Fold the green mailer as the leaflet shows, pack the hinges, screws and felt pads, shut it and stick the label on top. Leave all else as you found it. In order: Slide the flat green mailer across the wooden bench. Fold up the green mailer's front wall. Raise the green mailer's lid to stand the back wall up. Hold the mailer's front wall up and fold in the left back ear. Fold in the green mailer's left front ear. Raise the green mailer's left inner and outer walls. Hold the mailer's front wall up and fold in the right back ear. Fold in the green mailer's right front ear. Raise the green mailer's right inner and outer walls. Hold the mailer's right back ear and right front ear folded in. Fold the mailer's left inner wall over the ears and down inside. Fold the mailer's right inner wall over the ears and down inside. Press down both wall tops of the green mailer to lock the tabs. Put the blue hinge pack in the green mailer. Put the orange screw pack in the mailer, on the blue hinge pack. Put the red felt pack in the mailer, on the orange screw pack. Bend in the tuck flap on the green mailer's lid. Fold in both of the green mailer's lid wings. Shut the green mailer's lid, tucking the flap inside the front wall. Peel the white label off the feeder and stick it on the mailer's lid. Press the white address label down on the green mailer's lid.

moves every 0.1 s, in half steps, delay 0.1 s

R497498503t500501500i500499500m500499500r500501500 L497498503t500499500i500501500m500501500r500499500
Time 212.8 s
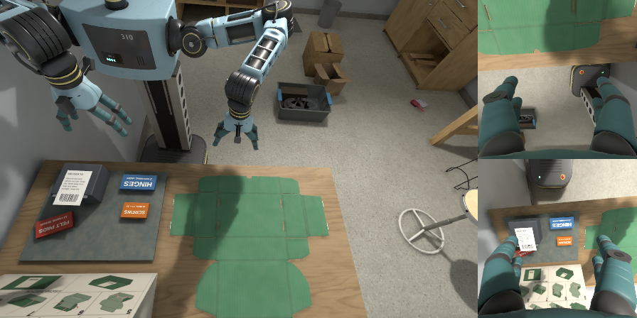C559 R423616339500600500600500494112t519434631i519566631m481566631r481434631e363575385 L511653357500600500400500506112t519566631i519434631m481434631r481566631e537593429

R497478503t500512500i500488500m500488500r500512500 L497478503t500488500i500512500m500512500r500488500
R497446503 L498446504
R498440504t500511500i500489500m500489500r500511500 L500438503t500489500i500511500m500511500r500489500
R498460507t500511499i500490499m500490499r500510499 L498458504t500489500i500511500m500511500r500489500
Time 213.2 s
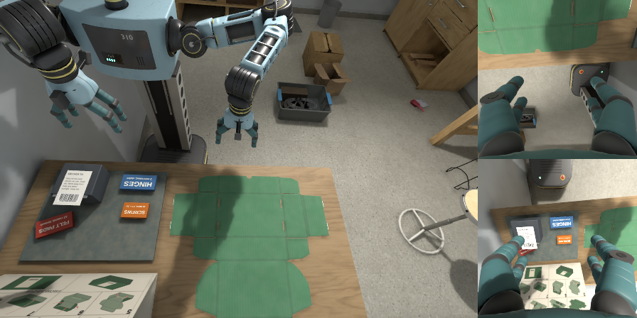C559 R423610338500600500600500494095t519445631i519556632m481556632r481444632e365575385 L511647357500600500400500506095t519555631i519444631m481444631r481556631e537593429

Rt500511500i500489500m500489500r500511500 Lt500489500i500511500m500511500r500489500
Rt500511500i500489500m500489500r500511500 Lt500489500i500511500m500511500r500489500
Rt500512500i500489500m500489500r500511500 Lt500489500i500511500m500511500r500489500
Rt500512500i500489500m500489500r500511500 Lt500489500i500511500m500511500r500489500
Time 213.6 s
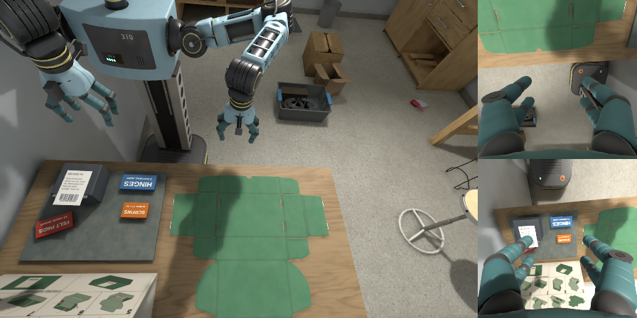C559 R423607339500600500600500494070t519458631i519544631m481544631r481456631e367574386 L511644357500600500400500506070t519542631i519456631m481456631r481544631e537592430

Rt500512500i500489500m500489500r500511500 Lt500490500i500511500m500511500r500489500
Rt500511500i500488500m500488500r500512500 Lt500495500i500504500m500504500r500496500
R496498504t500505500i500489500m500489500r500511500 L497498505t500497500i500505500m500505500r500495500
R494498505t500504500i500495500m500495500r500505500 Lt500497499i500504499m500504499r500496499
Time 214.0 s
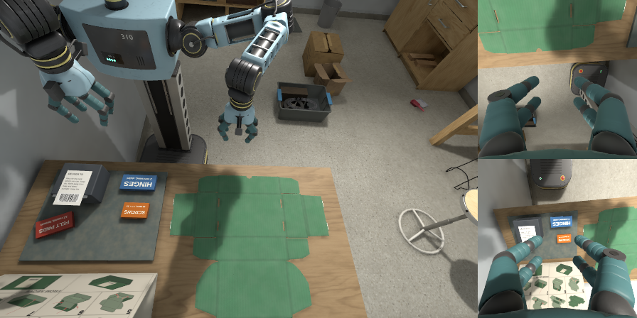C559 R423607339500600500600500494043t519472631i519531632m481531632r481469632e367574386 L511644358500600500400500506050t519532631i519465632m481465632r481535632e537592430

Ri500498499m500498499r500502499 Lt500492498i500512498m500512498r500488498
Rt500507499i500492498m500492498r500507498 Lt500500499i500502500m500502500r500498500
Rt500501500i500499500m500499500r500501500 Lt500502500
Ri500499500m500499500r500501500 Lt500504501
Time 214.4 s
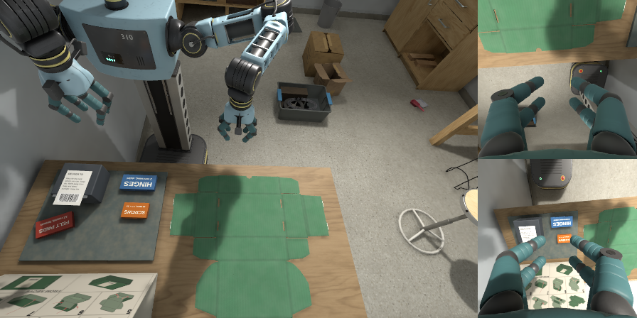C559 R423607339500600500600500494032t519477631i519525631m481525631r481475631e366574386 L510644358500600500400500506040t519528630i519472631m481472631r481528631e537592430

L500496503
R497490503e504490502 L497488503i500499500m500499500r500501500e499492499
R497476503e504476502 L497474503e499476499
R497458503e506462500 L497458503e499460499
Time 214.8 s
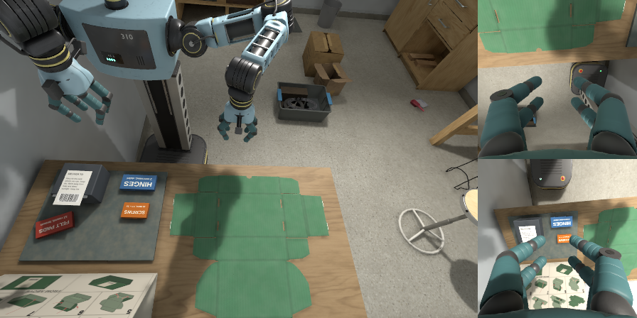C559 R423606339500600500600500494034t519475631i519525631m481525631r481475631e367574386 L510643358500600500400500506045t519531631i519469631m481469631r481531631e537591430

R498444504e508454501 L498444504e499452499
R498440504e510450502 L500440503e500450497
R497442503e508450501 L499442501e500450497
R497448503e506452500 L499446501e500450497
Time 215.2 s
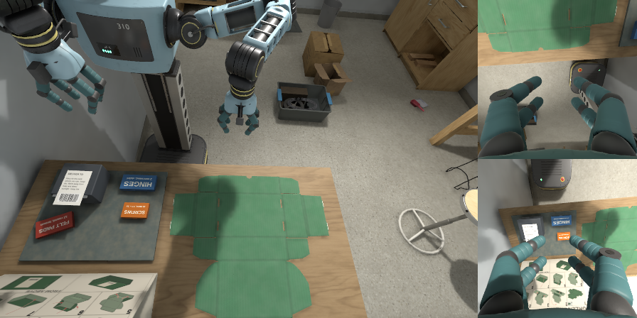C559 R423596339500600500600500494034t519475631i519525631m481525631r481475631e367565387 L511633358500600500400500506046t519531631i519469631m481469631r481531631e537583430

R497450503e504454499 L497450503e500452497
R497452503e504454499 L497452503e500452500
R497452503e501454499 L498452504e501454499
R497460503e497454497 L498460504e501454499
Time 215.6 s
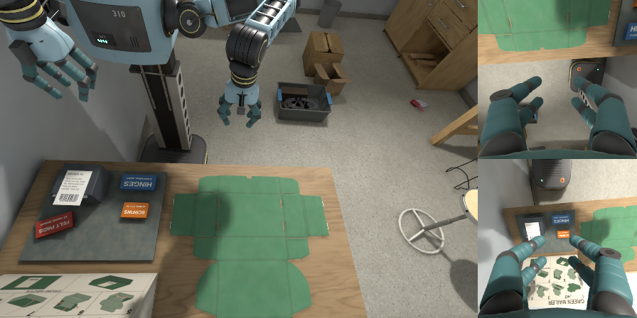C559 R423587339500600500600500494034t519475631i519525631m481525631r481475631e368556387 L510624358500600500400500506046t519531631i519469631m481469631r481531631e536574430

R498476504e496466496 L498474504e501468499
hold
R497498503
hold
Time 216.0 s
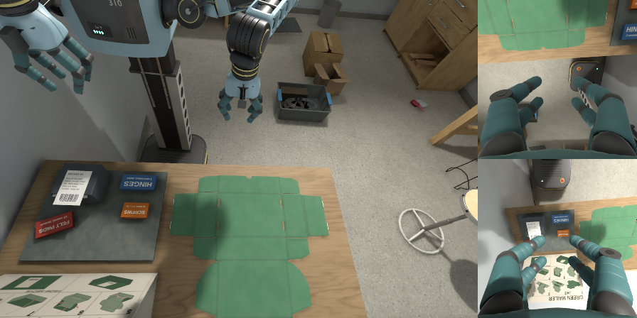C559 R423583339500600500600500494034t519475631i519525631m481525631r481475631e366550386 L511620358500600500400500506046t519531631i519469631m481469631r481531631e537567430

hold
hold
hold
L497498503 B501504500
B501511501
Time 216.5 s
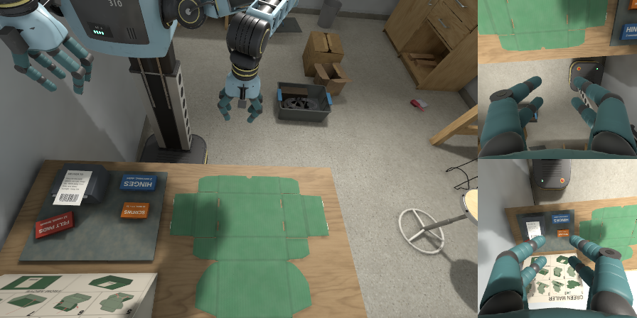C559 R423583339500600500600500494034t519475631i519525631m481525631r481475631e367550386 L511620358500600500400500506046t519531631i519469631m481469631r481531631e537568430

B502518502
B503524503
B504530503
B504536503
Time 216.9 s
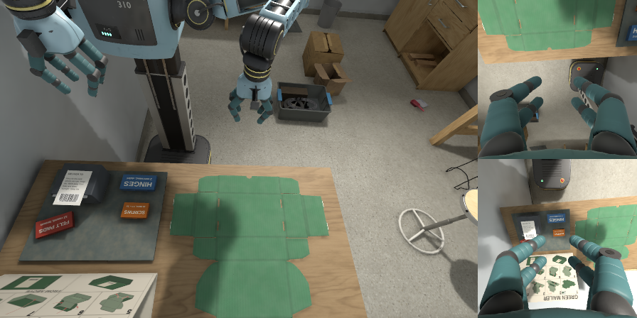C559 R430583338500600500600500495034t519475631i519525631m481525631r481475631e374550385 L517620357500600500400500505046t519531631i519469631m481469631r481531631e544568429

B504541504
B505546505
B506550505
B506553505
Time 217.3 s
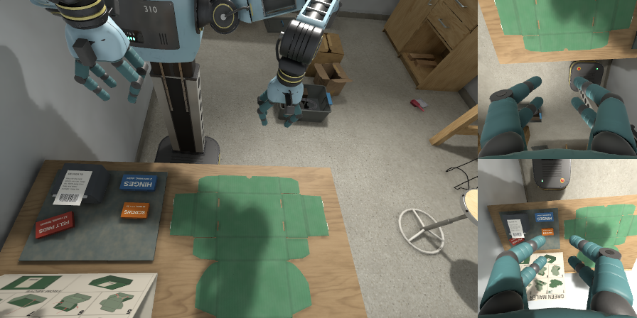C559 R452583335500600500600500496034t519475631i519525631m481525631r481475631e393550382 L539620355500600500400500504046t519531631i519469631m481469631r481531631e562568428

B506555505
B507557506
B507558506
B506558506
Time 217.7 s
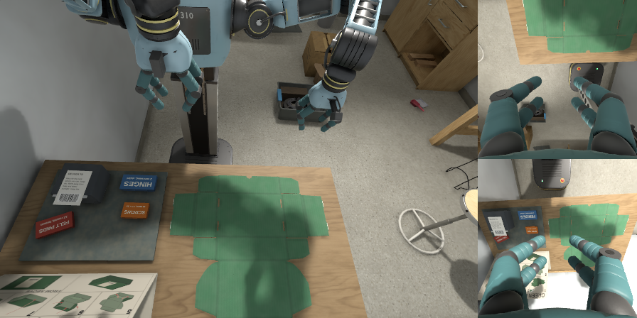C559 R479583331500600500600500498034t519475631i519525631m481525631r481475631e418550377 L566620353500600500400500502046t519531631i519469631m481469631r481531631e586568426

B506557506
B507556506
B507554505
B506551505
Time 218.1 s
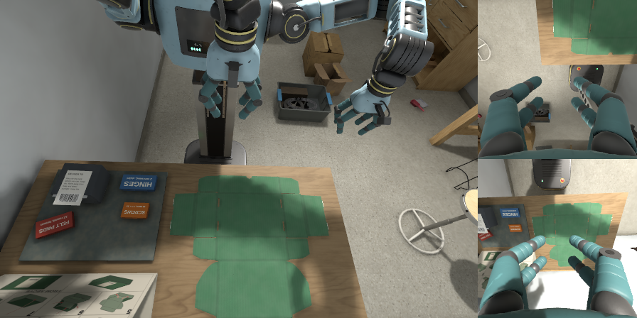C559 R506583328500600500600500499034t519475631i519525631m481525631r481475631e444550373 L592620352500600500400500500046t519531631i519469631m481469631r481531631e611568425

B505547504
B505543504
B504538504
B504532504
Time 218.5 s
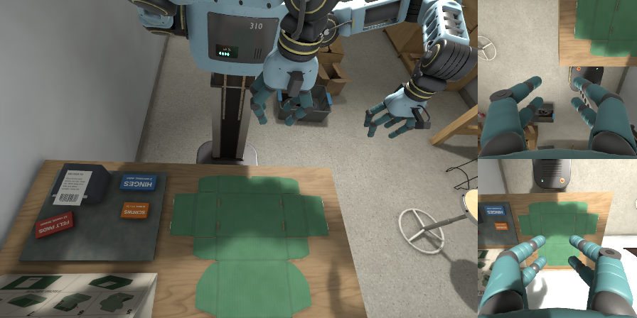C559 R528583326500600500600500501034t519475631i519525631m481525631r481475631e465550370 L614620350500600500400500499046t519531631i519469631m481469631r481531631e633568424

B503526503
B502520502
B502514501
B501507500
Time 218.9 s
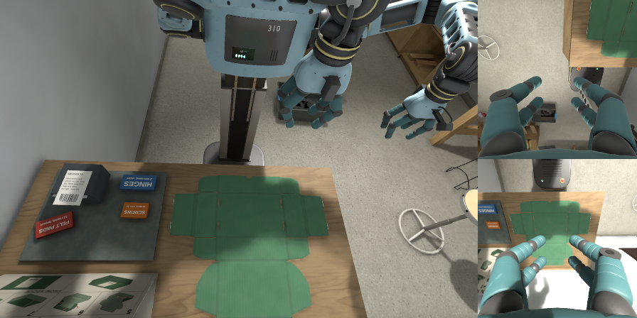C559 R539583325500600500600500502034t519475631i519525631m481525631r481475631e478550368 L625620350500600500400500498046t519531631i519469631m481469631r481531631e645567424

hold
hold
hold
hold
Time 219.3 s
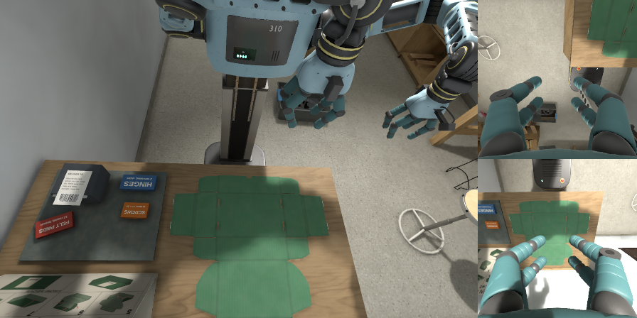C559 R540583325500600500600500501034t519475631i519525631m481525631r481475631e479550368 L625620350500600500400500498046t519531631i519469631m481469631r481531631e646567424

hold
hold
L493500498498498504500
L479506492495490512500
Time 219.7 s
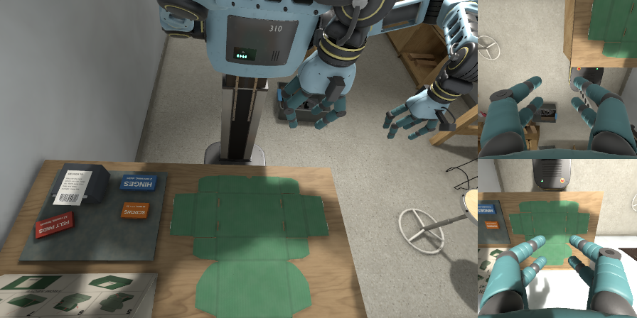C559 R540583325500600500600500501034t519475631i519525631m481525631r481475631e480550368 L626620350500600500400500498046t519531631i519469631m481469631r481531631e646568424

L465514478490480525500
L448518463486468539500
L431518446484456554500
L415514431484444570500
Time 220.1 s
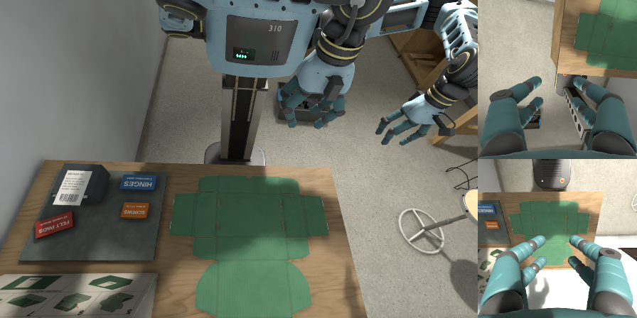C559 R540583325500600500600500501034t519475631i519525631m481525631r481475631e480550368 L618622345483598493403482485046t519531631i519469631m481469631r481531631e648571423

L400504414486432587500
L394488399495418603500
L397472383507408619500
L409456370522402633500
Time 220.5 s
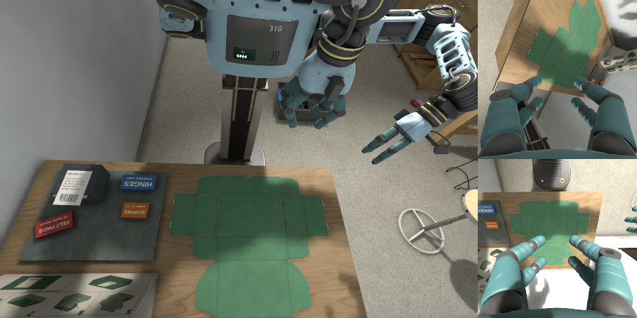C559 R540583325500600500600500501034t519475631i519525631m481525631r481475631e480550368 L600622328441575471442436450046t519531631i519469631m481469631r481531631e650582419

L428452358536398647500e495598451
L450458350554398658500e485594444
L473478345570400667500e474592435
L487516349587404674500
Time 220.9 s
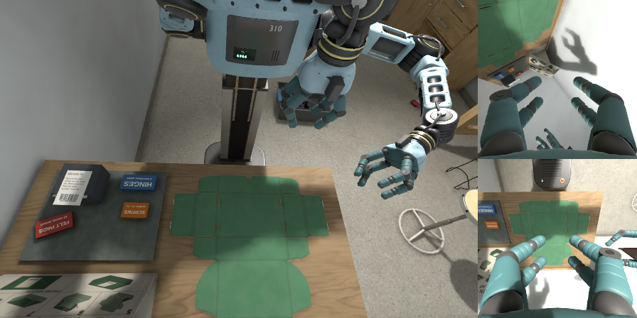C559 R540583325500600500600500501034t519475631i519525631m481525631r481475631e480550368 L587614301425522438545448427046t519531631i519469631m481469631r481531631e649600411

L493568356597406676500
L486626376607408672500
L467680409612408663500e423586413
L441716451615406649500e412576415
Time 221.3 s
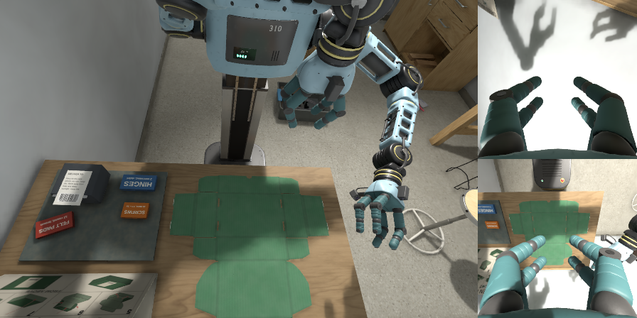C559 R540583325500600500600500501034t519475631i519525631m481525631r481475631e480549368 L587627275460506408573563472046t519531631i519469631m481469631r481531631e641616397

L415730498617402626500e400566417
L395722545617402608500e394554423
L409676567606404599500e412528434
L454604557583404597500e451494447
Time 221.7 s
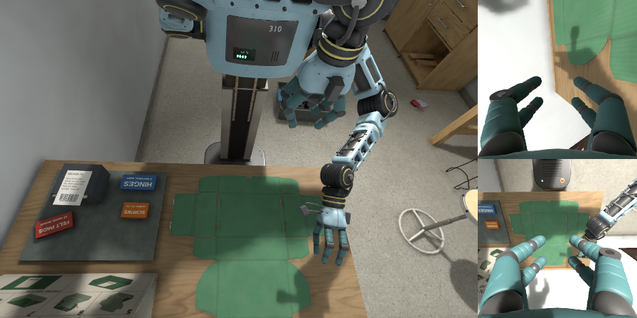C559 R540583325500600500600500501034t519475631i519525631m481525631r481475631e480550368 L573669274493555417496583555046t519531631i519469631m481469631r481531631e624629383

L498540534558402593500e486468459
L523508517544402586500e505456469
L531494510536404577500e507456475
L526488509533410570500e508458479
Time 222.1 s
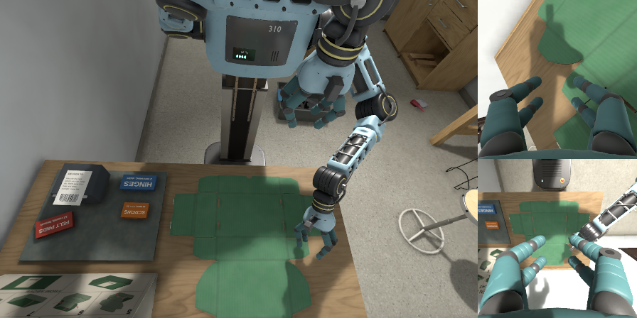C559 R540583325500600500600500501034t519475631i519525631m481525631r481475631e480550368 L572678281496580440423536553046t519531631i519469631m481469631r481531631e619626376

L522484510530416561500e507464483
L516482510527424551500e507468486
L514482509524434543500e505472488
L511486509520444535500e504476489
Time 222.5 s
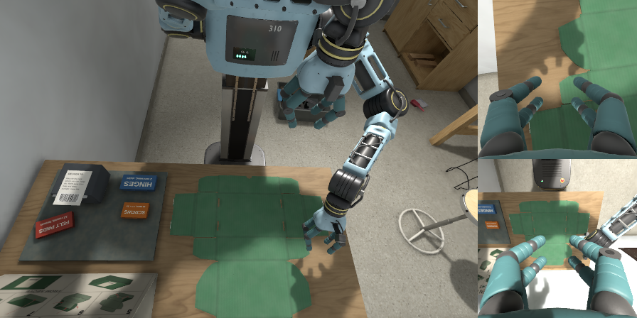C559 R540583325500600500600500501034t519475631i519525631m481525631r481475631e480549368 L576676282493588452400496508046t519531631i519469631m481469631r481531631e621619373

L509486508515454526500e502482493
L507488505512466519500e500486494
L503492503508480512500
hold
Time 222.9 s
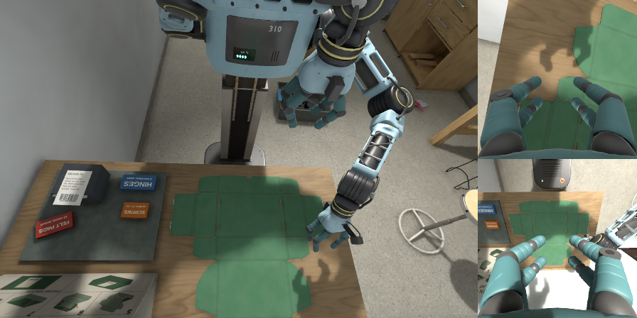C559 R540583325500600500600500501034t519475631i519525631m481525631r481475631e480550368 L578674283490591459404480480046t519531631i519469631m481469631r481531631e623615372

hold
hold
R496500501
R491510490499508499500
R479532468499520496500e482524476
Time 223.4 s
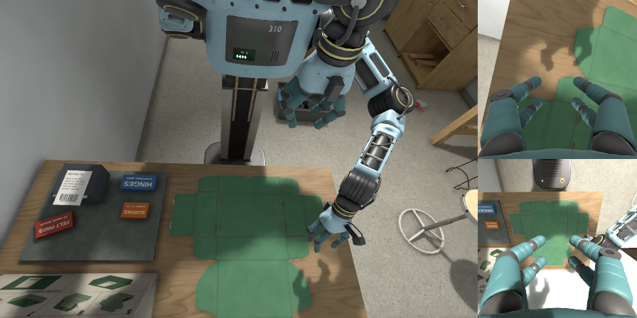C559 R540583325500600500600500501034t519475631i519525631m481525631r481475631e480550368 L578674283489591460405479478046t519531631i519469631m481469631r481531631e623615371

R464560438498534491500e460546458
R446592412498550486500e440570444
R427622391495564483500e423592440
R408652381493578480500e409616442 L497498503
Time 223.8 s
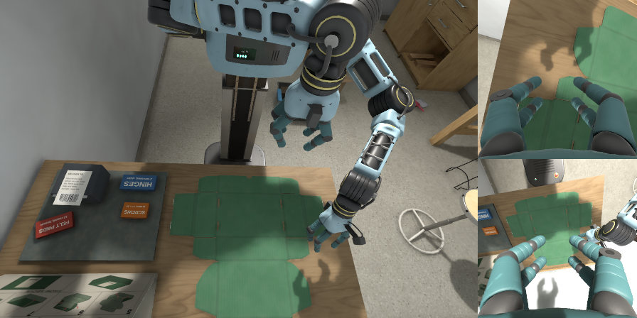C559 R535593315504600499598496483034t519475631i519525631m481525631r481475631e474556362 L578674283489591459405479478046t519531631i519469631m481469631r481531631e622615371

R390678381490588480500e397636453
R369698391488596481500e387654472
R351708407485600484500e386656494 Le497498497
R337706428482598486500e390650517
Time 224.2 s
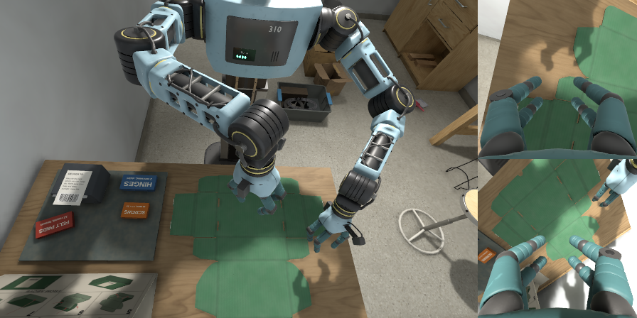C559 R517624293513599490575483436034t519475631i519525631m481525631r481475631e456580353 L578674283490591459405479478046t519531631i519469631m481469631r481531631e623615372

R333692453481592490500e397640540
R337668476479582494500e407618552
R353638494479568497500e421594559
R379606505482552500500e439568554
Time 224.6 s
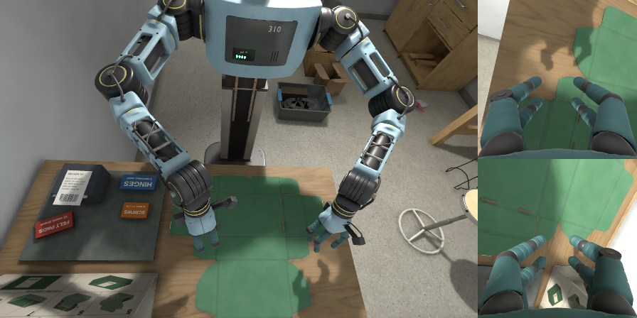C559 R487659281509596473527472408034t519475631i519525631m481525631r481475631e436605358 L578674283490591459405479478046t519531631i519469631m481469631r481531631e623614372

R413570510487536501500e458544543
R448538508491522502500
R478514506
R494504502
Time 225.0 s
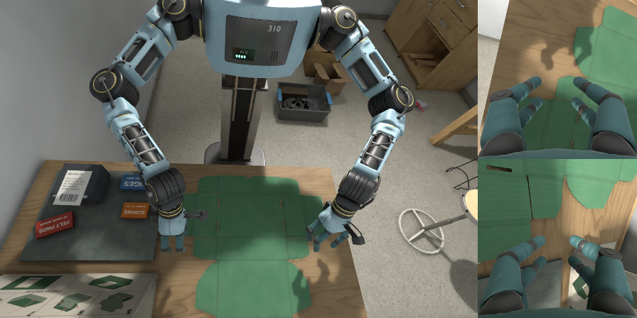C559 R469674282501593463502463407034t519475631i519525631m481525631r481475631e427614366 L578674283490591459405479478046t519531631i519469631m481469631r481531631e623615371

hold
hold
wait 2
R500498503
R501498501
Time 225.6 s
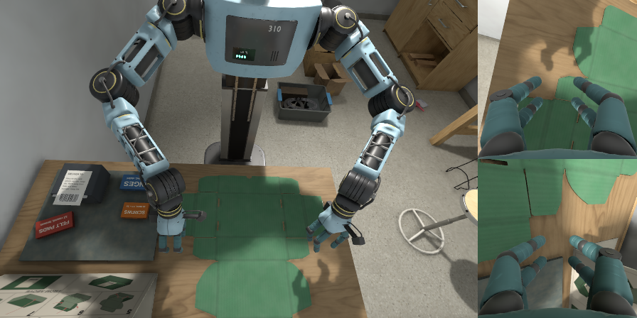C559 R469675282500593463501463407034t519475631i519525631m481525631r481475631e427615367 L578674283490591459405479478046t519531631i519469631m481469631r481531631e623615371

hold
R501498501
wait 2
R502532496499498499500t500499500i500501500m500501500 L502534496
R505564490 L503564492497498500500
R505572490 L503572492
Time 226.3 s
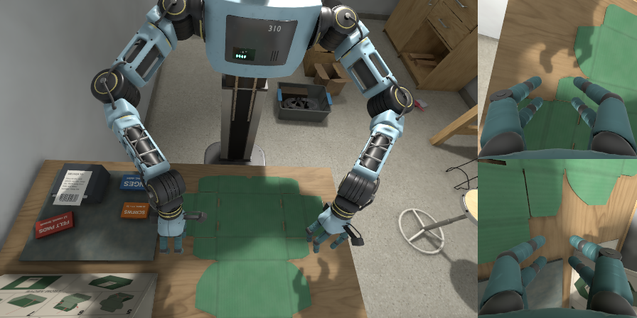C559 R469678281500593463501463407035t519475631i519526631m481526631r481475631e428615367 L578677283490591460405479478046t519531631i519469631m481469631r481531631e622615371

R504556496 L502554496
R501534504 L501534504
R499522511 L501520513
R498510531 L499510533
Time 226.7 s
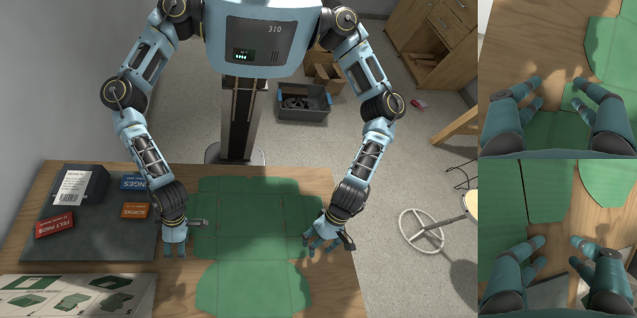C559 R470687280501593463502463407036t519474631i519526631m481526631r481475631e432619366 L578686282490591459405479477046t519531631i519469631m481469631r481531631e619620371

R498506552r500499500 L498508552
R497504566t500497500 L497506566m500497501
R498504571r500497501 L497506572
R498504574 L498506574m500494501
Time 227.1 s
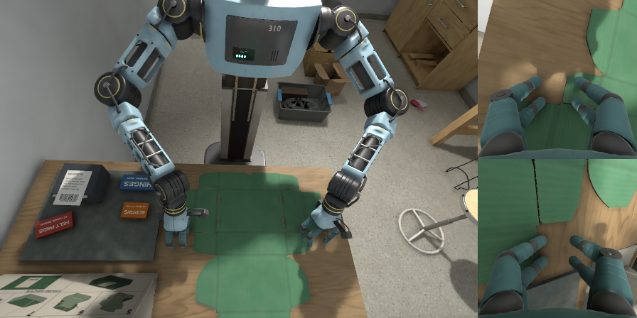C559 R469688289501592462502462408034t519477630i519526631m481526631r481476630e426620370 L578687291490590458405479477046t519531631i519469631m481473630r481531631e624620375

R498504574501500499500t500495501r500496501e461494532 L498506574m500493501e536492535
R498504574 L498506574m500492501
R499498568t500495501r500495501 L499502568m500491501
R499470541 L499476538
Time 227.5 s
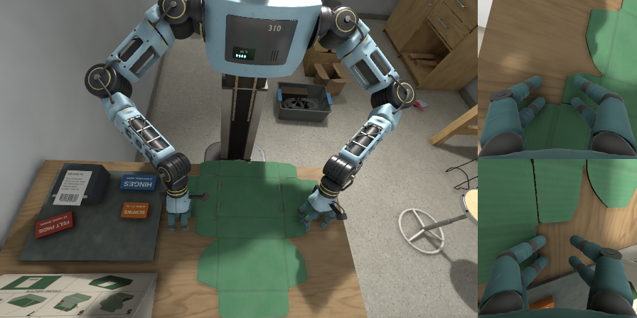C559 R469688300501592462501462408034t519476630i519526631m481526631r481476630e419619377 L578687302490590458405479477046t519531631i519469631m481472630r481531631e631619382

R500442516r500495501 L498450507503500503500m500491502
R509440510t500499500r500499500 L492444497504502510500m500497501
R521462527t500502500r500501500 L483460505507504517500m500502500
R539480556503500500500r500502500 L472478520511506528500m500505499
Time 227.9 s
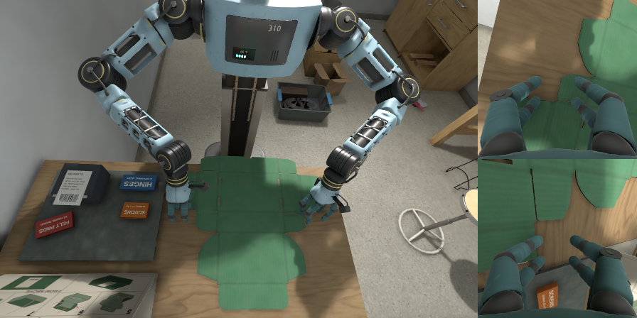C559 R470680306501593462501462407039t519471631i519526631m481526631r481472631e415617379 L577680306487590459405476478046t519531631i519469631m481464632r481531631e634617385

R552488580t500502500 L464486526512508535500
R561490596503500500500e501506501 L459490529512510538500
R564494603503500500500 L454492527513510539500
R567496606 L449494527513510539500
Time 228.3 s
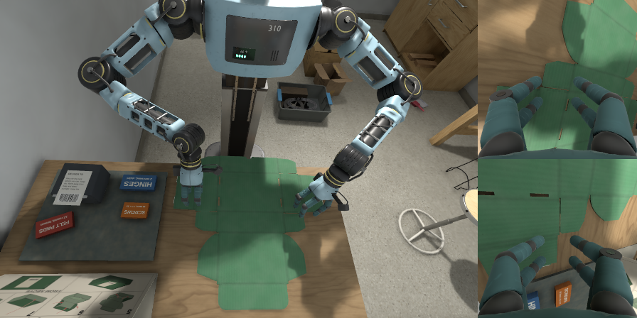C559 R480677320501593463501463407037t519473631i519526631m481526631r481473631e414617380 L570677310467588467411459480046t519531631i519469631m481469631r481531631e636616387

R569496605504500502500 L443496526513510539500e497508503
R570498606 L434496529513508539500
R571498605504500499500 L428498527512508538500
R571500605 L419500521508506527500
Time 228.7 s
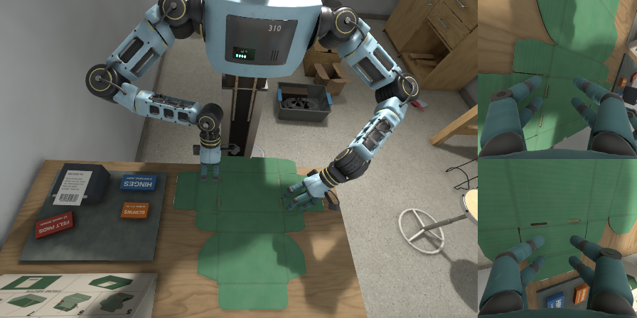C559 R492677339501593464502464407037t519474631i519526631m481526631r481474631e417621379 L559676315445580477422440480046t519531631i519469631m481469631r481531631e635618387

R570502601500500500500e555542478 L413506516505504517500
R569516596490500501500 L406522508
R568534589482500500500 L406534503
R560548577470500500500 L433528500
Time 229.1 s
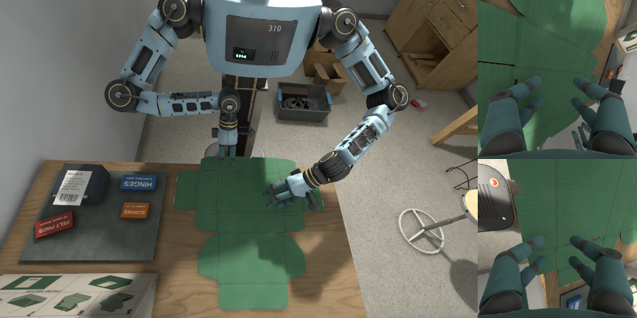C559 R505679357501592462502462408037t519474631i519526631m481526631r481474631e427629376 L542679317436575481428433480046t519531631i519469631m481469631r481531631e630623384

R549554561462500499500 L467514502500500500500
R532550539458500497500
R517542519458498497500
R507534505458498497500e524518509
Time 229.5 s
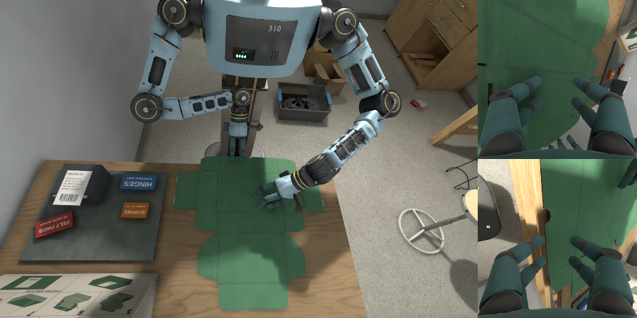C559 R513687365501583444501444417037t519474631i519526631m481526631r481474631e439640378 L536682317436574482428433480046t519531631i519469631m481469631r481531631e625627381

R501526499459500499500e522514504
R499518493459500499500e522512504
R498512491462500499500e520512504
R500508494473498500500
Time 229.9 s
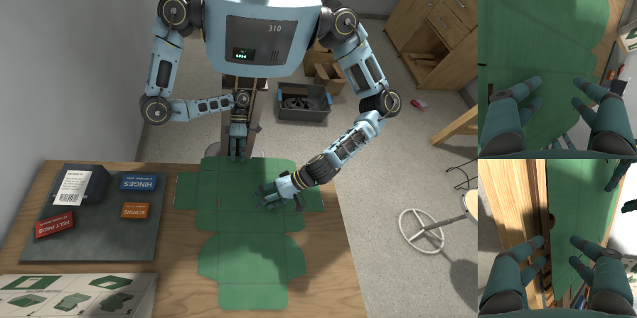C559 R514692365501565424501424435037t519474631i519526631m481526631r481474631e444643379 L536682317436574481428433480046t519531631i519469631m481469631r481531631e625627381

R499504499
R499500501496500498500
hold
hold
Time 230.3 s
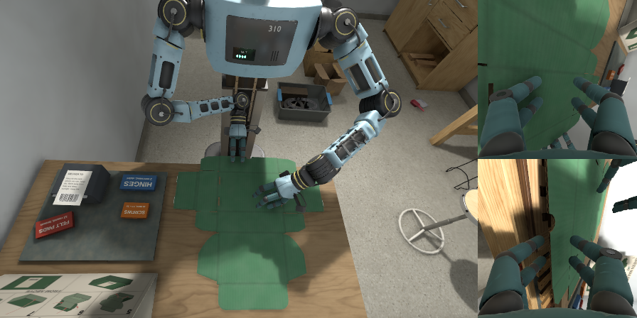C559 R514692364502556417501417444037t519474631i519526631m481526631r481474631e445644380 L536682317436574481428433480046t519531631i519469631m481469631r481531631e625627381

hold
hold
R499500501
L499500501
hold
R499500501
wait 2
R499500501t500505500i500495500m500495500r500506500 L499506501
L499514501
R497500500t500505500r500506500 L497520500
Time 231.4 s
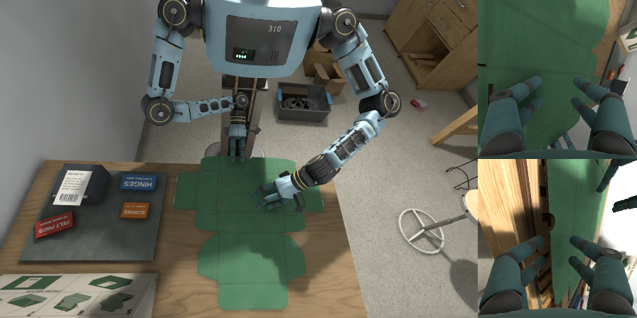C559 R514693364502556417500417444037t519474631i519526631m481526631r481474631e445644380 L536682317436574481428433480046t519531631i519469631m481469631r481531631e625627381

Rt500505500i500495500m500495500r500506500 L497522500
Rt500505500i500496500m500496500r500506500 L496522501
Rt500505500i500496500m500496500r500506500 L497522503
Rt500505500i500496500m500496500r500506500 L496520501m500497501
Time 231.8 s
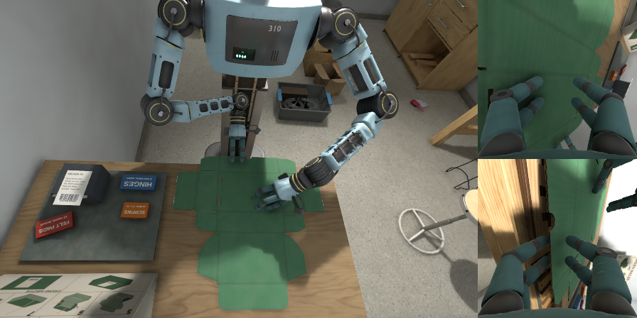C559 R514693364502556417500417444024t519480631i519520631m481520631r481481631e445644380 L536685317436574481429433480044t519531631i519471631m481471630r481531631e623628381

R497500500t500505500i500496500m500496500r500506500 L493516501500502500500i500494501m500494502
Rt500505500i500496500m500496500r500506500 Li500491502m500491503e496500496
R496498498t500505500i500496500m500496500r500506500 Li500489502m500489503
R496494498503500500500t500505500i500496500m500496500r500506500 Li500487503m500487503
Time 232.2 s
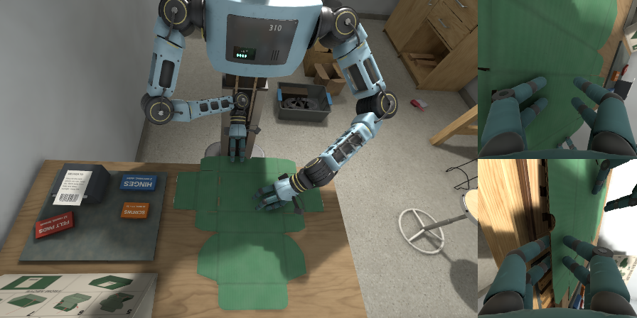C559 R514693364502556417500417444013t519487631i519516631m481516631r481488631e445644380 L537686317436575481428433480038t519531631i519476629m481477629r481531631e623628380

R499488499507500502500t500505499i500496500m500496500r500501499 L496512501i500486503m500485503
R499482499511500501500t500506499i500496500m500496500r500500499 Li500484503m500484503
R499480496513500499500t500500499i500496500m500496500 Li500483503m500482503
R498478494516500500500i500496500m500495500 Li500482502m500481502
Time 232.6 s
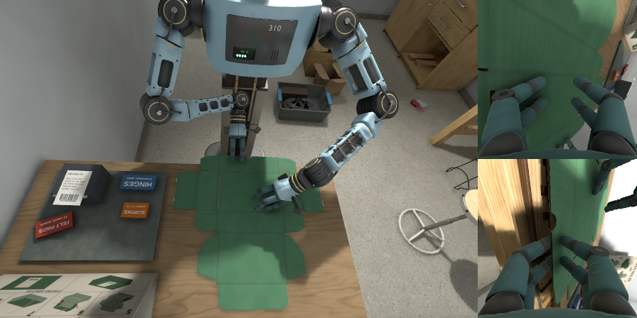C559 R514691364502558418501418442004t519492631i519511631m481511631r481491632e444644379 L536686317436575482428433480039t519531631i519475630m481476630r481531631e623628380

R499476490517502501500i500495500m500495500 Li500481502m500480502
R498468483524502500500i500495500m500495500 Li500480502m500479502
R499460474531500499500t500509496i500490495m500491495r500513494 Li500479502m500478502
R501458467537500499500t500517492i500481489m500481489r500525487e479466476 Li500479502m500476502
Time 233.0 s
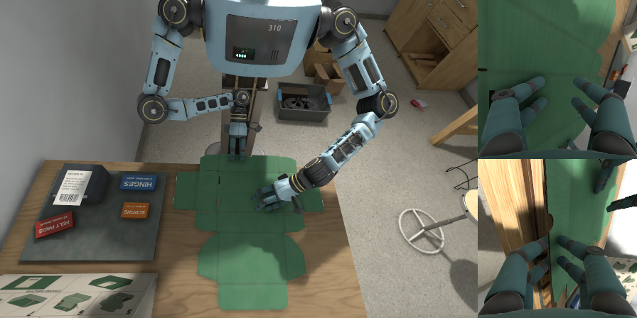C559 R514687362501568426501426432002t519488632i519506631m481506631r481488632e442641378 L536686317436575482428433481041t519531631i519474630m481475630r481531631e623628380

R500462460541500501500t500524487i500475482m500475482r500534479 Li500478501m500475502
R503470458541500501500t500522488i500477484m500476484r500532480 L498520504i500478501m500474501
R503478455541500501500i500477484 Li500477501m500473501
R503484455543500500500t500520490r500530481 Lm500473501
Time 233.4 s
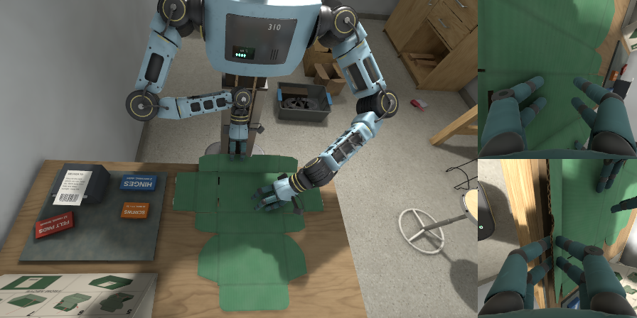C559 R513681357501584445501445416000t519491630i519504629m481504630r481491631e438636374 L536685316436574481428433481042t519531631i519472631m481474631r481531631e623627380

R503488455543500500500 Li500477500m500472500
R503492455543500500500 Li500476500m500472500
R503494455541500501500i500475483m500475483r500529482 Lm500472499
R503500455543500500500 Li500476500m500471499
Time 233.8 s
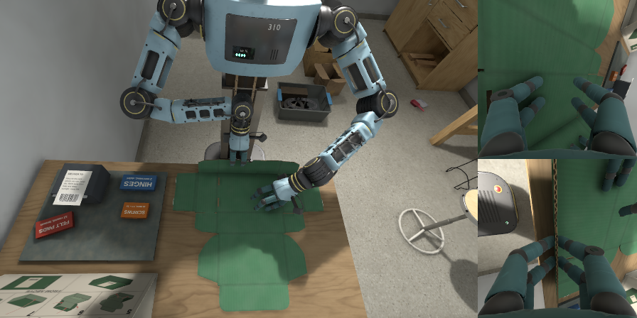C559 R514679351500595470502470405000t518492630i519505630m481505630r481492630e438633372 L535685316436574481428433481044t519531631i519471631m481472631r481531631e623627380

R503504455541500498500 Li500476500m500471499
R503510458540502500500i500474482m500474482 Li500476500m500471499
R503514458541502501500 Li500476500m500470499
R502518460541500501500e535490480
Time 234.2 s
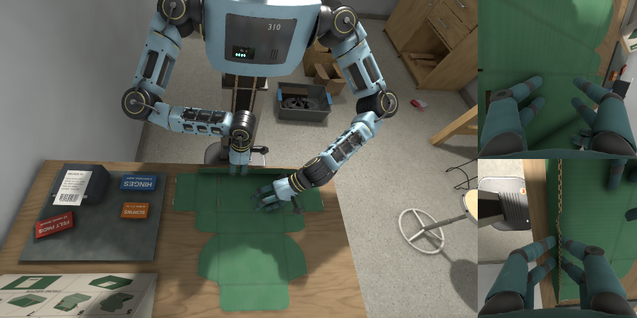C559 R514679345501600493502493400000t518493629i519505630m481506630r481493630e441631369 L535685316436574481428433481044t519531631i519470631m481471631r481531631e623627380

R504522465541500501500i500472481m500472481r500527484e538492480 Li500475500m500469498
R502524469540500500500
R503524473538500501500t500516492i500471480m500471480r500526484
R503520482524500500500 Lm500468498
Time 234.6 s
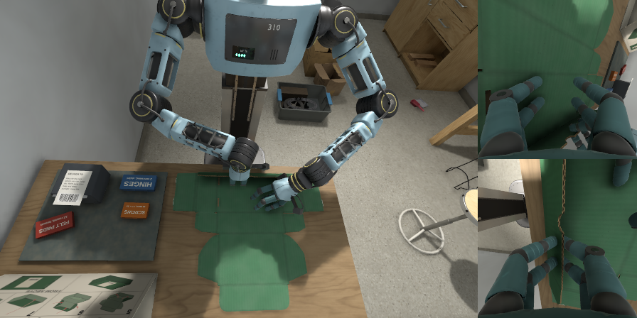C559 R514682339500597523502523403000t518494629i519506631m481507631r481493629e448630365 L535685316436574481428433481045t519531631i519470631m481471631r481531631e623628380

Li500475500
Li500474500
Lm500467497
Li500474499
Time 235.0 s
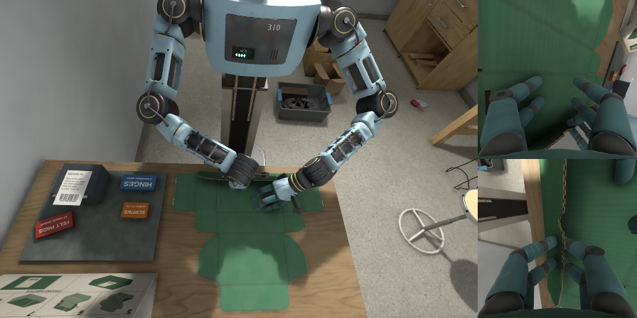C559 R514683338500594535502535406000t518493629i519507631m481506631r481493629e453629363 L535685316436574481428433481045t519531631i519470631m481471631r481531631e623628380

Ri500470478m500471479r500525485 Lm500467497
hold
Lm500467497
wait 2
R502506506487502501500 Lm500467497
R502502517473502500500
R501500526465500499500
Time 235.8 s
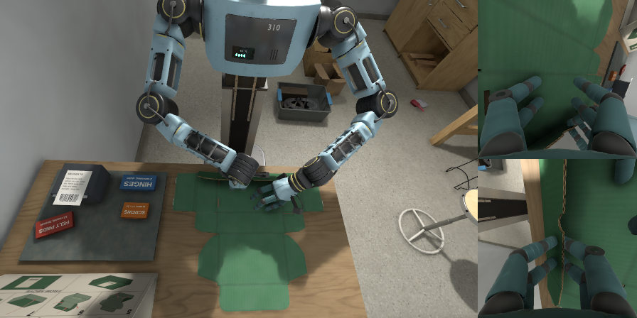C559 R514683338500595532502532405000t518493629i519506631m481507631r481493629e452629364 L535685316436574481428433481046t519531631i519469631m481470631r481531631e623628380

R501500531462500499500t500515493i500471479r500524486
R502502536460500500500t500514494m500470478r500523487 Lm500466497
R501504537463500501500
R502506538463500501500t500516491i500472481m500471481r500526484 Li500475500
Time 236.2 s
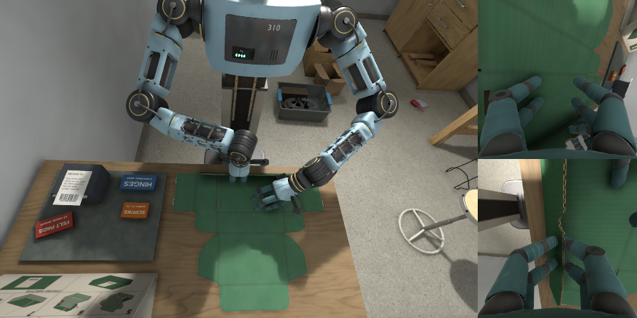C559 R514681342501600509501509400000t518494629i519507631m481507631r481494628e444630367 L535685316436574481428433481046t519531631i519469631m481470631r481531631e623628380

R501510537463500501500 L507518505
R501510537463500501500 L516488500
R501510534466500501500 L530454492501500501500
R501508534466502501500 L554444474498500510500
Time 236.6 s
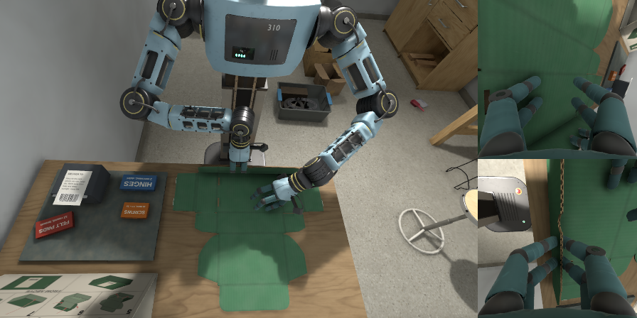C559 R514679347501599488502488401000t518495628i519507630m481507631r481495628e439631370 L535684316436574481428433481047t519531631i519468631m481468631r481531631e623627380

R502506533467502499500e492506509 L572452458494500521500i500499500m500485497
R501504526476500500500 L588468446491500532500i500517500m500519502
R501504513489500499500 L598478435488498540500i500521500m500528503
R500502506 L601486427486498542500i500517499m500527502
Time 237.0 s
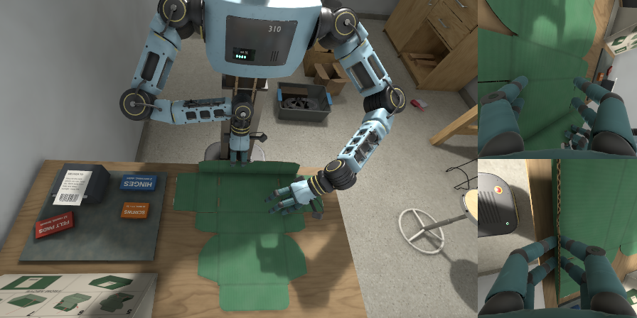C559 R514679352501594465501465406000t518494629i519507630m481507630r481494629e437633372 L547675309429567480436426482063t519531631i519452632m481441629r481531631e628625383

L600492420488498537500m500516500
L587502418490498528500
L572514418493496517500
L550536424494490502500
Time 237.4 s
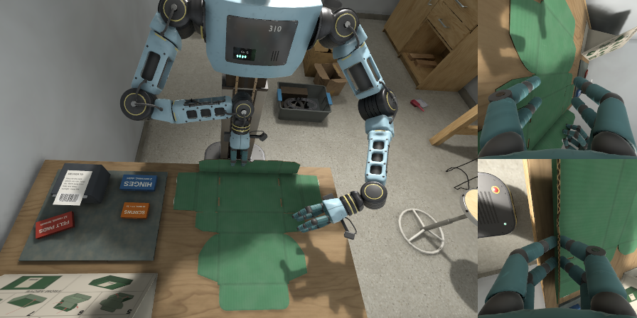C559 R514679352501593464501464407000t518494629i519507630m481507630r481494629e437633372 L563673297416549476453413487047t519531631i519468631m481467631r481531631e624629382

L532552434493484493500
L517544459496486490500
hold
L502506496499496496500
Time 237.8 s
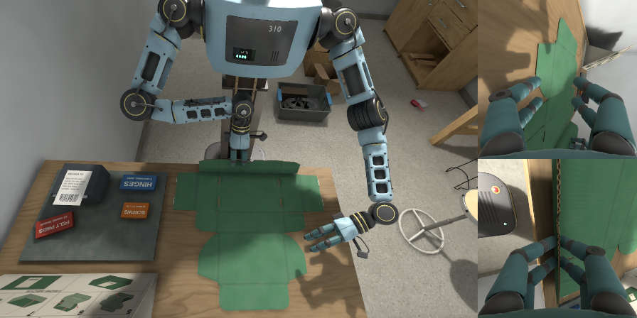C559 R514679352501593464501464407000t518494629i519507630m481507630r481494629e437633372 L573680282417545468456411487046t519531631i519468631m481468631r481531631e611629372

hold
hold
R493480498503500492500
R488460495508500485500
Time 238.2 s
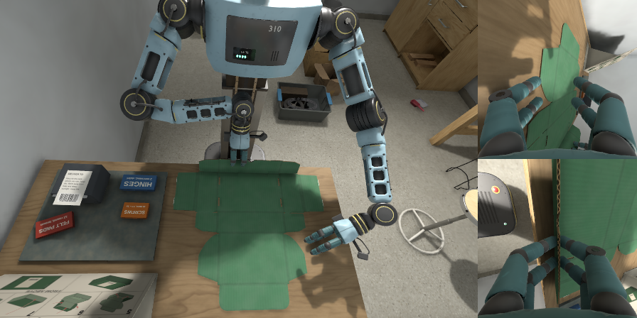C559 R514679352501593464501464407000t518494629i519507630m481507630r481494629e437633372 L573681281418547467455412487046t519531631i519468631m481468631r481531631e611628371

R483446493511500479500t500517491i500473483m500472482r500527483
R483448493511500479500 L490498504
R488464495508500485500 L462498502503504503500
R493482498 L432498501504510507500
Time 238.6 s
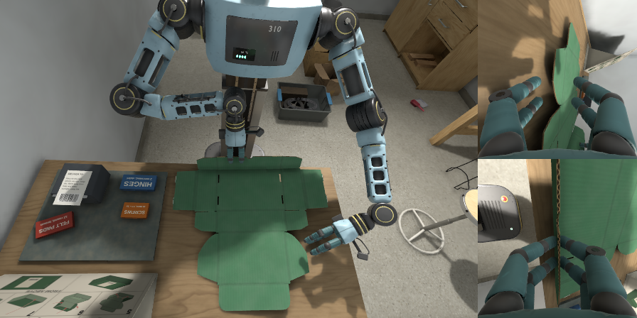C559 R512671351511595470498470405000t518494629i519507630m481507630r481494629e431629373 L573681281418547467455412487046t519531631i519468631m481468631r481531631e611629371

L416498499504510507500
L418498501502508506500
L430498503
L445498504
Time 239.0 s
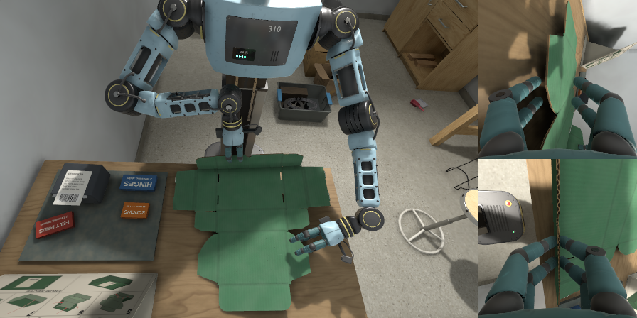C559 R511669351514595471497472404000t518494629i519507630m481507630r481494629e429628374 L560681281415544472458410487046t519531631i519468631m481468631r481531631e603628367

L466498504
R501502504
R505520506495500507500 L496498504
R511540509491500514500
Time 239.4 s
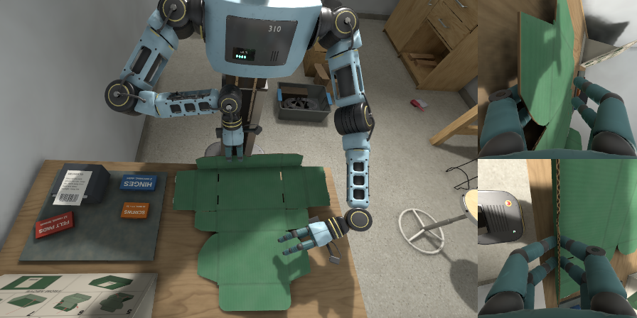C559 R511669351514595471497471404000t518494629i519507630m481507630r481494629e429629374 L552681281414544473458410487046t519531631i519468631m481468631r481531631e601629367

R515552511487500519500
R515552511487500519500m500473483r500528482
R511534509
R504516504497500505500
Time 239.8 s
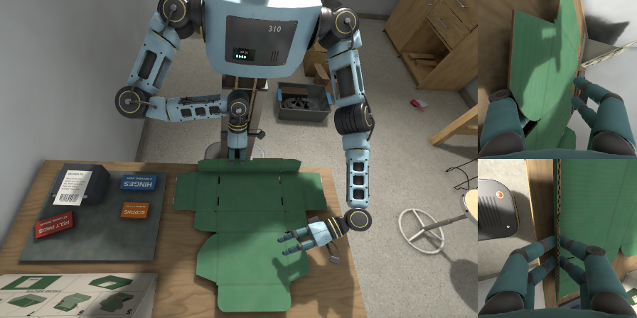C559 R513678352504594465500465406000t518494629i519507630m481507630r481494630e435633373 L552681281414544473458410487046t519531631i519468631m481468631r481531631e601630368

hold
hold
R499500501 Lm500501500
hold
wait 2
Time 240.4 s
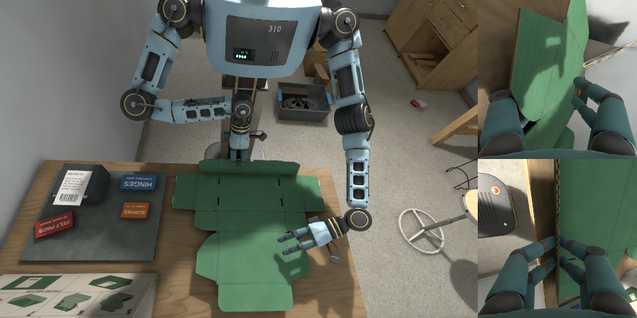C559 R514679352501593464501464407000t518494629i519507630m481507630r481494629e437634372 L552681281414543473458410488046t519531631i519468631m481468631r481531631e601630368

L498496504m500502499
hold
Ri500474483r500528480
Lm500501500
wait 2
Rt500509496i500486493m500486493r500515492
Rt500499500i500499500m500499500r500500501
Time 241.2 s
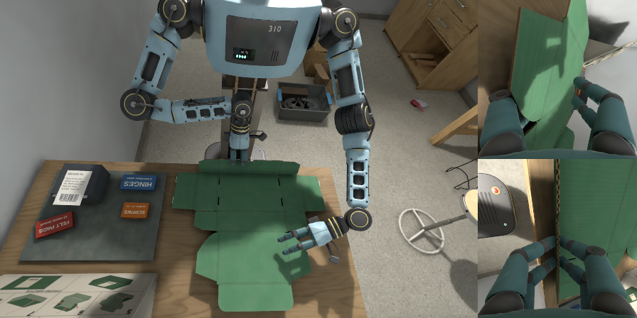C559 R514679352501593464501464407000t518494629i519507630m481507630r481494629e437634373 L552681281414544473458410488046t519531631i519468631m481469631r481531631e601630368

Rt500498500i500502500m500502500r500498500
Rt500496500i500504500m500504500r500496500
R499500501499500501500t500489501i500512500m500512500r500489500
Rt500484501i500515500m500515500r500484500 Lm500500501
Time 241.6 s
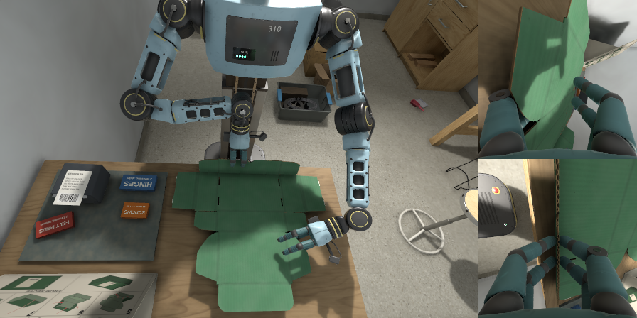C559 R514680352501593464501464407004t518490629i519510631m481510631r481491630e437634373 L552681281414544473458410488046t519531631i519468631m481469631r481531631e601630368

Rt500489501i500512500m500512500r500488501
Ri500506500m500506500
hold
hold
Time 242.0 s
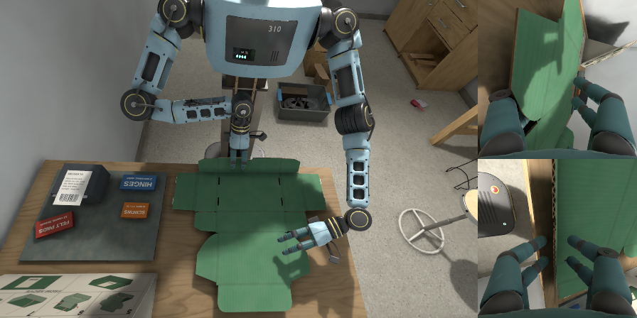C559 R514680352501593464501464407029t518477631i519523631m481523631r481478631e437634372 L552681281414544473458410488046t519531631i519468631m481469632r481531631e601630368

hold
Lm500501499
hold
hold
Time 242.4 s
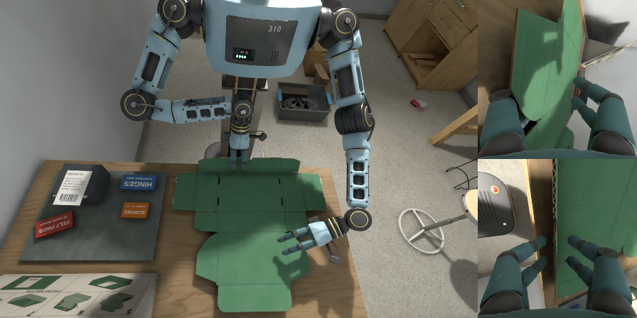C559 R514680352501593464501464407029t518477631i519523631m481523631r481477631e437634372 L552681281414544473458410487046t519531631i519468631m481469632r481531631e601630368

R499482508e501490492
R499448523
R499432520503498497500
R500444500508498491500
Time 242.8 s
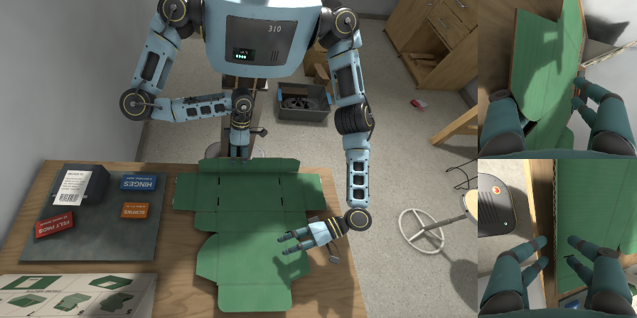C559 R514676354501593464501464407029t518477631i519523631m481523631r481477631e437632371 L552681281414544473458410487046t519531631i519468631m481469631r481531631e601630368

R502464475513496481500
R501478456516494473500
R502484445519492467500
R502488439521492466500
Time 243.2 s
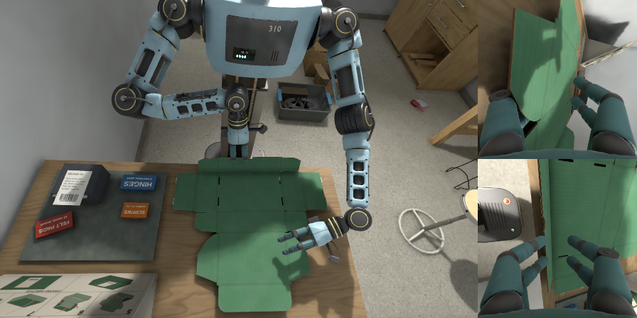C559 R515668350514595472500472404029t518477631i519523631m481523631r481477631e433630372 L552681281414543473458410487046t519531631i519468631m481469631r481531631e601630368

R503494436521494463500
R503502436521494463500
R503514436521492463500
R501532435519492462500
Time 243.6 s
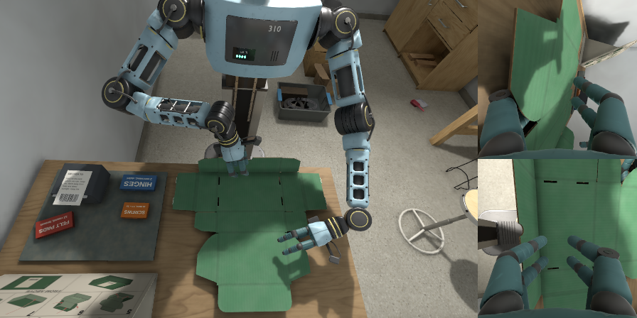C559 R516667338535593486499485401029t518477631i519523631m481523631r481477631e427628375 L552681281414544473458410488046t519531631i519468631m481469631r481531631e601630368

R503548436518494463500
R502562442518496466500
R501564456514496474500
R502560475507498483500e517516501
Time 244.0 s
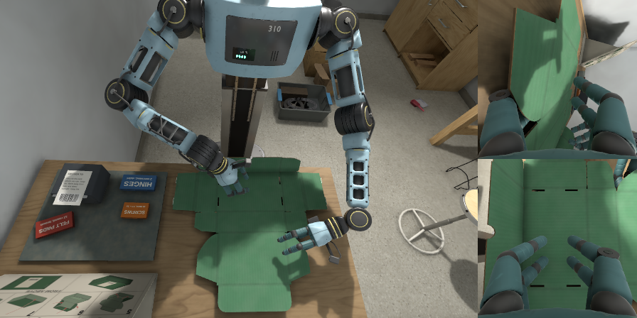C559 R517676327555583499502498400029t518477631i519523631m481523631r481477631e427630377 L552681281414544473458410487046t519531631i519468631m481469631r481531631e601630368

R501550492e513512502
R500544500 Lm500500501
R500538503
R500534503
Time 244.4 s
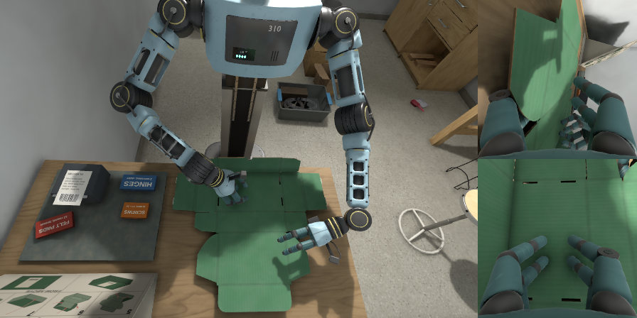C559 R517685325559580501502500400029t518477631i519523631m481523631r481477631e429633378 L552681281414544473458410488046t519531631i519468631m481468631r481531631e601630368

R500528503 Lm500502500
R498522504
Rr500499501 Lm500505499
hold
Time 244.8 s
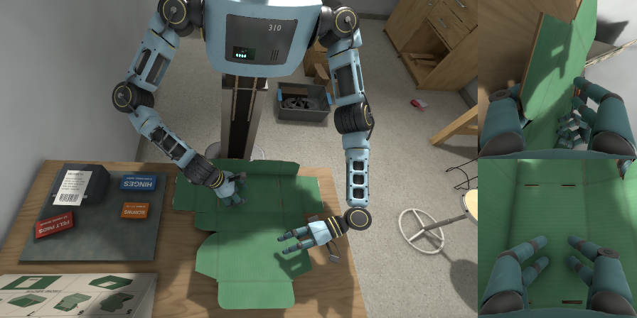C559 R517687325560580500502499400029t518477631i519523631m481523631r481478630e430634378 L552681281414543473458410488046t519531631i519468631m481465632r481531631e600629368

Rm500500501 Lm500506499
L499498501501500499500m500506499
Rr500498502 Lm500506499
Lm500507499
L500496503494500502500t500495500i500505500m500501500r500495500
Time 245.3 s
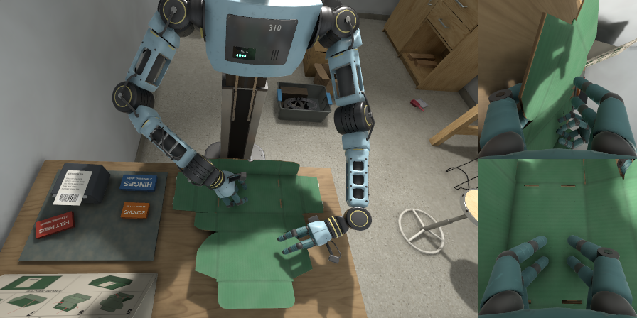C559 R517687325559581500502499400029t518477631i519523631m481523630r481478630e430634378 L552681281414543473458410488046t519531631i519468631m481467631r481531631e600629368

L500494506481500512500
Rr500498502 L501494510471502518500t500495500i500505500m500500499r500495500
L501492513466502522500t500495500i500505500m500501500r500494500
Rm500500502r500498503 L500492516465502520500t500495500i500505500m500501500r500494500
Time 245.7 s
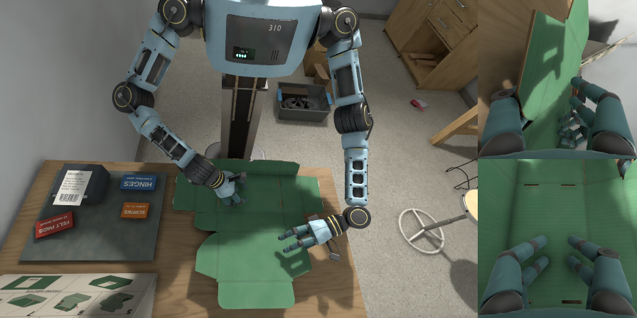C559 R517687325559581501502499400029t518477631i519523631m481523631r481478630e430634378 L552680282412535470464407497038t519527631i519473631m481465631r481527631e601632370

L499490517463502519500t500495500i500501500m500501500r500494500
Rr500497503 L499490520462504515500t500495500i500500499r500494500
L499488520464504511500t500495500r500494500
L499488520464506508500t500495500i500501500r500494500
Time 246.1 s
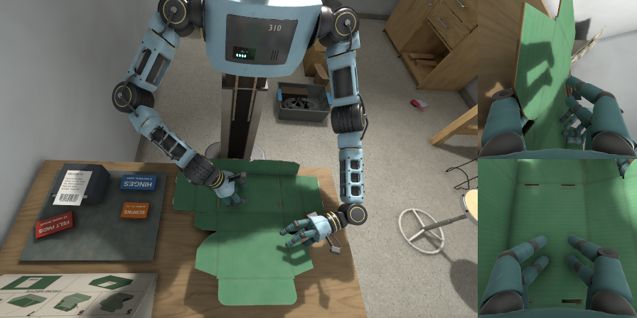C559 R517687325559581501502499400029t518477631i519523631m481523632r481478631e430634378 L553678285408517465475405519034t519520631i519470632m481465631r481520631e600636373

L499486520464508505500t500495500i500501500r500494500e504504504
Rm500501500 L497484521464510502500t500495500i500501500r500494500
L496482522463514498500t500495500i500501499r500494500
L494482524463516498500t500495500i500501499r500494500
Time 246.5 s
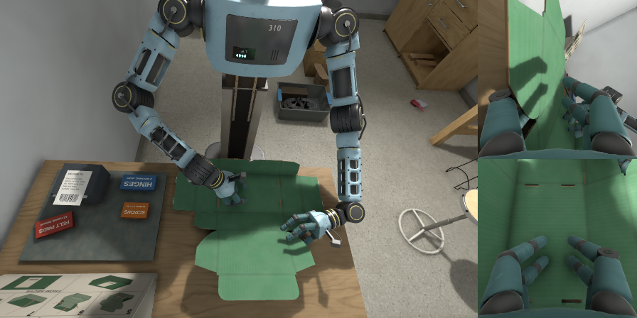C559 R517687324559581501502499400029t518477631i519523631m481523632r481478631e430634378 L552676288406506467479411542032t519514631i519466632m481465631r481513631e601638375

L493482525462518496500t500495500i500500499m500501500r500494500
R500520503500500500500r500496501 L491482526462518496500t500495500i500500499m500501500r500494500
L493480528460518498500t500495500i500501500m500501500
Rm500501500r500495501 L494482529462518499500t500498499i500505500m500505499r500496498
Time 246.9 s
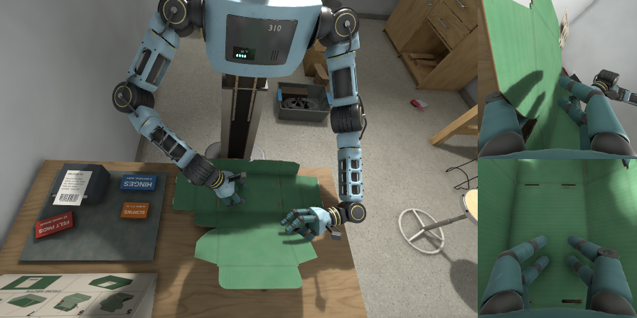C559 R517687325559581501502500400029t518477631i519523631m481523631r481478631e430634378 L552673293403502475483425563030t519508631i519462631m481464631r481507631e601637374

L492482531462518499500t500493496i500517498m500516497r500488493
Rr500496502 L492484531460518498500t500487492i500529494m500528493r500479486
L495488534459516499500t500484490i500534490m500533490r500476482
L496492535460516498500t500489493i500525492r500483488
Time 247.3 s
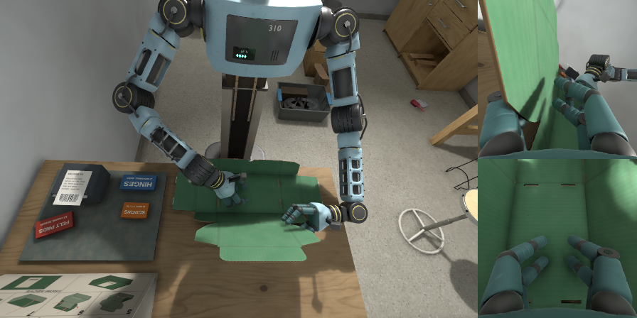C559 R517687324559581501502500400029t518477631i519523631m481522631r481477631e431634378 L551670298401498486489443581011t519500627i519472630m481473630r481495626e601638375

Rm500502501 L498496537461514495500t500491496i500520493m500524491r500484490
R490504506 L498498540462512493500i500519493
R474474513 L497502542461510492500m500523491r500482488
R448456517 L495504537468508494500i500520492r500482486
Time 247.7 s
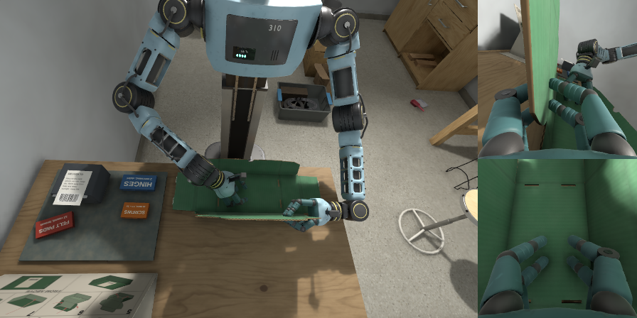C559 R517687325559581501502500400029t518477631i519523631m481523631r481478631e430634378 L551668304400498494495466594000t519494625i519480628m481479629r481492625e604639377

R424452519499500496500m500500501r500499500 L496500525480506496500r500480484
R402468522m500499500r500502499 L498500515490502498500i500521491r500479483
R390482520500498494500r500503498 L501500510493502498500
R386492516500498494500m500499499 L501502507490500498500t500494496
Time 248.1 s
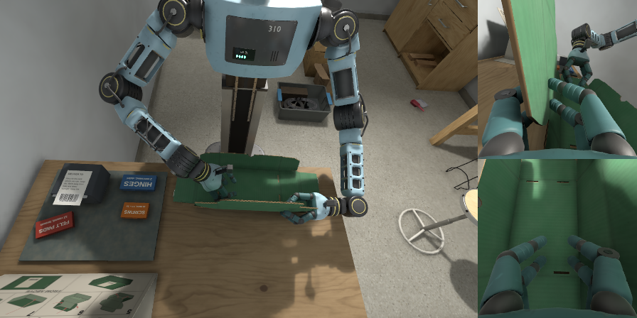C559 R504680327560580500502499400029t518477631i519523631m481524632r481474632e420630384 L550668308400500498498480598000t519493625i519480629m481480629r481493626e607642382

R383500510502498493500 L501502510490502498500
R385508508 L501502513487502498500r500478482
R386518507502500496500 L501504513487502498500
R406526506502500496500 L500504516486500496500
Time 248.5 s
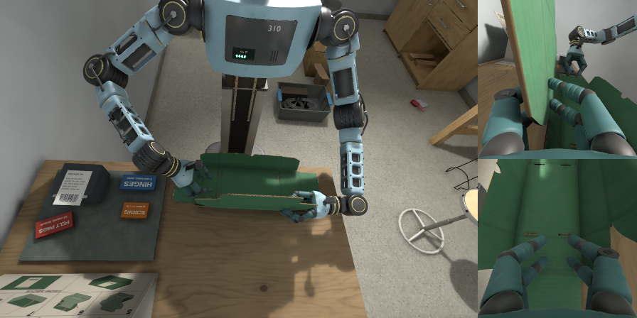C559 R483679330563578501502499400029t518477631i519523631m481523631r481477631e409623393 L550668310400500498499485599000t519493625i519479629m481480629r481493626e607642383

R439532503 L500506516485502498500
R469536501e501502501 L500508518483502496500r500478481e511502509
R487540501500500500500 L500510518482502497500t500494497
R496534501 L500510521480502496500
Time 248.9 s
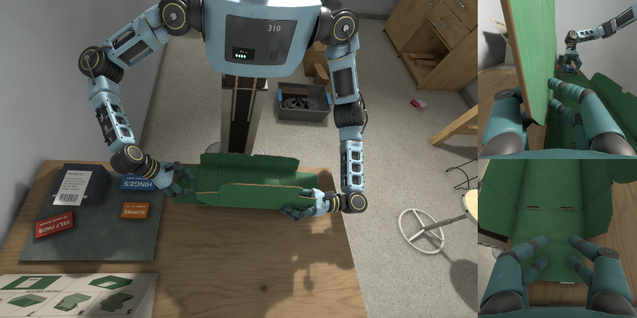C559 R470685330565576502502500400029t518477631i519523631m481523631r481477631e406622397 L550668312400500499499495600000t519493625i519479629m481480630r481493626e609643385

R499522501 L500512524478504496500
L500518527475504496500r500478481
R499520501r500500501 L498522528469506495500i500521492
Rm500500501 L498528531465506494500t500493495r500482487
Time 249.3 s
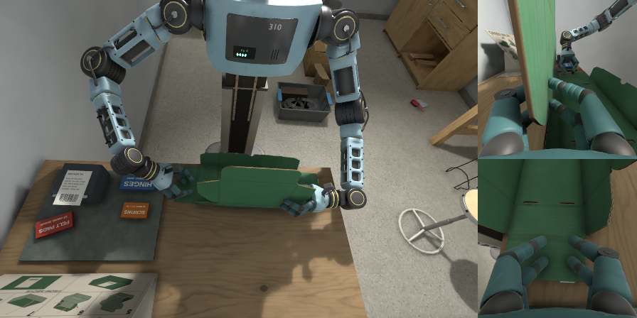C559 R470687330565576501502499400029t518477631i519523631m481523630r481477630e407622397 L551668316400500500500510599000t519493625i519479629m481479630r481492626e610644387

Rr500500502 L498532534461508492500
L496536535461508492500
Rm500500501 L497540532462510491500
Rm500499501r500498502 L495544528464510489500
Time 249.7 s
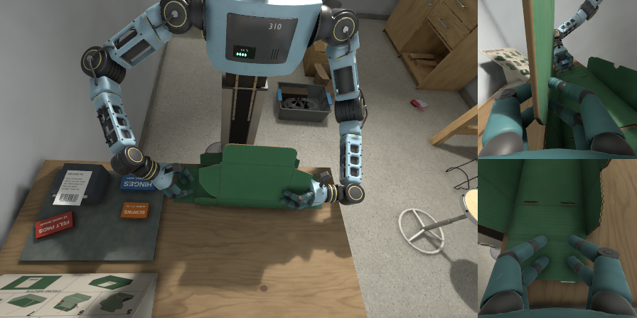C559 R470687330565576501502499400029t518477631i519523631m481524631r481478630e407622397 L551670322400502503504536593000t519493625i519479629m481478630r481491626e612646392

L494546521465510488500
L495550518468508488500
Rm500497500r500496502 L492550515467508487500e504502507
L492546509474508488500e504500504
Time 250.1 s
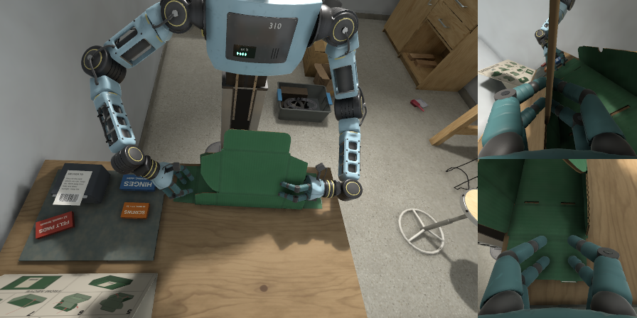C559 R470687331565576500502499400029t518477631i519523631m481525631r481479631e407622397 L551673328401507507510559580000t520493625i519479629m481476630r481490625e613647395

Rm500497500r500495502 L493528501
Rm500498501r500495502
hold
hold
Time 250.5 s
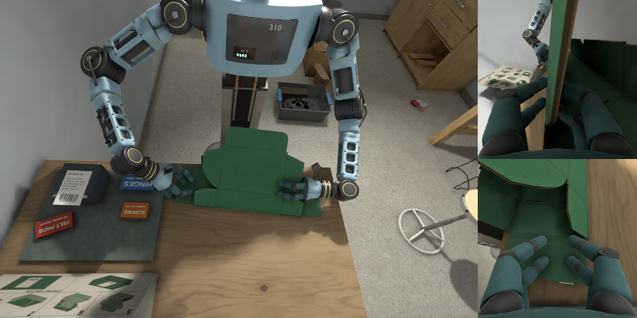C559 R469687330564577501502500400029t518477631i519523631m481522631r481478631e407622397 L551679330401511510515569571000t519494625i519480628m481476630r481490625e613647396

hold
Rr500496502
Li500519493
Rm500500501
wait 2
Rr500495502 L495498488517496498500
Rm500501501 L496488480531492502500
Rr500495503 L496482471538490504500
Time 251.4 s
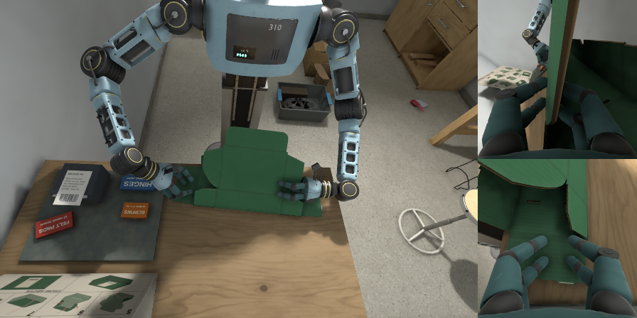C559 R469687330564577501502500400029t518477631i519523631m481522631r481477631e407622397 L551678330401511510515567573000t519494625i519480628m481476630r481490625e613647395

L496482469541490504500
L498484467541490504500
L499488466541488504500
Rr500494502 L501490465541488501500
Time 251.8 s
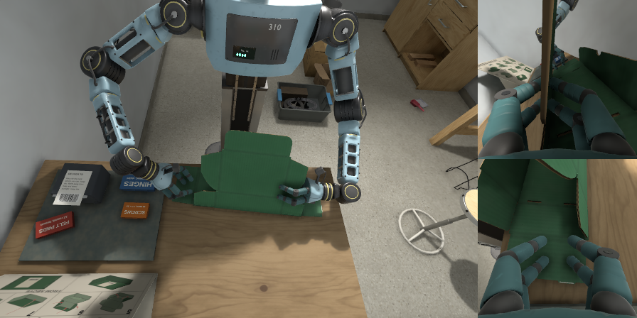C559 R469687330564576501502500400029t518477631i519523631m481523631r481478631e407622397 L550674325400505507509549587000t519494625i519480628m481477630r481490625e612646393

Rr500493502 L501492462541488501500r500484486
Rm500501500 L502494460541490501500
R503516503500500503500 L504498459541490501500
R514482504499498511500r500492502 L507502459543490500500
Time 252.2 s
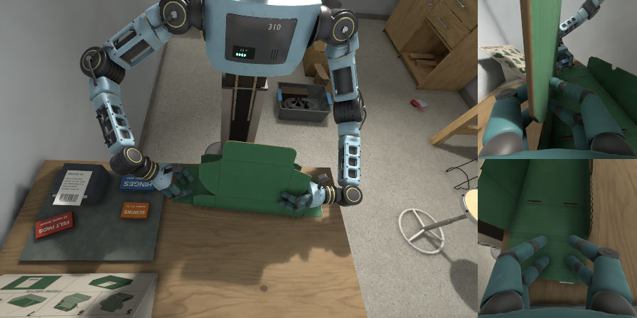C559 R469687330565576501502500400029t518477631i519523631m481523631r481478631e407622397 L550670319400502502502527596000t519494625i519480629m481477630r481491625e610645390

R528442507500498521500 L507506459543490500500
R553412509498500525500r500495501 L509510462541490498500
R576410513500500527500r500503499 L511512467541490498500t499492495i500520491r500484487
R595430517498500525500m500499500r500505498 L512514468543490497500
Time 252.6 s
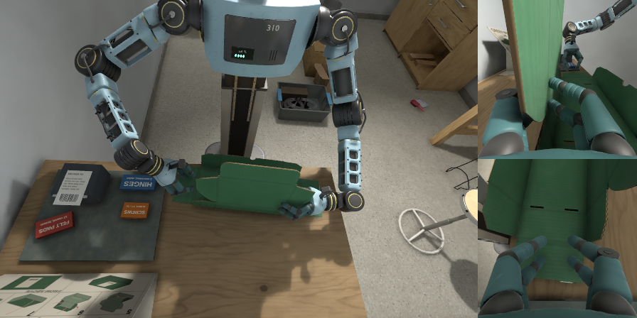C559 R473679331556583501502500400029t518477631i519523631m481524631r481472633e406619395 L549669312400501498498503600000t519494625i519480629m481478630r481491625e608644385

R602450519497500527500 L511518467543490497500
R601472523494502529500 L509520465543490497500
R593486524488502532500 L506520471540492497500
R586494528482502534500 L508518482529494496500
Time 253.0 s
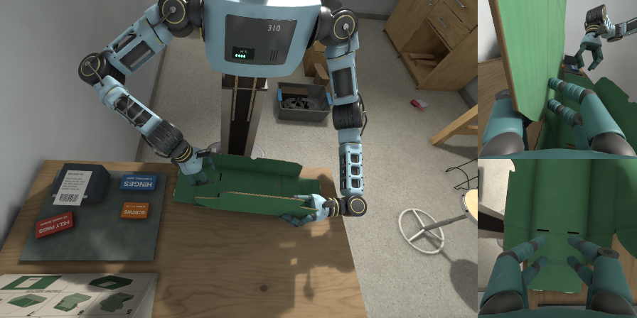C559 R488669334543590500502499400029t518477631i519523631m481523631r481476631e412621386 L550669306400502493493482598000t519493625i519480629m481478630r481491625e606641380

R581496535481504536500 Li500521491
R575498546478504535500
R569502560478504533500 L502506506503498500500
R560512580478504533500e578524461
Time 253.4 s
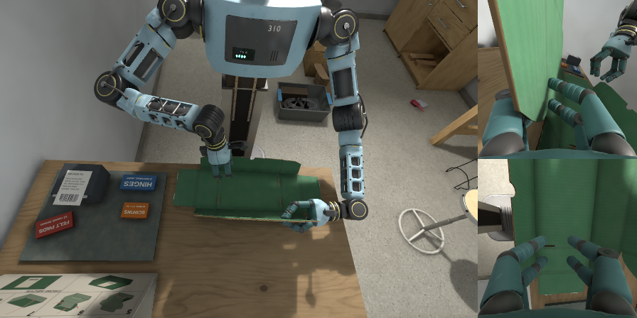C559 R503668338522597490501490401029t518477631i519523631m481523631r481476631e424625375 L550671302401505491490467594000t519493625i519480629m481479630r481491625e605640378

R550516592480504529500e575526471
R533514570486502518500
R516506536
hold
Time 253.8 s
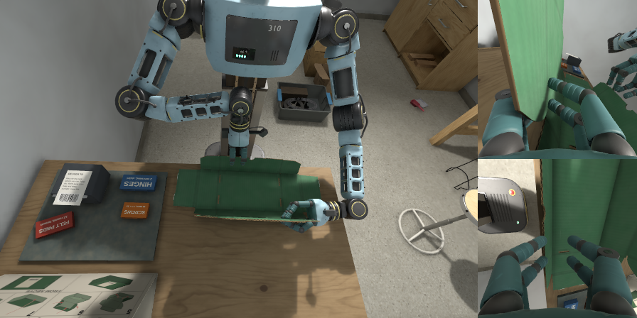C559 R513670352503597477502477403029t518477631i519523631m481523631r481476631e437630370 L550671302401504490489467594000t519493625i519480629m481479630r481491625e605640379

hold
hold
L501506504
hold
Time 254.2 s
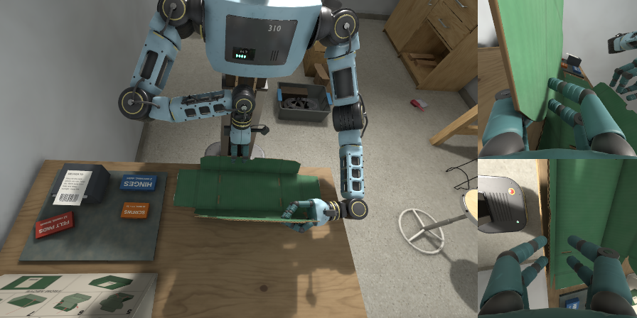C559 R514671354502597475502475403029t518477631i519523631m481523631r481476631e438630369 L551671302401504490489467594000t519493625i519480629m481479630r481491625e605640379

R500502503
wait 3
R505504509501504501500t500504501i500495500m500494500r500505500 Lt500495497i500516494m500518493r500487490
R510506515503506500500 Lt500498499i500506498m500506498r500495497
R510510515503506500500t500504500m500494500r500505500 Lt500501500i500499500m500499500r500501500
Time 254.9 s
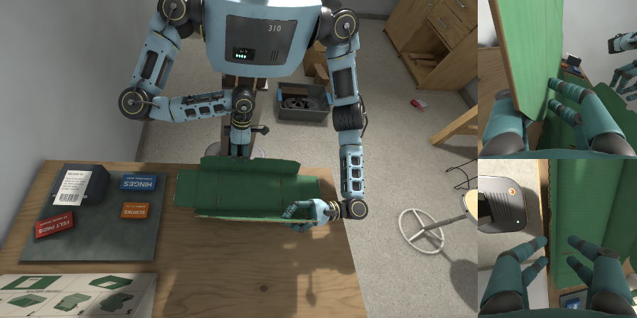C559 R514671355501597476502476403028t518478631i519522631m481522631r481477631e439631370 L551671302401504490489467594000t519493625i519480629m481479630r481491625e605640379

R506512510503504500500t500506500i500495500m500494500r500505500 Lt500503500i500497500m500497500r500503500
R504518504t500506500i500496500m500494500r500505500 Lt500506501i500497500m500495500r500505500
R501524501t500505500i500496500m500494500r500505500 Lt500523504i500488501m500487501r500526503
R499532496t500506500i500496500m500494500r500505500 Lt499524505i500486501m500491501r500532504
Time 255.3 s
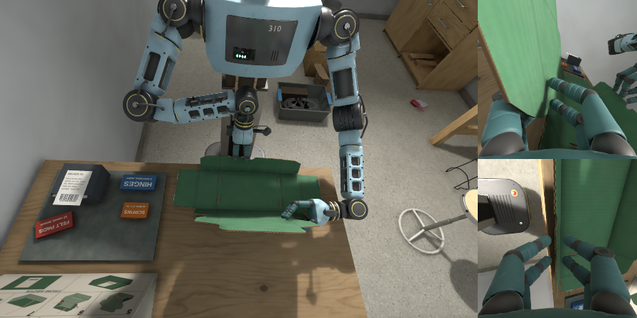C559 R516673357500597477499477403017t518484631i519517631m481515631r481483631e440632370 L551672302401505490489466594003t519495625i519475630m481477630r481495626e605640379

R499534493t500506500i500496500m500494500r500505500 L505498503t499520504i500489501m500497501r500525504
R498526494t500505500i500496500m500494500r500505500 L542496508t500510502i500499500m500504500r500511502
Rt500506500i500496500m500495500r500505500 L584494511t500505501i500506500m500507500r500502501
Rt500501500i500496501m500499500r500505500 L611494514i500509500m500508500
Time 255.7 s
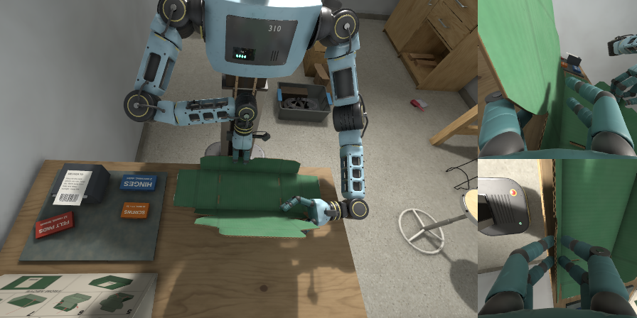C559 R516679355500598478499478402005t518491632i519512631m481508632r481489631e440634371 L553672303401505490489466594041t518520630i519463631m481469631r481523631e605640379

Ri500496500m500500499r500505500 L612492515i500510500
Ri500495500r500501500 L587494511499498499500i500509500
Rt500506497i500494497m500491496r500507497 L556496506500498497500
R499506501t500514493i500483491m500479490r500518490 L528496505503498497500
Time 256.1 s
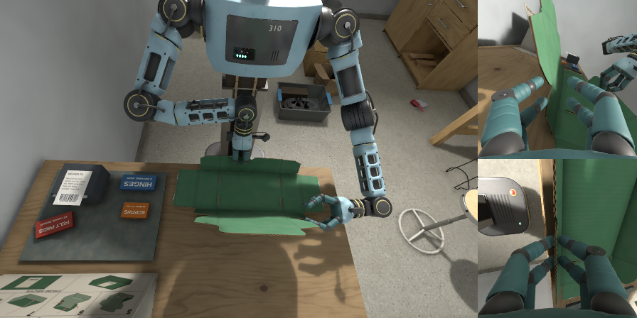C559 R516680355500597478499478403001t518491632i519509632m481509632r481492632e440634371 L573671304401505489488466593033t519522631i519473631m481477631r481523631e611636378

R499510499t500521489i500474483m500470482r500529482 L514496504507498499500
R499512499t500522488i500472481m500469480r500531479 L508498503510496499500
R498512494i500473482r500530480 L507500502511496501500
R498510489507500499500 L504502499517496501500e510496502
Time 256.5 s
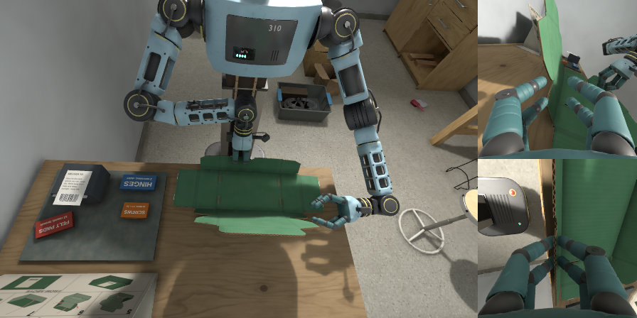C559 R516680355500597477499477403000t518493631i519506630m481506631r481493631e440634372 L577671305401506488487464592030t519522631i519477631m481477631r481523631e612635378

R498508480514502501500 L504502496520494501500
R499506474521502500500 L504502496525490502500
R499506472526500499500 L504504496530488500500
R498508480520500498500 L503504495533486501500
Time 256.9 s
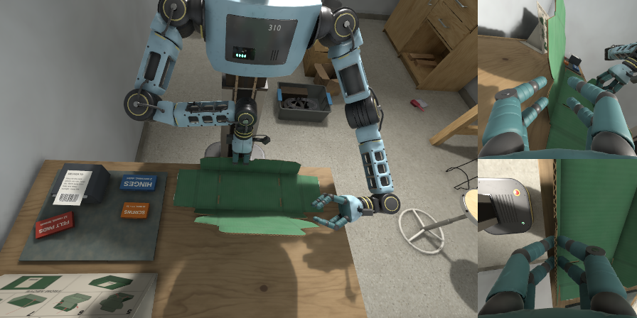C559 R516679353500599484499484401000t518494631i519506630m481506631r481493631e441633371 L578671305401507485483452586029t519522631i519477631m481477631r481523631e615635380

L503504495536486498500
L502502493537484499500
L502502493538484498500
Ri500472482m500469480r500529481 L500504494540482500500
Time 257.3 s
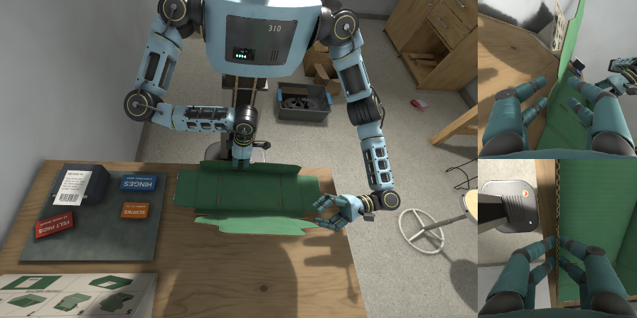C559 R516679351501600493499493400000t518494630i519507630m481506631r481494630e441633370 L579672303403512478476435572029t519523631i519477631m481477631r481523631e619636384

L501504492540482500500
L501506492540484500500
L501504489538484498500
L499504487538484498500
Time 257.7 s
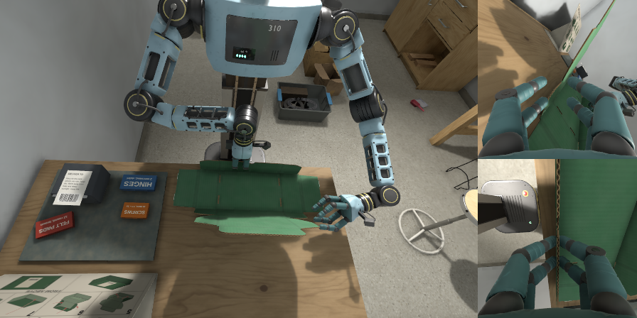C559 R516679351501600493499493400000t518494630i519507630m481506631r481494630e441633370 L579673301406519472469419550029t519523631i519477631m481477631r481523631e622636388

L499506487538482498500
L499506487540482500500
L498504486540482500500
L498506486538484498500
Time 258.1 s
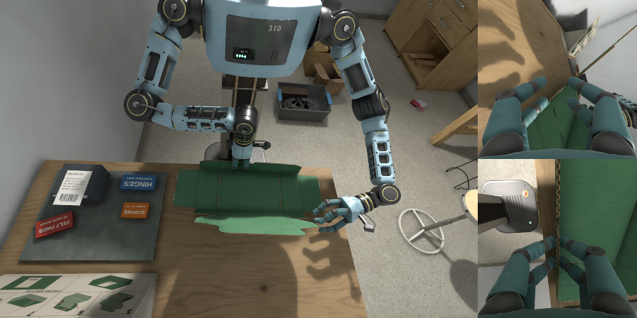C559 R516679351501600493499493400000t518494630i519507630m481506631r481494630e441633370 L579675299409527468464410525029t519523631i519477631m481477631r481523631e624635389

L497506484538484498500
L498508483540484497500e504480483
L498506483538484498500e501480480
L499504487526488499500
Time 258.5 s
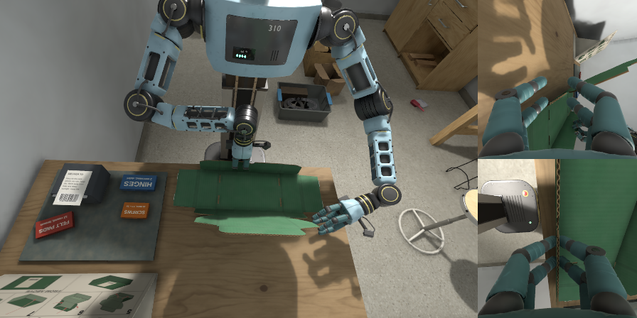C559 R516679351501600493499493400000t518494630i519507630m481506631r481494630e441633370 L579676296413536467462407498029t519523631i519477631m481477631r481523631e625633387

hold
hold
hold
hold
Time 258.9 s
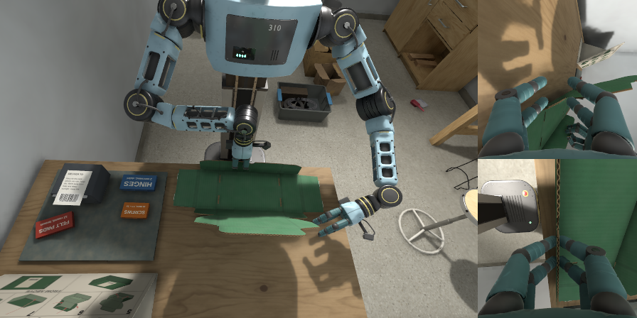C559 R516679351501600493499493400000t518494630i519507630m481506631r481494630e441632370 L579677294415540467462409486029t519523631i519477631m481477631r481523631e625631385

hold
hold
L499502499
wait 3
L489514494503498495500t500496500i500504500m500505500r500495500
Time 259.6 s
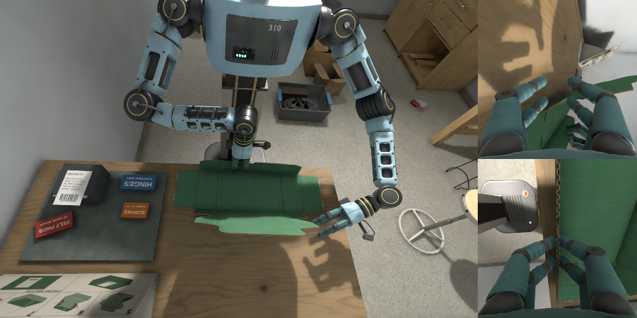C559 R516679351501600493499493400000t518494630i519507630m481506631r481494630e441632370 L579677294415540467462409486029t519523631i519477631m481477631r481523631e625631385

L477528489504496489500
L466528495505494488500t500495500i500504500m500505500r500495500
L464520511503492492500t500496500i500504500m500505500r500495500
L468510539502490496500t500496500i500504500r500496500
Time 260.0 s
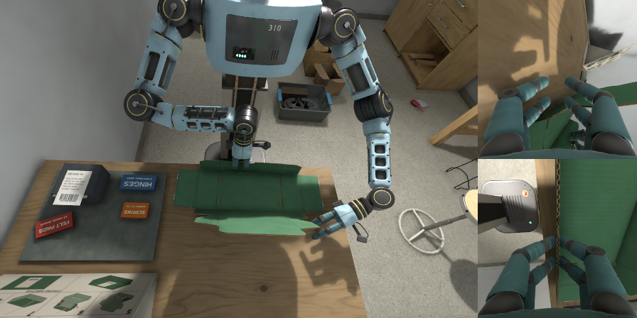C559 R516679351501600493499493400000t518494630i519507630m481506631r481494630e441632370 L575681293418546465457411483021t519518631i519481631m481482631r481518631e623632384

Rt500520489i500471481m500469479r500528482 L472502568501492499500i500504500
L472494589500492500500t500495499i500507498m500508498r500492498
L467492599t500490496i500515494m500516493r500484493
L454492599500496500500t500500501i500500501m500499500r500499500e548474564
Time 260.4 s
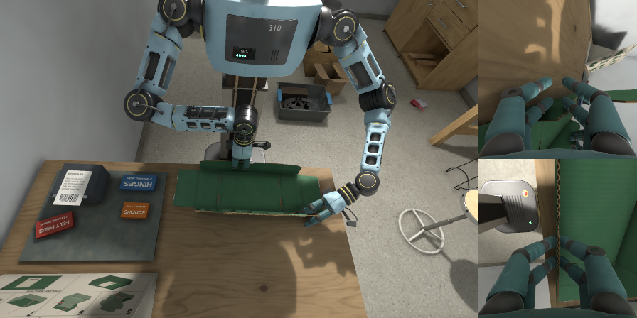C559 R516679351501600493499493400000t518494630i519507630m481506631r481494630e441632370 L570682305421547461457412480010t519513630i519486630m481488630r481513630e631632394

L442494591m500495502r500505502e537474545
L435494568501500499500t500506502i500493503
L432496544504500496500r500508502
L428498521508500491500t500501500r500506502
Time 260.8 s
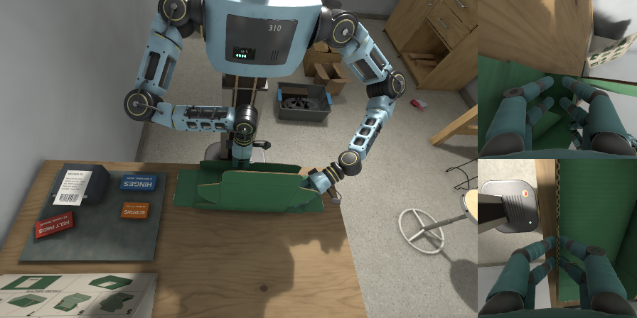C559 R516679351501600493499493400000t518494630i519507630m481506631r481494630e441633370 L560680320422549460456413479012t519514631i519486631m481487631r481512630e638627404

L426500507508502488500r500505502
L430504493507502486500
L442508482507500486500r500501500
L452512473507500486500r500498499
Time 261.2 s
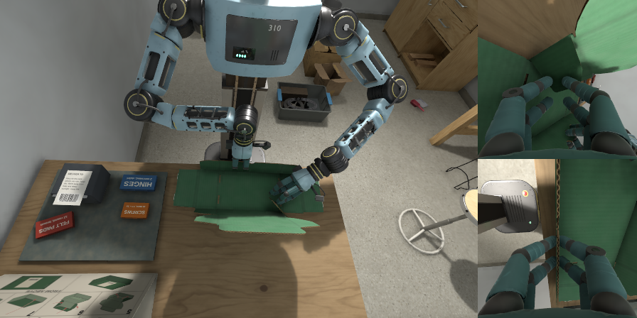C559 R516679351501600493499493400000t518494630i519507630m481506631r481494630e441633370 L547681321426556462450417475013t519514631i519485631m481486631r481518632e636626397

L465516472506500489500r500497499
L477512480
hold
hold
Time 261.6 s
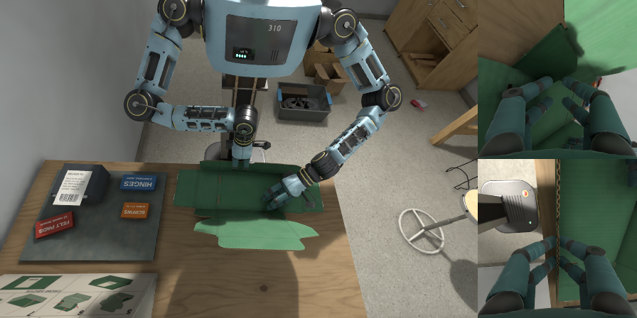C559 R516679351501600493499493400000t518494630i519507630m481506631r481494630e441633370 L541684316429561464446421472013t519514631i519485631m481486631r481515631e630628390

hold
L531488520495500507500t500506500i500494501m500494500r500505500
L564480537492500515500t500512500i500486500m500488500r500511500
L590480535490502519500i500485500
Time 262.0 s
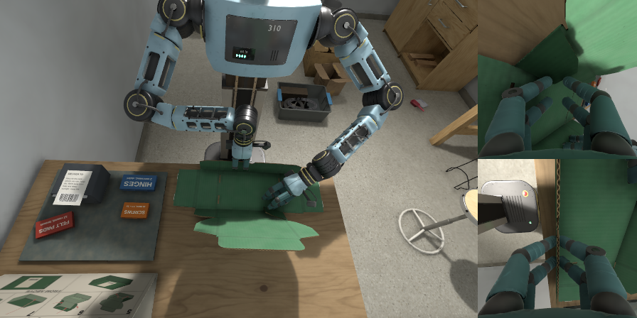C559 R516679351501600493499493400000t518494630i519507630m481506631r481494630e441633370 L542683317429560464446420473015t519516631i519485631m481485631r481516631e631628391

L595486517492506515500
L583490504497516505500t500502500i500497500
L569492503502526496500i500502500
L564492515503534492500
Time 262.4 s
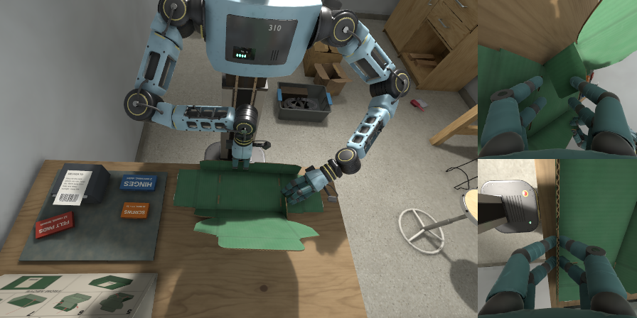C559 R516679351501600493499493400000t518494630i519507630m481506631r481494630e441633370 L560680321422553466451415479038t519526631i519471631m481474631r481526631e639624401

L566492532504536489500
L564494558503534492500
L557496583502532493500
L538494600500532497500
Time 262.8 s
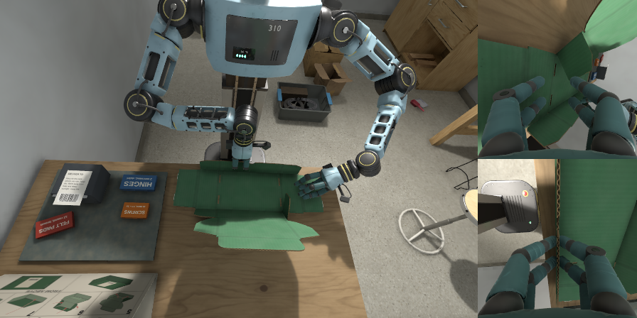C559 R516679351501600493499493400000t518494630i519507630m481506631r481494630e441633370 L572679329420558483443419489036t519526631i519474631m481474631r481526631e642620403

L520492608500532500500
L507492611503528503500
L498494609501522504500
L473498596501514504500
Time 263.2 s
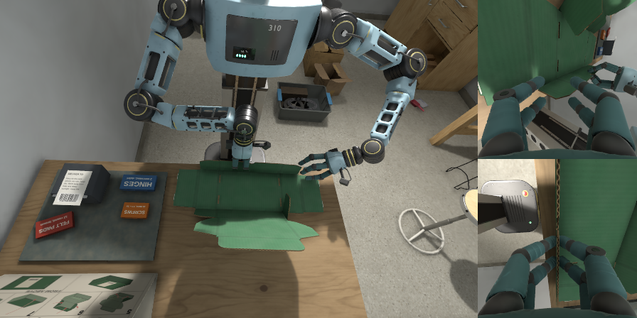C559 R516679351501600493499493400000t518494630i519507630m481506631r481494630e441633370 L576678348419558497442419499036t519526631i519474631m481474631r481526631e647612411

L453502576501508504500
L456502547
hold
Ri500471480m500468478 L493500504501500501500
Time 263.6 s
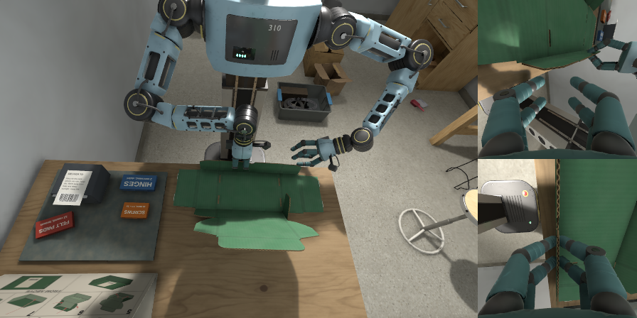C559 R516679351501600493499493400000t518494630i519507630m481506631r481494630e441633370 L570678361418557501443418502036t519526631i519474631m481474631r481526631e649606415

hold
hold
L494498487
L489496472
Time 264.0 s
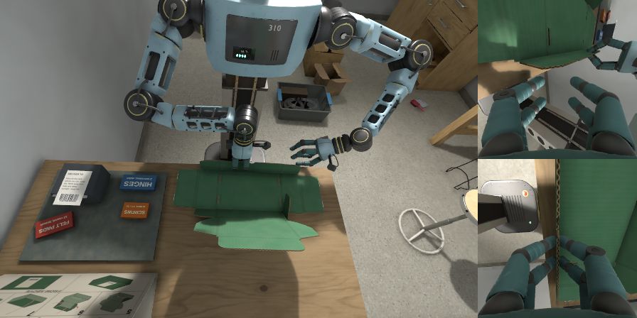C559 R516679351501600493499493400000t518494630i519507630m481506631r481494631e441633370 L569678361417556501444417501036t519526631i519474631m481474631r481526631e649607415

L486496448500498500500
L484496431e481544463
L473496425500500497500e476546455
L463496428499500496500
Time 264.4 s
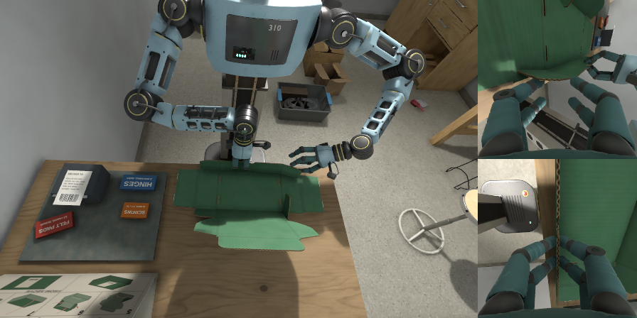C559 R516679351501600493499493400000t518494630i519507630m481506631r481494631e441633370 L567677351417556501444417501036t519526631i519474631m481474631r481526631e647613412

L450498440499500493500
L444498451499498490500
L443498465498498489500
L446498475498498489500
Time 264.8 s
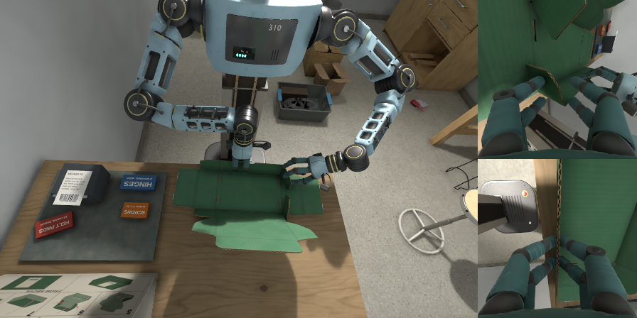C559 R516679351501600493499493400000t518494630i519507630m481506631r481494631e441632370 L558677340420560501440420501036t519526631i519474631m481474631r481526631e641621402

L448498487498500489500
L449500494499500490500i500501500
L449500505499500490500
L454500511499498493500m500502500
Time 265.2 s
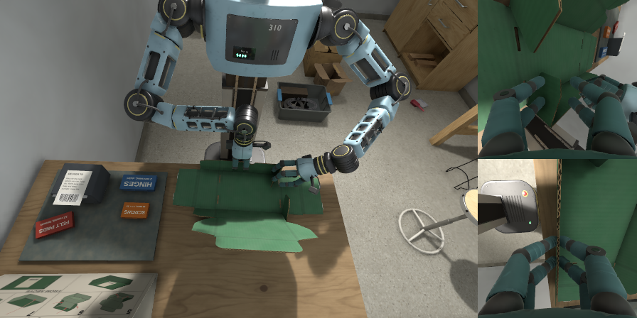C559 R516679351501600493499493400000t518494630i519507630m481506631r481494631e441632370 L549677338424565501435424501036t519526631i519474631m481472631r481526631e637624396

L468500512
Lm500503500
L494500502500500500500
hold
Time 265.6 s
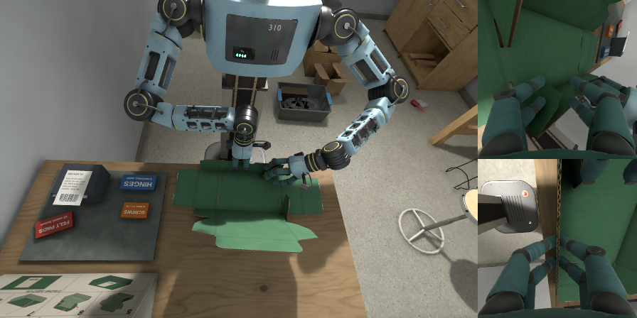C559 R516679351501600493499493400000t518494630i519507630m481506631r481494631e441632370 L544677339426567500433426501035t519526631i519474631m481473631r481526631e635625394

hold
L535498488500502503500m500502499
L572496476501504504500
R498512507496500501500 L603500481501504504500
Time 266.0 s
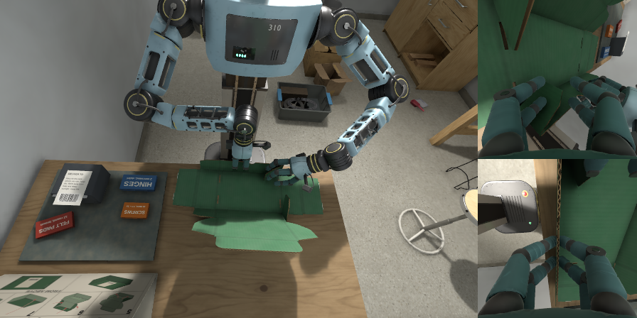C559 R516679351501600493499493400000t518494630i519507630m481506631r481494631e441632370 L547677338425566501434425502035t519526631i519474631m481475631r481526631e636625395

R498512513489500502500 L615506494500502506500m500499500
R497512518484500500500t500519490r500528483 L619510505500500506500
R499512520483500499500 L620508506501500507500
R499512520483500499500 L619508507501500510500
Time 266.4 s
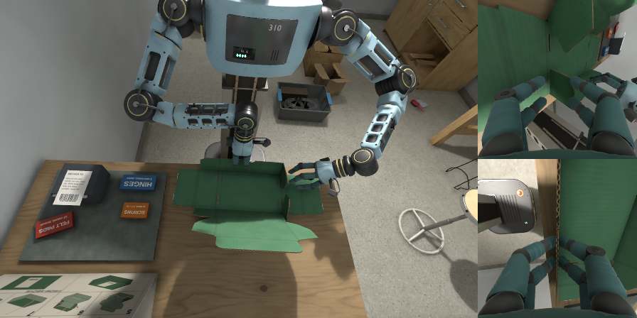C559 R516679353500599485499485401000t518494630i519507630m481506631r481493631e441633370 L569678337423563502437423502035t519526631i519474631m481475631r481526631e641620401

R498508515486500499500 L614512506501500513500
R495492507497500497500e492494497 L610528504500500516500
R492474497513500494500 L599542503502500517500e490520495
R489458488522500491500 L565534504501500513500e489518488
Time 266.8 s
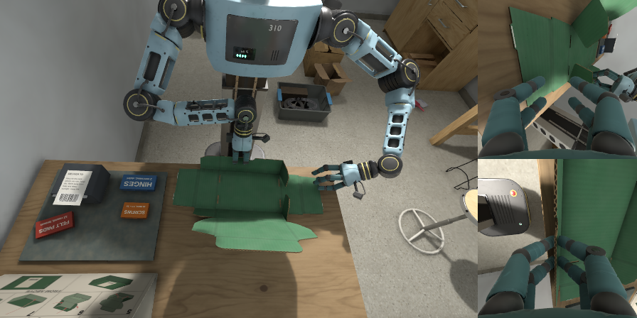C559 R516679354501598479499479402000t518494631i519507630m481506631r481493631e440634371 L590681337417556502444417502035t519526631i519474631m481475631r481526631e643618405

R489454488523500490500 L521518506
R492468494516500491500 L464504505
R496484498 L425500505
L419498505
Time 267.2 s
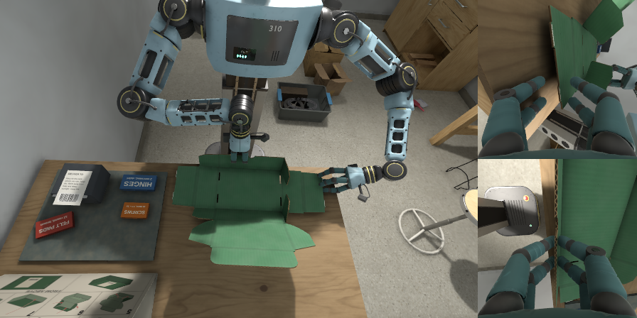C559 R515672353506599492498492400000t518494631i519507630m481506631r481493631e437630370 L592685338415553502447415502035t519526631i519474631m481475631r481526631e642620405

R499502501499500501500 L436494503500500497500
R501516507490500504500 L460474503501500492500
R503534513483500507500 L474448501500500484500
R506544519477500507500 L470422502500500482500
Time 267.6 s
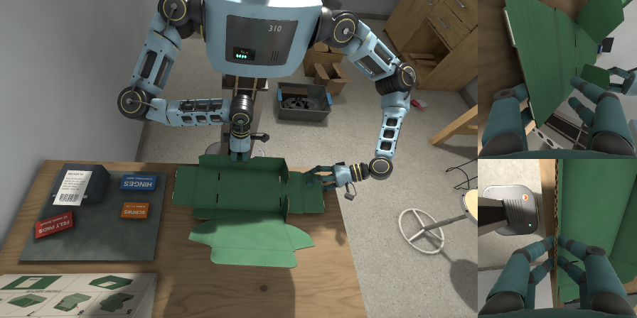C559 R515674353504599489498489401000t518494631i519507630m481506631r481493631e437630370 L581682338417556502444417502035t519526631i519474631m481475631r481526631e642620404

R506544519477500507500r500529481 L453406504498500480500
R503530513 L433406506498500480500
R500514506493500504500 L416416505499500477500
L402436504500500476500m500501500
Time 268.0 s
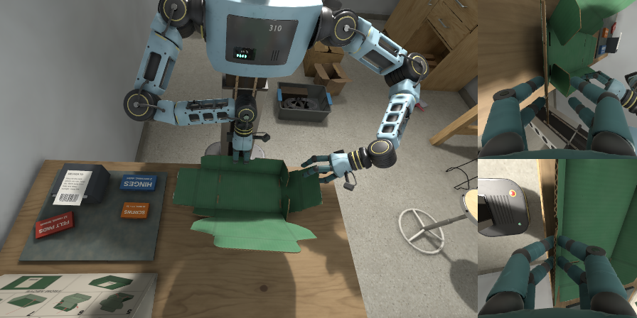C559 R516680355500597477499477403000t518494631i519507630m481505630r481493631e440633371 L573667339425566502434425502036t519526631i519473631m481473631r481526631e645612405

R496506498500500500500 L391454503500500473500
L385472503500500470500
L382488503499500469500m500502500
L384510504498500467500i500501499e428534403
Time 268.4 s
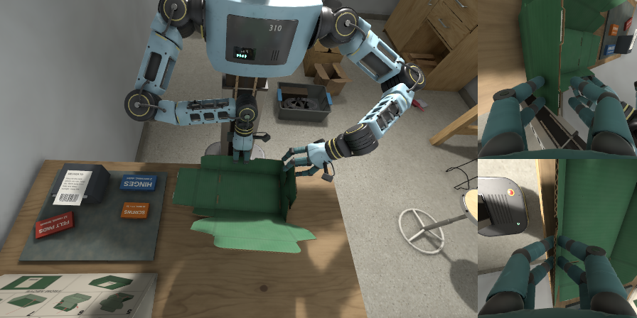C559 R516680355500597476499476403000t518494631i519507630m481505630r481493631e440634371 L556660339436577502423436502036t519526631i519473631m481473631r481526631e641615396

L392528505498500467500
L426526504m500503500
L463514503499498490500
Rt500520489m500470480 Lm500505500
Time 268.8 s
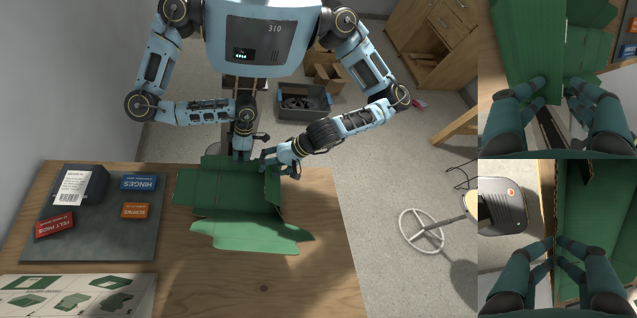C559 R516680355500597476499476403000t518494631i519506630m481505630r481492631e440634371 L538663339453588502412453503035t519526631i519474630m481472631r481526631e628621380

L499502501i500500501
Lm500505499
Rt500515492i500477486m500477486r500524486 L506500500m500503499r500499499
Rt500505498i500492496m500492496r500508496 L538484501t500494498i500508498m500510497r500490497
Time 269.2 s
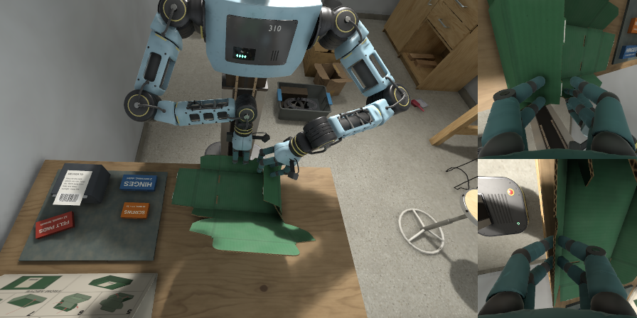C559 R516680355500597476499476403000t518494631i519506630m481505630r481492631e440634371 L537663339454589501411454503035t519526631i519474631m481473631r481526631e627621379

Rt500499500i500501500m500501500r500499500 L577470499500500500500t500487496i500518494m500519494r500480494
Rt500497500i500503500m500503500r500497500 L606470500500500494500t500481493i500527489m500527489r500472489
Rt500496500i500505500m500505500r500496500 L616478496499500487500t500503502i500496502m500496502r500505502
Rt500485499i500516500m500517500r500486499 L610470483500500479500i500487505m500487505r500514505
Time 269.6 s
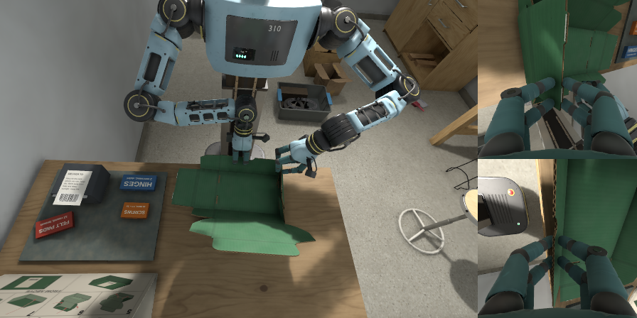C559 R516681355500597476499476403002t518491631i519509630m481507631r481489632e440634371 L551659339455590500411455503004t519512627i519492626m481490626r481509627e634617384

R498494504i500516500r500488499 L597460471500502473500t500512504i500482506m500482506r500518505
R496462511t500491500i500509501m500511501 L570458473499504477500t500504501i500492502m500492502r500508502
R493432514m500504500r500497500 L545468487498510486500i500498500m500499500r500502500
R473436494503492492500 L528478502495520494500
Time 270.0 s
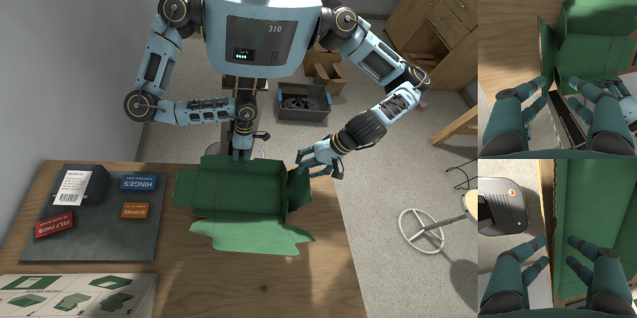C559 R516679355500597477499477403029t518478631i519522630m481521631r481478631e440634371 L566653335467594500406467504031t519523631i519476632m481475632r481524631e639610388

R450458467508484485500 L521484508492530497500
R426478440510476478500 L515488511489538499500r500499500
R413486425509472474500e382442551 L508490512487542501500
R410492419505470472500 L506494513487542501500
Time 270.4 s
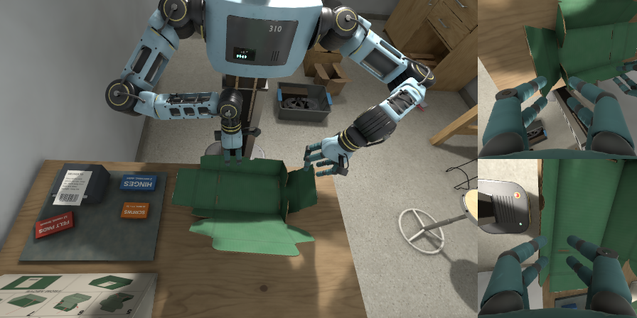C559 R507670349512598482507481402028t518478631i519522631m481522631r481478631e429628373 L571650335469595500408470525030t519523631i519477631m481476631r481524631e640608389

R417494424499468474500 L506496513487542501500
R430496436493468480500 L503498513486542499500
R444498451487466485500 L501498513486540499500
R453502464481464487500 L492500512486540499500
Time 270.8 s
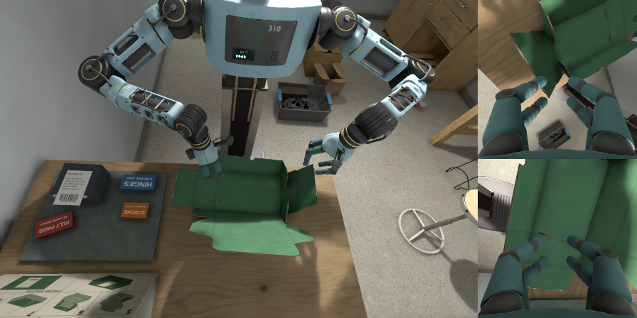C559 R494669337528595486522479405028t518478631i519522631m481522631r481478631e412619383 L572649337469595501416473548030t519523631i519477631m481476631r481523631e642607391

R456504472479462489500 L484502512485540498500e499496496
R460504476479462492500 L474506513483540496500
R464504481479462492500 L465508512483538496500
R467504484479462492500 L458510513482538497500
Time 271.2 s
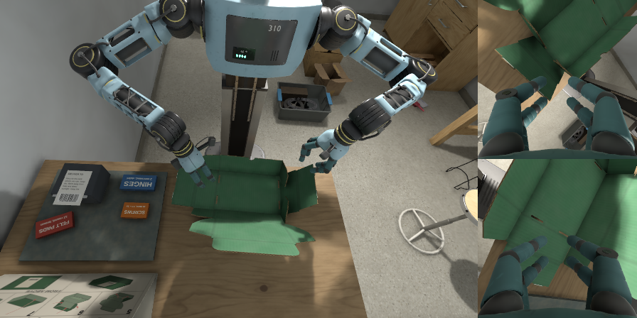C559 R486669330540590483543465417028t518478631i519522631m481522631r481478631e407615390 L569650339471596498433481572030t519523631i519477631m481476631r481523631e641607391

R470504484479460492500 L454512514482538495500
R474504486478460493500 L452514515481540493500
R475506487478462493500 L449516515481538493500
R475506487476462491500 L448518517482538492500
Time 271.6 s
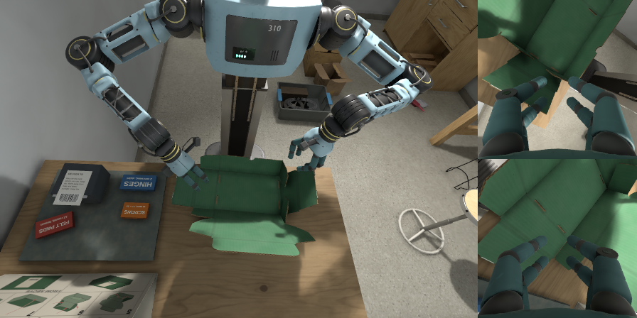C559 R481670327549585482560452436028t518478631i519522631m481522631r481478631e404612394 L560652341473596494453492588030t519523631i519477631m481476631r481523631e638610387

R475508484478462490500 L446518518482536489500
R477508483477462489500 L448520522482534486500
R479508479477464489500 L449520527484532485500
R482510476477468489500 L450524534484532479500
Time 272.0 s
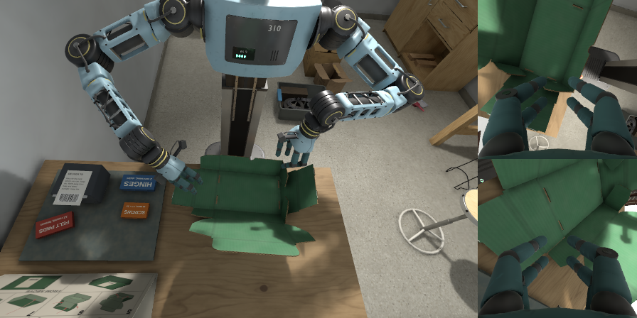C559 R476672324558579483569440459028t518478631i519522631m481522631r481478631e403612396 L551656344479597489474505596030t519523631i519477631m481476631r481523631e633613381

R483512472477472486500 L448528544486530475500
R486512467480478483500 L447536552485528471500
R488514460483486483500 L451544554486524472500
R492516446486492481500 L464560540489518478500
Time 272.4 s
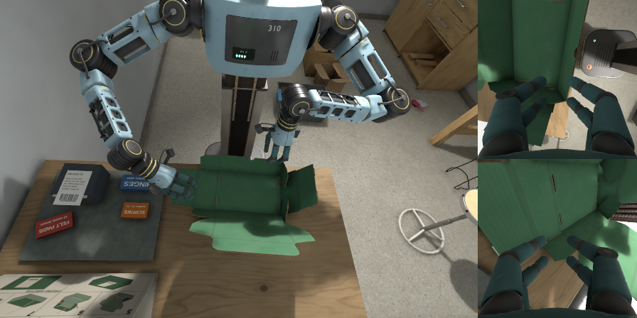C559 R473674318568571484568430480028t518478631i519522631m481522631r481478631e404615395 L541662352492598483494517598030t519523631i519477631m481476631r481523631e622618373

R496522432487498477500 L477570523492512485500e461524486
R496528410489504472500 L491554511
R496532399492508473500e578552434
R499524426496508480500e561532446
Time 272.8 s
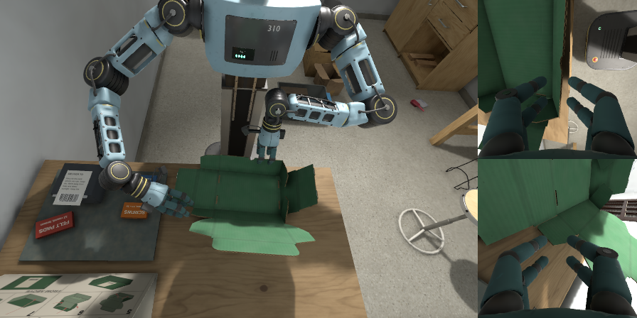C559 R472677307578560481558420486028t518478631i519522631m481522631r481478631e412624389 L537672355500598478503522598030t519523631i519477631m481476631r481523631e614622369

R502512466
hold
hold
R500498503499500501500
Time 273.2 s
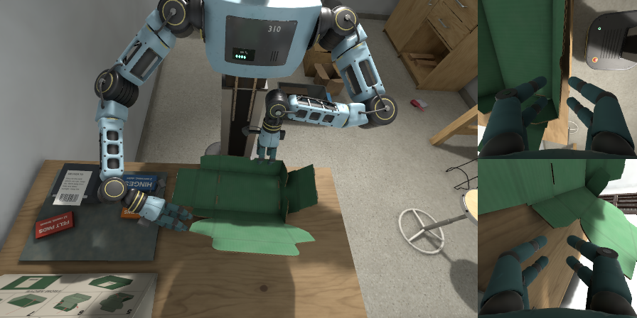C559 R472680297582552478550415485028t518478631i519522631m481522631r481478631e419628383 L537673356499598478503522598030t519523631i519477631m481476631r481523631e614623369

hold
hold
hold
hold
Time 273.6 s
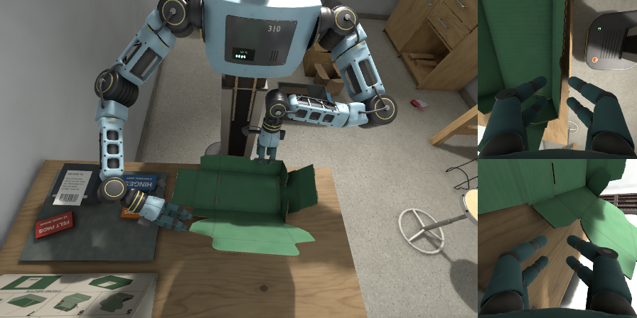C559 R472681297582553477551415486028t518478631i519522631m481522631r481478631e419628382 L537673355499598479503521598030t519523631i519477631m481476631r481523631e614623369

R503496503 L503500503
R503494503
L503498503
L503498503
hold
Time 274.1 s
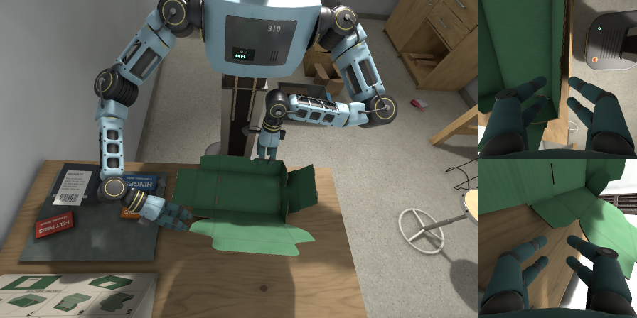C559 R472680297582553477551415486028t518478631i519522631m481522631r481478631e419628383 L538673356499598479503521598030t519523631i519477631m481476631r481523631e614623370

hold
Rt500505500i500495500m500496500r500505500 L500514500497502500500t500495500i500505500m500505500r500495500
L499528499492502499500
Rt500505500i500495500m500496500r500505500 L497538497489504499500t500495500i500505500m500505500r500495500
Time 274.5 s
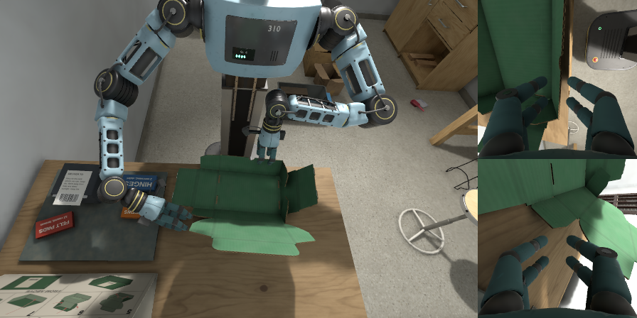C559 R472680297582553477551415486024t518480631i519520631m481521631r481480631e419628383 L537674355499597478504522597026t519521631i519479631m481478631r481521631e614623370

Rt500504500i500496500m500496500r500505500 L500536497490504501500t500495500i500505500m500505500r500495500
Rt500501500i500498500m500499500r500502500 L500524500493502501500t500495500i500505500m500505500r500495500
Rt500506498i500490497m500491498r500510497 L501510501t500495500i500505500m500505500r500495500
Rt500501500i500499500m500498500r500501500 Lt500495500i500505500m500505500r500495500
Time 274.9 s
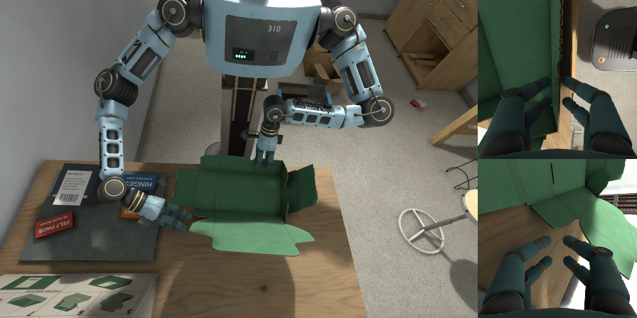C559 R472680297582553477551415486015t518484631i519516631m481517631r481484631e419628383 L537680355499596472505528596014t519515631i519484631m481484631r481515631e614625371

Rt500505499i500493498m500493498r500507498 Lt500495500i500505500m500505500r500495500
Rt500499501i500503501m500501501r500497501 Lt500495500i500505500m500505500r500495500
L501500501t500495500i500505500m500505500r500495500
Lt500495500i500505500m500505500r500495500
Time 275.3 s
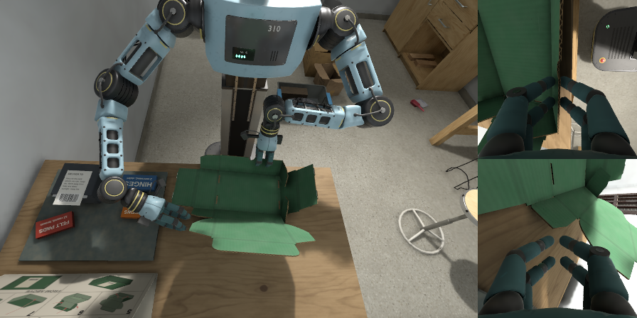C559 R472680297582553477551415486008t518487631i519512630m481512630r481488630e419628383 L537680355499596472505528596002t519509631i519490631m481490631r481510631e614625371

Lt500499500i500501500m500503500r500495500
R503500497500502500500t500499500 L501506501t500491495i500514493m500514493r500487493
R506502492500504500500 L501510499t500482489i500527483m500527483r500475484
R507502486 L500512497t500476484i500535474m500535474r500467474
R507502486500504500500 L502510493503500500500t500477486i500533476m500533476r500468476
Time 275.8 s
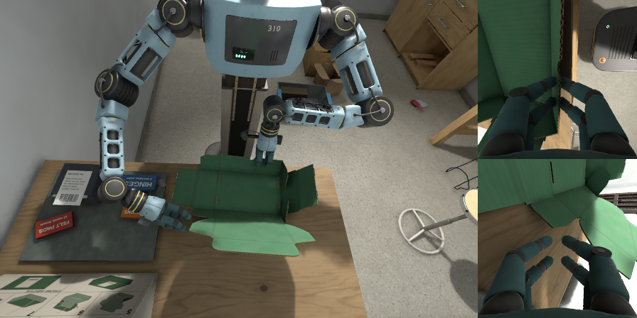C559 R472680297582553477551415485013t518486631i519514631m481514631r481486631e420628382 L537681355499596472505528596000t519506631i519493631m481493631r481506631e614625371

R508502485500504500500 L501508489508500501500i500532477
R507502486500504500500 L500506479518500500500t500478486m500532477
R504502489 L500504470527500497500
L501500467533500498500
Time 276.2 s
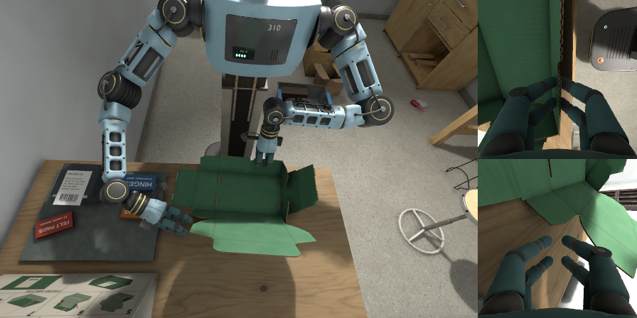C559 R473680294581552475550415484013t518485631i519514631m481514631r481486631e422629380 L537681353499597476505524597000t519506630i519493630m481494630r481506630e614625371

L500502476524498500500
hold
hold
L501508499
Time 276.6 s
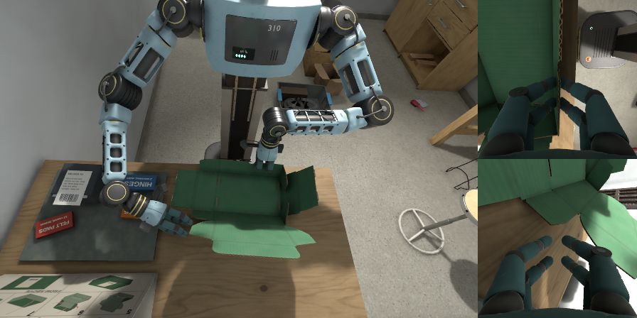C559 R473681293581553474550415484013t518485631i519514631m481514631r481486631e422629380 L537680349500600491505509599000t519506630i519494630m481494630r481506630e612624369

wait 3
R501500499
hold
R501500499
hold
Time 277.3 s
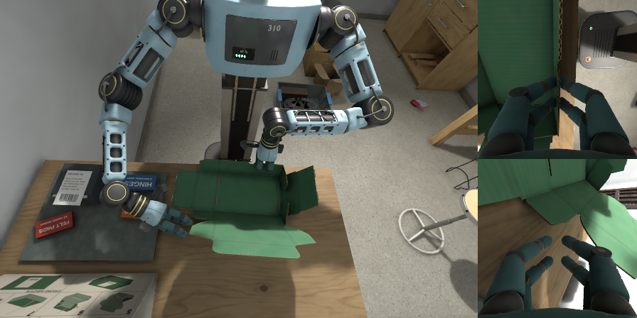C559 R473681293581552475550415484013t518485631i519514631m481514631r481486631e423629380 L537680349500600491505509599000t519506630i519494630m481494630r481506630e612624369

hold
R502502493
R505506488
R513506494
R522506510
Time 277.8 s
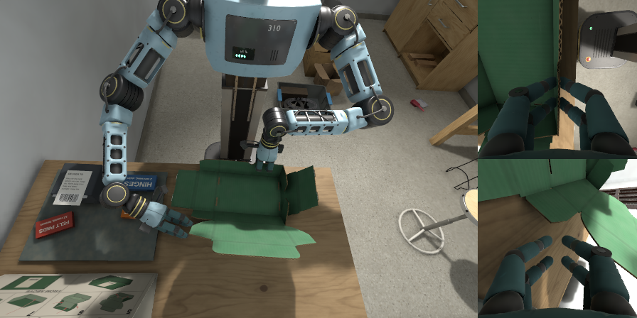C559 R473681292581552475550415484013t518485631i519514631m481514631r481486631e424629378 L537680349500600491505509599000t519506630i519494630m481494630r481506630e612624369

R527502540499502501500
R530500570500504503500
R532494594500506503500
R537492606503506503500e433474572
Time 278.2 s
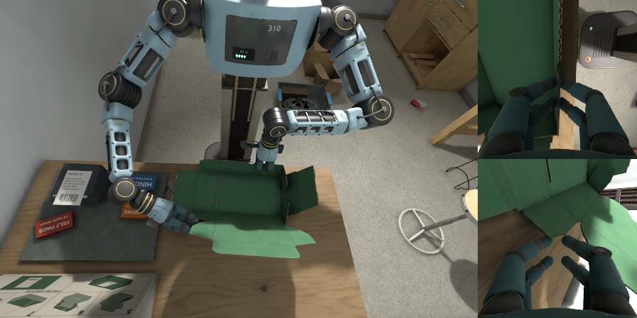C559 R478682297580553473551415484014t518485631i519515631m481514631r481485631e420630384 L537680349500600491505509599000t519506630i519494630m481494630r481506630e612624369

R553498611504504504500
R562500597504506504500i500488498
R568500568502506506500t500503499i500490497m500496499r500504499
R571498541t500506498i500488496m500492497r500508497
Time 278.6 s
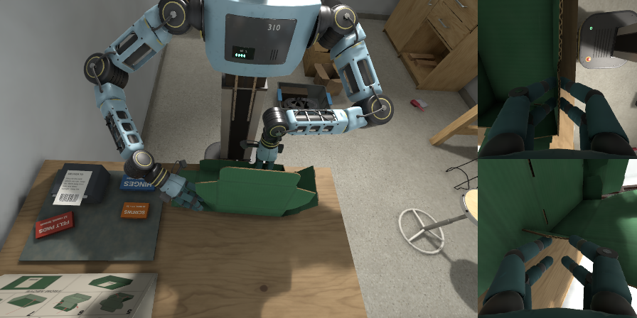C559 R485680315578555470551417480022t518485631i519523632m481514631r481485631e409624395 L537680350500600491505509599000t519506630i519493630m481494630r481506630e612623369

R575498522501502504500t500506498i500488496m500492497r500509497
R576500508502504506500t501506498i500487496m500493497r500508497
R570504494502504506500t500502499i500495498m500498499r500502499
R561510484502504506500t500495502i500499501m500511504r500493502
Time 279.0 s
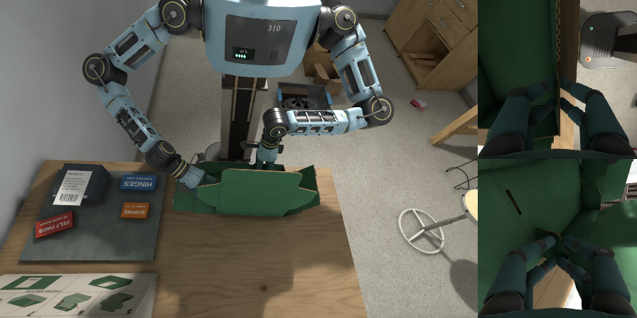C559 R498680320575558468553418477009t518491629i519516630m481504627r481492629e410624393 L537680349500600491504509599000t519505630i519493630m481494630r481506630e612624369

R550518475502504506500r500494502
R534520472502506506500
R521514481m500507502
hold
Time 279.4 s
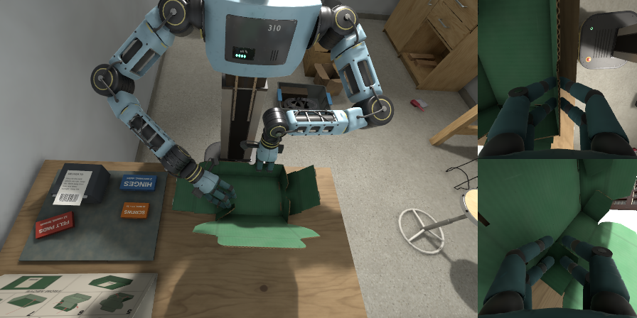C559 R506682317573560467555420475012t518487631i519514631m481512630r481487630e416628387 L537680349500600491504509599000t519505630i519493630m481494630r481506630e612624369

Rm500501500
R500500500m500499500r500499501
hold
Rr500498501 Lt500479487i500533476m500532477r500468477
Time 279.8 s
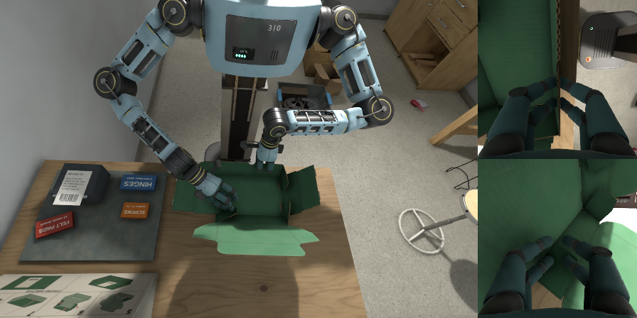C559 R508683315571561466555421474013t518486631i519515631m481516631r481486631e417629386 L537680349500600491504509599000t519505630i519493630m481494630r481506630e612624369

hold
hold
R469486519497496497500t500488500i500511500m500511500r500485500
R435474538496492493500r500483500
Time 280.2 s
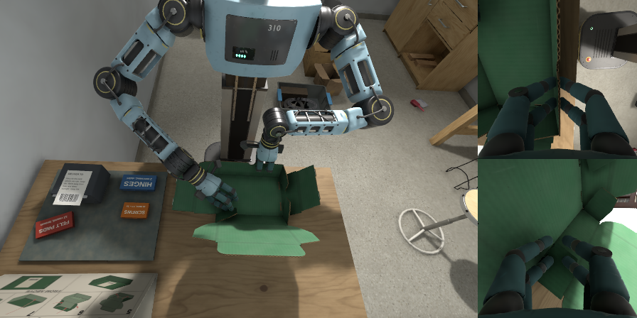C559 R508683315571561466555421474013t518486631i519515631m481515631r481486631e417629386 L537680349500600491504509599000t519506630i519493630m481494630r481506630e612624369

R406476538496490490500r500483499
R393484527498488491500m500505500r500496500
R393492530498484494500i500502500r500502500
R401494545499480499500m500501500
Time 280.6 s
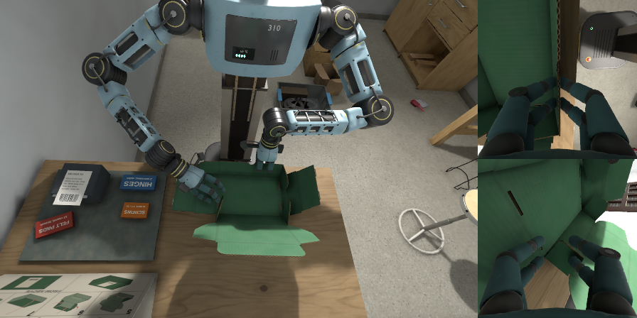C559 R493680321576557469553418478035t518474631i519525631m481525631r481470631e408623395 L537680349500600491504509599000t519506630i519493630m481494630r481506630e612624369

R416496569499474501500
R436496588501468504500e466446540
R462494605501464501500
R485492612501466499500
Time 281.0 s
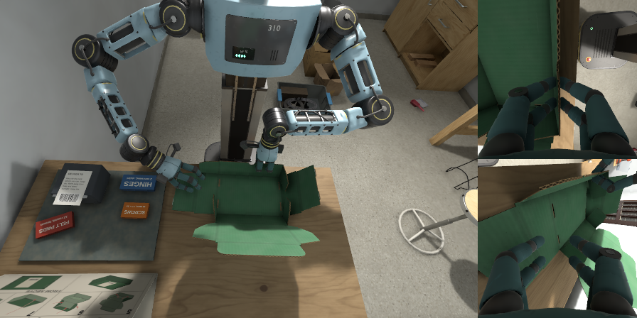C559 R477679332579558479556418486036t518474631i519526631m481526631r481473631e401615405 L537680349500600491504509599000t519506630i519493630m481494630r481506630e612624369

R498492616500470497500
R510494614500478497500
R534500598502486496500
R552506577500492494500
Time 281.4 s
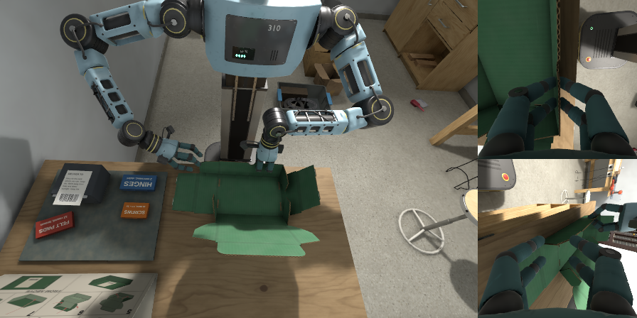C559 R476678352582557494557418497036t518474631i519526631m481526631r481474631e397605411 L537680349500600491504509599000t519506630i519493630m481494630r481506630e612624369

R545504545
R524502521
hold
hold
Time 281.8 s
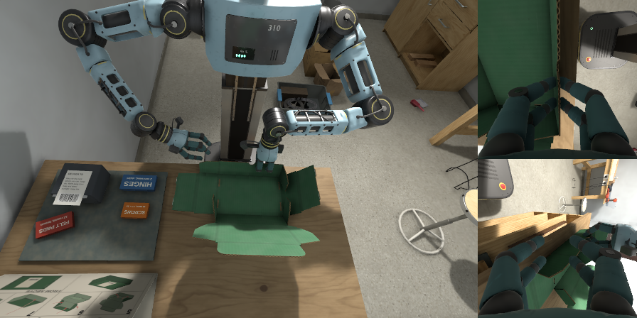C559 R483678362583556496555417498036t518474631i519526631m481526631r481474631e397604412 L537680349500600491504509599000t519506630i519493630m481494630r481506630e612624369

hold
R510498478501498501500
R517496453501494501500
R520490432
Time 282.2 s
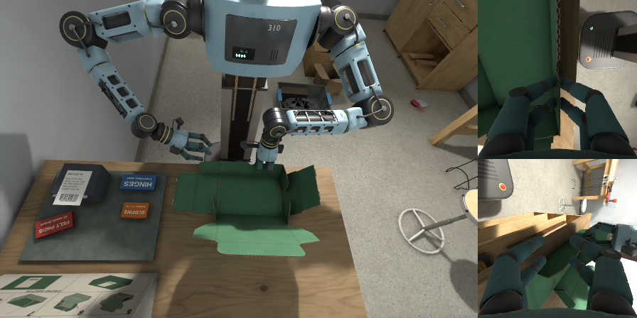C559 R484678360583556497556417498036t518474631i519526631m481526631r481474631e397605412 L537680349500600491504509599000t519506630i519493630m481494630r481506630e612624369

R519484425
R526482427
R537484433498500504500
R548486442498500507500r500501500e529534451
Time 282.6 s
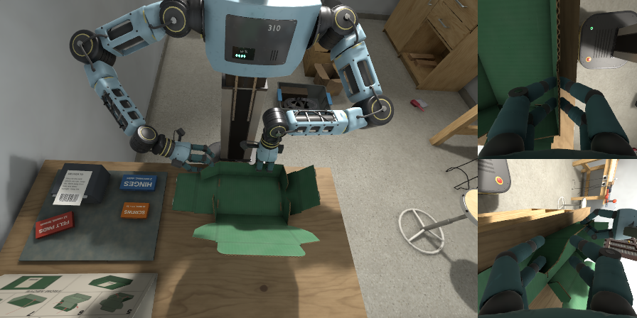C559 R487676347583556500556417499036t518474631i519526631m481526631r481473631e401615406 L537680349500600491504509599000t519505630i519493630m481494630r481506630e612624369

R555488451498502510500
R555494462499502511500
R553498475499502511500
R551500485499500511500
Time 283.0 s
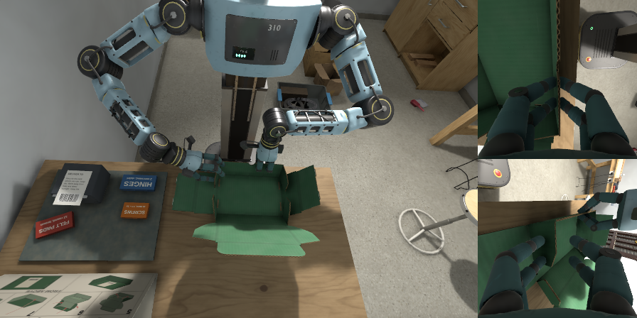C559 R497674338579561499561421499036t518474631i519526631m481526631r481473631e406621397 L537680349500600491504509599000t519506630i519493630m481494630r481506630e612623369

R550500496499500511500r500501499
R549500504499500508500
R546502513500502506500
R532502512
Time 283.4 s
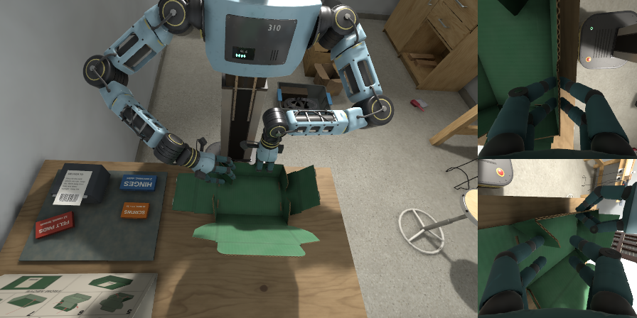C559 R505675337576566499566424499037t518473631i519526631m481526631r481475631e411624391 L537680349500600491504509599000t519506630i519493630m481494630r481506630e612623369

R515502508500500503500t500502500r500499501
R505500503
hold
Rt501501500
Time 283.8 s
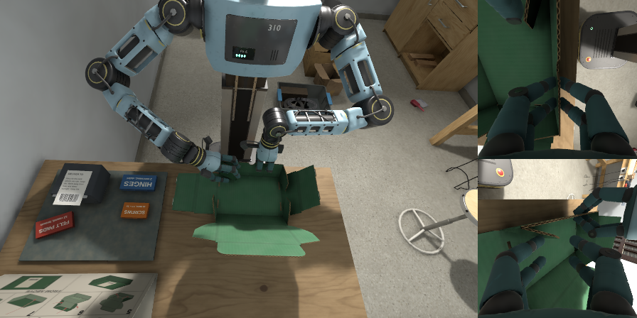C559 R508675339574567499567426499036t518474631i519526631m481526631r481474631e412625390 L537680349500600491504509599000t519506630i519493630m481494630r481506630e612623369

R494498500
R463498488500500497500 Lt500479488i500534475
R425498476500500494500t500500499
R395510475500500494500 L501508501500502500500
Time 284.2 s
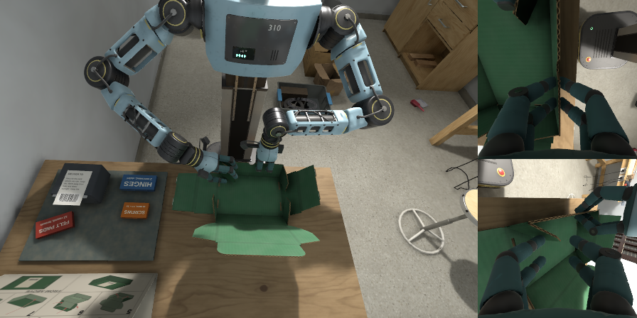C559 R504675337575566499566425499035t519475631i519526631m481526631r481473631e411624391 L537680349500600491504509599000t519506630i519493630m481494630r481506630e612623369

R385520484499500493500t500499500 L501508504497502500500
R383520507499500493500 L501508507494502500500
R385512527501500492500 L501508507
R387508544499500490500e461446553 L502508509496500501500
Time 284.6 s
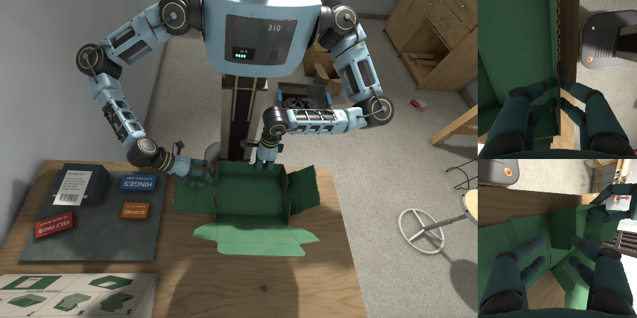C559 R484677336578563499563422500036t519474631i519526631m481526631r481473631e405620398 L537680350500599488505512599000t519506630i519493630m481494630r481507630e612624369

R392510556501500489500 L502506506
R401524563499500487500 L504492502505502503500
R415536564501500486500 L507474493515502505500
R445532546 L509458486524502509500
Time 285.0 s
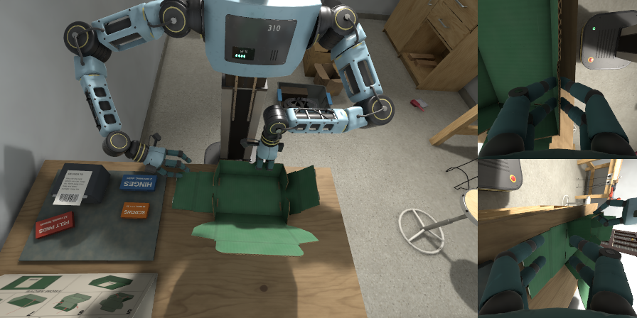C559 R466679344582558499558418499036t519474631i519526631m481526631r481474631e399610408 L537680350499599487505513599000t519506630i519493630m481494630r481506630e613624369

R479516521 L509454486524502509500
R521504497500498497500 L508468491517500507500
R550502478500498497500
R560502453
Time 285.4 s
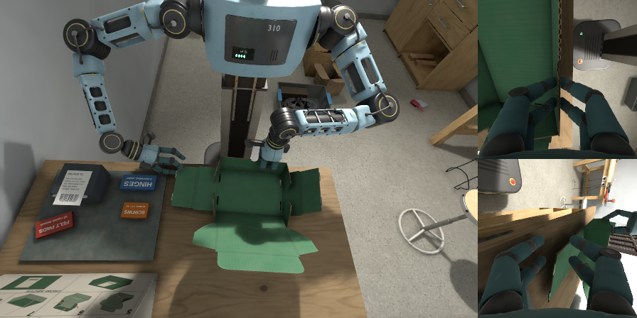C559 R461684349585553499553415499036t519474631i519526631m481526631r481474631e398609410 L538672348494600501505499600000t519506630i519493630m481494630r481506630e614621369

R557500434 L501502501499500501500
R541488440500500506500 L498518507490500498500
R527468461499502511500 L496534514482500495500e496508501
R528436480497502518500 L495544518478500493500e490512501
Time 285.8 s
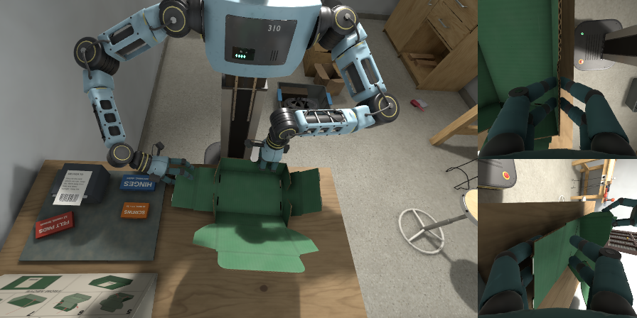C559 R470683339585553500553415499036t519474631i519526631m481526631r481474631e403618404 L538673348495600500505501600000t519506630i519493630m481494630r481506630e614621369

R541408495500500521500 L494542521478500493500
R562400501499500523500r500501499 L496528514485500495500
R579406502500500524500r500502499 L499514508
R598426502500500527500t499501500e516498451
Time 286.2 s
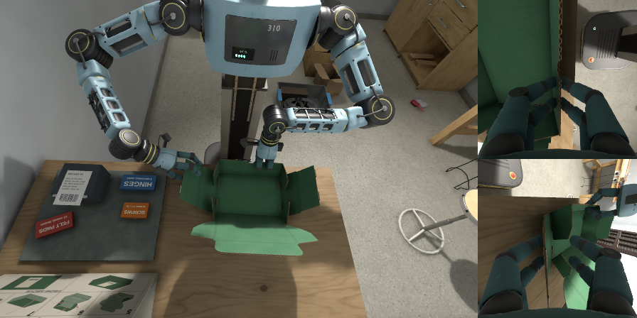C559 R478668337576565499565424500037t519473631i519526631m481526631r481472631e401612402 L537680351499599486505514599000t519506630i519493630m481494630r481507630e613623369

R609444500501500528500 L503508500500500500500
R619466499500500530500
R622484499499500533500t500501500r500503500
R622510499501502534500
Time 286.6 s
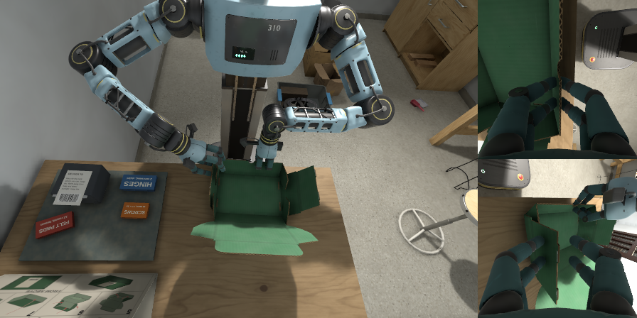C559 R498659337563578500578437500036t518474631i519526631m481526631r481473631e406614391 L537680351500599485505515599000t519506630i519493630m481494630r481507630e613623369

R612528500499502533500
R576526502499502523500
R540514502r500504499
R511504504500500503500
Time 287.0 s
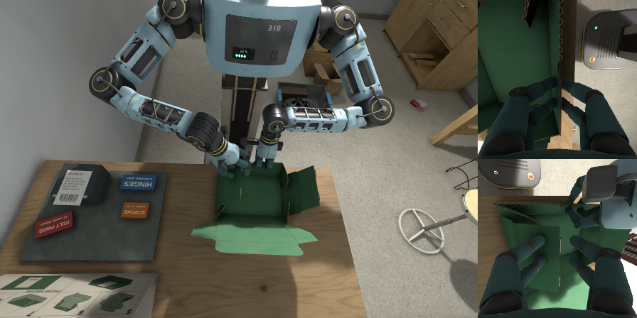C559 R514662336548588499588452499036t518474631i519526631m481526631r481472631e421621375 L537680351500599485505515599000t519506630i519493630m481494630r481507630e612623369

Rr500504499
Rr500501500
Rr500499501
Rr500498501
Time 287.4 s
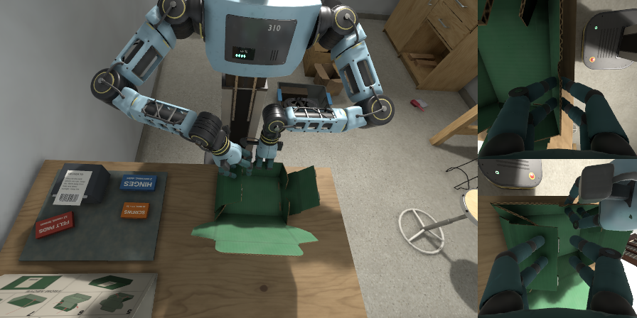C559 R515663336547588499588453499036t518474631i519526631m481526631r481476631e423621374 L537680351500599485505515599000t519506630i519493630m481494630r481507630e613624369

hold
Rr500497501 L503506497
Rt501501499r500497500
R493500501
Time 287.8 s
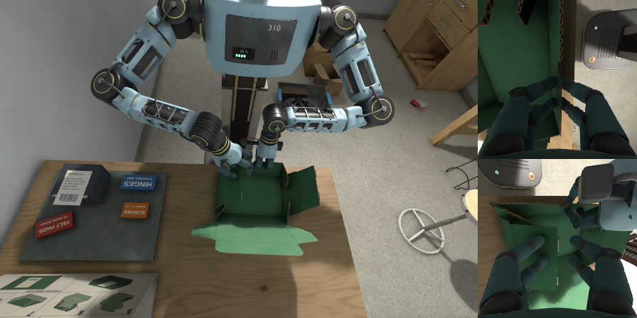C559 R515663336547588499588453499036t518474631i519526631m481526631r481476631e423621374 L537680351500599485505515599000t519506630i519494630m481494630r481507630e613624369

R460486500r500497500
R426472501t500499501r500496501
R399472501501500504500
R391478500502500511500
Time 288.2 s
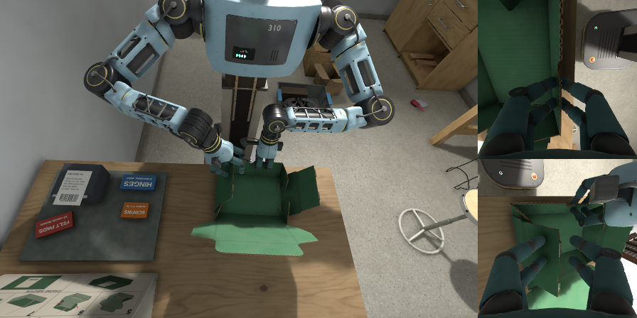C559 R507659336547588499588453499036t519474631i519526631m481526631r481473631e418619377 L537680351499599485505515599000t519506630i519493630m481494630r481507630e612624369

R394474492502500520500t499500500r500501500
R406466479501500523500
R433468463501500528500
R463476452502500533500 L503506497503500500500
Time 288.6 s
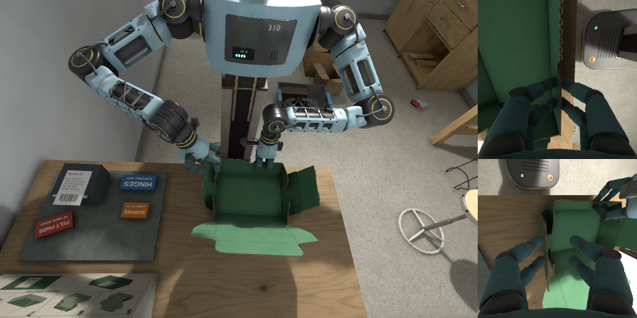C559 R490655335538592499592461499036t518474631i519526631m481526631r481473631e410612383 L537680351500599485505515599000t519506630i519493630m481494630r481507630e613623369

R493494447501500537500 L502504490510500499500
R516514446500500540500 L503504482518500500500
R539536447499500541500e587502420 L503502476524500500500
R551546452499500538500 L503504473524500500500
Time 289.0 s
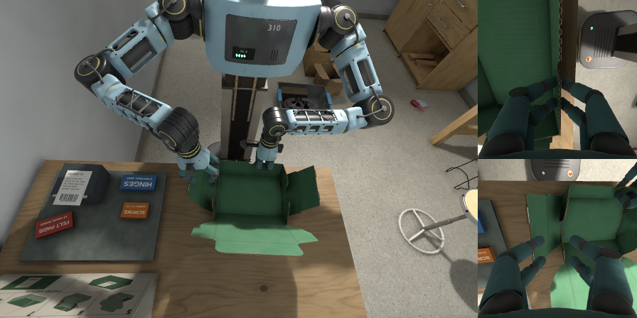C559 R486655325515599500599485499036t518474631i519526631m481526631r481473631e417611374 L537680349500600492505508600000t519506630i519494630m481494630r481507630e612623369

R540534467500500527500 L503504473524500500500
L503504476521500500500
R506504498 L501504486514500501500
hold
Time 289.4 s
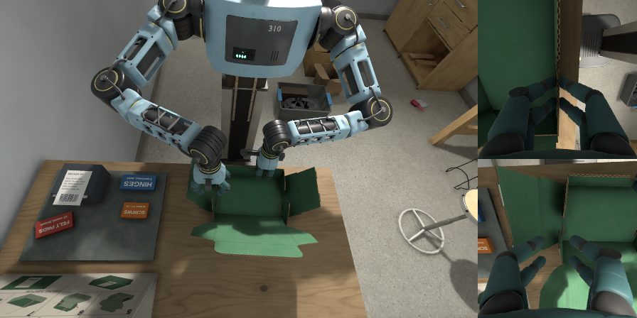C559 R492660319501600501600499499036t518474631i519526631m481526631r481473631e430612364 L537679345500600505505495600000t519506630i519494630m481494630r481506630e609622367

hold
hold
R500506500t500502500i500499500m500498500r500502500
R504540502500502500500t500503499i500495499m500495499r500505499
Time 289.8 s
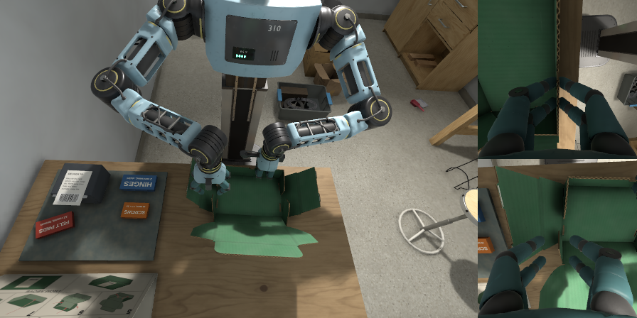C559 R492660319500600500600500499036t518474631i519526631m481526631r481473631e430612364 L537679345500600508505492600000t519506630i519494630m481494630r481506630e609622366

R510574502500506500500t500511497i500483495m500482495r500517495 L501504501497500500500
R510584502t500505499i500493498m500493498r500507498 L503504503496500501500
R505572503t500512496i500483494m500483494r500517494 L501504504496500501500
R503544503t500496502i500507503m500507503r500494503
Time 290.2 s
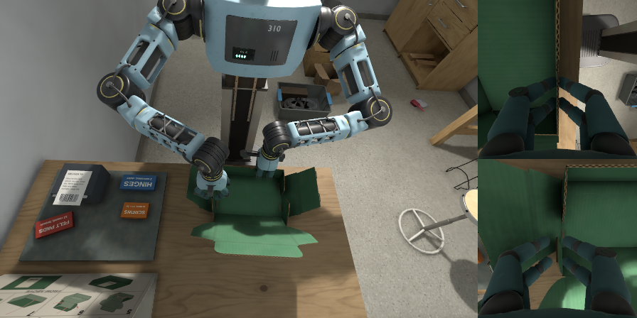C559 R494672319500600501600500496018t518482629i519515628m481515629r481484629e432616364 L537679345500600506505494600000t519506630i519493630m481494630r481506630e609622366

Ri500508503m500508503
hold
Rr500495501 L501504501
hold
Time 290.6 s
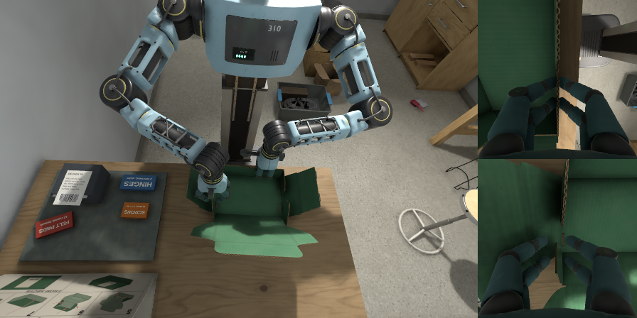C559 R494676320500600500600500496026t518478631i519521631m481521631r481480631e432618365 L537679345500600505505495600000t519506630i519493630m481494630r481506630e609622367

Rt500507500i500494500m500492500r500508500
Rm500486496r500513496
Rm500486496r500514496
Rm500487495r500513495
Rm500489496r500511496
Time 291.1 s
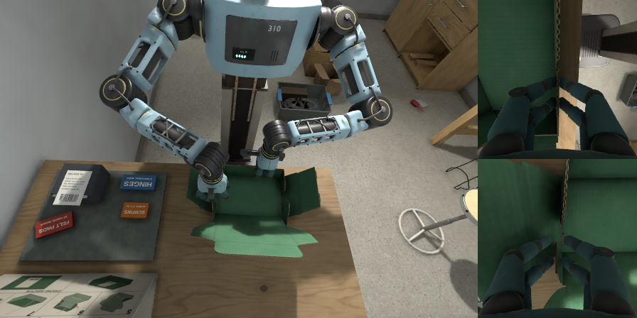C559 R494676320501600500600499496016t518484631i519516631m481511629r481489629e432618365 L537679345500600505505495600000t519506630i519493630m481494630r481506630e609622367

Rm500489495r500511495
Rm500488494r500512494
hold
hold
Li500534474r500469478
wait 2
R510508518
R518518535
R517530544
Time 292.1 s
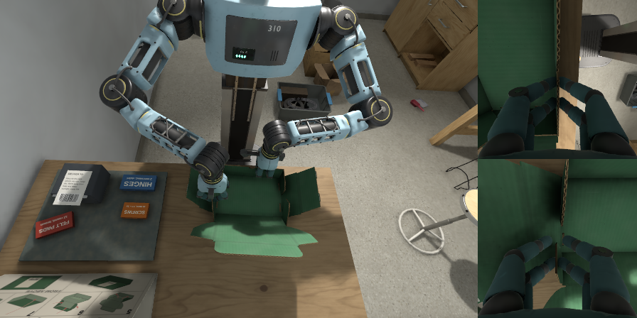C559 R494677320501600500600499496014t518485631i519515631m481507628r481493628e432618365 L537679345500600505505495600000t519506630i519494630m481494630r481506630e609622367

R510536542
R504528529
hold
hold
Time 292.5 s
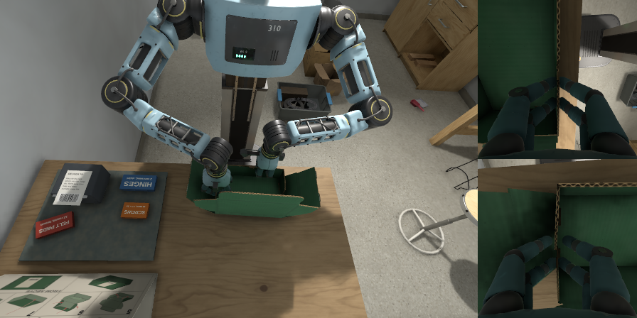C559 R497682327500600500600500496014t518485631i519515631m481507628r481493628e431621367 L537679345500600505505495600000t519506630i519494630m481494630r481506630e609622367

hold
R500504503
hold
R500504503
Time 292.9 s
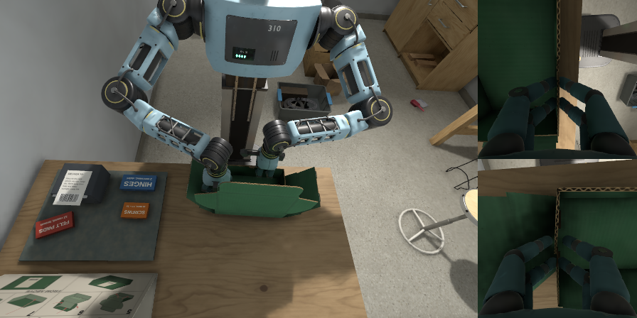C559 R497682328501600500600499496014t518485631i519515631m481507628r481493628e431621367 L537679345500600505505495600000t519506630i519494630m481494630r481506630e609622367

hold
R501502501
hold
hold
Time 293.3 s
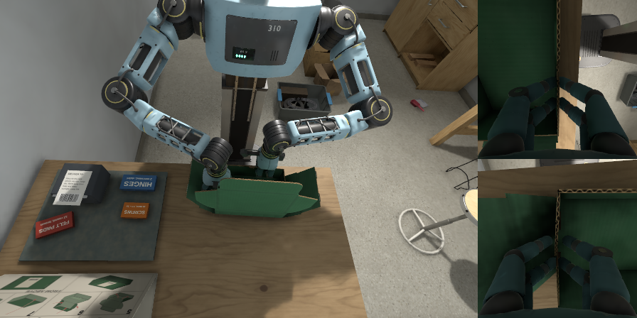C559 R497683328501600500600499496014t518485631i519515631m481507628r481493628e431622367 L537679345500600505505495600000t519506630i519494630m481494630r481506630e609622367

hold
Rt500515496i500486495
hold
Ri500487494
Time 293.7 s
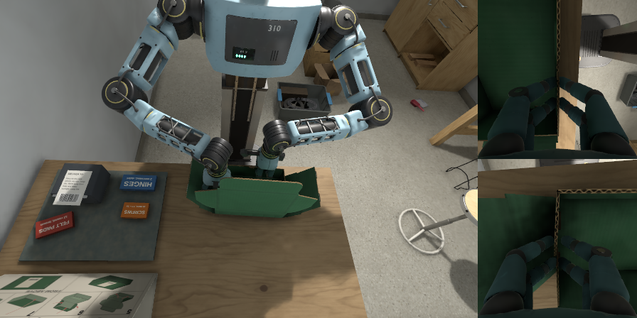C559 R497683328501600500600499496002t518492630i519510629m481507628r481493628e431622367 L537679345500600505505495600000t519506630i519494630m481494630r481506630e609622367

Rt501510496i500487493
Rt501514493
Rt501519490i500487494
Rt501520488
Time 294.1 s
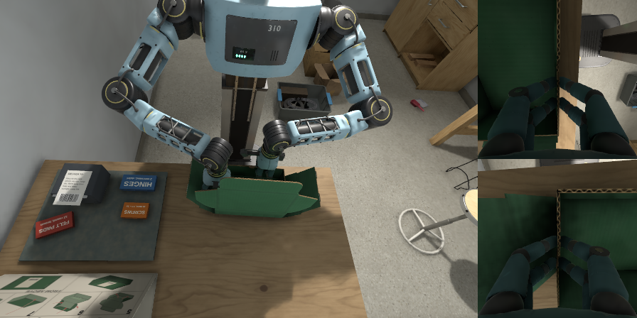C559 R497683328500600500600500496000t519496629i519509629m481507628r481493628e431622367 L537679345500600505505495600000t519506630i519494630m481494630r481506630e609622367

hold
hold
Rt499503498
Rt499504496 Lt499485491i501531478m501523485r501477486
Rt499506495 Lt500499500i501512495m501510496r501491497
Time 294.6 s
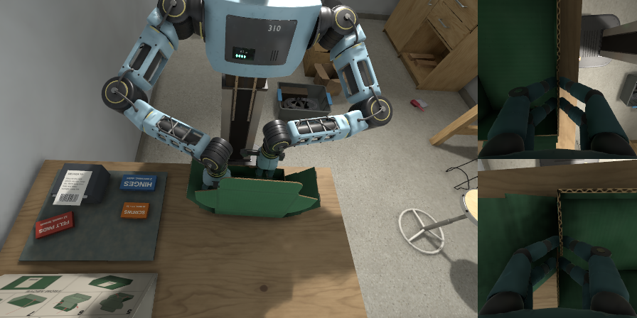C559 R497683328501600500600499496000t519498629i519512630m481507628r481493628e431622367 L537679345500600505505495600000t519506630i519494630m481494630r481506630e609622367

Rt499511493i500487494 Lt500524506i500481505m500478506r500523506
Rt500516491i500488495m500488494r500512494 Lt500546505i500456506m500448504r500551504
Rt500519489 Lt500548501i500451503m500445501r500554500
L501500501i500456497m500459496
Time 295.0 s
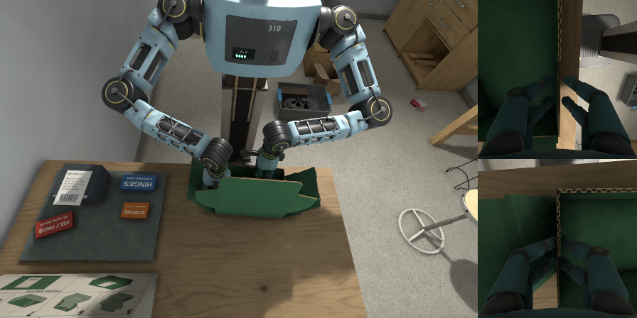C559 R497683328501600500600499496000t518496628i519509629m481507628r481493628e431622367 L537680345500600506505494600031t519527636i519480634m481477635r481524636e609623367

Lt500520495i500473495m500478495r500521495
Li500485496r500510497
hold
L500476500t500490499i500509499m500510499r500490499
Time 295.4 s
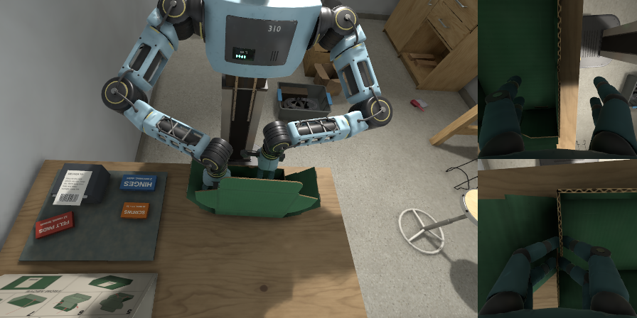C559 R497683328501600500600499496000t518498628i519512630m481507628r481493628e431622367 L537680345500600506505494600110t519563632i519437632m481436632r481564632e609623367

L501434499
L506408495499502501500t500489499i500511499m500510499r500490499
L516408491497506503500t500489499i500510499m500510499r500490499
L536422487495512510500t500488495i500511499m500511498r500489499
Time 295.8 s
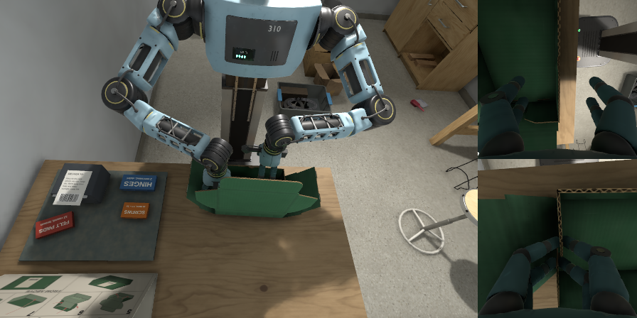C559 R497683328501600500600499496000t518498628i519512630m481507628r481493628e431622367 L537673345499600505505495600094t519555631i519444632m481444631r481556632e610620366

L561434481490518516500t500487489i500512493m500512494r500488495e573462529
L579442478487526522500t500482483i500513487m500514487r500487488
L591452476486530526500t500486486i500517483m500517483r500483483
L591460476486530526500t500495494i500513486m500513486r500486485
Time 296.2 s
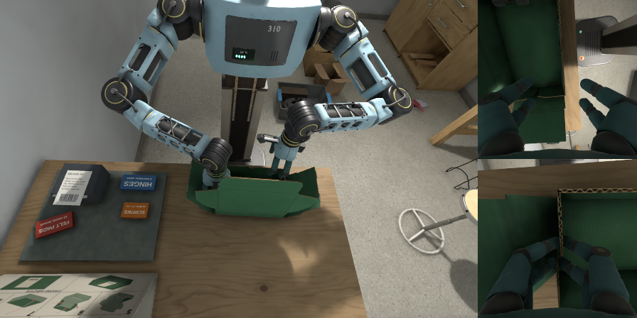C559 R497683328501600500600499496000t518498628i519512630m481507628r481493628e431622367 L546658341490600500516502599061t519536621i519459626m481459626r481541627e622613370

L588468476484530527500t500498497i500505494m500505494r500495494
L582476478483530526500t500500499i500501498m500501498r500499497
L574484478483530526500t500495498i500503500m500503500r500498500
L562490480483530523500t500499499i500502498m500502498r500498497
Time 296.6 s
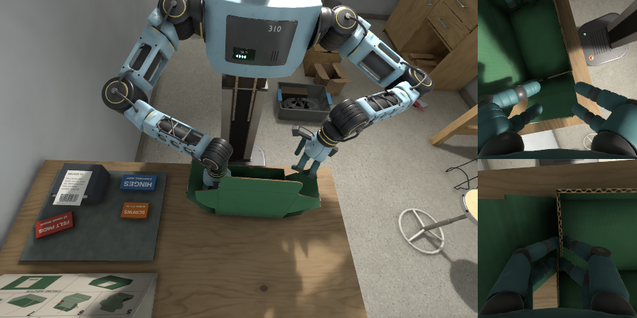C559 R497683328501600500600499496000t518498628i519512630m481507628r481493628e431622368 L560652337475597495531514594042t519529613i519471614m481471614r481530615e638608385

L549496483482532522500t500497499i500506498m500506498r500494498
L541500486479532521500t500501500i500499500m500499500r500501500
L535504488478532520500i500499499m500499499r500500499
L532506488478532520500
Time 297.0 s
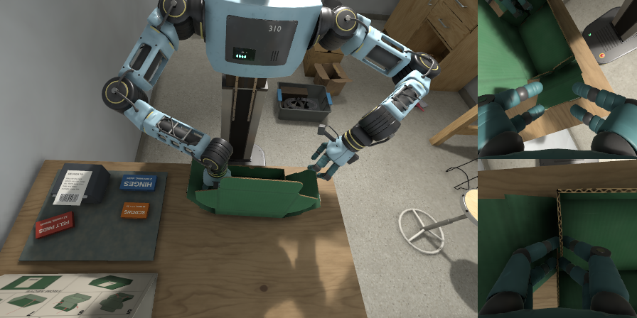C559 R497683328501600500600499496000t518498628i519512630m481507628r481493628e431622367 L572650333457590490547532582036t519526612i519474613m481474613r481526613e645605396

L528508489478532520500
L526508487478532520500
L525510489478534520500
L523510490478534517500
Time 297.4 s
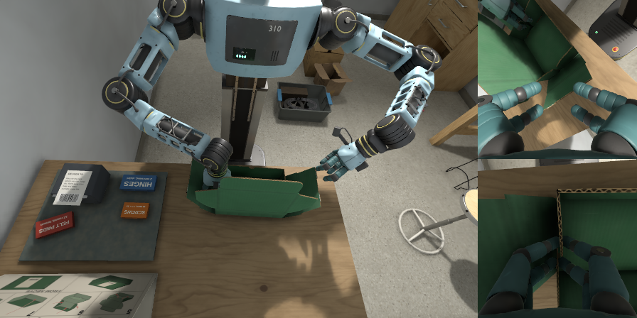C559 R497683328501600500600499496000t518498628i519512630m481507628r481493628e431622367 L577652330443582488557549566039t519527612i519472612m481472612r481527612e647603402

L520512490478534517500
L519514491476534516500
L519516491475534517500
L519518491475532517500
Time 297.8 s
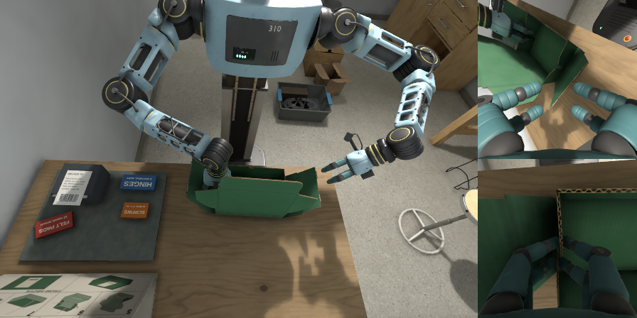C559 R497683328501600500600499496000t518498628i519512630m481507628r481493628e431622367 L581654328432573491563564544039t519527612i519472612m481472612r481527612e647605403

L519520491476532518500
L516524491478532517500
L515526492478532514500
L512530492479528513500e483526475
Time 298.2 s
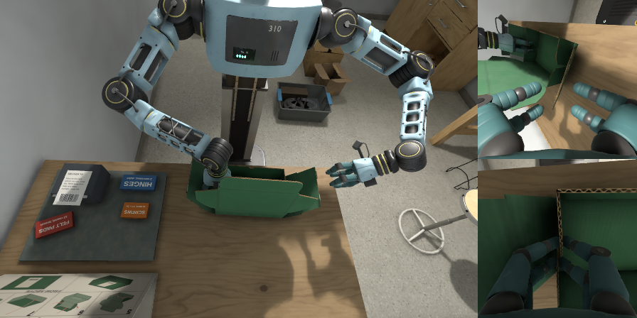C559 R497683328501600500600499496000t518498628i519512630m481507628r481493628e431622367 L584657326424565495562575524039t519527612i519472612m481472612r481527612e645609401

L509532495482524510500
L507534496485518508500
L504538499488514505500
L503552500
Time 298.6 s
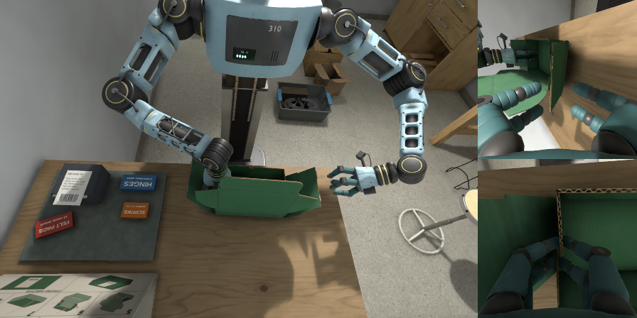C559 R497683328501600500600499496000t518498628i519512630m481507628r481493628e431622367 L586662324418558501558582504039t519527612i519472612m481472612r481527612e642614397

L500576500
L499574501500502500500
L499548501
L499516501499500499500
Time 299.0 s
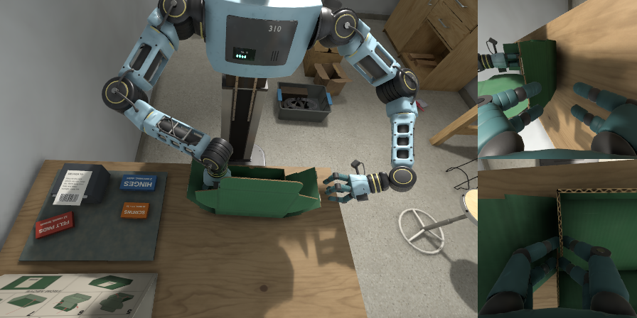C559 R497683328501600500600499496000t518498628i519512630m481507628r481493628e431622367 L587675324417555504555583498039t519527612i519472612m481472612r481527612e639620395

hold
hold
hold
hold
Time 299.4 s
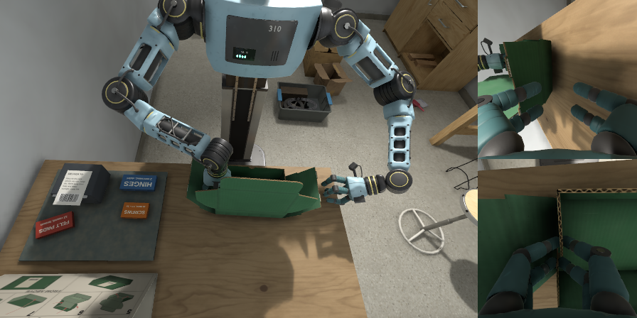C559 R497683328501600500600499496000t518498628i519512630m481507628r481493628e431622367 L587677324417556504556583497039t519527612i519472612m481472612r481527612e638621394

L497498503
L496498501
hold
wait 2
L460484503
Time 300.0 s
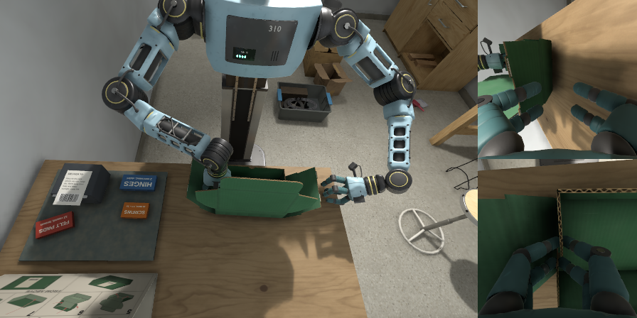C559 R497683328501600500600499496000t518498628i519512630m481507628r481493628e431622367 L587677324417556503556583497039t519527612i519472612m481472612r481527612e638621394

L422472505
L392472507e496498493
L385480508500500497500
L389492507499500493500
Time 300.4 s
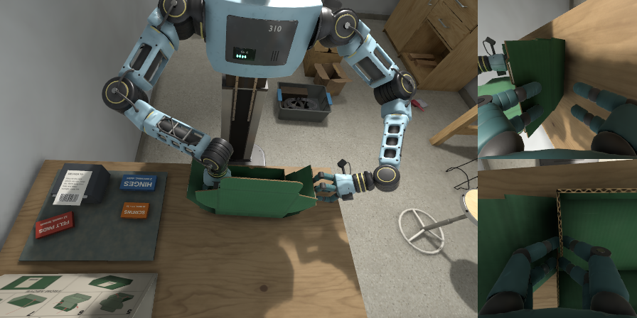C559 R497683328501600500600499496000t518498628i519512630m481507628r481493628e431622367 L573674325417556504556583497039t519527612i519472612m481473612r481527612e638621394

L399500506499500487500
L415508506500500479500
L430512506498500470500m500499501
L446514505498500462500
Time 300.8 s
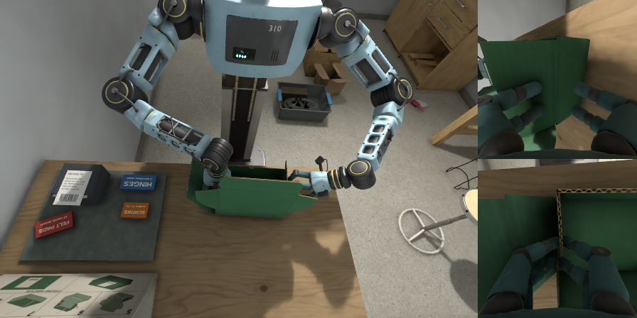C559 R497683328500600500600500496000t518498628i519512630m481507628r481493628e431622367 L556674325424564504564577497038t519527612i519473612m481473611r481527612e635622390

L459516505498500459500
Rt501502499 L471518504498500456500i500499501
Rt502504499 L483520502497500457500e476484457
Rt503506498 L491520502497500457500m500497502
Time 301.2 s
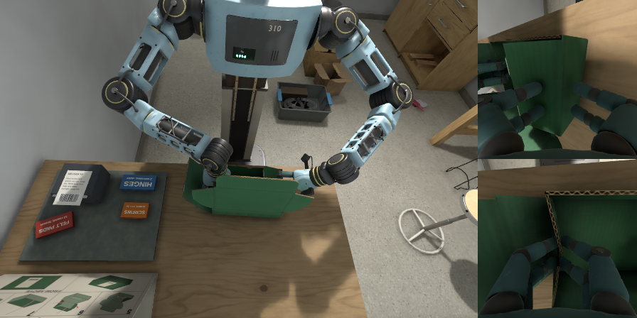C559 R497683328500600500600500496000t518496629i519511630m481507628r481493628e431622368 L549677326442581503581558496038t519527612i519473612m481474611r481527612e631621383

Rt503511495i500488495 L496520501498500456500i500499501
Rt502515493i500489496 L497520503498500456500
Rt500518490 L497522503498500456500
L499528501498500456500i500499501
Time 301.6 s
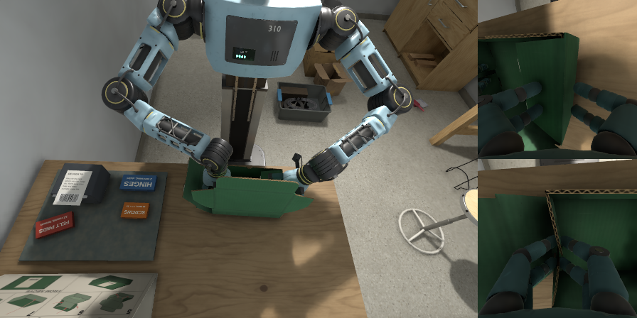C559 R497683328500600500600500496000t520497629i519511630m481507628r481493628e431622367 L549681326465594501594535496039t519527612i519472612m481471613r481527612e626618376

L500534500497500457500m500501499
L503540500497500457500
L504542502498500459500
L504530502499498472500
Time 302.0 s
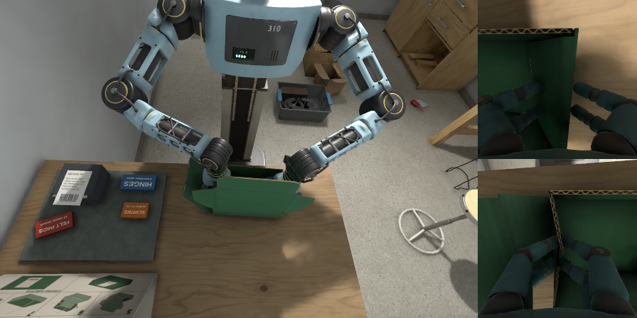C559 R497683328501600500600499497000t519499629i519513631m481507628r481493628e431622367 L549688326491600500599509495039t519527612i519472612m481472612r481527612e617619369

hold
L501504501499500496500
hold
L501500501m500499501
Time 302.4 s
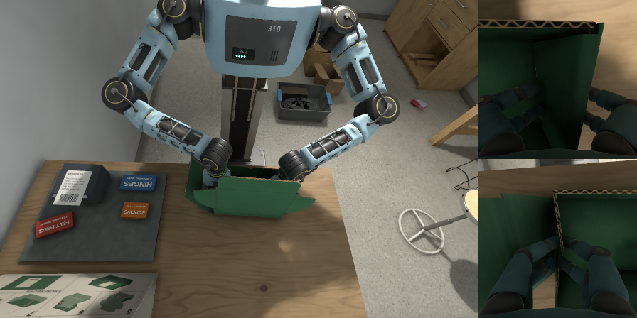C559 R497683328501600500600499496000t519499629i519513631m481507628r481493628e431622367 L550690326500600500600500496040t519527612i519472613m481473612r481527612e613619367

hold
Lt500498497m500499500r500497497
L504502502m500501500
L507504502t500497498m500501500
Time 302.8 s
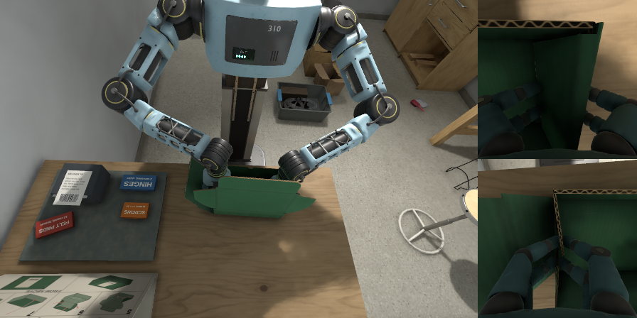C559 R497683328501600500600499496000t519499629i519513631m481507628r481493628e431622367 L550690326500600500600500496039t519527611i519471613m481472612r481527611e613619367

L507504502i500505498m500505498r500497499
L507504502t500495498i500510496m500510496r500492497
L507504502t500498500i500506498m500505498r500497500
L508504501t500497499i500505497m500505497r500496498
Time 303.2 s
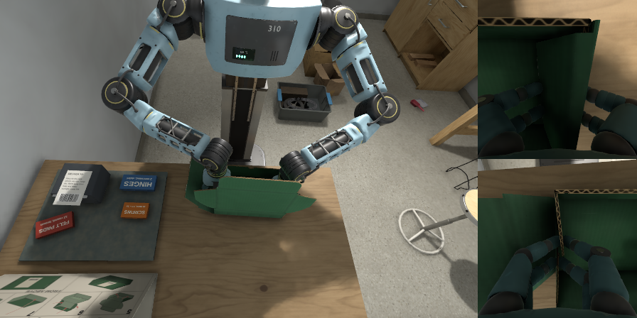C559 R497683328501600500600499496000t519499629i519513631m481507628r481493628e431622367 L551691326500600500600500496030t519523609i519476611m481477610r481522609e613620367

L507502502t500495498i500505496m500505496r500494497
L508504501t500494498i500506495m500507496r500493497
L507502502t500495498m500507496r500493497
L507502502t500496499i500506497m500507497r500494498
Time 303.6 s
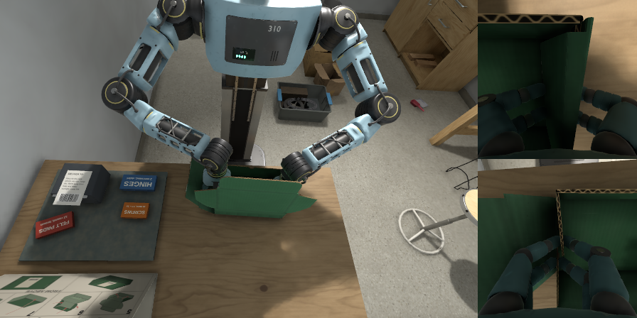C559 R497683328501600500600499496000t519499629i519513631m481507628r481493628e431622367 L552692325500600500600500496023t519518607i519479608m481480608r481518607e614620368

L507504502i500506497m500507497r500494498
L508504501t500497499
Lt500497498i500507496m500508496r500494497
Lr500493497
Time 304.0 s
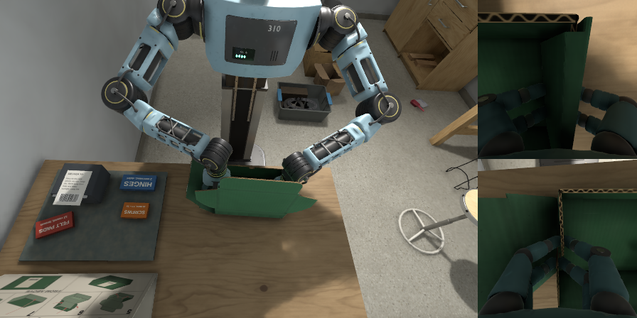C559 R496683328501600500600499496000t519499628i519513631m481507628r481493628e431622367 L553692325500600499600500496020t519517607i519480608m481480608r481517607e615620368

Lt500496498i500508496m500509495r500493496
L504504502i500508496m500510495r500492496
Lt500496498i500509496
Li500508495r500492495
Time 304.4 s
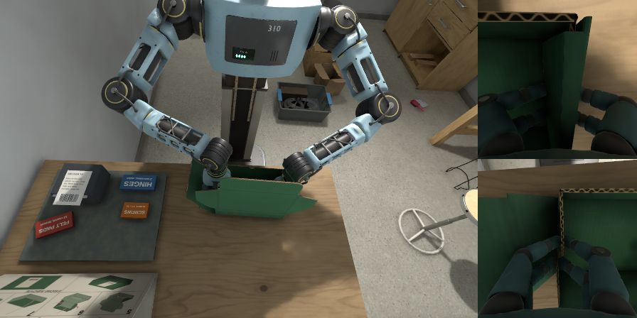C559 R497683328501600500600499496000t519499628i519513631m481507628r481493628e431622367 L553692325500600499600500496018t519516607i519481607m481482607r481515606e615620368

Lt500496498i500508496m500509495r500492495
Lt500496497i500507496m500509495r500492495
Lt500496497i500507496r500492495
Lt500496497m500508495r500492495
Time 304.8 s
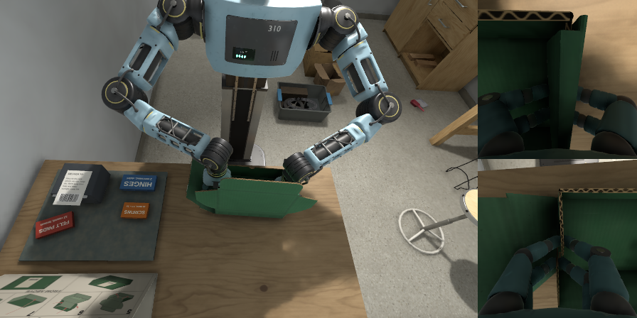C559 R497683328501600500600499496000t519499629i519513631m481507628r481493628e431622367 L554693325500600500600500496013t519514606i519485606m481485606r481514605e615620368

Li500506496r500492494
Lt500496496m500507495r500491494
Lt500496496i500506496m500507495
Lt500496496
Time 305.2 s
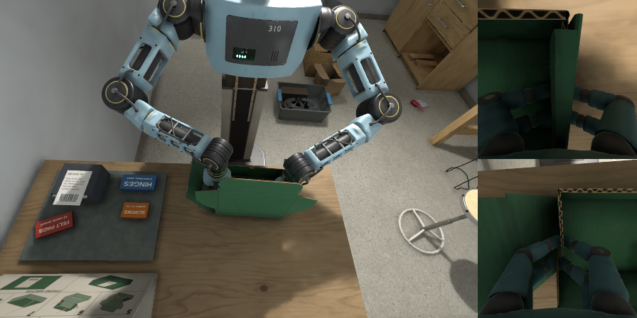C559 R497683328501600500600499496000t519499629i519513631m481507628r481493628e431622367 L554693325500600500600500496010t519513606i519487605m481487605r481512604e615620368

Lt500496496m500507496
Rt500500499i500490497m500491496r500509496 Lt500492495i500510496m500511495r500488494
Ri500497499m500498499r500503499 L497502503t500491494i500510495m500512494r500487493
Rt500499500i500502500m500501500r500499500 L499504501i500509496
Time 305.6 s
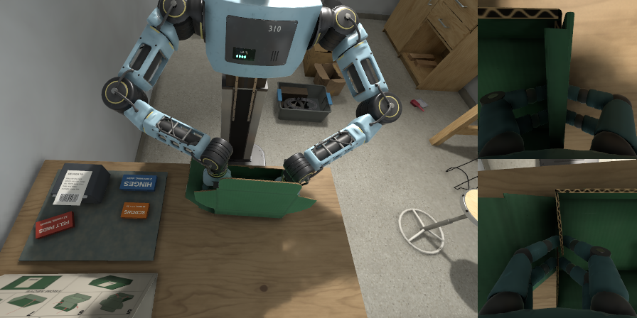C559 R497683328501600500600499496000t519497629i519512631m481507628r481493628e431622367 L554693325500600500600500496004t519510605i519490605m481490605r481509604e615620368

Rt500499499i500505500m500503500r500497500 L499508501
R499494501t500498500i500505500m500504500r500496500 L499510501t500493495r500488492
R499462501t500498500
R494426500i500499500m500501500
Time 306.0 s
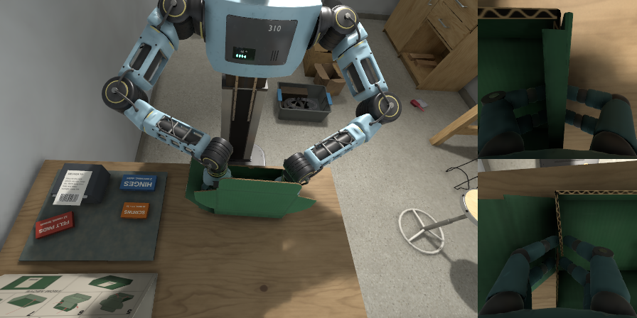C559 R497682328500600500600500496005t519495629i519517631m481511628r481489628e431622367 L554693325500600499600500496003t519509605i519490605m481490605r481509604e615620368

R484406500i500497500m500497500
R474410501r500501500e475460498
R477440501t500493501i500499500m500500501r500500501
Rt500492501m500504502r500499502
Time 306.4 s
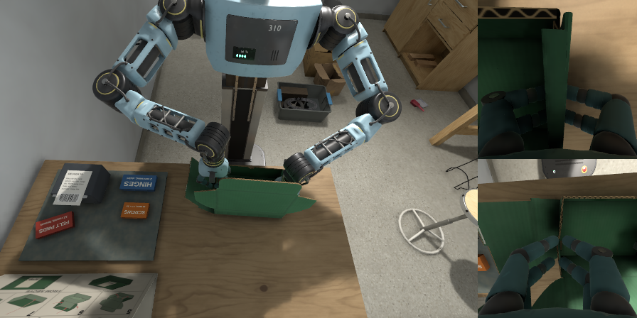C559 R494667328501600499600499496004t519494629i519515631m481509628r481489628e428616367 L554693325500600499600500496003t519509605i519490605m481490605r481509604e615620368

Rt500493501r500497502
Rt500496501m500504502r500497502
hold
Rm500502501
hold
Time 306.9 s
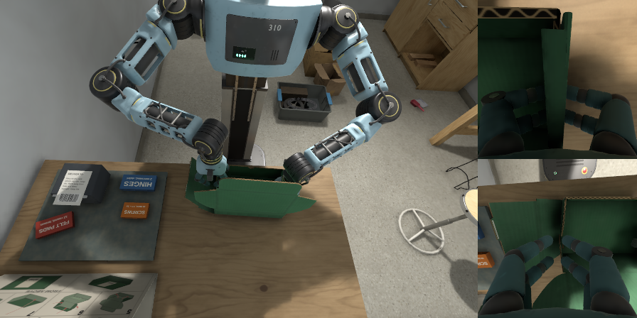C559 R493665328500600500600500496013t519486631i519515631m481514631r481485631e427614367 L554693325500600499600500496003t519509605i519490605m481490605r481509604e615620369

R497500500
hold
Li500508497
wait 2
Rt500499501i500501501m500501501r500499501
Rt500491503i500509503m500509503r500491503
Rt500474505i500526505m500526505r500474505
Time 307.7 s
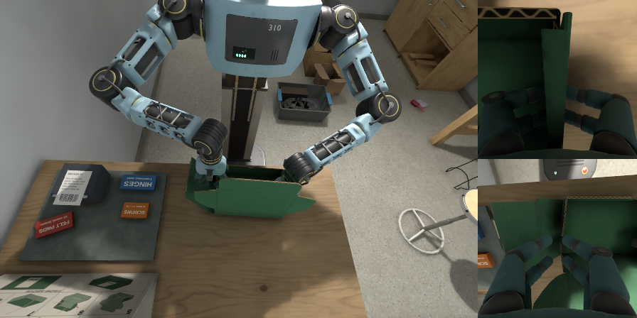C559 R493665328500600500600500496015t519485631i519515631m481515631r481485631e427614367 L554693325500600499600500496003t519509605i519490606m481490605r481509604e615620368

Rt499461502i500541502m500542502r500459502
Rt499461498i500543498m500543498r500457498
Rt500472495i500530495m500530495r500470495
hold
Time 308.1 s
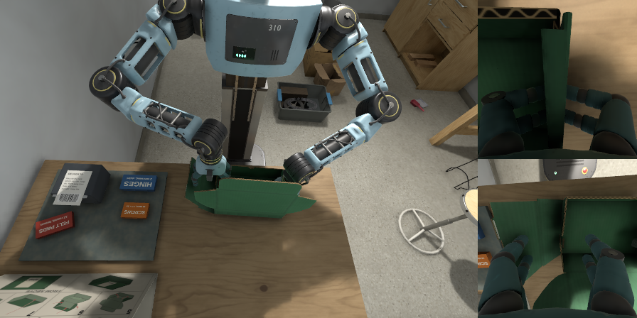C559 R493665328500600500600500496096t518443634i519556635m481556635r481444635e427614367 L554693325500600499600500496003t519509605i519490606m481490605r481509604e615620368

Rt500494498
hold
hold
R483468502t500507500i500493500m500493500r500507500 Lt500492494
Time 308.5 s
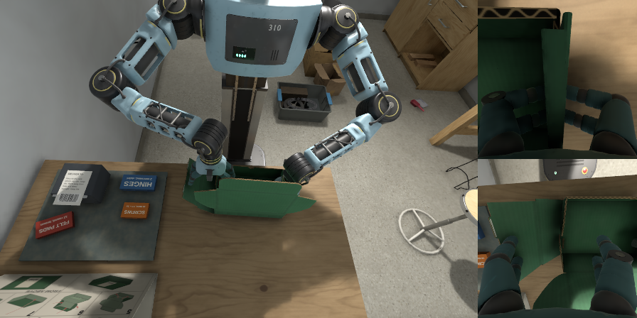C559 R493665328500600500600500496112t519434631i519565631m481565631r481435631e427614367 L554693325500600499600500496003t519509605i519490606m481490605r481509604e615620368

R463442503499500499500t500512500i500488500m500488500r500512500
R439448503499500490500t500512500i500488500m500488500r500512500
R425478505500500482500t500511500i500489500m500489500r500511500
R416500505500502470500t500511500i500489500m500489500r500511500 L497510503
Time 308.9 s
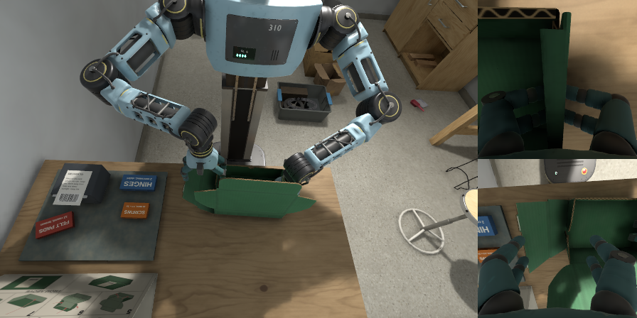C559 R486657329504600499600496497092t519446631i519554631m481554631r481446631e422611370 L554693325500600499600500496003t519509605i519490606m481490605r481509604e615620368

R416506505499502463500t500511494i500488495m500489495r500511495
R422508505500502457500t500511488i500489490m500489490r500511490
R432508504498500456500t500516482i500484483m500484484r500516484
R446508502498500456500t500513487i500487486m500486486r500514486
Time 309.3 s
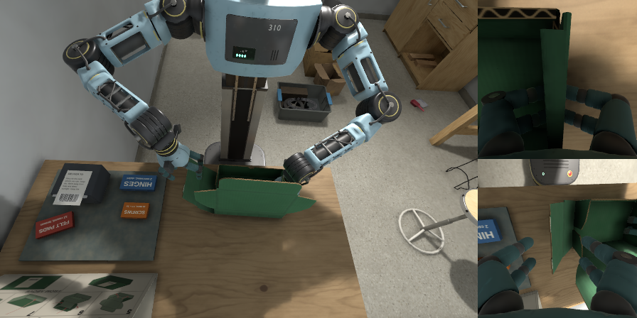C559 R472658330527596499596473496064t519461623i519541625m481541626r481459626e407609385 L554693325500600499600500496003t519509605i519490606m481490605r481509604e615620369

R462510502498502456500t500504500i500492498m500492498r500508498
R474512501498502456500t500502497i500496495m500497495r500503495
R482514500497500457500t500505497i500495498m500495498r500504498
R484516500497500457500t500512492i500485492m500485492r500515492
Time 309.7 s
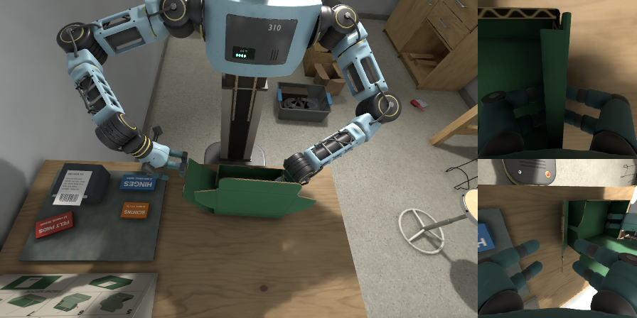C559 R465660330553585498585447496043t519470615i519529616m481530617r481470617e401605397 L554693325500600499600500496003t519509605i519490606m481490605r481509604e615620369

R487518501497500457500t500501500i500498499m500498499r500502499
R489522499500500457500t500505497i500491494m500491494r500510494
R490528501498500459500t500495501i500506500m500506499r500494499
R492534499498502464500t500496500
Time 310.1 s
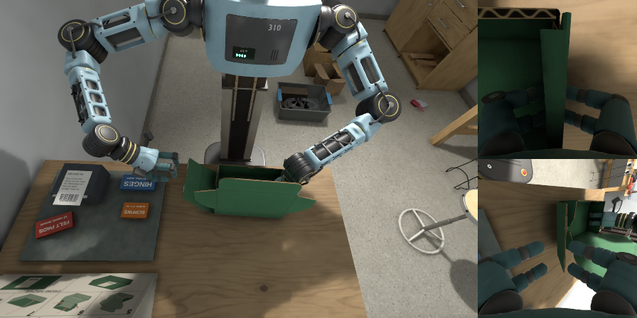C559 R464662330571570497570429497030t519476612i519522612m481522613r481478613e399606402 L554693325500600499600500496003t519509605i519490606m481490605r481509604e615620369

R494544500499502474500i500507501
R497564500498500486500e512530489
R501580501
R501564501 Li500508498
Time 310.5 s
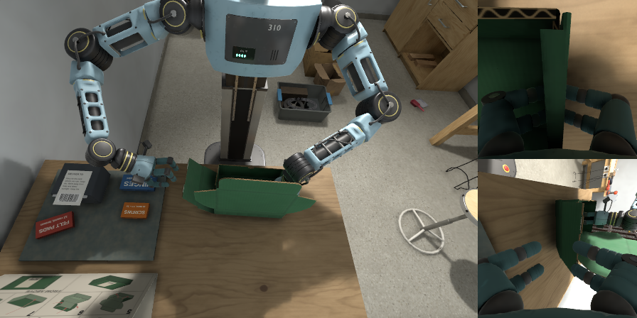C559 R463672330583555496555417498039t519472612i519527612m481527612r481473612e401611401 L554693325500600499600500496003t519509605i519490606m481490605r481509604e615620369

hold
hold
hold
R500500500
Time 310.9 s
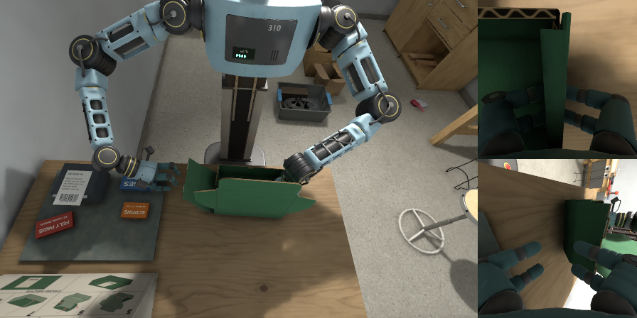C559 R463678330583555496555417498039t519472612i519528612m481527612r481473612e403615400 L554693325500600499600500496003t519509605i519490606m481490605r481509604e615620369

R507498499
R537484497
R574470496
R601466496
R612474497501500501500 L500510503
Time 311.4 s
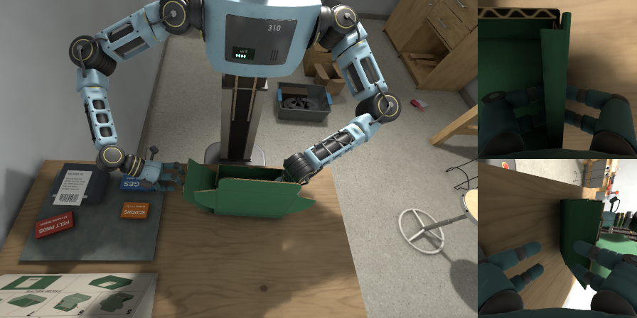C559 R469676329583556496556417498039t519472612i519528612m481527612r481473612e403615399 L554693325500600499600500496003t519509605i519490606m481490605r481509604e615620368

R612486497501500504500
R606496497501500510500
R591506497500500521500e527508452
R574512499501500531500
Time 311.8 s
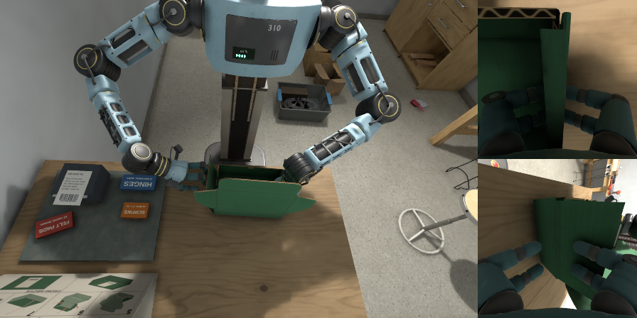C559 R489673328581558496558419497039t519472612i519527612m481527612r481473612e407619393 L554693325500600499600500496003t519509605i519490606m481490605r481509604e615620368

R555514499501500537500
R543516500502500541500i500501501m500501501
R528520499502500544500
R517520498502500544500
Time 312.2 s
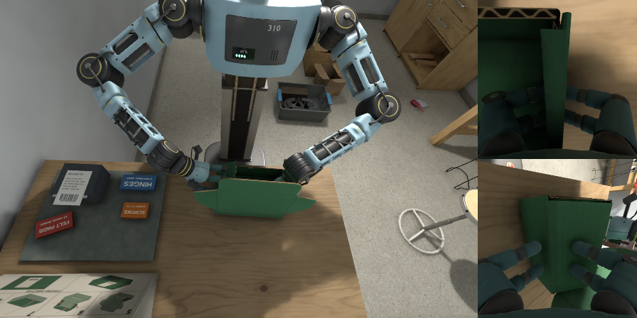C559 R499675328570572497572430497038t519472612i519526611m481526611r481473612e412618384 L554693325500600499600500496003t519509605i519490606m481490606r481509604e615620368

R508520501502500544500i500502501m500502501
R507522502502500544500m500502501
R506524500502500544500
R506526500502500544500i500501501r500499501
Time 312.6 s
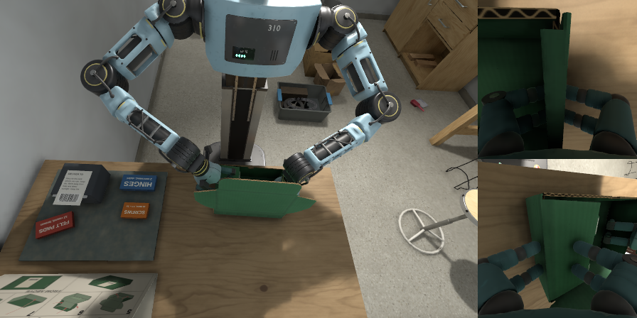C559 R501679328545589498589455496039t519473612i519528612m481528612r481473612e418617376 L554693325500600499600500496003t519509605i519490606m481490606r481509604e615620368

R506530500502500544500
R504536502502500544500
R503544503502500544500t500499501m500500499
R501546501502500541500m500500499e563504463
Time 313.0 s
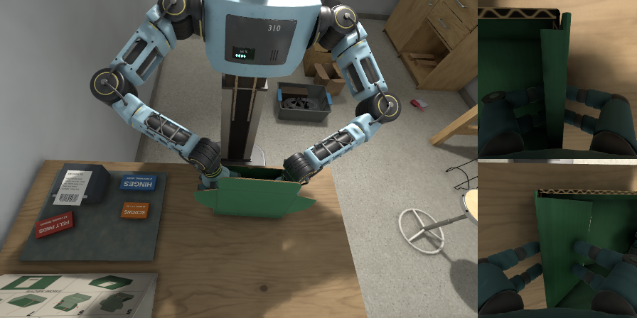C559 R501684328520598499598480496040t519472612i519528612m481528612r481472612e426617368 L554693325500600499600500496003t519509605i519490606m481490606r481509604e615620368

R501534501502500530500m500501500
Rm500501501
R500508503t500501499 Lt500492493
R500506503r500501499
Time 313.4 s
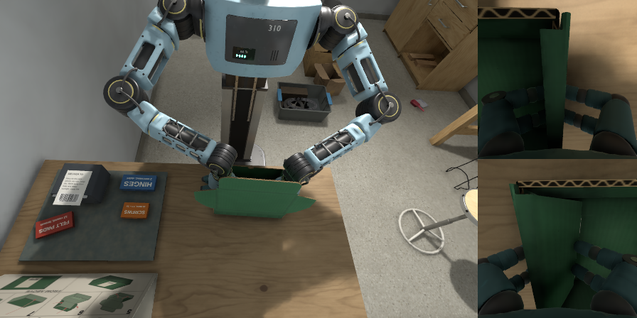C559 R501690328501600499600499495041t519471613i519528613m481527612r481471613e435618363 L554693325500600499600500496003t519509605i519489606m481490606r481509604e615620368

Rt500502499i500498499m500497499r500503499
Rt500503499i500494498m500494497r500506498
Rt500506498i500490496m500490495r500509496
R500506503t500511495i500485492m500485492r500516492
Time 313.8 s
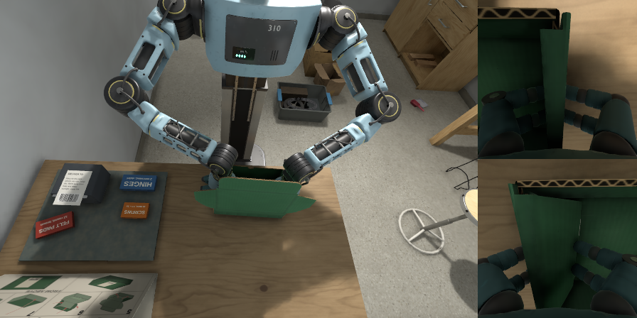C559 R501690328500600499600500496040t519472612i519528612m481527612r481472612e435618363 L554693325500600499600500496003t519509605i519490606m481490606r481509604e615620368

R497506503t500515492i500481489m500482489r500522487
R497506503i500486492m500487493r500521488
R500504503t500515490i500487492m500486493r500521485
R501504504i500490494
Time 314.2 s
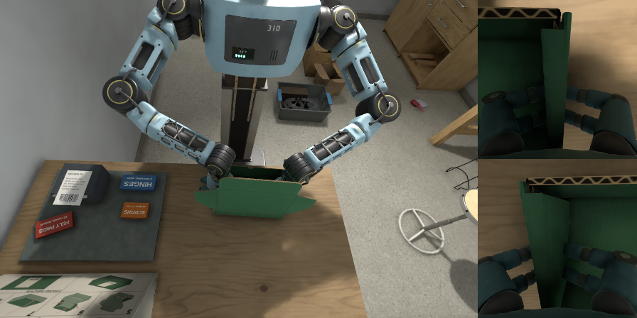C559 R499691328500600499600500495018t519480609i519513605m481513605r481480609e434618364 L554693325500600499600500496003t519509605i519490606m481490606r481509604e615620369

R501504504m500489495
R501506504t500510493i500493496m500492496
R500504503i500496499m500495498r500514489
R501504504t500510494i500493496m500491495r500515490 Lt500494496i500511490m500512491
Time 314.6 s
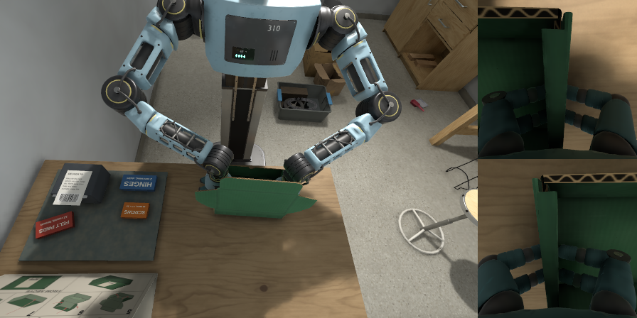C559 R498692328501600499600499495005t519486606i519507602m481507602r481486606e433618364 L554693325500600499600500496003t519509605i519490606m481490606r481509604e615620369

R500504503r500515491
R498506504i500492495
R497506503t500508495 Li500510492
R497508503m500490493
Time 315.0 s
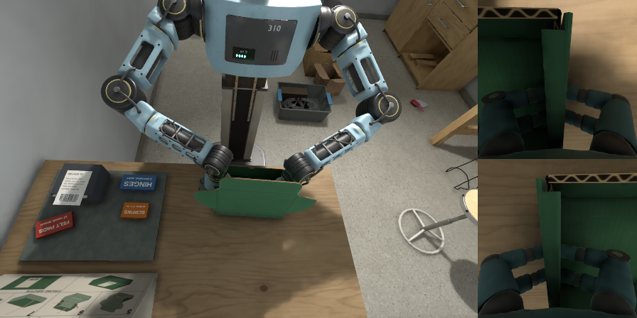C559 R497692328500600499600499496003t519488606i519507603m481507603r481488606e433618365 L554693325500600499600500496003t519509605i519490605m481490605r481509604e615620369

hold
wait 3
Rt500504498i500496498m500495497r500507496 Lt500496498i500505497m500506496r500494497
Rt500500499i500501500m500500501r500499500 Lt500500499i500500501m500499500r500499500
Rt500498500i500502500m500502500r500498500 Lt500502500i500498500m500498500r500502500
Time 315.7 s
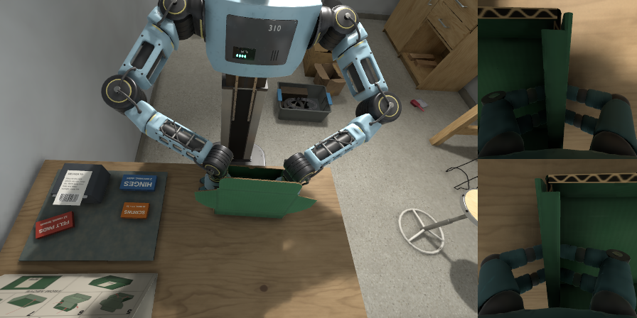C559 R497692328500600499600500496003t519488606i519507603m481507603r481488606e433618365 L554693325500600499600500496003t519509605i519490605m481490605r481509604e615620368

Rt500496500i500504500m500504500r500496500 Lt500504500i500496500m500496500r500504500
Rt500492501i500511502m500511502r500492501 Lt500510501i500491501m500491501r500510502
Rt500491502i500514504m500514504r500491502 Lt500512502i500488502m500489502r500512503
Rt500495502i500510505m500512505r500494502 Lt500508502i500492503m500492503r500510504
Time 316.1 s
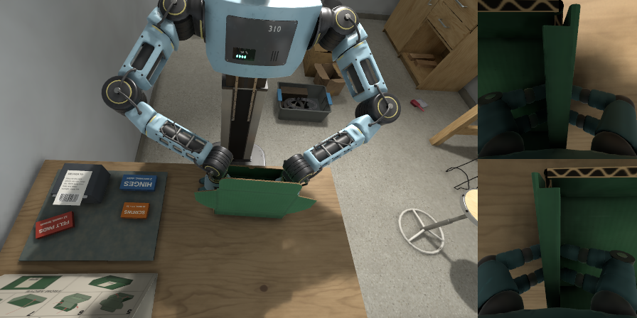C559 R497693327500600500600500496013t519483607i519512604m481512604r481483607e433618365 L554695325500600500600500496013t519515606i519485606m481485606r481514605e614621368

Rm500506503 Lr500505503
Ri500502502m500502502 Lt500500501
Ri500501501 Lt500500501
hold
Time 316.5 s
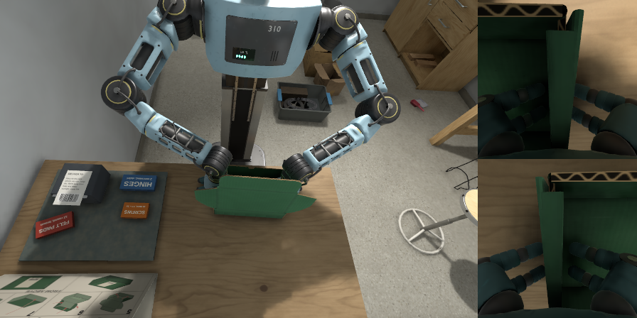C559 R497693328500600500600500496028t519477609i519522608m481522608r481478609e432618365 L554694325500600500600500496029t519523608i519477608m481478608r481523608e615620368

hold
R500480503 L500480503
R498448504 L500444503
R500422503 L500414503
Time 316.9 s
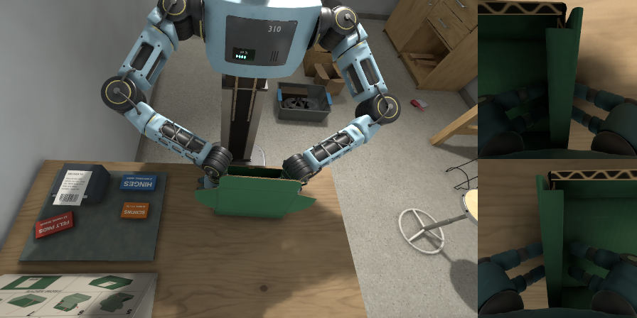C559 R497692328500600500600500496028t519478609i519522609m481522609r481478609e432618365 L554694325500600500600500496029t519523609i519477609m481478609r481523609e615620368

R500410503 L499400501e515456490
R500424503 L500416503e510464491
R499454501 L501450501
hold
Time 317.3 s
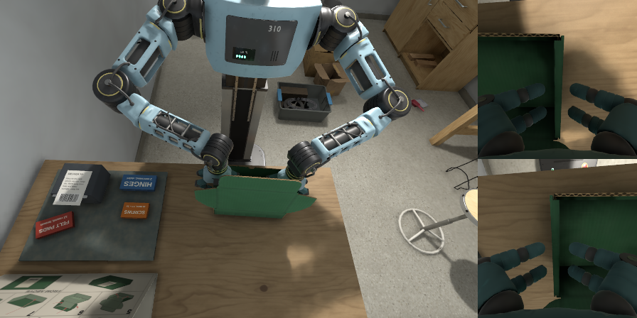C559 R497677328501600499600499496028t519478609i519522609m481522609r481478609e430613364 L554678325500600499600500496029t519523609i519477609m481478609r481523609e618614367

L500496500
hold
hold
hold
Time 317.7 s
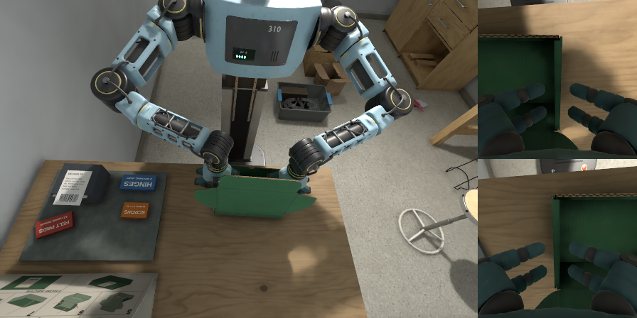C559 R497675328500600500600500496028t519478609i519522609m481522609r481478609e429612364 L554676325500600500600500496029t519523609i519477609m481478609r481523609e618613367

hold
R501500504 L500500503
hold
hold
R500498503
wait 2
R501500501t500505500i500495500m500495500r500505500 L499500501t500495500i500505500m500504500r500495500
R503500500 L496500501
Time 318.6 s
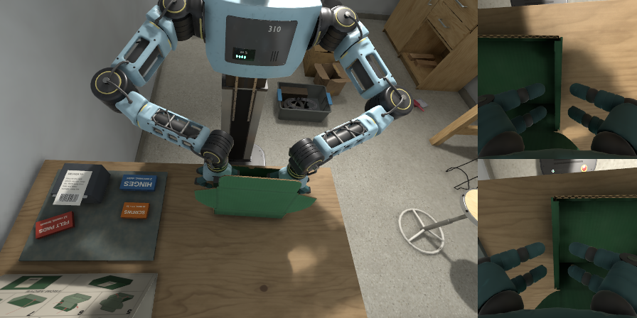C559 R497675328500600500600500496028t519478609i519522609m481522609r481478609e430612364 L554676325500600500600500496029t519522609i519477609m481478609r481522609e618613367

R506500500t500505500m500495500 L493500501t500495500m500505500
R506500500t500505500i500495500m500495500r500505500 L491500502t500495500i500505500m500504500r500495500
R506500500t500505500i500495500m500495500r500505500 L491500502t500495500i500505500m500504500
R506500500t500505500m500495500 L493500501t500495500m500504500r500496500
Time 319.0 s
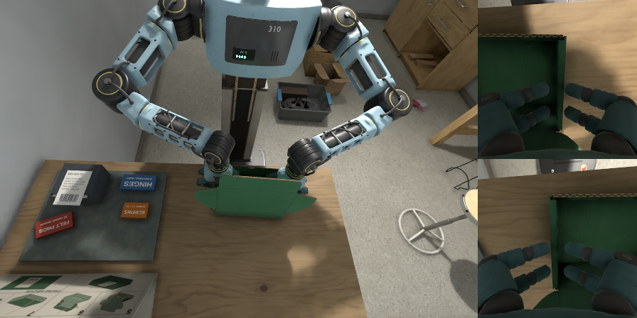C559 R498676328500600500600500496016t519484609i519516609m481516609r481483609e430612364 L553676325500600500600500496016t519516609i519483609m481483609r481517609e617613367

R504502502t500505500i500495500m500495500r500505500 L496502501t500495500i500505501m500504501r500496501
R503504503t500505500i500495500m500495500r500504500 L499504501t500495500i500504501m500504501r500496501
R500508503t500505500m500495500r500504500 L499508501t500495500i500505500m500505500r500495500
R500510503t500505500i500495500m500495500r500505500 L500510503t500495500i500505500m500505500r500495500
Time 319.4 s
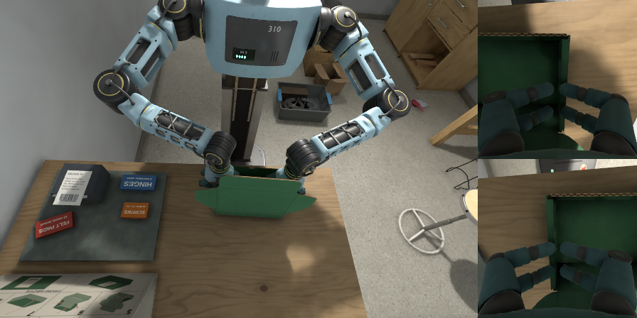C559 R498676328500600500600500496005t519490609i519511609m481511609r481488609e431613363 L552676325500600500600500496006t519510609i519488609m481487609r481513609e616613366

R499512501t500505500i500495500m500495500 L500512503t500495500i500505500m500505500r500495500
R499514501t500503500m500496500r500504500 L500516503i500505500m500505500r500495500
R499520501t500500501i500499500m500499500r500500501 L497522503m500505500r500496501
R501526501t500505496i500491493m500492494r500508495 L497528503t500501501i500502499m500502500r500498501
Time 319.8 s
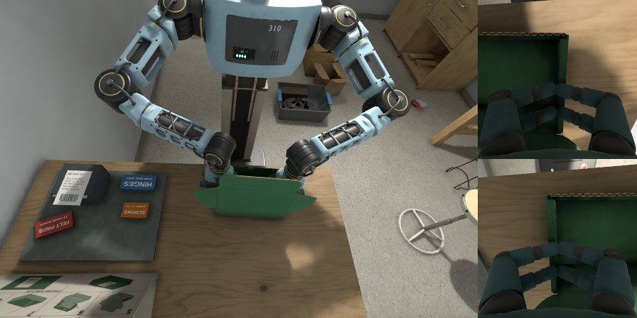C559 R498677328500600500600500496000t519495608i519508610m481506609r481492608e431613363 L552677325500600499600500496000t519504608i519492610m481493609r481507608e616614366

Rt500510491i500483484m500484485r500515487 Lt500495497i500510492m500508493r500494496
R501520501t500513489i500479478m500480478r500519482 L499524501t500490493i500517484m500516484r500487489
Rm500481480r500517485 Lt500487490i500521477m500520477r500483484
Rt500511492i500481480 Lt500488492m500519479r500484486
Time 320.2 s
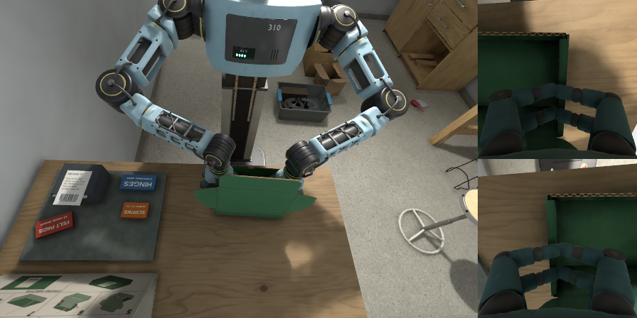C559 R498679328500600500600500496000t519497604i519506607m481504607r481495604e432614363 L552679325500600500600500496000t519503604i519494608m481495608r481504604e616614366

Ri500481481 Lt500489493i500520479m500518480
Li500520480r500485487
hold
R500508500t500511493m500482481r500516487 L497510503i500519481m500518481r500485488
R496474504t500504497i500488488m500490488r500509493 L502476506t500496498i500512488m500511488r500492494
R490436509t500490503i500504498m500506498r500494502 L508438509t500510503i500496498m500495498r500507502
R479424519t500482504i500517502m500519502r500482505e468460507 L520418517t500518504i500483501m500482501r500519505
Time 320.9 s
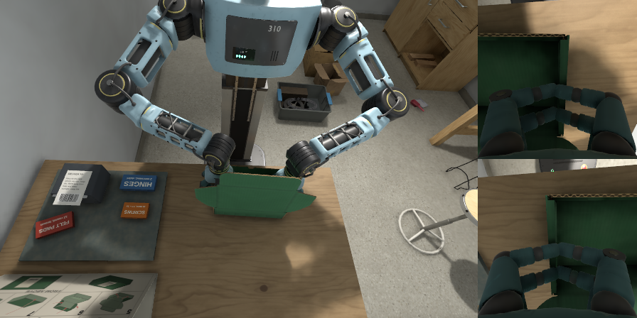C559 R498677328500600500600500496000t519496605i519506607m481505608r481495605e431614364 L552677325500600500600500496000t519503605i519494608m481495608r481504604e616614366

R467440529500502500500i500519502m500519502r500481504e462466515 L534424526i500482502m500481502r500520505
R461462532500504500500t500487502r500485503 L541440528501498501500t500514503
R460474527500508500500 L544450525504494502500
R460480524501512501500t500496500 L543458521505492503500
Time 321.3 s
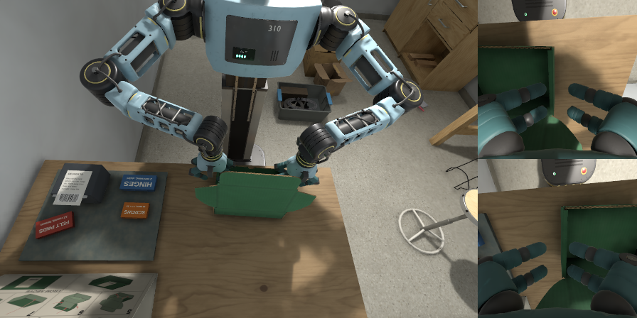C559 R492666332501600499600499494029t519478609i519523609m481523609r481477609e424608366 L558664329499600499600501496028t519522609i519478609m481477609r481523609e623609369

R462484523501516501500 L544460520507490505500
R460484524501518501500 L543460521508486506500i500499500
R462486526500522500500 L543462521508484506500
R462486526500526500500 L543464521509482508500
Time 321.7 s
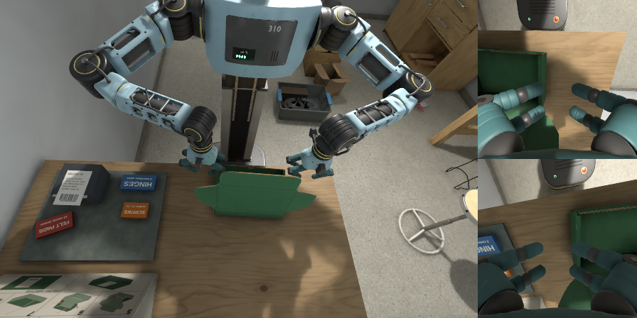C559 R486664335500600499599499486034t519475609i519525609m481524609r481476609e418606371 L565657332496600503600504502033t519525610i519476610m481475609r481525609e630606375

R462488523501530499500 L544466520511478509500
R460490522503534500500 L543468518512476511500
R459492520503538500500 L544470517515472511500
R462492520501540501500 L544474517516470512500
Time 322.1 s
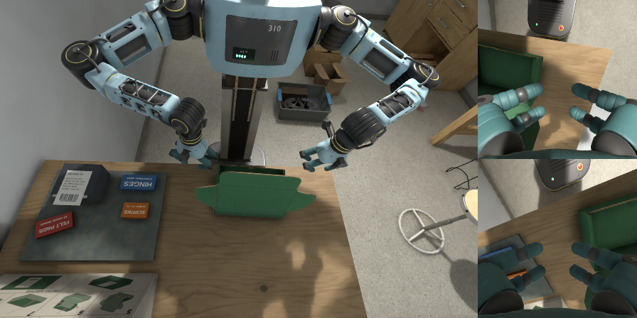C559 R478661340501600500594499465034t519475609i519525609m481524609r481476609e412604377 L574650336489599508598510518033t519525610i519475610m481475609r481525609e636603381

R462492517500542500500 L544476517518466514500
R465494518500544500500 L543478515516464515500
R468494515501544501500 L540480515516464515500
R469496514501544501500 L539482514519464515500
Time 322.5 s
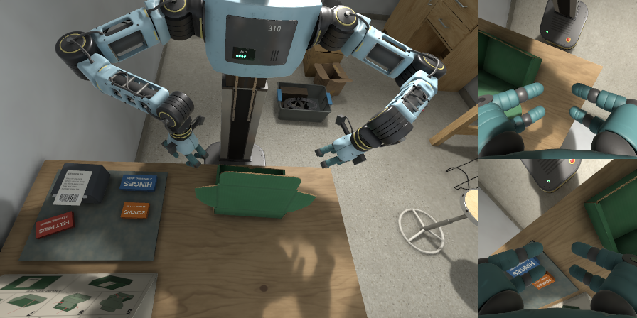C559 R471660343501600499581499441034t519475609i519525609m481524609r481476609e407603384 L582646339477596515590515540033t519525610i519475610m481475609r481525609e642601389

R471496512500544500500 L537486512519464515500
R472498511500544500500 L536488511519462515500
R472498511500544500500 L533490511517462517500
R474498510500544500500 L532490509516464515500
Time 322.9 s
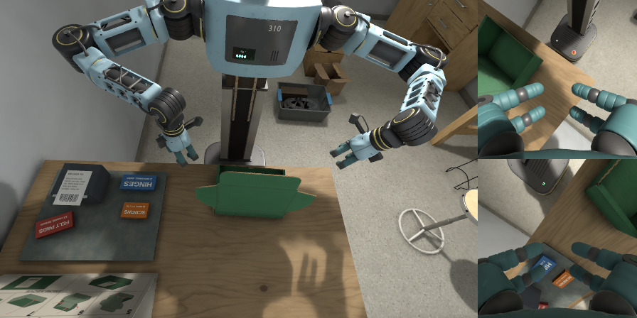C559 R467659345501600499564499423034t519475609i519525609m481524609r481476609e403601389 L587644340466592519579517559033t519525610i519475610m481475609r481525609e645599396

R473498508500544500500 L532492509516464515500
R474498507500542500500 L531492508519464515500
R474498507500542500500 L529492506517462517500
R476498506500544500500 L529494506517462517500
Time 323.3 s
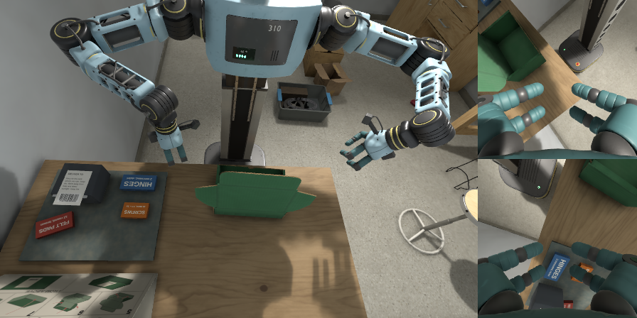C559 R461659346501600499537499407034t519475609i519525609m481524609r481476609e401600394 L594642342451585518558517580033t519525610i519475610m481475609r481525609e648597403

R476498506501544501500 L528496507516462515500
R476500506501544501500 L528496507517464517500
R477500504500542500500 L528498507517464517500
R484500503500528500500 L528498505517464517500
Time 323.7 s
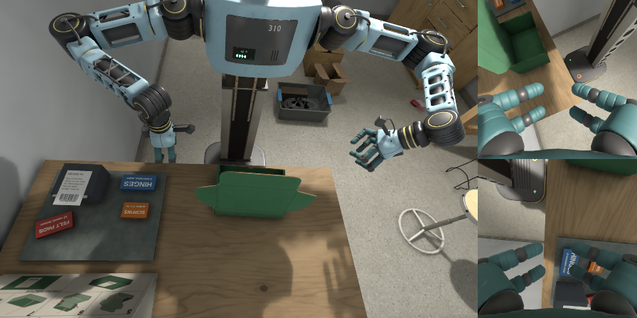C559 R457659347500600500510500400034t519475609i519525609m481524609r481476609e400599397 L599641342438577514536512592033t519525610i519475610m481475609r481525609e649595409

L528498505518462514500
L528498505518464514500
L525500504516466515500
L517500504511476512500
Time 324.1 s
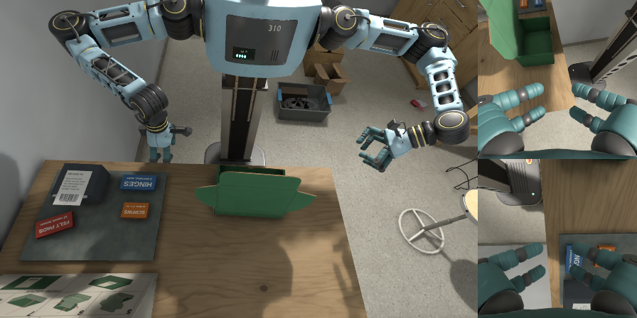C559 R455659347500600500501500400034t519475609i519525609m481524609r481476609e399598399 L604640343429570507513503599033t519525610i519475610m481475609r481525609e650593414

hold
hold
hold
Rt500500501i500500501r500500501
Rt500495507i500505507m500505507r500495507
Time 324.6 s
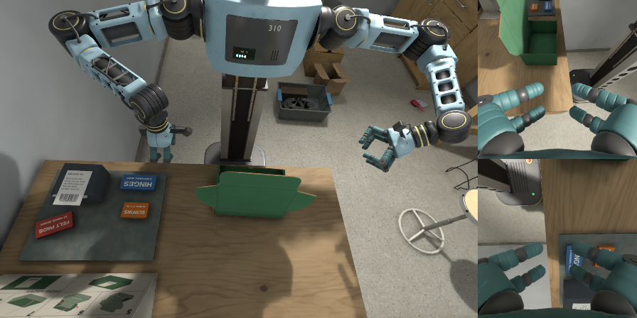C559 R455659347500600500501500400034t519475609i519525609m481524609r481476609e399598399 L605640343425567503505500600033t519525610i519475610m481475609r481525609e651592417

Rt500483517i500518518m500518518r500482518
Rt500470520i500532521m500532521r500468521
Rt500467514i500532515m500532515r500468515
Rt500478506i500526506m500526506r500474506
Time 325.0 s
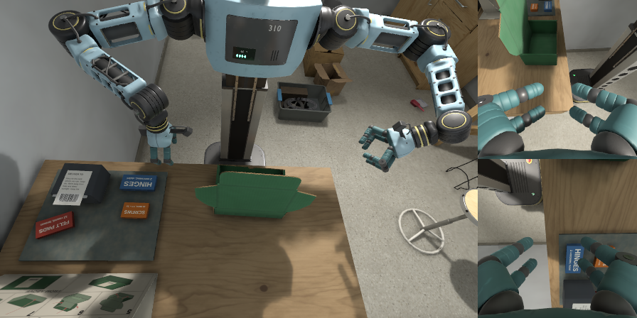C559 R456659347500600500501500400079t519452629i519547629m481546628r481454628e399598399 L605640343426567503505500600033t519525610i519475610m481475609r481525609e651592417

Rt500488501
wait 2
Lr500500501
Lt500505507i500495507m500495507r500505507
Lt500517516i500482517m500482517r500518517
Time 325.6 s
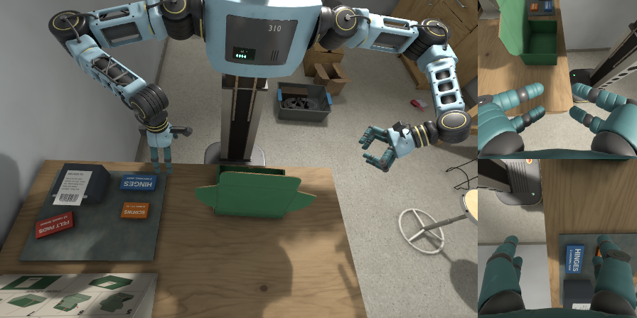C559 R455659347500600500501500400112t519434632i519566631m481566631r481434631e399598399 L605640343426567503505500600033t519525610i519475610m481475609r481525609e651592417

Lt500530520i500468521m500468521r500532521
Lt500533514i500468516m500468516r500532516
Lt500522506i500474506m500474506r500526506
Lt500512501m500486501r500514501
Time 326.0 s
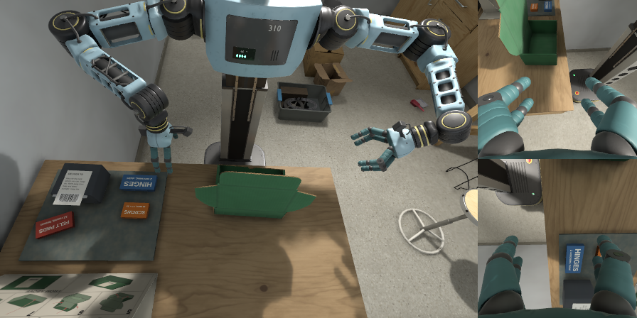C559 R455659347500600500501500400112t519434632i519567631m481566631r481434631e399598399 L605640343426567503505500600090t519554630i519448630m481448630r481552630e651592417

hold
hold
B501499500
B506492500
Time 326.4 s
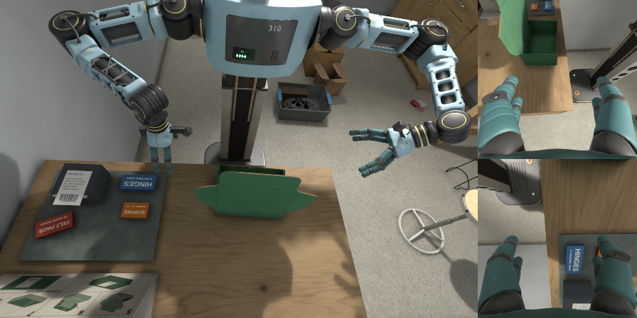C559 R455659347500600500501500400112t519434632i519567631m481566631r481434631e399598399 L605640343426567503505500600112t519566631i519434631m481434631r481566631e651592417

B514480500
B522469500
B527463500
B527463500
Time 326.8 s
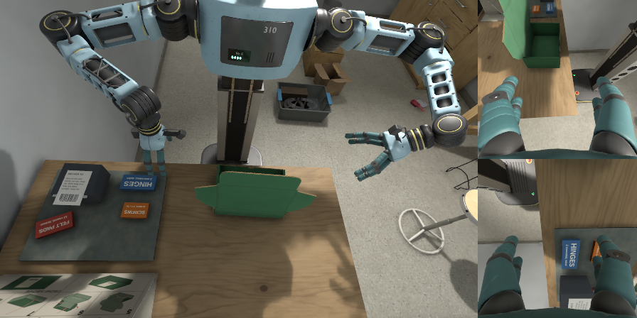C559 R449658342500600499501499400112t519434632i519567631m481566631r481434631e391598393 L599640338425566503505501600112t519566631i519434631m481434631r481566631e643592411

B522470500
B513482500
hold
hold
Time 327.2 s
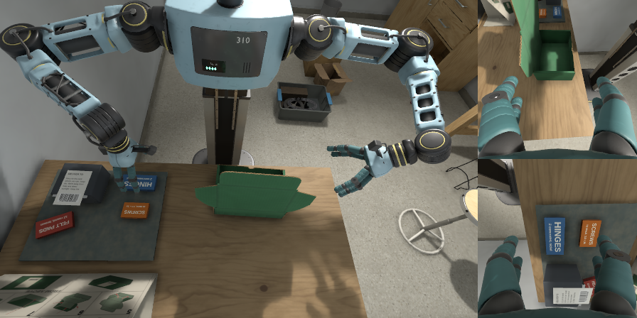C559 R433660331501600500501500400112t519434632i519567631m481566631r481434631e379598384 L583640326426567504505500600112t519566631i519434631m481434631r481566631e630592402

hold
hold
hold
hold
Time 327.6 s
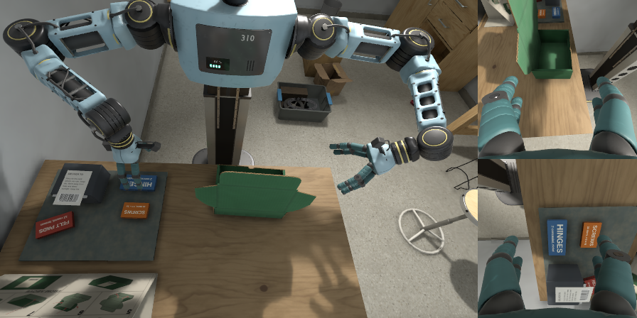C559 R436658333500600500501500400112t519434632i519567631m481566631r481434631e379598384 L586640328425566503505501600112t519566631i519434631m481434631r481566631e630592402

hold
hold
hold
hold
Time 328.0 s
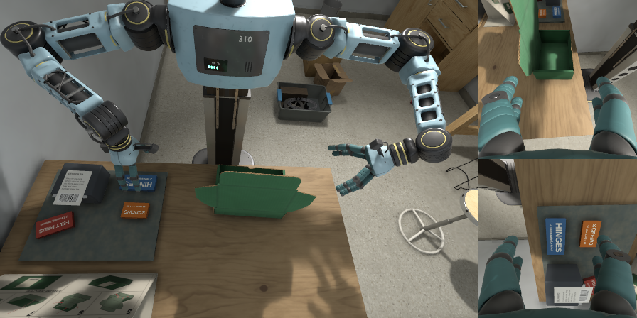C559 R435659332500600500501500400112t519434632i519567631m481566631r481434631e379598384 L585640328426567503505501600112t519566631i519434631m481434631r481566631e630592402

hold
hold
R494514502t500512499i500488500m500488500r500512500
R488528505
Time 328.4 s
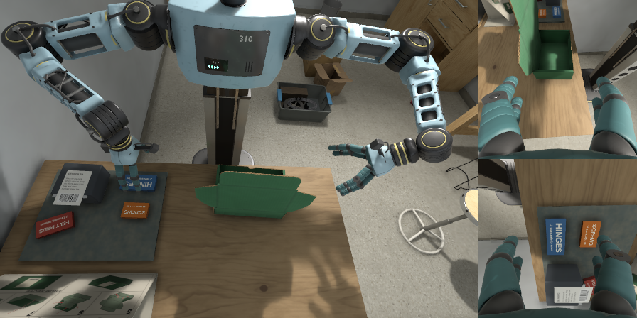C559 R435659332500600500501500400112t519434632i519567631m481566631r481434631e379598384 L585640327426567503505500600112t519566631i519434631m481434631r481566631e630592401

R484538503t500510499i500489500m500489500r500511500
R481540503i500490499m500491499r500509499
R483542502500502500500t500505500i500497500m500496500r500504500
R484542503t500505500i500496500m500496500r500504500
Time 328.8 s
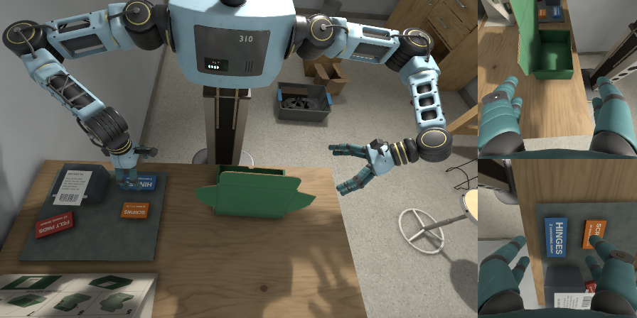C559 R433665332500600500501500400091t519446631i519553632m481553631r481447631e378599385 L585640328426567503505501600112t519566631i519434631m481434631r481566631e630592402

R484540503i500496501m500495501r500505501
R484540503t500511500i500483500m500483500r500518500
R484540503t500504500i500496500m500496500r500505500
R484538503t500498500i500502499m500503499r500497499
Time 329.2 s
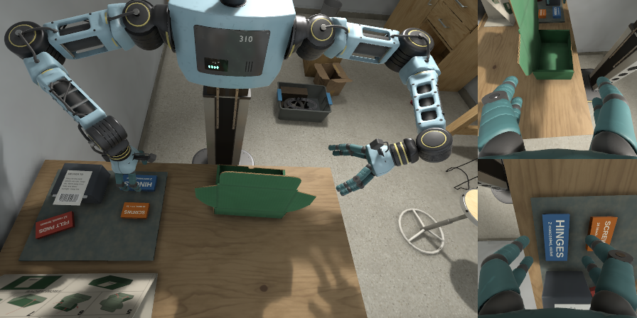C559 R431672332500600500500500400082t519451631i519549632m481548632r481452632e378600386 L585640327426567503505500600112t519566631i519434631m481434631r481566631e630592402

R489524502
hold
hold
R500500503
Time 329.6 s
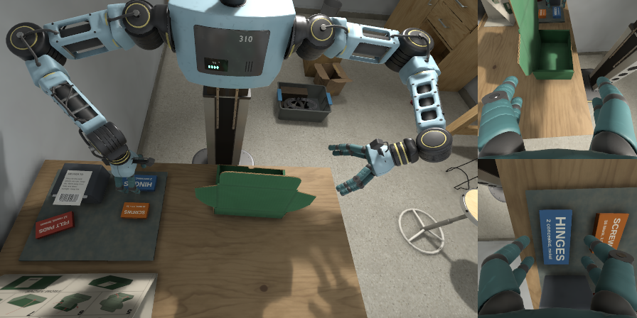C559 R428678332500600500500500400080t519452631i519547631m481547631r481453631e378601386 L585640328426567503505500600112t519566631i519434631m481434631r481566631e630592402

hold
R500504503t500505500i500495500m500495500r500506500
R499524501
R499546501t500505500i500495500m500494500
R499556501t500505500i500495500m500495500r500505500
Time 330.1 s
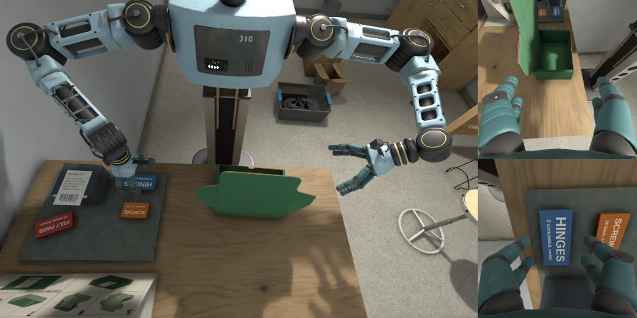C559 R428678332500600500500500400077t519454631i519546631m481546631r481454631e378602386 L585640328426567503505500600112t519566631i519434631m481434631r481566631e630592402

R500552503t500505500i500495500m500495500r500505500
R500532503t500505500i500495500m500495500r500505500
Rt500505500i500495500m500495500r500505500
Rt500505500i500495500m500495500r500505500
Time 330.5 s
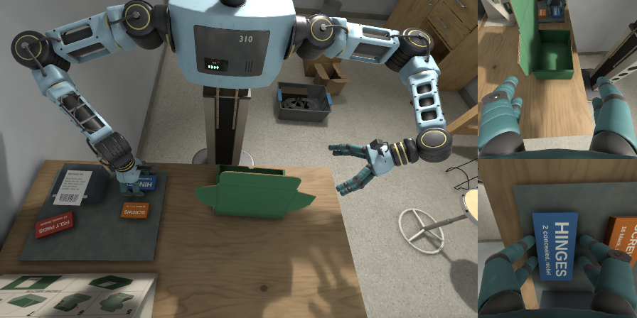C559 R428688332500600500500500400064t519460631i519540631m481540631r481461631e379605384 L585640327426567503505500600112t519566631i519434631m481434631r481566631e630592402

Rt500505500m500495500r500505500
Rt500505500i500495500m500495500r500505500
Rt500505500i500495500m500495500r500505500
R497504500t500505500i500495500m500495500r500505500
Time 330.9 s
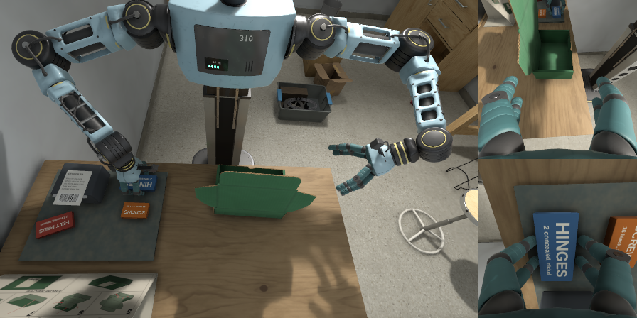C559 R428688333500600500500500400058t519464631i519538631m481537631r481464631e379605384 L585640328426567503505501600112t519566631i519434631m481434631r481566631e630592401

R497502500t500505500i500495500m500495500r500505500
R497498500t500499500i500495500m500500501r500500501
R499494501t500501500i500499500m500499500r500501500
R499486501t500507499i500489499m500489499r500511499
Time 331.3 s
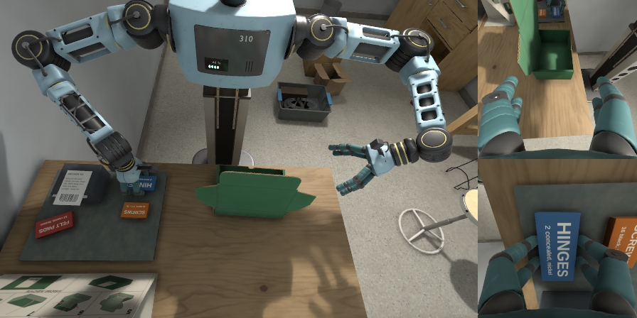C559 R428688332500600500500500400053t519465631i519535631m481535631r481465631e379605384 L585640328426567503505500600112t519566631i519434631m481434631r481566631e630592401

R499474501t500515497i500480496m500478495r500522495
R500454503t500519496i500473493m500472493r500529492
R500442503t500518496i500473493m500473492r500527492
R500456503
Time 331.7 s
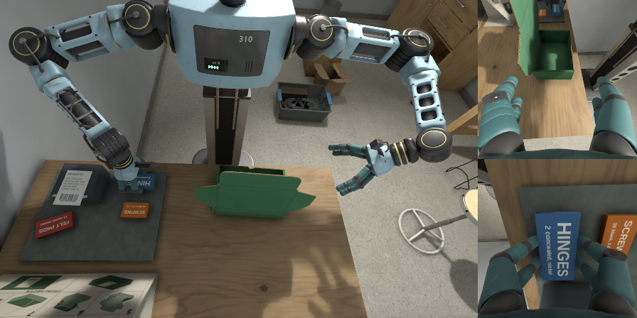C559 R428682332500600500500500400049t519468631i519533631m481533631r481468631e379603385 L585640328426567503505500600112t519566631i519434631m481434631r481566631e630592402

R499478501m500472492
hold
hold
hold
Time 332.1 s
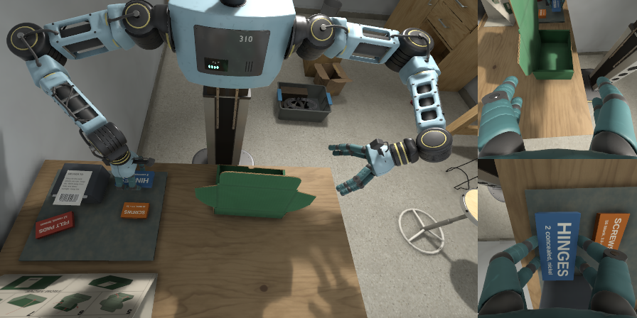C559 R428678332500600500500500400049t519468631i519533631m481533631r481468631e378602387 L585640327426567503505500600112t519566631i519434631m481434631r481566631e630592402

R521460503
R544426501
R565416498
R575434498e519508449
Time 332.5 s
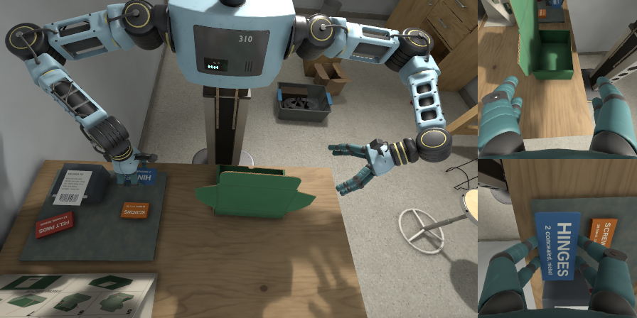C559 R433670332500600500500500400049t519468631i519533631m481533631r481468631e378601385 L585640328426567503505500600112t519566631i519434631m481434631r481566631e630592402

R585460497e530516434
R591480497e539522426
R598492499500502500500
R605494498
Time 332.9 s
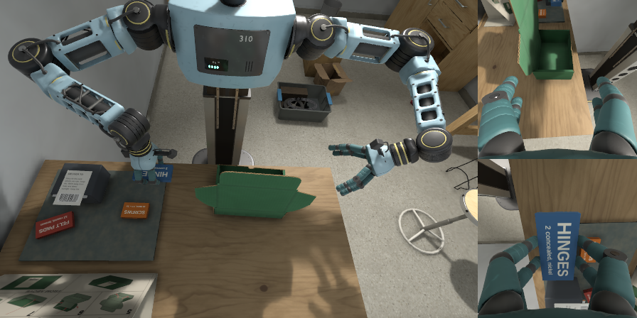C559 R449664331500600500500500400049t519468631i519533631m481533631r481468631e383604374 L585640327426567503505500600112t519566631i519434631m481434631r481566631e630592402

R612494500
R618496500499502499500
R618496500499504499500
R620496500
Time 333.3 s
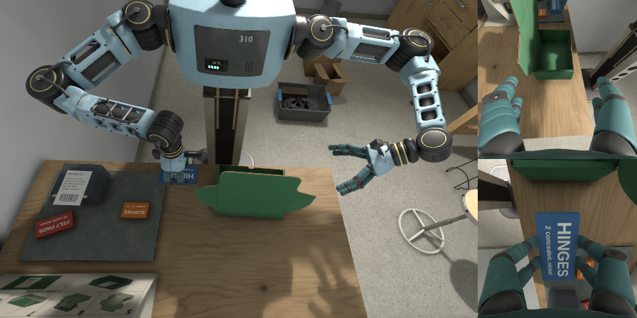C559 R467663331499600500499500400049t519468631i519533631m481533631r481468631e396610359 L585640327426567503505500600112t519566631i519434631m481434631r481566631e630592402

R620496500e603516436
R620496500499502499500e607510443
R620498500e612506452
R619498499499502499500
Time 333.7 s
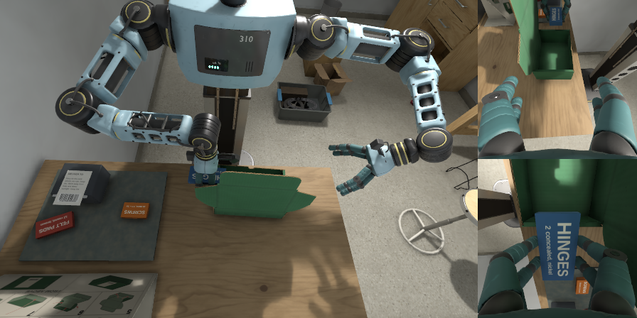C559 R492663330499600500497500400049t519468631i519533631m481533631r481468631e415614347 L585640327426567503505500600112t519566631i519434631m481434631r481566631e630592402

R618498497
R614504496
R603522489
R590538484
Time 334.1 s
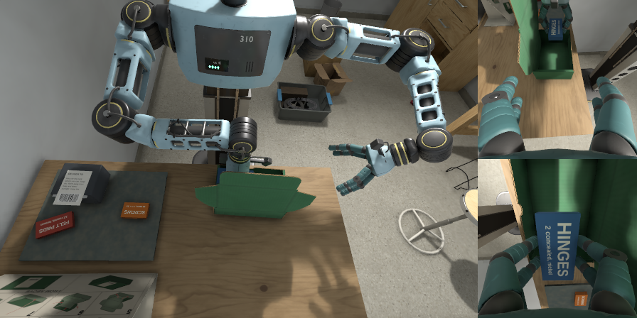C559 R511663329499600501496501400049t519468631i519533631m481533631r481468631e436614341 L585640327426567503505500600112t519566631i519434631m481434631r481566631e630592402

R556532488
R524516494
hold
R496500501
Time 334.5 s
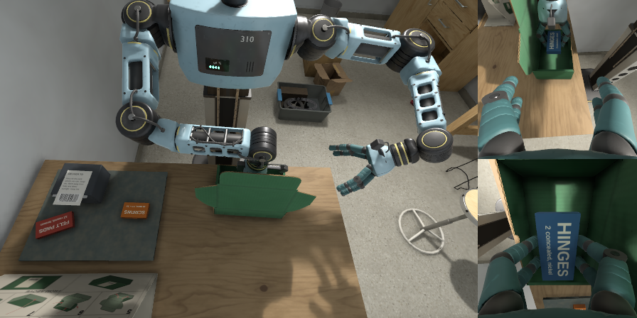C559 R524668327499600500496500400049t519468631i519533631m481533631r481468631e448616341 L585640327426567503505500600112t519566631i519434631m481434631r481566631e630592402

hold
hold
hold
R494516500
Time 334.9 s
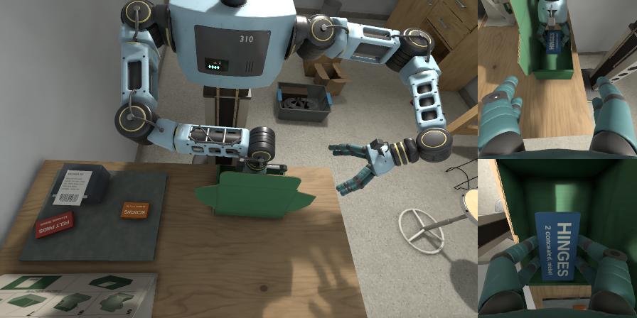C559 R523668327500600500496500400049t519468631i519533631m481533631r481468631e448616341 L585640328426567503505500600112t519566631i519434631m481434631r481566631e630592402

R492534497
R493560498
R494576500e504524510
R497580503
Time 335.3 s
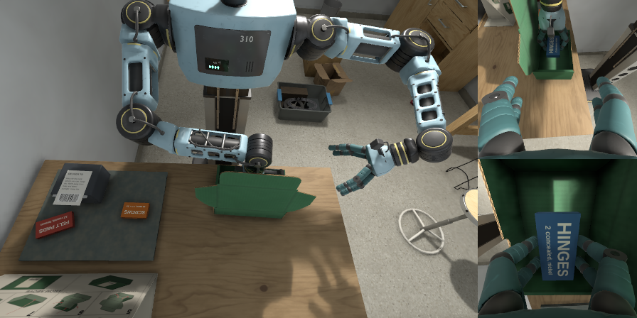C559 R523676326500600500496500400049t519468631i519533631m481533631r481468631e448618342 L585640328426567503505500600112t519566631i519434631m481434631r481566631e630592402

R497570503
R498552504
R497534503
hold
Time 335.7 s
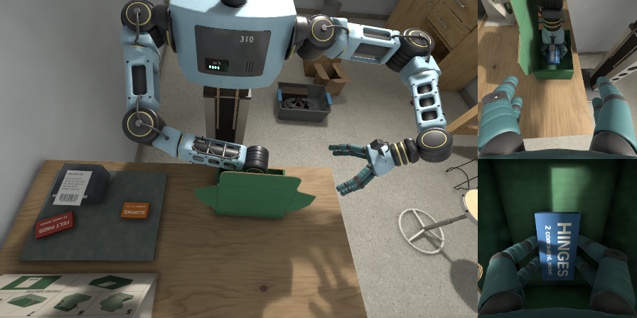C559 R523688326499600500496500400049t519468631i519533631m481533631r481468631e449623344 L585640327426567503505500600112t519566631i519434631m481434631r481566631e630592402

R499504501
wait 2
R499502501t500513497i500479495m500479495r500520495
Rt500504499i500493499m500493499r500507499
Rt500499500i500501500m500501500r500499500
Rt500497500i500503500m500503500r500497500
Rt500495500i500505500m500505500r500495500
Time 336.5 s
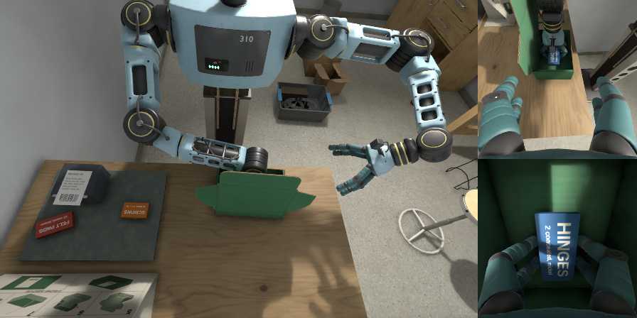C559 R523689326500600500496500400052t519466631i519535631m481535631r481466631e449624344 L585640328426567503505501600112t519566631i519434631m481434631r481566631e630592402

Rt500487500i500513500m500513500r500486500
Rt500489500i500515500m500511500r500485500
Ri500514500m500511500r500485500
Rt500498500i500510499m500503500r500489499
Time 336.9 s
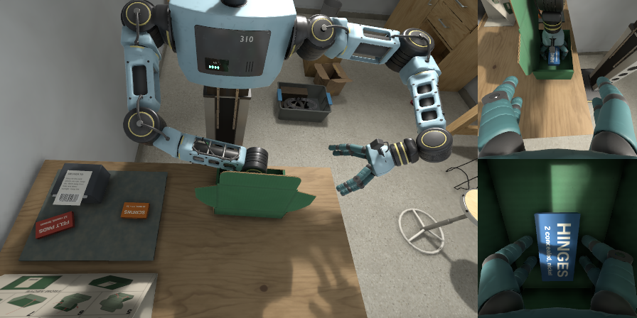C559 R523690326500600500496500400075t519455631i519546631m481545631r481456631e449624344 L585640328425567503505500600112t519566631i519434631m481434631r481566631e630592402

Rm500499500
Ri500501500m500498500r500498500
Rt500502501i500497501r500503501
R497494503t500506500i500489501m500491500r500511501
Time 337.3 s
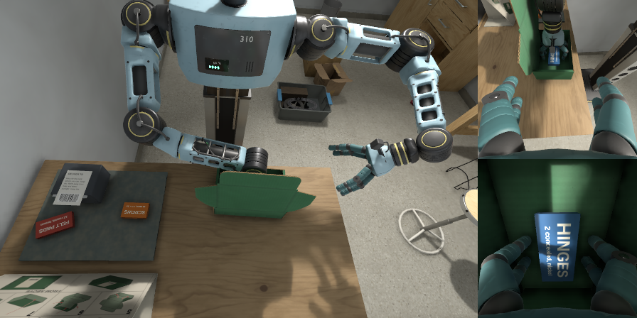C559 R523690326500600500496500400082t519454631i519552631m481547631r481448631e449624344 L585640328426567503505500600112t519566631i519434631m481434631r481566631e630592402

R497458503t500511500i500483501m500485500r500518501
R496418501t500512500i500480500m500482500r500520500
R490388506t500495500i500502500m500505500r500497500e484456479
R478386511i500508499e477456480
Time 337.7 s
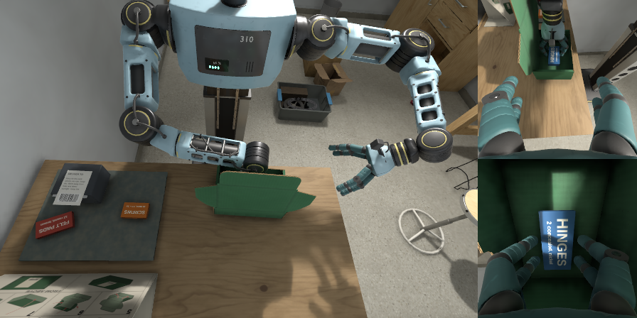C559 R522681326500600500496500400054t519465631i519535632m481533631r481466632e448622343 L585640327425567503505500600112t519566631i519434631m481434631r481566631e630592402

R461412513e463466485
R443446511r500495499
R419474508
R400486508
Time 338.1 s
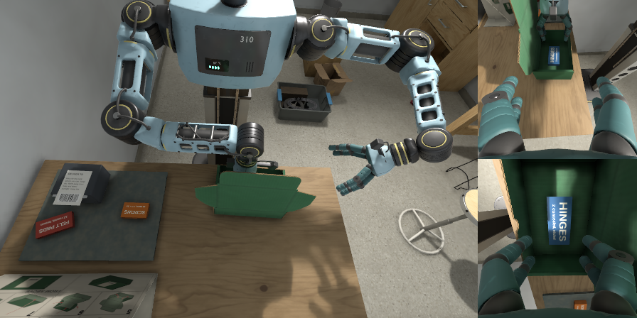C559 R517667328500600499496499400074t519455631i519545631m481544631r481455632e441616340 L585640328425567503505500600112t519566631i519434631m481434631r481566631e630592402

R385492508
R376494508
R373496508
R373498508e389480547
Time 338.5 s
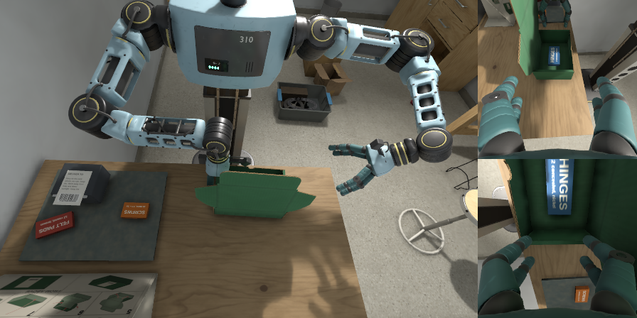C559 R495665329501600499496499400075t519455631i519546631m481545631r481455631e422615344 L585640327425567503505501600112t519566631i519434631m481434631r481566631e630592402

R373498508
R376500505
R382500490501498501500
R387502472
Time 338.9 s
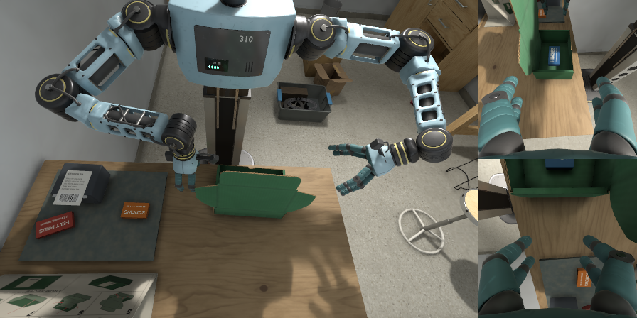C559 R472664330501600499496499400075t519455631i519546631m481545631r481455631e402612354 L585640328425567503505500600112t519566631i519434631m481434631r481566631e630592402

R393502448501498501500
R398504433501496501500
R404504425
R406506423500496500500
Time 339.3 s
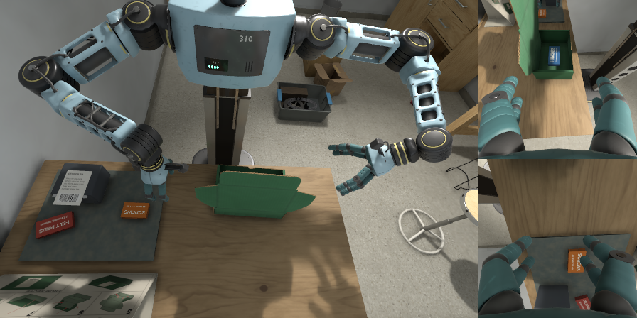C559 R453665320500600500498500400075t519455631i519546631m481545631r481455631e391608364 L585640328425567503505501600112t519566631i519434631m481434631r481566631e630592402

R412512436
R416522454499498501500
R428552473
R439574485e493508514
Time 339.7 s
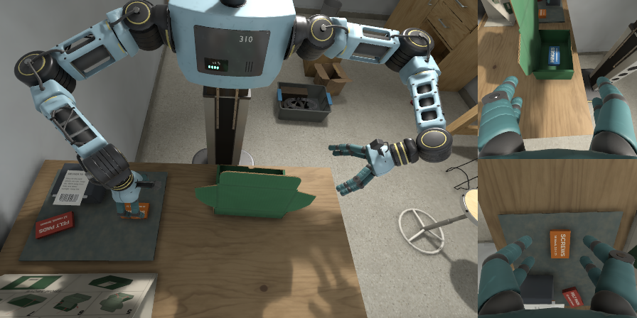C559 R439667310501600501500501400075t519455631i519546631m481545631r481455631e388606367 L585640327426567503505500600112t519566631i519434631m481434631r481566631e630592402

R461564495
hold
hold
R500500503
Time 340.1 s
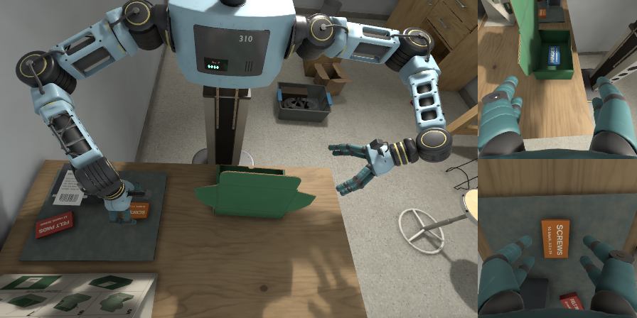C559 R431678307500600501500501400075t519455631i519546631m481545631r481455631e388608369 L585640327426567503505500600112t519566631i519434631m481434631r481566631e630592402

hold
R500504503t500505500i500494500m500495500r500505500
R500522503
R500544503t500505500r500505500
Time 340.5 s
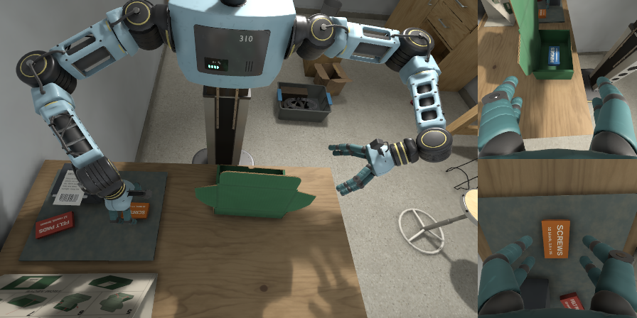C559 R431678307500600500500500400070t519457631i519543631m481543631r481456631e387608369 L585640328426567503505500600112t519566631i519434631m481434631r481566631e630592402

R501554501t500505500i500495500m500495500r500505500
R500550503t500505500i500495500m500495500r500505500
R500530503t500505500i500495500m500495500r500505500
R500514503t500505500i500495500m500495500r500505500
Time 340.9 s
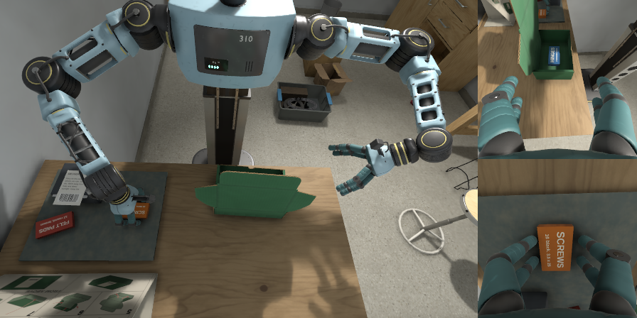C559 R431687307500600501500501400058t519463631i519538631m481538631r481462631e389611368 L585640327426567503505500600112t519566631i519434631m481434631r481566631e630592402

Rt500505500i500495500m500495500r500505500
R500502503t500505500i500495500m500495500r500505500
Rt500505500i500495500r500505500
Rt500505500i500495500m500495500r500505500
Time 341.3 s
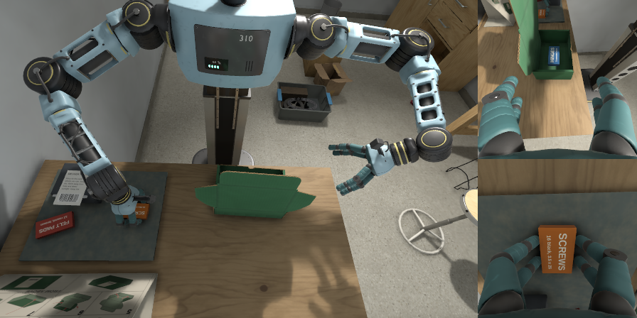C559 R431688308500600500500500400049t519468631i519533631m481535631r481467631e389611368 L585640328426567503505501600112t519566631i519434631m481434631r481566631e630592402

R499500501t500500501i500500501m500495500r500505500
R500498503t500499500m500495500r500499500
R500496503t500501500i500499500m500499500r500501500
R499492501t500508498i500488498m500491498r500511498
R499484501t500515496i500478494m500481495r500522494
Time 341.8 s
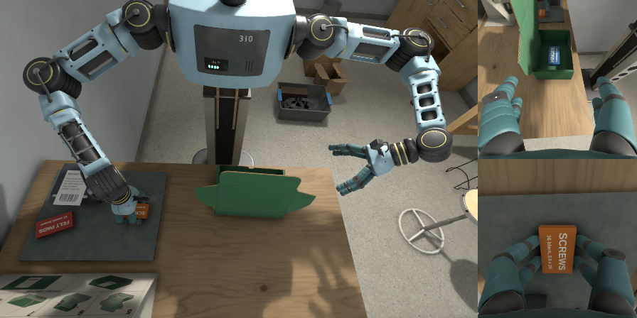C559 R431688308500600500500500400048t519468631i519533632m481532631r481468631e389611368 L585640327426567503505500600112t519566631i519434631m481434631r481566631e630592402

R500472503t500519495i500471491m500473492r500529491
R500456503
R497444503r500526492
R499456501
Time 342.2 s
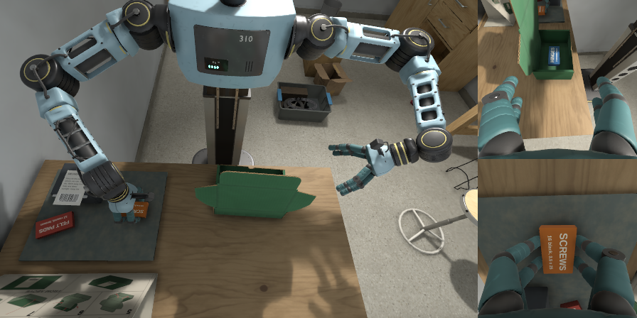C559 R431682308500600500500500400043t519471630i519531631m481531631r481471631e388610369 L585640328426567503505500600112t519566631i519434631m481434631r481566631e630592402

hold
hold
R499498501
hold
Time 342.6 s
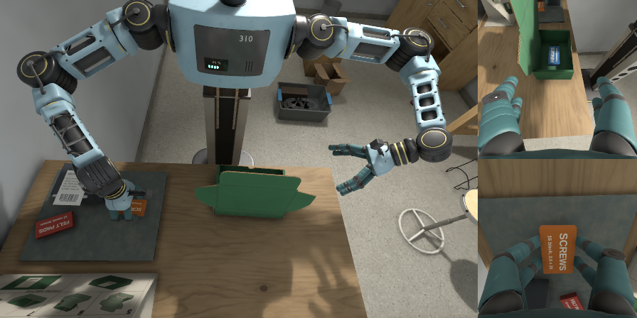C559 R431678308500600500500500400043t519471630i519531631m481531631r481471631e388608369 L585640328426567503505500600112t519566631i519434631m481434631r481566631e630592402

R503492503
R521460506
R545428508
R564422515
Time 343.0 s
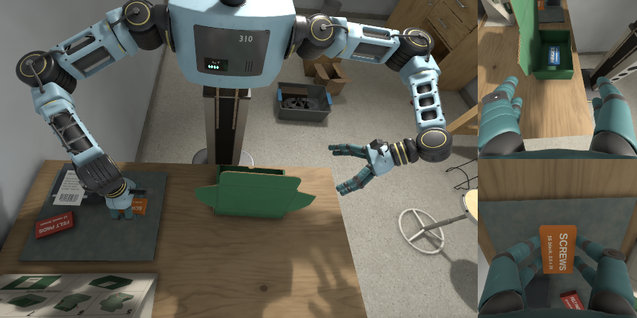C559 R433674308500600500500500400043t519471630i519531631m481531631r481471631e388608369 L585640328426567503505500600112t519566631i519434631m481434631r481566631e630592402

R576438526e516488473
R582462545
R587480565500502500500
R587490580501504499500
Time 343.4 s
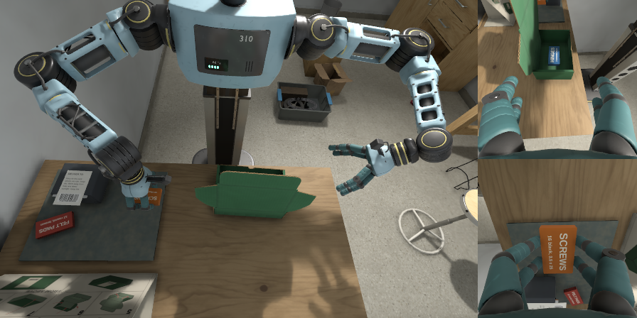C559 R447664313500600500500500400043t519471630i519531631m481531631r481471631e390606365 L585640327426567503505500600112t519566631i519434631m481434631r481566631e630592402

R590494586501506499500
R593496575
R598498560501504499500
R606500535e570520441
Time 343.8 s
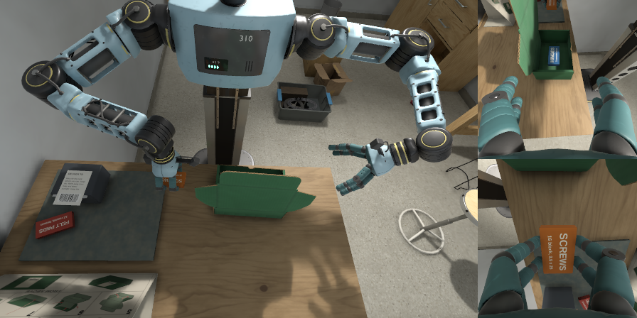C559 R464662327500600500497500400043t519471630i519531631m481531631r481471631e394608361 L585640328426567503505501600112t519566631i519434631m481434631r481566631e630592402

R611500514
R618500500
R621500495
R624502495
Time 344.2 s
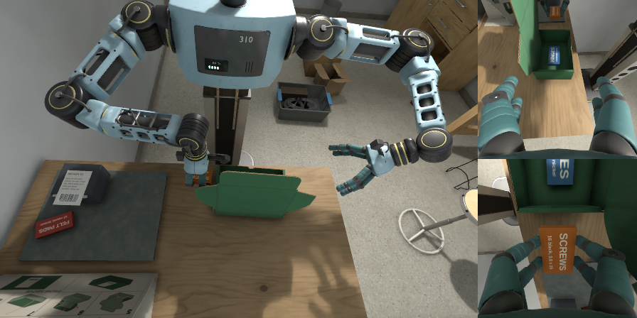C559 R482663329499600500496500400043t519471630i519531631m481531631r481471631e409612349 L585640327426567503505500600112t519566631i519434631m481434631r481566631e630592402

R624504495
R621506495
R615510494
R604522494e603500489
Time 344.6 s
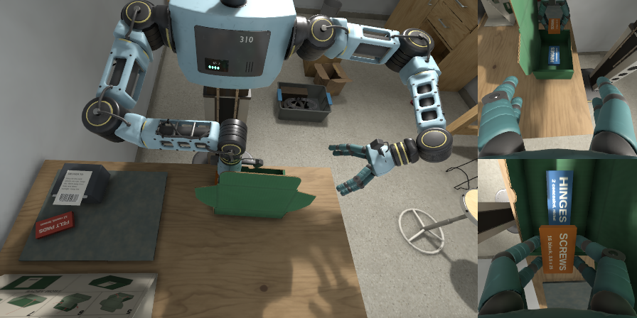C559 R508664328499600501496501400043t519471630i519531631m481531631r481471631e430615341 L585640328426567503505500600112t519566631i519434631m481434631r481566631e630592402

R588530491
R556524494
R524512497
hold
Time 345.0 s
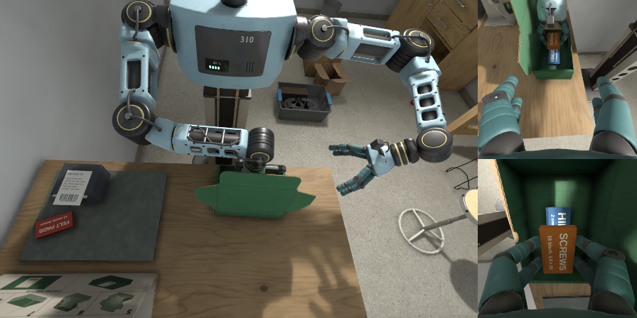C559 R522668327499600501496501400043t519471630i519531631m481531631r481471631e447615340 L585640327426567503505500600112t519566631i519434631m481434631r481566631e630592402

hold
hold
hold
hold
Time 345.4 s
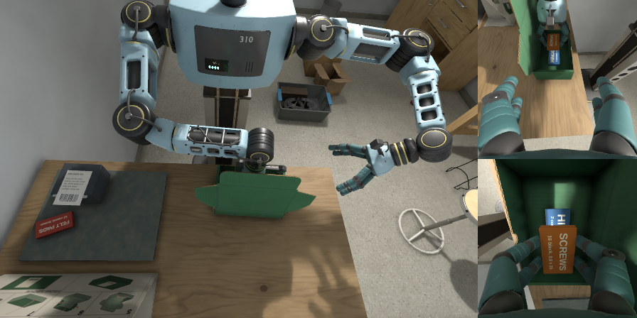C559 R523668326500600500496500400043t519471630i519531631m481531631r481471631e447615340 L585640328426567503505501600112t519566631i519434631m481434631r481566631e630592402

hold
R497498500
hold
hold
hold
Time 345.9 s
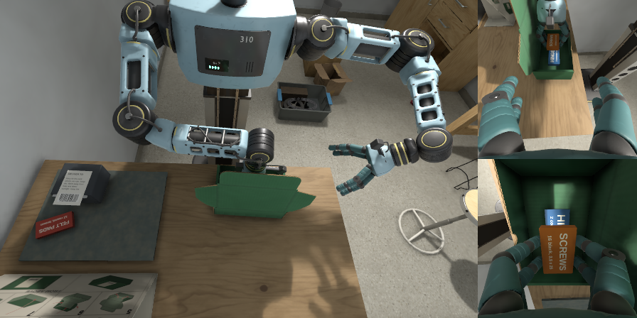C559 R523668326500600500496500400043t519471630i519531631m481531631r481471631e447615340 L585640328426567503505500600112t519566631i519434631m481434631r481566631e630592402

R496520501
R496544501
R496572501
R497584503
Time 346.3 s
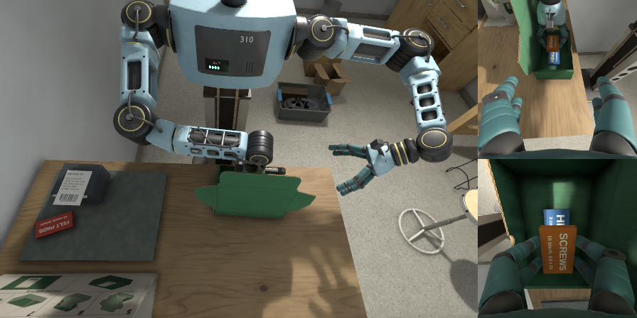C559 R523672326500600500496500400043t519471630i519531631m481531631r481471631e447617341 L585640328425567503505501600112t519566631i519434631m481434631r481566631e630592402

R497570503
R497546503
R497522503
hold
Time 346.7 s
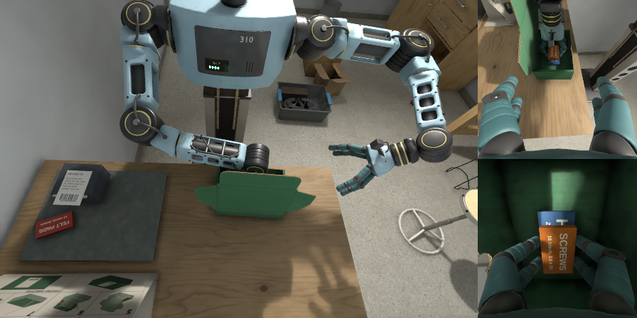C559 R523685326500600501496501400043t519471630i519531631m481531631r481471631e448622343 L585640327426567503505500600112t519566631i519434631m481434631r481566631e630592402

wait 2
R499502501t500512498i500478494m500480495r500520495
Rt500504500i500493499m500493499r500507499
Rt500499500i500501500m500501500r500499500
Rt500497500i500503500m500503500r500497500
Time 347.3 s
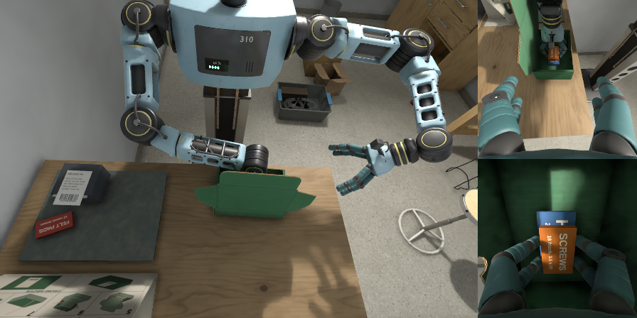C559 R522686326500600500496500400045t519470631i519531631m481531631r481470631e448622343 L585640328426567503505501600112t519566631i519434631m481434631r481566631e630592402

Rt500496500i500505500m500505500r500496500
Rt500485500i500515500m500515500r500485500
Ri500513500m500513500r500483500
Rt500490500i500508500m500508500r500488500
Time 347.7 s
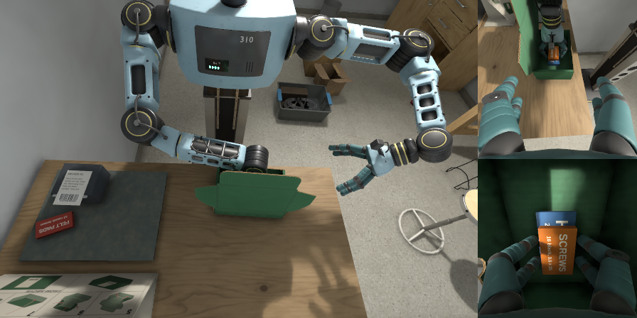C559 R523686326500600500496500400064t519461631i519540631m481540631r481462631e448622343 L585640327425567503505500600112t519566631i519434631m481434631r481566631e630592402

Rt500497500r500496500
hold
Rr500501500
hold
R497492503
R497454503
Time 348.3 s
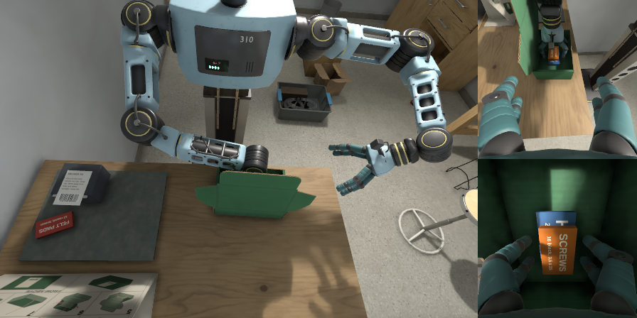C559 R523686326500600500496500400074t519455631i519545631m481545631r481454631e448622343 L585640328426567503505500600112t519566631i519434631m481434631r481566631e630592402

R496414504e494464484
R480398507e480456480
R459406514
R433436514
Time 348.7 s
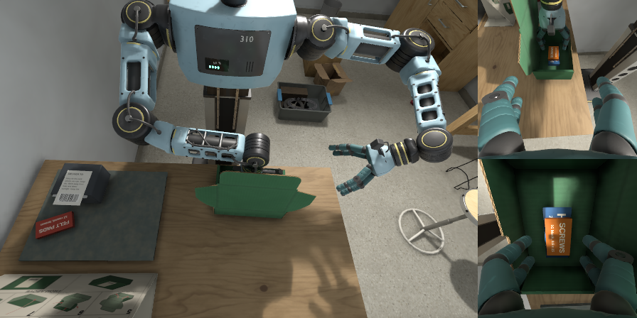C559 R522674326501600500496500400074t519455631i519545631m481545631r481454631e446618341 L585640328425567503505500600112t519566631i519434631m481434631r481566631e630592402

R410464510
R389486507
R376494508
R369496509
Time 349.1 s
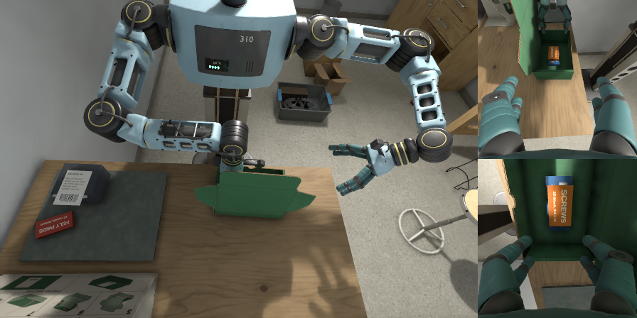C559 R507665328501600499496499400074t519455631i519545631m481545631r481454631e431615341 L585640328425567503505500600112t519566631i519434631m481434631r481566631e630592402

R366496509
R366498509e386478552
R366498506
R371496502501498501500
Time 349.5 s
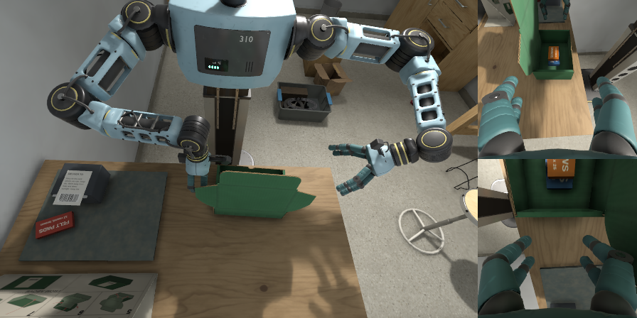C559 R484665329501600499496499400074t519455631i519545631m481545631r481454631e409613350 L585640328425567503505501600112t519566631i519434631m481434631r481566631e630592402

R374496496501496501500
R380496486501492501500
R383496473501488501500
R385494460500482503500
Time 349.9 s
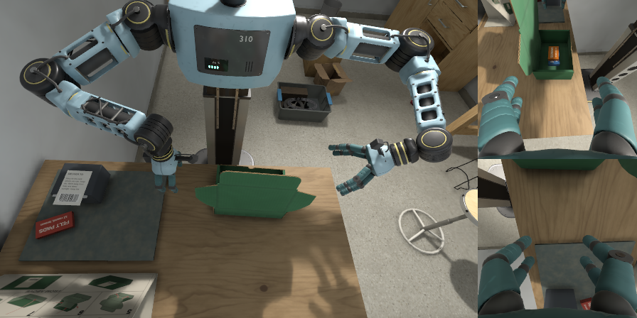C559 R459664328501600500500500400074t519455631i519545631m481545631r481454631e392608363 L585640328425567503505501600112t519566631i519434631m481434631r481566631e630592402

R385494452500478503500
R387492442500476503500
R388492436500476500500
R387494432499476501500
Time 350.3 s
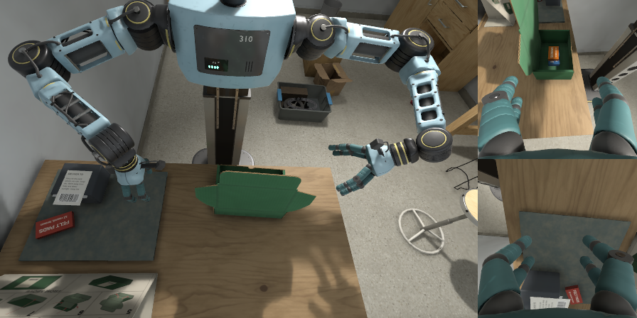C559 R438663318500600500513500401074t519455631i519545631m481545631r481454631e384604372 L585640328425567503505501600112t519566631i519434631m481434631r481566631e630592402

R387494432499476501500
R388496434499476501500e499488499
R388496436499478501500
R386496441499482501500
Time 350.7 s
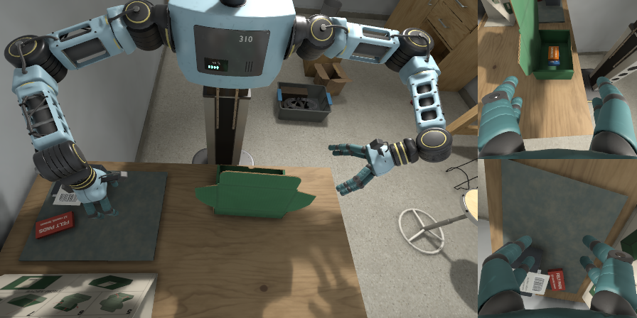C559 R417662306501600501528500404074t519455631i519545631m481545631r481454631e383601374 L585640328426567503505501600112t519566631i519434631m481434631r481566631e630592402

R384496447499488501500
R384500456
R379502463497496503500
R376508468
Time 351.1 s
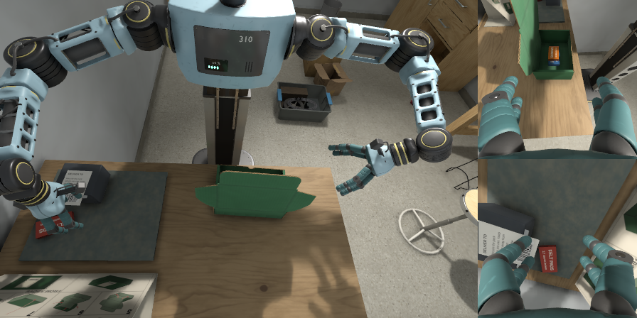C559 R396662296502600501535500406074t519455631i519545631m481545631r481454631e384601372 L585640327426567503505501600112t519566631i519434631m481434631r481566631e630592402

R378514474
R395524481
R417536491
R445560501
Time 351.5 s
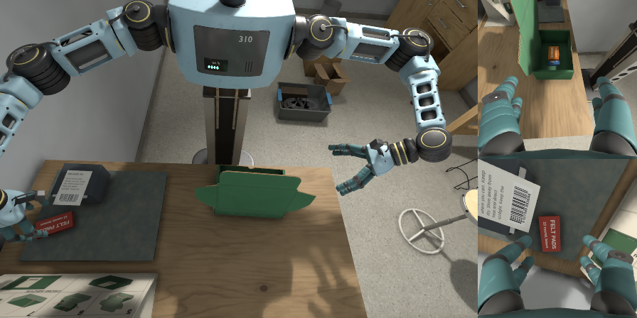C559 R375665292502600500536500407074t519455631i519545631m481545631r481454631e387602367 L585640328426567503505501600112t519566631i519434631m481434631r481566631e630592402

R467578508
R485562510
hold
hold
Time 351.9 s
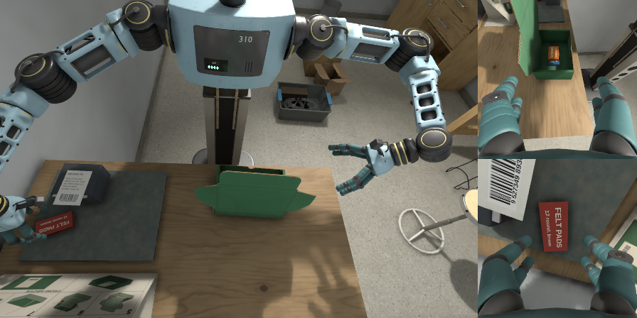C559 R369676292501600500536500407074t519455631i519545631m481545631r481454631e390606365 L585640327426567503505500600112t519566631i519434631m481434631r481566631e630592402

R501500501
hold
hold
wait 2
R503498503
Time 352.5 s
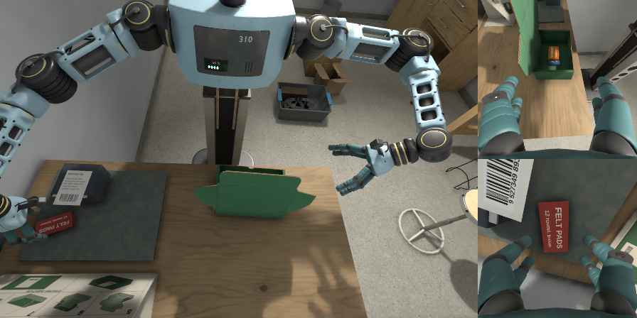C559 R369677292500600500536500407074t519455631i519545631m481545631r481454631e390607365 L585640327426567503505500600112t519566631i519434631m481434631r481566631e630592402

hold
hold
hold
R505528506500496500500t500505500i500495500m500495500r500505500
R509556510500494500500e509514495
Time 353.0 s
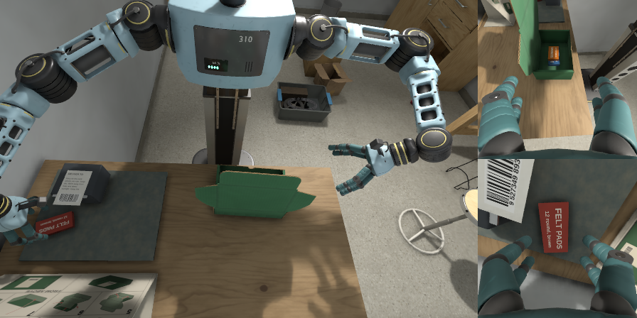C559 R369677292500600500536500407074t519455631i519545631m481545631r481454631e390607365 L585640328426567503505500600112t519566631i519434631m481434631r481566631e630592402

R506566510500494500500t500505500m500495500r500505500
R502552506t500505500i500495500m500495500r500505500
R501530504t500505500i500495500m500495500r500505500
Rt500505500i500495500m500495500r500505500
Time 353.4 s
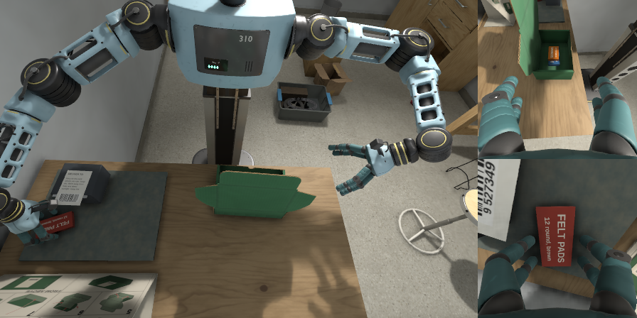C559 R370686294500600500539500408065t519460631i519541631m481540631r481459631e392610364 L585640328426567503505500600112t519566631i519434631m481434631r481566631e630592402

Rt500505500i500495500m500495500r500505500
R501502501t500505500i500495500m500495500r500505500
Rt500505500i500495500m500495500r500505500
Rt500505500i500495500m500495500r500505500
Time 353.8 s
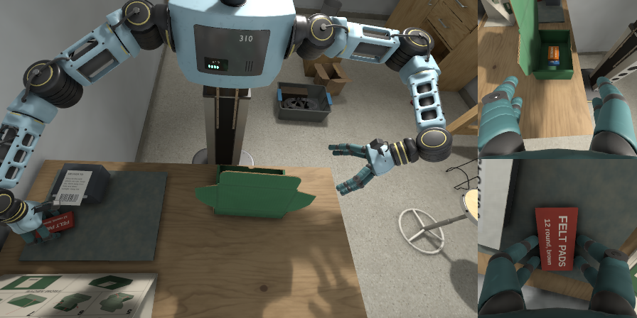C559 R370688294500600500539500408054t519466631i519535631m481534631r481464631e392610364 L585640328426567503505501600112t519566631i519434631m481434631r481566631e630592402

Rt500505500i500495500m500495500r500505500
R500498503t500499500i500499500m500499500r500505500
R500496503t500503499i500495499m500495499
R499492501t500510498i500484497m500484497r500515497
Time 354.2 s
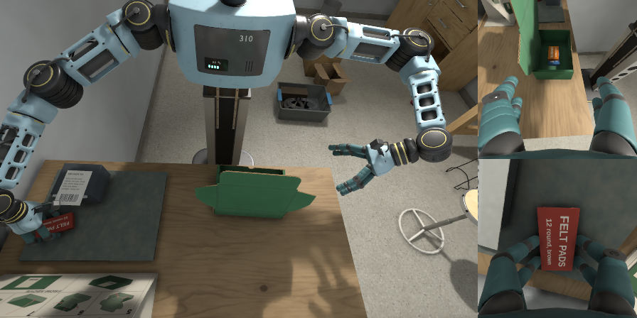C559 R370688294500600500539500408050t519468631i519533631m481532631r481467631e392610363 L585640328426567503505500600112t519566631i519434631m481434631r481566631e630592402

R499484499t500517496i500475493m500475493r500524494
R500472497t500518495i500473492m500472491r500527492
R501454489
R500444482t500517496m500474492
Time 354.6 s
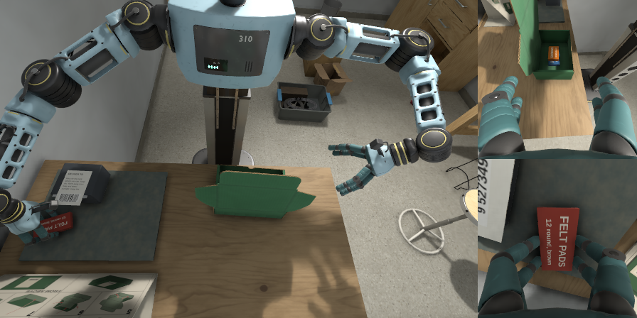C559 R370686293500600500539500408045t519470630i519531631m481530631r481469631e392609364 L585640327426567503505500600112t519566631i519434631m481434631r481566631e630592402

R501456483
R501478492
hold
hold
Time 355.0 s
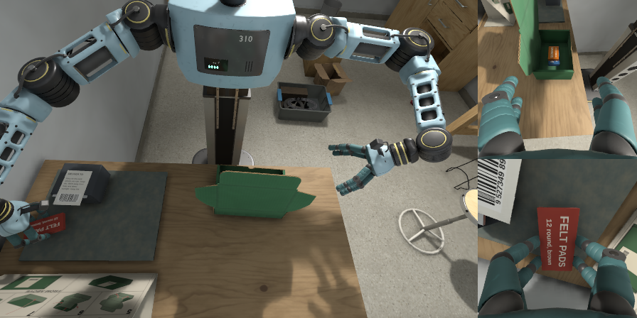C559 R370678290500600500539500408045t519470630i519531631m481530631r481469631e392607362 L585640327426567503505500600112t519566631i519434631m481434631r481566631e630592402

hold
hold
R504456496
R510418491
R530410495
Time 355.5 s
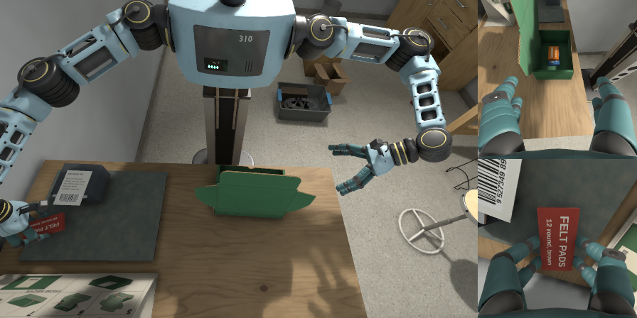C559 R370676290500600500539500408045t519470630i519531631m481530631r481469631e392606362 L585640328426567503505500600112t519566631i519434631m481434631r481566631e630592402

R552432505
R581456519
R602470530
R614482538e477490534
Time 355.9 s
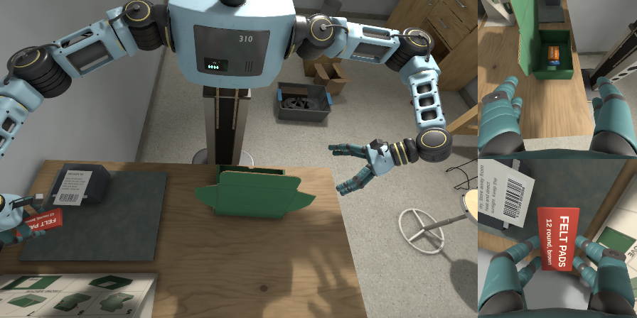C559 R378663289500600499539499408045t519470630i519531631m481530631r481469631e388602366 L585640328426567503505500600112t519566631i519434631m481434631r481566631e630592402

R618490543501502499500e483490526
R617496548503504497500
R614500554503508497500
R611502562502514496500
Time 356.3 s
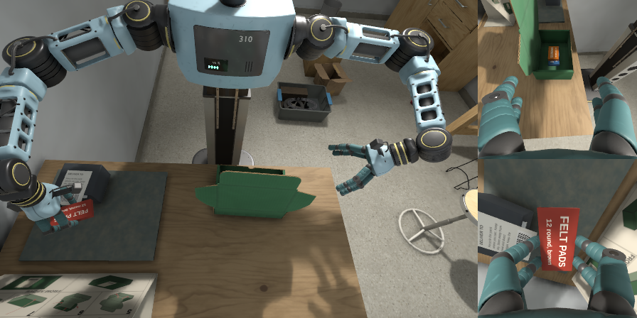C559 R396660295499600499538500408045t519470630i519531631m481530631r481469631e384600372 L585640328426567503505500600112t519566631i519434631m481434631r481566631e630592402

R609502566500518497500
R608502570500520497500
R607502573503522497500
R609502572503526497500
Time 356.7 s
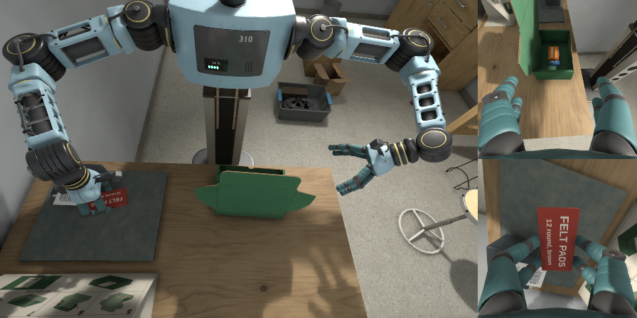C559 R419661307499600499529499404045t519470630i519531631m481530631r481469631e383600375 L585640328426567503505500600112t519566631i519434631m481434631r481566631e630592402

R609502572503526497500
R608504568501526499500
R608504565500526497500e523514466
R608504556500524497500e530514455
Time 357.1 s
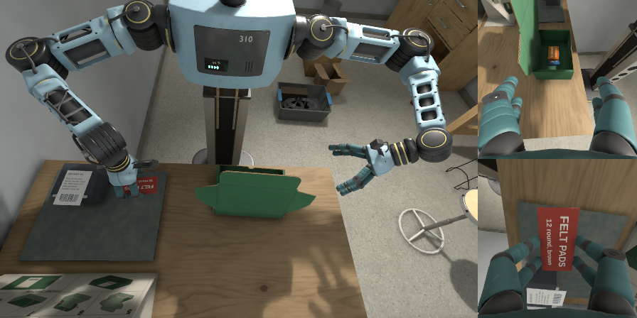C559 R439661320499600499513500401045t519470630i519531631m481530631r481469631e384603373 L585640328426567503505500600112t519566631i519434631m481434631r481566631e630592402

R610502549501520499500
R610502537501516499500
R612502527501512499500
R612502515
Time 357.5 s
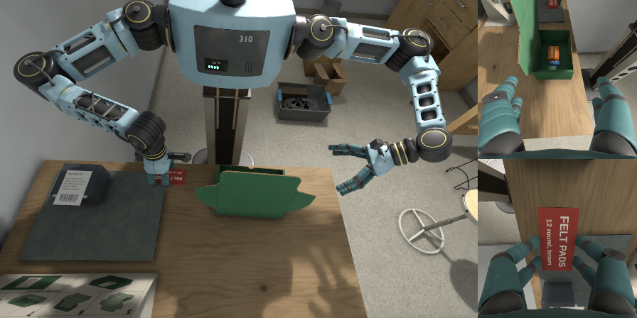C559 R456662328499600499501499400045t519470630i519531631m481530631r481469631e391606363 L585640328426567503505500600112t519566631i519434631m481434631r481566631e630592402

R614502506
R619502499
R622502496
R625502496e611510447
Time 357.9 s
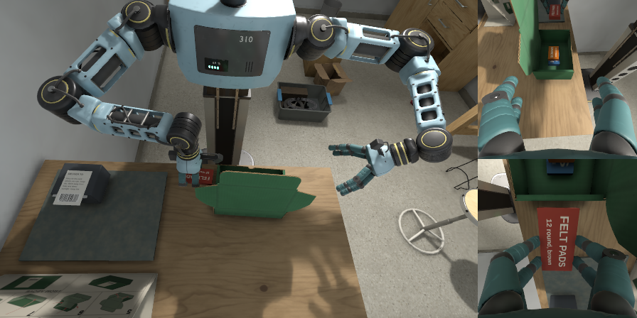C559 R477662329499600500496500400045t519470630i519531631m481530631r481469631e407611350 L585640327426567503505500600112t519566631i519434631m481434631r481566631e630592402

R624504495e616504456
R621504495
R612508494
R598522493
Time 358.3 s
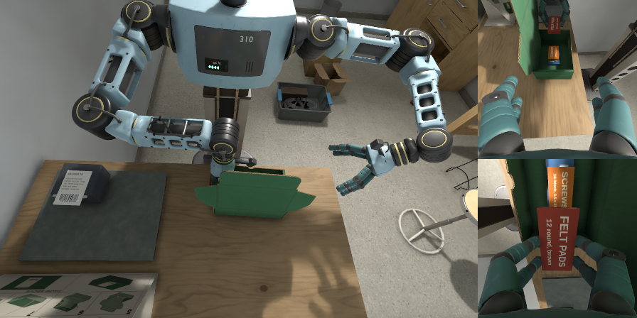C559 R503663328499600501496501400045t519470630i519531631m481530631r481469631e429613341 L585640327426567503505500600112t519566631i519434631m481434631r481566631e630592402

R578534492
R549528495
hold
R501504499
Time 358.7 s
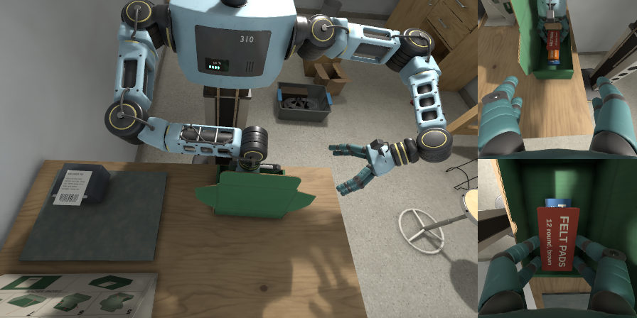C559 R519668326499600501496501400045t519470630i519531631m481530631r481469631e444615340 L585640328426567503505500600112t519566631i519434631m481434631r481566631e630592402

hold
hold
R499498501499500499500
hold
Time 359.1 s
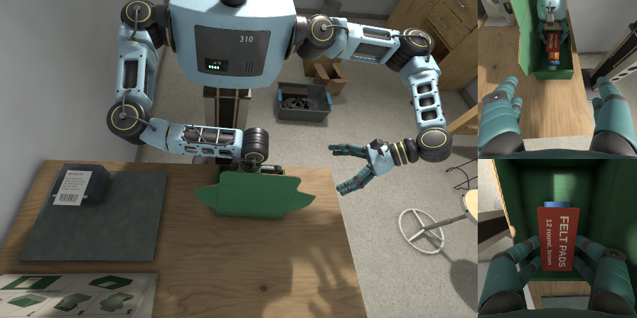C559 R519669326500600500496500400045t519470630i519531631m481530631r481469631e444615340 L585640328426567503505501600112t519566631i519434631m481434631r481566631e630592402

R497508503
R497524503
R496544501
R497560503
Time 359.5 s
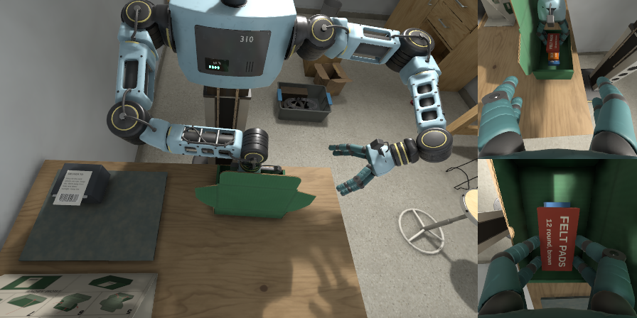C559 R519670326500600500496500400045t519470630i519531631m481530631r481469631e444616341 L585640328425567503505500600112t519566631i519434631m481434631r481566631e630592402

R499558501
R499544501
R497524503
R497510503
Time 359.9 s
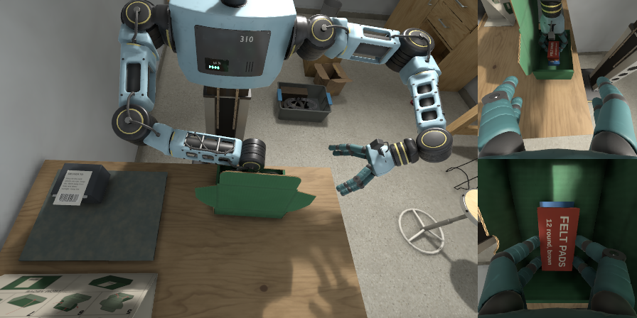C559 R519680326500600500496500400045t519470630i519531631m481530631r481469631e445620342 L585640327426567503505500600112t519566631i519434631m481434631r481566631e630592402

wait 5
R497498503
hold
hold
R497500503t500508499i500486497m500486497r500513497 Lt500488500i500513500m500512500r500488500
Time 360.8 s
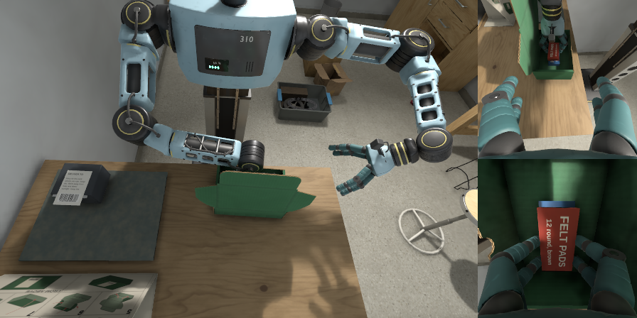C559 R519682326500600500496500400045t519470630i519531631m481530631r481469631e444621343 L585640328425567503505500600112t519566631i519434631m481434631r481566631e630592402

Rt500499500i500499500m500499500r500499500
Rt500498500i500502500m500502500r500498500 Lt500490499i500512500m500511499r500489499
Rt500497500i500504500m500504500r500496500 Lt500491499i500511499m500510499r500490499
Rt500493500i500508500m500509500r500493500 Lt500489500i500512500m500511500r500489500
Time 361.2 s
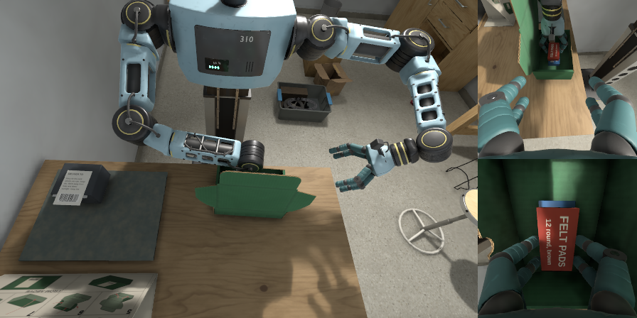C559 R519682326500600500496500400050t519467630i519533631m481532631r481466631e444621343 L585640328426567503505500600090t519554631i519447631m481446631r481554631e630592402

Rt500492500i500509500m500509500r500492500 Lt500488500i500512500m500512500r500488500
Rt500494500i500505500m500506500r500495500 Lt500488500i500512500m500512500r500488500
Rm500502500r500498500 Lt500489500i500511500m500512500r500488500
Lt500496500i500506500m500506500r500494500
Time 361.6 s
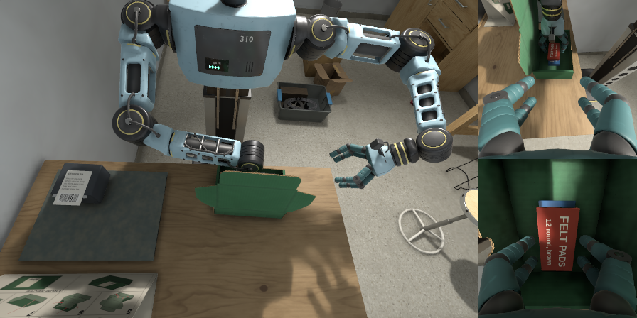C559 R519682326500600500496500400065t519460631i519541631m481540631r481460631e444621343 L585640328426567503505500600062t519539631i519460631m481459631r481541631e630592402

Lt500485497i500523496m500523496r500477496
Lt500496499i500506499m500506499r500494499
Lt500484497i500523495m500523495r500477495
Lt500505501i500492501m500493501r500507501
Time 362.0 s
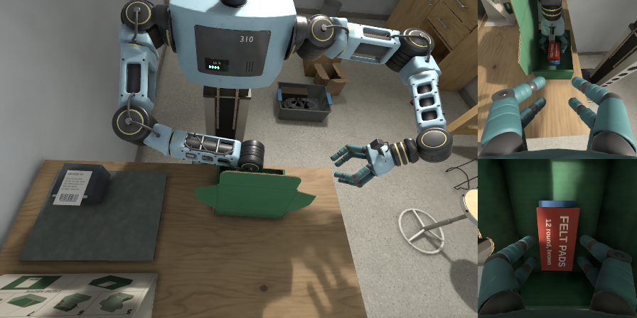C559 R519682326500600500496500400065t519460631i519541631m481540631r481460631e444621343 L585640328426567503505500600037t519529630i519475630m481474630r481526630e630592402

hold
R497476503e499484493
R497438503 Li500493501
R484412506
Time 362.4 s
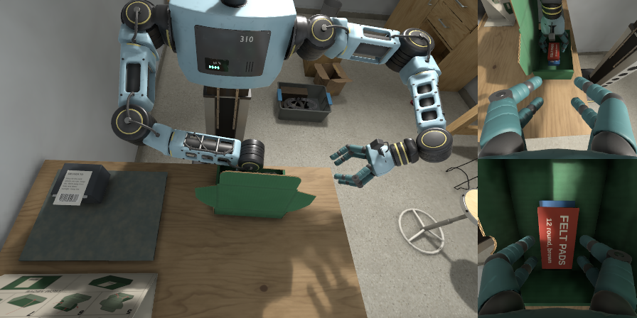C559 R519679326500600500497500400065t519460631i519541631m481540631r481460631e444620342 L585640327425567503505500600047t519532631i519469631m481469631r481531631e630592402

R459410514
R433420521500500497500 L486488505499500493500
R416432523501502492500 L461470508500500482500
R404438521501502483500 L441452509499500472500
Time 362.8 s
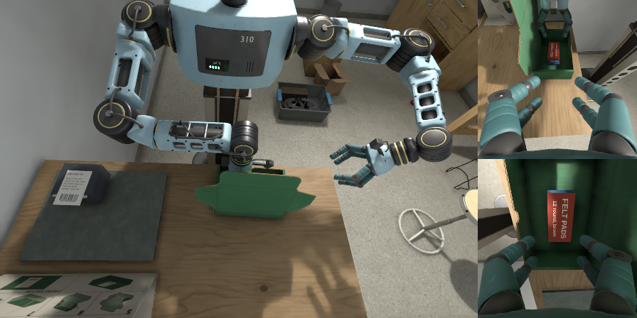C559 R512664329502600499496499400065t519460631i519541631m481540631r481460631e437614340 L584640328427568503505500600049t519533631i519467631m481467631r481533631e630592402

R395444520500500476500 L431446510499498469500
R393452517502500469500e355486559 L431444510498498467500
R394460516501500465500 L433446511498498467500
R397470513501500459500 L447456509499500474500
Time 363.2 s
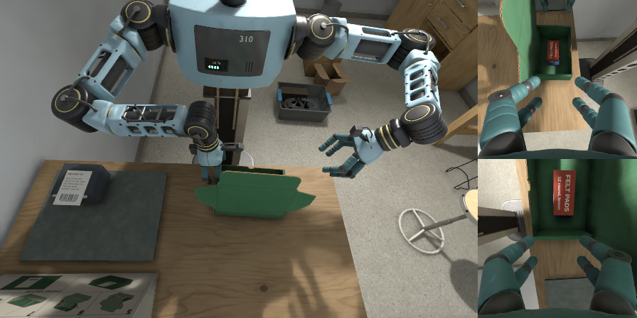C559 R494654332519598499496499400065t519460631i519541631m481540631r481460631e413613347 L573630329442582502504500600049t519533631i519467631m481467631r481533631e630591401

R400478511500500457500 L470474505500500484500
R422484508499500466500
R456492504500500482500
hold
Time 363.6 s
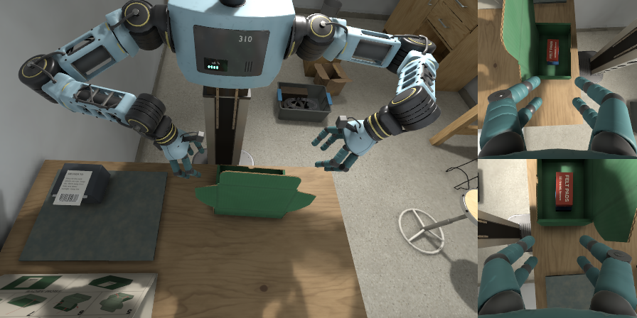C559 R479650333540592498496500400065t519460631i519541631m481540631r481460631e389609367 L567626330451587501504500600050t519533631i519467631m481467631r481533631e630592396

R499500501
hold
hold
hold
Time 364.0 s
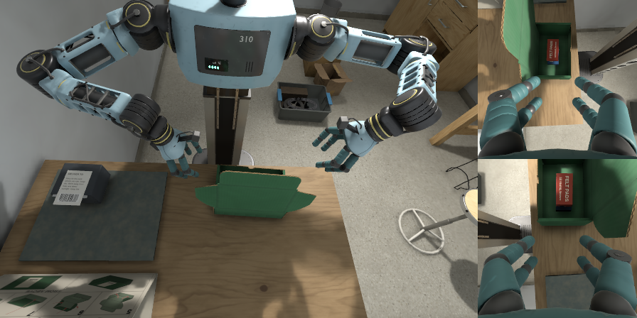C559 R477650333542591498496500400065t519460631i519541631m481540631r481460631e387608370 L568626330450587502504500600050t519533631i519467631m481467631r481533631e630592396

L496498504
L496498504
L496498504
hold
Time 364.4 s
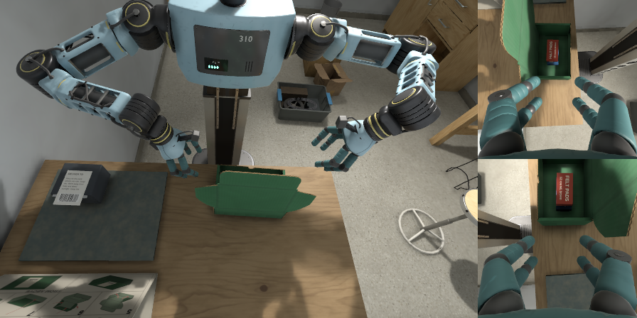C559 R477650334542591498496500400065t519460631i519541631m481540631r481460631e387608370 L567626330450587502504500600050t519533631i519467631m481467631r481533631e630592396

hold
hold
B497503499
B489510497
B479521494
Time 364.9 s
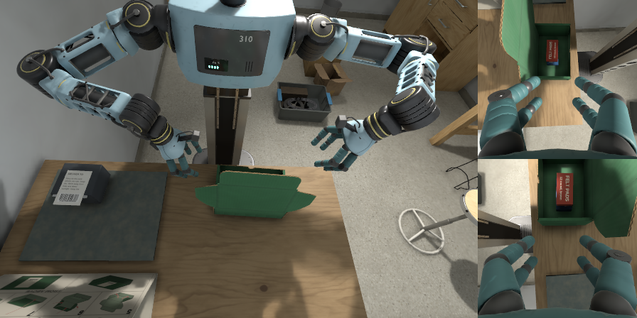C559 R477650334542591499496500400065t519460631i519541631m481540631r481460631e387608371 L567626330451587502504500600050t519533631i519467631m481467631r481533631e630592396

B470530491
B463537489
B460539489
R501500501 B462538489
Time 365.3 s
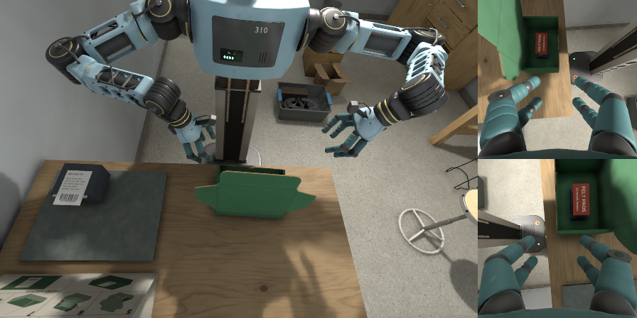C559 R487650347542591497493500400065t519460631i519541631m481540631r481460631e398608386 L577626341451587503506500600050t519533631i519467631m481467631r481533631e641592406

B467532490
B475524493
B486514496
hold
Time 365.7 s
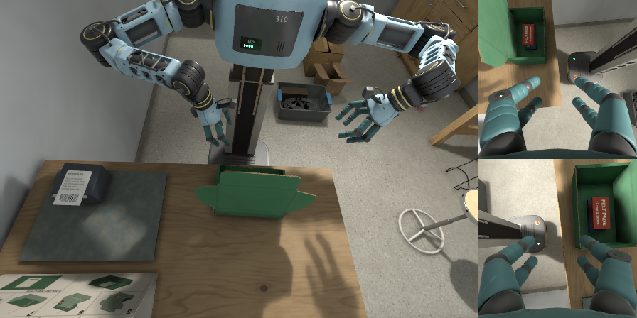C559 R500650364542591496490500400065t519460631i519541631m481540631r481460631e411608404 L590626355450587504509500600050t519533631i519467631m481467631r481533631e654592415

hold
hold
hold
hold
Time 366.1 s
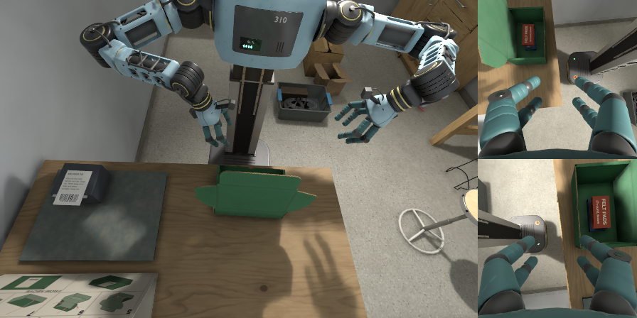C559 R499650362542591496490500400065t519460631i519541631m481540631r481460631e412608405 L589626354451587505510500600050t519533631i519467631m481467631r481533631e656592416

hold
hold
hold
hold
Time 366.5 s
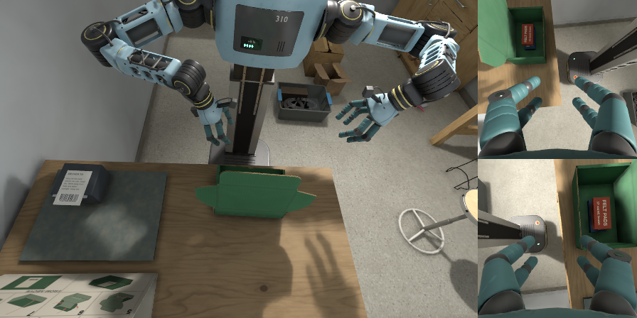C559 R500650363542591496490500400065t519460631i519541631m481540631r481460631e412608405 L590626355450587504510500600050t519533631i519467631m481467631r481533631e656592417

hold
hold
hold
R481500469498502494500t500511500i500489500m500489500r500511500 L469492477495498491500t500495500i500505500m500505500r500495500
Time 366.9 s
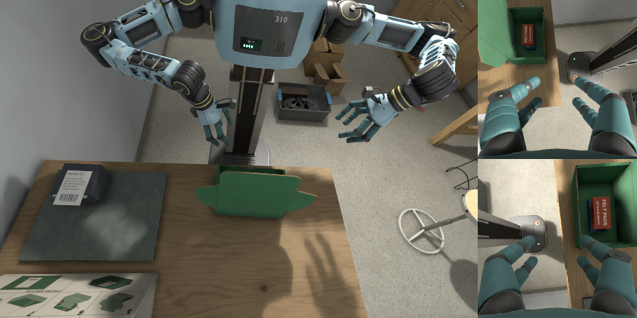C559 R500650363542591496490500400065t519460631i519541631m481540631r481460631e412608405 L590626355450587505510500600050t519533631i519467631m481467631r481533631e656592417

R462500432496506490500t500513500i500488500m500488500r500512500 L439484449491496484500
R445500407495508486500t500512500i500488500m500488500r500512500 L417478430487496479500t500495500i500505500
R442500401495508483500t500501501i500497500m500497500r500503500 L411478424486494478500t500495500i500505500m500505500r500495500
R442502404494508484500t500507499i500489498m500489498r500511498 L411476426486494478500t500496500i500505500m500504500r500496500
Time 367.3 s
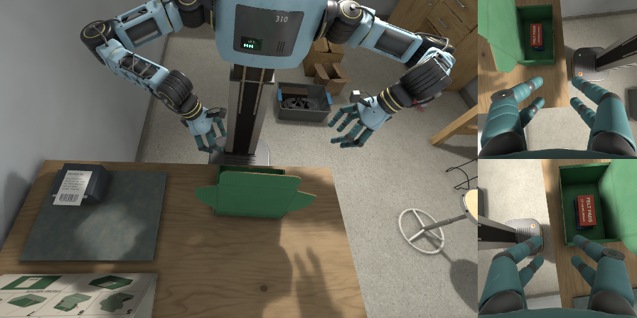C559 R494650351547588493487499401042t519472631i519529631m481529631r481471631e411608406 L580624345459591500508504600040t519528631i519472631m481472631r481528631e651596404

R445500407494508484500t500501500i500498500m500498500r500502500 L412476431484494476500i500506499m500506499r500495499
R446500409492510485500t500508498i500488497m500488497r500512497 L415476431483494478500t500488497i500519495m500518495r500482495
R448498407492510485500t500501501i500499501m500500501r500501501 L414478429483494478500t500497499i500506499m500505499r500495499e405472408
R446500406492510485500t500505499i500491498m500491498r500508498 L414478427483494478500t500502501i500497501m500497501r500502501
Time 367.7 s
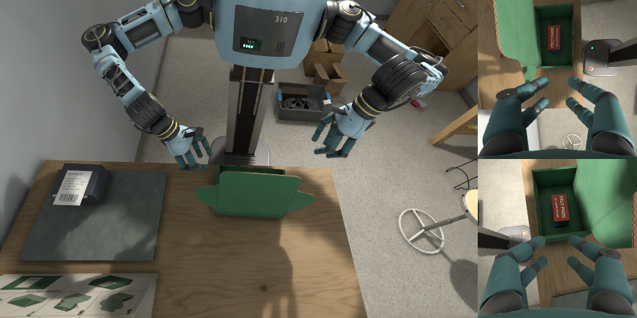C559 R484650333556582488482498402030t519476630i519522630m481522630r481478630e412609405 L564620332472596491506511599020t519519630i519483629m481483629r481518629e637597383

R446500406494508484500t500499501i500503501m500503501r500497501 L414476427484494476500
R446500406495508486500i500503501r500497501 L415476428484494476500m500494502r500506502
R452500412494508487500 L415476428483494478500t500501500
R468498440495508491500 L415478428483494478500
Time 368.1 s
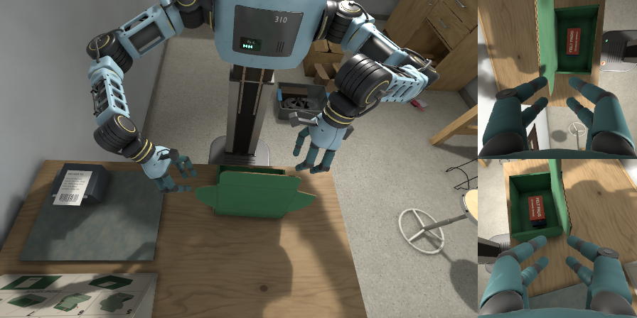C559 R473650316563576484477498403030t519477631i519522631m481522631r481477630e416612400 L549616318487598483505518598031t519524631i519477631m481477631r481523631e618591369

L420478434484494479500i500499500
L447484458487496485500
L477490483
R504498504 L497496497
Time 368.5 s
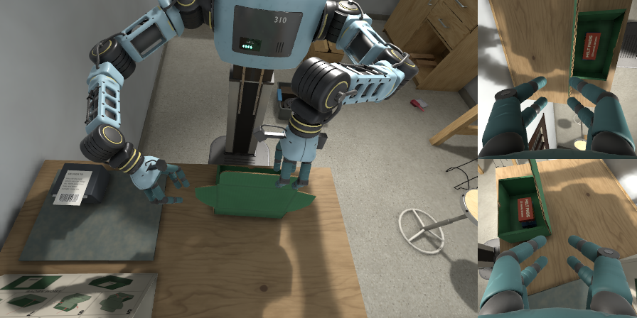C559 R470650310565573481475497403031t519476631i519524631m481523631r481476631e419613396 L536613307499597476504524597032t519524631i519476631m481476631r481524631e597584363

hold
hold
hold
hold
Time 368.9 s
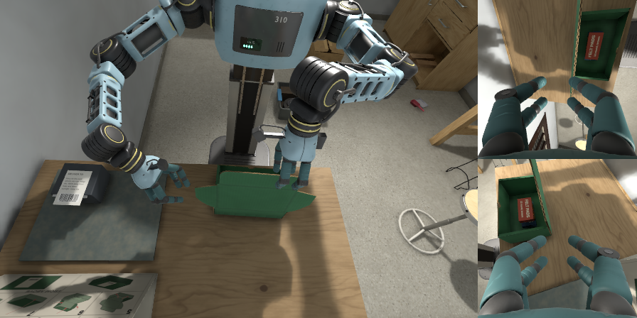C559 R471650310565574480474497403031t519476631i519524631m481523631r481476631e419613396 L536613306499597474504526596032t519524631i519476631m481476631r481524631e596584363

R501498501 L503498503
R504498502 L506500500
hold
R504498502 L504500502
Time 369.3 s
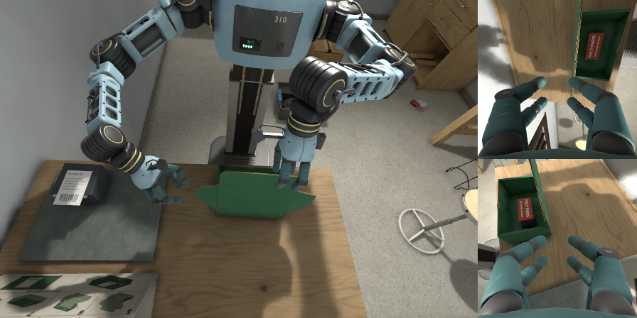C559 R470650310565574480474497403031t519476631i519524631m481523631r481476631e419613396 L536613306499597474504526596032t519524631i519476631m481476631r481524631e596584363

hold
hold
hold
R528498510491490502500t500505500i500495500m500496500r500505500e502498496 L505520517496500501500t500495500i500505500m500505500r500495500
R554500516484482503500e503502497 L507542532491500502500
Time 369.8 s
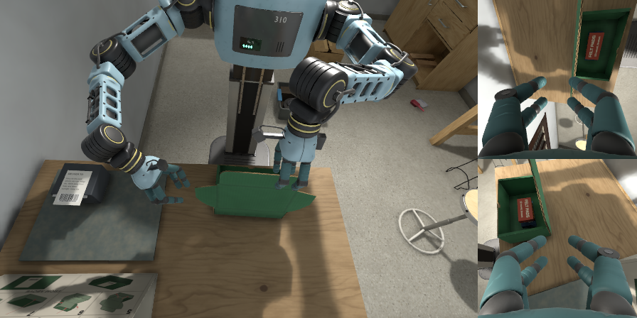C559 R471650310565574480475496403031t519476631i519524631m481523631r481476631e419613396 L536613306499596474504526596032t519524631i519476631m481476631r481524631e596584363

R570498516483480502500t500505500i500495500m500496500r500505500e509506492 L507558542489500502500i500505500m500505500r500495500
R566498511487484501500t500505500i500495500m500496500r500505500 L507558542490500501500t500495500i500505500m500505500r500495500
R555498505493488501500t500505500i500495500m500496500r500505500 L505540530493500501500i500505500m500505500r500495500
R542500503499492501500t500505500i500495500m500496500r500505500 L500518516497500500500t500495500i500505500m500505500r500495500
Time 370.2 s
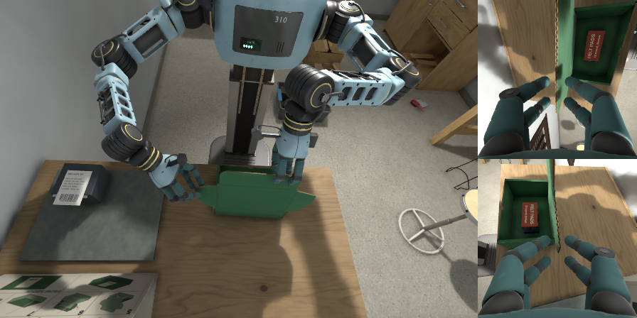C559 R482650312566573481486487402019t519483631i519518631m481519631r481482631e420613395 L537623313499594467504533594019t519518631i519482631m481482631r481518631e604589364

R525498502t500505500i500495500m500496500r500505500 Lt500495500i500505500m500505500r500495500
R513498502500498500500t500505500i500495500m500496500r500505500 L500500503t500495500i500505500m500505500r500495500
Rt500505500i500495500m500496500r500505500 Lt500495500i500505500m500505500r500495500
Rt500505500i500495500m500496500r500505500 Lt500495500i500505500m500505500r500495500
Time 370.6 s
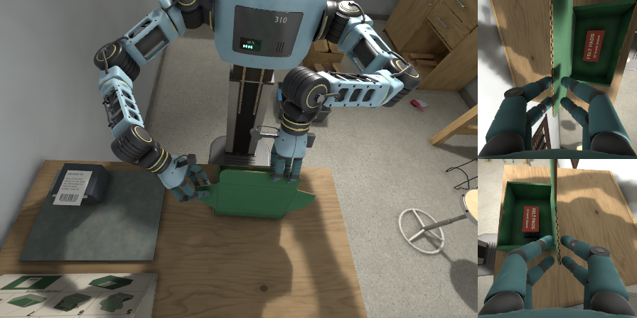C559 R486650312566573483489487402007t519489631i519512631m481514631r481488631e422614393 L537624313499594466504534594008t519512631i519488631m481488631r481512631e605591364

Rt500505500i500495500m500496500r500505500 Lt500495500i500505500m500505500r500495500
Rt500500499i500495500m500496500r500505500 L504500502497500500500t500495500i500505500m500506500r500495500
Rt500499499i500500499m500498500r500504500 L503500497484500500500t500499499i500502499m500502499r500499499
Rt500510495i500486493m500488494r500512494 L502502493472500501500t500491495i500515492m500515492r500486493
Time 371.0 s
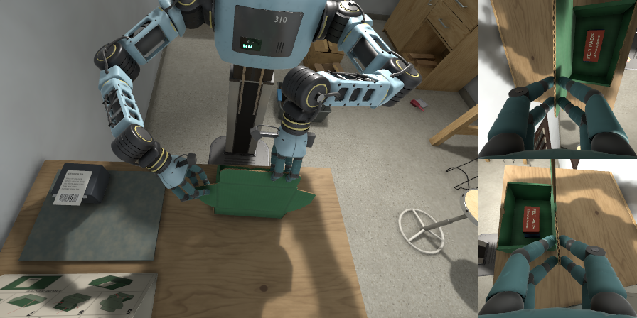C559 R486650312566573483489486402001t519491631i519508632m481510631r481493631e422614393 L537624313499594465504535594000t519507632i519491632m481491632r481508632e605591364

Rt500520490i500474483m500475485r500524484 L503504495462500502500t500482489i500528482m500528482r500473483e528504507
Rt500524486i500465475m500467477r500533475 L503504497459500502500t500477486i500534476m500534475r500466476
Ri500465474 L504506504459500502500r500468477
Rt500521487 L502508509459500502500t500479488i500534476m500534475
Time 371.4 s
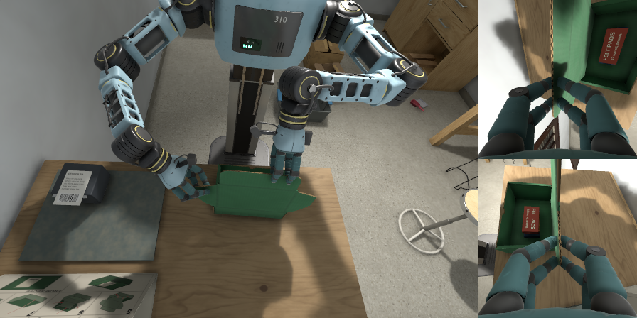C559 R487650312566573483489487402000t519495629i519508631m481508630r481495630e422614393 L537625312498583445504555583000t519506629i519493631m481492631r481505630e609591366

L503514519459498502500t500480488r500470479
L503522527459498502500i500534475
L504530531459498502500
L504538529459500502500e508526506
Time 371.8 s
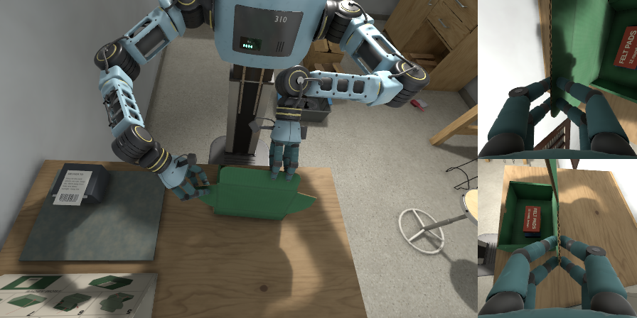C559 R487651312566573483489487402000t519495629i519508631m481508630r481496630e422614393 L537626315497566425503575566000t519505629i519492631m481491631r481504629e614594367

L503548521459500502500r500471478e504528504
L503558516460500500500
L502562506460500500500
L500558500460500500500
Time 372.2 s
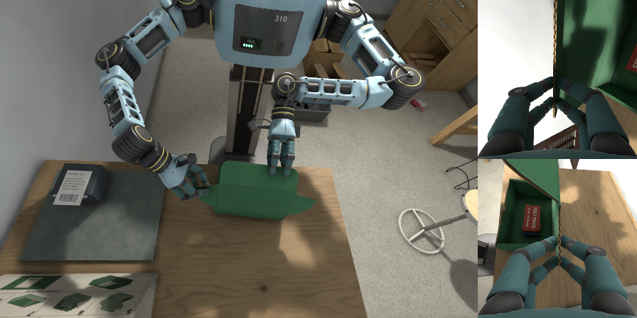C559 R486651312566573482488487402000t519496629i519508631m481508630r481495630e422614393 L538632319496544410502590544000t518505629i519492630m481491631r481504629e616599369

L499554499460498500500t500480488i500533477
Rt500520488r500531477 L499548499460498500500i500532478m500533476r500469476
L497546497460498500500i500531479m500532478r500468475e472538498
L499542493460498500500e466536498
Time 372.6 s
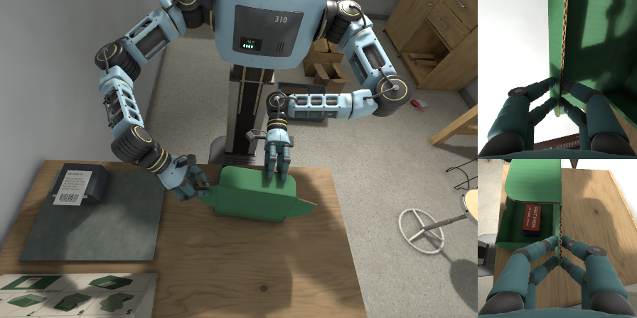C559 R486651312566573482488487402000t519496629i519509631m481508630r481495630e422614393 L538640319495519402500598519000t518506629i519494629m481493630r481506631e614607369

L498540489460498500500e463536498
L498536486466498501500
L499514490490498498500t500477486i500530481m500530480
L500490500519496497500
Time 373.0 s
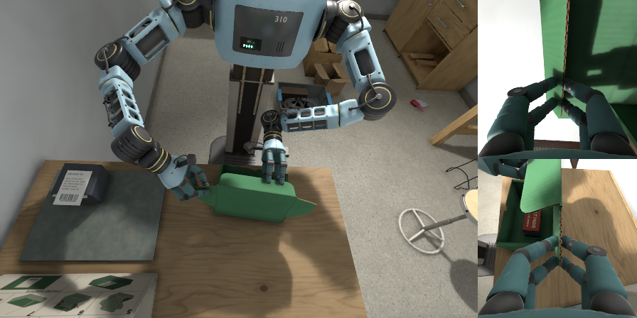C559 R486651312566573482488487402000t519496629i519509631m481508630r481495630e422614393 L538645317495494400499600494000t518507630i519493629m481494630r481507631e609613369

L500474506539496495500
L501466507546496497500r500465472e524462497
L501462507546498497500e521458497
L499462508546498497500e516460497
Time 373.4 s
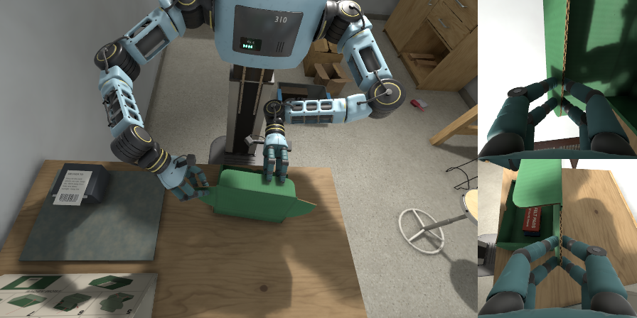C559 R486650311566573482488487402000t519496629i519509631m481508630r481495630e422614393 L538641319495515401500599515000t518507630i519494629m481494630r481507631e612609369

L499462508544498498500t500477485i500529482r500465471e511466498
L499464508541498498500e509468498
L500476506528498499500e503478497
hold
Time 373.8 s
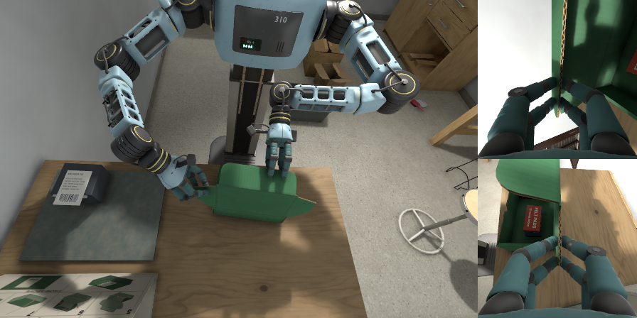C559 R486651312566573482488487402000t519496629i519508631m481508630r481495630e422614393 L538635320496540408502592540000t518506630i519494629m481493630r481506630e615603369

Ri500464473m500469479 L500496503
R503498503 L500498503
hold
hold
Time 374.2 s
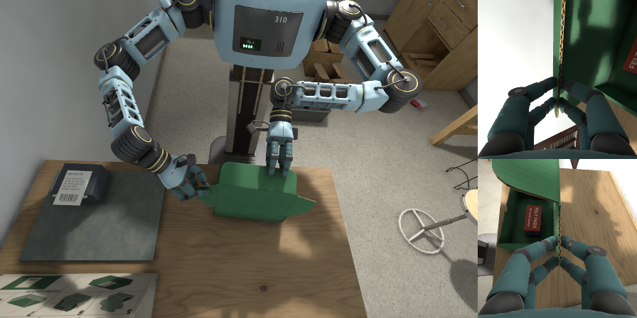C559 R486651312566573482489486402000t519496629i519508631m481508630r481495630e422614393 L538634320496543410502590543000t518506629i519494629m481493630r481505630e616601369

Lt500482490i500523487m500524486r500473481
Lt500494497i500508496m500509496r500490495
Lt500501500i500499500m500499500r500501500
Lt500503500i500497500m500497500r500503500
Lt500505500i500495500m500495500r500505500
Lt500516501i500484501m500485500r500517500
Li500483501m500485500
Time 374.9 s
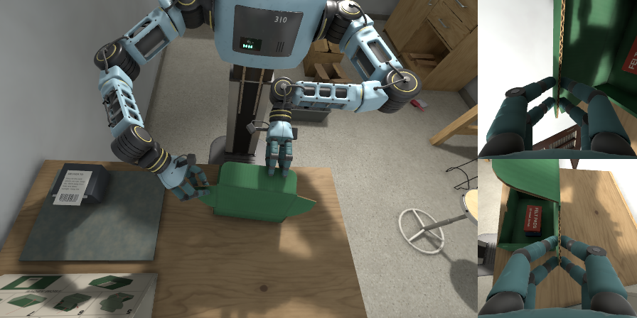C559 R486651312566573482489486402000t519496629i519508631m481508630r481495630e422614393 L537634320497543410502590543005t518511630i519489630m481488631r481510630e615601369

Li500489501m500489500r500512500
Lm500496500r500505500
hold
hold
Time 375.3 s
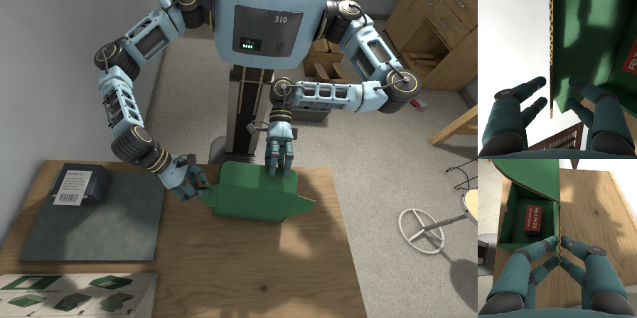C559 R486651312566573482489486402000t519496629i519508631m481508630r481495630e422614393 L537635320497543410502590543032t518524631i519476631m481476631r481524631e615601369

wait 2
Ri500463472r500530478
L507496507503500500500
L532484530507500499500
L560474553513500499500
L575476549516506500500
L573486526514514498500
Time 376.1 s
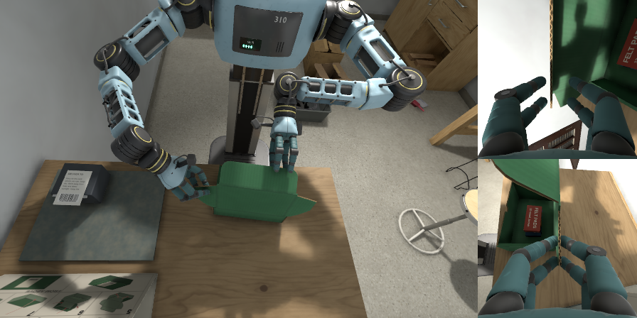C559 R486651312566573483489487402000t519496629i519508631m481508630r481495630e422614393 L542632325496547412502588547032t518524631i519476631m481476631r481524631e620600371

L565496504513524497500e593472570
L560502495513534494500e591474582
L554502492512540492500e582476587
L550502493510542491500
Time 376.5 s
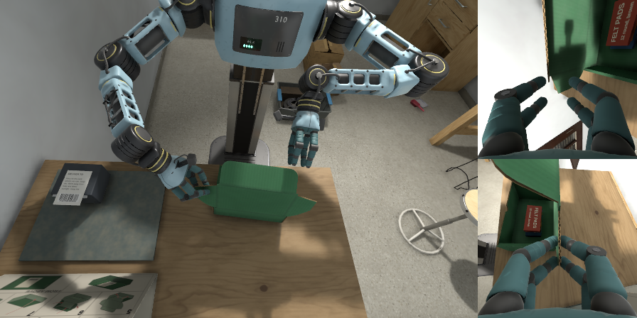C559 R486651312566573483489487402000t519496630i519508631m481508630r481495630e422614393 L554631327486555418511584554032t518524631i519476631m481476631r481524631e637596383

L544504493509544492500
L540504491509544492500
L536504489509544492500
L535506488510544491500
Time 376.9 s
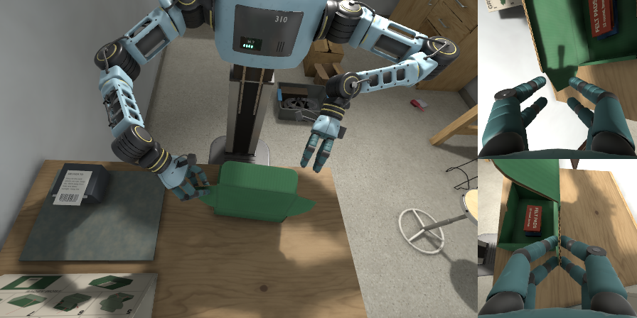C559 R486650312566573482489487402000t519496630i519508631m481508630r481495630e422614393 L562633326468561428530579553032t518524631i519476631m481476631r481524631e648593398

L533506486512542492500
L531506486513538497500
L526506487516532500500
L522508486517524504500
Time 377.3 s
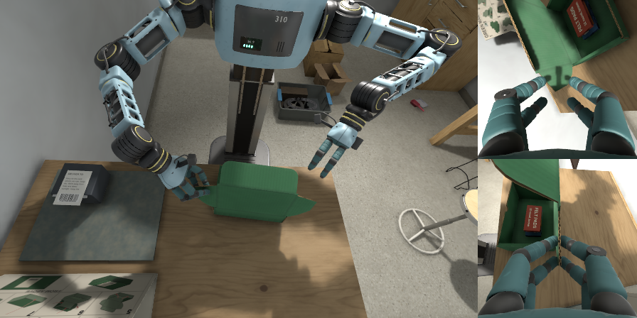C559 R487651312566573482489487402000t519496630i519508631m481508630r481495630e422614393 L567634324456567441546574549032t518524631i519476631m481476631r481524631e652591404

L518508487518516505500
L515510487521508508500
L511512488524504509500
L509512486524500509500
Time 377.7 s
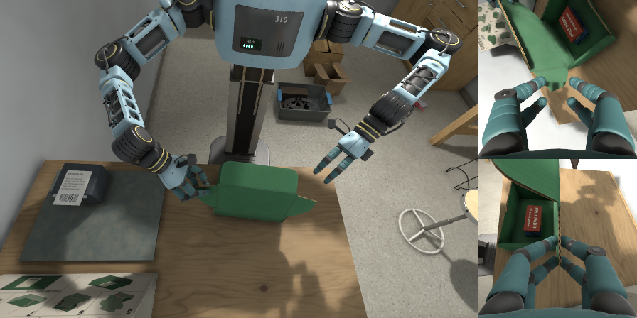C559 R487651312566573482489486402000t519496630i519508631m481508630r481495630e422614393 L571636321446572457551569551032t518524631i519476631m481476631r481524631e651591403

L511512485526496509500
L510514484528492510500
L510516484528488510500
L510518484529486512500
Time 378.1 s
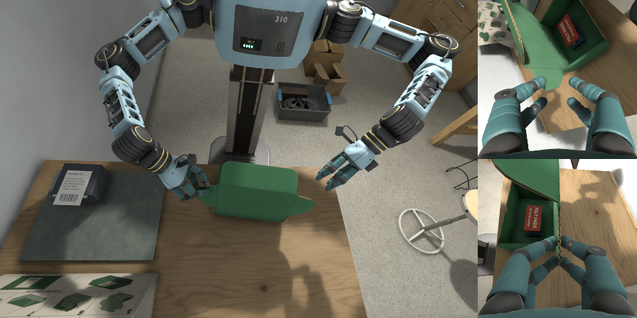C559 R487651312566573482489486402000t519496630i519508631m481508630r481495630e422614393 L573638318442575468546563563032t518524631i519476631m481476631r481524631e649592398

L508518482532482512500
L508518482533478513500e482500471
L505518482533474513500
L505518482532472512500
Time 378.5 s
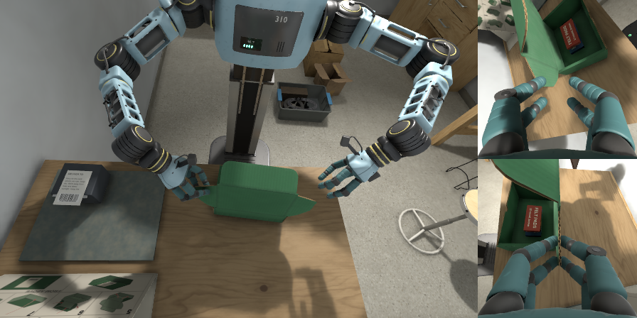C559 R487651312566573482489486402000t519496630i519508631m481508630r481495630e422614393 L574642314439576477534551579032t518524631i519476631m481476631r481524631e646593393

L505518485532470512500
L504516486532470512500
L502516487531468510500
L501516486531468510500
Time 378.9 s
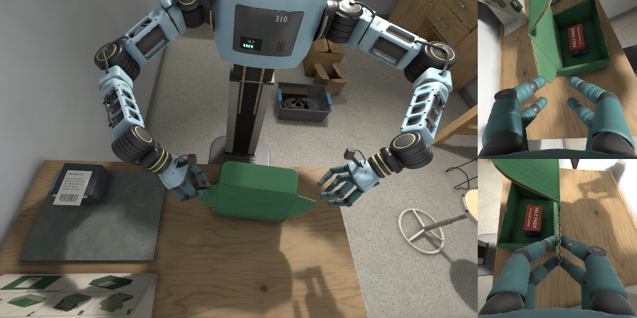C559 R487651312566573482489487402000t519496630i519508631m481508630r481495630e422614393 L575645311436575482515535593032t518524631i519476631m481476631r481524631e643593390

L501516486529468509500
L501514486528468510500
L501514489528466510500
L499512490526468509500
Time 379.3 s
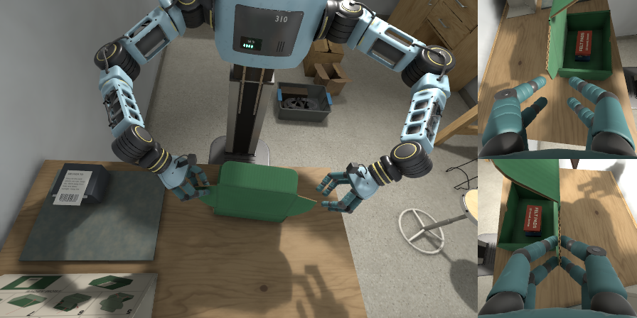C559 R487651312566573482489487402000t519496630i519508631m481508630r481495630e422614393 L575649308435574483494516598032t518524631i519476631m481476631r481524631e641595387

L500508494518478505500
L500502497
L500500500501496501500
L500498503
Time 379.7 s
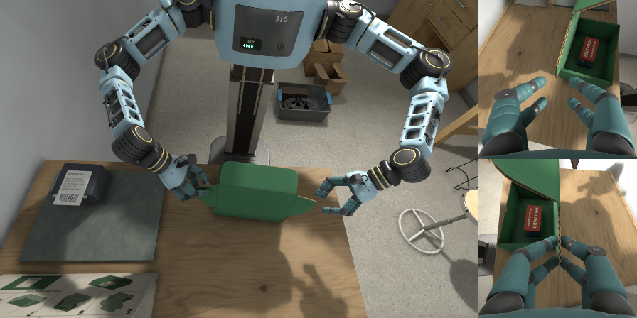C559 R487651312566573483489487402000t519496630i519508631m481508630r481495630e422614393 L575650306435574483478503598032t518524631i519476631m481476631r481524631e640595386

hold
L496498501500502500500t500495500i500505500m500504500r500496500
L473498494500510500500e475496472
L450498486501520499500i500505500m500504500r500496500
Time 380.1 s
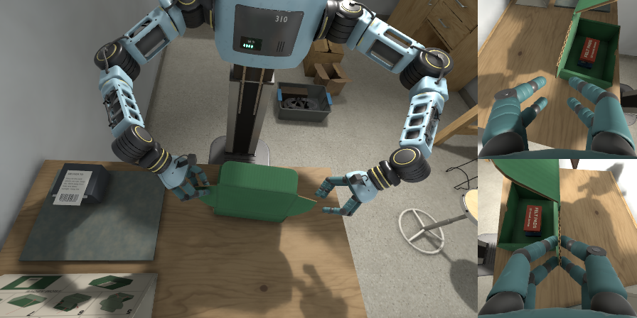C559 R487651312566573482489487402000t519496630i519508631m481508630r481495630e422614393 L575650306434574483478503597031t518523631i519476631m481477631r481523631e640595385

L435498480501526499500t500495500i500505500m500504500r500496500
L432498480501526499500t500495500i500505500m500504500r500496500
L453498489i500505500m500504500r500496500
L476498497500508500500t500495500i500505500m500504500r500496500
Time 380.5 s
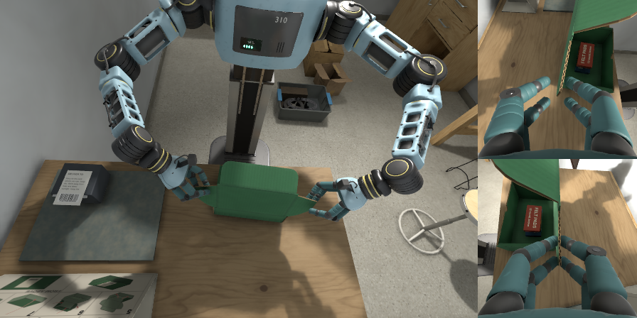C559 R487651312566573483489487402000t519496630i519508631m481508630r481495630e422614393 L565650302433574493492502600018t518517631i519483631m481482631r481518631e630596377

Ri500463471m500470480r500529479 Lt500501500i500505500m500504500r500496500
Li500505500m500504500r500496500
Li500505500m500504500r500496500
Li500505500m500504500r500496500
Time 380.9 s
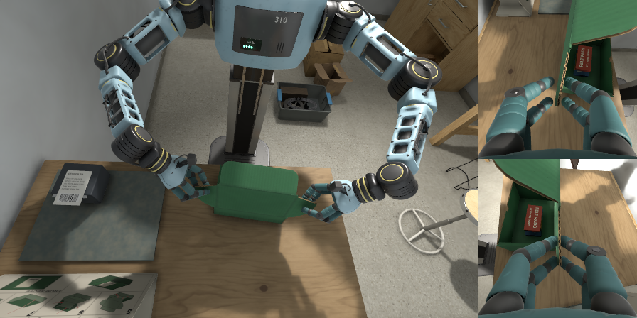C559 R486650312566573483489487402000t519496630i519508631m481508630r481495630e422614393 L562650302433574496496502600011t518515631i519488631m481485631r481514631e627596375

Li500505500m500504500r500496500
R501498504501502499500 L501498504500498500500i500505500m500504500r500496500
R501498504504516499500 L501498504500488500500m500504500r500496500
R501498504509530498500 L501498504501478499500m500504500r500496500
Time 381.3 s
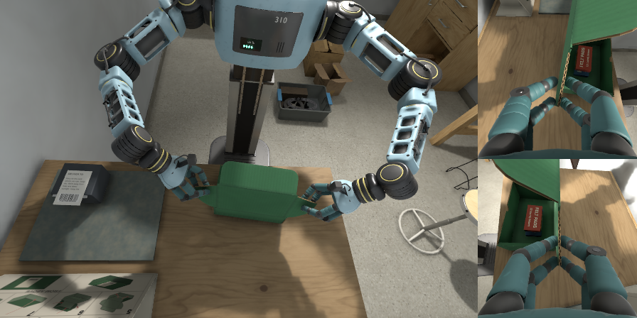C559 R486651312566573483489487402000t519496630i519508631m481508630r481495630e422614393 L562650302433574496496502600007t518517631i519493631m481490631r481510631e628596375

R502498506509540498500 L501498510501470499500t500497499i500504498m500504498r500496498
R501498507509544498500 L501500513500466500500t500489496i500515492m500515492r500485492
R501498507507544496500i500463470 L499500514499466501500t500481491i500525483m500527483r500474483
R502498509507544496500 L499498514499466501500t500478488i500530476m500534475r500468476
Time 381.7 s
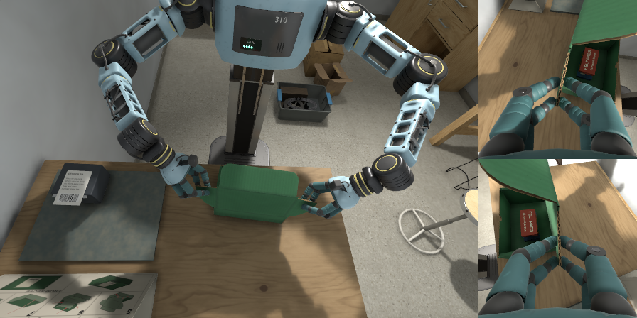C559 R487651312563573474471491405000t519495630i519508630m481508630r481495630e419614396 L562650302435575487482501598002t518515631i519497630m481491631r481508631e632595378

R502498509504544496500 L499498517499464501500i500529477m500533476e526478523
R502500509503544497500e491494511 L500498518499462501500t500480490r500469478e521472521
R502500509502542496500e488492513 L500500521496462501500e520470520
R503500513500542497500t500522486i500464471r500528480 L499500523496462501500e516470518
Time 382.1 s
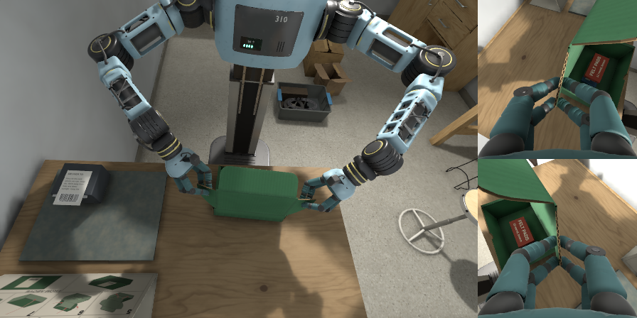C559 R487650313555573460446496416000t518494630i519507630m481508630r481496630e416612400 L562651304439574472460502592000t518512629i519499629m481493630r481505629e637591383

R507502517499544499500 L496500525494460502500e510464515
R511504525496546498500 L492502531496456504500
R517506531493546498500 L486506536494456505500
R522506534489544496500 L481506538491458505500
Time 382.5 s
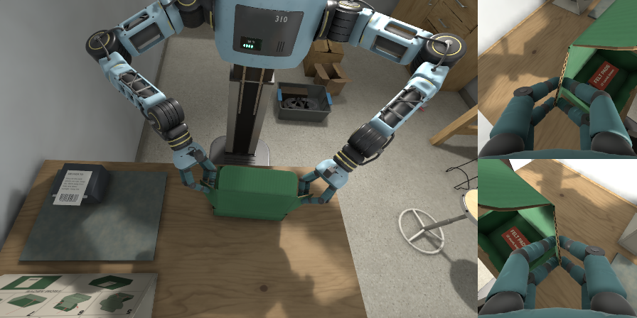C559 R489651315542572445424496436000t518493630i519506630m481509630r481496630e414612402 L561651308449572454436504577000t518512629i519499629m481493630r481505629e640585386

R528508534486544496500 L475508538487458506500
R533510532483542493500 L471510536483458507500
R539512529479536494500 L464512535478462509500
R542514530476530497500 L458516534475470508500t500483491i500531476e481568482
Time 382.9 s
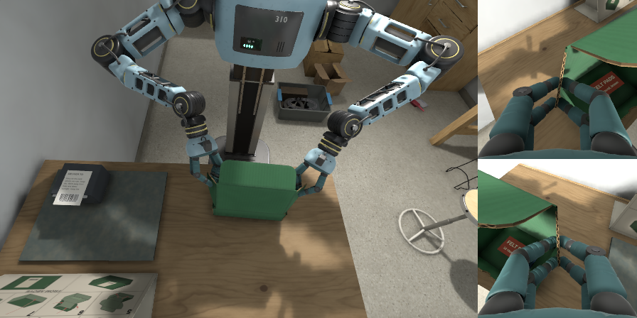C559 R492652320528567432410494456000t518495629i519507630m481508630r481496630e416618404 L559652314460568439420506560000t518511629i519498630m481493630r481505629e641589387

R546520528467520499500 L455520534467480508500e478586487
R549526529460512500500t500519488i500463475m500470479r500532476 L455526534461490508500m500531478e482602500
R541530531457502503500 L464532535456498507500i500536474e487614522
R529536530457498506500e524562545 L475536532456502504500i500539473r500467476e491624548
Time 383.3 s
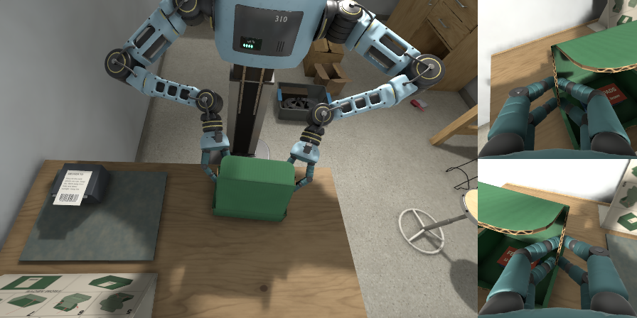C559 R498655325514551415403490478000t519500628i519513632m481506629r481493631e421628405 L553655320470552420409511540000t518504626i519490632m481495629r481508631e639603386

R522540528456494507500e522564564 L484540530456504502500e491630575
R517544528457494509500e525564574 L490542528455506500500i500542472e487634600
R507542526461492510500e521548569 L497540524457506500500e478628623
R499542523465494509500e513534560 L506538522463506498500e465622648
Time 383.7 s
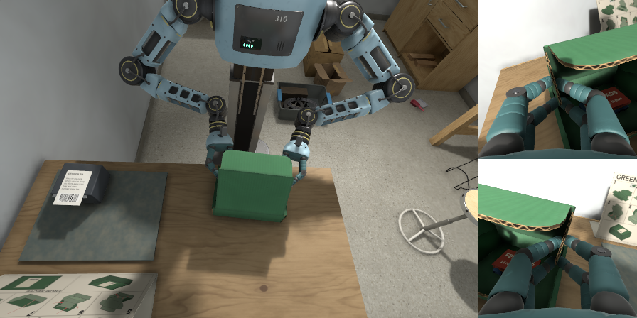C559 R500660330511525404403483484000t519502627i519516632m481506629r481493631e425639415 L552660325470526408408516535000t518502625i519487632m481496629r481509631e638626399

R496532517477494510500e508520539 L512532516475502493500e467586625
Re505508517 L512522511e478544575
Li500540473m500528479
Li500539474m500526480r500464475
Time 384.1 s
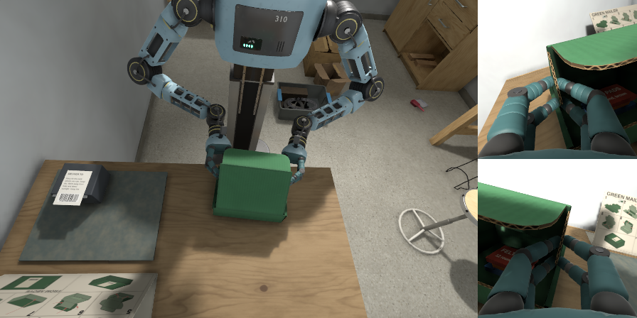C559 R499664333512509401403478486000t519500627i519514632m481506629r481493631e427643424 L553664328469509406408521533000t518504626i519490632m481497629r481510631e633642420

Li500538474m500526481
Lt500490494i500534479m500522484r500468479
Lt500496498i500515494m500510495r500485494
Lt500501500i500499500m500499500r500501500
Lt500503500i500497500m500497500r500503500
Lt500504500i500496499m500496499r500504499
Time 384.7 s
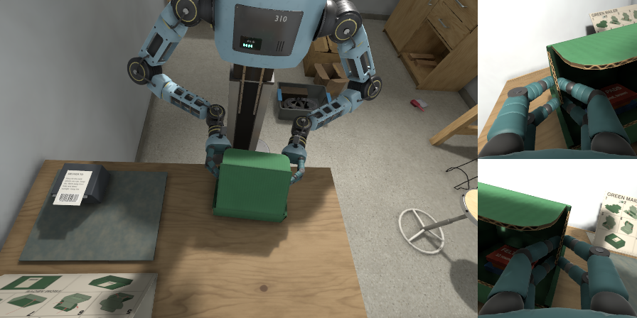C559 R499664333513509401404478486000t519500627i519514632m481506629r481493631e427643424 L553664328469509405408522533000t519505626i519489632m481497629r481511632e633643421

Lt500518503i500484499m500480501r500515499
R504504502501498504500 Lt500530505i500470498m500468502r500527499
Lt500530504i500472499m500467502r500527500
Ri500460475m500472480 Li500482499r500518499
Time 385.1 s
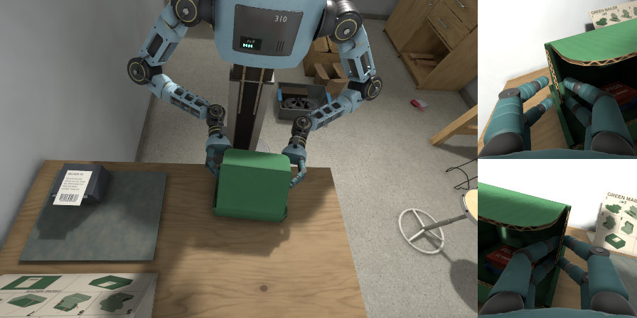C559 R499664333513509401404478486000t519500627i519513632m481506629r481493631e427643424 L553665328468510406409524533020t519516628i519480632m481486630r481520631e633643421

Lt500509500i500493500
hold
Lr500501500
Lt500501500
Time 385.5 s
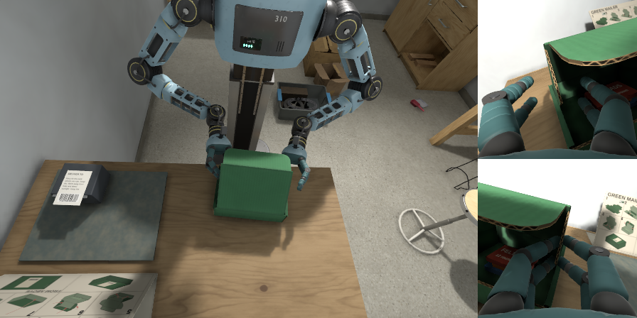C559 R500664333513508401404478485000t519500628i519513632m481506629r481493631e427643424 L554665328469510406409524533068t518542631i519457631m481459631r481542631e633643421

Lm500499500
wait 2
L501500504500502500500
L517494531501512501500e513496558
L537488563501526501500e515494631
R500504503 L551486570504534499500e524476633
L548486551505536493500e536458580
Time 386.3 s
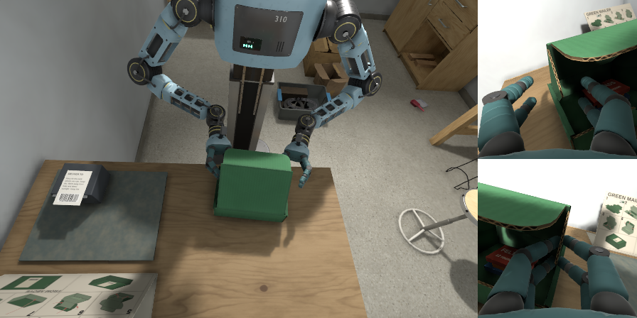C559 R500664333513508401404478485000t519500628i519513632m481506629r481493631e427643424 L556664332462510408411522540069t518542631i519457631m481458631r481543631e635642430

L535486522510534491500e555438510
L527486506515530490500e565420464
L520484501521528487500e571398435
L520484501524528484500
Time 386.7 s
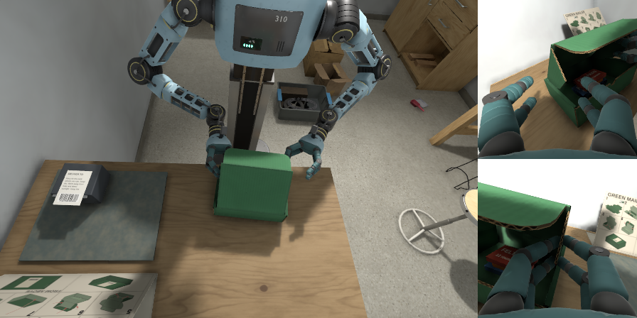C559 R500664333513509401404478485000t519500628i519513632m481505629r481493631e427644424 L563662339444518419423523559069t518542631i519457631m481458631r481543631e644631437

L515486502524524484500
Rt499517488i500461475 L514488501521518487500
L511492501519514488500
L511492501518512490500
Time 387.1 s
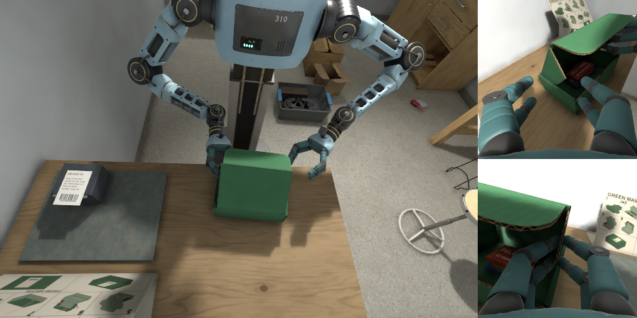C559 R500664333513509401404478485000t519500628i519513632m481505629r481493631e427643424 L565660339435533431434521572069t518542631i519457631m481458631r481543631e654612424

L508492501515512490500
L508492501513510491500
L508492501512508492500
L508494501512508492500
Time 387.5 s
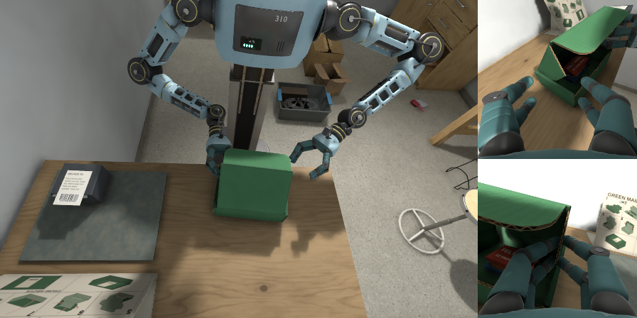C559 R500664333513509401404478485000t519500627i519513632m481506629r481493631e427643424 L567659339433545441442517579069t518542631i519457631m481458631r481543631e655601417

L504494502513508491500
L503492500518512487500
L503488500524518482500
L503482500527524479500
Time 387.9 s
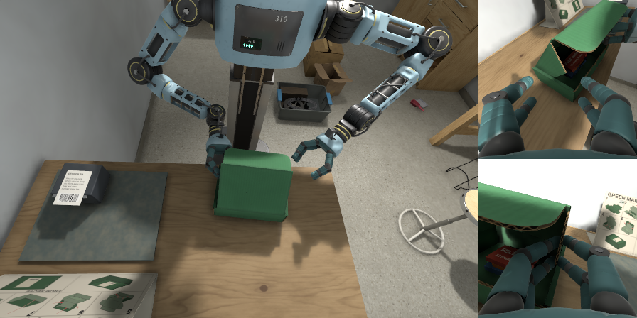C559 R500664333513509401404478485000t519500627i519513632m481506629r481493631e427643424 L568658339433553448446513583069t518542631i519457631m481458631r481543631e655596415

L501476501528526478500
L499474501527526476500
L496472498523526474500
L483466493516526473500
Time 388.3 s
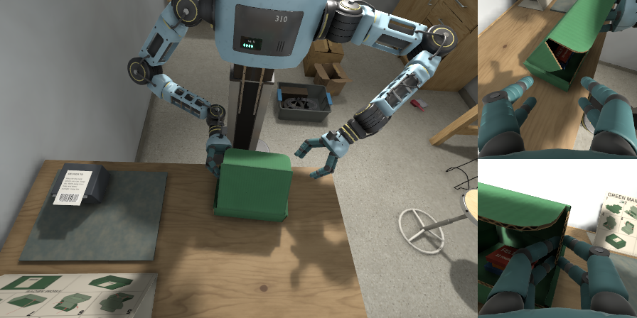C559 R500664333513509401404478485000t519500627i519513632m481506629r481493631e427643424 L569655339435569469461505592069t518542631i519457631m481458631r481543631e654593410

L468456485512528471500
L448448477508530469500
L432442472503530468500
L420442470501530467500
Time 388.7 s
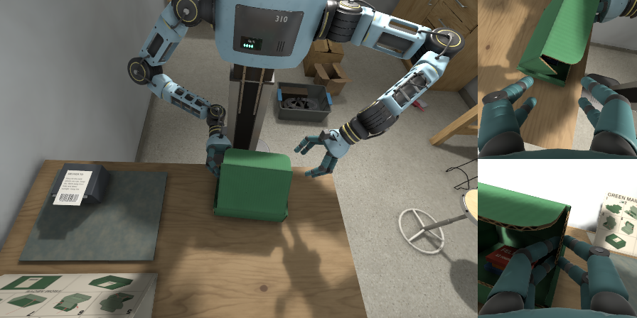C559 R500664333513509401404478485000t519500627i519513632m481506629r481493631e427643424 L564648337445582486479502598069t518542631i519457631m481458631r481543631e648589398

L414444469502530469500
L411452472505528469500
L415462476509522471500e385458418
Rt500518488i500461476 L420478482515518471500e384468432
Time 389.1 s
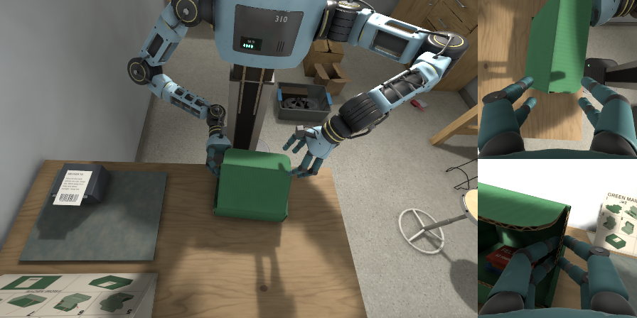C559 R500664333513509401404478485000t519500627i519513632m481506629r481493631e427643424 L552639332459591496496503600069t518542631i519457631m481458631r481543631e632581379

L428494488520514471500e378482440
L432508493525510470500e373496450
L437518495527510471500e365506459
L441524496527508471500e360518469
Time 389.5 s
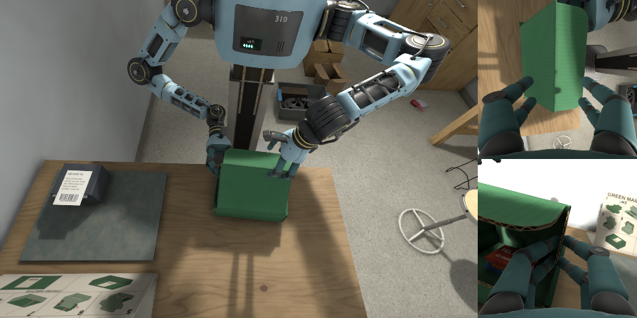C559 R500664333513509401404478485000t519500628i519513632m481506629r481493631e427643424 L537636329479597512508489599069t518542631i519457631m481458631r481543631e610576368

L444530497527508471500
L453534499523506474500
L463536501518506481500
L481538506509504489500
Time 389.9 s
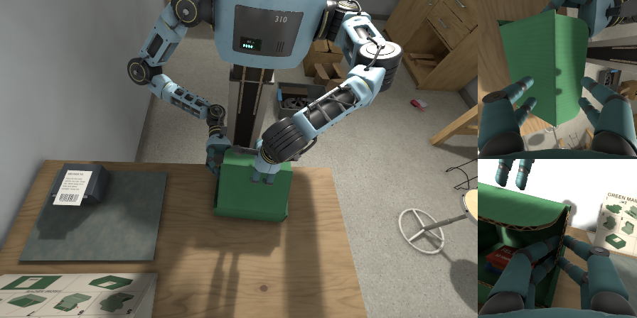C559 R500664333513509401404478485000t519500628i519513632m481505629r481493631e427644424 L526642329498595531509470595069t518542631i519457631m481458631r481543631e584581363

L494538511
L502528511
hold
hold
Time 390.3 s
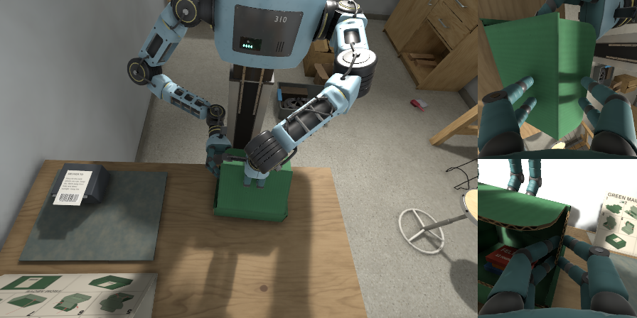C559 R500664333513509401404478485000t519500628i519513632m481505629r481493631e427644424 L524648330503594535509465593069t518542631i519457631m481458631r481543631e577586364

L501500501
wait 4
L504500502
hold
hold
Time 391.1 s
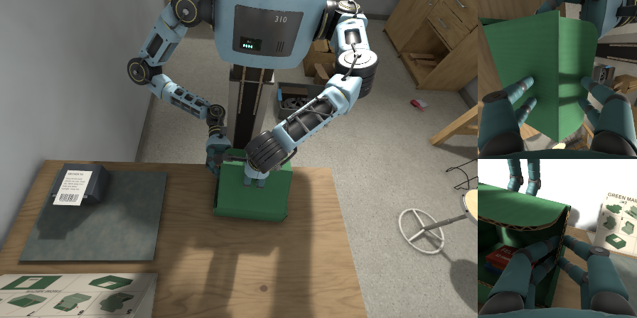C559 R500664333513509401404478485000t519500628i519513632m481505629r481493631e427643424 L524649330503594535509465593069t518542631i519457631m481458631r481543631e577586364

hold
Rt500516489i500466481m500476484r500530480
Rt500507496i500485494m500489495r500514493
Rt500499500i500501500m500501500r500499500
Rt500497500i500503500m500503500r500497500
Rt500496500i500504500m500505500r500496500
Rt499482501i500513499m500515500r500486499
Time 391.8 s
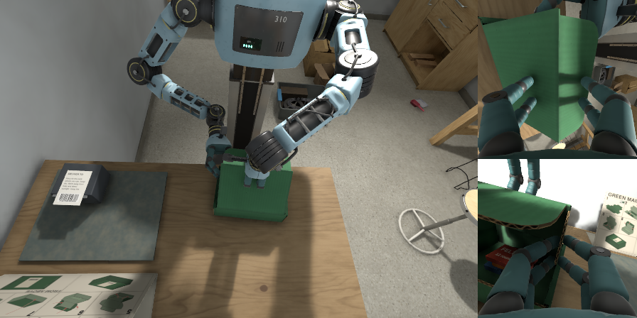C559 R500665333513509401404477485001t519498628i519515632m481507630r481491631e427643424 L524649330503594535509465593069t518542631i519457631m481458631r481543631e578586364

Rt499471502i500522498m500525501r500475499
Rt499475503i500515499m500521501r500480500
hold
R501500501t500495501i500501500r500496500
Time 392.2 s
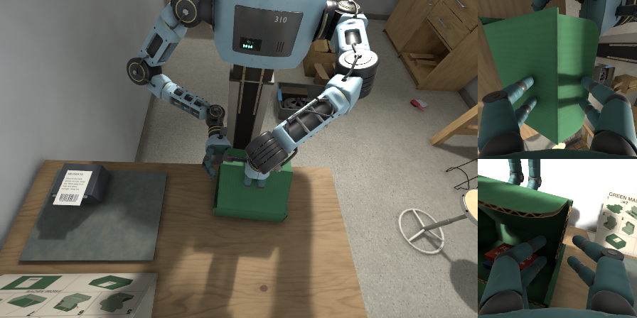C559 R499665333514509401404476485044t518472630i519532631m481527631r481471631e427643424 L524649330503594535509465593069t518542631i519457631m481458631r481543631e578586364

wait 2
Rt500499500
hold
R501498504
R488496529501488499500e480490541
R475490559501476499500e469484607
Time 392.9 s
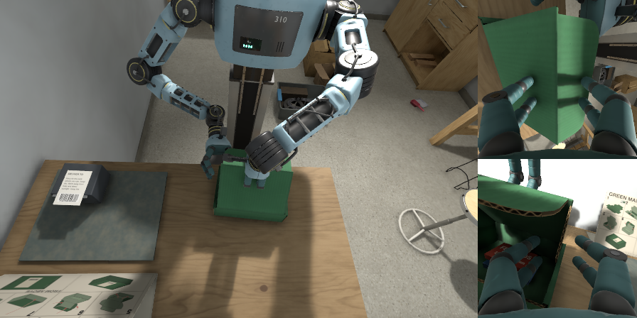C559 R499665333513510401404476485050t518467631i519534631m481532631r481467631e427643424 L524649330503594535509465593069t518542631i519457631m481458631r481543631e578586364

R464488571503466500500e463472634
R462486557505464503500e462458605
R468484533509466508500e454444551
R476480516516470510500e447432507 Li500501500
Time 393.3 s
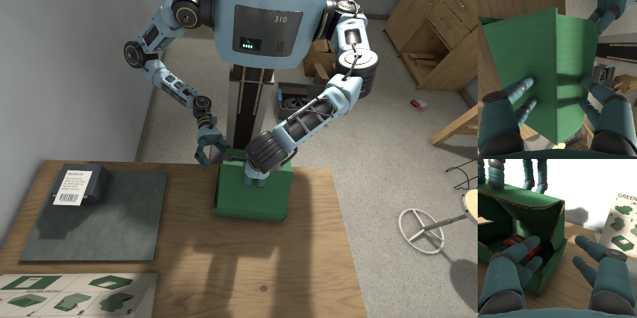C559 R494663343531512406408477467051t518467631i519534631m481533631r481467631e421638443 L524649330503594535509465593069t518543631i519457631m481458631r481543631e578586364

R480478507521472511500e439416474
R484476506528474513500e438402454
R484476506532476515500e444392443
R487476506536476516500e457390442
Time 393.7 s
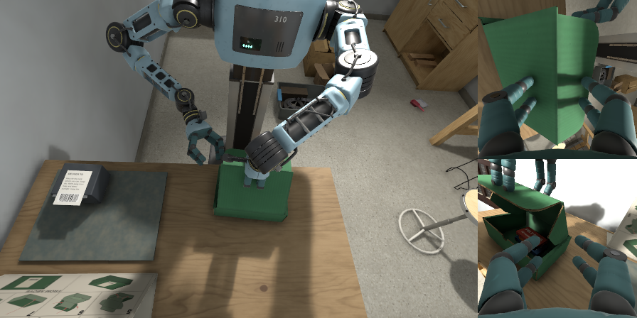C559 R490660345546526415418477448051t518467631i519534631m481533631r481467631e410624441 L524649330503594535509465593069t518543631i519457631m481457631r481543631e578586364

R487478503536478516500e471400449
R486480502536480516500
R486480502537480518500
R489482502537478518500
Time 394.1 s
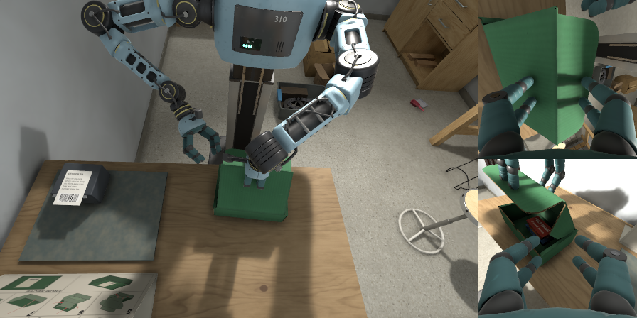C559 R488657346553549431428482433051t518467631i519533631m481533631r481467631e403606431 L524649330503594535509465593069t518543631i519457631m481457631r481543631e578586364

R496484504536476516500
R501486504533474513500
R503488503529472512500
R504492502525470510500
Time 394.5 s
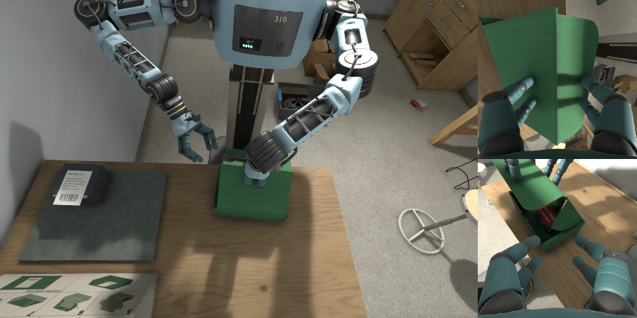C559 R485655346555568451440491421051t518467631i519533631m481533631r481467631e403602427 L524649330503594535509465593069t518543631i519457631m481457631r481543631e578586364

R505502493518468508500
R507518478512466505500 Lt500499500
R510534460507462502500
R513550446503458500500
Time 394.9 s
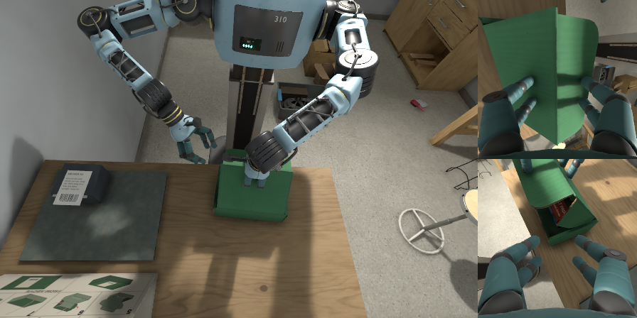C559 R486655346558575469454498411051t518467631i519533631m481533631r481467631e406608420 L524649330503594534509465593069t518543631i519457631m481457631r481543631e578586364

R517560434500456497500 Li500501499
R518566430497456497500
R519564443497464497500
R516556470
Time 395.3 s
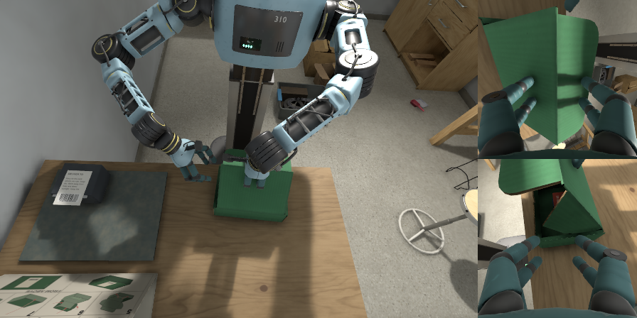C559 R488666334566575490483501401051t518467631i519533631m481533631r481467631e415620407 L524649330503594534509465593068t518542631i519458631m481457631r481543631e578586364

R513550491 Li500500501
R510548502 Lr500499500
R507538502
hold
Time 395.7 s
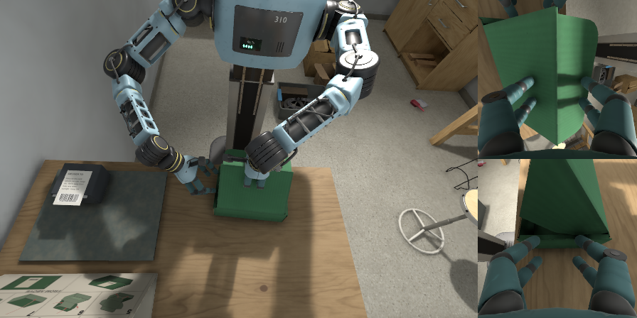C559 R490676330567574496492501400051t518467631i519533631m481533631r481467631e422625402 L524649330503594534509465593068t518542631i519458631m481457631r481543631e578586364

R505514503499500501500
Li500501500
R507512502
Lt500501500
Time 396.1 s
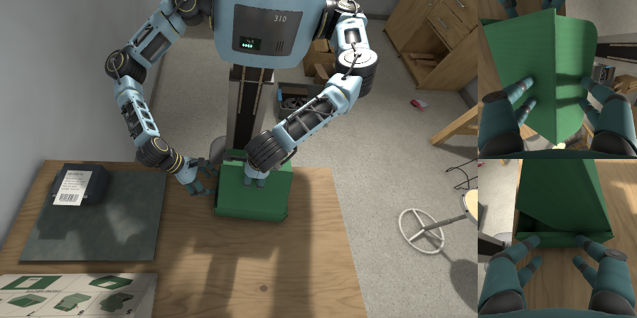C559 R490677330568573494492500400050t519467631i519533631m481533631r481467631e422626402 L524648330503594534509466593069t518542631i519457631m481457631r481542631e578586364

L503502500497498500500t500489500i500499500r500489500
L500506500490498501500t500494500i500510500m500510500r500490500
L499510501482498500500
L500512503476498503500t500496499i500514499m500514499r500492499
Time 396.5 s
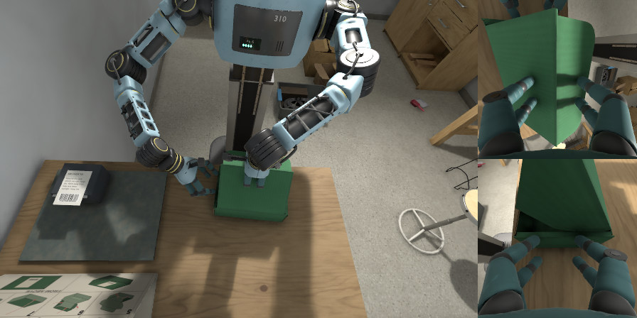C559 R490677330568573494492500400050t519467631i519533631m481533631r481467631e422626402 L524649330503595531508469595061t518536631i519459631m481460631r481536631e579586363

L501514504471498504500t500494499
L504518504469500504500i500507499m500507499r500492499e540472502
Rt499501501 L504522504464500502500
Ri500501501 L504526507463500503500
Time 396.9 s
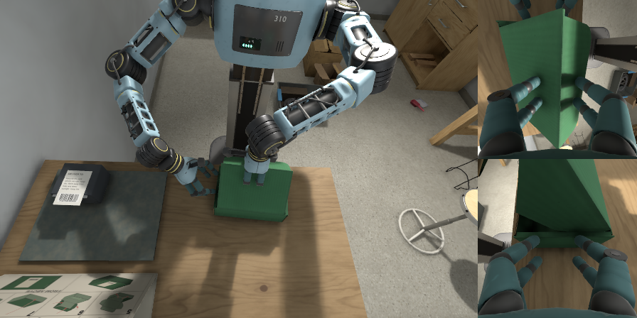C559 R490677330568573494492500400050t519467631i519533631m481533631r481467631e422626402 L523652330501599512508488599049t518533630i519468631m481468630r481533631e586582363

L504530507463500503500
Rt498500501i500500501 L504530504463500503500
L504530502466500504500
L504526502466500504500t500494500i500507500m500507500r500491500
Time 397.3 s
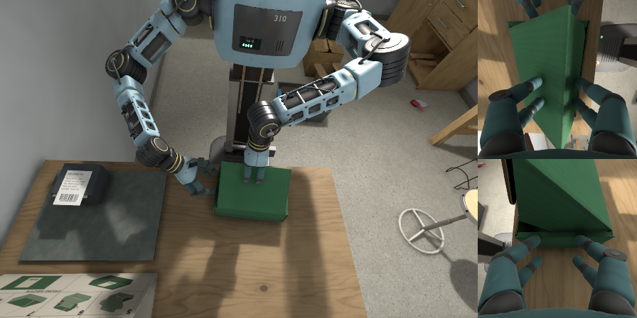C559 R490677330568573494492500400050t519468631i519534631m481533631r481467631e422626402 L524656331500600491508509599045t518532630i519470630m481471630r481531630e591577364

Rt499499501 L504520502474500504500
L504512499486500502500
Lr500494499
Rt499499500 Li500503499m500503499r500496499
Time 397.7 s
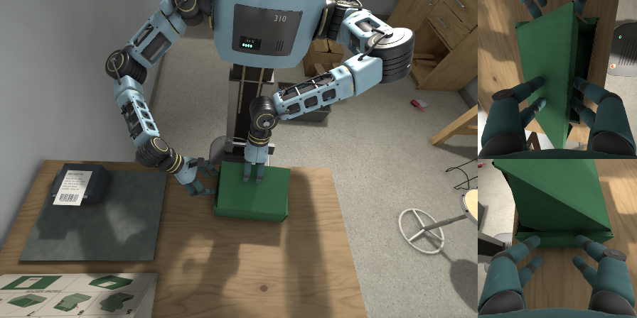C559 R490677330568573495492500400050t518467631i519533631m481533631r481467631e422626402 L524659332498597475507525596038t518528631i519474631m481474630r481527631e592575365

Lt500499500i500500499m500501500r500498500
Lt500501500i500498500m500499500r500499500
L504508499494500500500i500497500m500497500r500501500e493494501
L507514502487500501500t500501500r500501500e494490502
L508520503483500502500t500501500i500497500m500497500r500501500e491490502
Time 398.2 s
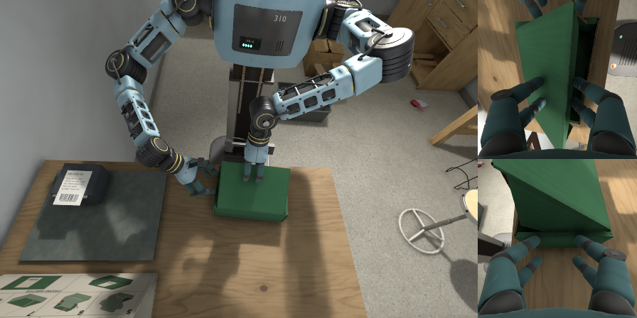C559 R490677330568573494492500400050t518467631i519533631m481533631r481467631e422626402 L524660332498596474507526596040t518529631i519472630m481473630r481529631e592574365

L508524506480500502500
L507524507480500502500
Rt501500500 L505524509480500502500
L504524510479500500500t500497500i500504500m500505500r500496500
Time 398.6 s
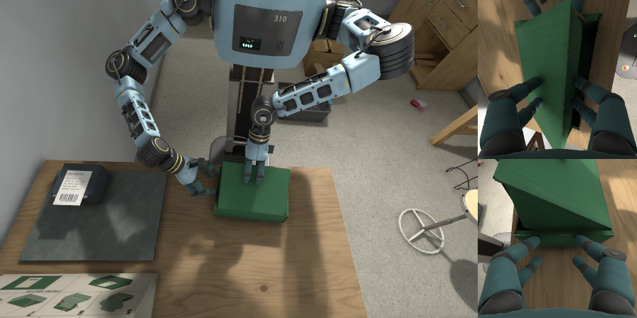C559 R490677329568573494492499400050t517466631i519533631m481533631r481467631e422626402 L524663333497593464507536593045t518531631i519469630m481470630r481531631e590572365

L502524509479500500500t500496500i500507500m500507500r500494500
L502520509483500502500m500508499r500493499
Li500505500m500505500r500495500
Rt501501500 Lt500498500i500503500m500504500r500497500
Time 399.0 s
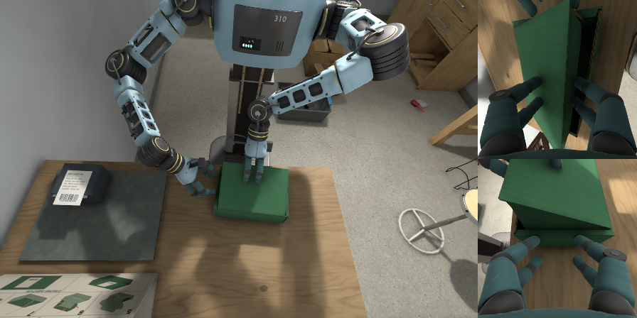C559 R490677329568573493492498400050t518466631i519533631m481533631r481467631e422626402 L525667335496587451507549587044t518530631i519470631m481470631r481530631e588573365

Lt500499500i500502500m500503500r500498500
L501502499i500502500m500502500
Lt500499500i500502500r500499500
Lt500499500i500501500m500502500
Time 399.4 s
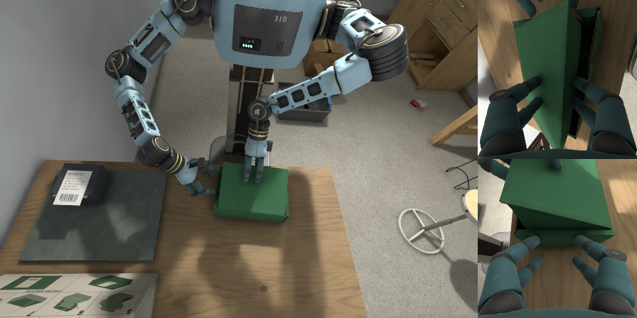C559 R490677329568573493492498400050t519467631i519533631m481533631r481467631e422626402 L525667335496587450507550586045t518530631i519469631m481469631r481530631e588573365

L504502502t500499500m500501500r500499500
L507502507504500499500t500499500i500501500m500501500r500499500
L508504512507502499500t500502500i500498500m500498500r500502500
L508504515511502498500t500504500i500497500m500497500r500504500e504494502
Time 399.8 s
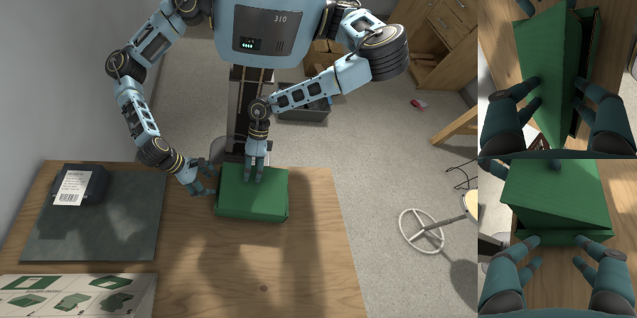C559 R490677330568573493492498400050t519467631i519533631m481533631r481467631e422626402 L525667335496587450507550586047t518530631i519467631m481467631r481530631e588573365

L506504516516500500500t500508500i500494500m500494500r500509500
L505506514520500498500t500508500i500495500m500495500r500508500
L502508514523500499500t500505500r500506500
Rt499500500 L502512511524500497500t500501500r500502500
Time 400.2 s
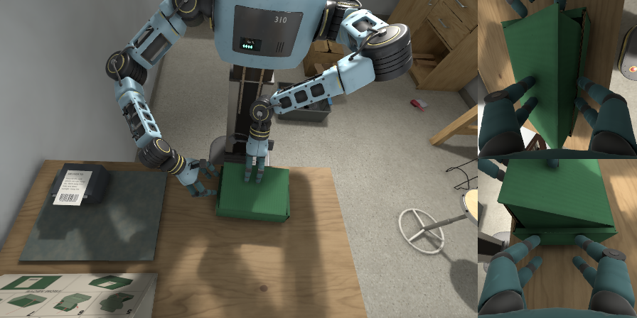C559 R491678330567574494492500400050t519467631i519534632m481533631r481467631e422627402 L526668338496591459508542591063t518538631i519459631m481459631r481538632e589572365

R503476500i500500499e495486494 L502516509523500499500
R504436499500502500500 L502520509520500498500i500503500m500502500r500499500
R491402502i500500499 L502522509513500499500m500503500
R468390507 L504524507510500499500i500504499m500504499
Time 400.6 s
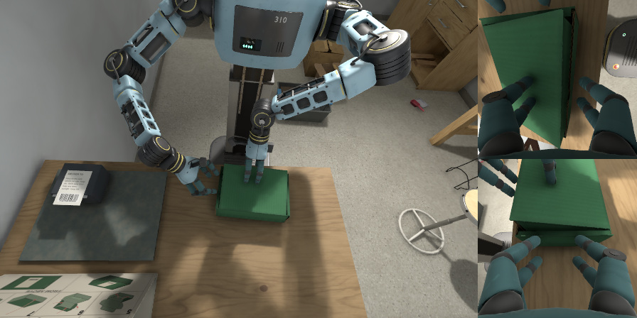C559 R491674329567574494492500400050t518467631i519533631m481533631r481467631e421624401 L526671340498596472508529595066t518539631i519457631m481457631r481540632e590575365

R448406508 L504524507i500505499
R442440506 L502522506m500505500
R442470506501500501500 L501516504i500505500
R445490504500502503500 Lm500504500
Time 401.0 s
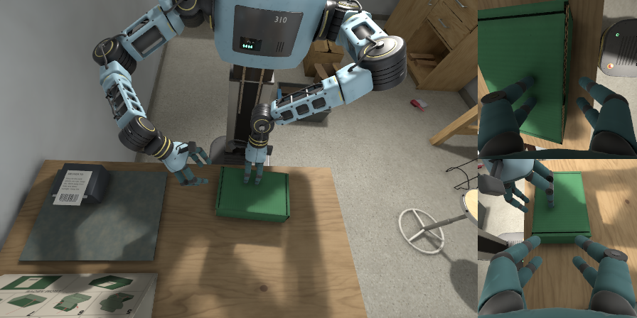C559 R483657330567574493491499400050t518467631i519533631m481533631r481467631e416617404 L526675341498597476508524597065t518539631i519458630m481458630r481539632e590578364

R457496503 Lm500505500
R476500503 Li500505501
hold
Lm500506501
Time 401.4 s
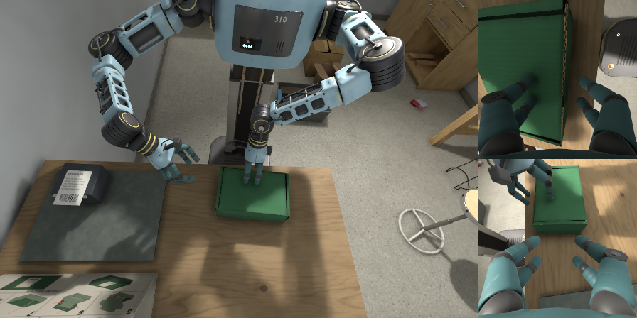C559 R475656331566575492490499401050t518467631i519533631m481533631r481467631e413615407 L526676341498597475508525596064t518539631i519459630m481458630r481539632e590579364

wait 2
Li500506501
R503498500
R504498499 Lm500506500
Li500506500
hold
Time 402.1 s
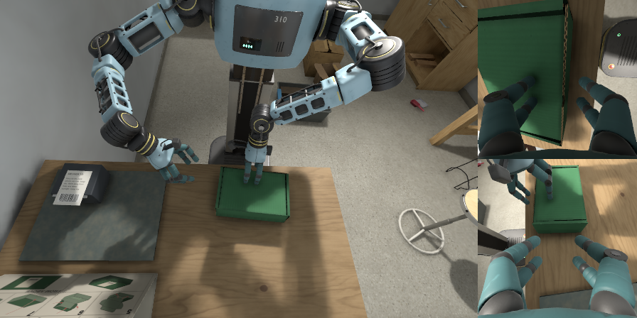C559 R475656331566575493490499401050t518467631i519533631m481533631r481467631e413615407 L526675341498597475508526596064t518539631i519459631m481459631r481539632e590579364

hold
R483500502500502503500t500505500i500495500m500495500r500505500 L501470501e505484503
R464500502500506506500 L504434502e516462510
R452498503498508507500t500505500r500505500 L513410494504500499500i500502500m500502500e530452513
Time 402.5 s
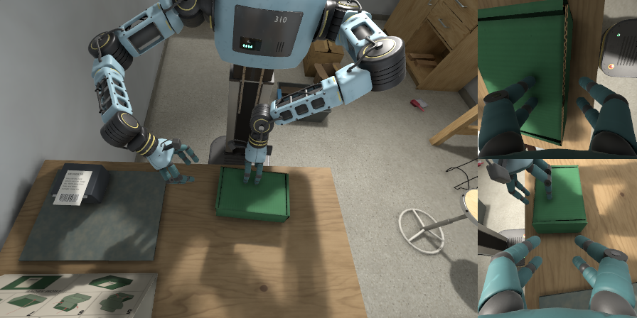C559 R474656330565575493490499401048t518468631i519533631m481532631r481468631e413615407 L526674341498597475508525596061t518539631i519462631m481462631r481539632e590578364

R450498504497510508500t500504500i500495500m500495500r500505500 L526412490504500499500i500498500m500498500e543458515
R450498501496512511500i500497500m500497500 L551422479507500499500i500497500m500497500e557468516
R452500500498514513500t500510497i500485497m500486497r500515496 L571432469511500498500m500497500e570478518
R452500497498514515500t500504499i500495499m500495499r500506499 L587442460514500498500e574488520
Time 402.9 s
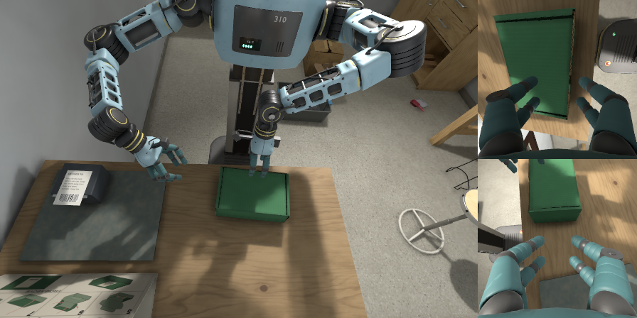C559 R465656330561578487484497401037t518474631i519527631m481526631r481474631e410612411 L530659339498597477509523597060t518539631i519463631m481463631r481539632e597570367

R452500497496516517500t500499500i500500501m500501500r500499500 L589456459514500498500
R453500499496518517500m500505502 L563474471510500499500i500499500
R452500500495522518500i500504501 L532488488
R452500497494524521500m500502501
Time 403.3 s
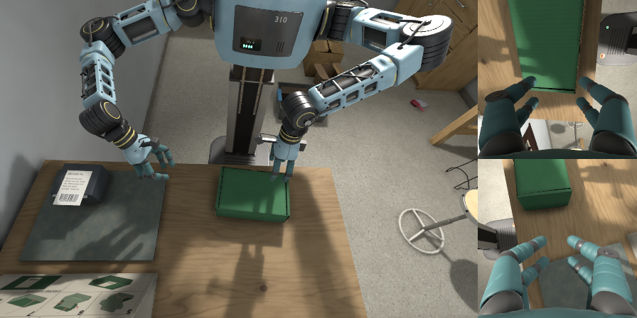C559 R457656329553583481476494403029t518477630i519522630m481522630r481479630e408609414 L543651333498599485509515598061t518539631i519462631m481462631r481539632e610568370

R454500496494526524500 L503498500
R455502494493528525500 L503498500
R458504495493530528500
R461502492491530529500
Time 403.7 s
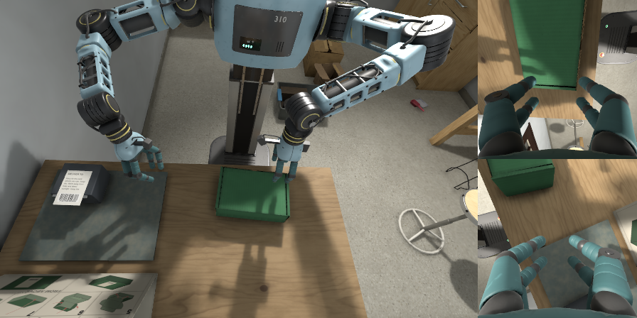C559 R446657328536588470461485409034t518475631i519525631m481525631r481476631e406605418 L545650332499599486509514599062t518539631i519461631m481462631r481539632e611568370

R464502492492532531500
R465502491492532531500
R466504492492534531500
R471504491491534529500
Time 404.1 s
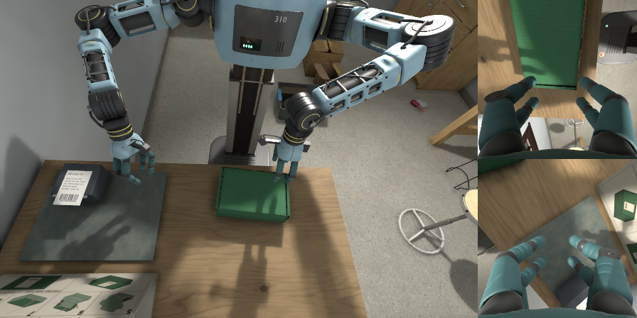C559 R438658326512591461447473419034t518475631i519525631m481525631r481475631e405604419 L545650332499599486509514599062t518539631i519461631m481462631r481539632e611568370

R474504491491534529500
R476504491492532531500
R476504491492532531500
R476504491492532531500
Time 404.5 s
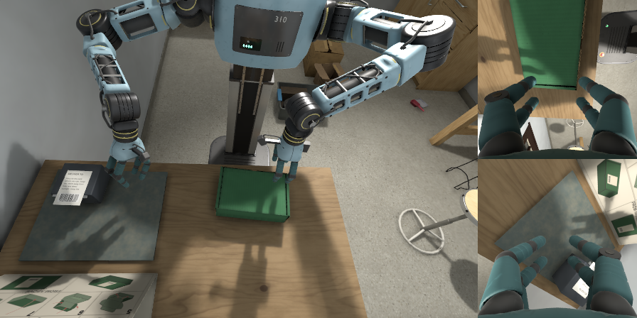C559 R432659324487589457438459433034t518475631i519525631m481525631r481475631e406606417 L545650332499599486509514599062t518539631i519461631m481462631r481539632e611568370

R478506490492534531500
R481506490492534531500
R481506490492534531500e527526458
R481508490492532531500e530524455
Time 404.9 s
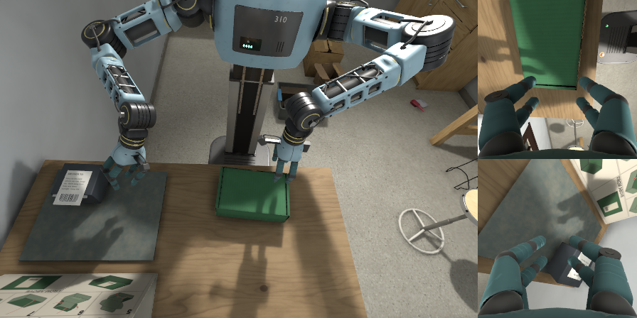C559 R427660322465584458435446447034t518475631i519525631m481525631r481475631e410611411 L545650332499599486509514599062t518539631i519461631m481462631r481539632e611568370

R482508489491532532500
R482508489491534532500
R482508489492534531500
R482510489492534531500
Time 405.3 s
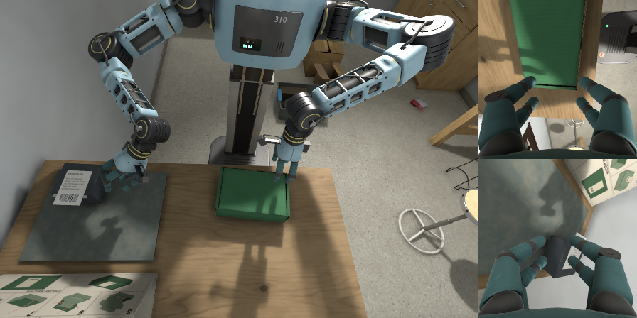C559 R422661319439571465438429466034t518475631i519525631m481525631r481475631e415616404 L545650332499599486509514599062t518539631i519461631m481462631r481539632e611568370

R484510488492532531500
R484510488494532532500
R484510488494532532500
R482512486492534531500
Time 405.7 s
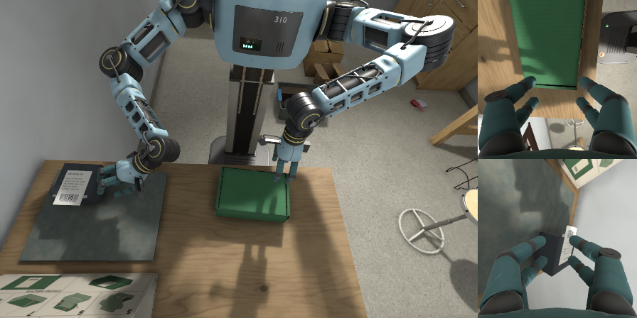C559 R418663317423558475445419480034t518475631i519525631m481525631r481475631e423620395 L545650332499599486509514599062t518539631i519461631m481462631r481539632e611568370

R484512485492534531500
R483514483494532529500
R484512485494530527500
R491506492496520520500
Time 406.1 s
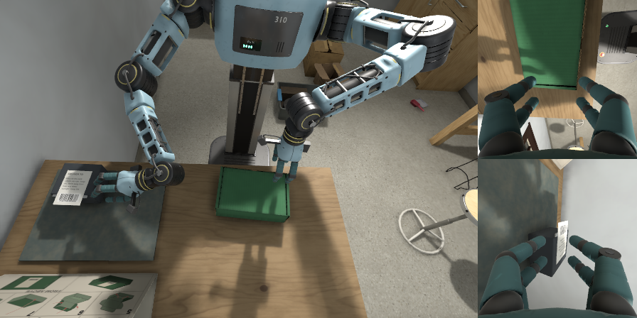C559 R414665314408539493461408495034t518475631i519525631m481525631r481475631e436624386 L545650332499599486509514599062t518539631i519461631m481462631r481539632e611568370

R497502500
hold
hold
hold
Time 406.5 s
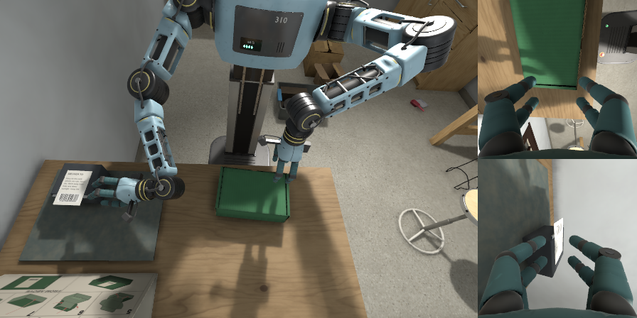C559 R412666313405531501469405500034t518475631i519525631m481525631r481475631e443625382 L545650331499599486509514599062t518539631i519461631m481462631r481539632e611568370

hold
hold
B503500500
B512499500
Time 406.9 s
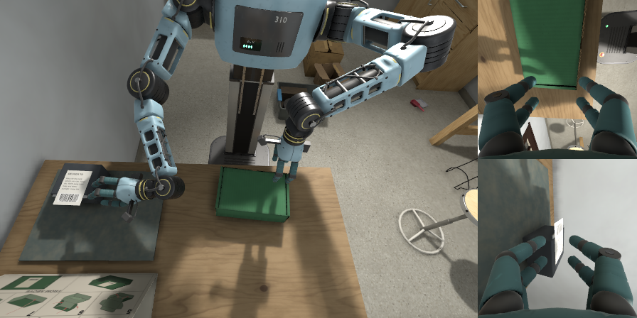C559 R412666313405531501469405500034t518475631i519525631m481525631r481475631e443625382 L545650332499599486509514599062t518539631i519461631m481462631r481539632e611568370

B522499500
B526499500
B520499500
B509499500
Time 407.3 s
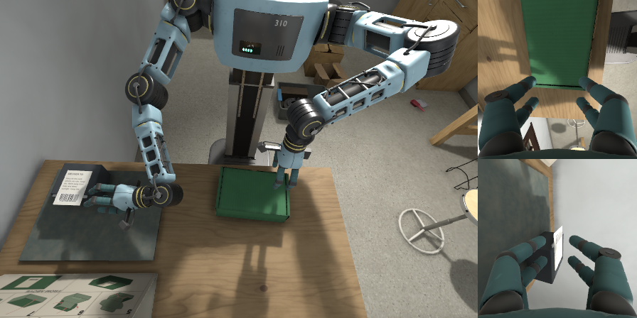C559 R412666305405531501469405500034t518475631i519525631m481525631r481475631e443625374 L545650324499599486509514599062t518539631i519461631m481462631r481539632e610569363

hold
hold
hold
hold
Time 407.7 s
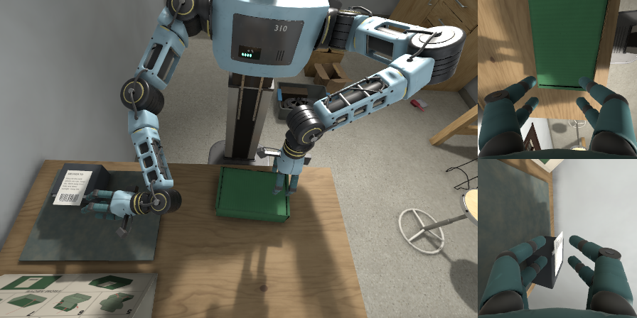C559 R411665304405531501469405500034t518475631i519525631m481525631r481475631e441625373 L544650322499599486509515599062t518539631i519461631m481462631r481539632e610568361

hold
hold
hold
hold
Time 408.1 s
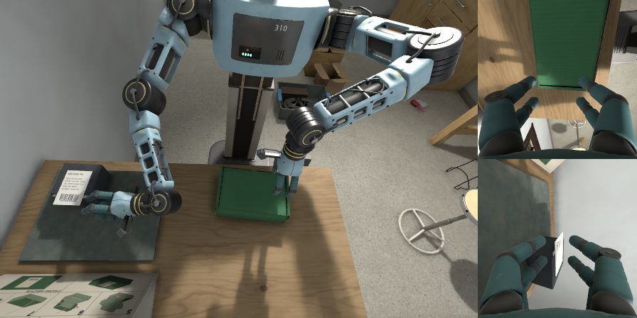C559 R411666302405531501469405500034t518475631i519525631m481525631r481475631e443625372 L544651321499599486509514599062t518539631i519461631m481462631r481539632e610568360

hold
hold
hold
R467510502t500504500i500495500m500495500r500504500
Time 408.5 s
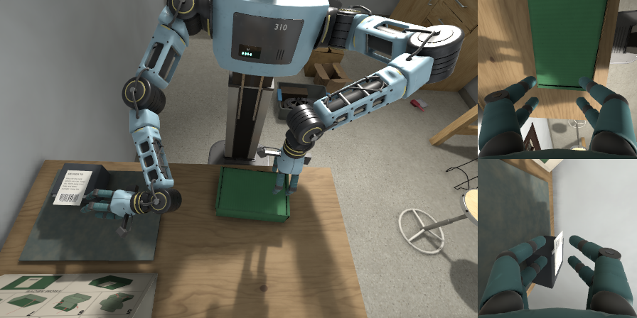C559 R411666303405531501469405500034t518475631i519525631m481525631r481475631e442625372 L544650322499599486509514599062t518539631i519461631m481462631r481539632e610568360

R436518503
R422522505t500504500i500495500m500495500r500504500
R430520503t500504500i500495500m500495500r500504500
R446516502t500504500i500495500m500495500r500504500
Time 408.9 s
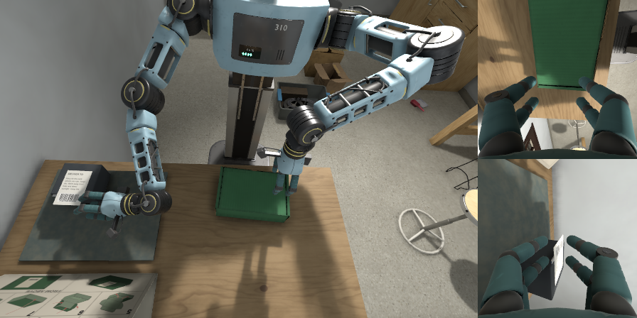C559 R402669303405531501469405500026t518479631i519521631m481520631r481479631e441625373 L544650322499599486509514599062t518539631i519461631m481462631r481539632e610568360

R462510502t500504500i500495500m500495500r500504500
R479504503t500504500i500495500m500495500r500504500
Rt500504500i500495500m500495500r500504500
Rt500504500i500495500m500495500r500504500
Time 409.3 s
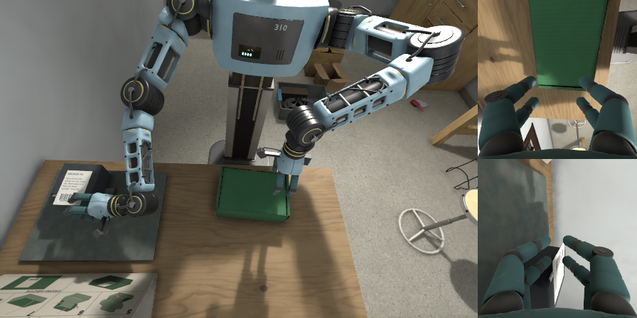C559 R394671303405531501469405500015t518484631i519515631m481515631r481483631e441625373 L544650322499599486509514599062t518539631i519461631m481462631r481539632e610568360

Rt500504500i500495500m500495500r500504500
Rt500504500i500495500m500495500r500504500
Rt500504500i500495500m500495500r500504500
Rt500504500i500495500m500495500r500499500
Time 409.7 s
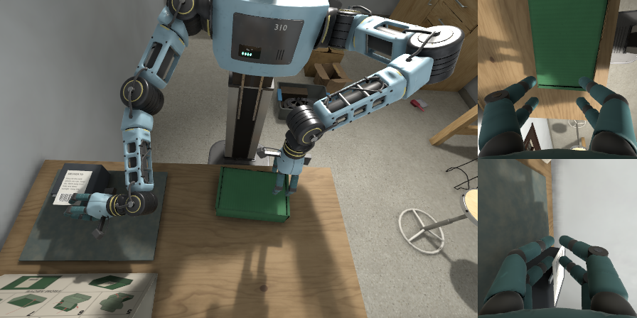C559 R394672303405531501469405500006t518488631i519510631m481510631r481487631e441625373 L544650322499599486509514599062t518539631i519461631m481462631r481539632e610568360

Rt500504500i500496500m500496500
Rt501504500
Rt501502499i500495498m500495498r500505499
R501496499t500504498i500492497m500493497r500508498
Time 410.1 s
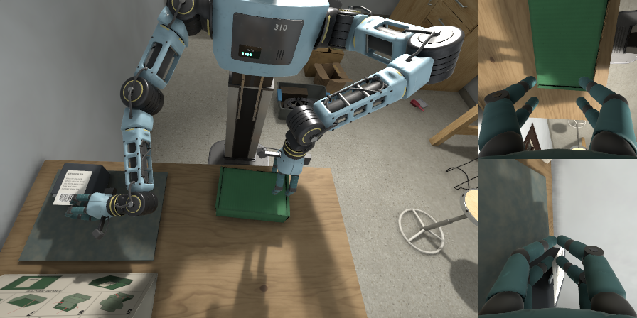C559 R394672303405531501469405500000t518493631i519506632m481505631r481487631e441625373 L544650322499599486509514599062t518539631i519461631m481462631r481539632e610568360

R502494493t500503498i500494497m500495497r500507498
R503488479t500503499m500495498r500505499
R502480466499496499500
R503462446496488496500
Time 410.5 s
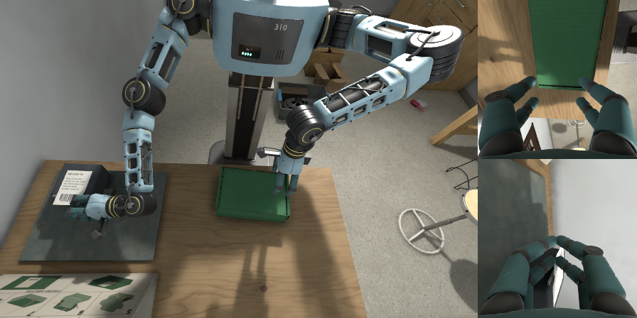C559 R394671301405531501469405500000t519493631i519505631m481503631r481490630e444624371 L544650322499599486509514599062t518539631i519461631m481462631r481539632e610568360

R503440436495482494500m500498499r500502499
R501420438493484495500
R500412449495488497500t500502499
R500436470497492500500m500498499
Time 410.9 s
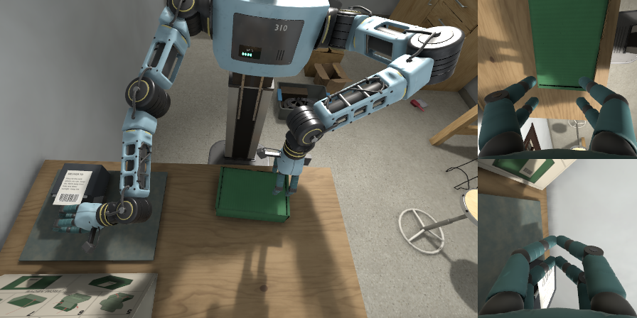C559 R394662290406533493467406500000t519493631i519505631m481503630r481490631e447619367 L544650321499599486509514599062t518539631i519461631m481462631r481539632e610568360

Rm500498498r500503498
R500490500
Ri500496498
hold
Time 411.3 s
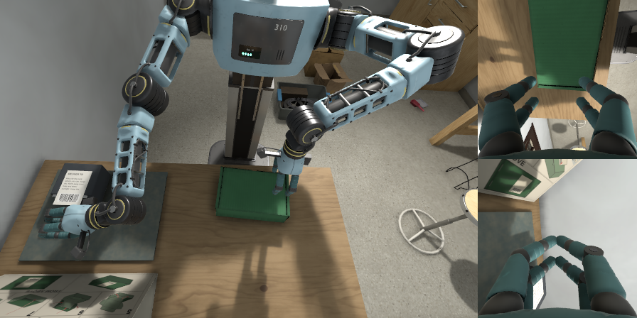C559 R394654285406534489466406500000t519492631i519505631m481503630r481490630e447615366 L544650322499599486509514599062t518539631i519461631m481462631r481539632e610568360

R505498509500502500500t500502499r500502499
R521508524501506501500t500498499i500501499m500503500r500499500
R539518538503512503500t500490500i500511500m500513501r500492501
R544524547504516504500t500485500i500517500m500519501r500487501
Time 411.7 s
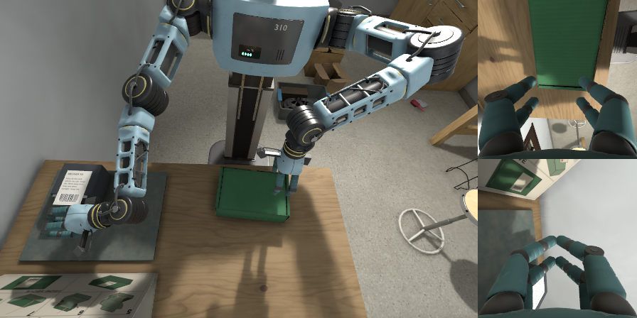C559 R395655286406533490466406500000t519492631i519506631m481504630r481490630e447616366 L544650322499599486509514599062t518539631i519461631m481462631r481539632e610568360

R540526548504516504500
R531526547504512504500
R521528545r500497500
R510530542m500501500e479514516
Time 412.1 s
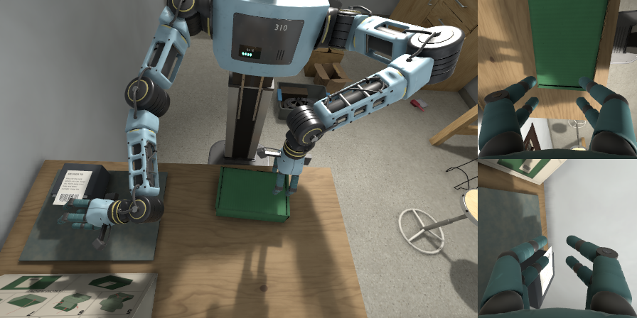C559 R402660295405531499469405500028t519477631i519522631m481522631r481478631e447620368 L544650322499599486509514599062t518539631i519461631m481462631r481539632e610568360

R503532540t500501500r500501500e479512516
R501532537r500501500e484514515
R499532533501502499500
R500522521
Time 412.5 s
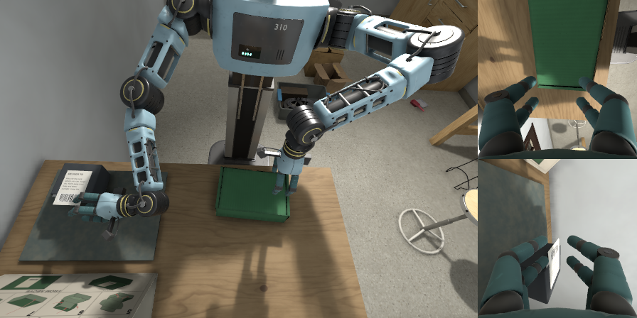C559 R403666301405530500470405500029t519478631i519522631m481523631r481478631e442623372 L544650322499599486509514599062t518539631i519461631m481462631r481539632e610568360

hold
hold
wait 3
R501496504
hold
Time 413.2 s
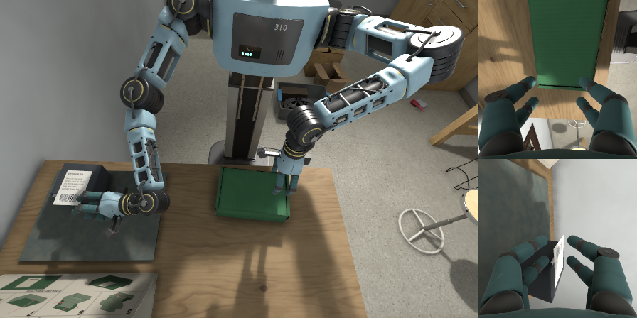C559 R403669303405531501469405500028t519478631i519522631m481523631r481478631e441625373 L544650322499599486509514599062t518539631i519461631m481462631r481539632e610568360

R501496504
hold
hold
R476506500t500504500i500496500m500496500r500505500
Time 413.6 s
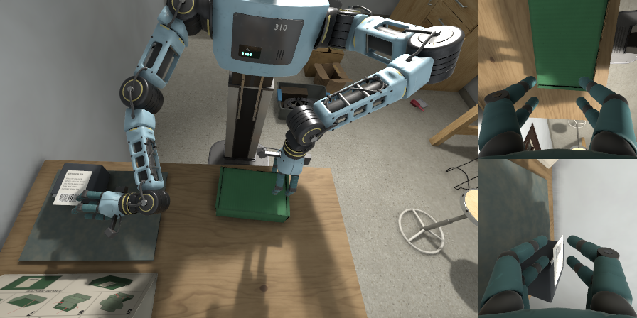C559 R403668303405531501469405500028t519478631i519522631m481523631r481478631e441624373 L544650322499599486509514599062t518539631i519461631m481462631r481539632e610568360

R452514500
R448516501i500496500m500496500r500505500
R460512503t500504500i500496500m500496500r500505500
Ri500496500m500496500r500505500
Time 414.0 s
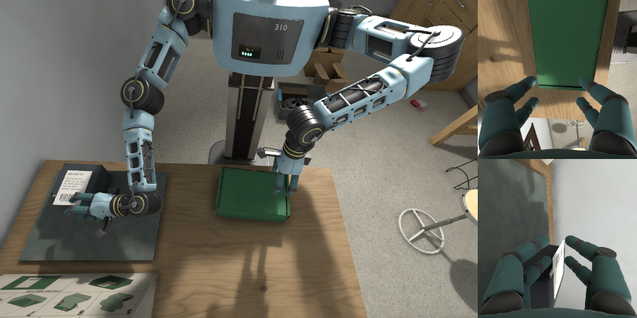C559 R396671303405531501469405500021t519482631i519519631m481519631r481483631e441625373 L544650322499599486509514599062t518539631i519461631m481462631r481539632e610568360

R493500504t500504500i500496500m500496500r500505500
Rt500504500i500496500m500496500r500505500
Rt500504500i500496500m500496500r500505500
Rt500504500i500496500m500496500r500505500
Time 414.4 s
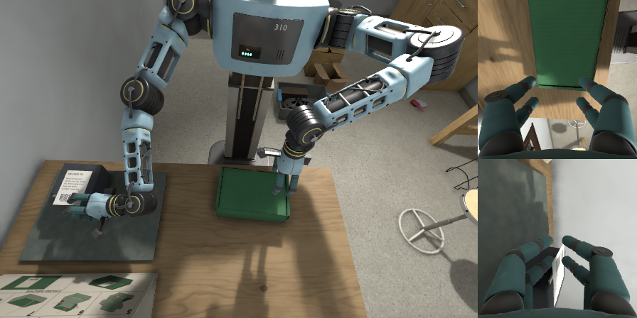C559 R394672303405531501469405500011t519487631i519514631m481514631r481489631e441625373 L544650322499599486509514599062t518539631i519461631m481462631r481539632e610568360

Rt500504500i500496500m500496500r500505500
Rt500504500i500496500m500496500r500505500
Rt500504500i500496500m500496500
Rt500504500i500496500m500496500
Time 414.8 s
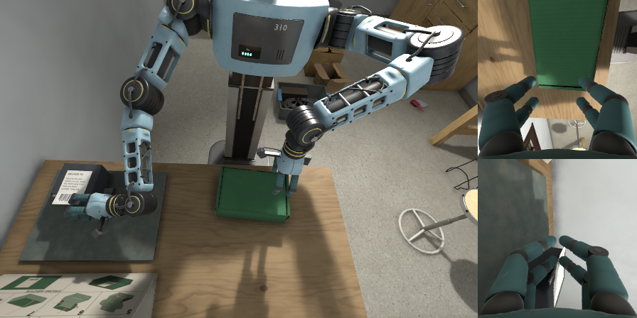C559 R394672303405531501469405500002t519492631i519510631m481510631r481494631e441625373 L544650322499599486509514599062t518539631i519461631m481462631r481539632e610568360

Rt500504500i500496500m500501500
Rt500501500i500498500m500499499
Rt500506496i500489494m500487494r500513493
Rt500502499i500496498m500494498r500506498
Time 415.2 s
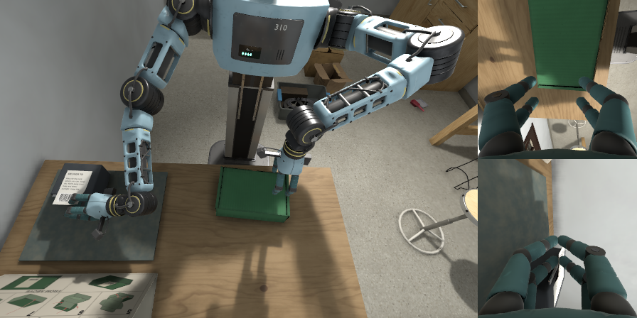C559 R394672303405531501469405500000t519494631i519508631m481510631r481494631e441625373 L544650322499599486509514599062t518539631i519461631m481462631r481539632e610568360

Rt500502499i500496498m500494498r500506498
R503496500r500506498
R502494496m500494498
R501492489
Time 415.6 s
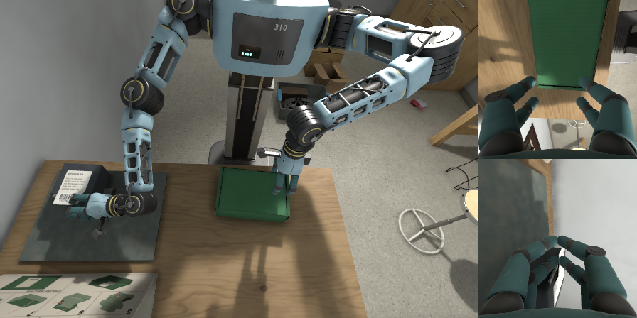C559 R394672303405531501469405500000t519494631i519507630m481509631r481495631e441625373 L544650322499599486509514599062t518539631i519461631m481462631r481539632e610568360

R503490482
R503486473499496499500
R503480468497492497500
R501464459495488497500
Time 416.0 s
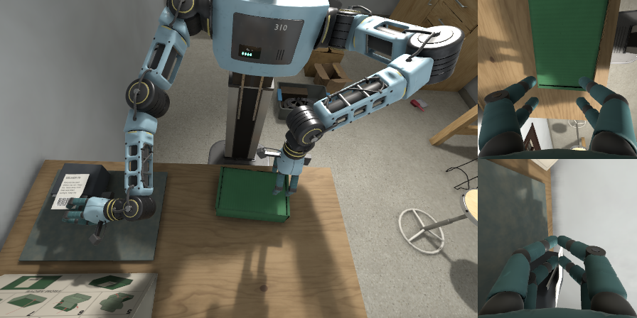C559 R394670298405531500469405500000t519494631i519507630m481509631r481496631e446623370 L544650321499599486509514599062t518539631i519461631m481462631r481539632e610568360

R501450453495486497500
R501426446495486497500
R500414449496488498500
R502432466t500502499
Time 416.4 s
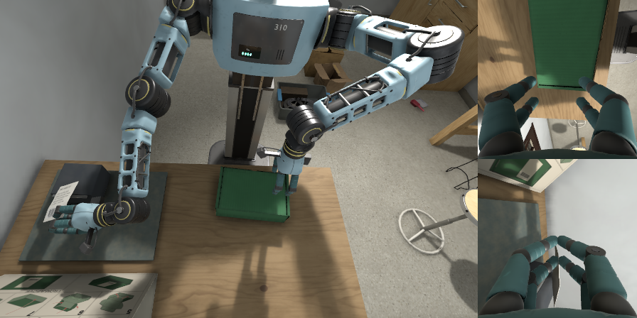C559 R393660288406534492466406500000t519494631i519507630m481509631r481496631e448619367 L544650322499599486509514599062t518539631i519461631m481462631r481539632e610568360

hold
R501488501500498500500
R501496504
hold
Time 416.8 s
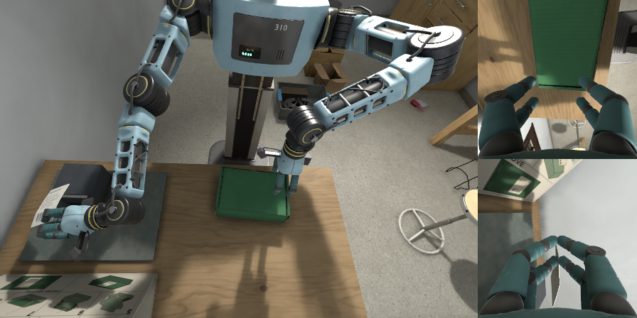C559 R394654285406534489466406500000t519494630i519507630m481508631r481496631e448615365 L544650322499599486509514599062t518539631i519461631m481462631r481539632e610568360

hold
hold
hold
hold
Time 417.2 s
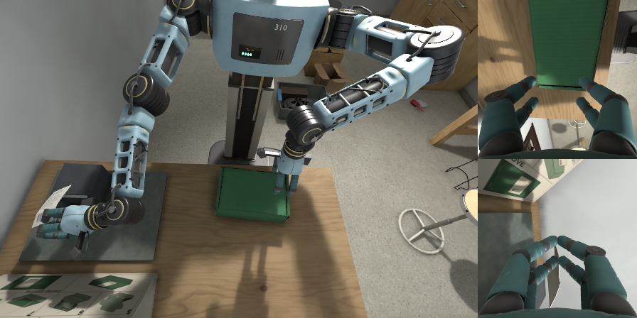C559 R393654285406534489466406500000t519494630i519507630m481509631r481496631e448615365 L544650322499599486509514599062t518539631i519461631m481462631r481539632e610568360

hold
R517490504497484500500i500497498 Lt500492500i500508500m500508500r500493500
R535482506494468500500 Lt500488500i500512500m500512500r500489500
R543476510494458500500e391508564 Lt500488500i500512500m500512500r500489500
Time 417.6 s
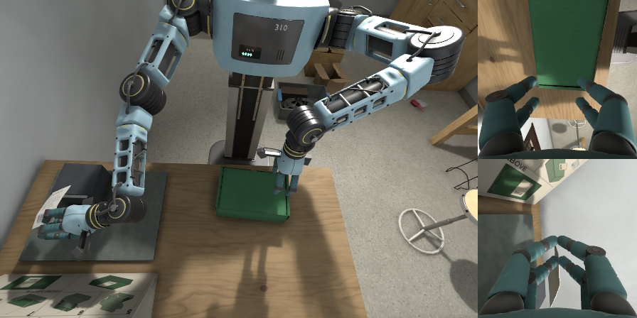C559 R394654284407534487466406499000t519494630i519507630m481508631r481496631e445616367 L544650321499599486509514599059t518538631i519462631m481463631r481538632e610568360

R543474513494458500500i500497499 Lt500488500i500512500m500512500r500488500
R546476510494458500500m500495498 Lt500487500i500513500m500512500r500487500
R549480507496458498500 Lt500489500i500512500m500512500r500487500
R548482506496458498500 Lt500493498i500510497m500510497r500489497
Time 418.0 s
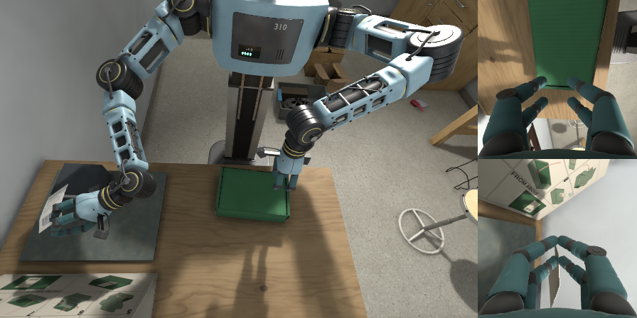C559 R404649285415533458467406493000t519494630i519508630m481509631r481496631e427616378 L544650322499599486509514599024t518519632i519479631m481479631r481522632e610568360

R548482506496458498500 L499498499t500497500i500505500m500504500r500494500
R546484507496458498500 L487496482507500499500t500492497i500511496m500510496r500489496
R546484507496458498500 L473494463516498500500t500486494i500520491m500519492r500480491
R545488508496458498500r500505498 L461494449520498498500t500501501i500498501m500499501r500501501
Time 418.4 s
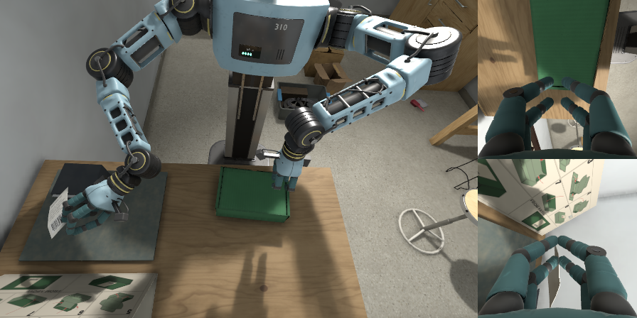C559 R413646285429533437468406487000t519494630i519507630m481509631r481496631e418615387 L543650320499599489509511599005t518511630i519489629m481489629r481511630e608569360

R546492507496458498500 L461496449520498498500r500507503
R546494510495458497500 L472496466513500499500t500507503i500491504
R546492513496458496500i500496499e471476536
R546490516496456496500
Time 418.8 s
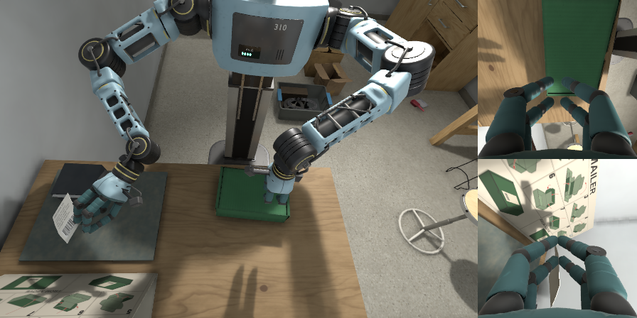C559 R420646286446532422471406482000t519494630i519507630m481508631r481495631e412612394 L537649312501600500508500600010t518513631i519487631m481487630r481513631e597574355

R547490517497456497500 L504498504499500501500
R546494518497456497500
R546496518496456496500 L501500501
R545498521498456494500
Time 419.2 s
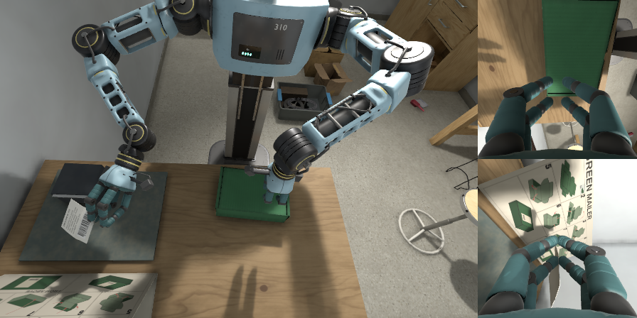C559 R430644289472531409475406476000t519494630i519507631m481508631r481495631e408608402 L536649312500600500508500600013t518515631i519486631m481486631r481514631e597575355

R548496521498454494500
R550496523499456496500
R552496523499456496500
R555498523500458494500
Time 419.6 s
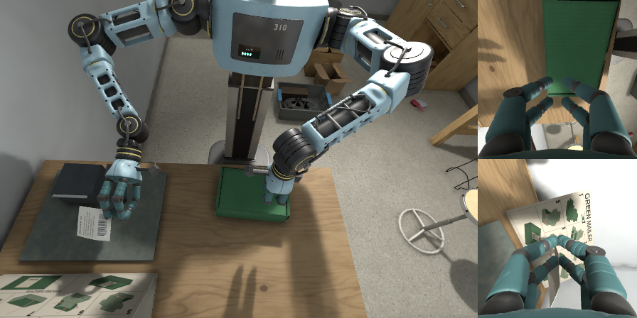C559 R437644291495530405478407471000t519494630i519507631m481508631r481495631e405605408 L536649312500600500508500600013t518515631i519486631m481486631r481514631e597575355

R559500525500456494500
R562500525500456494500
R564500527499456496500
R568500528500456494500
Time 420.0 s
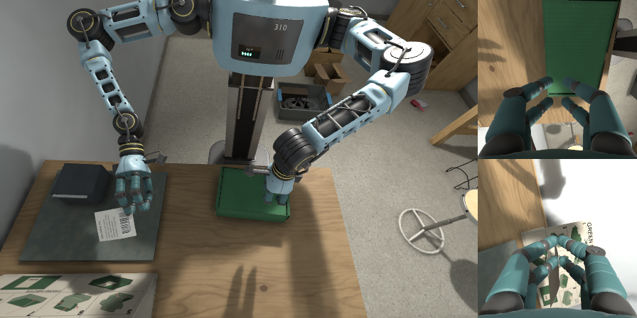C559 R448644295521530407483407466000t519494630i519507631m481508631r481495631e403603412 L536649312500600500508500600013t518515631i519486631m481486631r481514631e597575355

R570502531500456494500
R572500533500454494500
R573502534500454494500
R574502536502456496500
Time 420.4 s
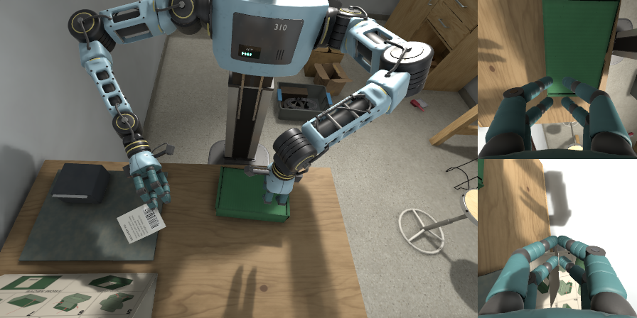C559 R463644301549529418491408462000t519494630i519507631m481508631r481495631e403604412 L536649312500600500508500600013t518515631i519486631m481486631r481514631e597575355

R574502536502456496500
R576502537503456497500
R575504540503458497500
R577504542504458499500r500504497e512518474
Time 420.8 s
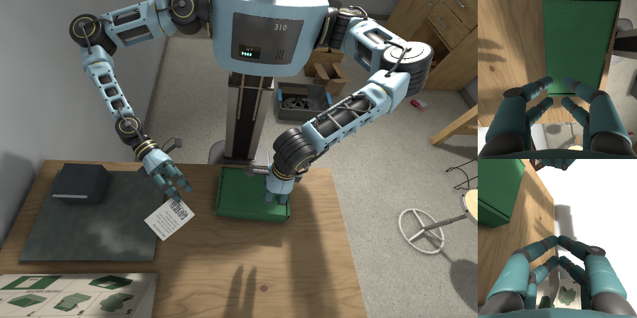C559 R475645307568528432498409460000t519494630i519507631m481508631r481495631e404606410 L536649312500600500508500600013t518515631i519486631m481486631r481514631e597575355

R577504544504458499500
R576506547504456499500
R576508550506456498500i500497498m500496498r500505498
R578508552506456498500
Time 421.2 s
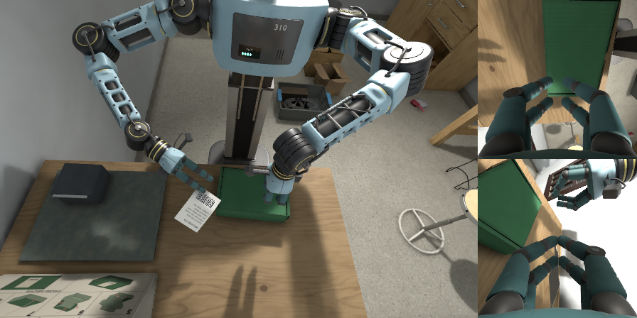C559 R490646316585529456509410458000t519494630i519507631m481508631r481495631e406609405 L536649312500600500508500600013t518515631i519486631m481486631r481514631e597575355

R579510556504458499500
R580512557504458499500
R581512562504456496500
R583512563504456496500
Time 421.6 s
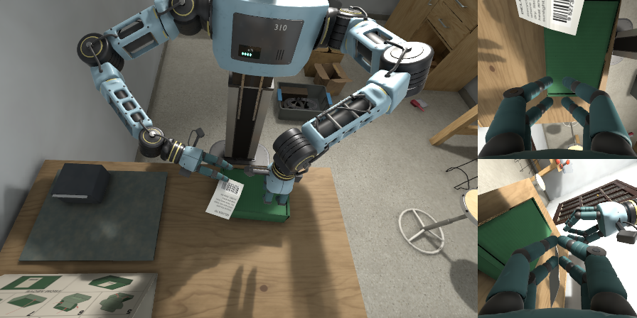C559 R503648325593529477518411459000t519494630i519507630m481508631r481495631e410612399 L536649311500600500508500600013t518515631i519486631m481486631r481514631e597575355

R577512560504458496500
R553508542503472497500
R527504522
R507500507500496500500
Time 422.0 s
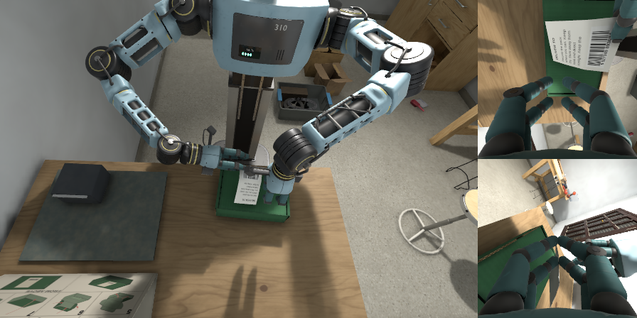C559 R517650336596527502525411462000t519494630i519507630m481508631r481495631e416617392 L536649311500600500508500600013t518515631i519486631m481486631r481514631e597575355

R501498504
hold
hold
R497524500499504501500 L484506503490500501500
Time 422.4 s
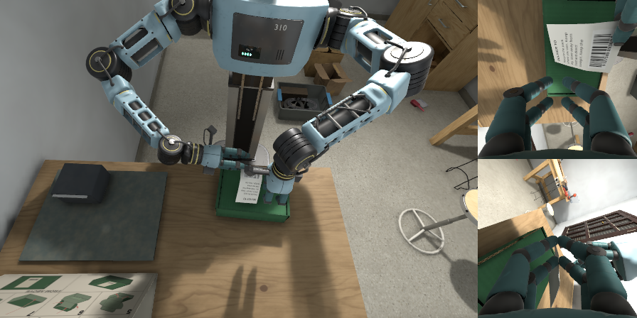C559 R517650336596527503526411462000t519494630i519507630m481508631r481495631e416617391 L536649312500600500508500600013t518515631i519486631m481486631r481514631e597575355

R494546500500508500500 L464514505483500502500
R494550502503508500500 L453526507483500502500e468500497
R495538507506506500500 L451536508
R498526510510502499500 L457556511503500500500
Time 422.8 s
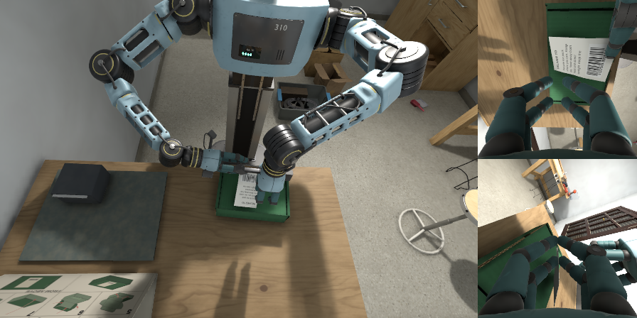C559 R516657336596526500524412460000t519494630i519507630m481508631r481495631e417619392 L530653312500600492508508599013t518515631i519486631m481486631r481514631e594575355

R502520511516500500500 L465574515513500499500
R504518510517500498500 L478580514516500500500
R504518507518500500500 L489572512511500501500
R503518503517500498500 L498554510
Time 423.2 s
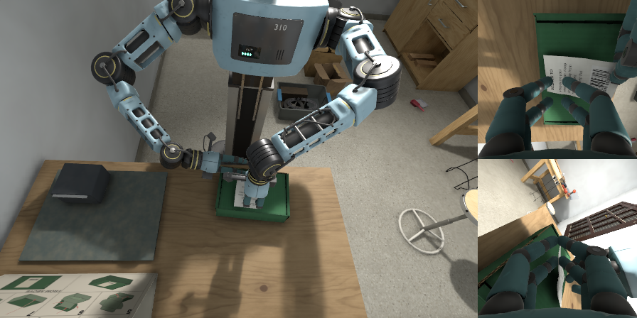C559 R516661337597526502523415453000t519494630i519507630m481508631r481495631e417621392 L524664314500600498508502600013t518515631i519486631m481486631r481514631e586583353

R501516499516500500500 L501536507e489516499
R501510499510500499500i500496499 L503526503e492512499
L501520501
R501502501 L503518503
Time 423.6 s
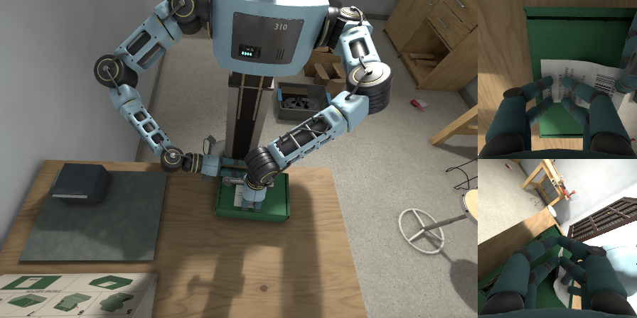C559 R516664337597524504523420445000t519494630i519507630m481508631r481495631e419622391 L523672314500600500508500600011t518514631i519486631m481486631r481514631e583587353

hold
Li500498501
Lt500502501r500502501
Lm500498502
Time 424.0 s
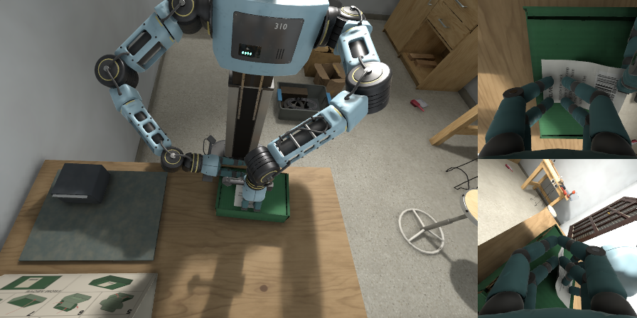C559 R516664338597524504523420445000t519494630i519507631m481508631r481495631e419622391 L523672314500600499508501600010t518514631i519487630m481487630r481513631e583587353

Li500497502r500503501
hold
R503500497 Li500496502m500497502
R502502496 Lr500503501
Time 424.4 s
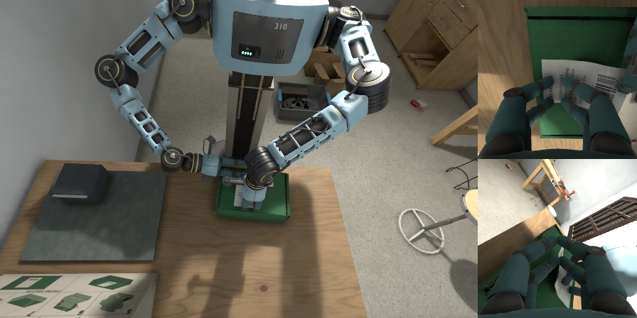C559 R516664338597524504523420445000t519494630i519507631m481508631r481495631e419622391 L523672314500600499508501600010t518514631i519487630m481487630r481514631e583587353

Lt500503501m500496502
Li500495502r500504501
hold
Lm500495503
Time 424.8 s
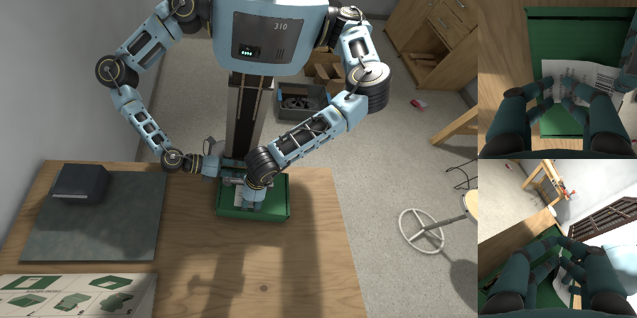C559 R516665337597524504523420445000t519494630i519507631m481509631r481495631e420623391 L523672314500600499508501600010t518514631i519487630m481487630r481514631e583587353

Li500494503
Rt500501499i500497498r500503498
Rt500497500i500502499m500500499r500498499 Lt501503501i500493503m500494503
Rt500492500i500507500m500506500r500491500 Lr500504502
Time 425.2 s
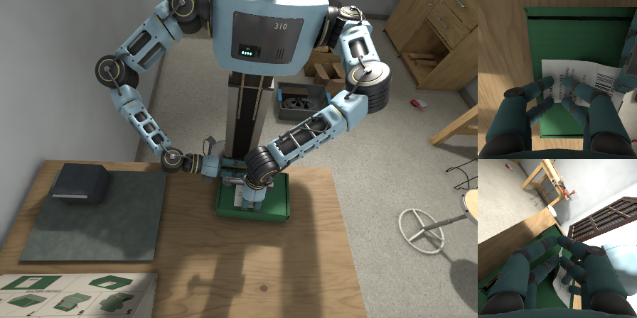C559 R516665337597524504523420445000t519494630i519507630m481508631r481495631e420623391 L523672314500600499508501600011t518514631i519487631m481487631r481514631e583587353

Rt500491501i500508501m500508501r500490501
Rr500490501 Lt500503501i500492503m500494503
Rr500493500 Lm500493503
R501498499m500501500 Li500492502
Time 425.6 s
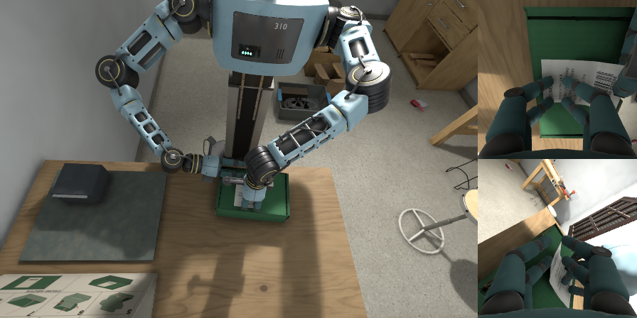C559 R516665337597524504523420445013t519485631i519514631m481515631r481485632e420623391 L523672314500600499508501600011t519515631i519487631m481487631r481514631e583587353

R501496499
R502494496r500500499 Lr500504501
R502494496r500501499 Li500492502
R502494496r500502499 Li500492502m500492502
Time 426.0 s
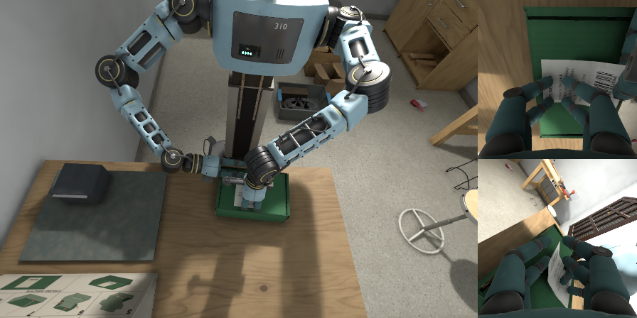C559 R516664337597524504523420445015t519484631i519515631m481515631r481482631e420623391 L523672314500600499508501600012t519515631i519486631m481487631r481514631e583587353

Rr500502500
R501498499r500502500 L503518503i500492502
Rr500502500
Rr500502500 Lt499503501m500492503
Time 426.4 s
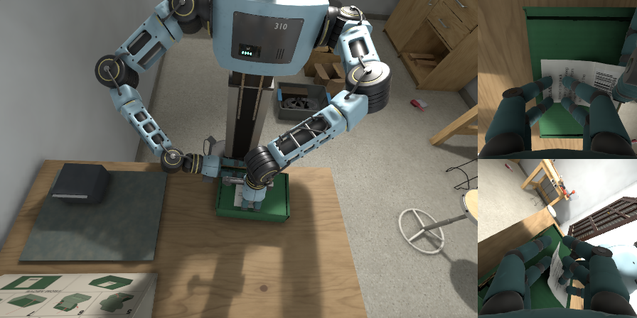C559 R516663336597524504523420445015t519484631i519515631m481515631r481484631e420622390 L523672315500600499508501600013t519514631i519485631m481486631r481514631e583587353

Rr500502500
R503500503 Lr500505502
R502500509 Li500492503
R502500517
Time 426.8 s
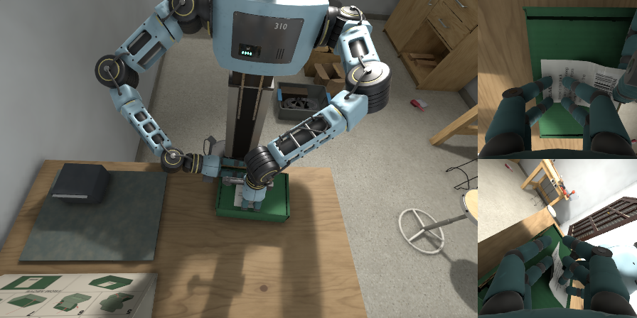C559 R517663337597524504523420445015t519484631i519515631m481515631r481485631e420622390 L523672315500600499508501600013t518514631i519485631m481486631r481514631e583587353

R503500524
R503500537 Lt500504501m500491503r500506502
R505498554r500499501
R506496567r500498501 Lt500501500i500492502m500491502r500504501
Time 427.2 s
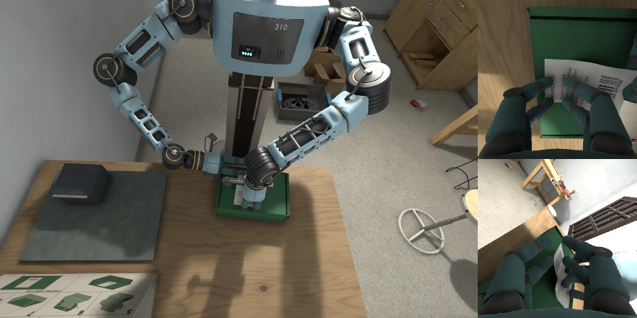C559 R517664340597525503523419445015t519484631i519515631m481515631r481487631e418622392 L523672314500600500508500600015t518517632i519486631m481487631r481517632e583587353

R507496577r500497501 Lt500499500m500491503r500501500
R504512574 Lt500498500r500498500
R506542564r500499500 Lt500497499i500502500m500502500r500495499
R507570553 Lt500493498i500510497m500509497r500489497
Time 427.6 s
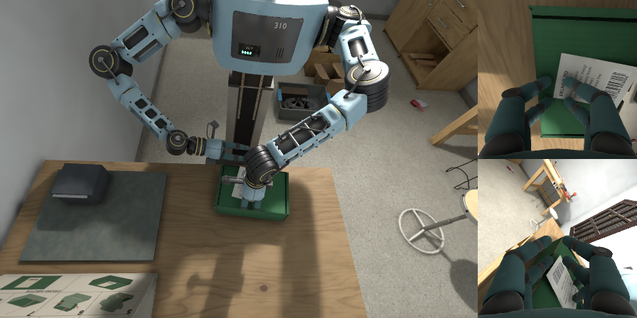C559 R518664354597525504523419445015t519484631i519515631m481515631r481485632e414621398 L523672315500600499508501600017t518517632i519484631m481484631r481519632e583587353

R505584539 Lt500490496i500515494m500515494r500484494
R502578517 Lt500501500i500501500m500499500r500497500
R501554486 Li500495502m500495502
R499530469 Lt500507503i500492503m500491503
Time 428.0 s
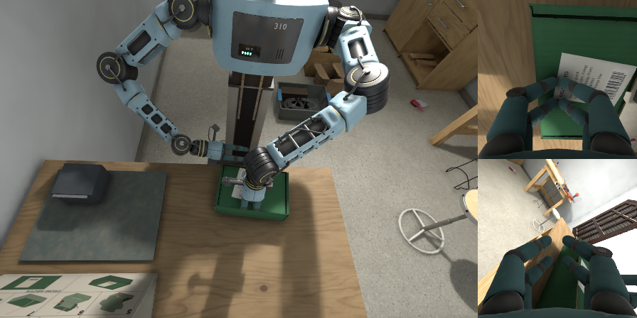C559 R518678360597524504522420445015t519484631i519515631m481515631r481485632e416626402 L523672315500600500508500600001t518509628i519493628m481492628r481509628e583588353

R500512473t500501500 Lt500507503i500492503m500491503r500507503
Lt500507503i500491503m500490503r500508503
Lt500508504m500490504r500508504
Lt500508504i500491504m500490504r500509504
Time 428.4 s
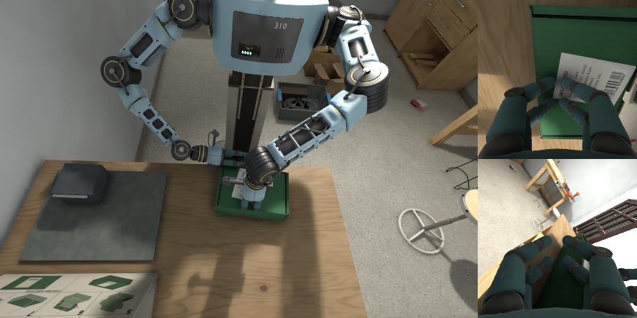C559 R518681356597524504522419446014t519485631i519515631m481515631r481485632e418629400 L523672315499600500508500600006t518512630i519489630m481488629r481511630e583588353

Lt500508503i500491503
L504516507t501508503m500491503r500508503
L503518521501502499500t501508502r500508502
L502518536501504499500r500508502
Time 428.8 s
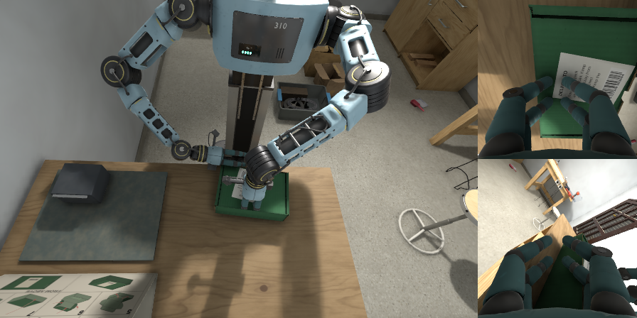C559 R518681356597524504523419446014t519485631i519515631m481515631r481485632e418629400 L523672315499600499508501600012t519514631i519485631m481486631r481513631e583588353

L501518547t500506501
L500520545503504500500i500502501m500501501
Lt500501500i500505500m500508500r500502500
Li500507499m500516499r500501500
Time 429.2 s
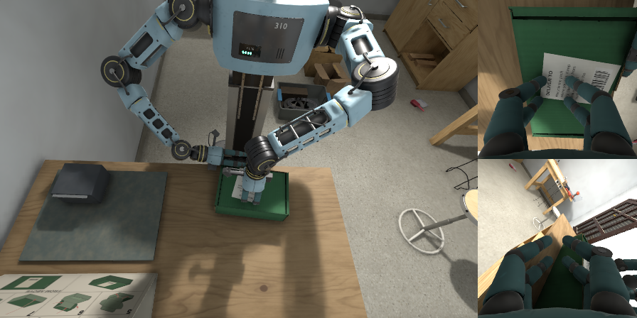C559 R518681356597524504523419446014t519485631i519515631m481515631r481485632e418628400 L523671321500600497510503599028t519520633i519475633m481468634r481519633e586585353

Rm500501501 Lt500498499i500512497m500519497r500498499
Lt499497499i500515496m500522496r500497499
Li500516496m500525495r500496499
L500520518t500497499i500518495m500526494
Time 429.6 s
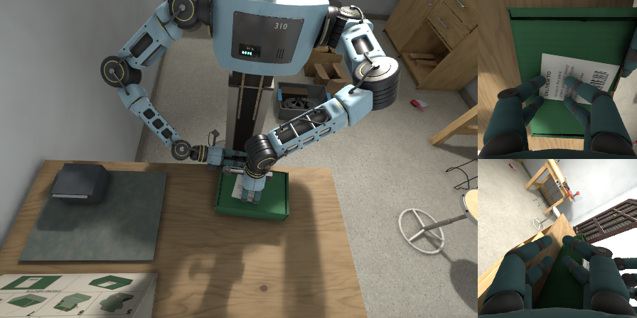C559 R518681356597524504523419446014t519485631i519515631m481515631r481485632e418628400 L523672321500600496510504599026t519518632i519475633m481471634r481518632e586584353

L501520534t500497499i500519495m500528493r500497499
L500520548i500520494m500530492e503500500
L500518561t500499500i500523493m500533491
Rm500502500 L500520567i500528491m500539488
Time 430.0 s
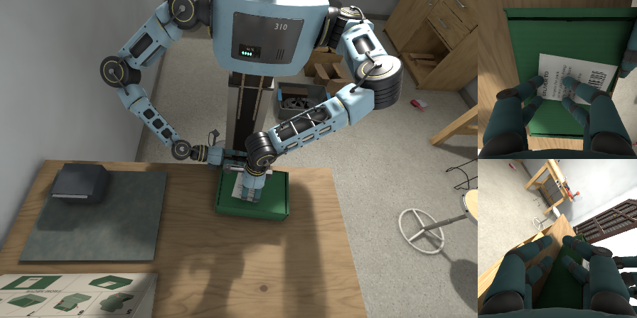C559 R518681356597524504523419446014t519485631i519515631m481514631r481485632e418628400 L524672323500600495509505599028t518515631i519470634m481466635r481515631e587583353

L500518572i500534490m500546486
Rm500504501 L498518574i500541487m500552482
Rm500507502 L497518575i500547485m500558479
R501500499500500500500m500510503 L501500499500500500500i500553482m500563475
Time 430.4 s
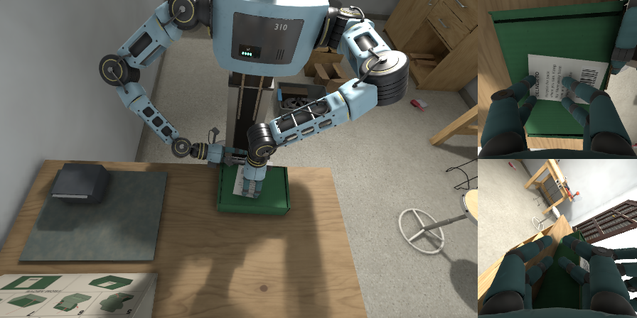C559 R518680358597524503522418447014t519485631i519515631m481509629r481485632e417628402 L525672329500600493508507599038t519514631i519460635m481458635r481515631e588580353

Rm500512504 Li500522490m500565474
Rm500509502 Li500490504
Rm500501500 Li500481509m500496502
Li500482508m500478513
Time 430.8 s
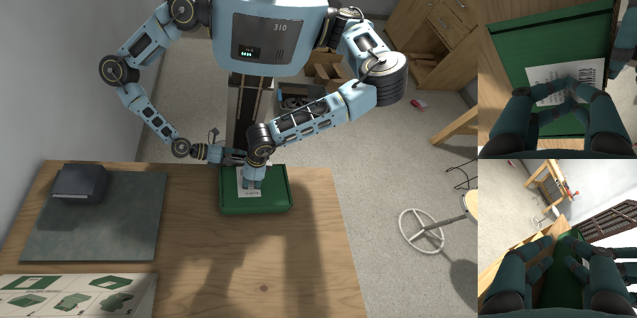C559 R518680357597524502522418447014t519485631i519515631m481518632r481485632e417628402 L524672329500600493508507599000t519515631i519500625m481513616r481520632e589581354

Rm500498500 Lm500475514r500494499
Rt500493500i500507500m500505500r500493500 L501498501t500502500i500493502m500478509r500497499
Rt500481500i500519500m500517500r500481500 L503490500
Rt500476500i500524500m500523500r500476500 L501480501r500501500
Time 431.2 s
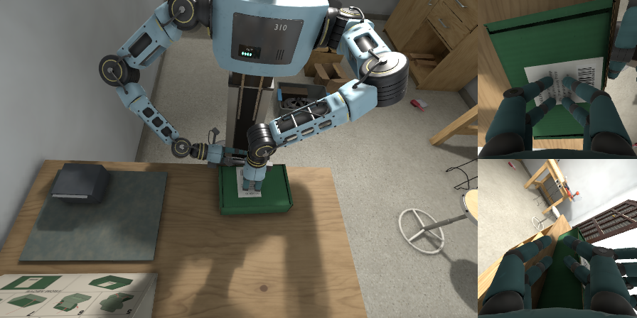C559 R518680358597524503522418447020t519482631i519518631m481519632r481482632e417628402 L524672329500600494508506599014t519516631i519486631m481488630r481515631e589581353

Rm500521499r500481499 L503474503
R497494508m500516498r500489499 L501476510500498500500r500502500
R477474526m500509499 L496486535506486500500e497486503
R455448540m500503500 L491498559510478502500e493492501
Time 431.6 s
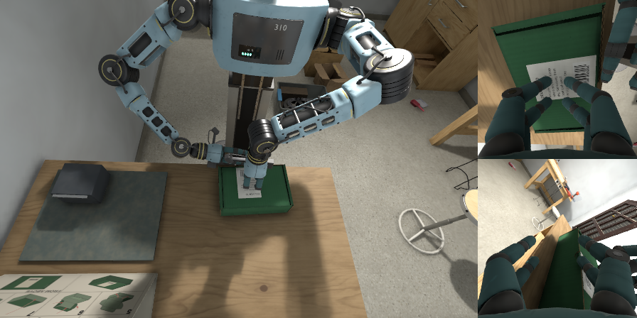C559 R517679358597524503522418447062t519461631i519539631m481542631r481461631e416628402 L524668330500600494507506600016t519517631i519484631m481484631r481516631e590579354

R435424538m500498500 L491508562510476502500e492500499
R426410525m500497500 L493514549508482501500e493508498
R422406508m500497500 L497518527506490500500e493510498
R422406497 L501520510
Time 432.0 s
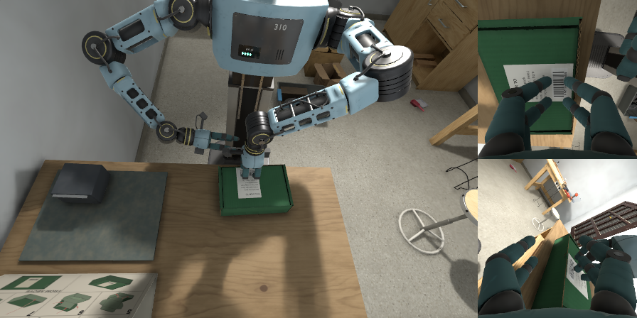C559 R505666364597525502522418447064t519460631i519540631m481542631r481460631e407616410 L522669339500600499494501600017t519517631i519484631m481484631r481517631e589578354

R423404488 L503514503
R430412484
R454440490
L501500501
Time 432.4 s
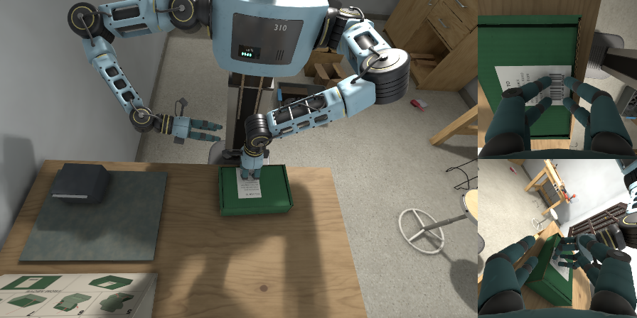C559 R492650362597525502523418447064t519460631i519540631m481541631r481460631e402602418 L522671340500600500493500600017t519517631i519484631m481484631r481517631e588579354

L503500500
hold
hold
hold
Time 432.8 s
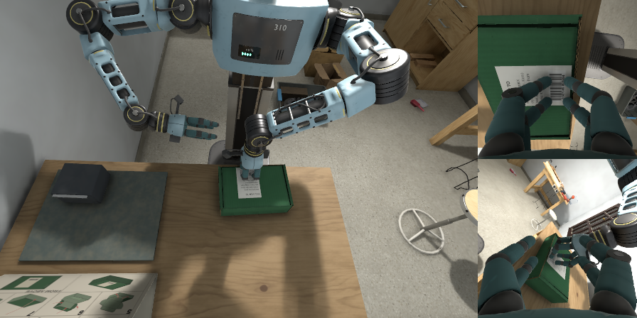C559 R490648361597524503522418447064t519460631i519540631m481541631r481460631e402600419 L523671340500600500493500600017t519517631i519484631m481484631r481517631e588579354

hold
R501498504
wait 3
L501504501
L501510499500498500500
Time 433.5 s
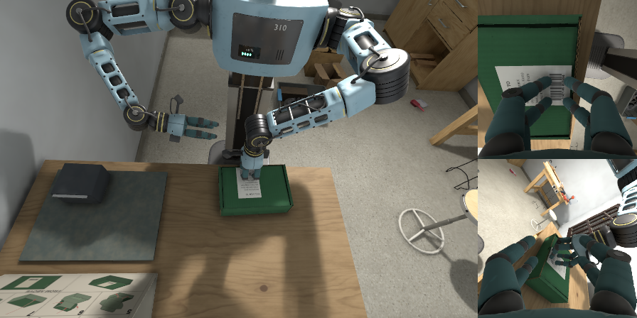C559 R490648362597524503522418447064t519460631i519540631m481541631r481460631e402600419 L523671340500600500493500600017t519517631i519484631m481484631r481517631e588579354

L502514496
L502514496
Lt500499500i500498500
Lm500498501
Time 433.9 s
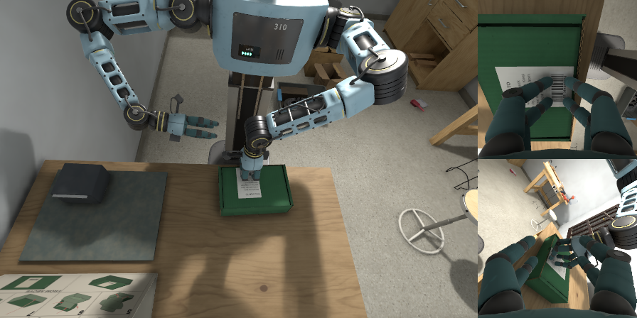C559 R490647362597524503522418447064t519460631i519540631m481541631r481460631e402600419 L522672339500600500492500600015t518518631i519486630m481485630r481517631e588580354

Lt500498500i500496501
L501510499m500497502
R503500500 L501500499i500495502m500496502
L503488495
L503478479i500495502m500495502
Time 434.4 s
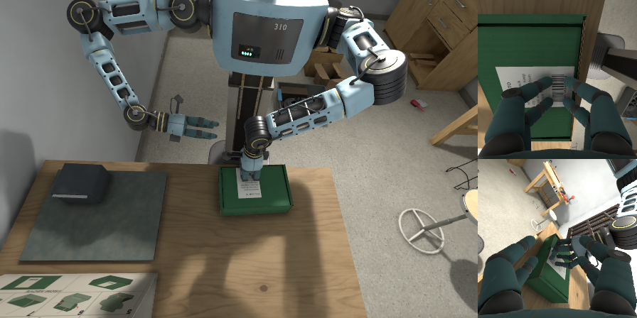C559 R490648362597524503522418447064t519460631i519540631m481541631r481460631e402600419 L522672339500600500492500600015t518517631i519485630m481486630r481517631e588580354

L507474462i500499501m500498501
L508484440t500501500i500501500m500501500
L510496427i500502499
L508510437m500501499e486524496
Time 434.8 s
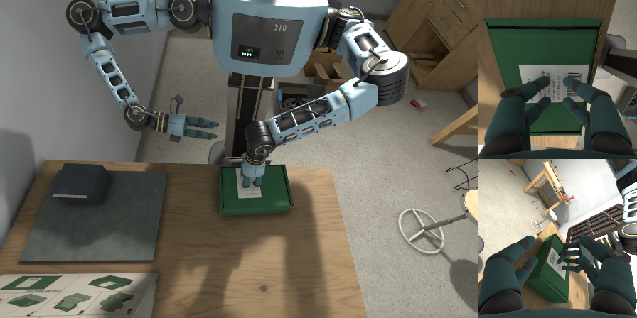C559 R490648362597524503522418447064t519460631i519540631m481541631r481460631e402600419 L523669332500600500492499600018t518516631i519482632m481482632r481517631e589580353

L507520459m500501499e485518498
L503524482
L502524496
L501518501
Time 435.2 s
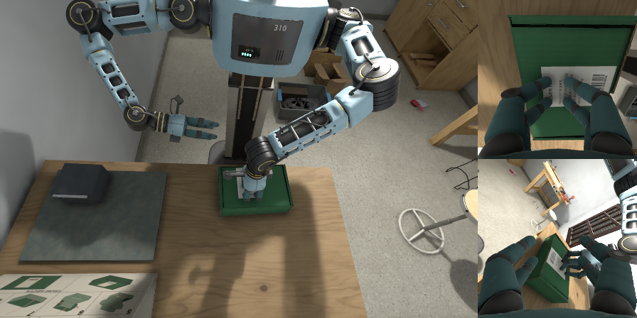C559 R490648362597524503522418447064t519460631i519540631m481541631r481460631e402600419 L524672323500600501492499600016t518517631i519484630m481485630r481517631e586584353

hold
Lm500498501
Li500498501
Li500498502m500498502
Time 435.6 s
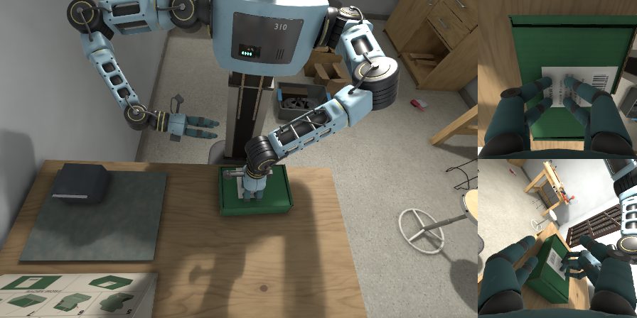C559 R490648362597524503522418447064t519460631i519540631m481541631r481460631e402600419 L524672323500600499492500600016t518517631i519485630m481485630r481517631e586585353

hold
Lt500498499i500501500m500501500r500497499
L501510504t500496498i500503499m500503499r500495498
L504480504t500502500i500496501m500496501r500502500
L508446506t500516502i500483502m500483502r500516502
L518420508499500501500t500524502i500475502m500475502r500525502
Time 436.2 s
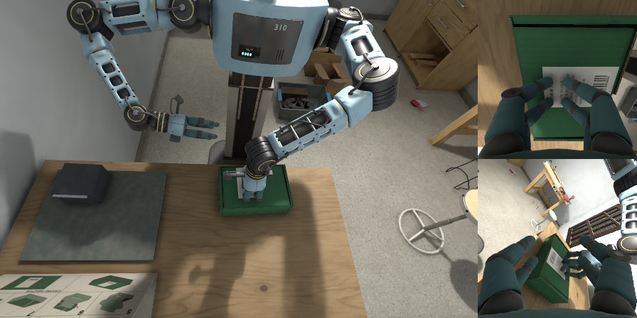C559 R490648362597524503522418447064t519460631i519540631m481541631r481460631e402600419 L524672322500600500492500600013t518515630i519486630m481486630r481514630e586584353

L532418515496500501500t500520500i500478500m500478500r500522500e539446511
L550426523492500499500r500514499
L568434528487500498500
L586442536482498497500
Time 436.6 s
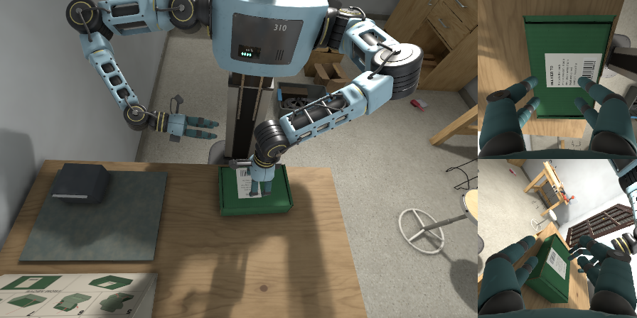C559 R490648362597524503522418447064t519460631i519540631m481541631r481460631e402600419 L528658324499600497492503600060t518539631i519462631m481462631r481538631e594575355

L601448542476498497500m500499500
L610458549473500497500e604446560
L613466552473500497500e603456569
L617478554473500497500e610486573
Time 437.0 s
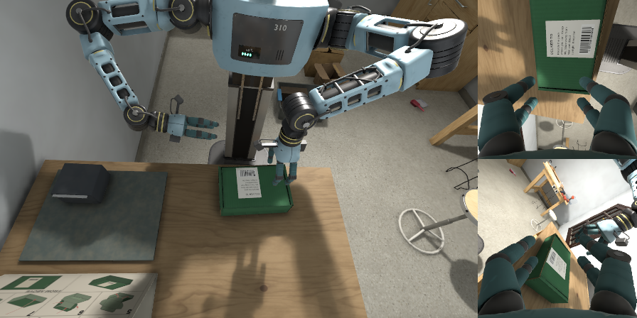C559 R490648362597524503522418447064t519460631i519540631m481541631r481460631e402600419 L545648330500598482492518598064t518540631i519460631m481460631r481540631e612564363

L610484552475500496500e617526572
L576492537483500496500e585536551
L537496518492498497500
L510500505
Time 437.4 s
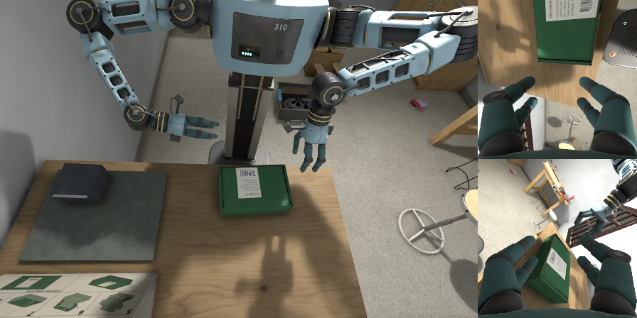C559 R490648362597524503522418447064t519460631i519540631m481541631r481460631e402600419 L563645338501595468493532594064t518540631i519460631m481460631r481540631e632566376

hold
hold
hold
hold
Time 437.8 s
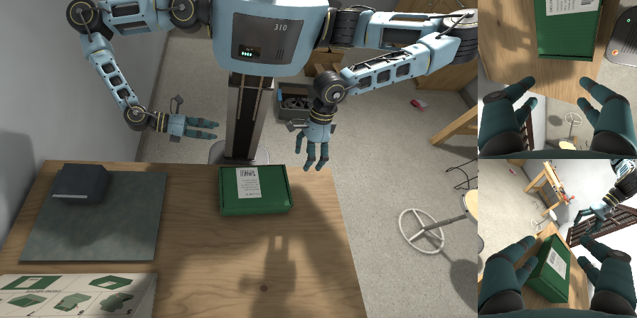C559 R490648362597524503522418447064t519460631i519540631m481541631r481460631e402600419 L565645339502594466492534594064t518540631i519460631m481460631r481540631e633566377

hold
L503500503
hold
hold
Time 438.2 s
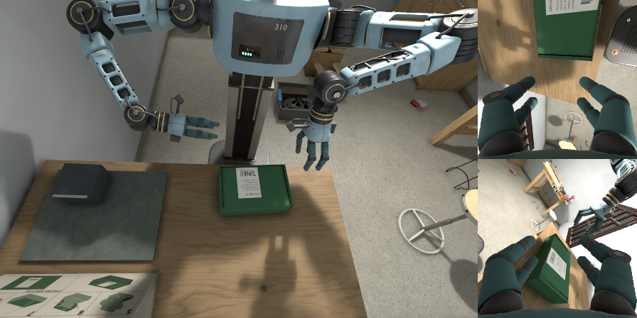C559 R490648362597524503522418447064t519460631i519540631m481541631r481460631e402600419 L565645339502594466492534594064t518540631i519460631m481460631r481540631e633566377

hold
hold
hold
hold
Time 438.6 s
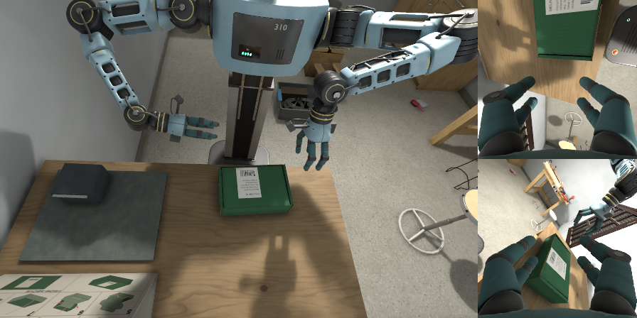C559 R490648362597524503522418447064t519460631i519540631m481541631r481460631e402600419 L565645339503594466492534594064t518540631i519460631m481460631r481540631e633566377

hold
hold
hold
hold
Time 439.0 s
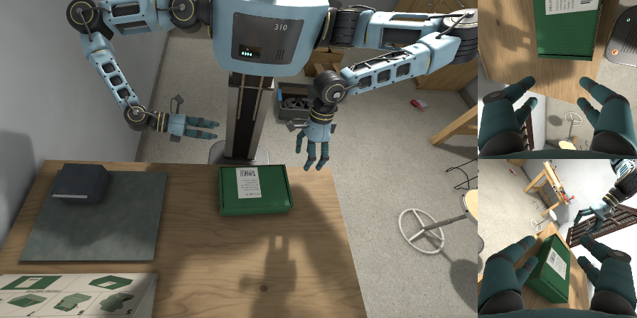C559 R490648362597524503522418447064t519460631i519540631m481541631r481460631e402600419 L565645339502594466492534594064t518540631i519460631m481460631r481540631e633566377

done
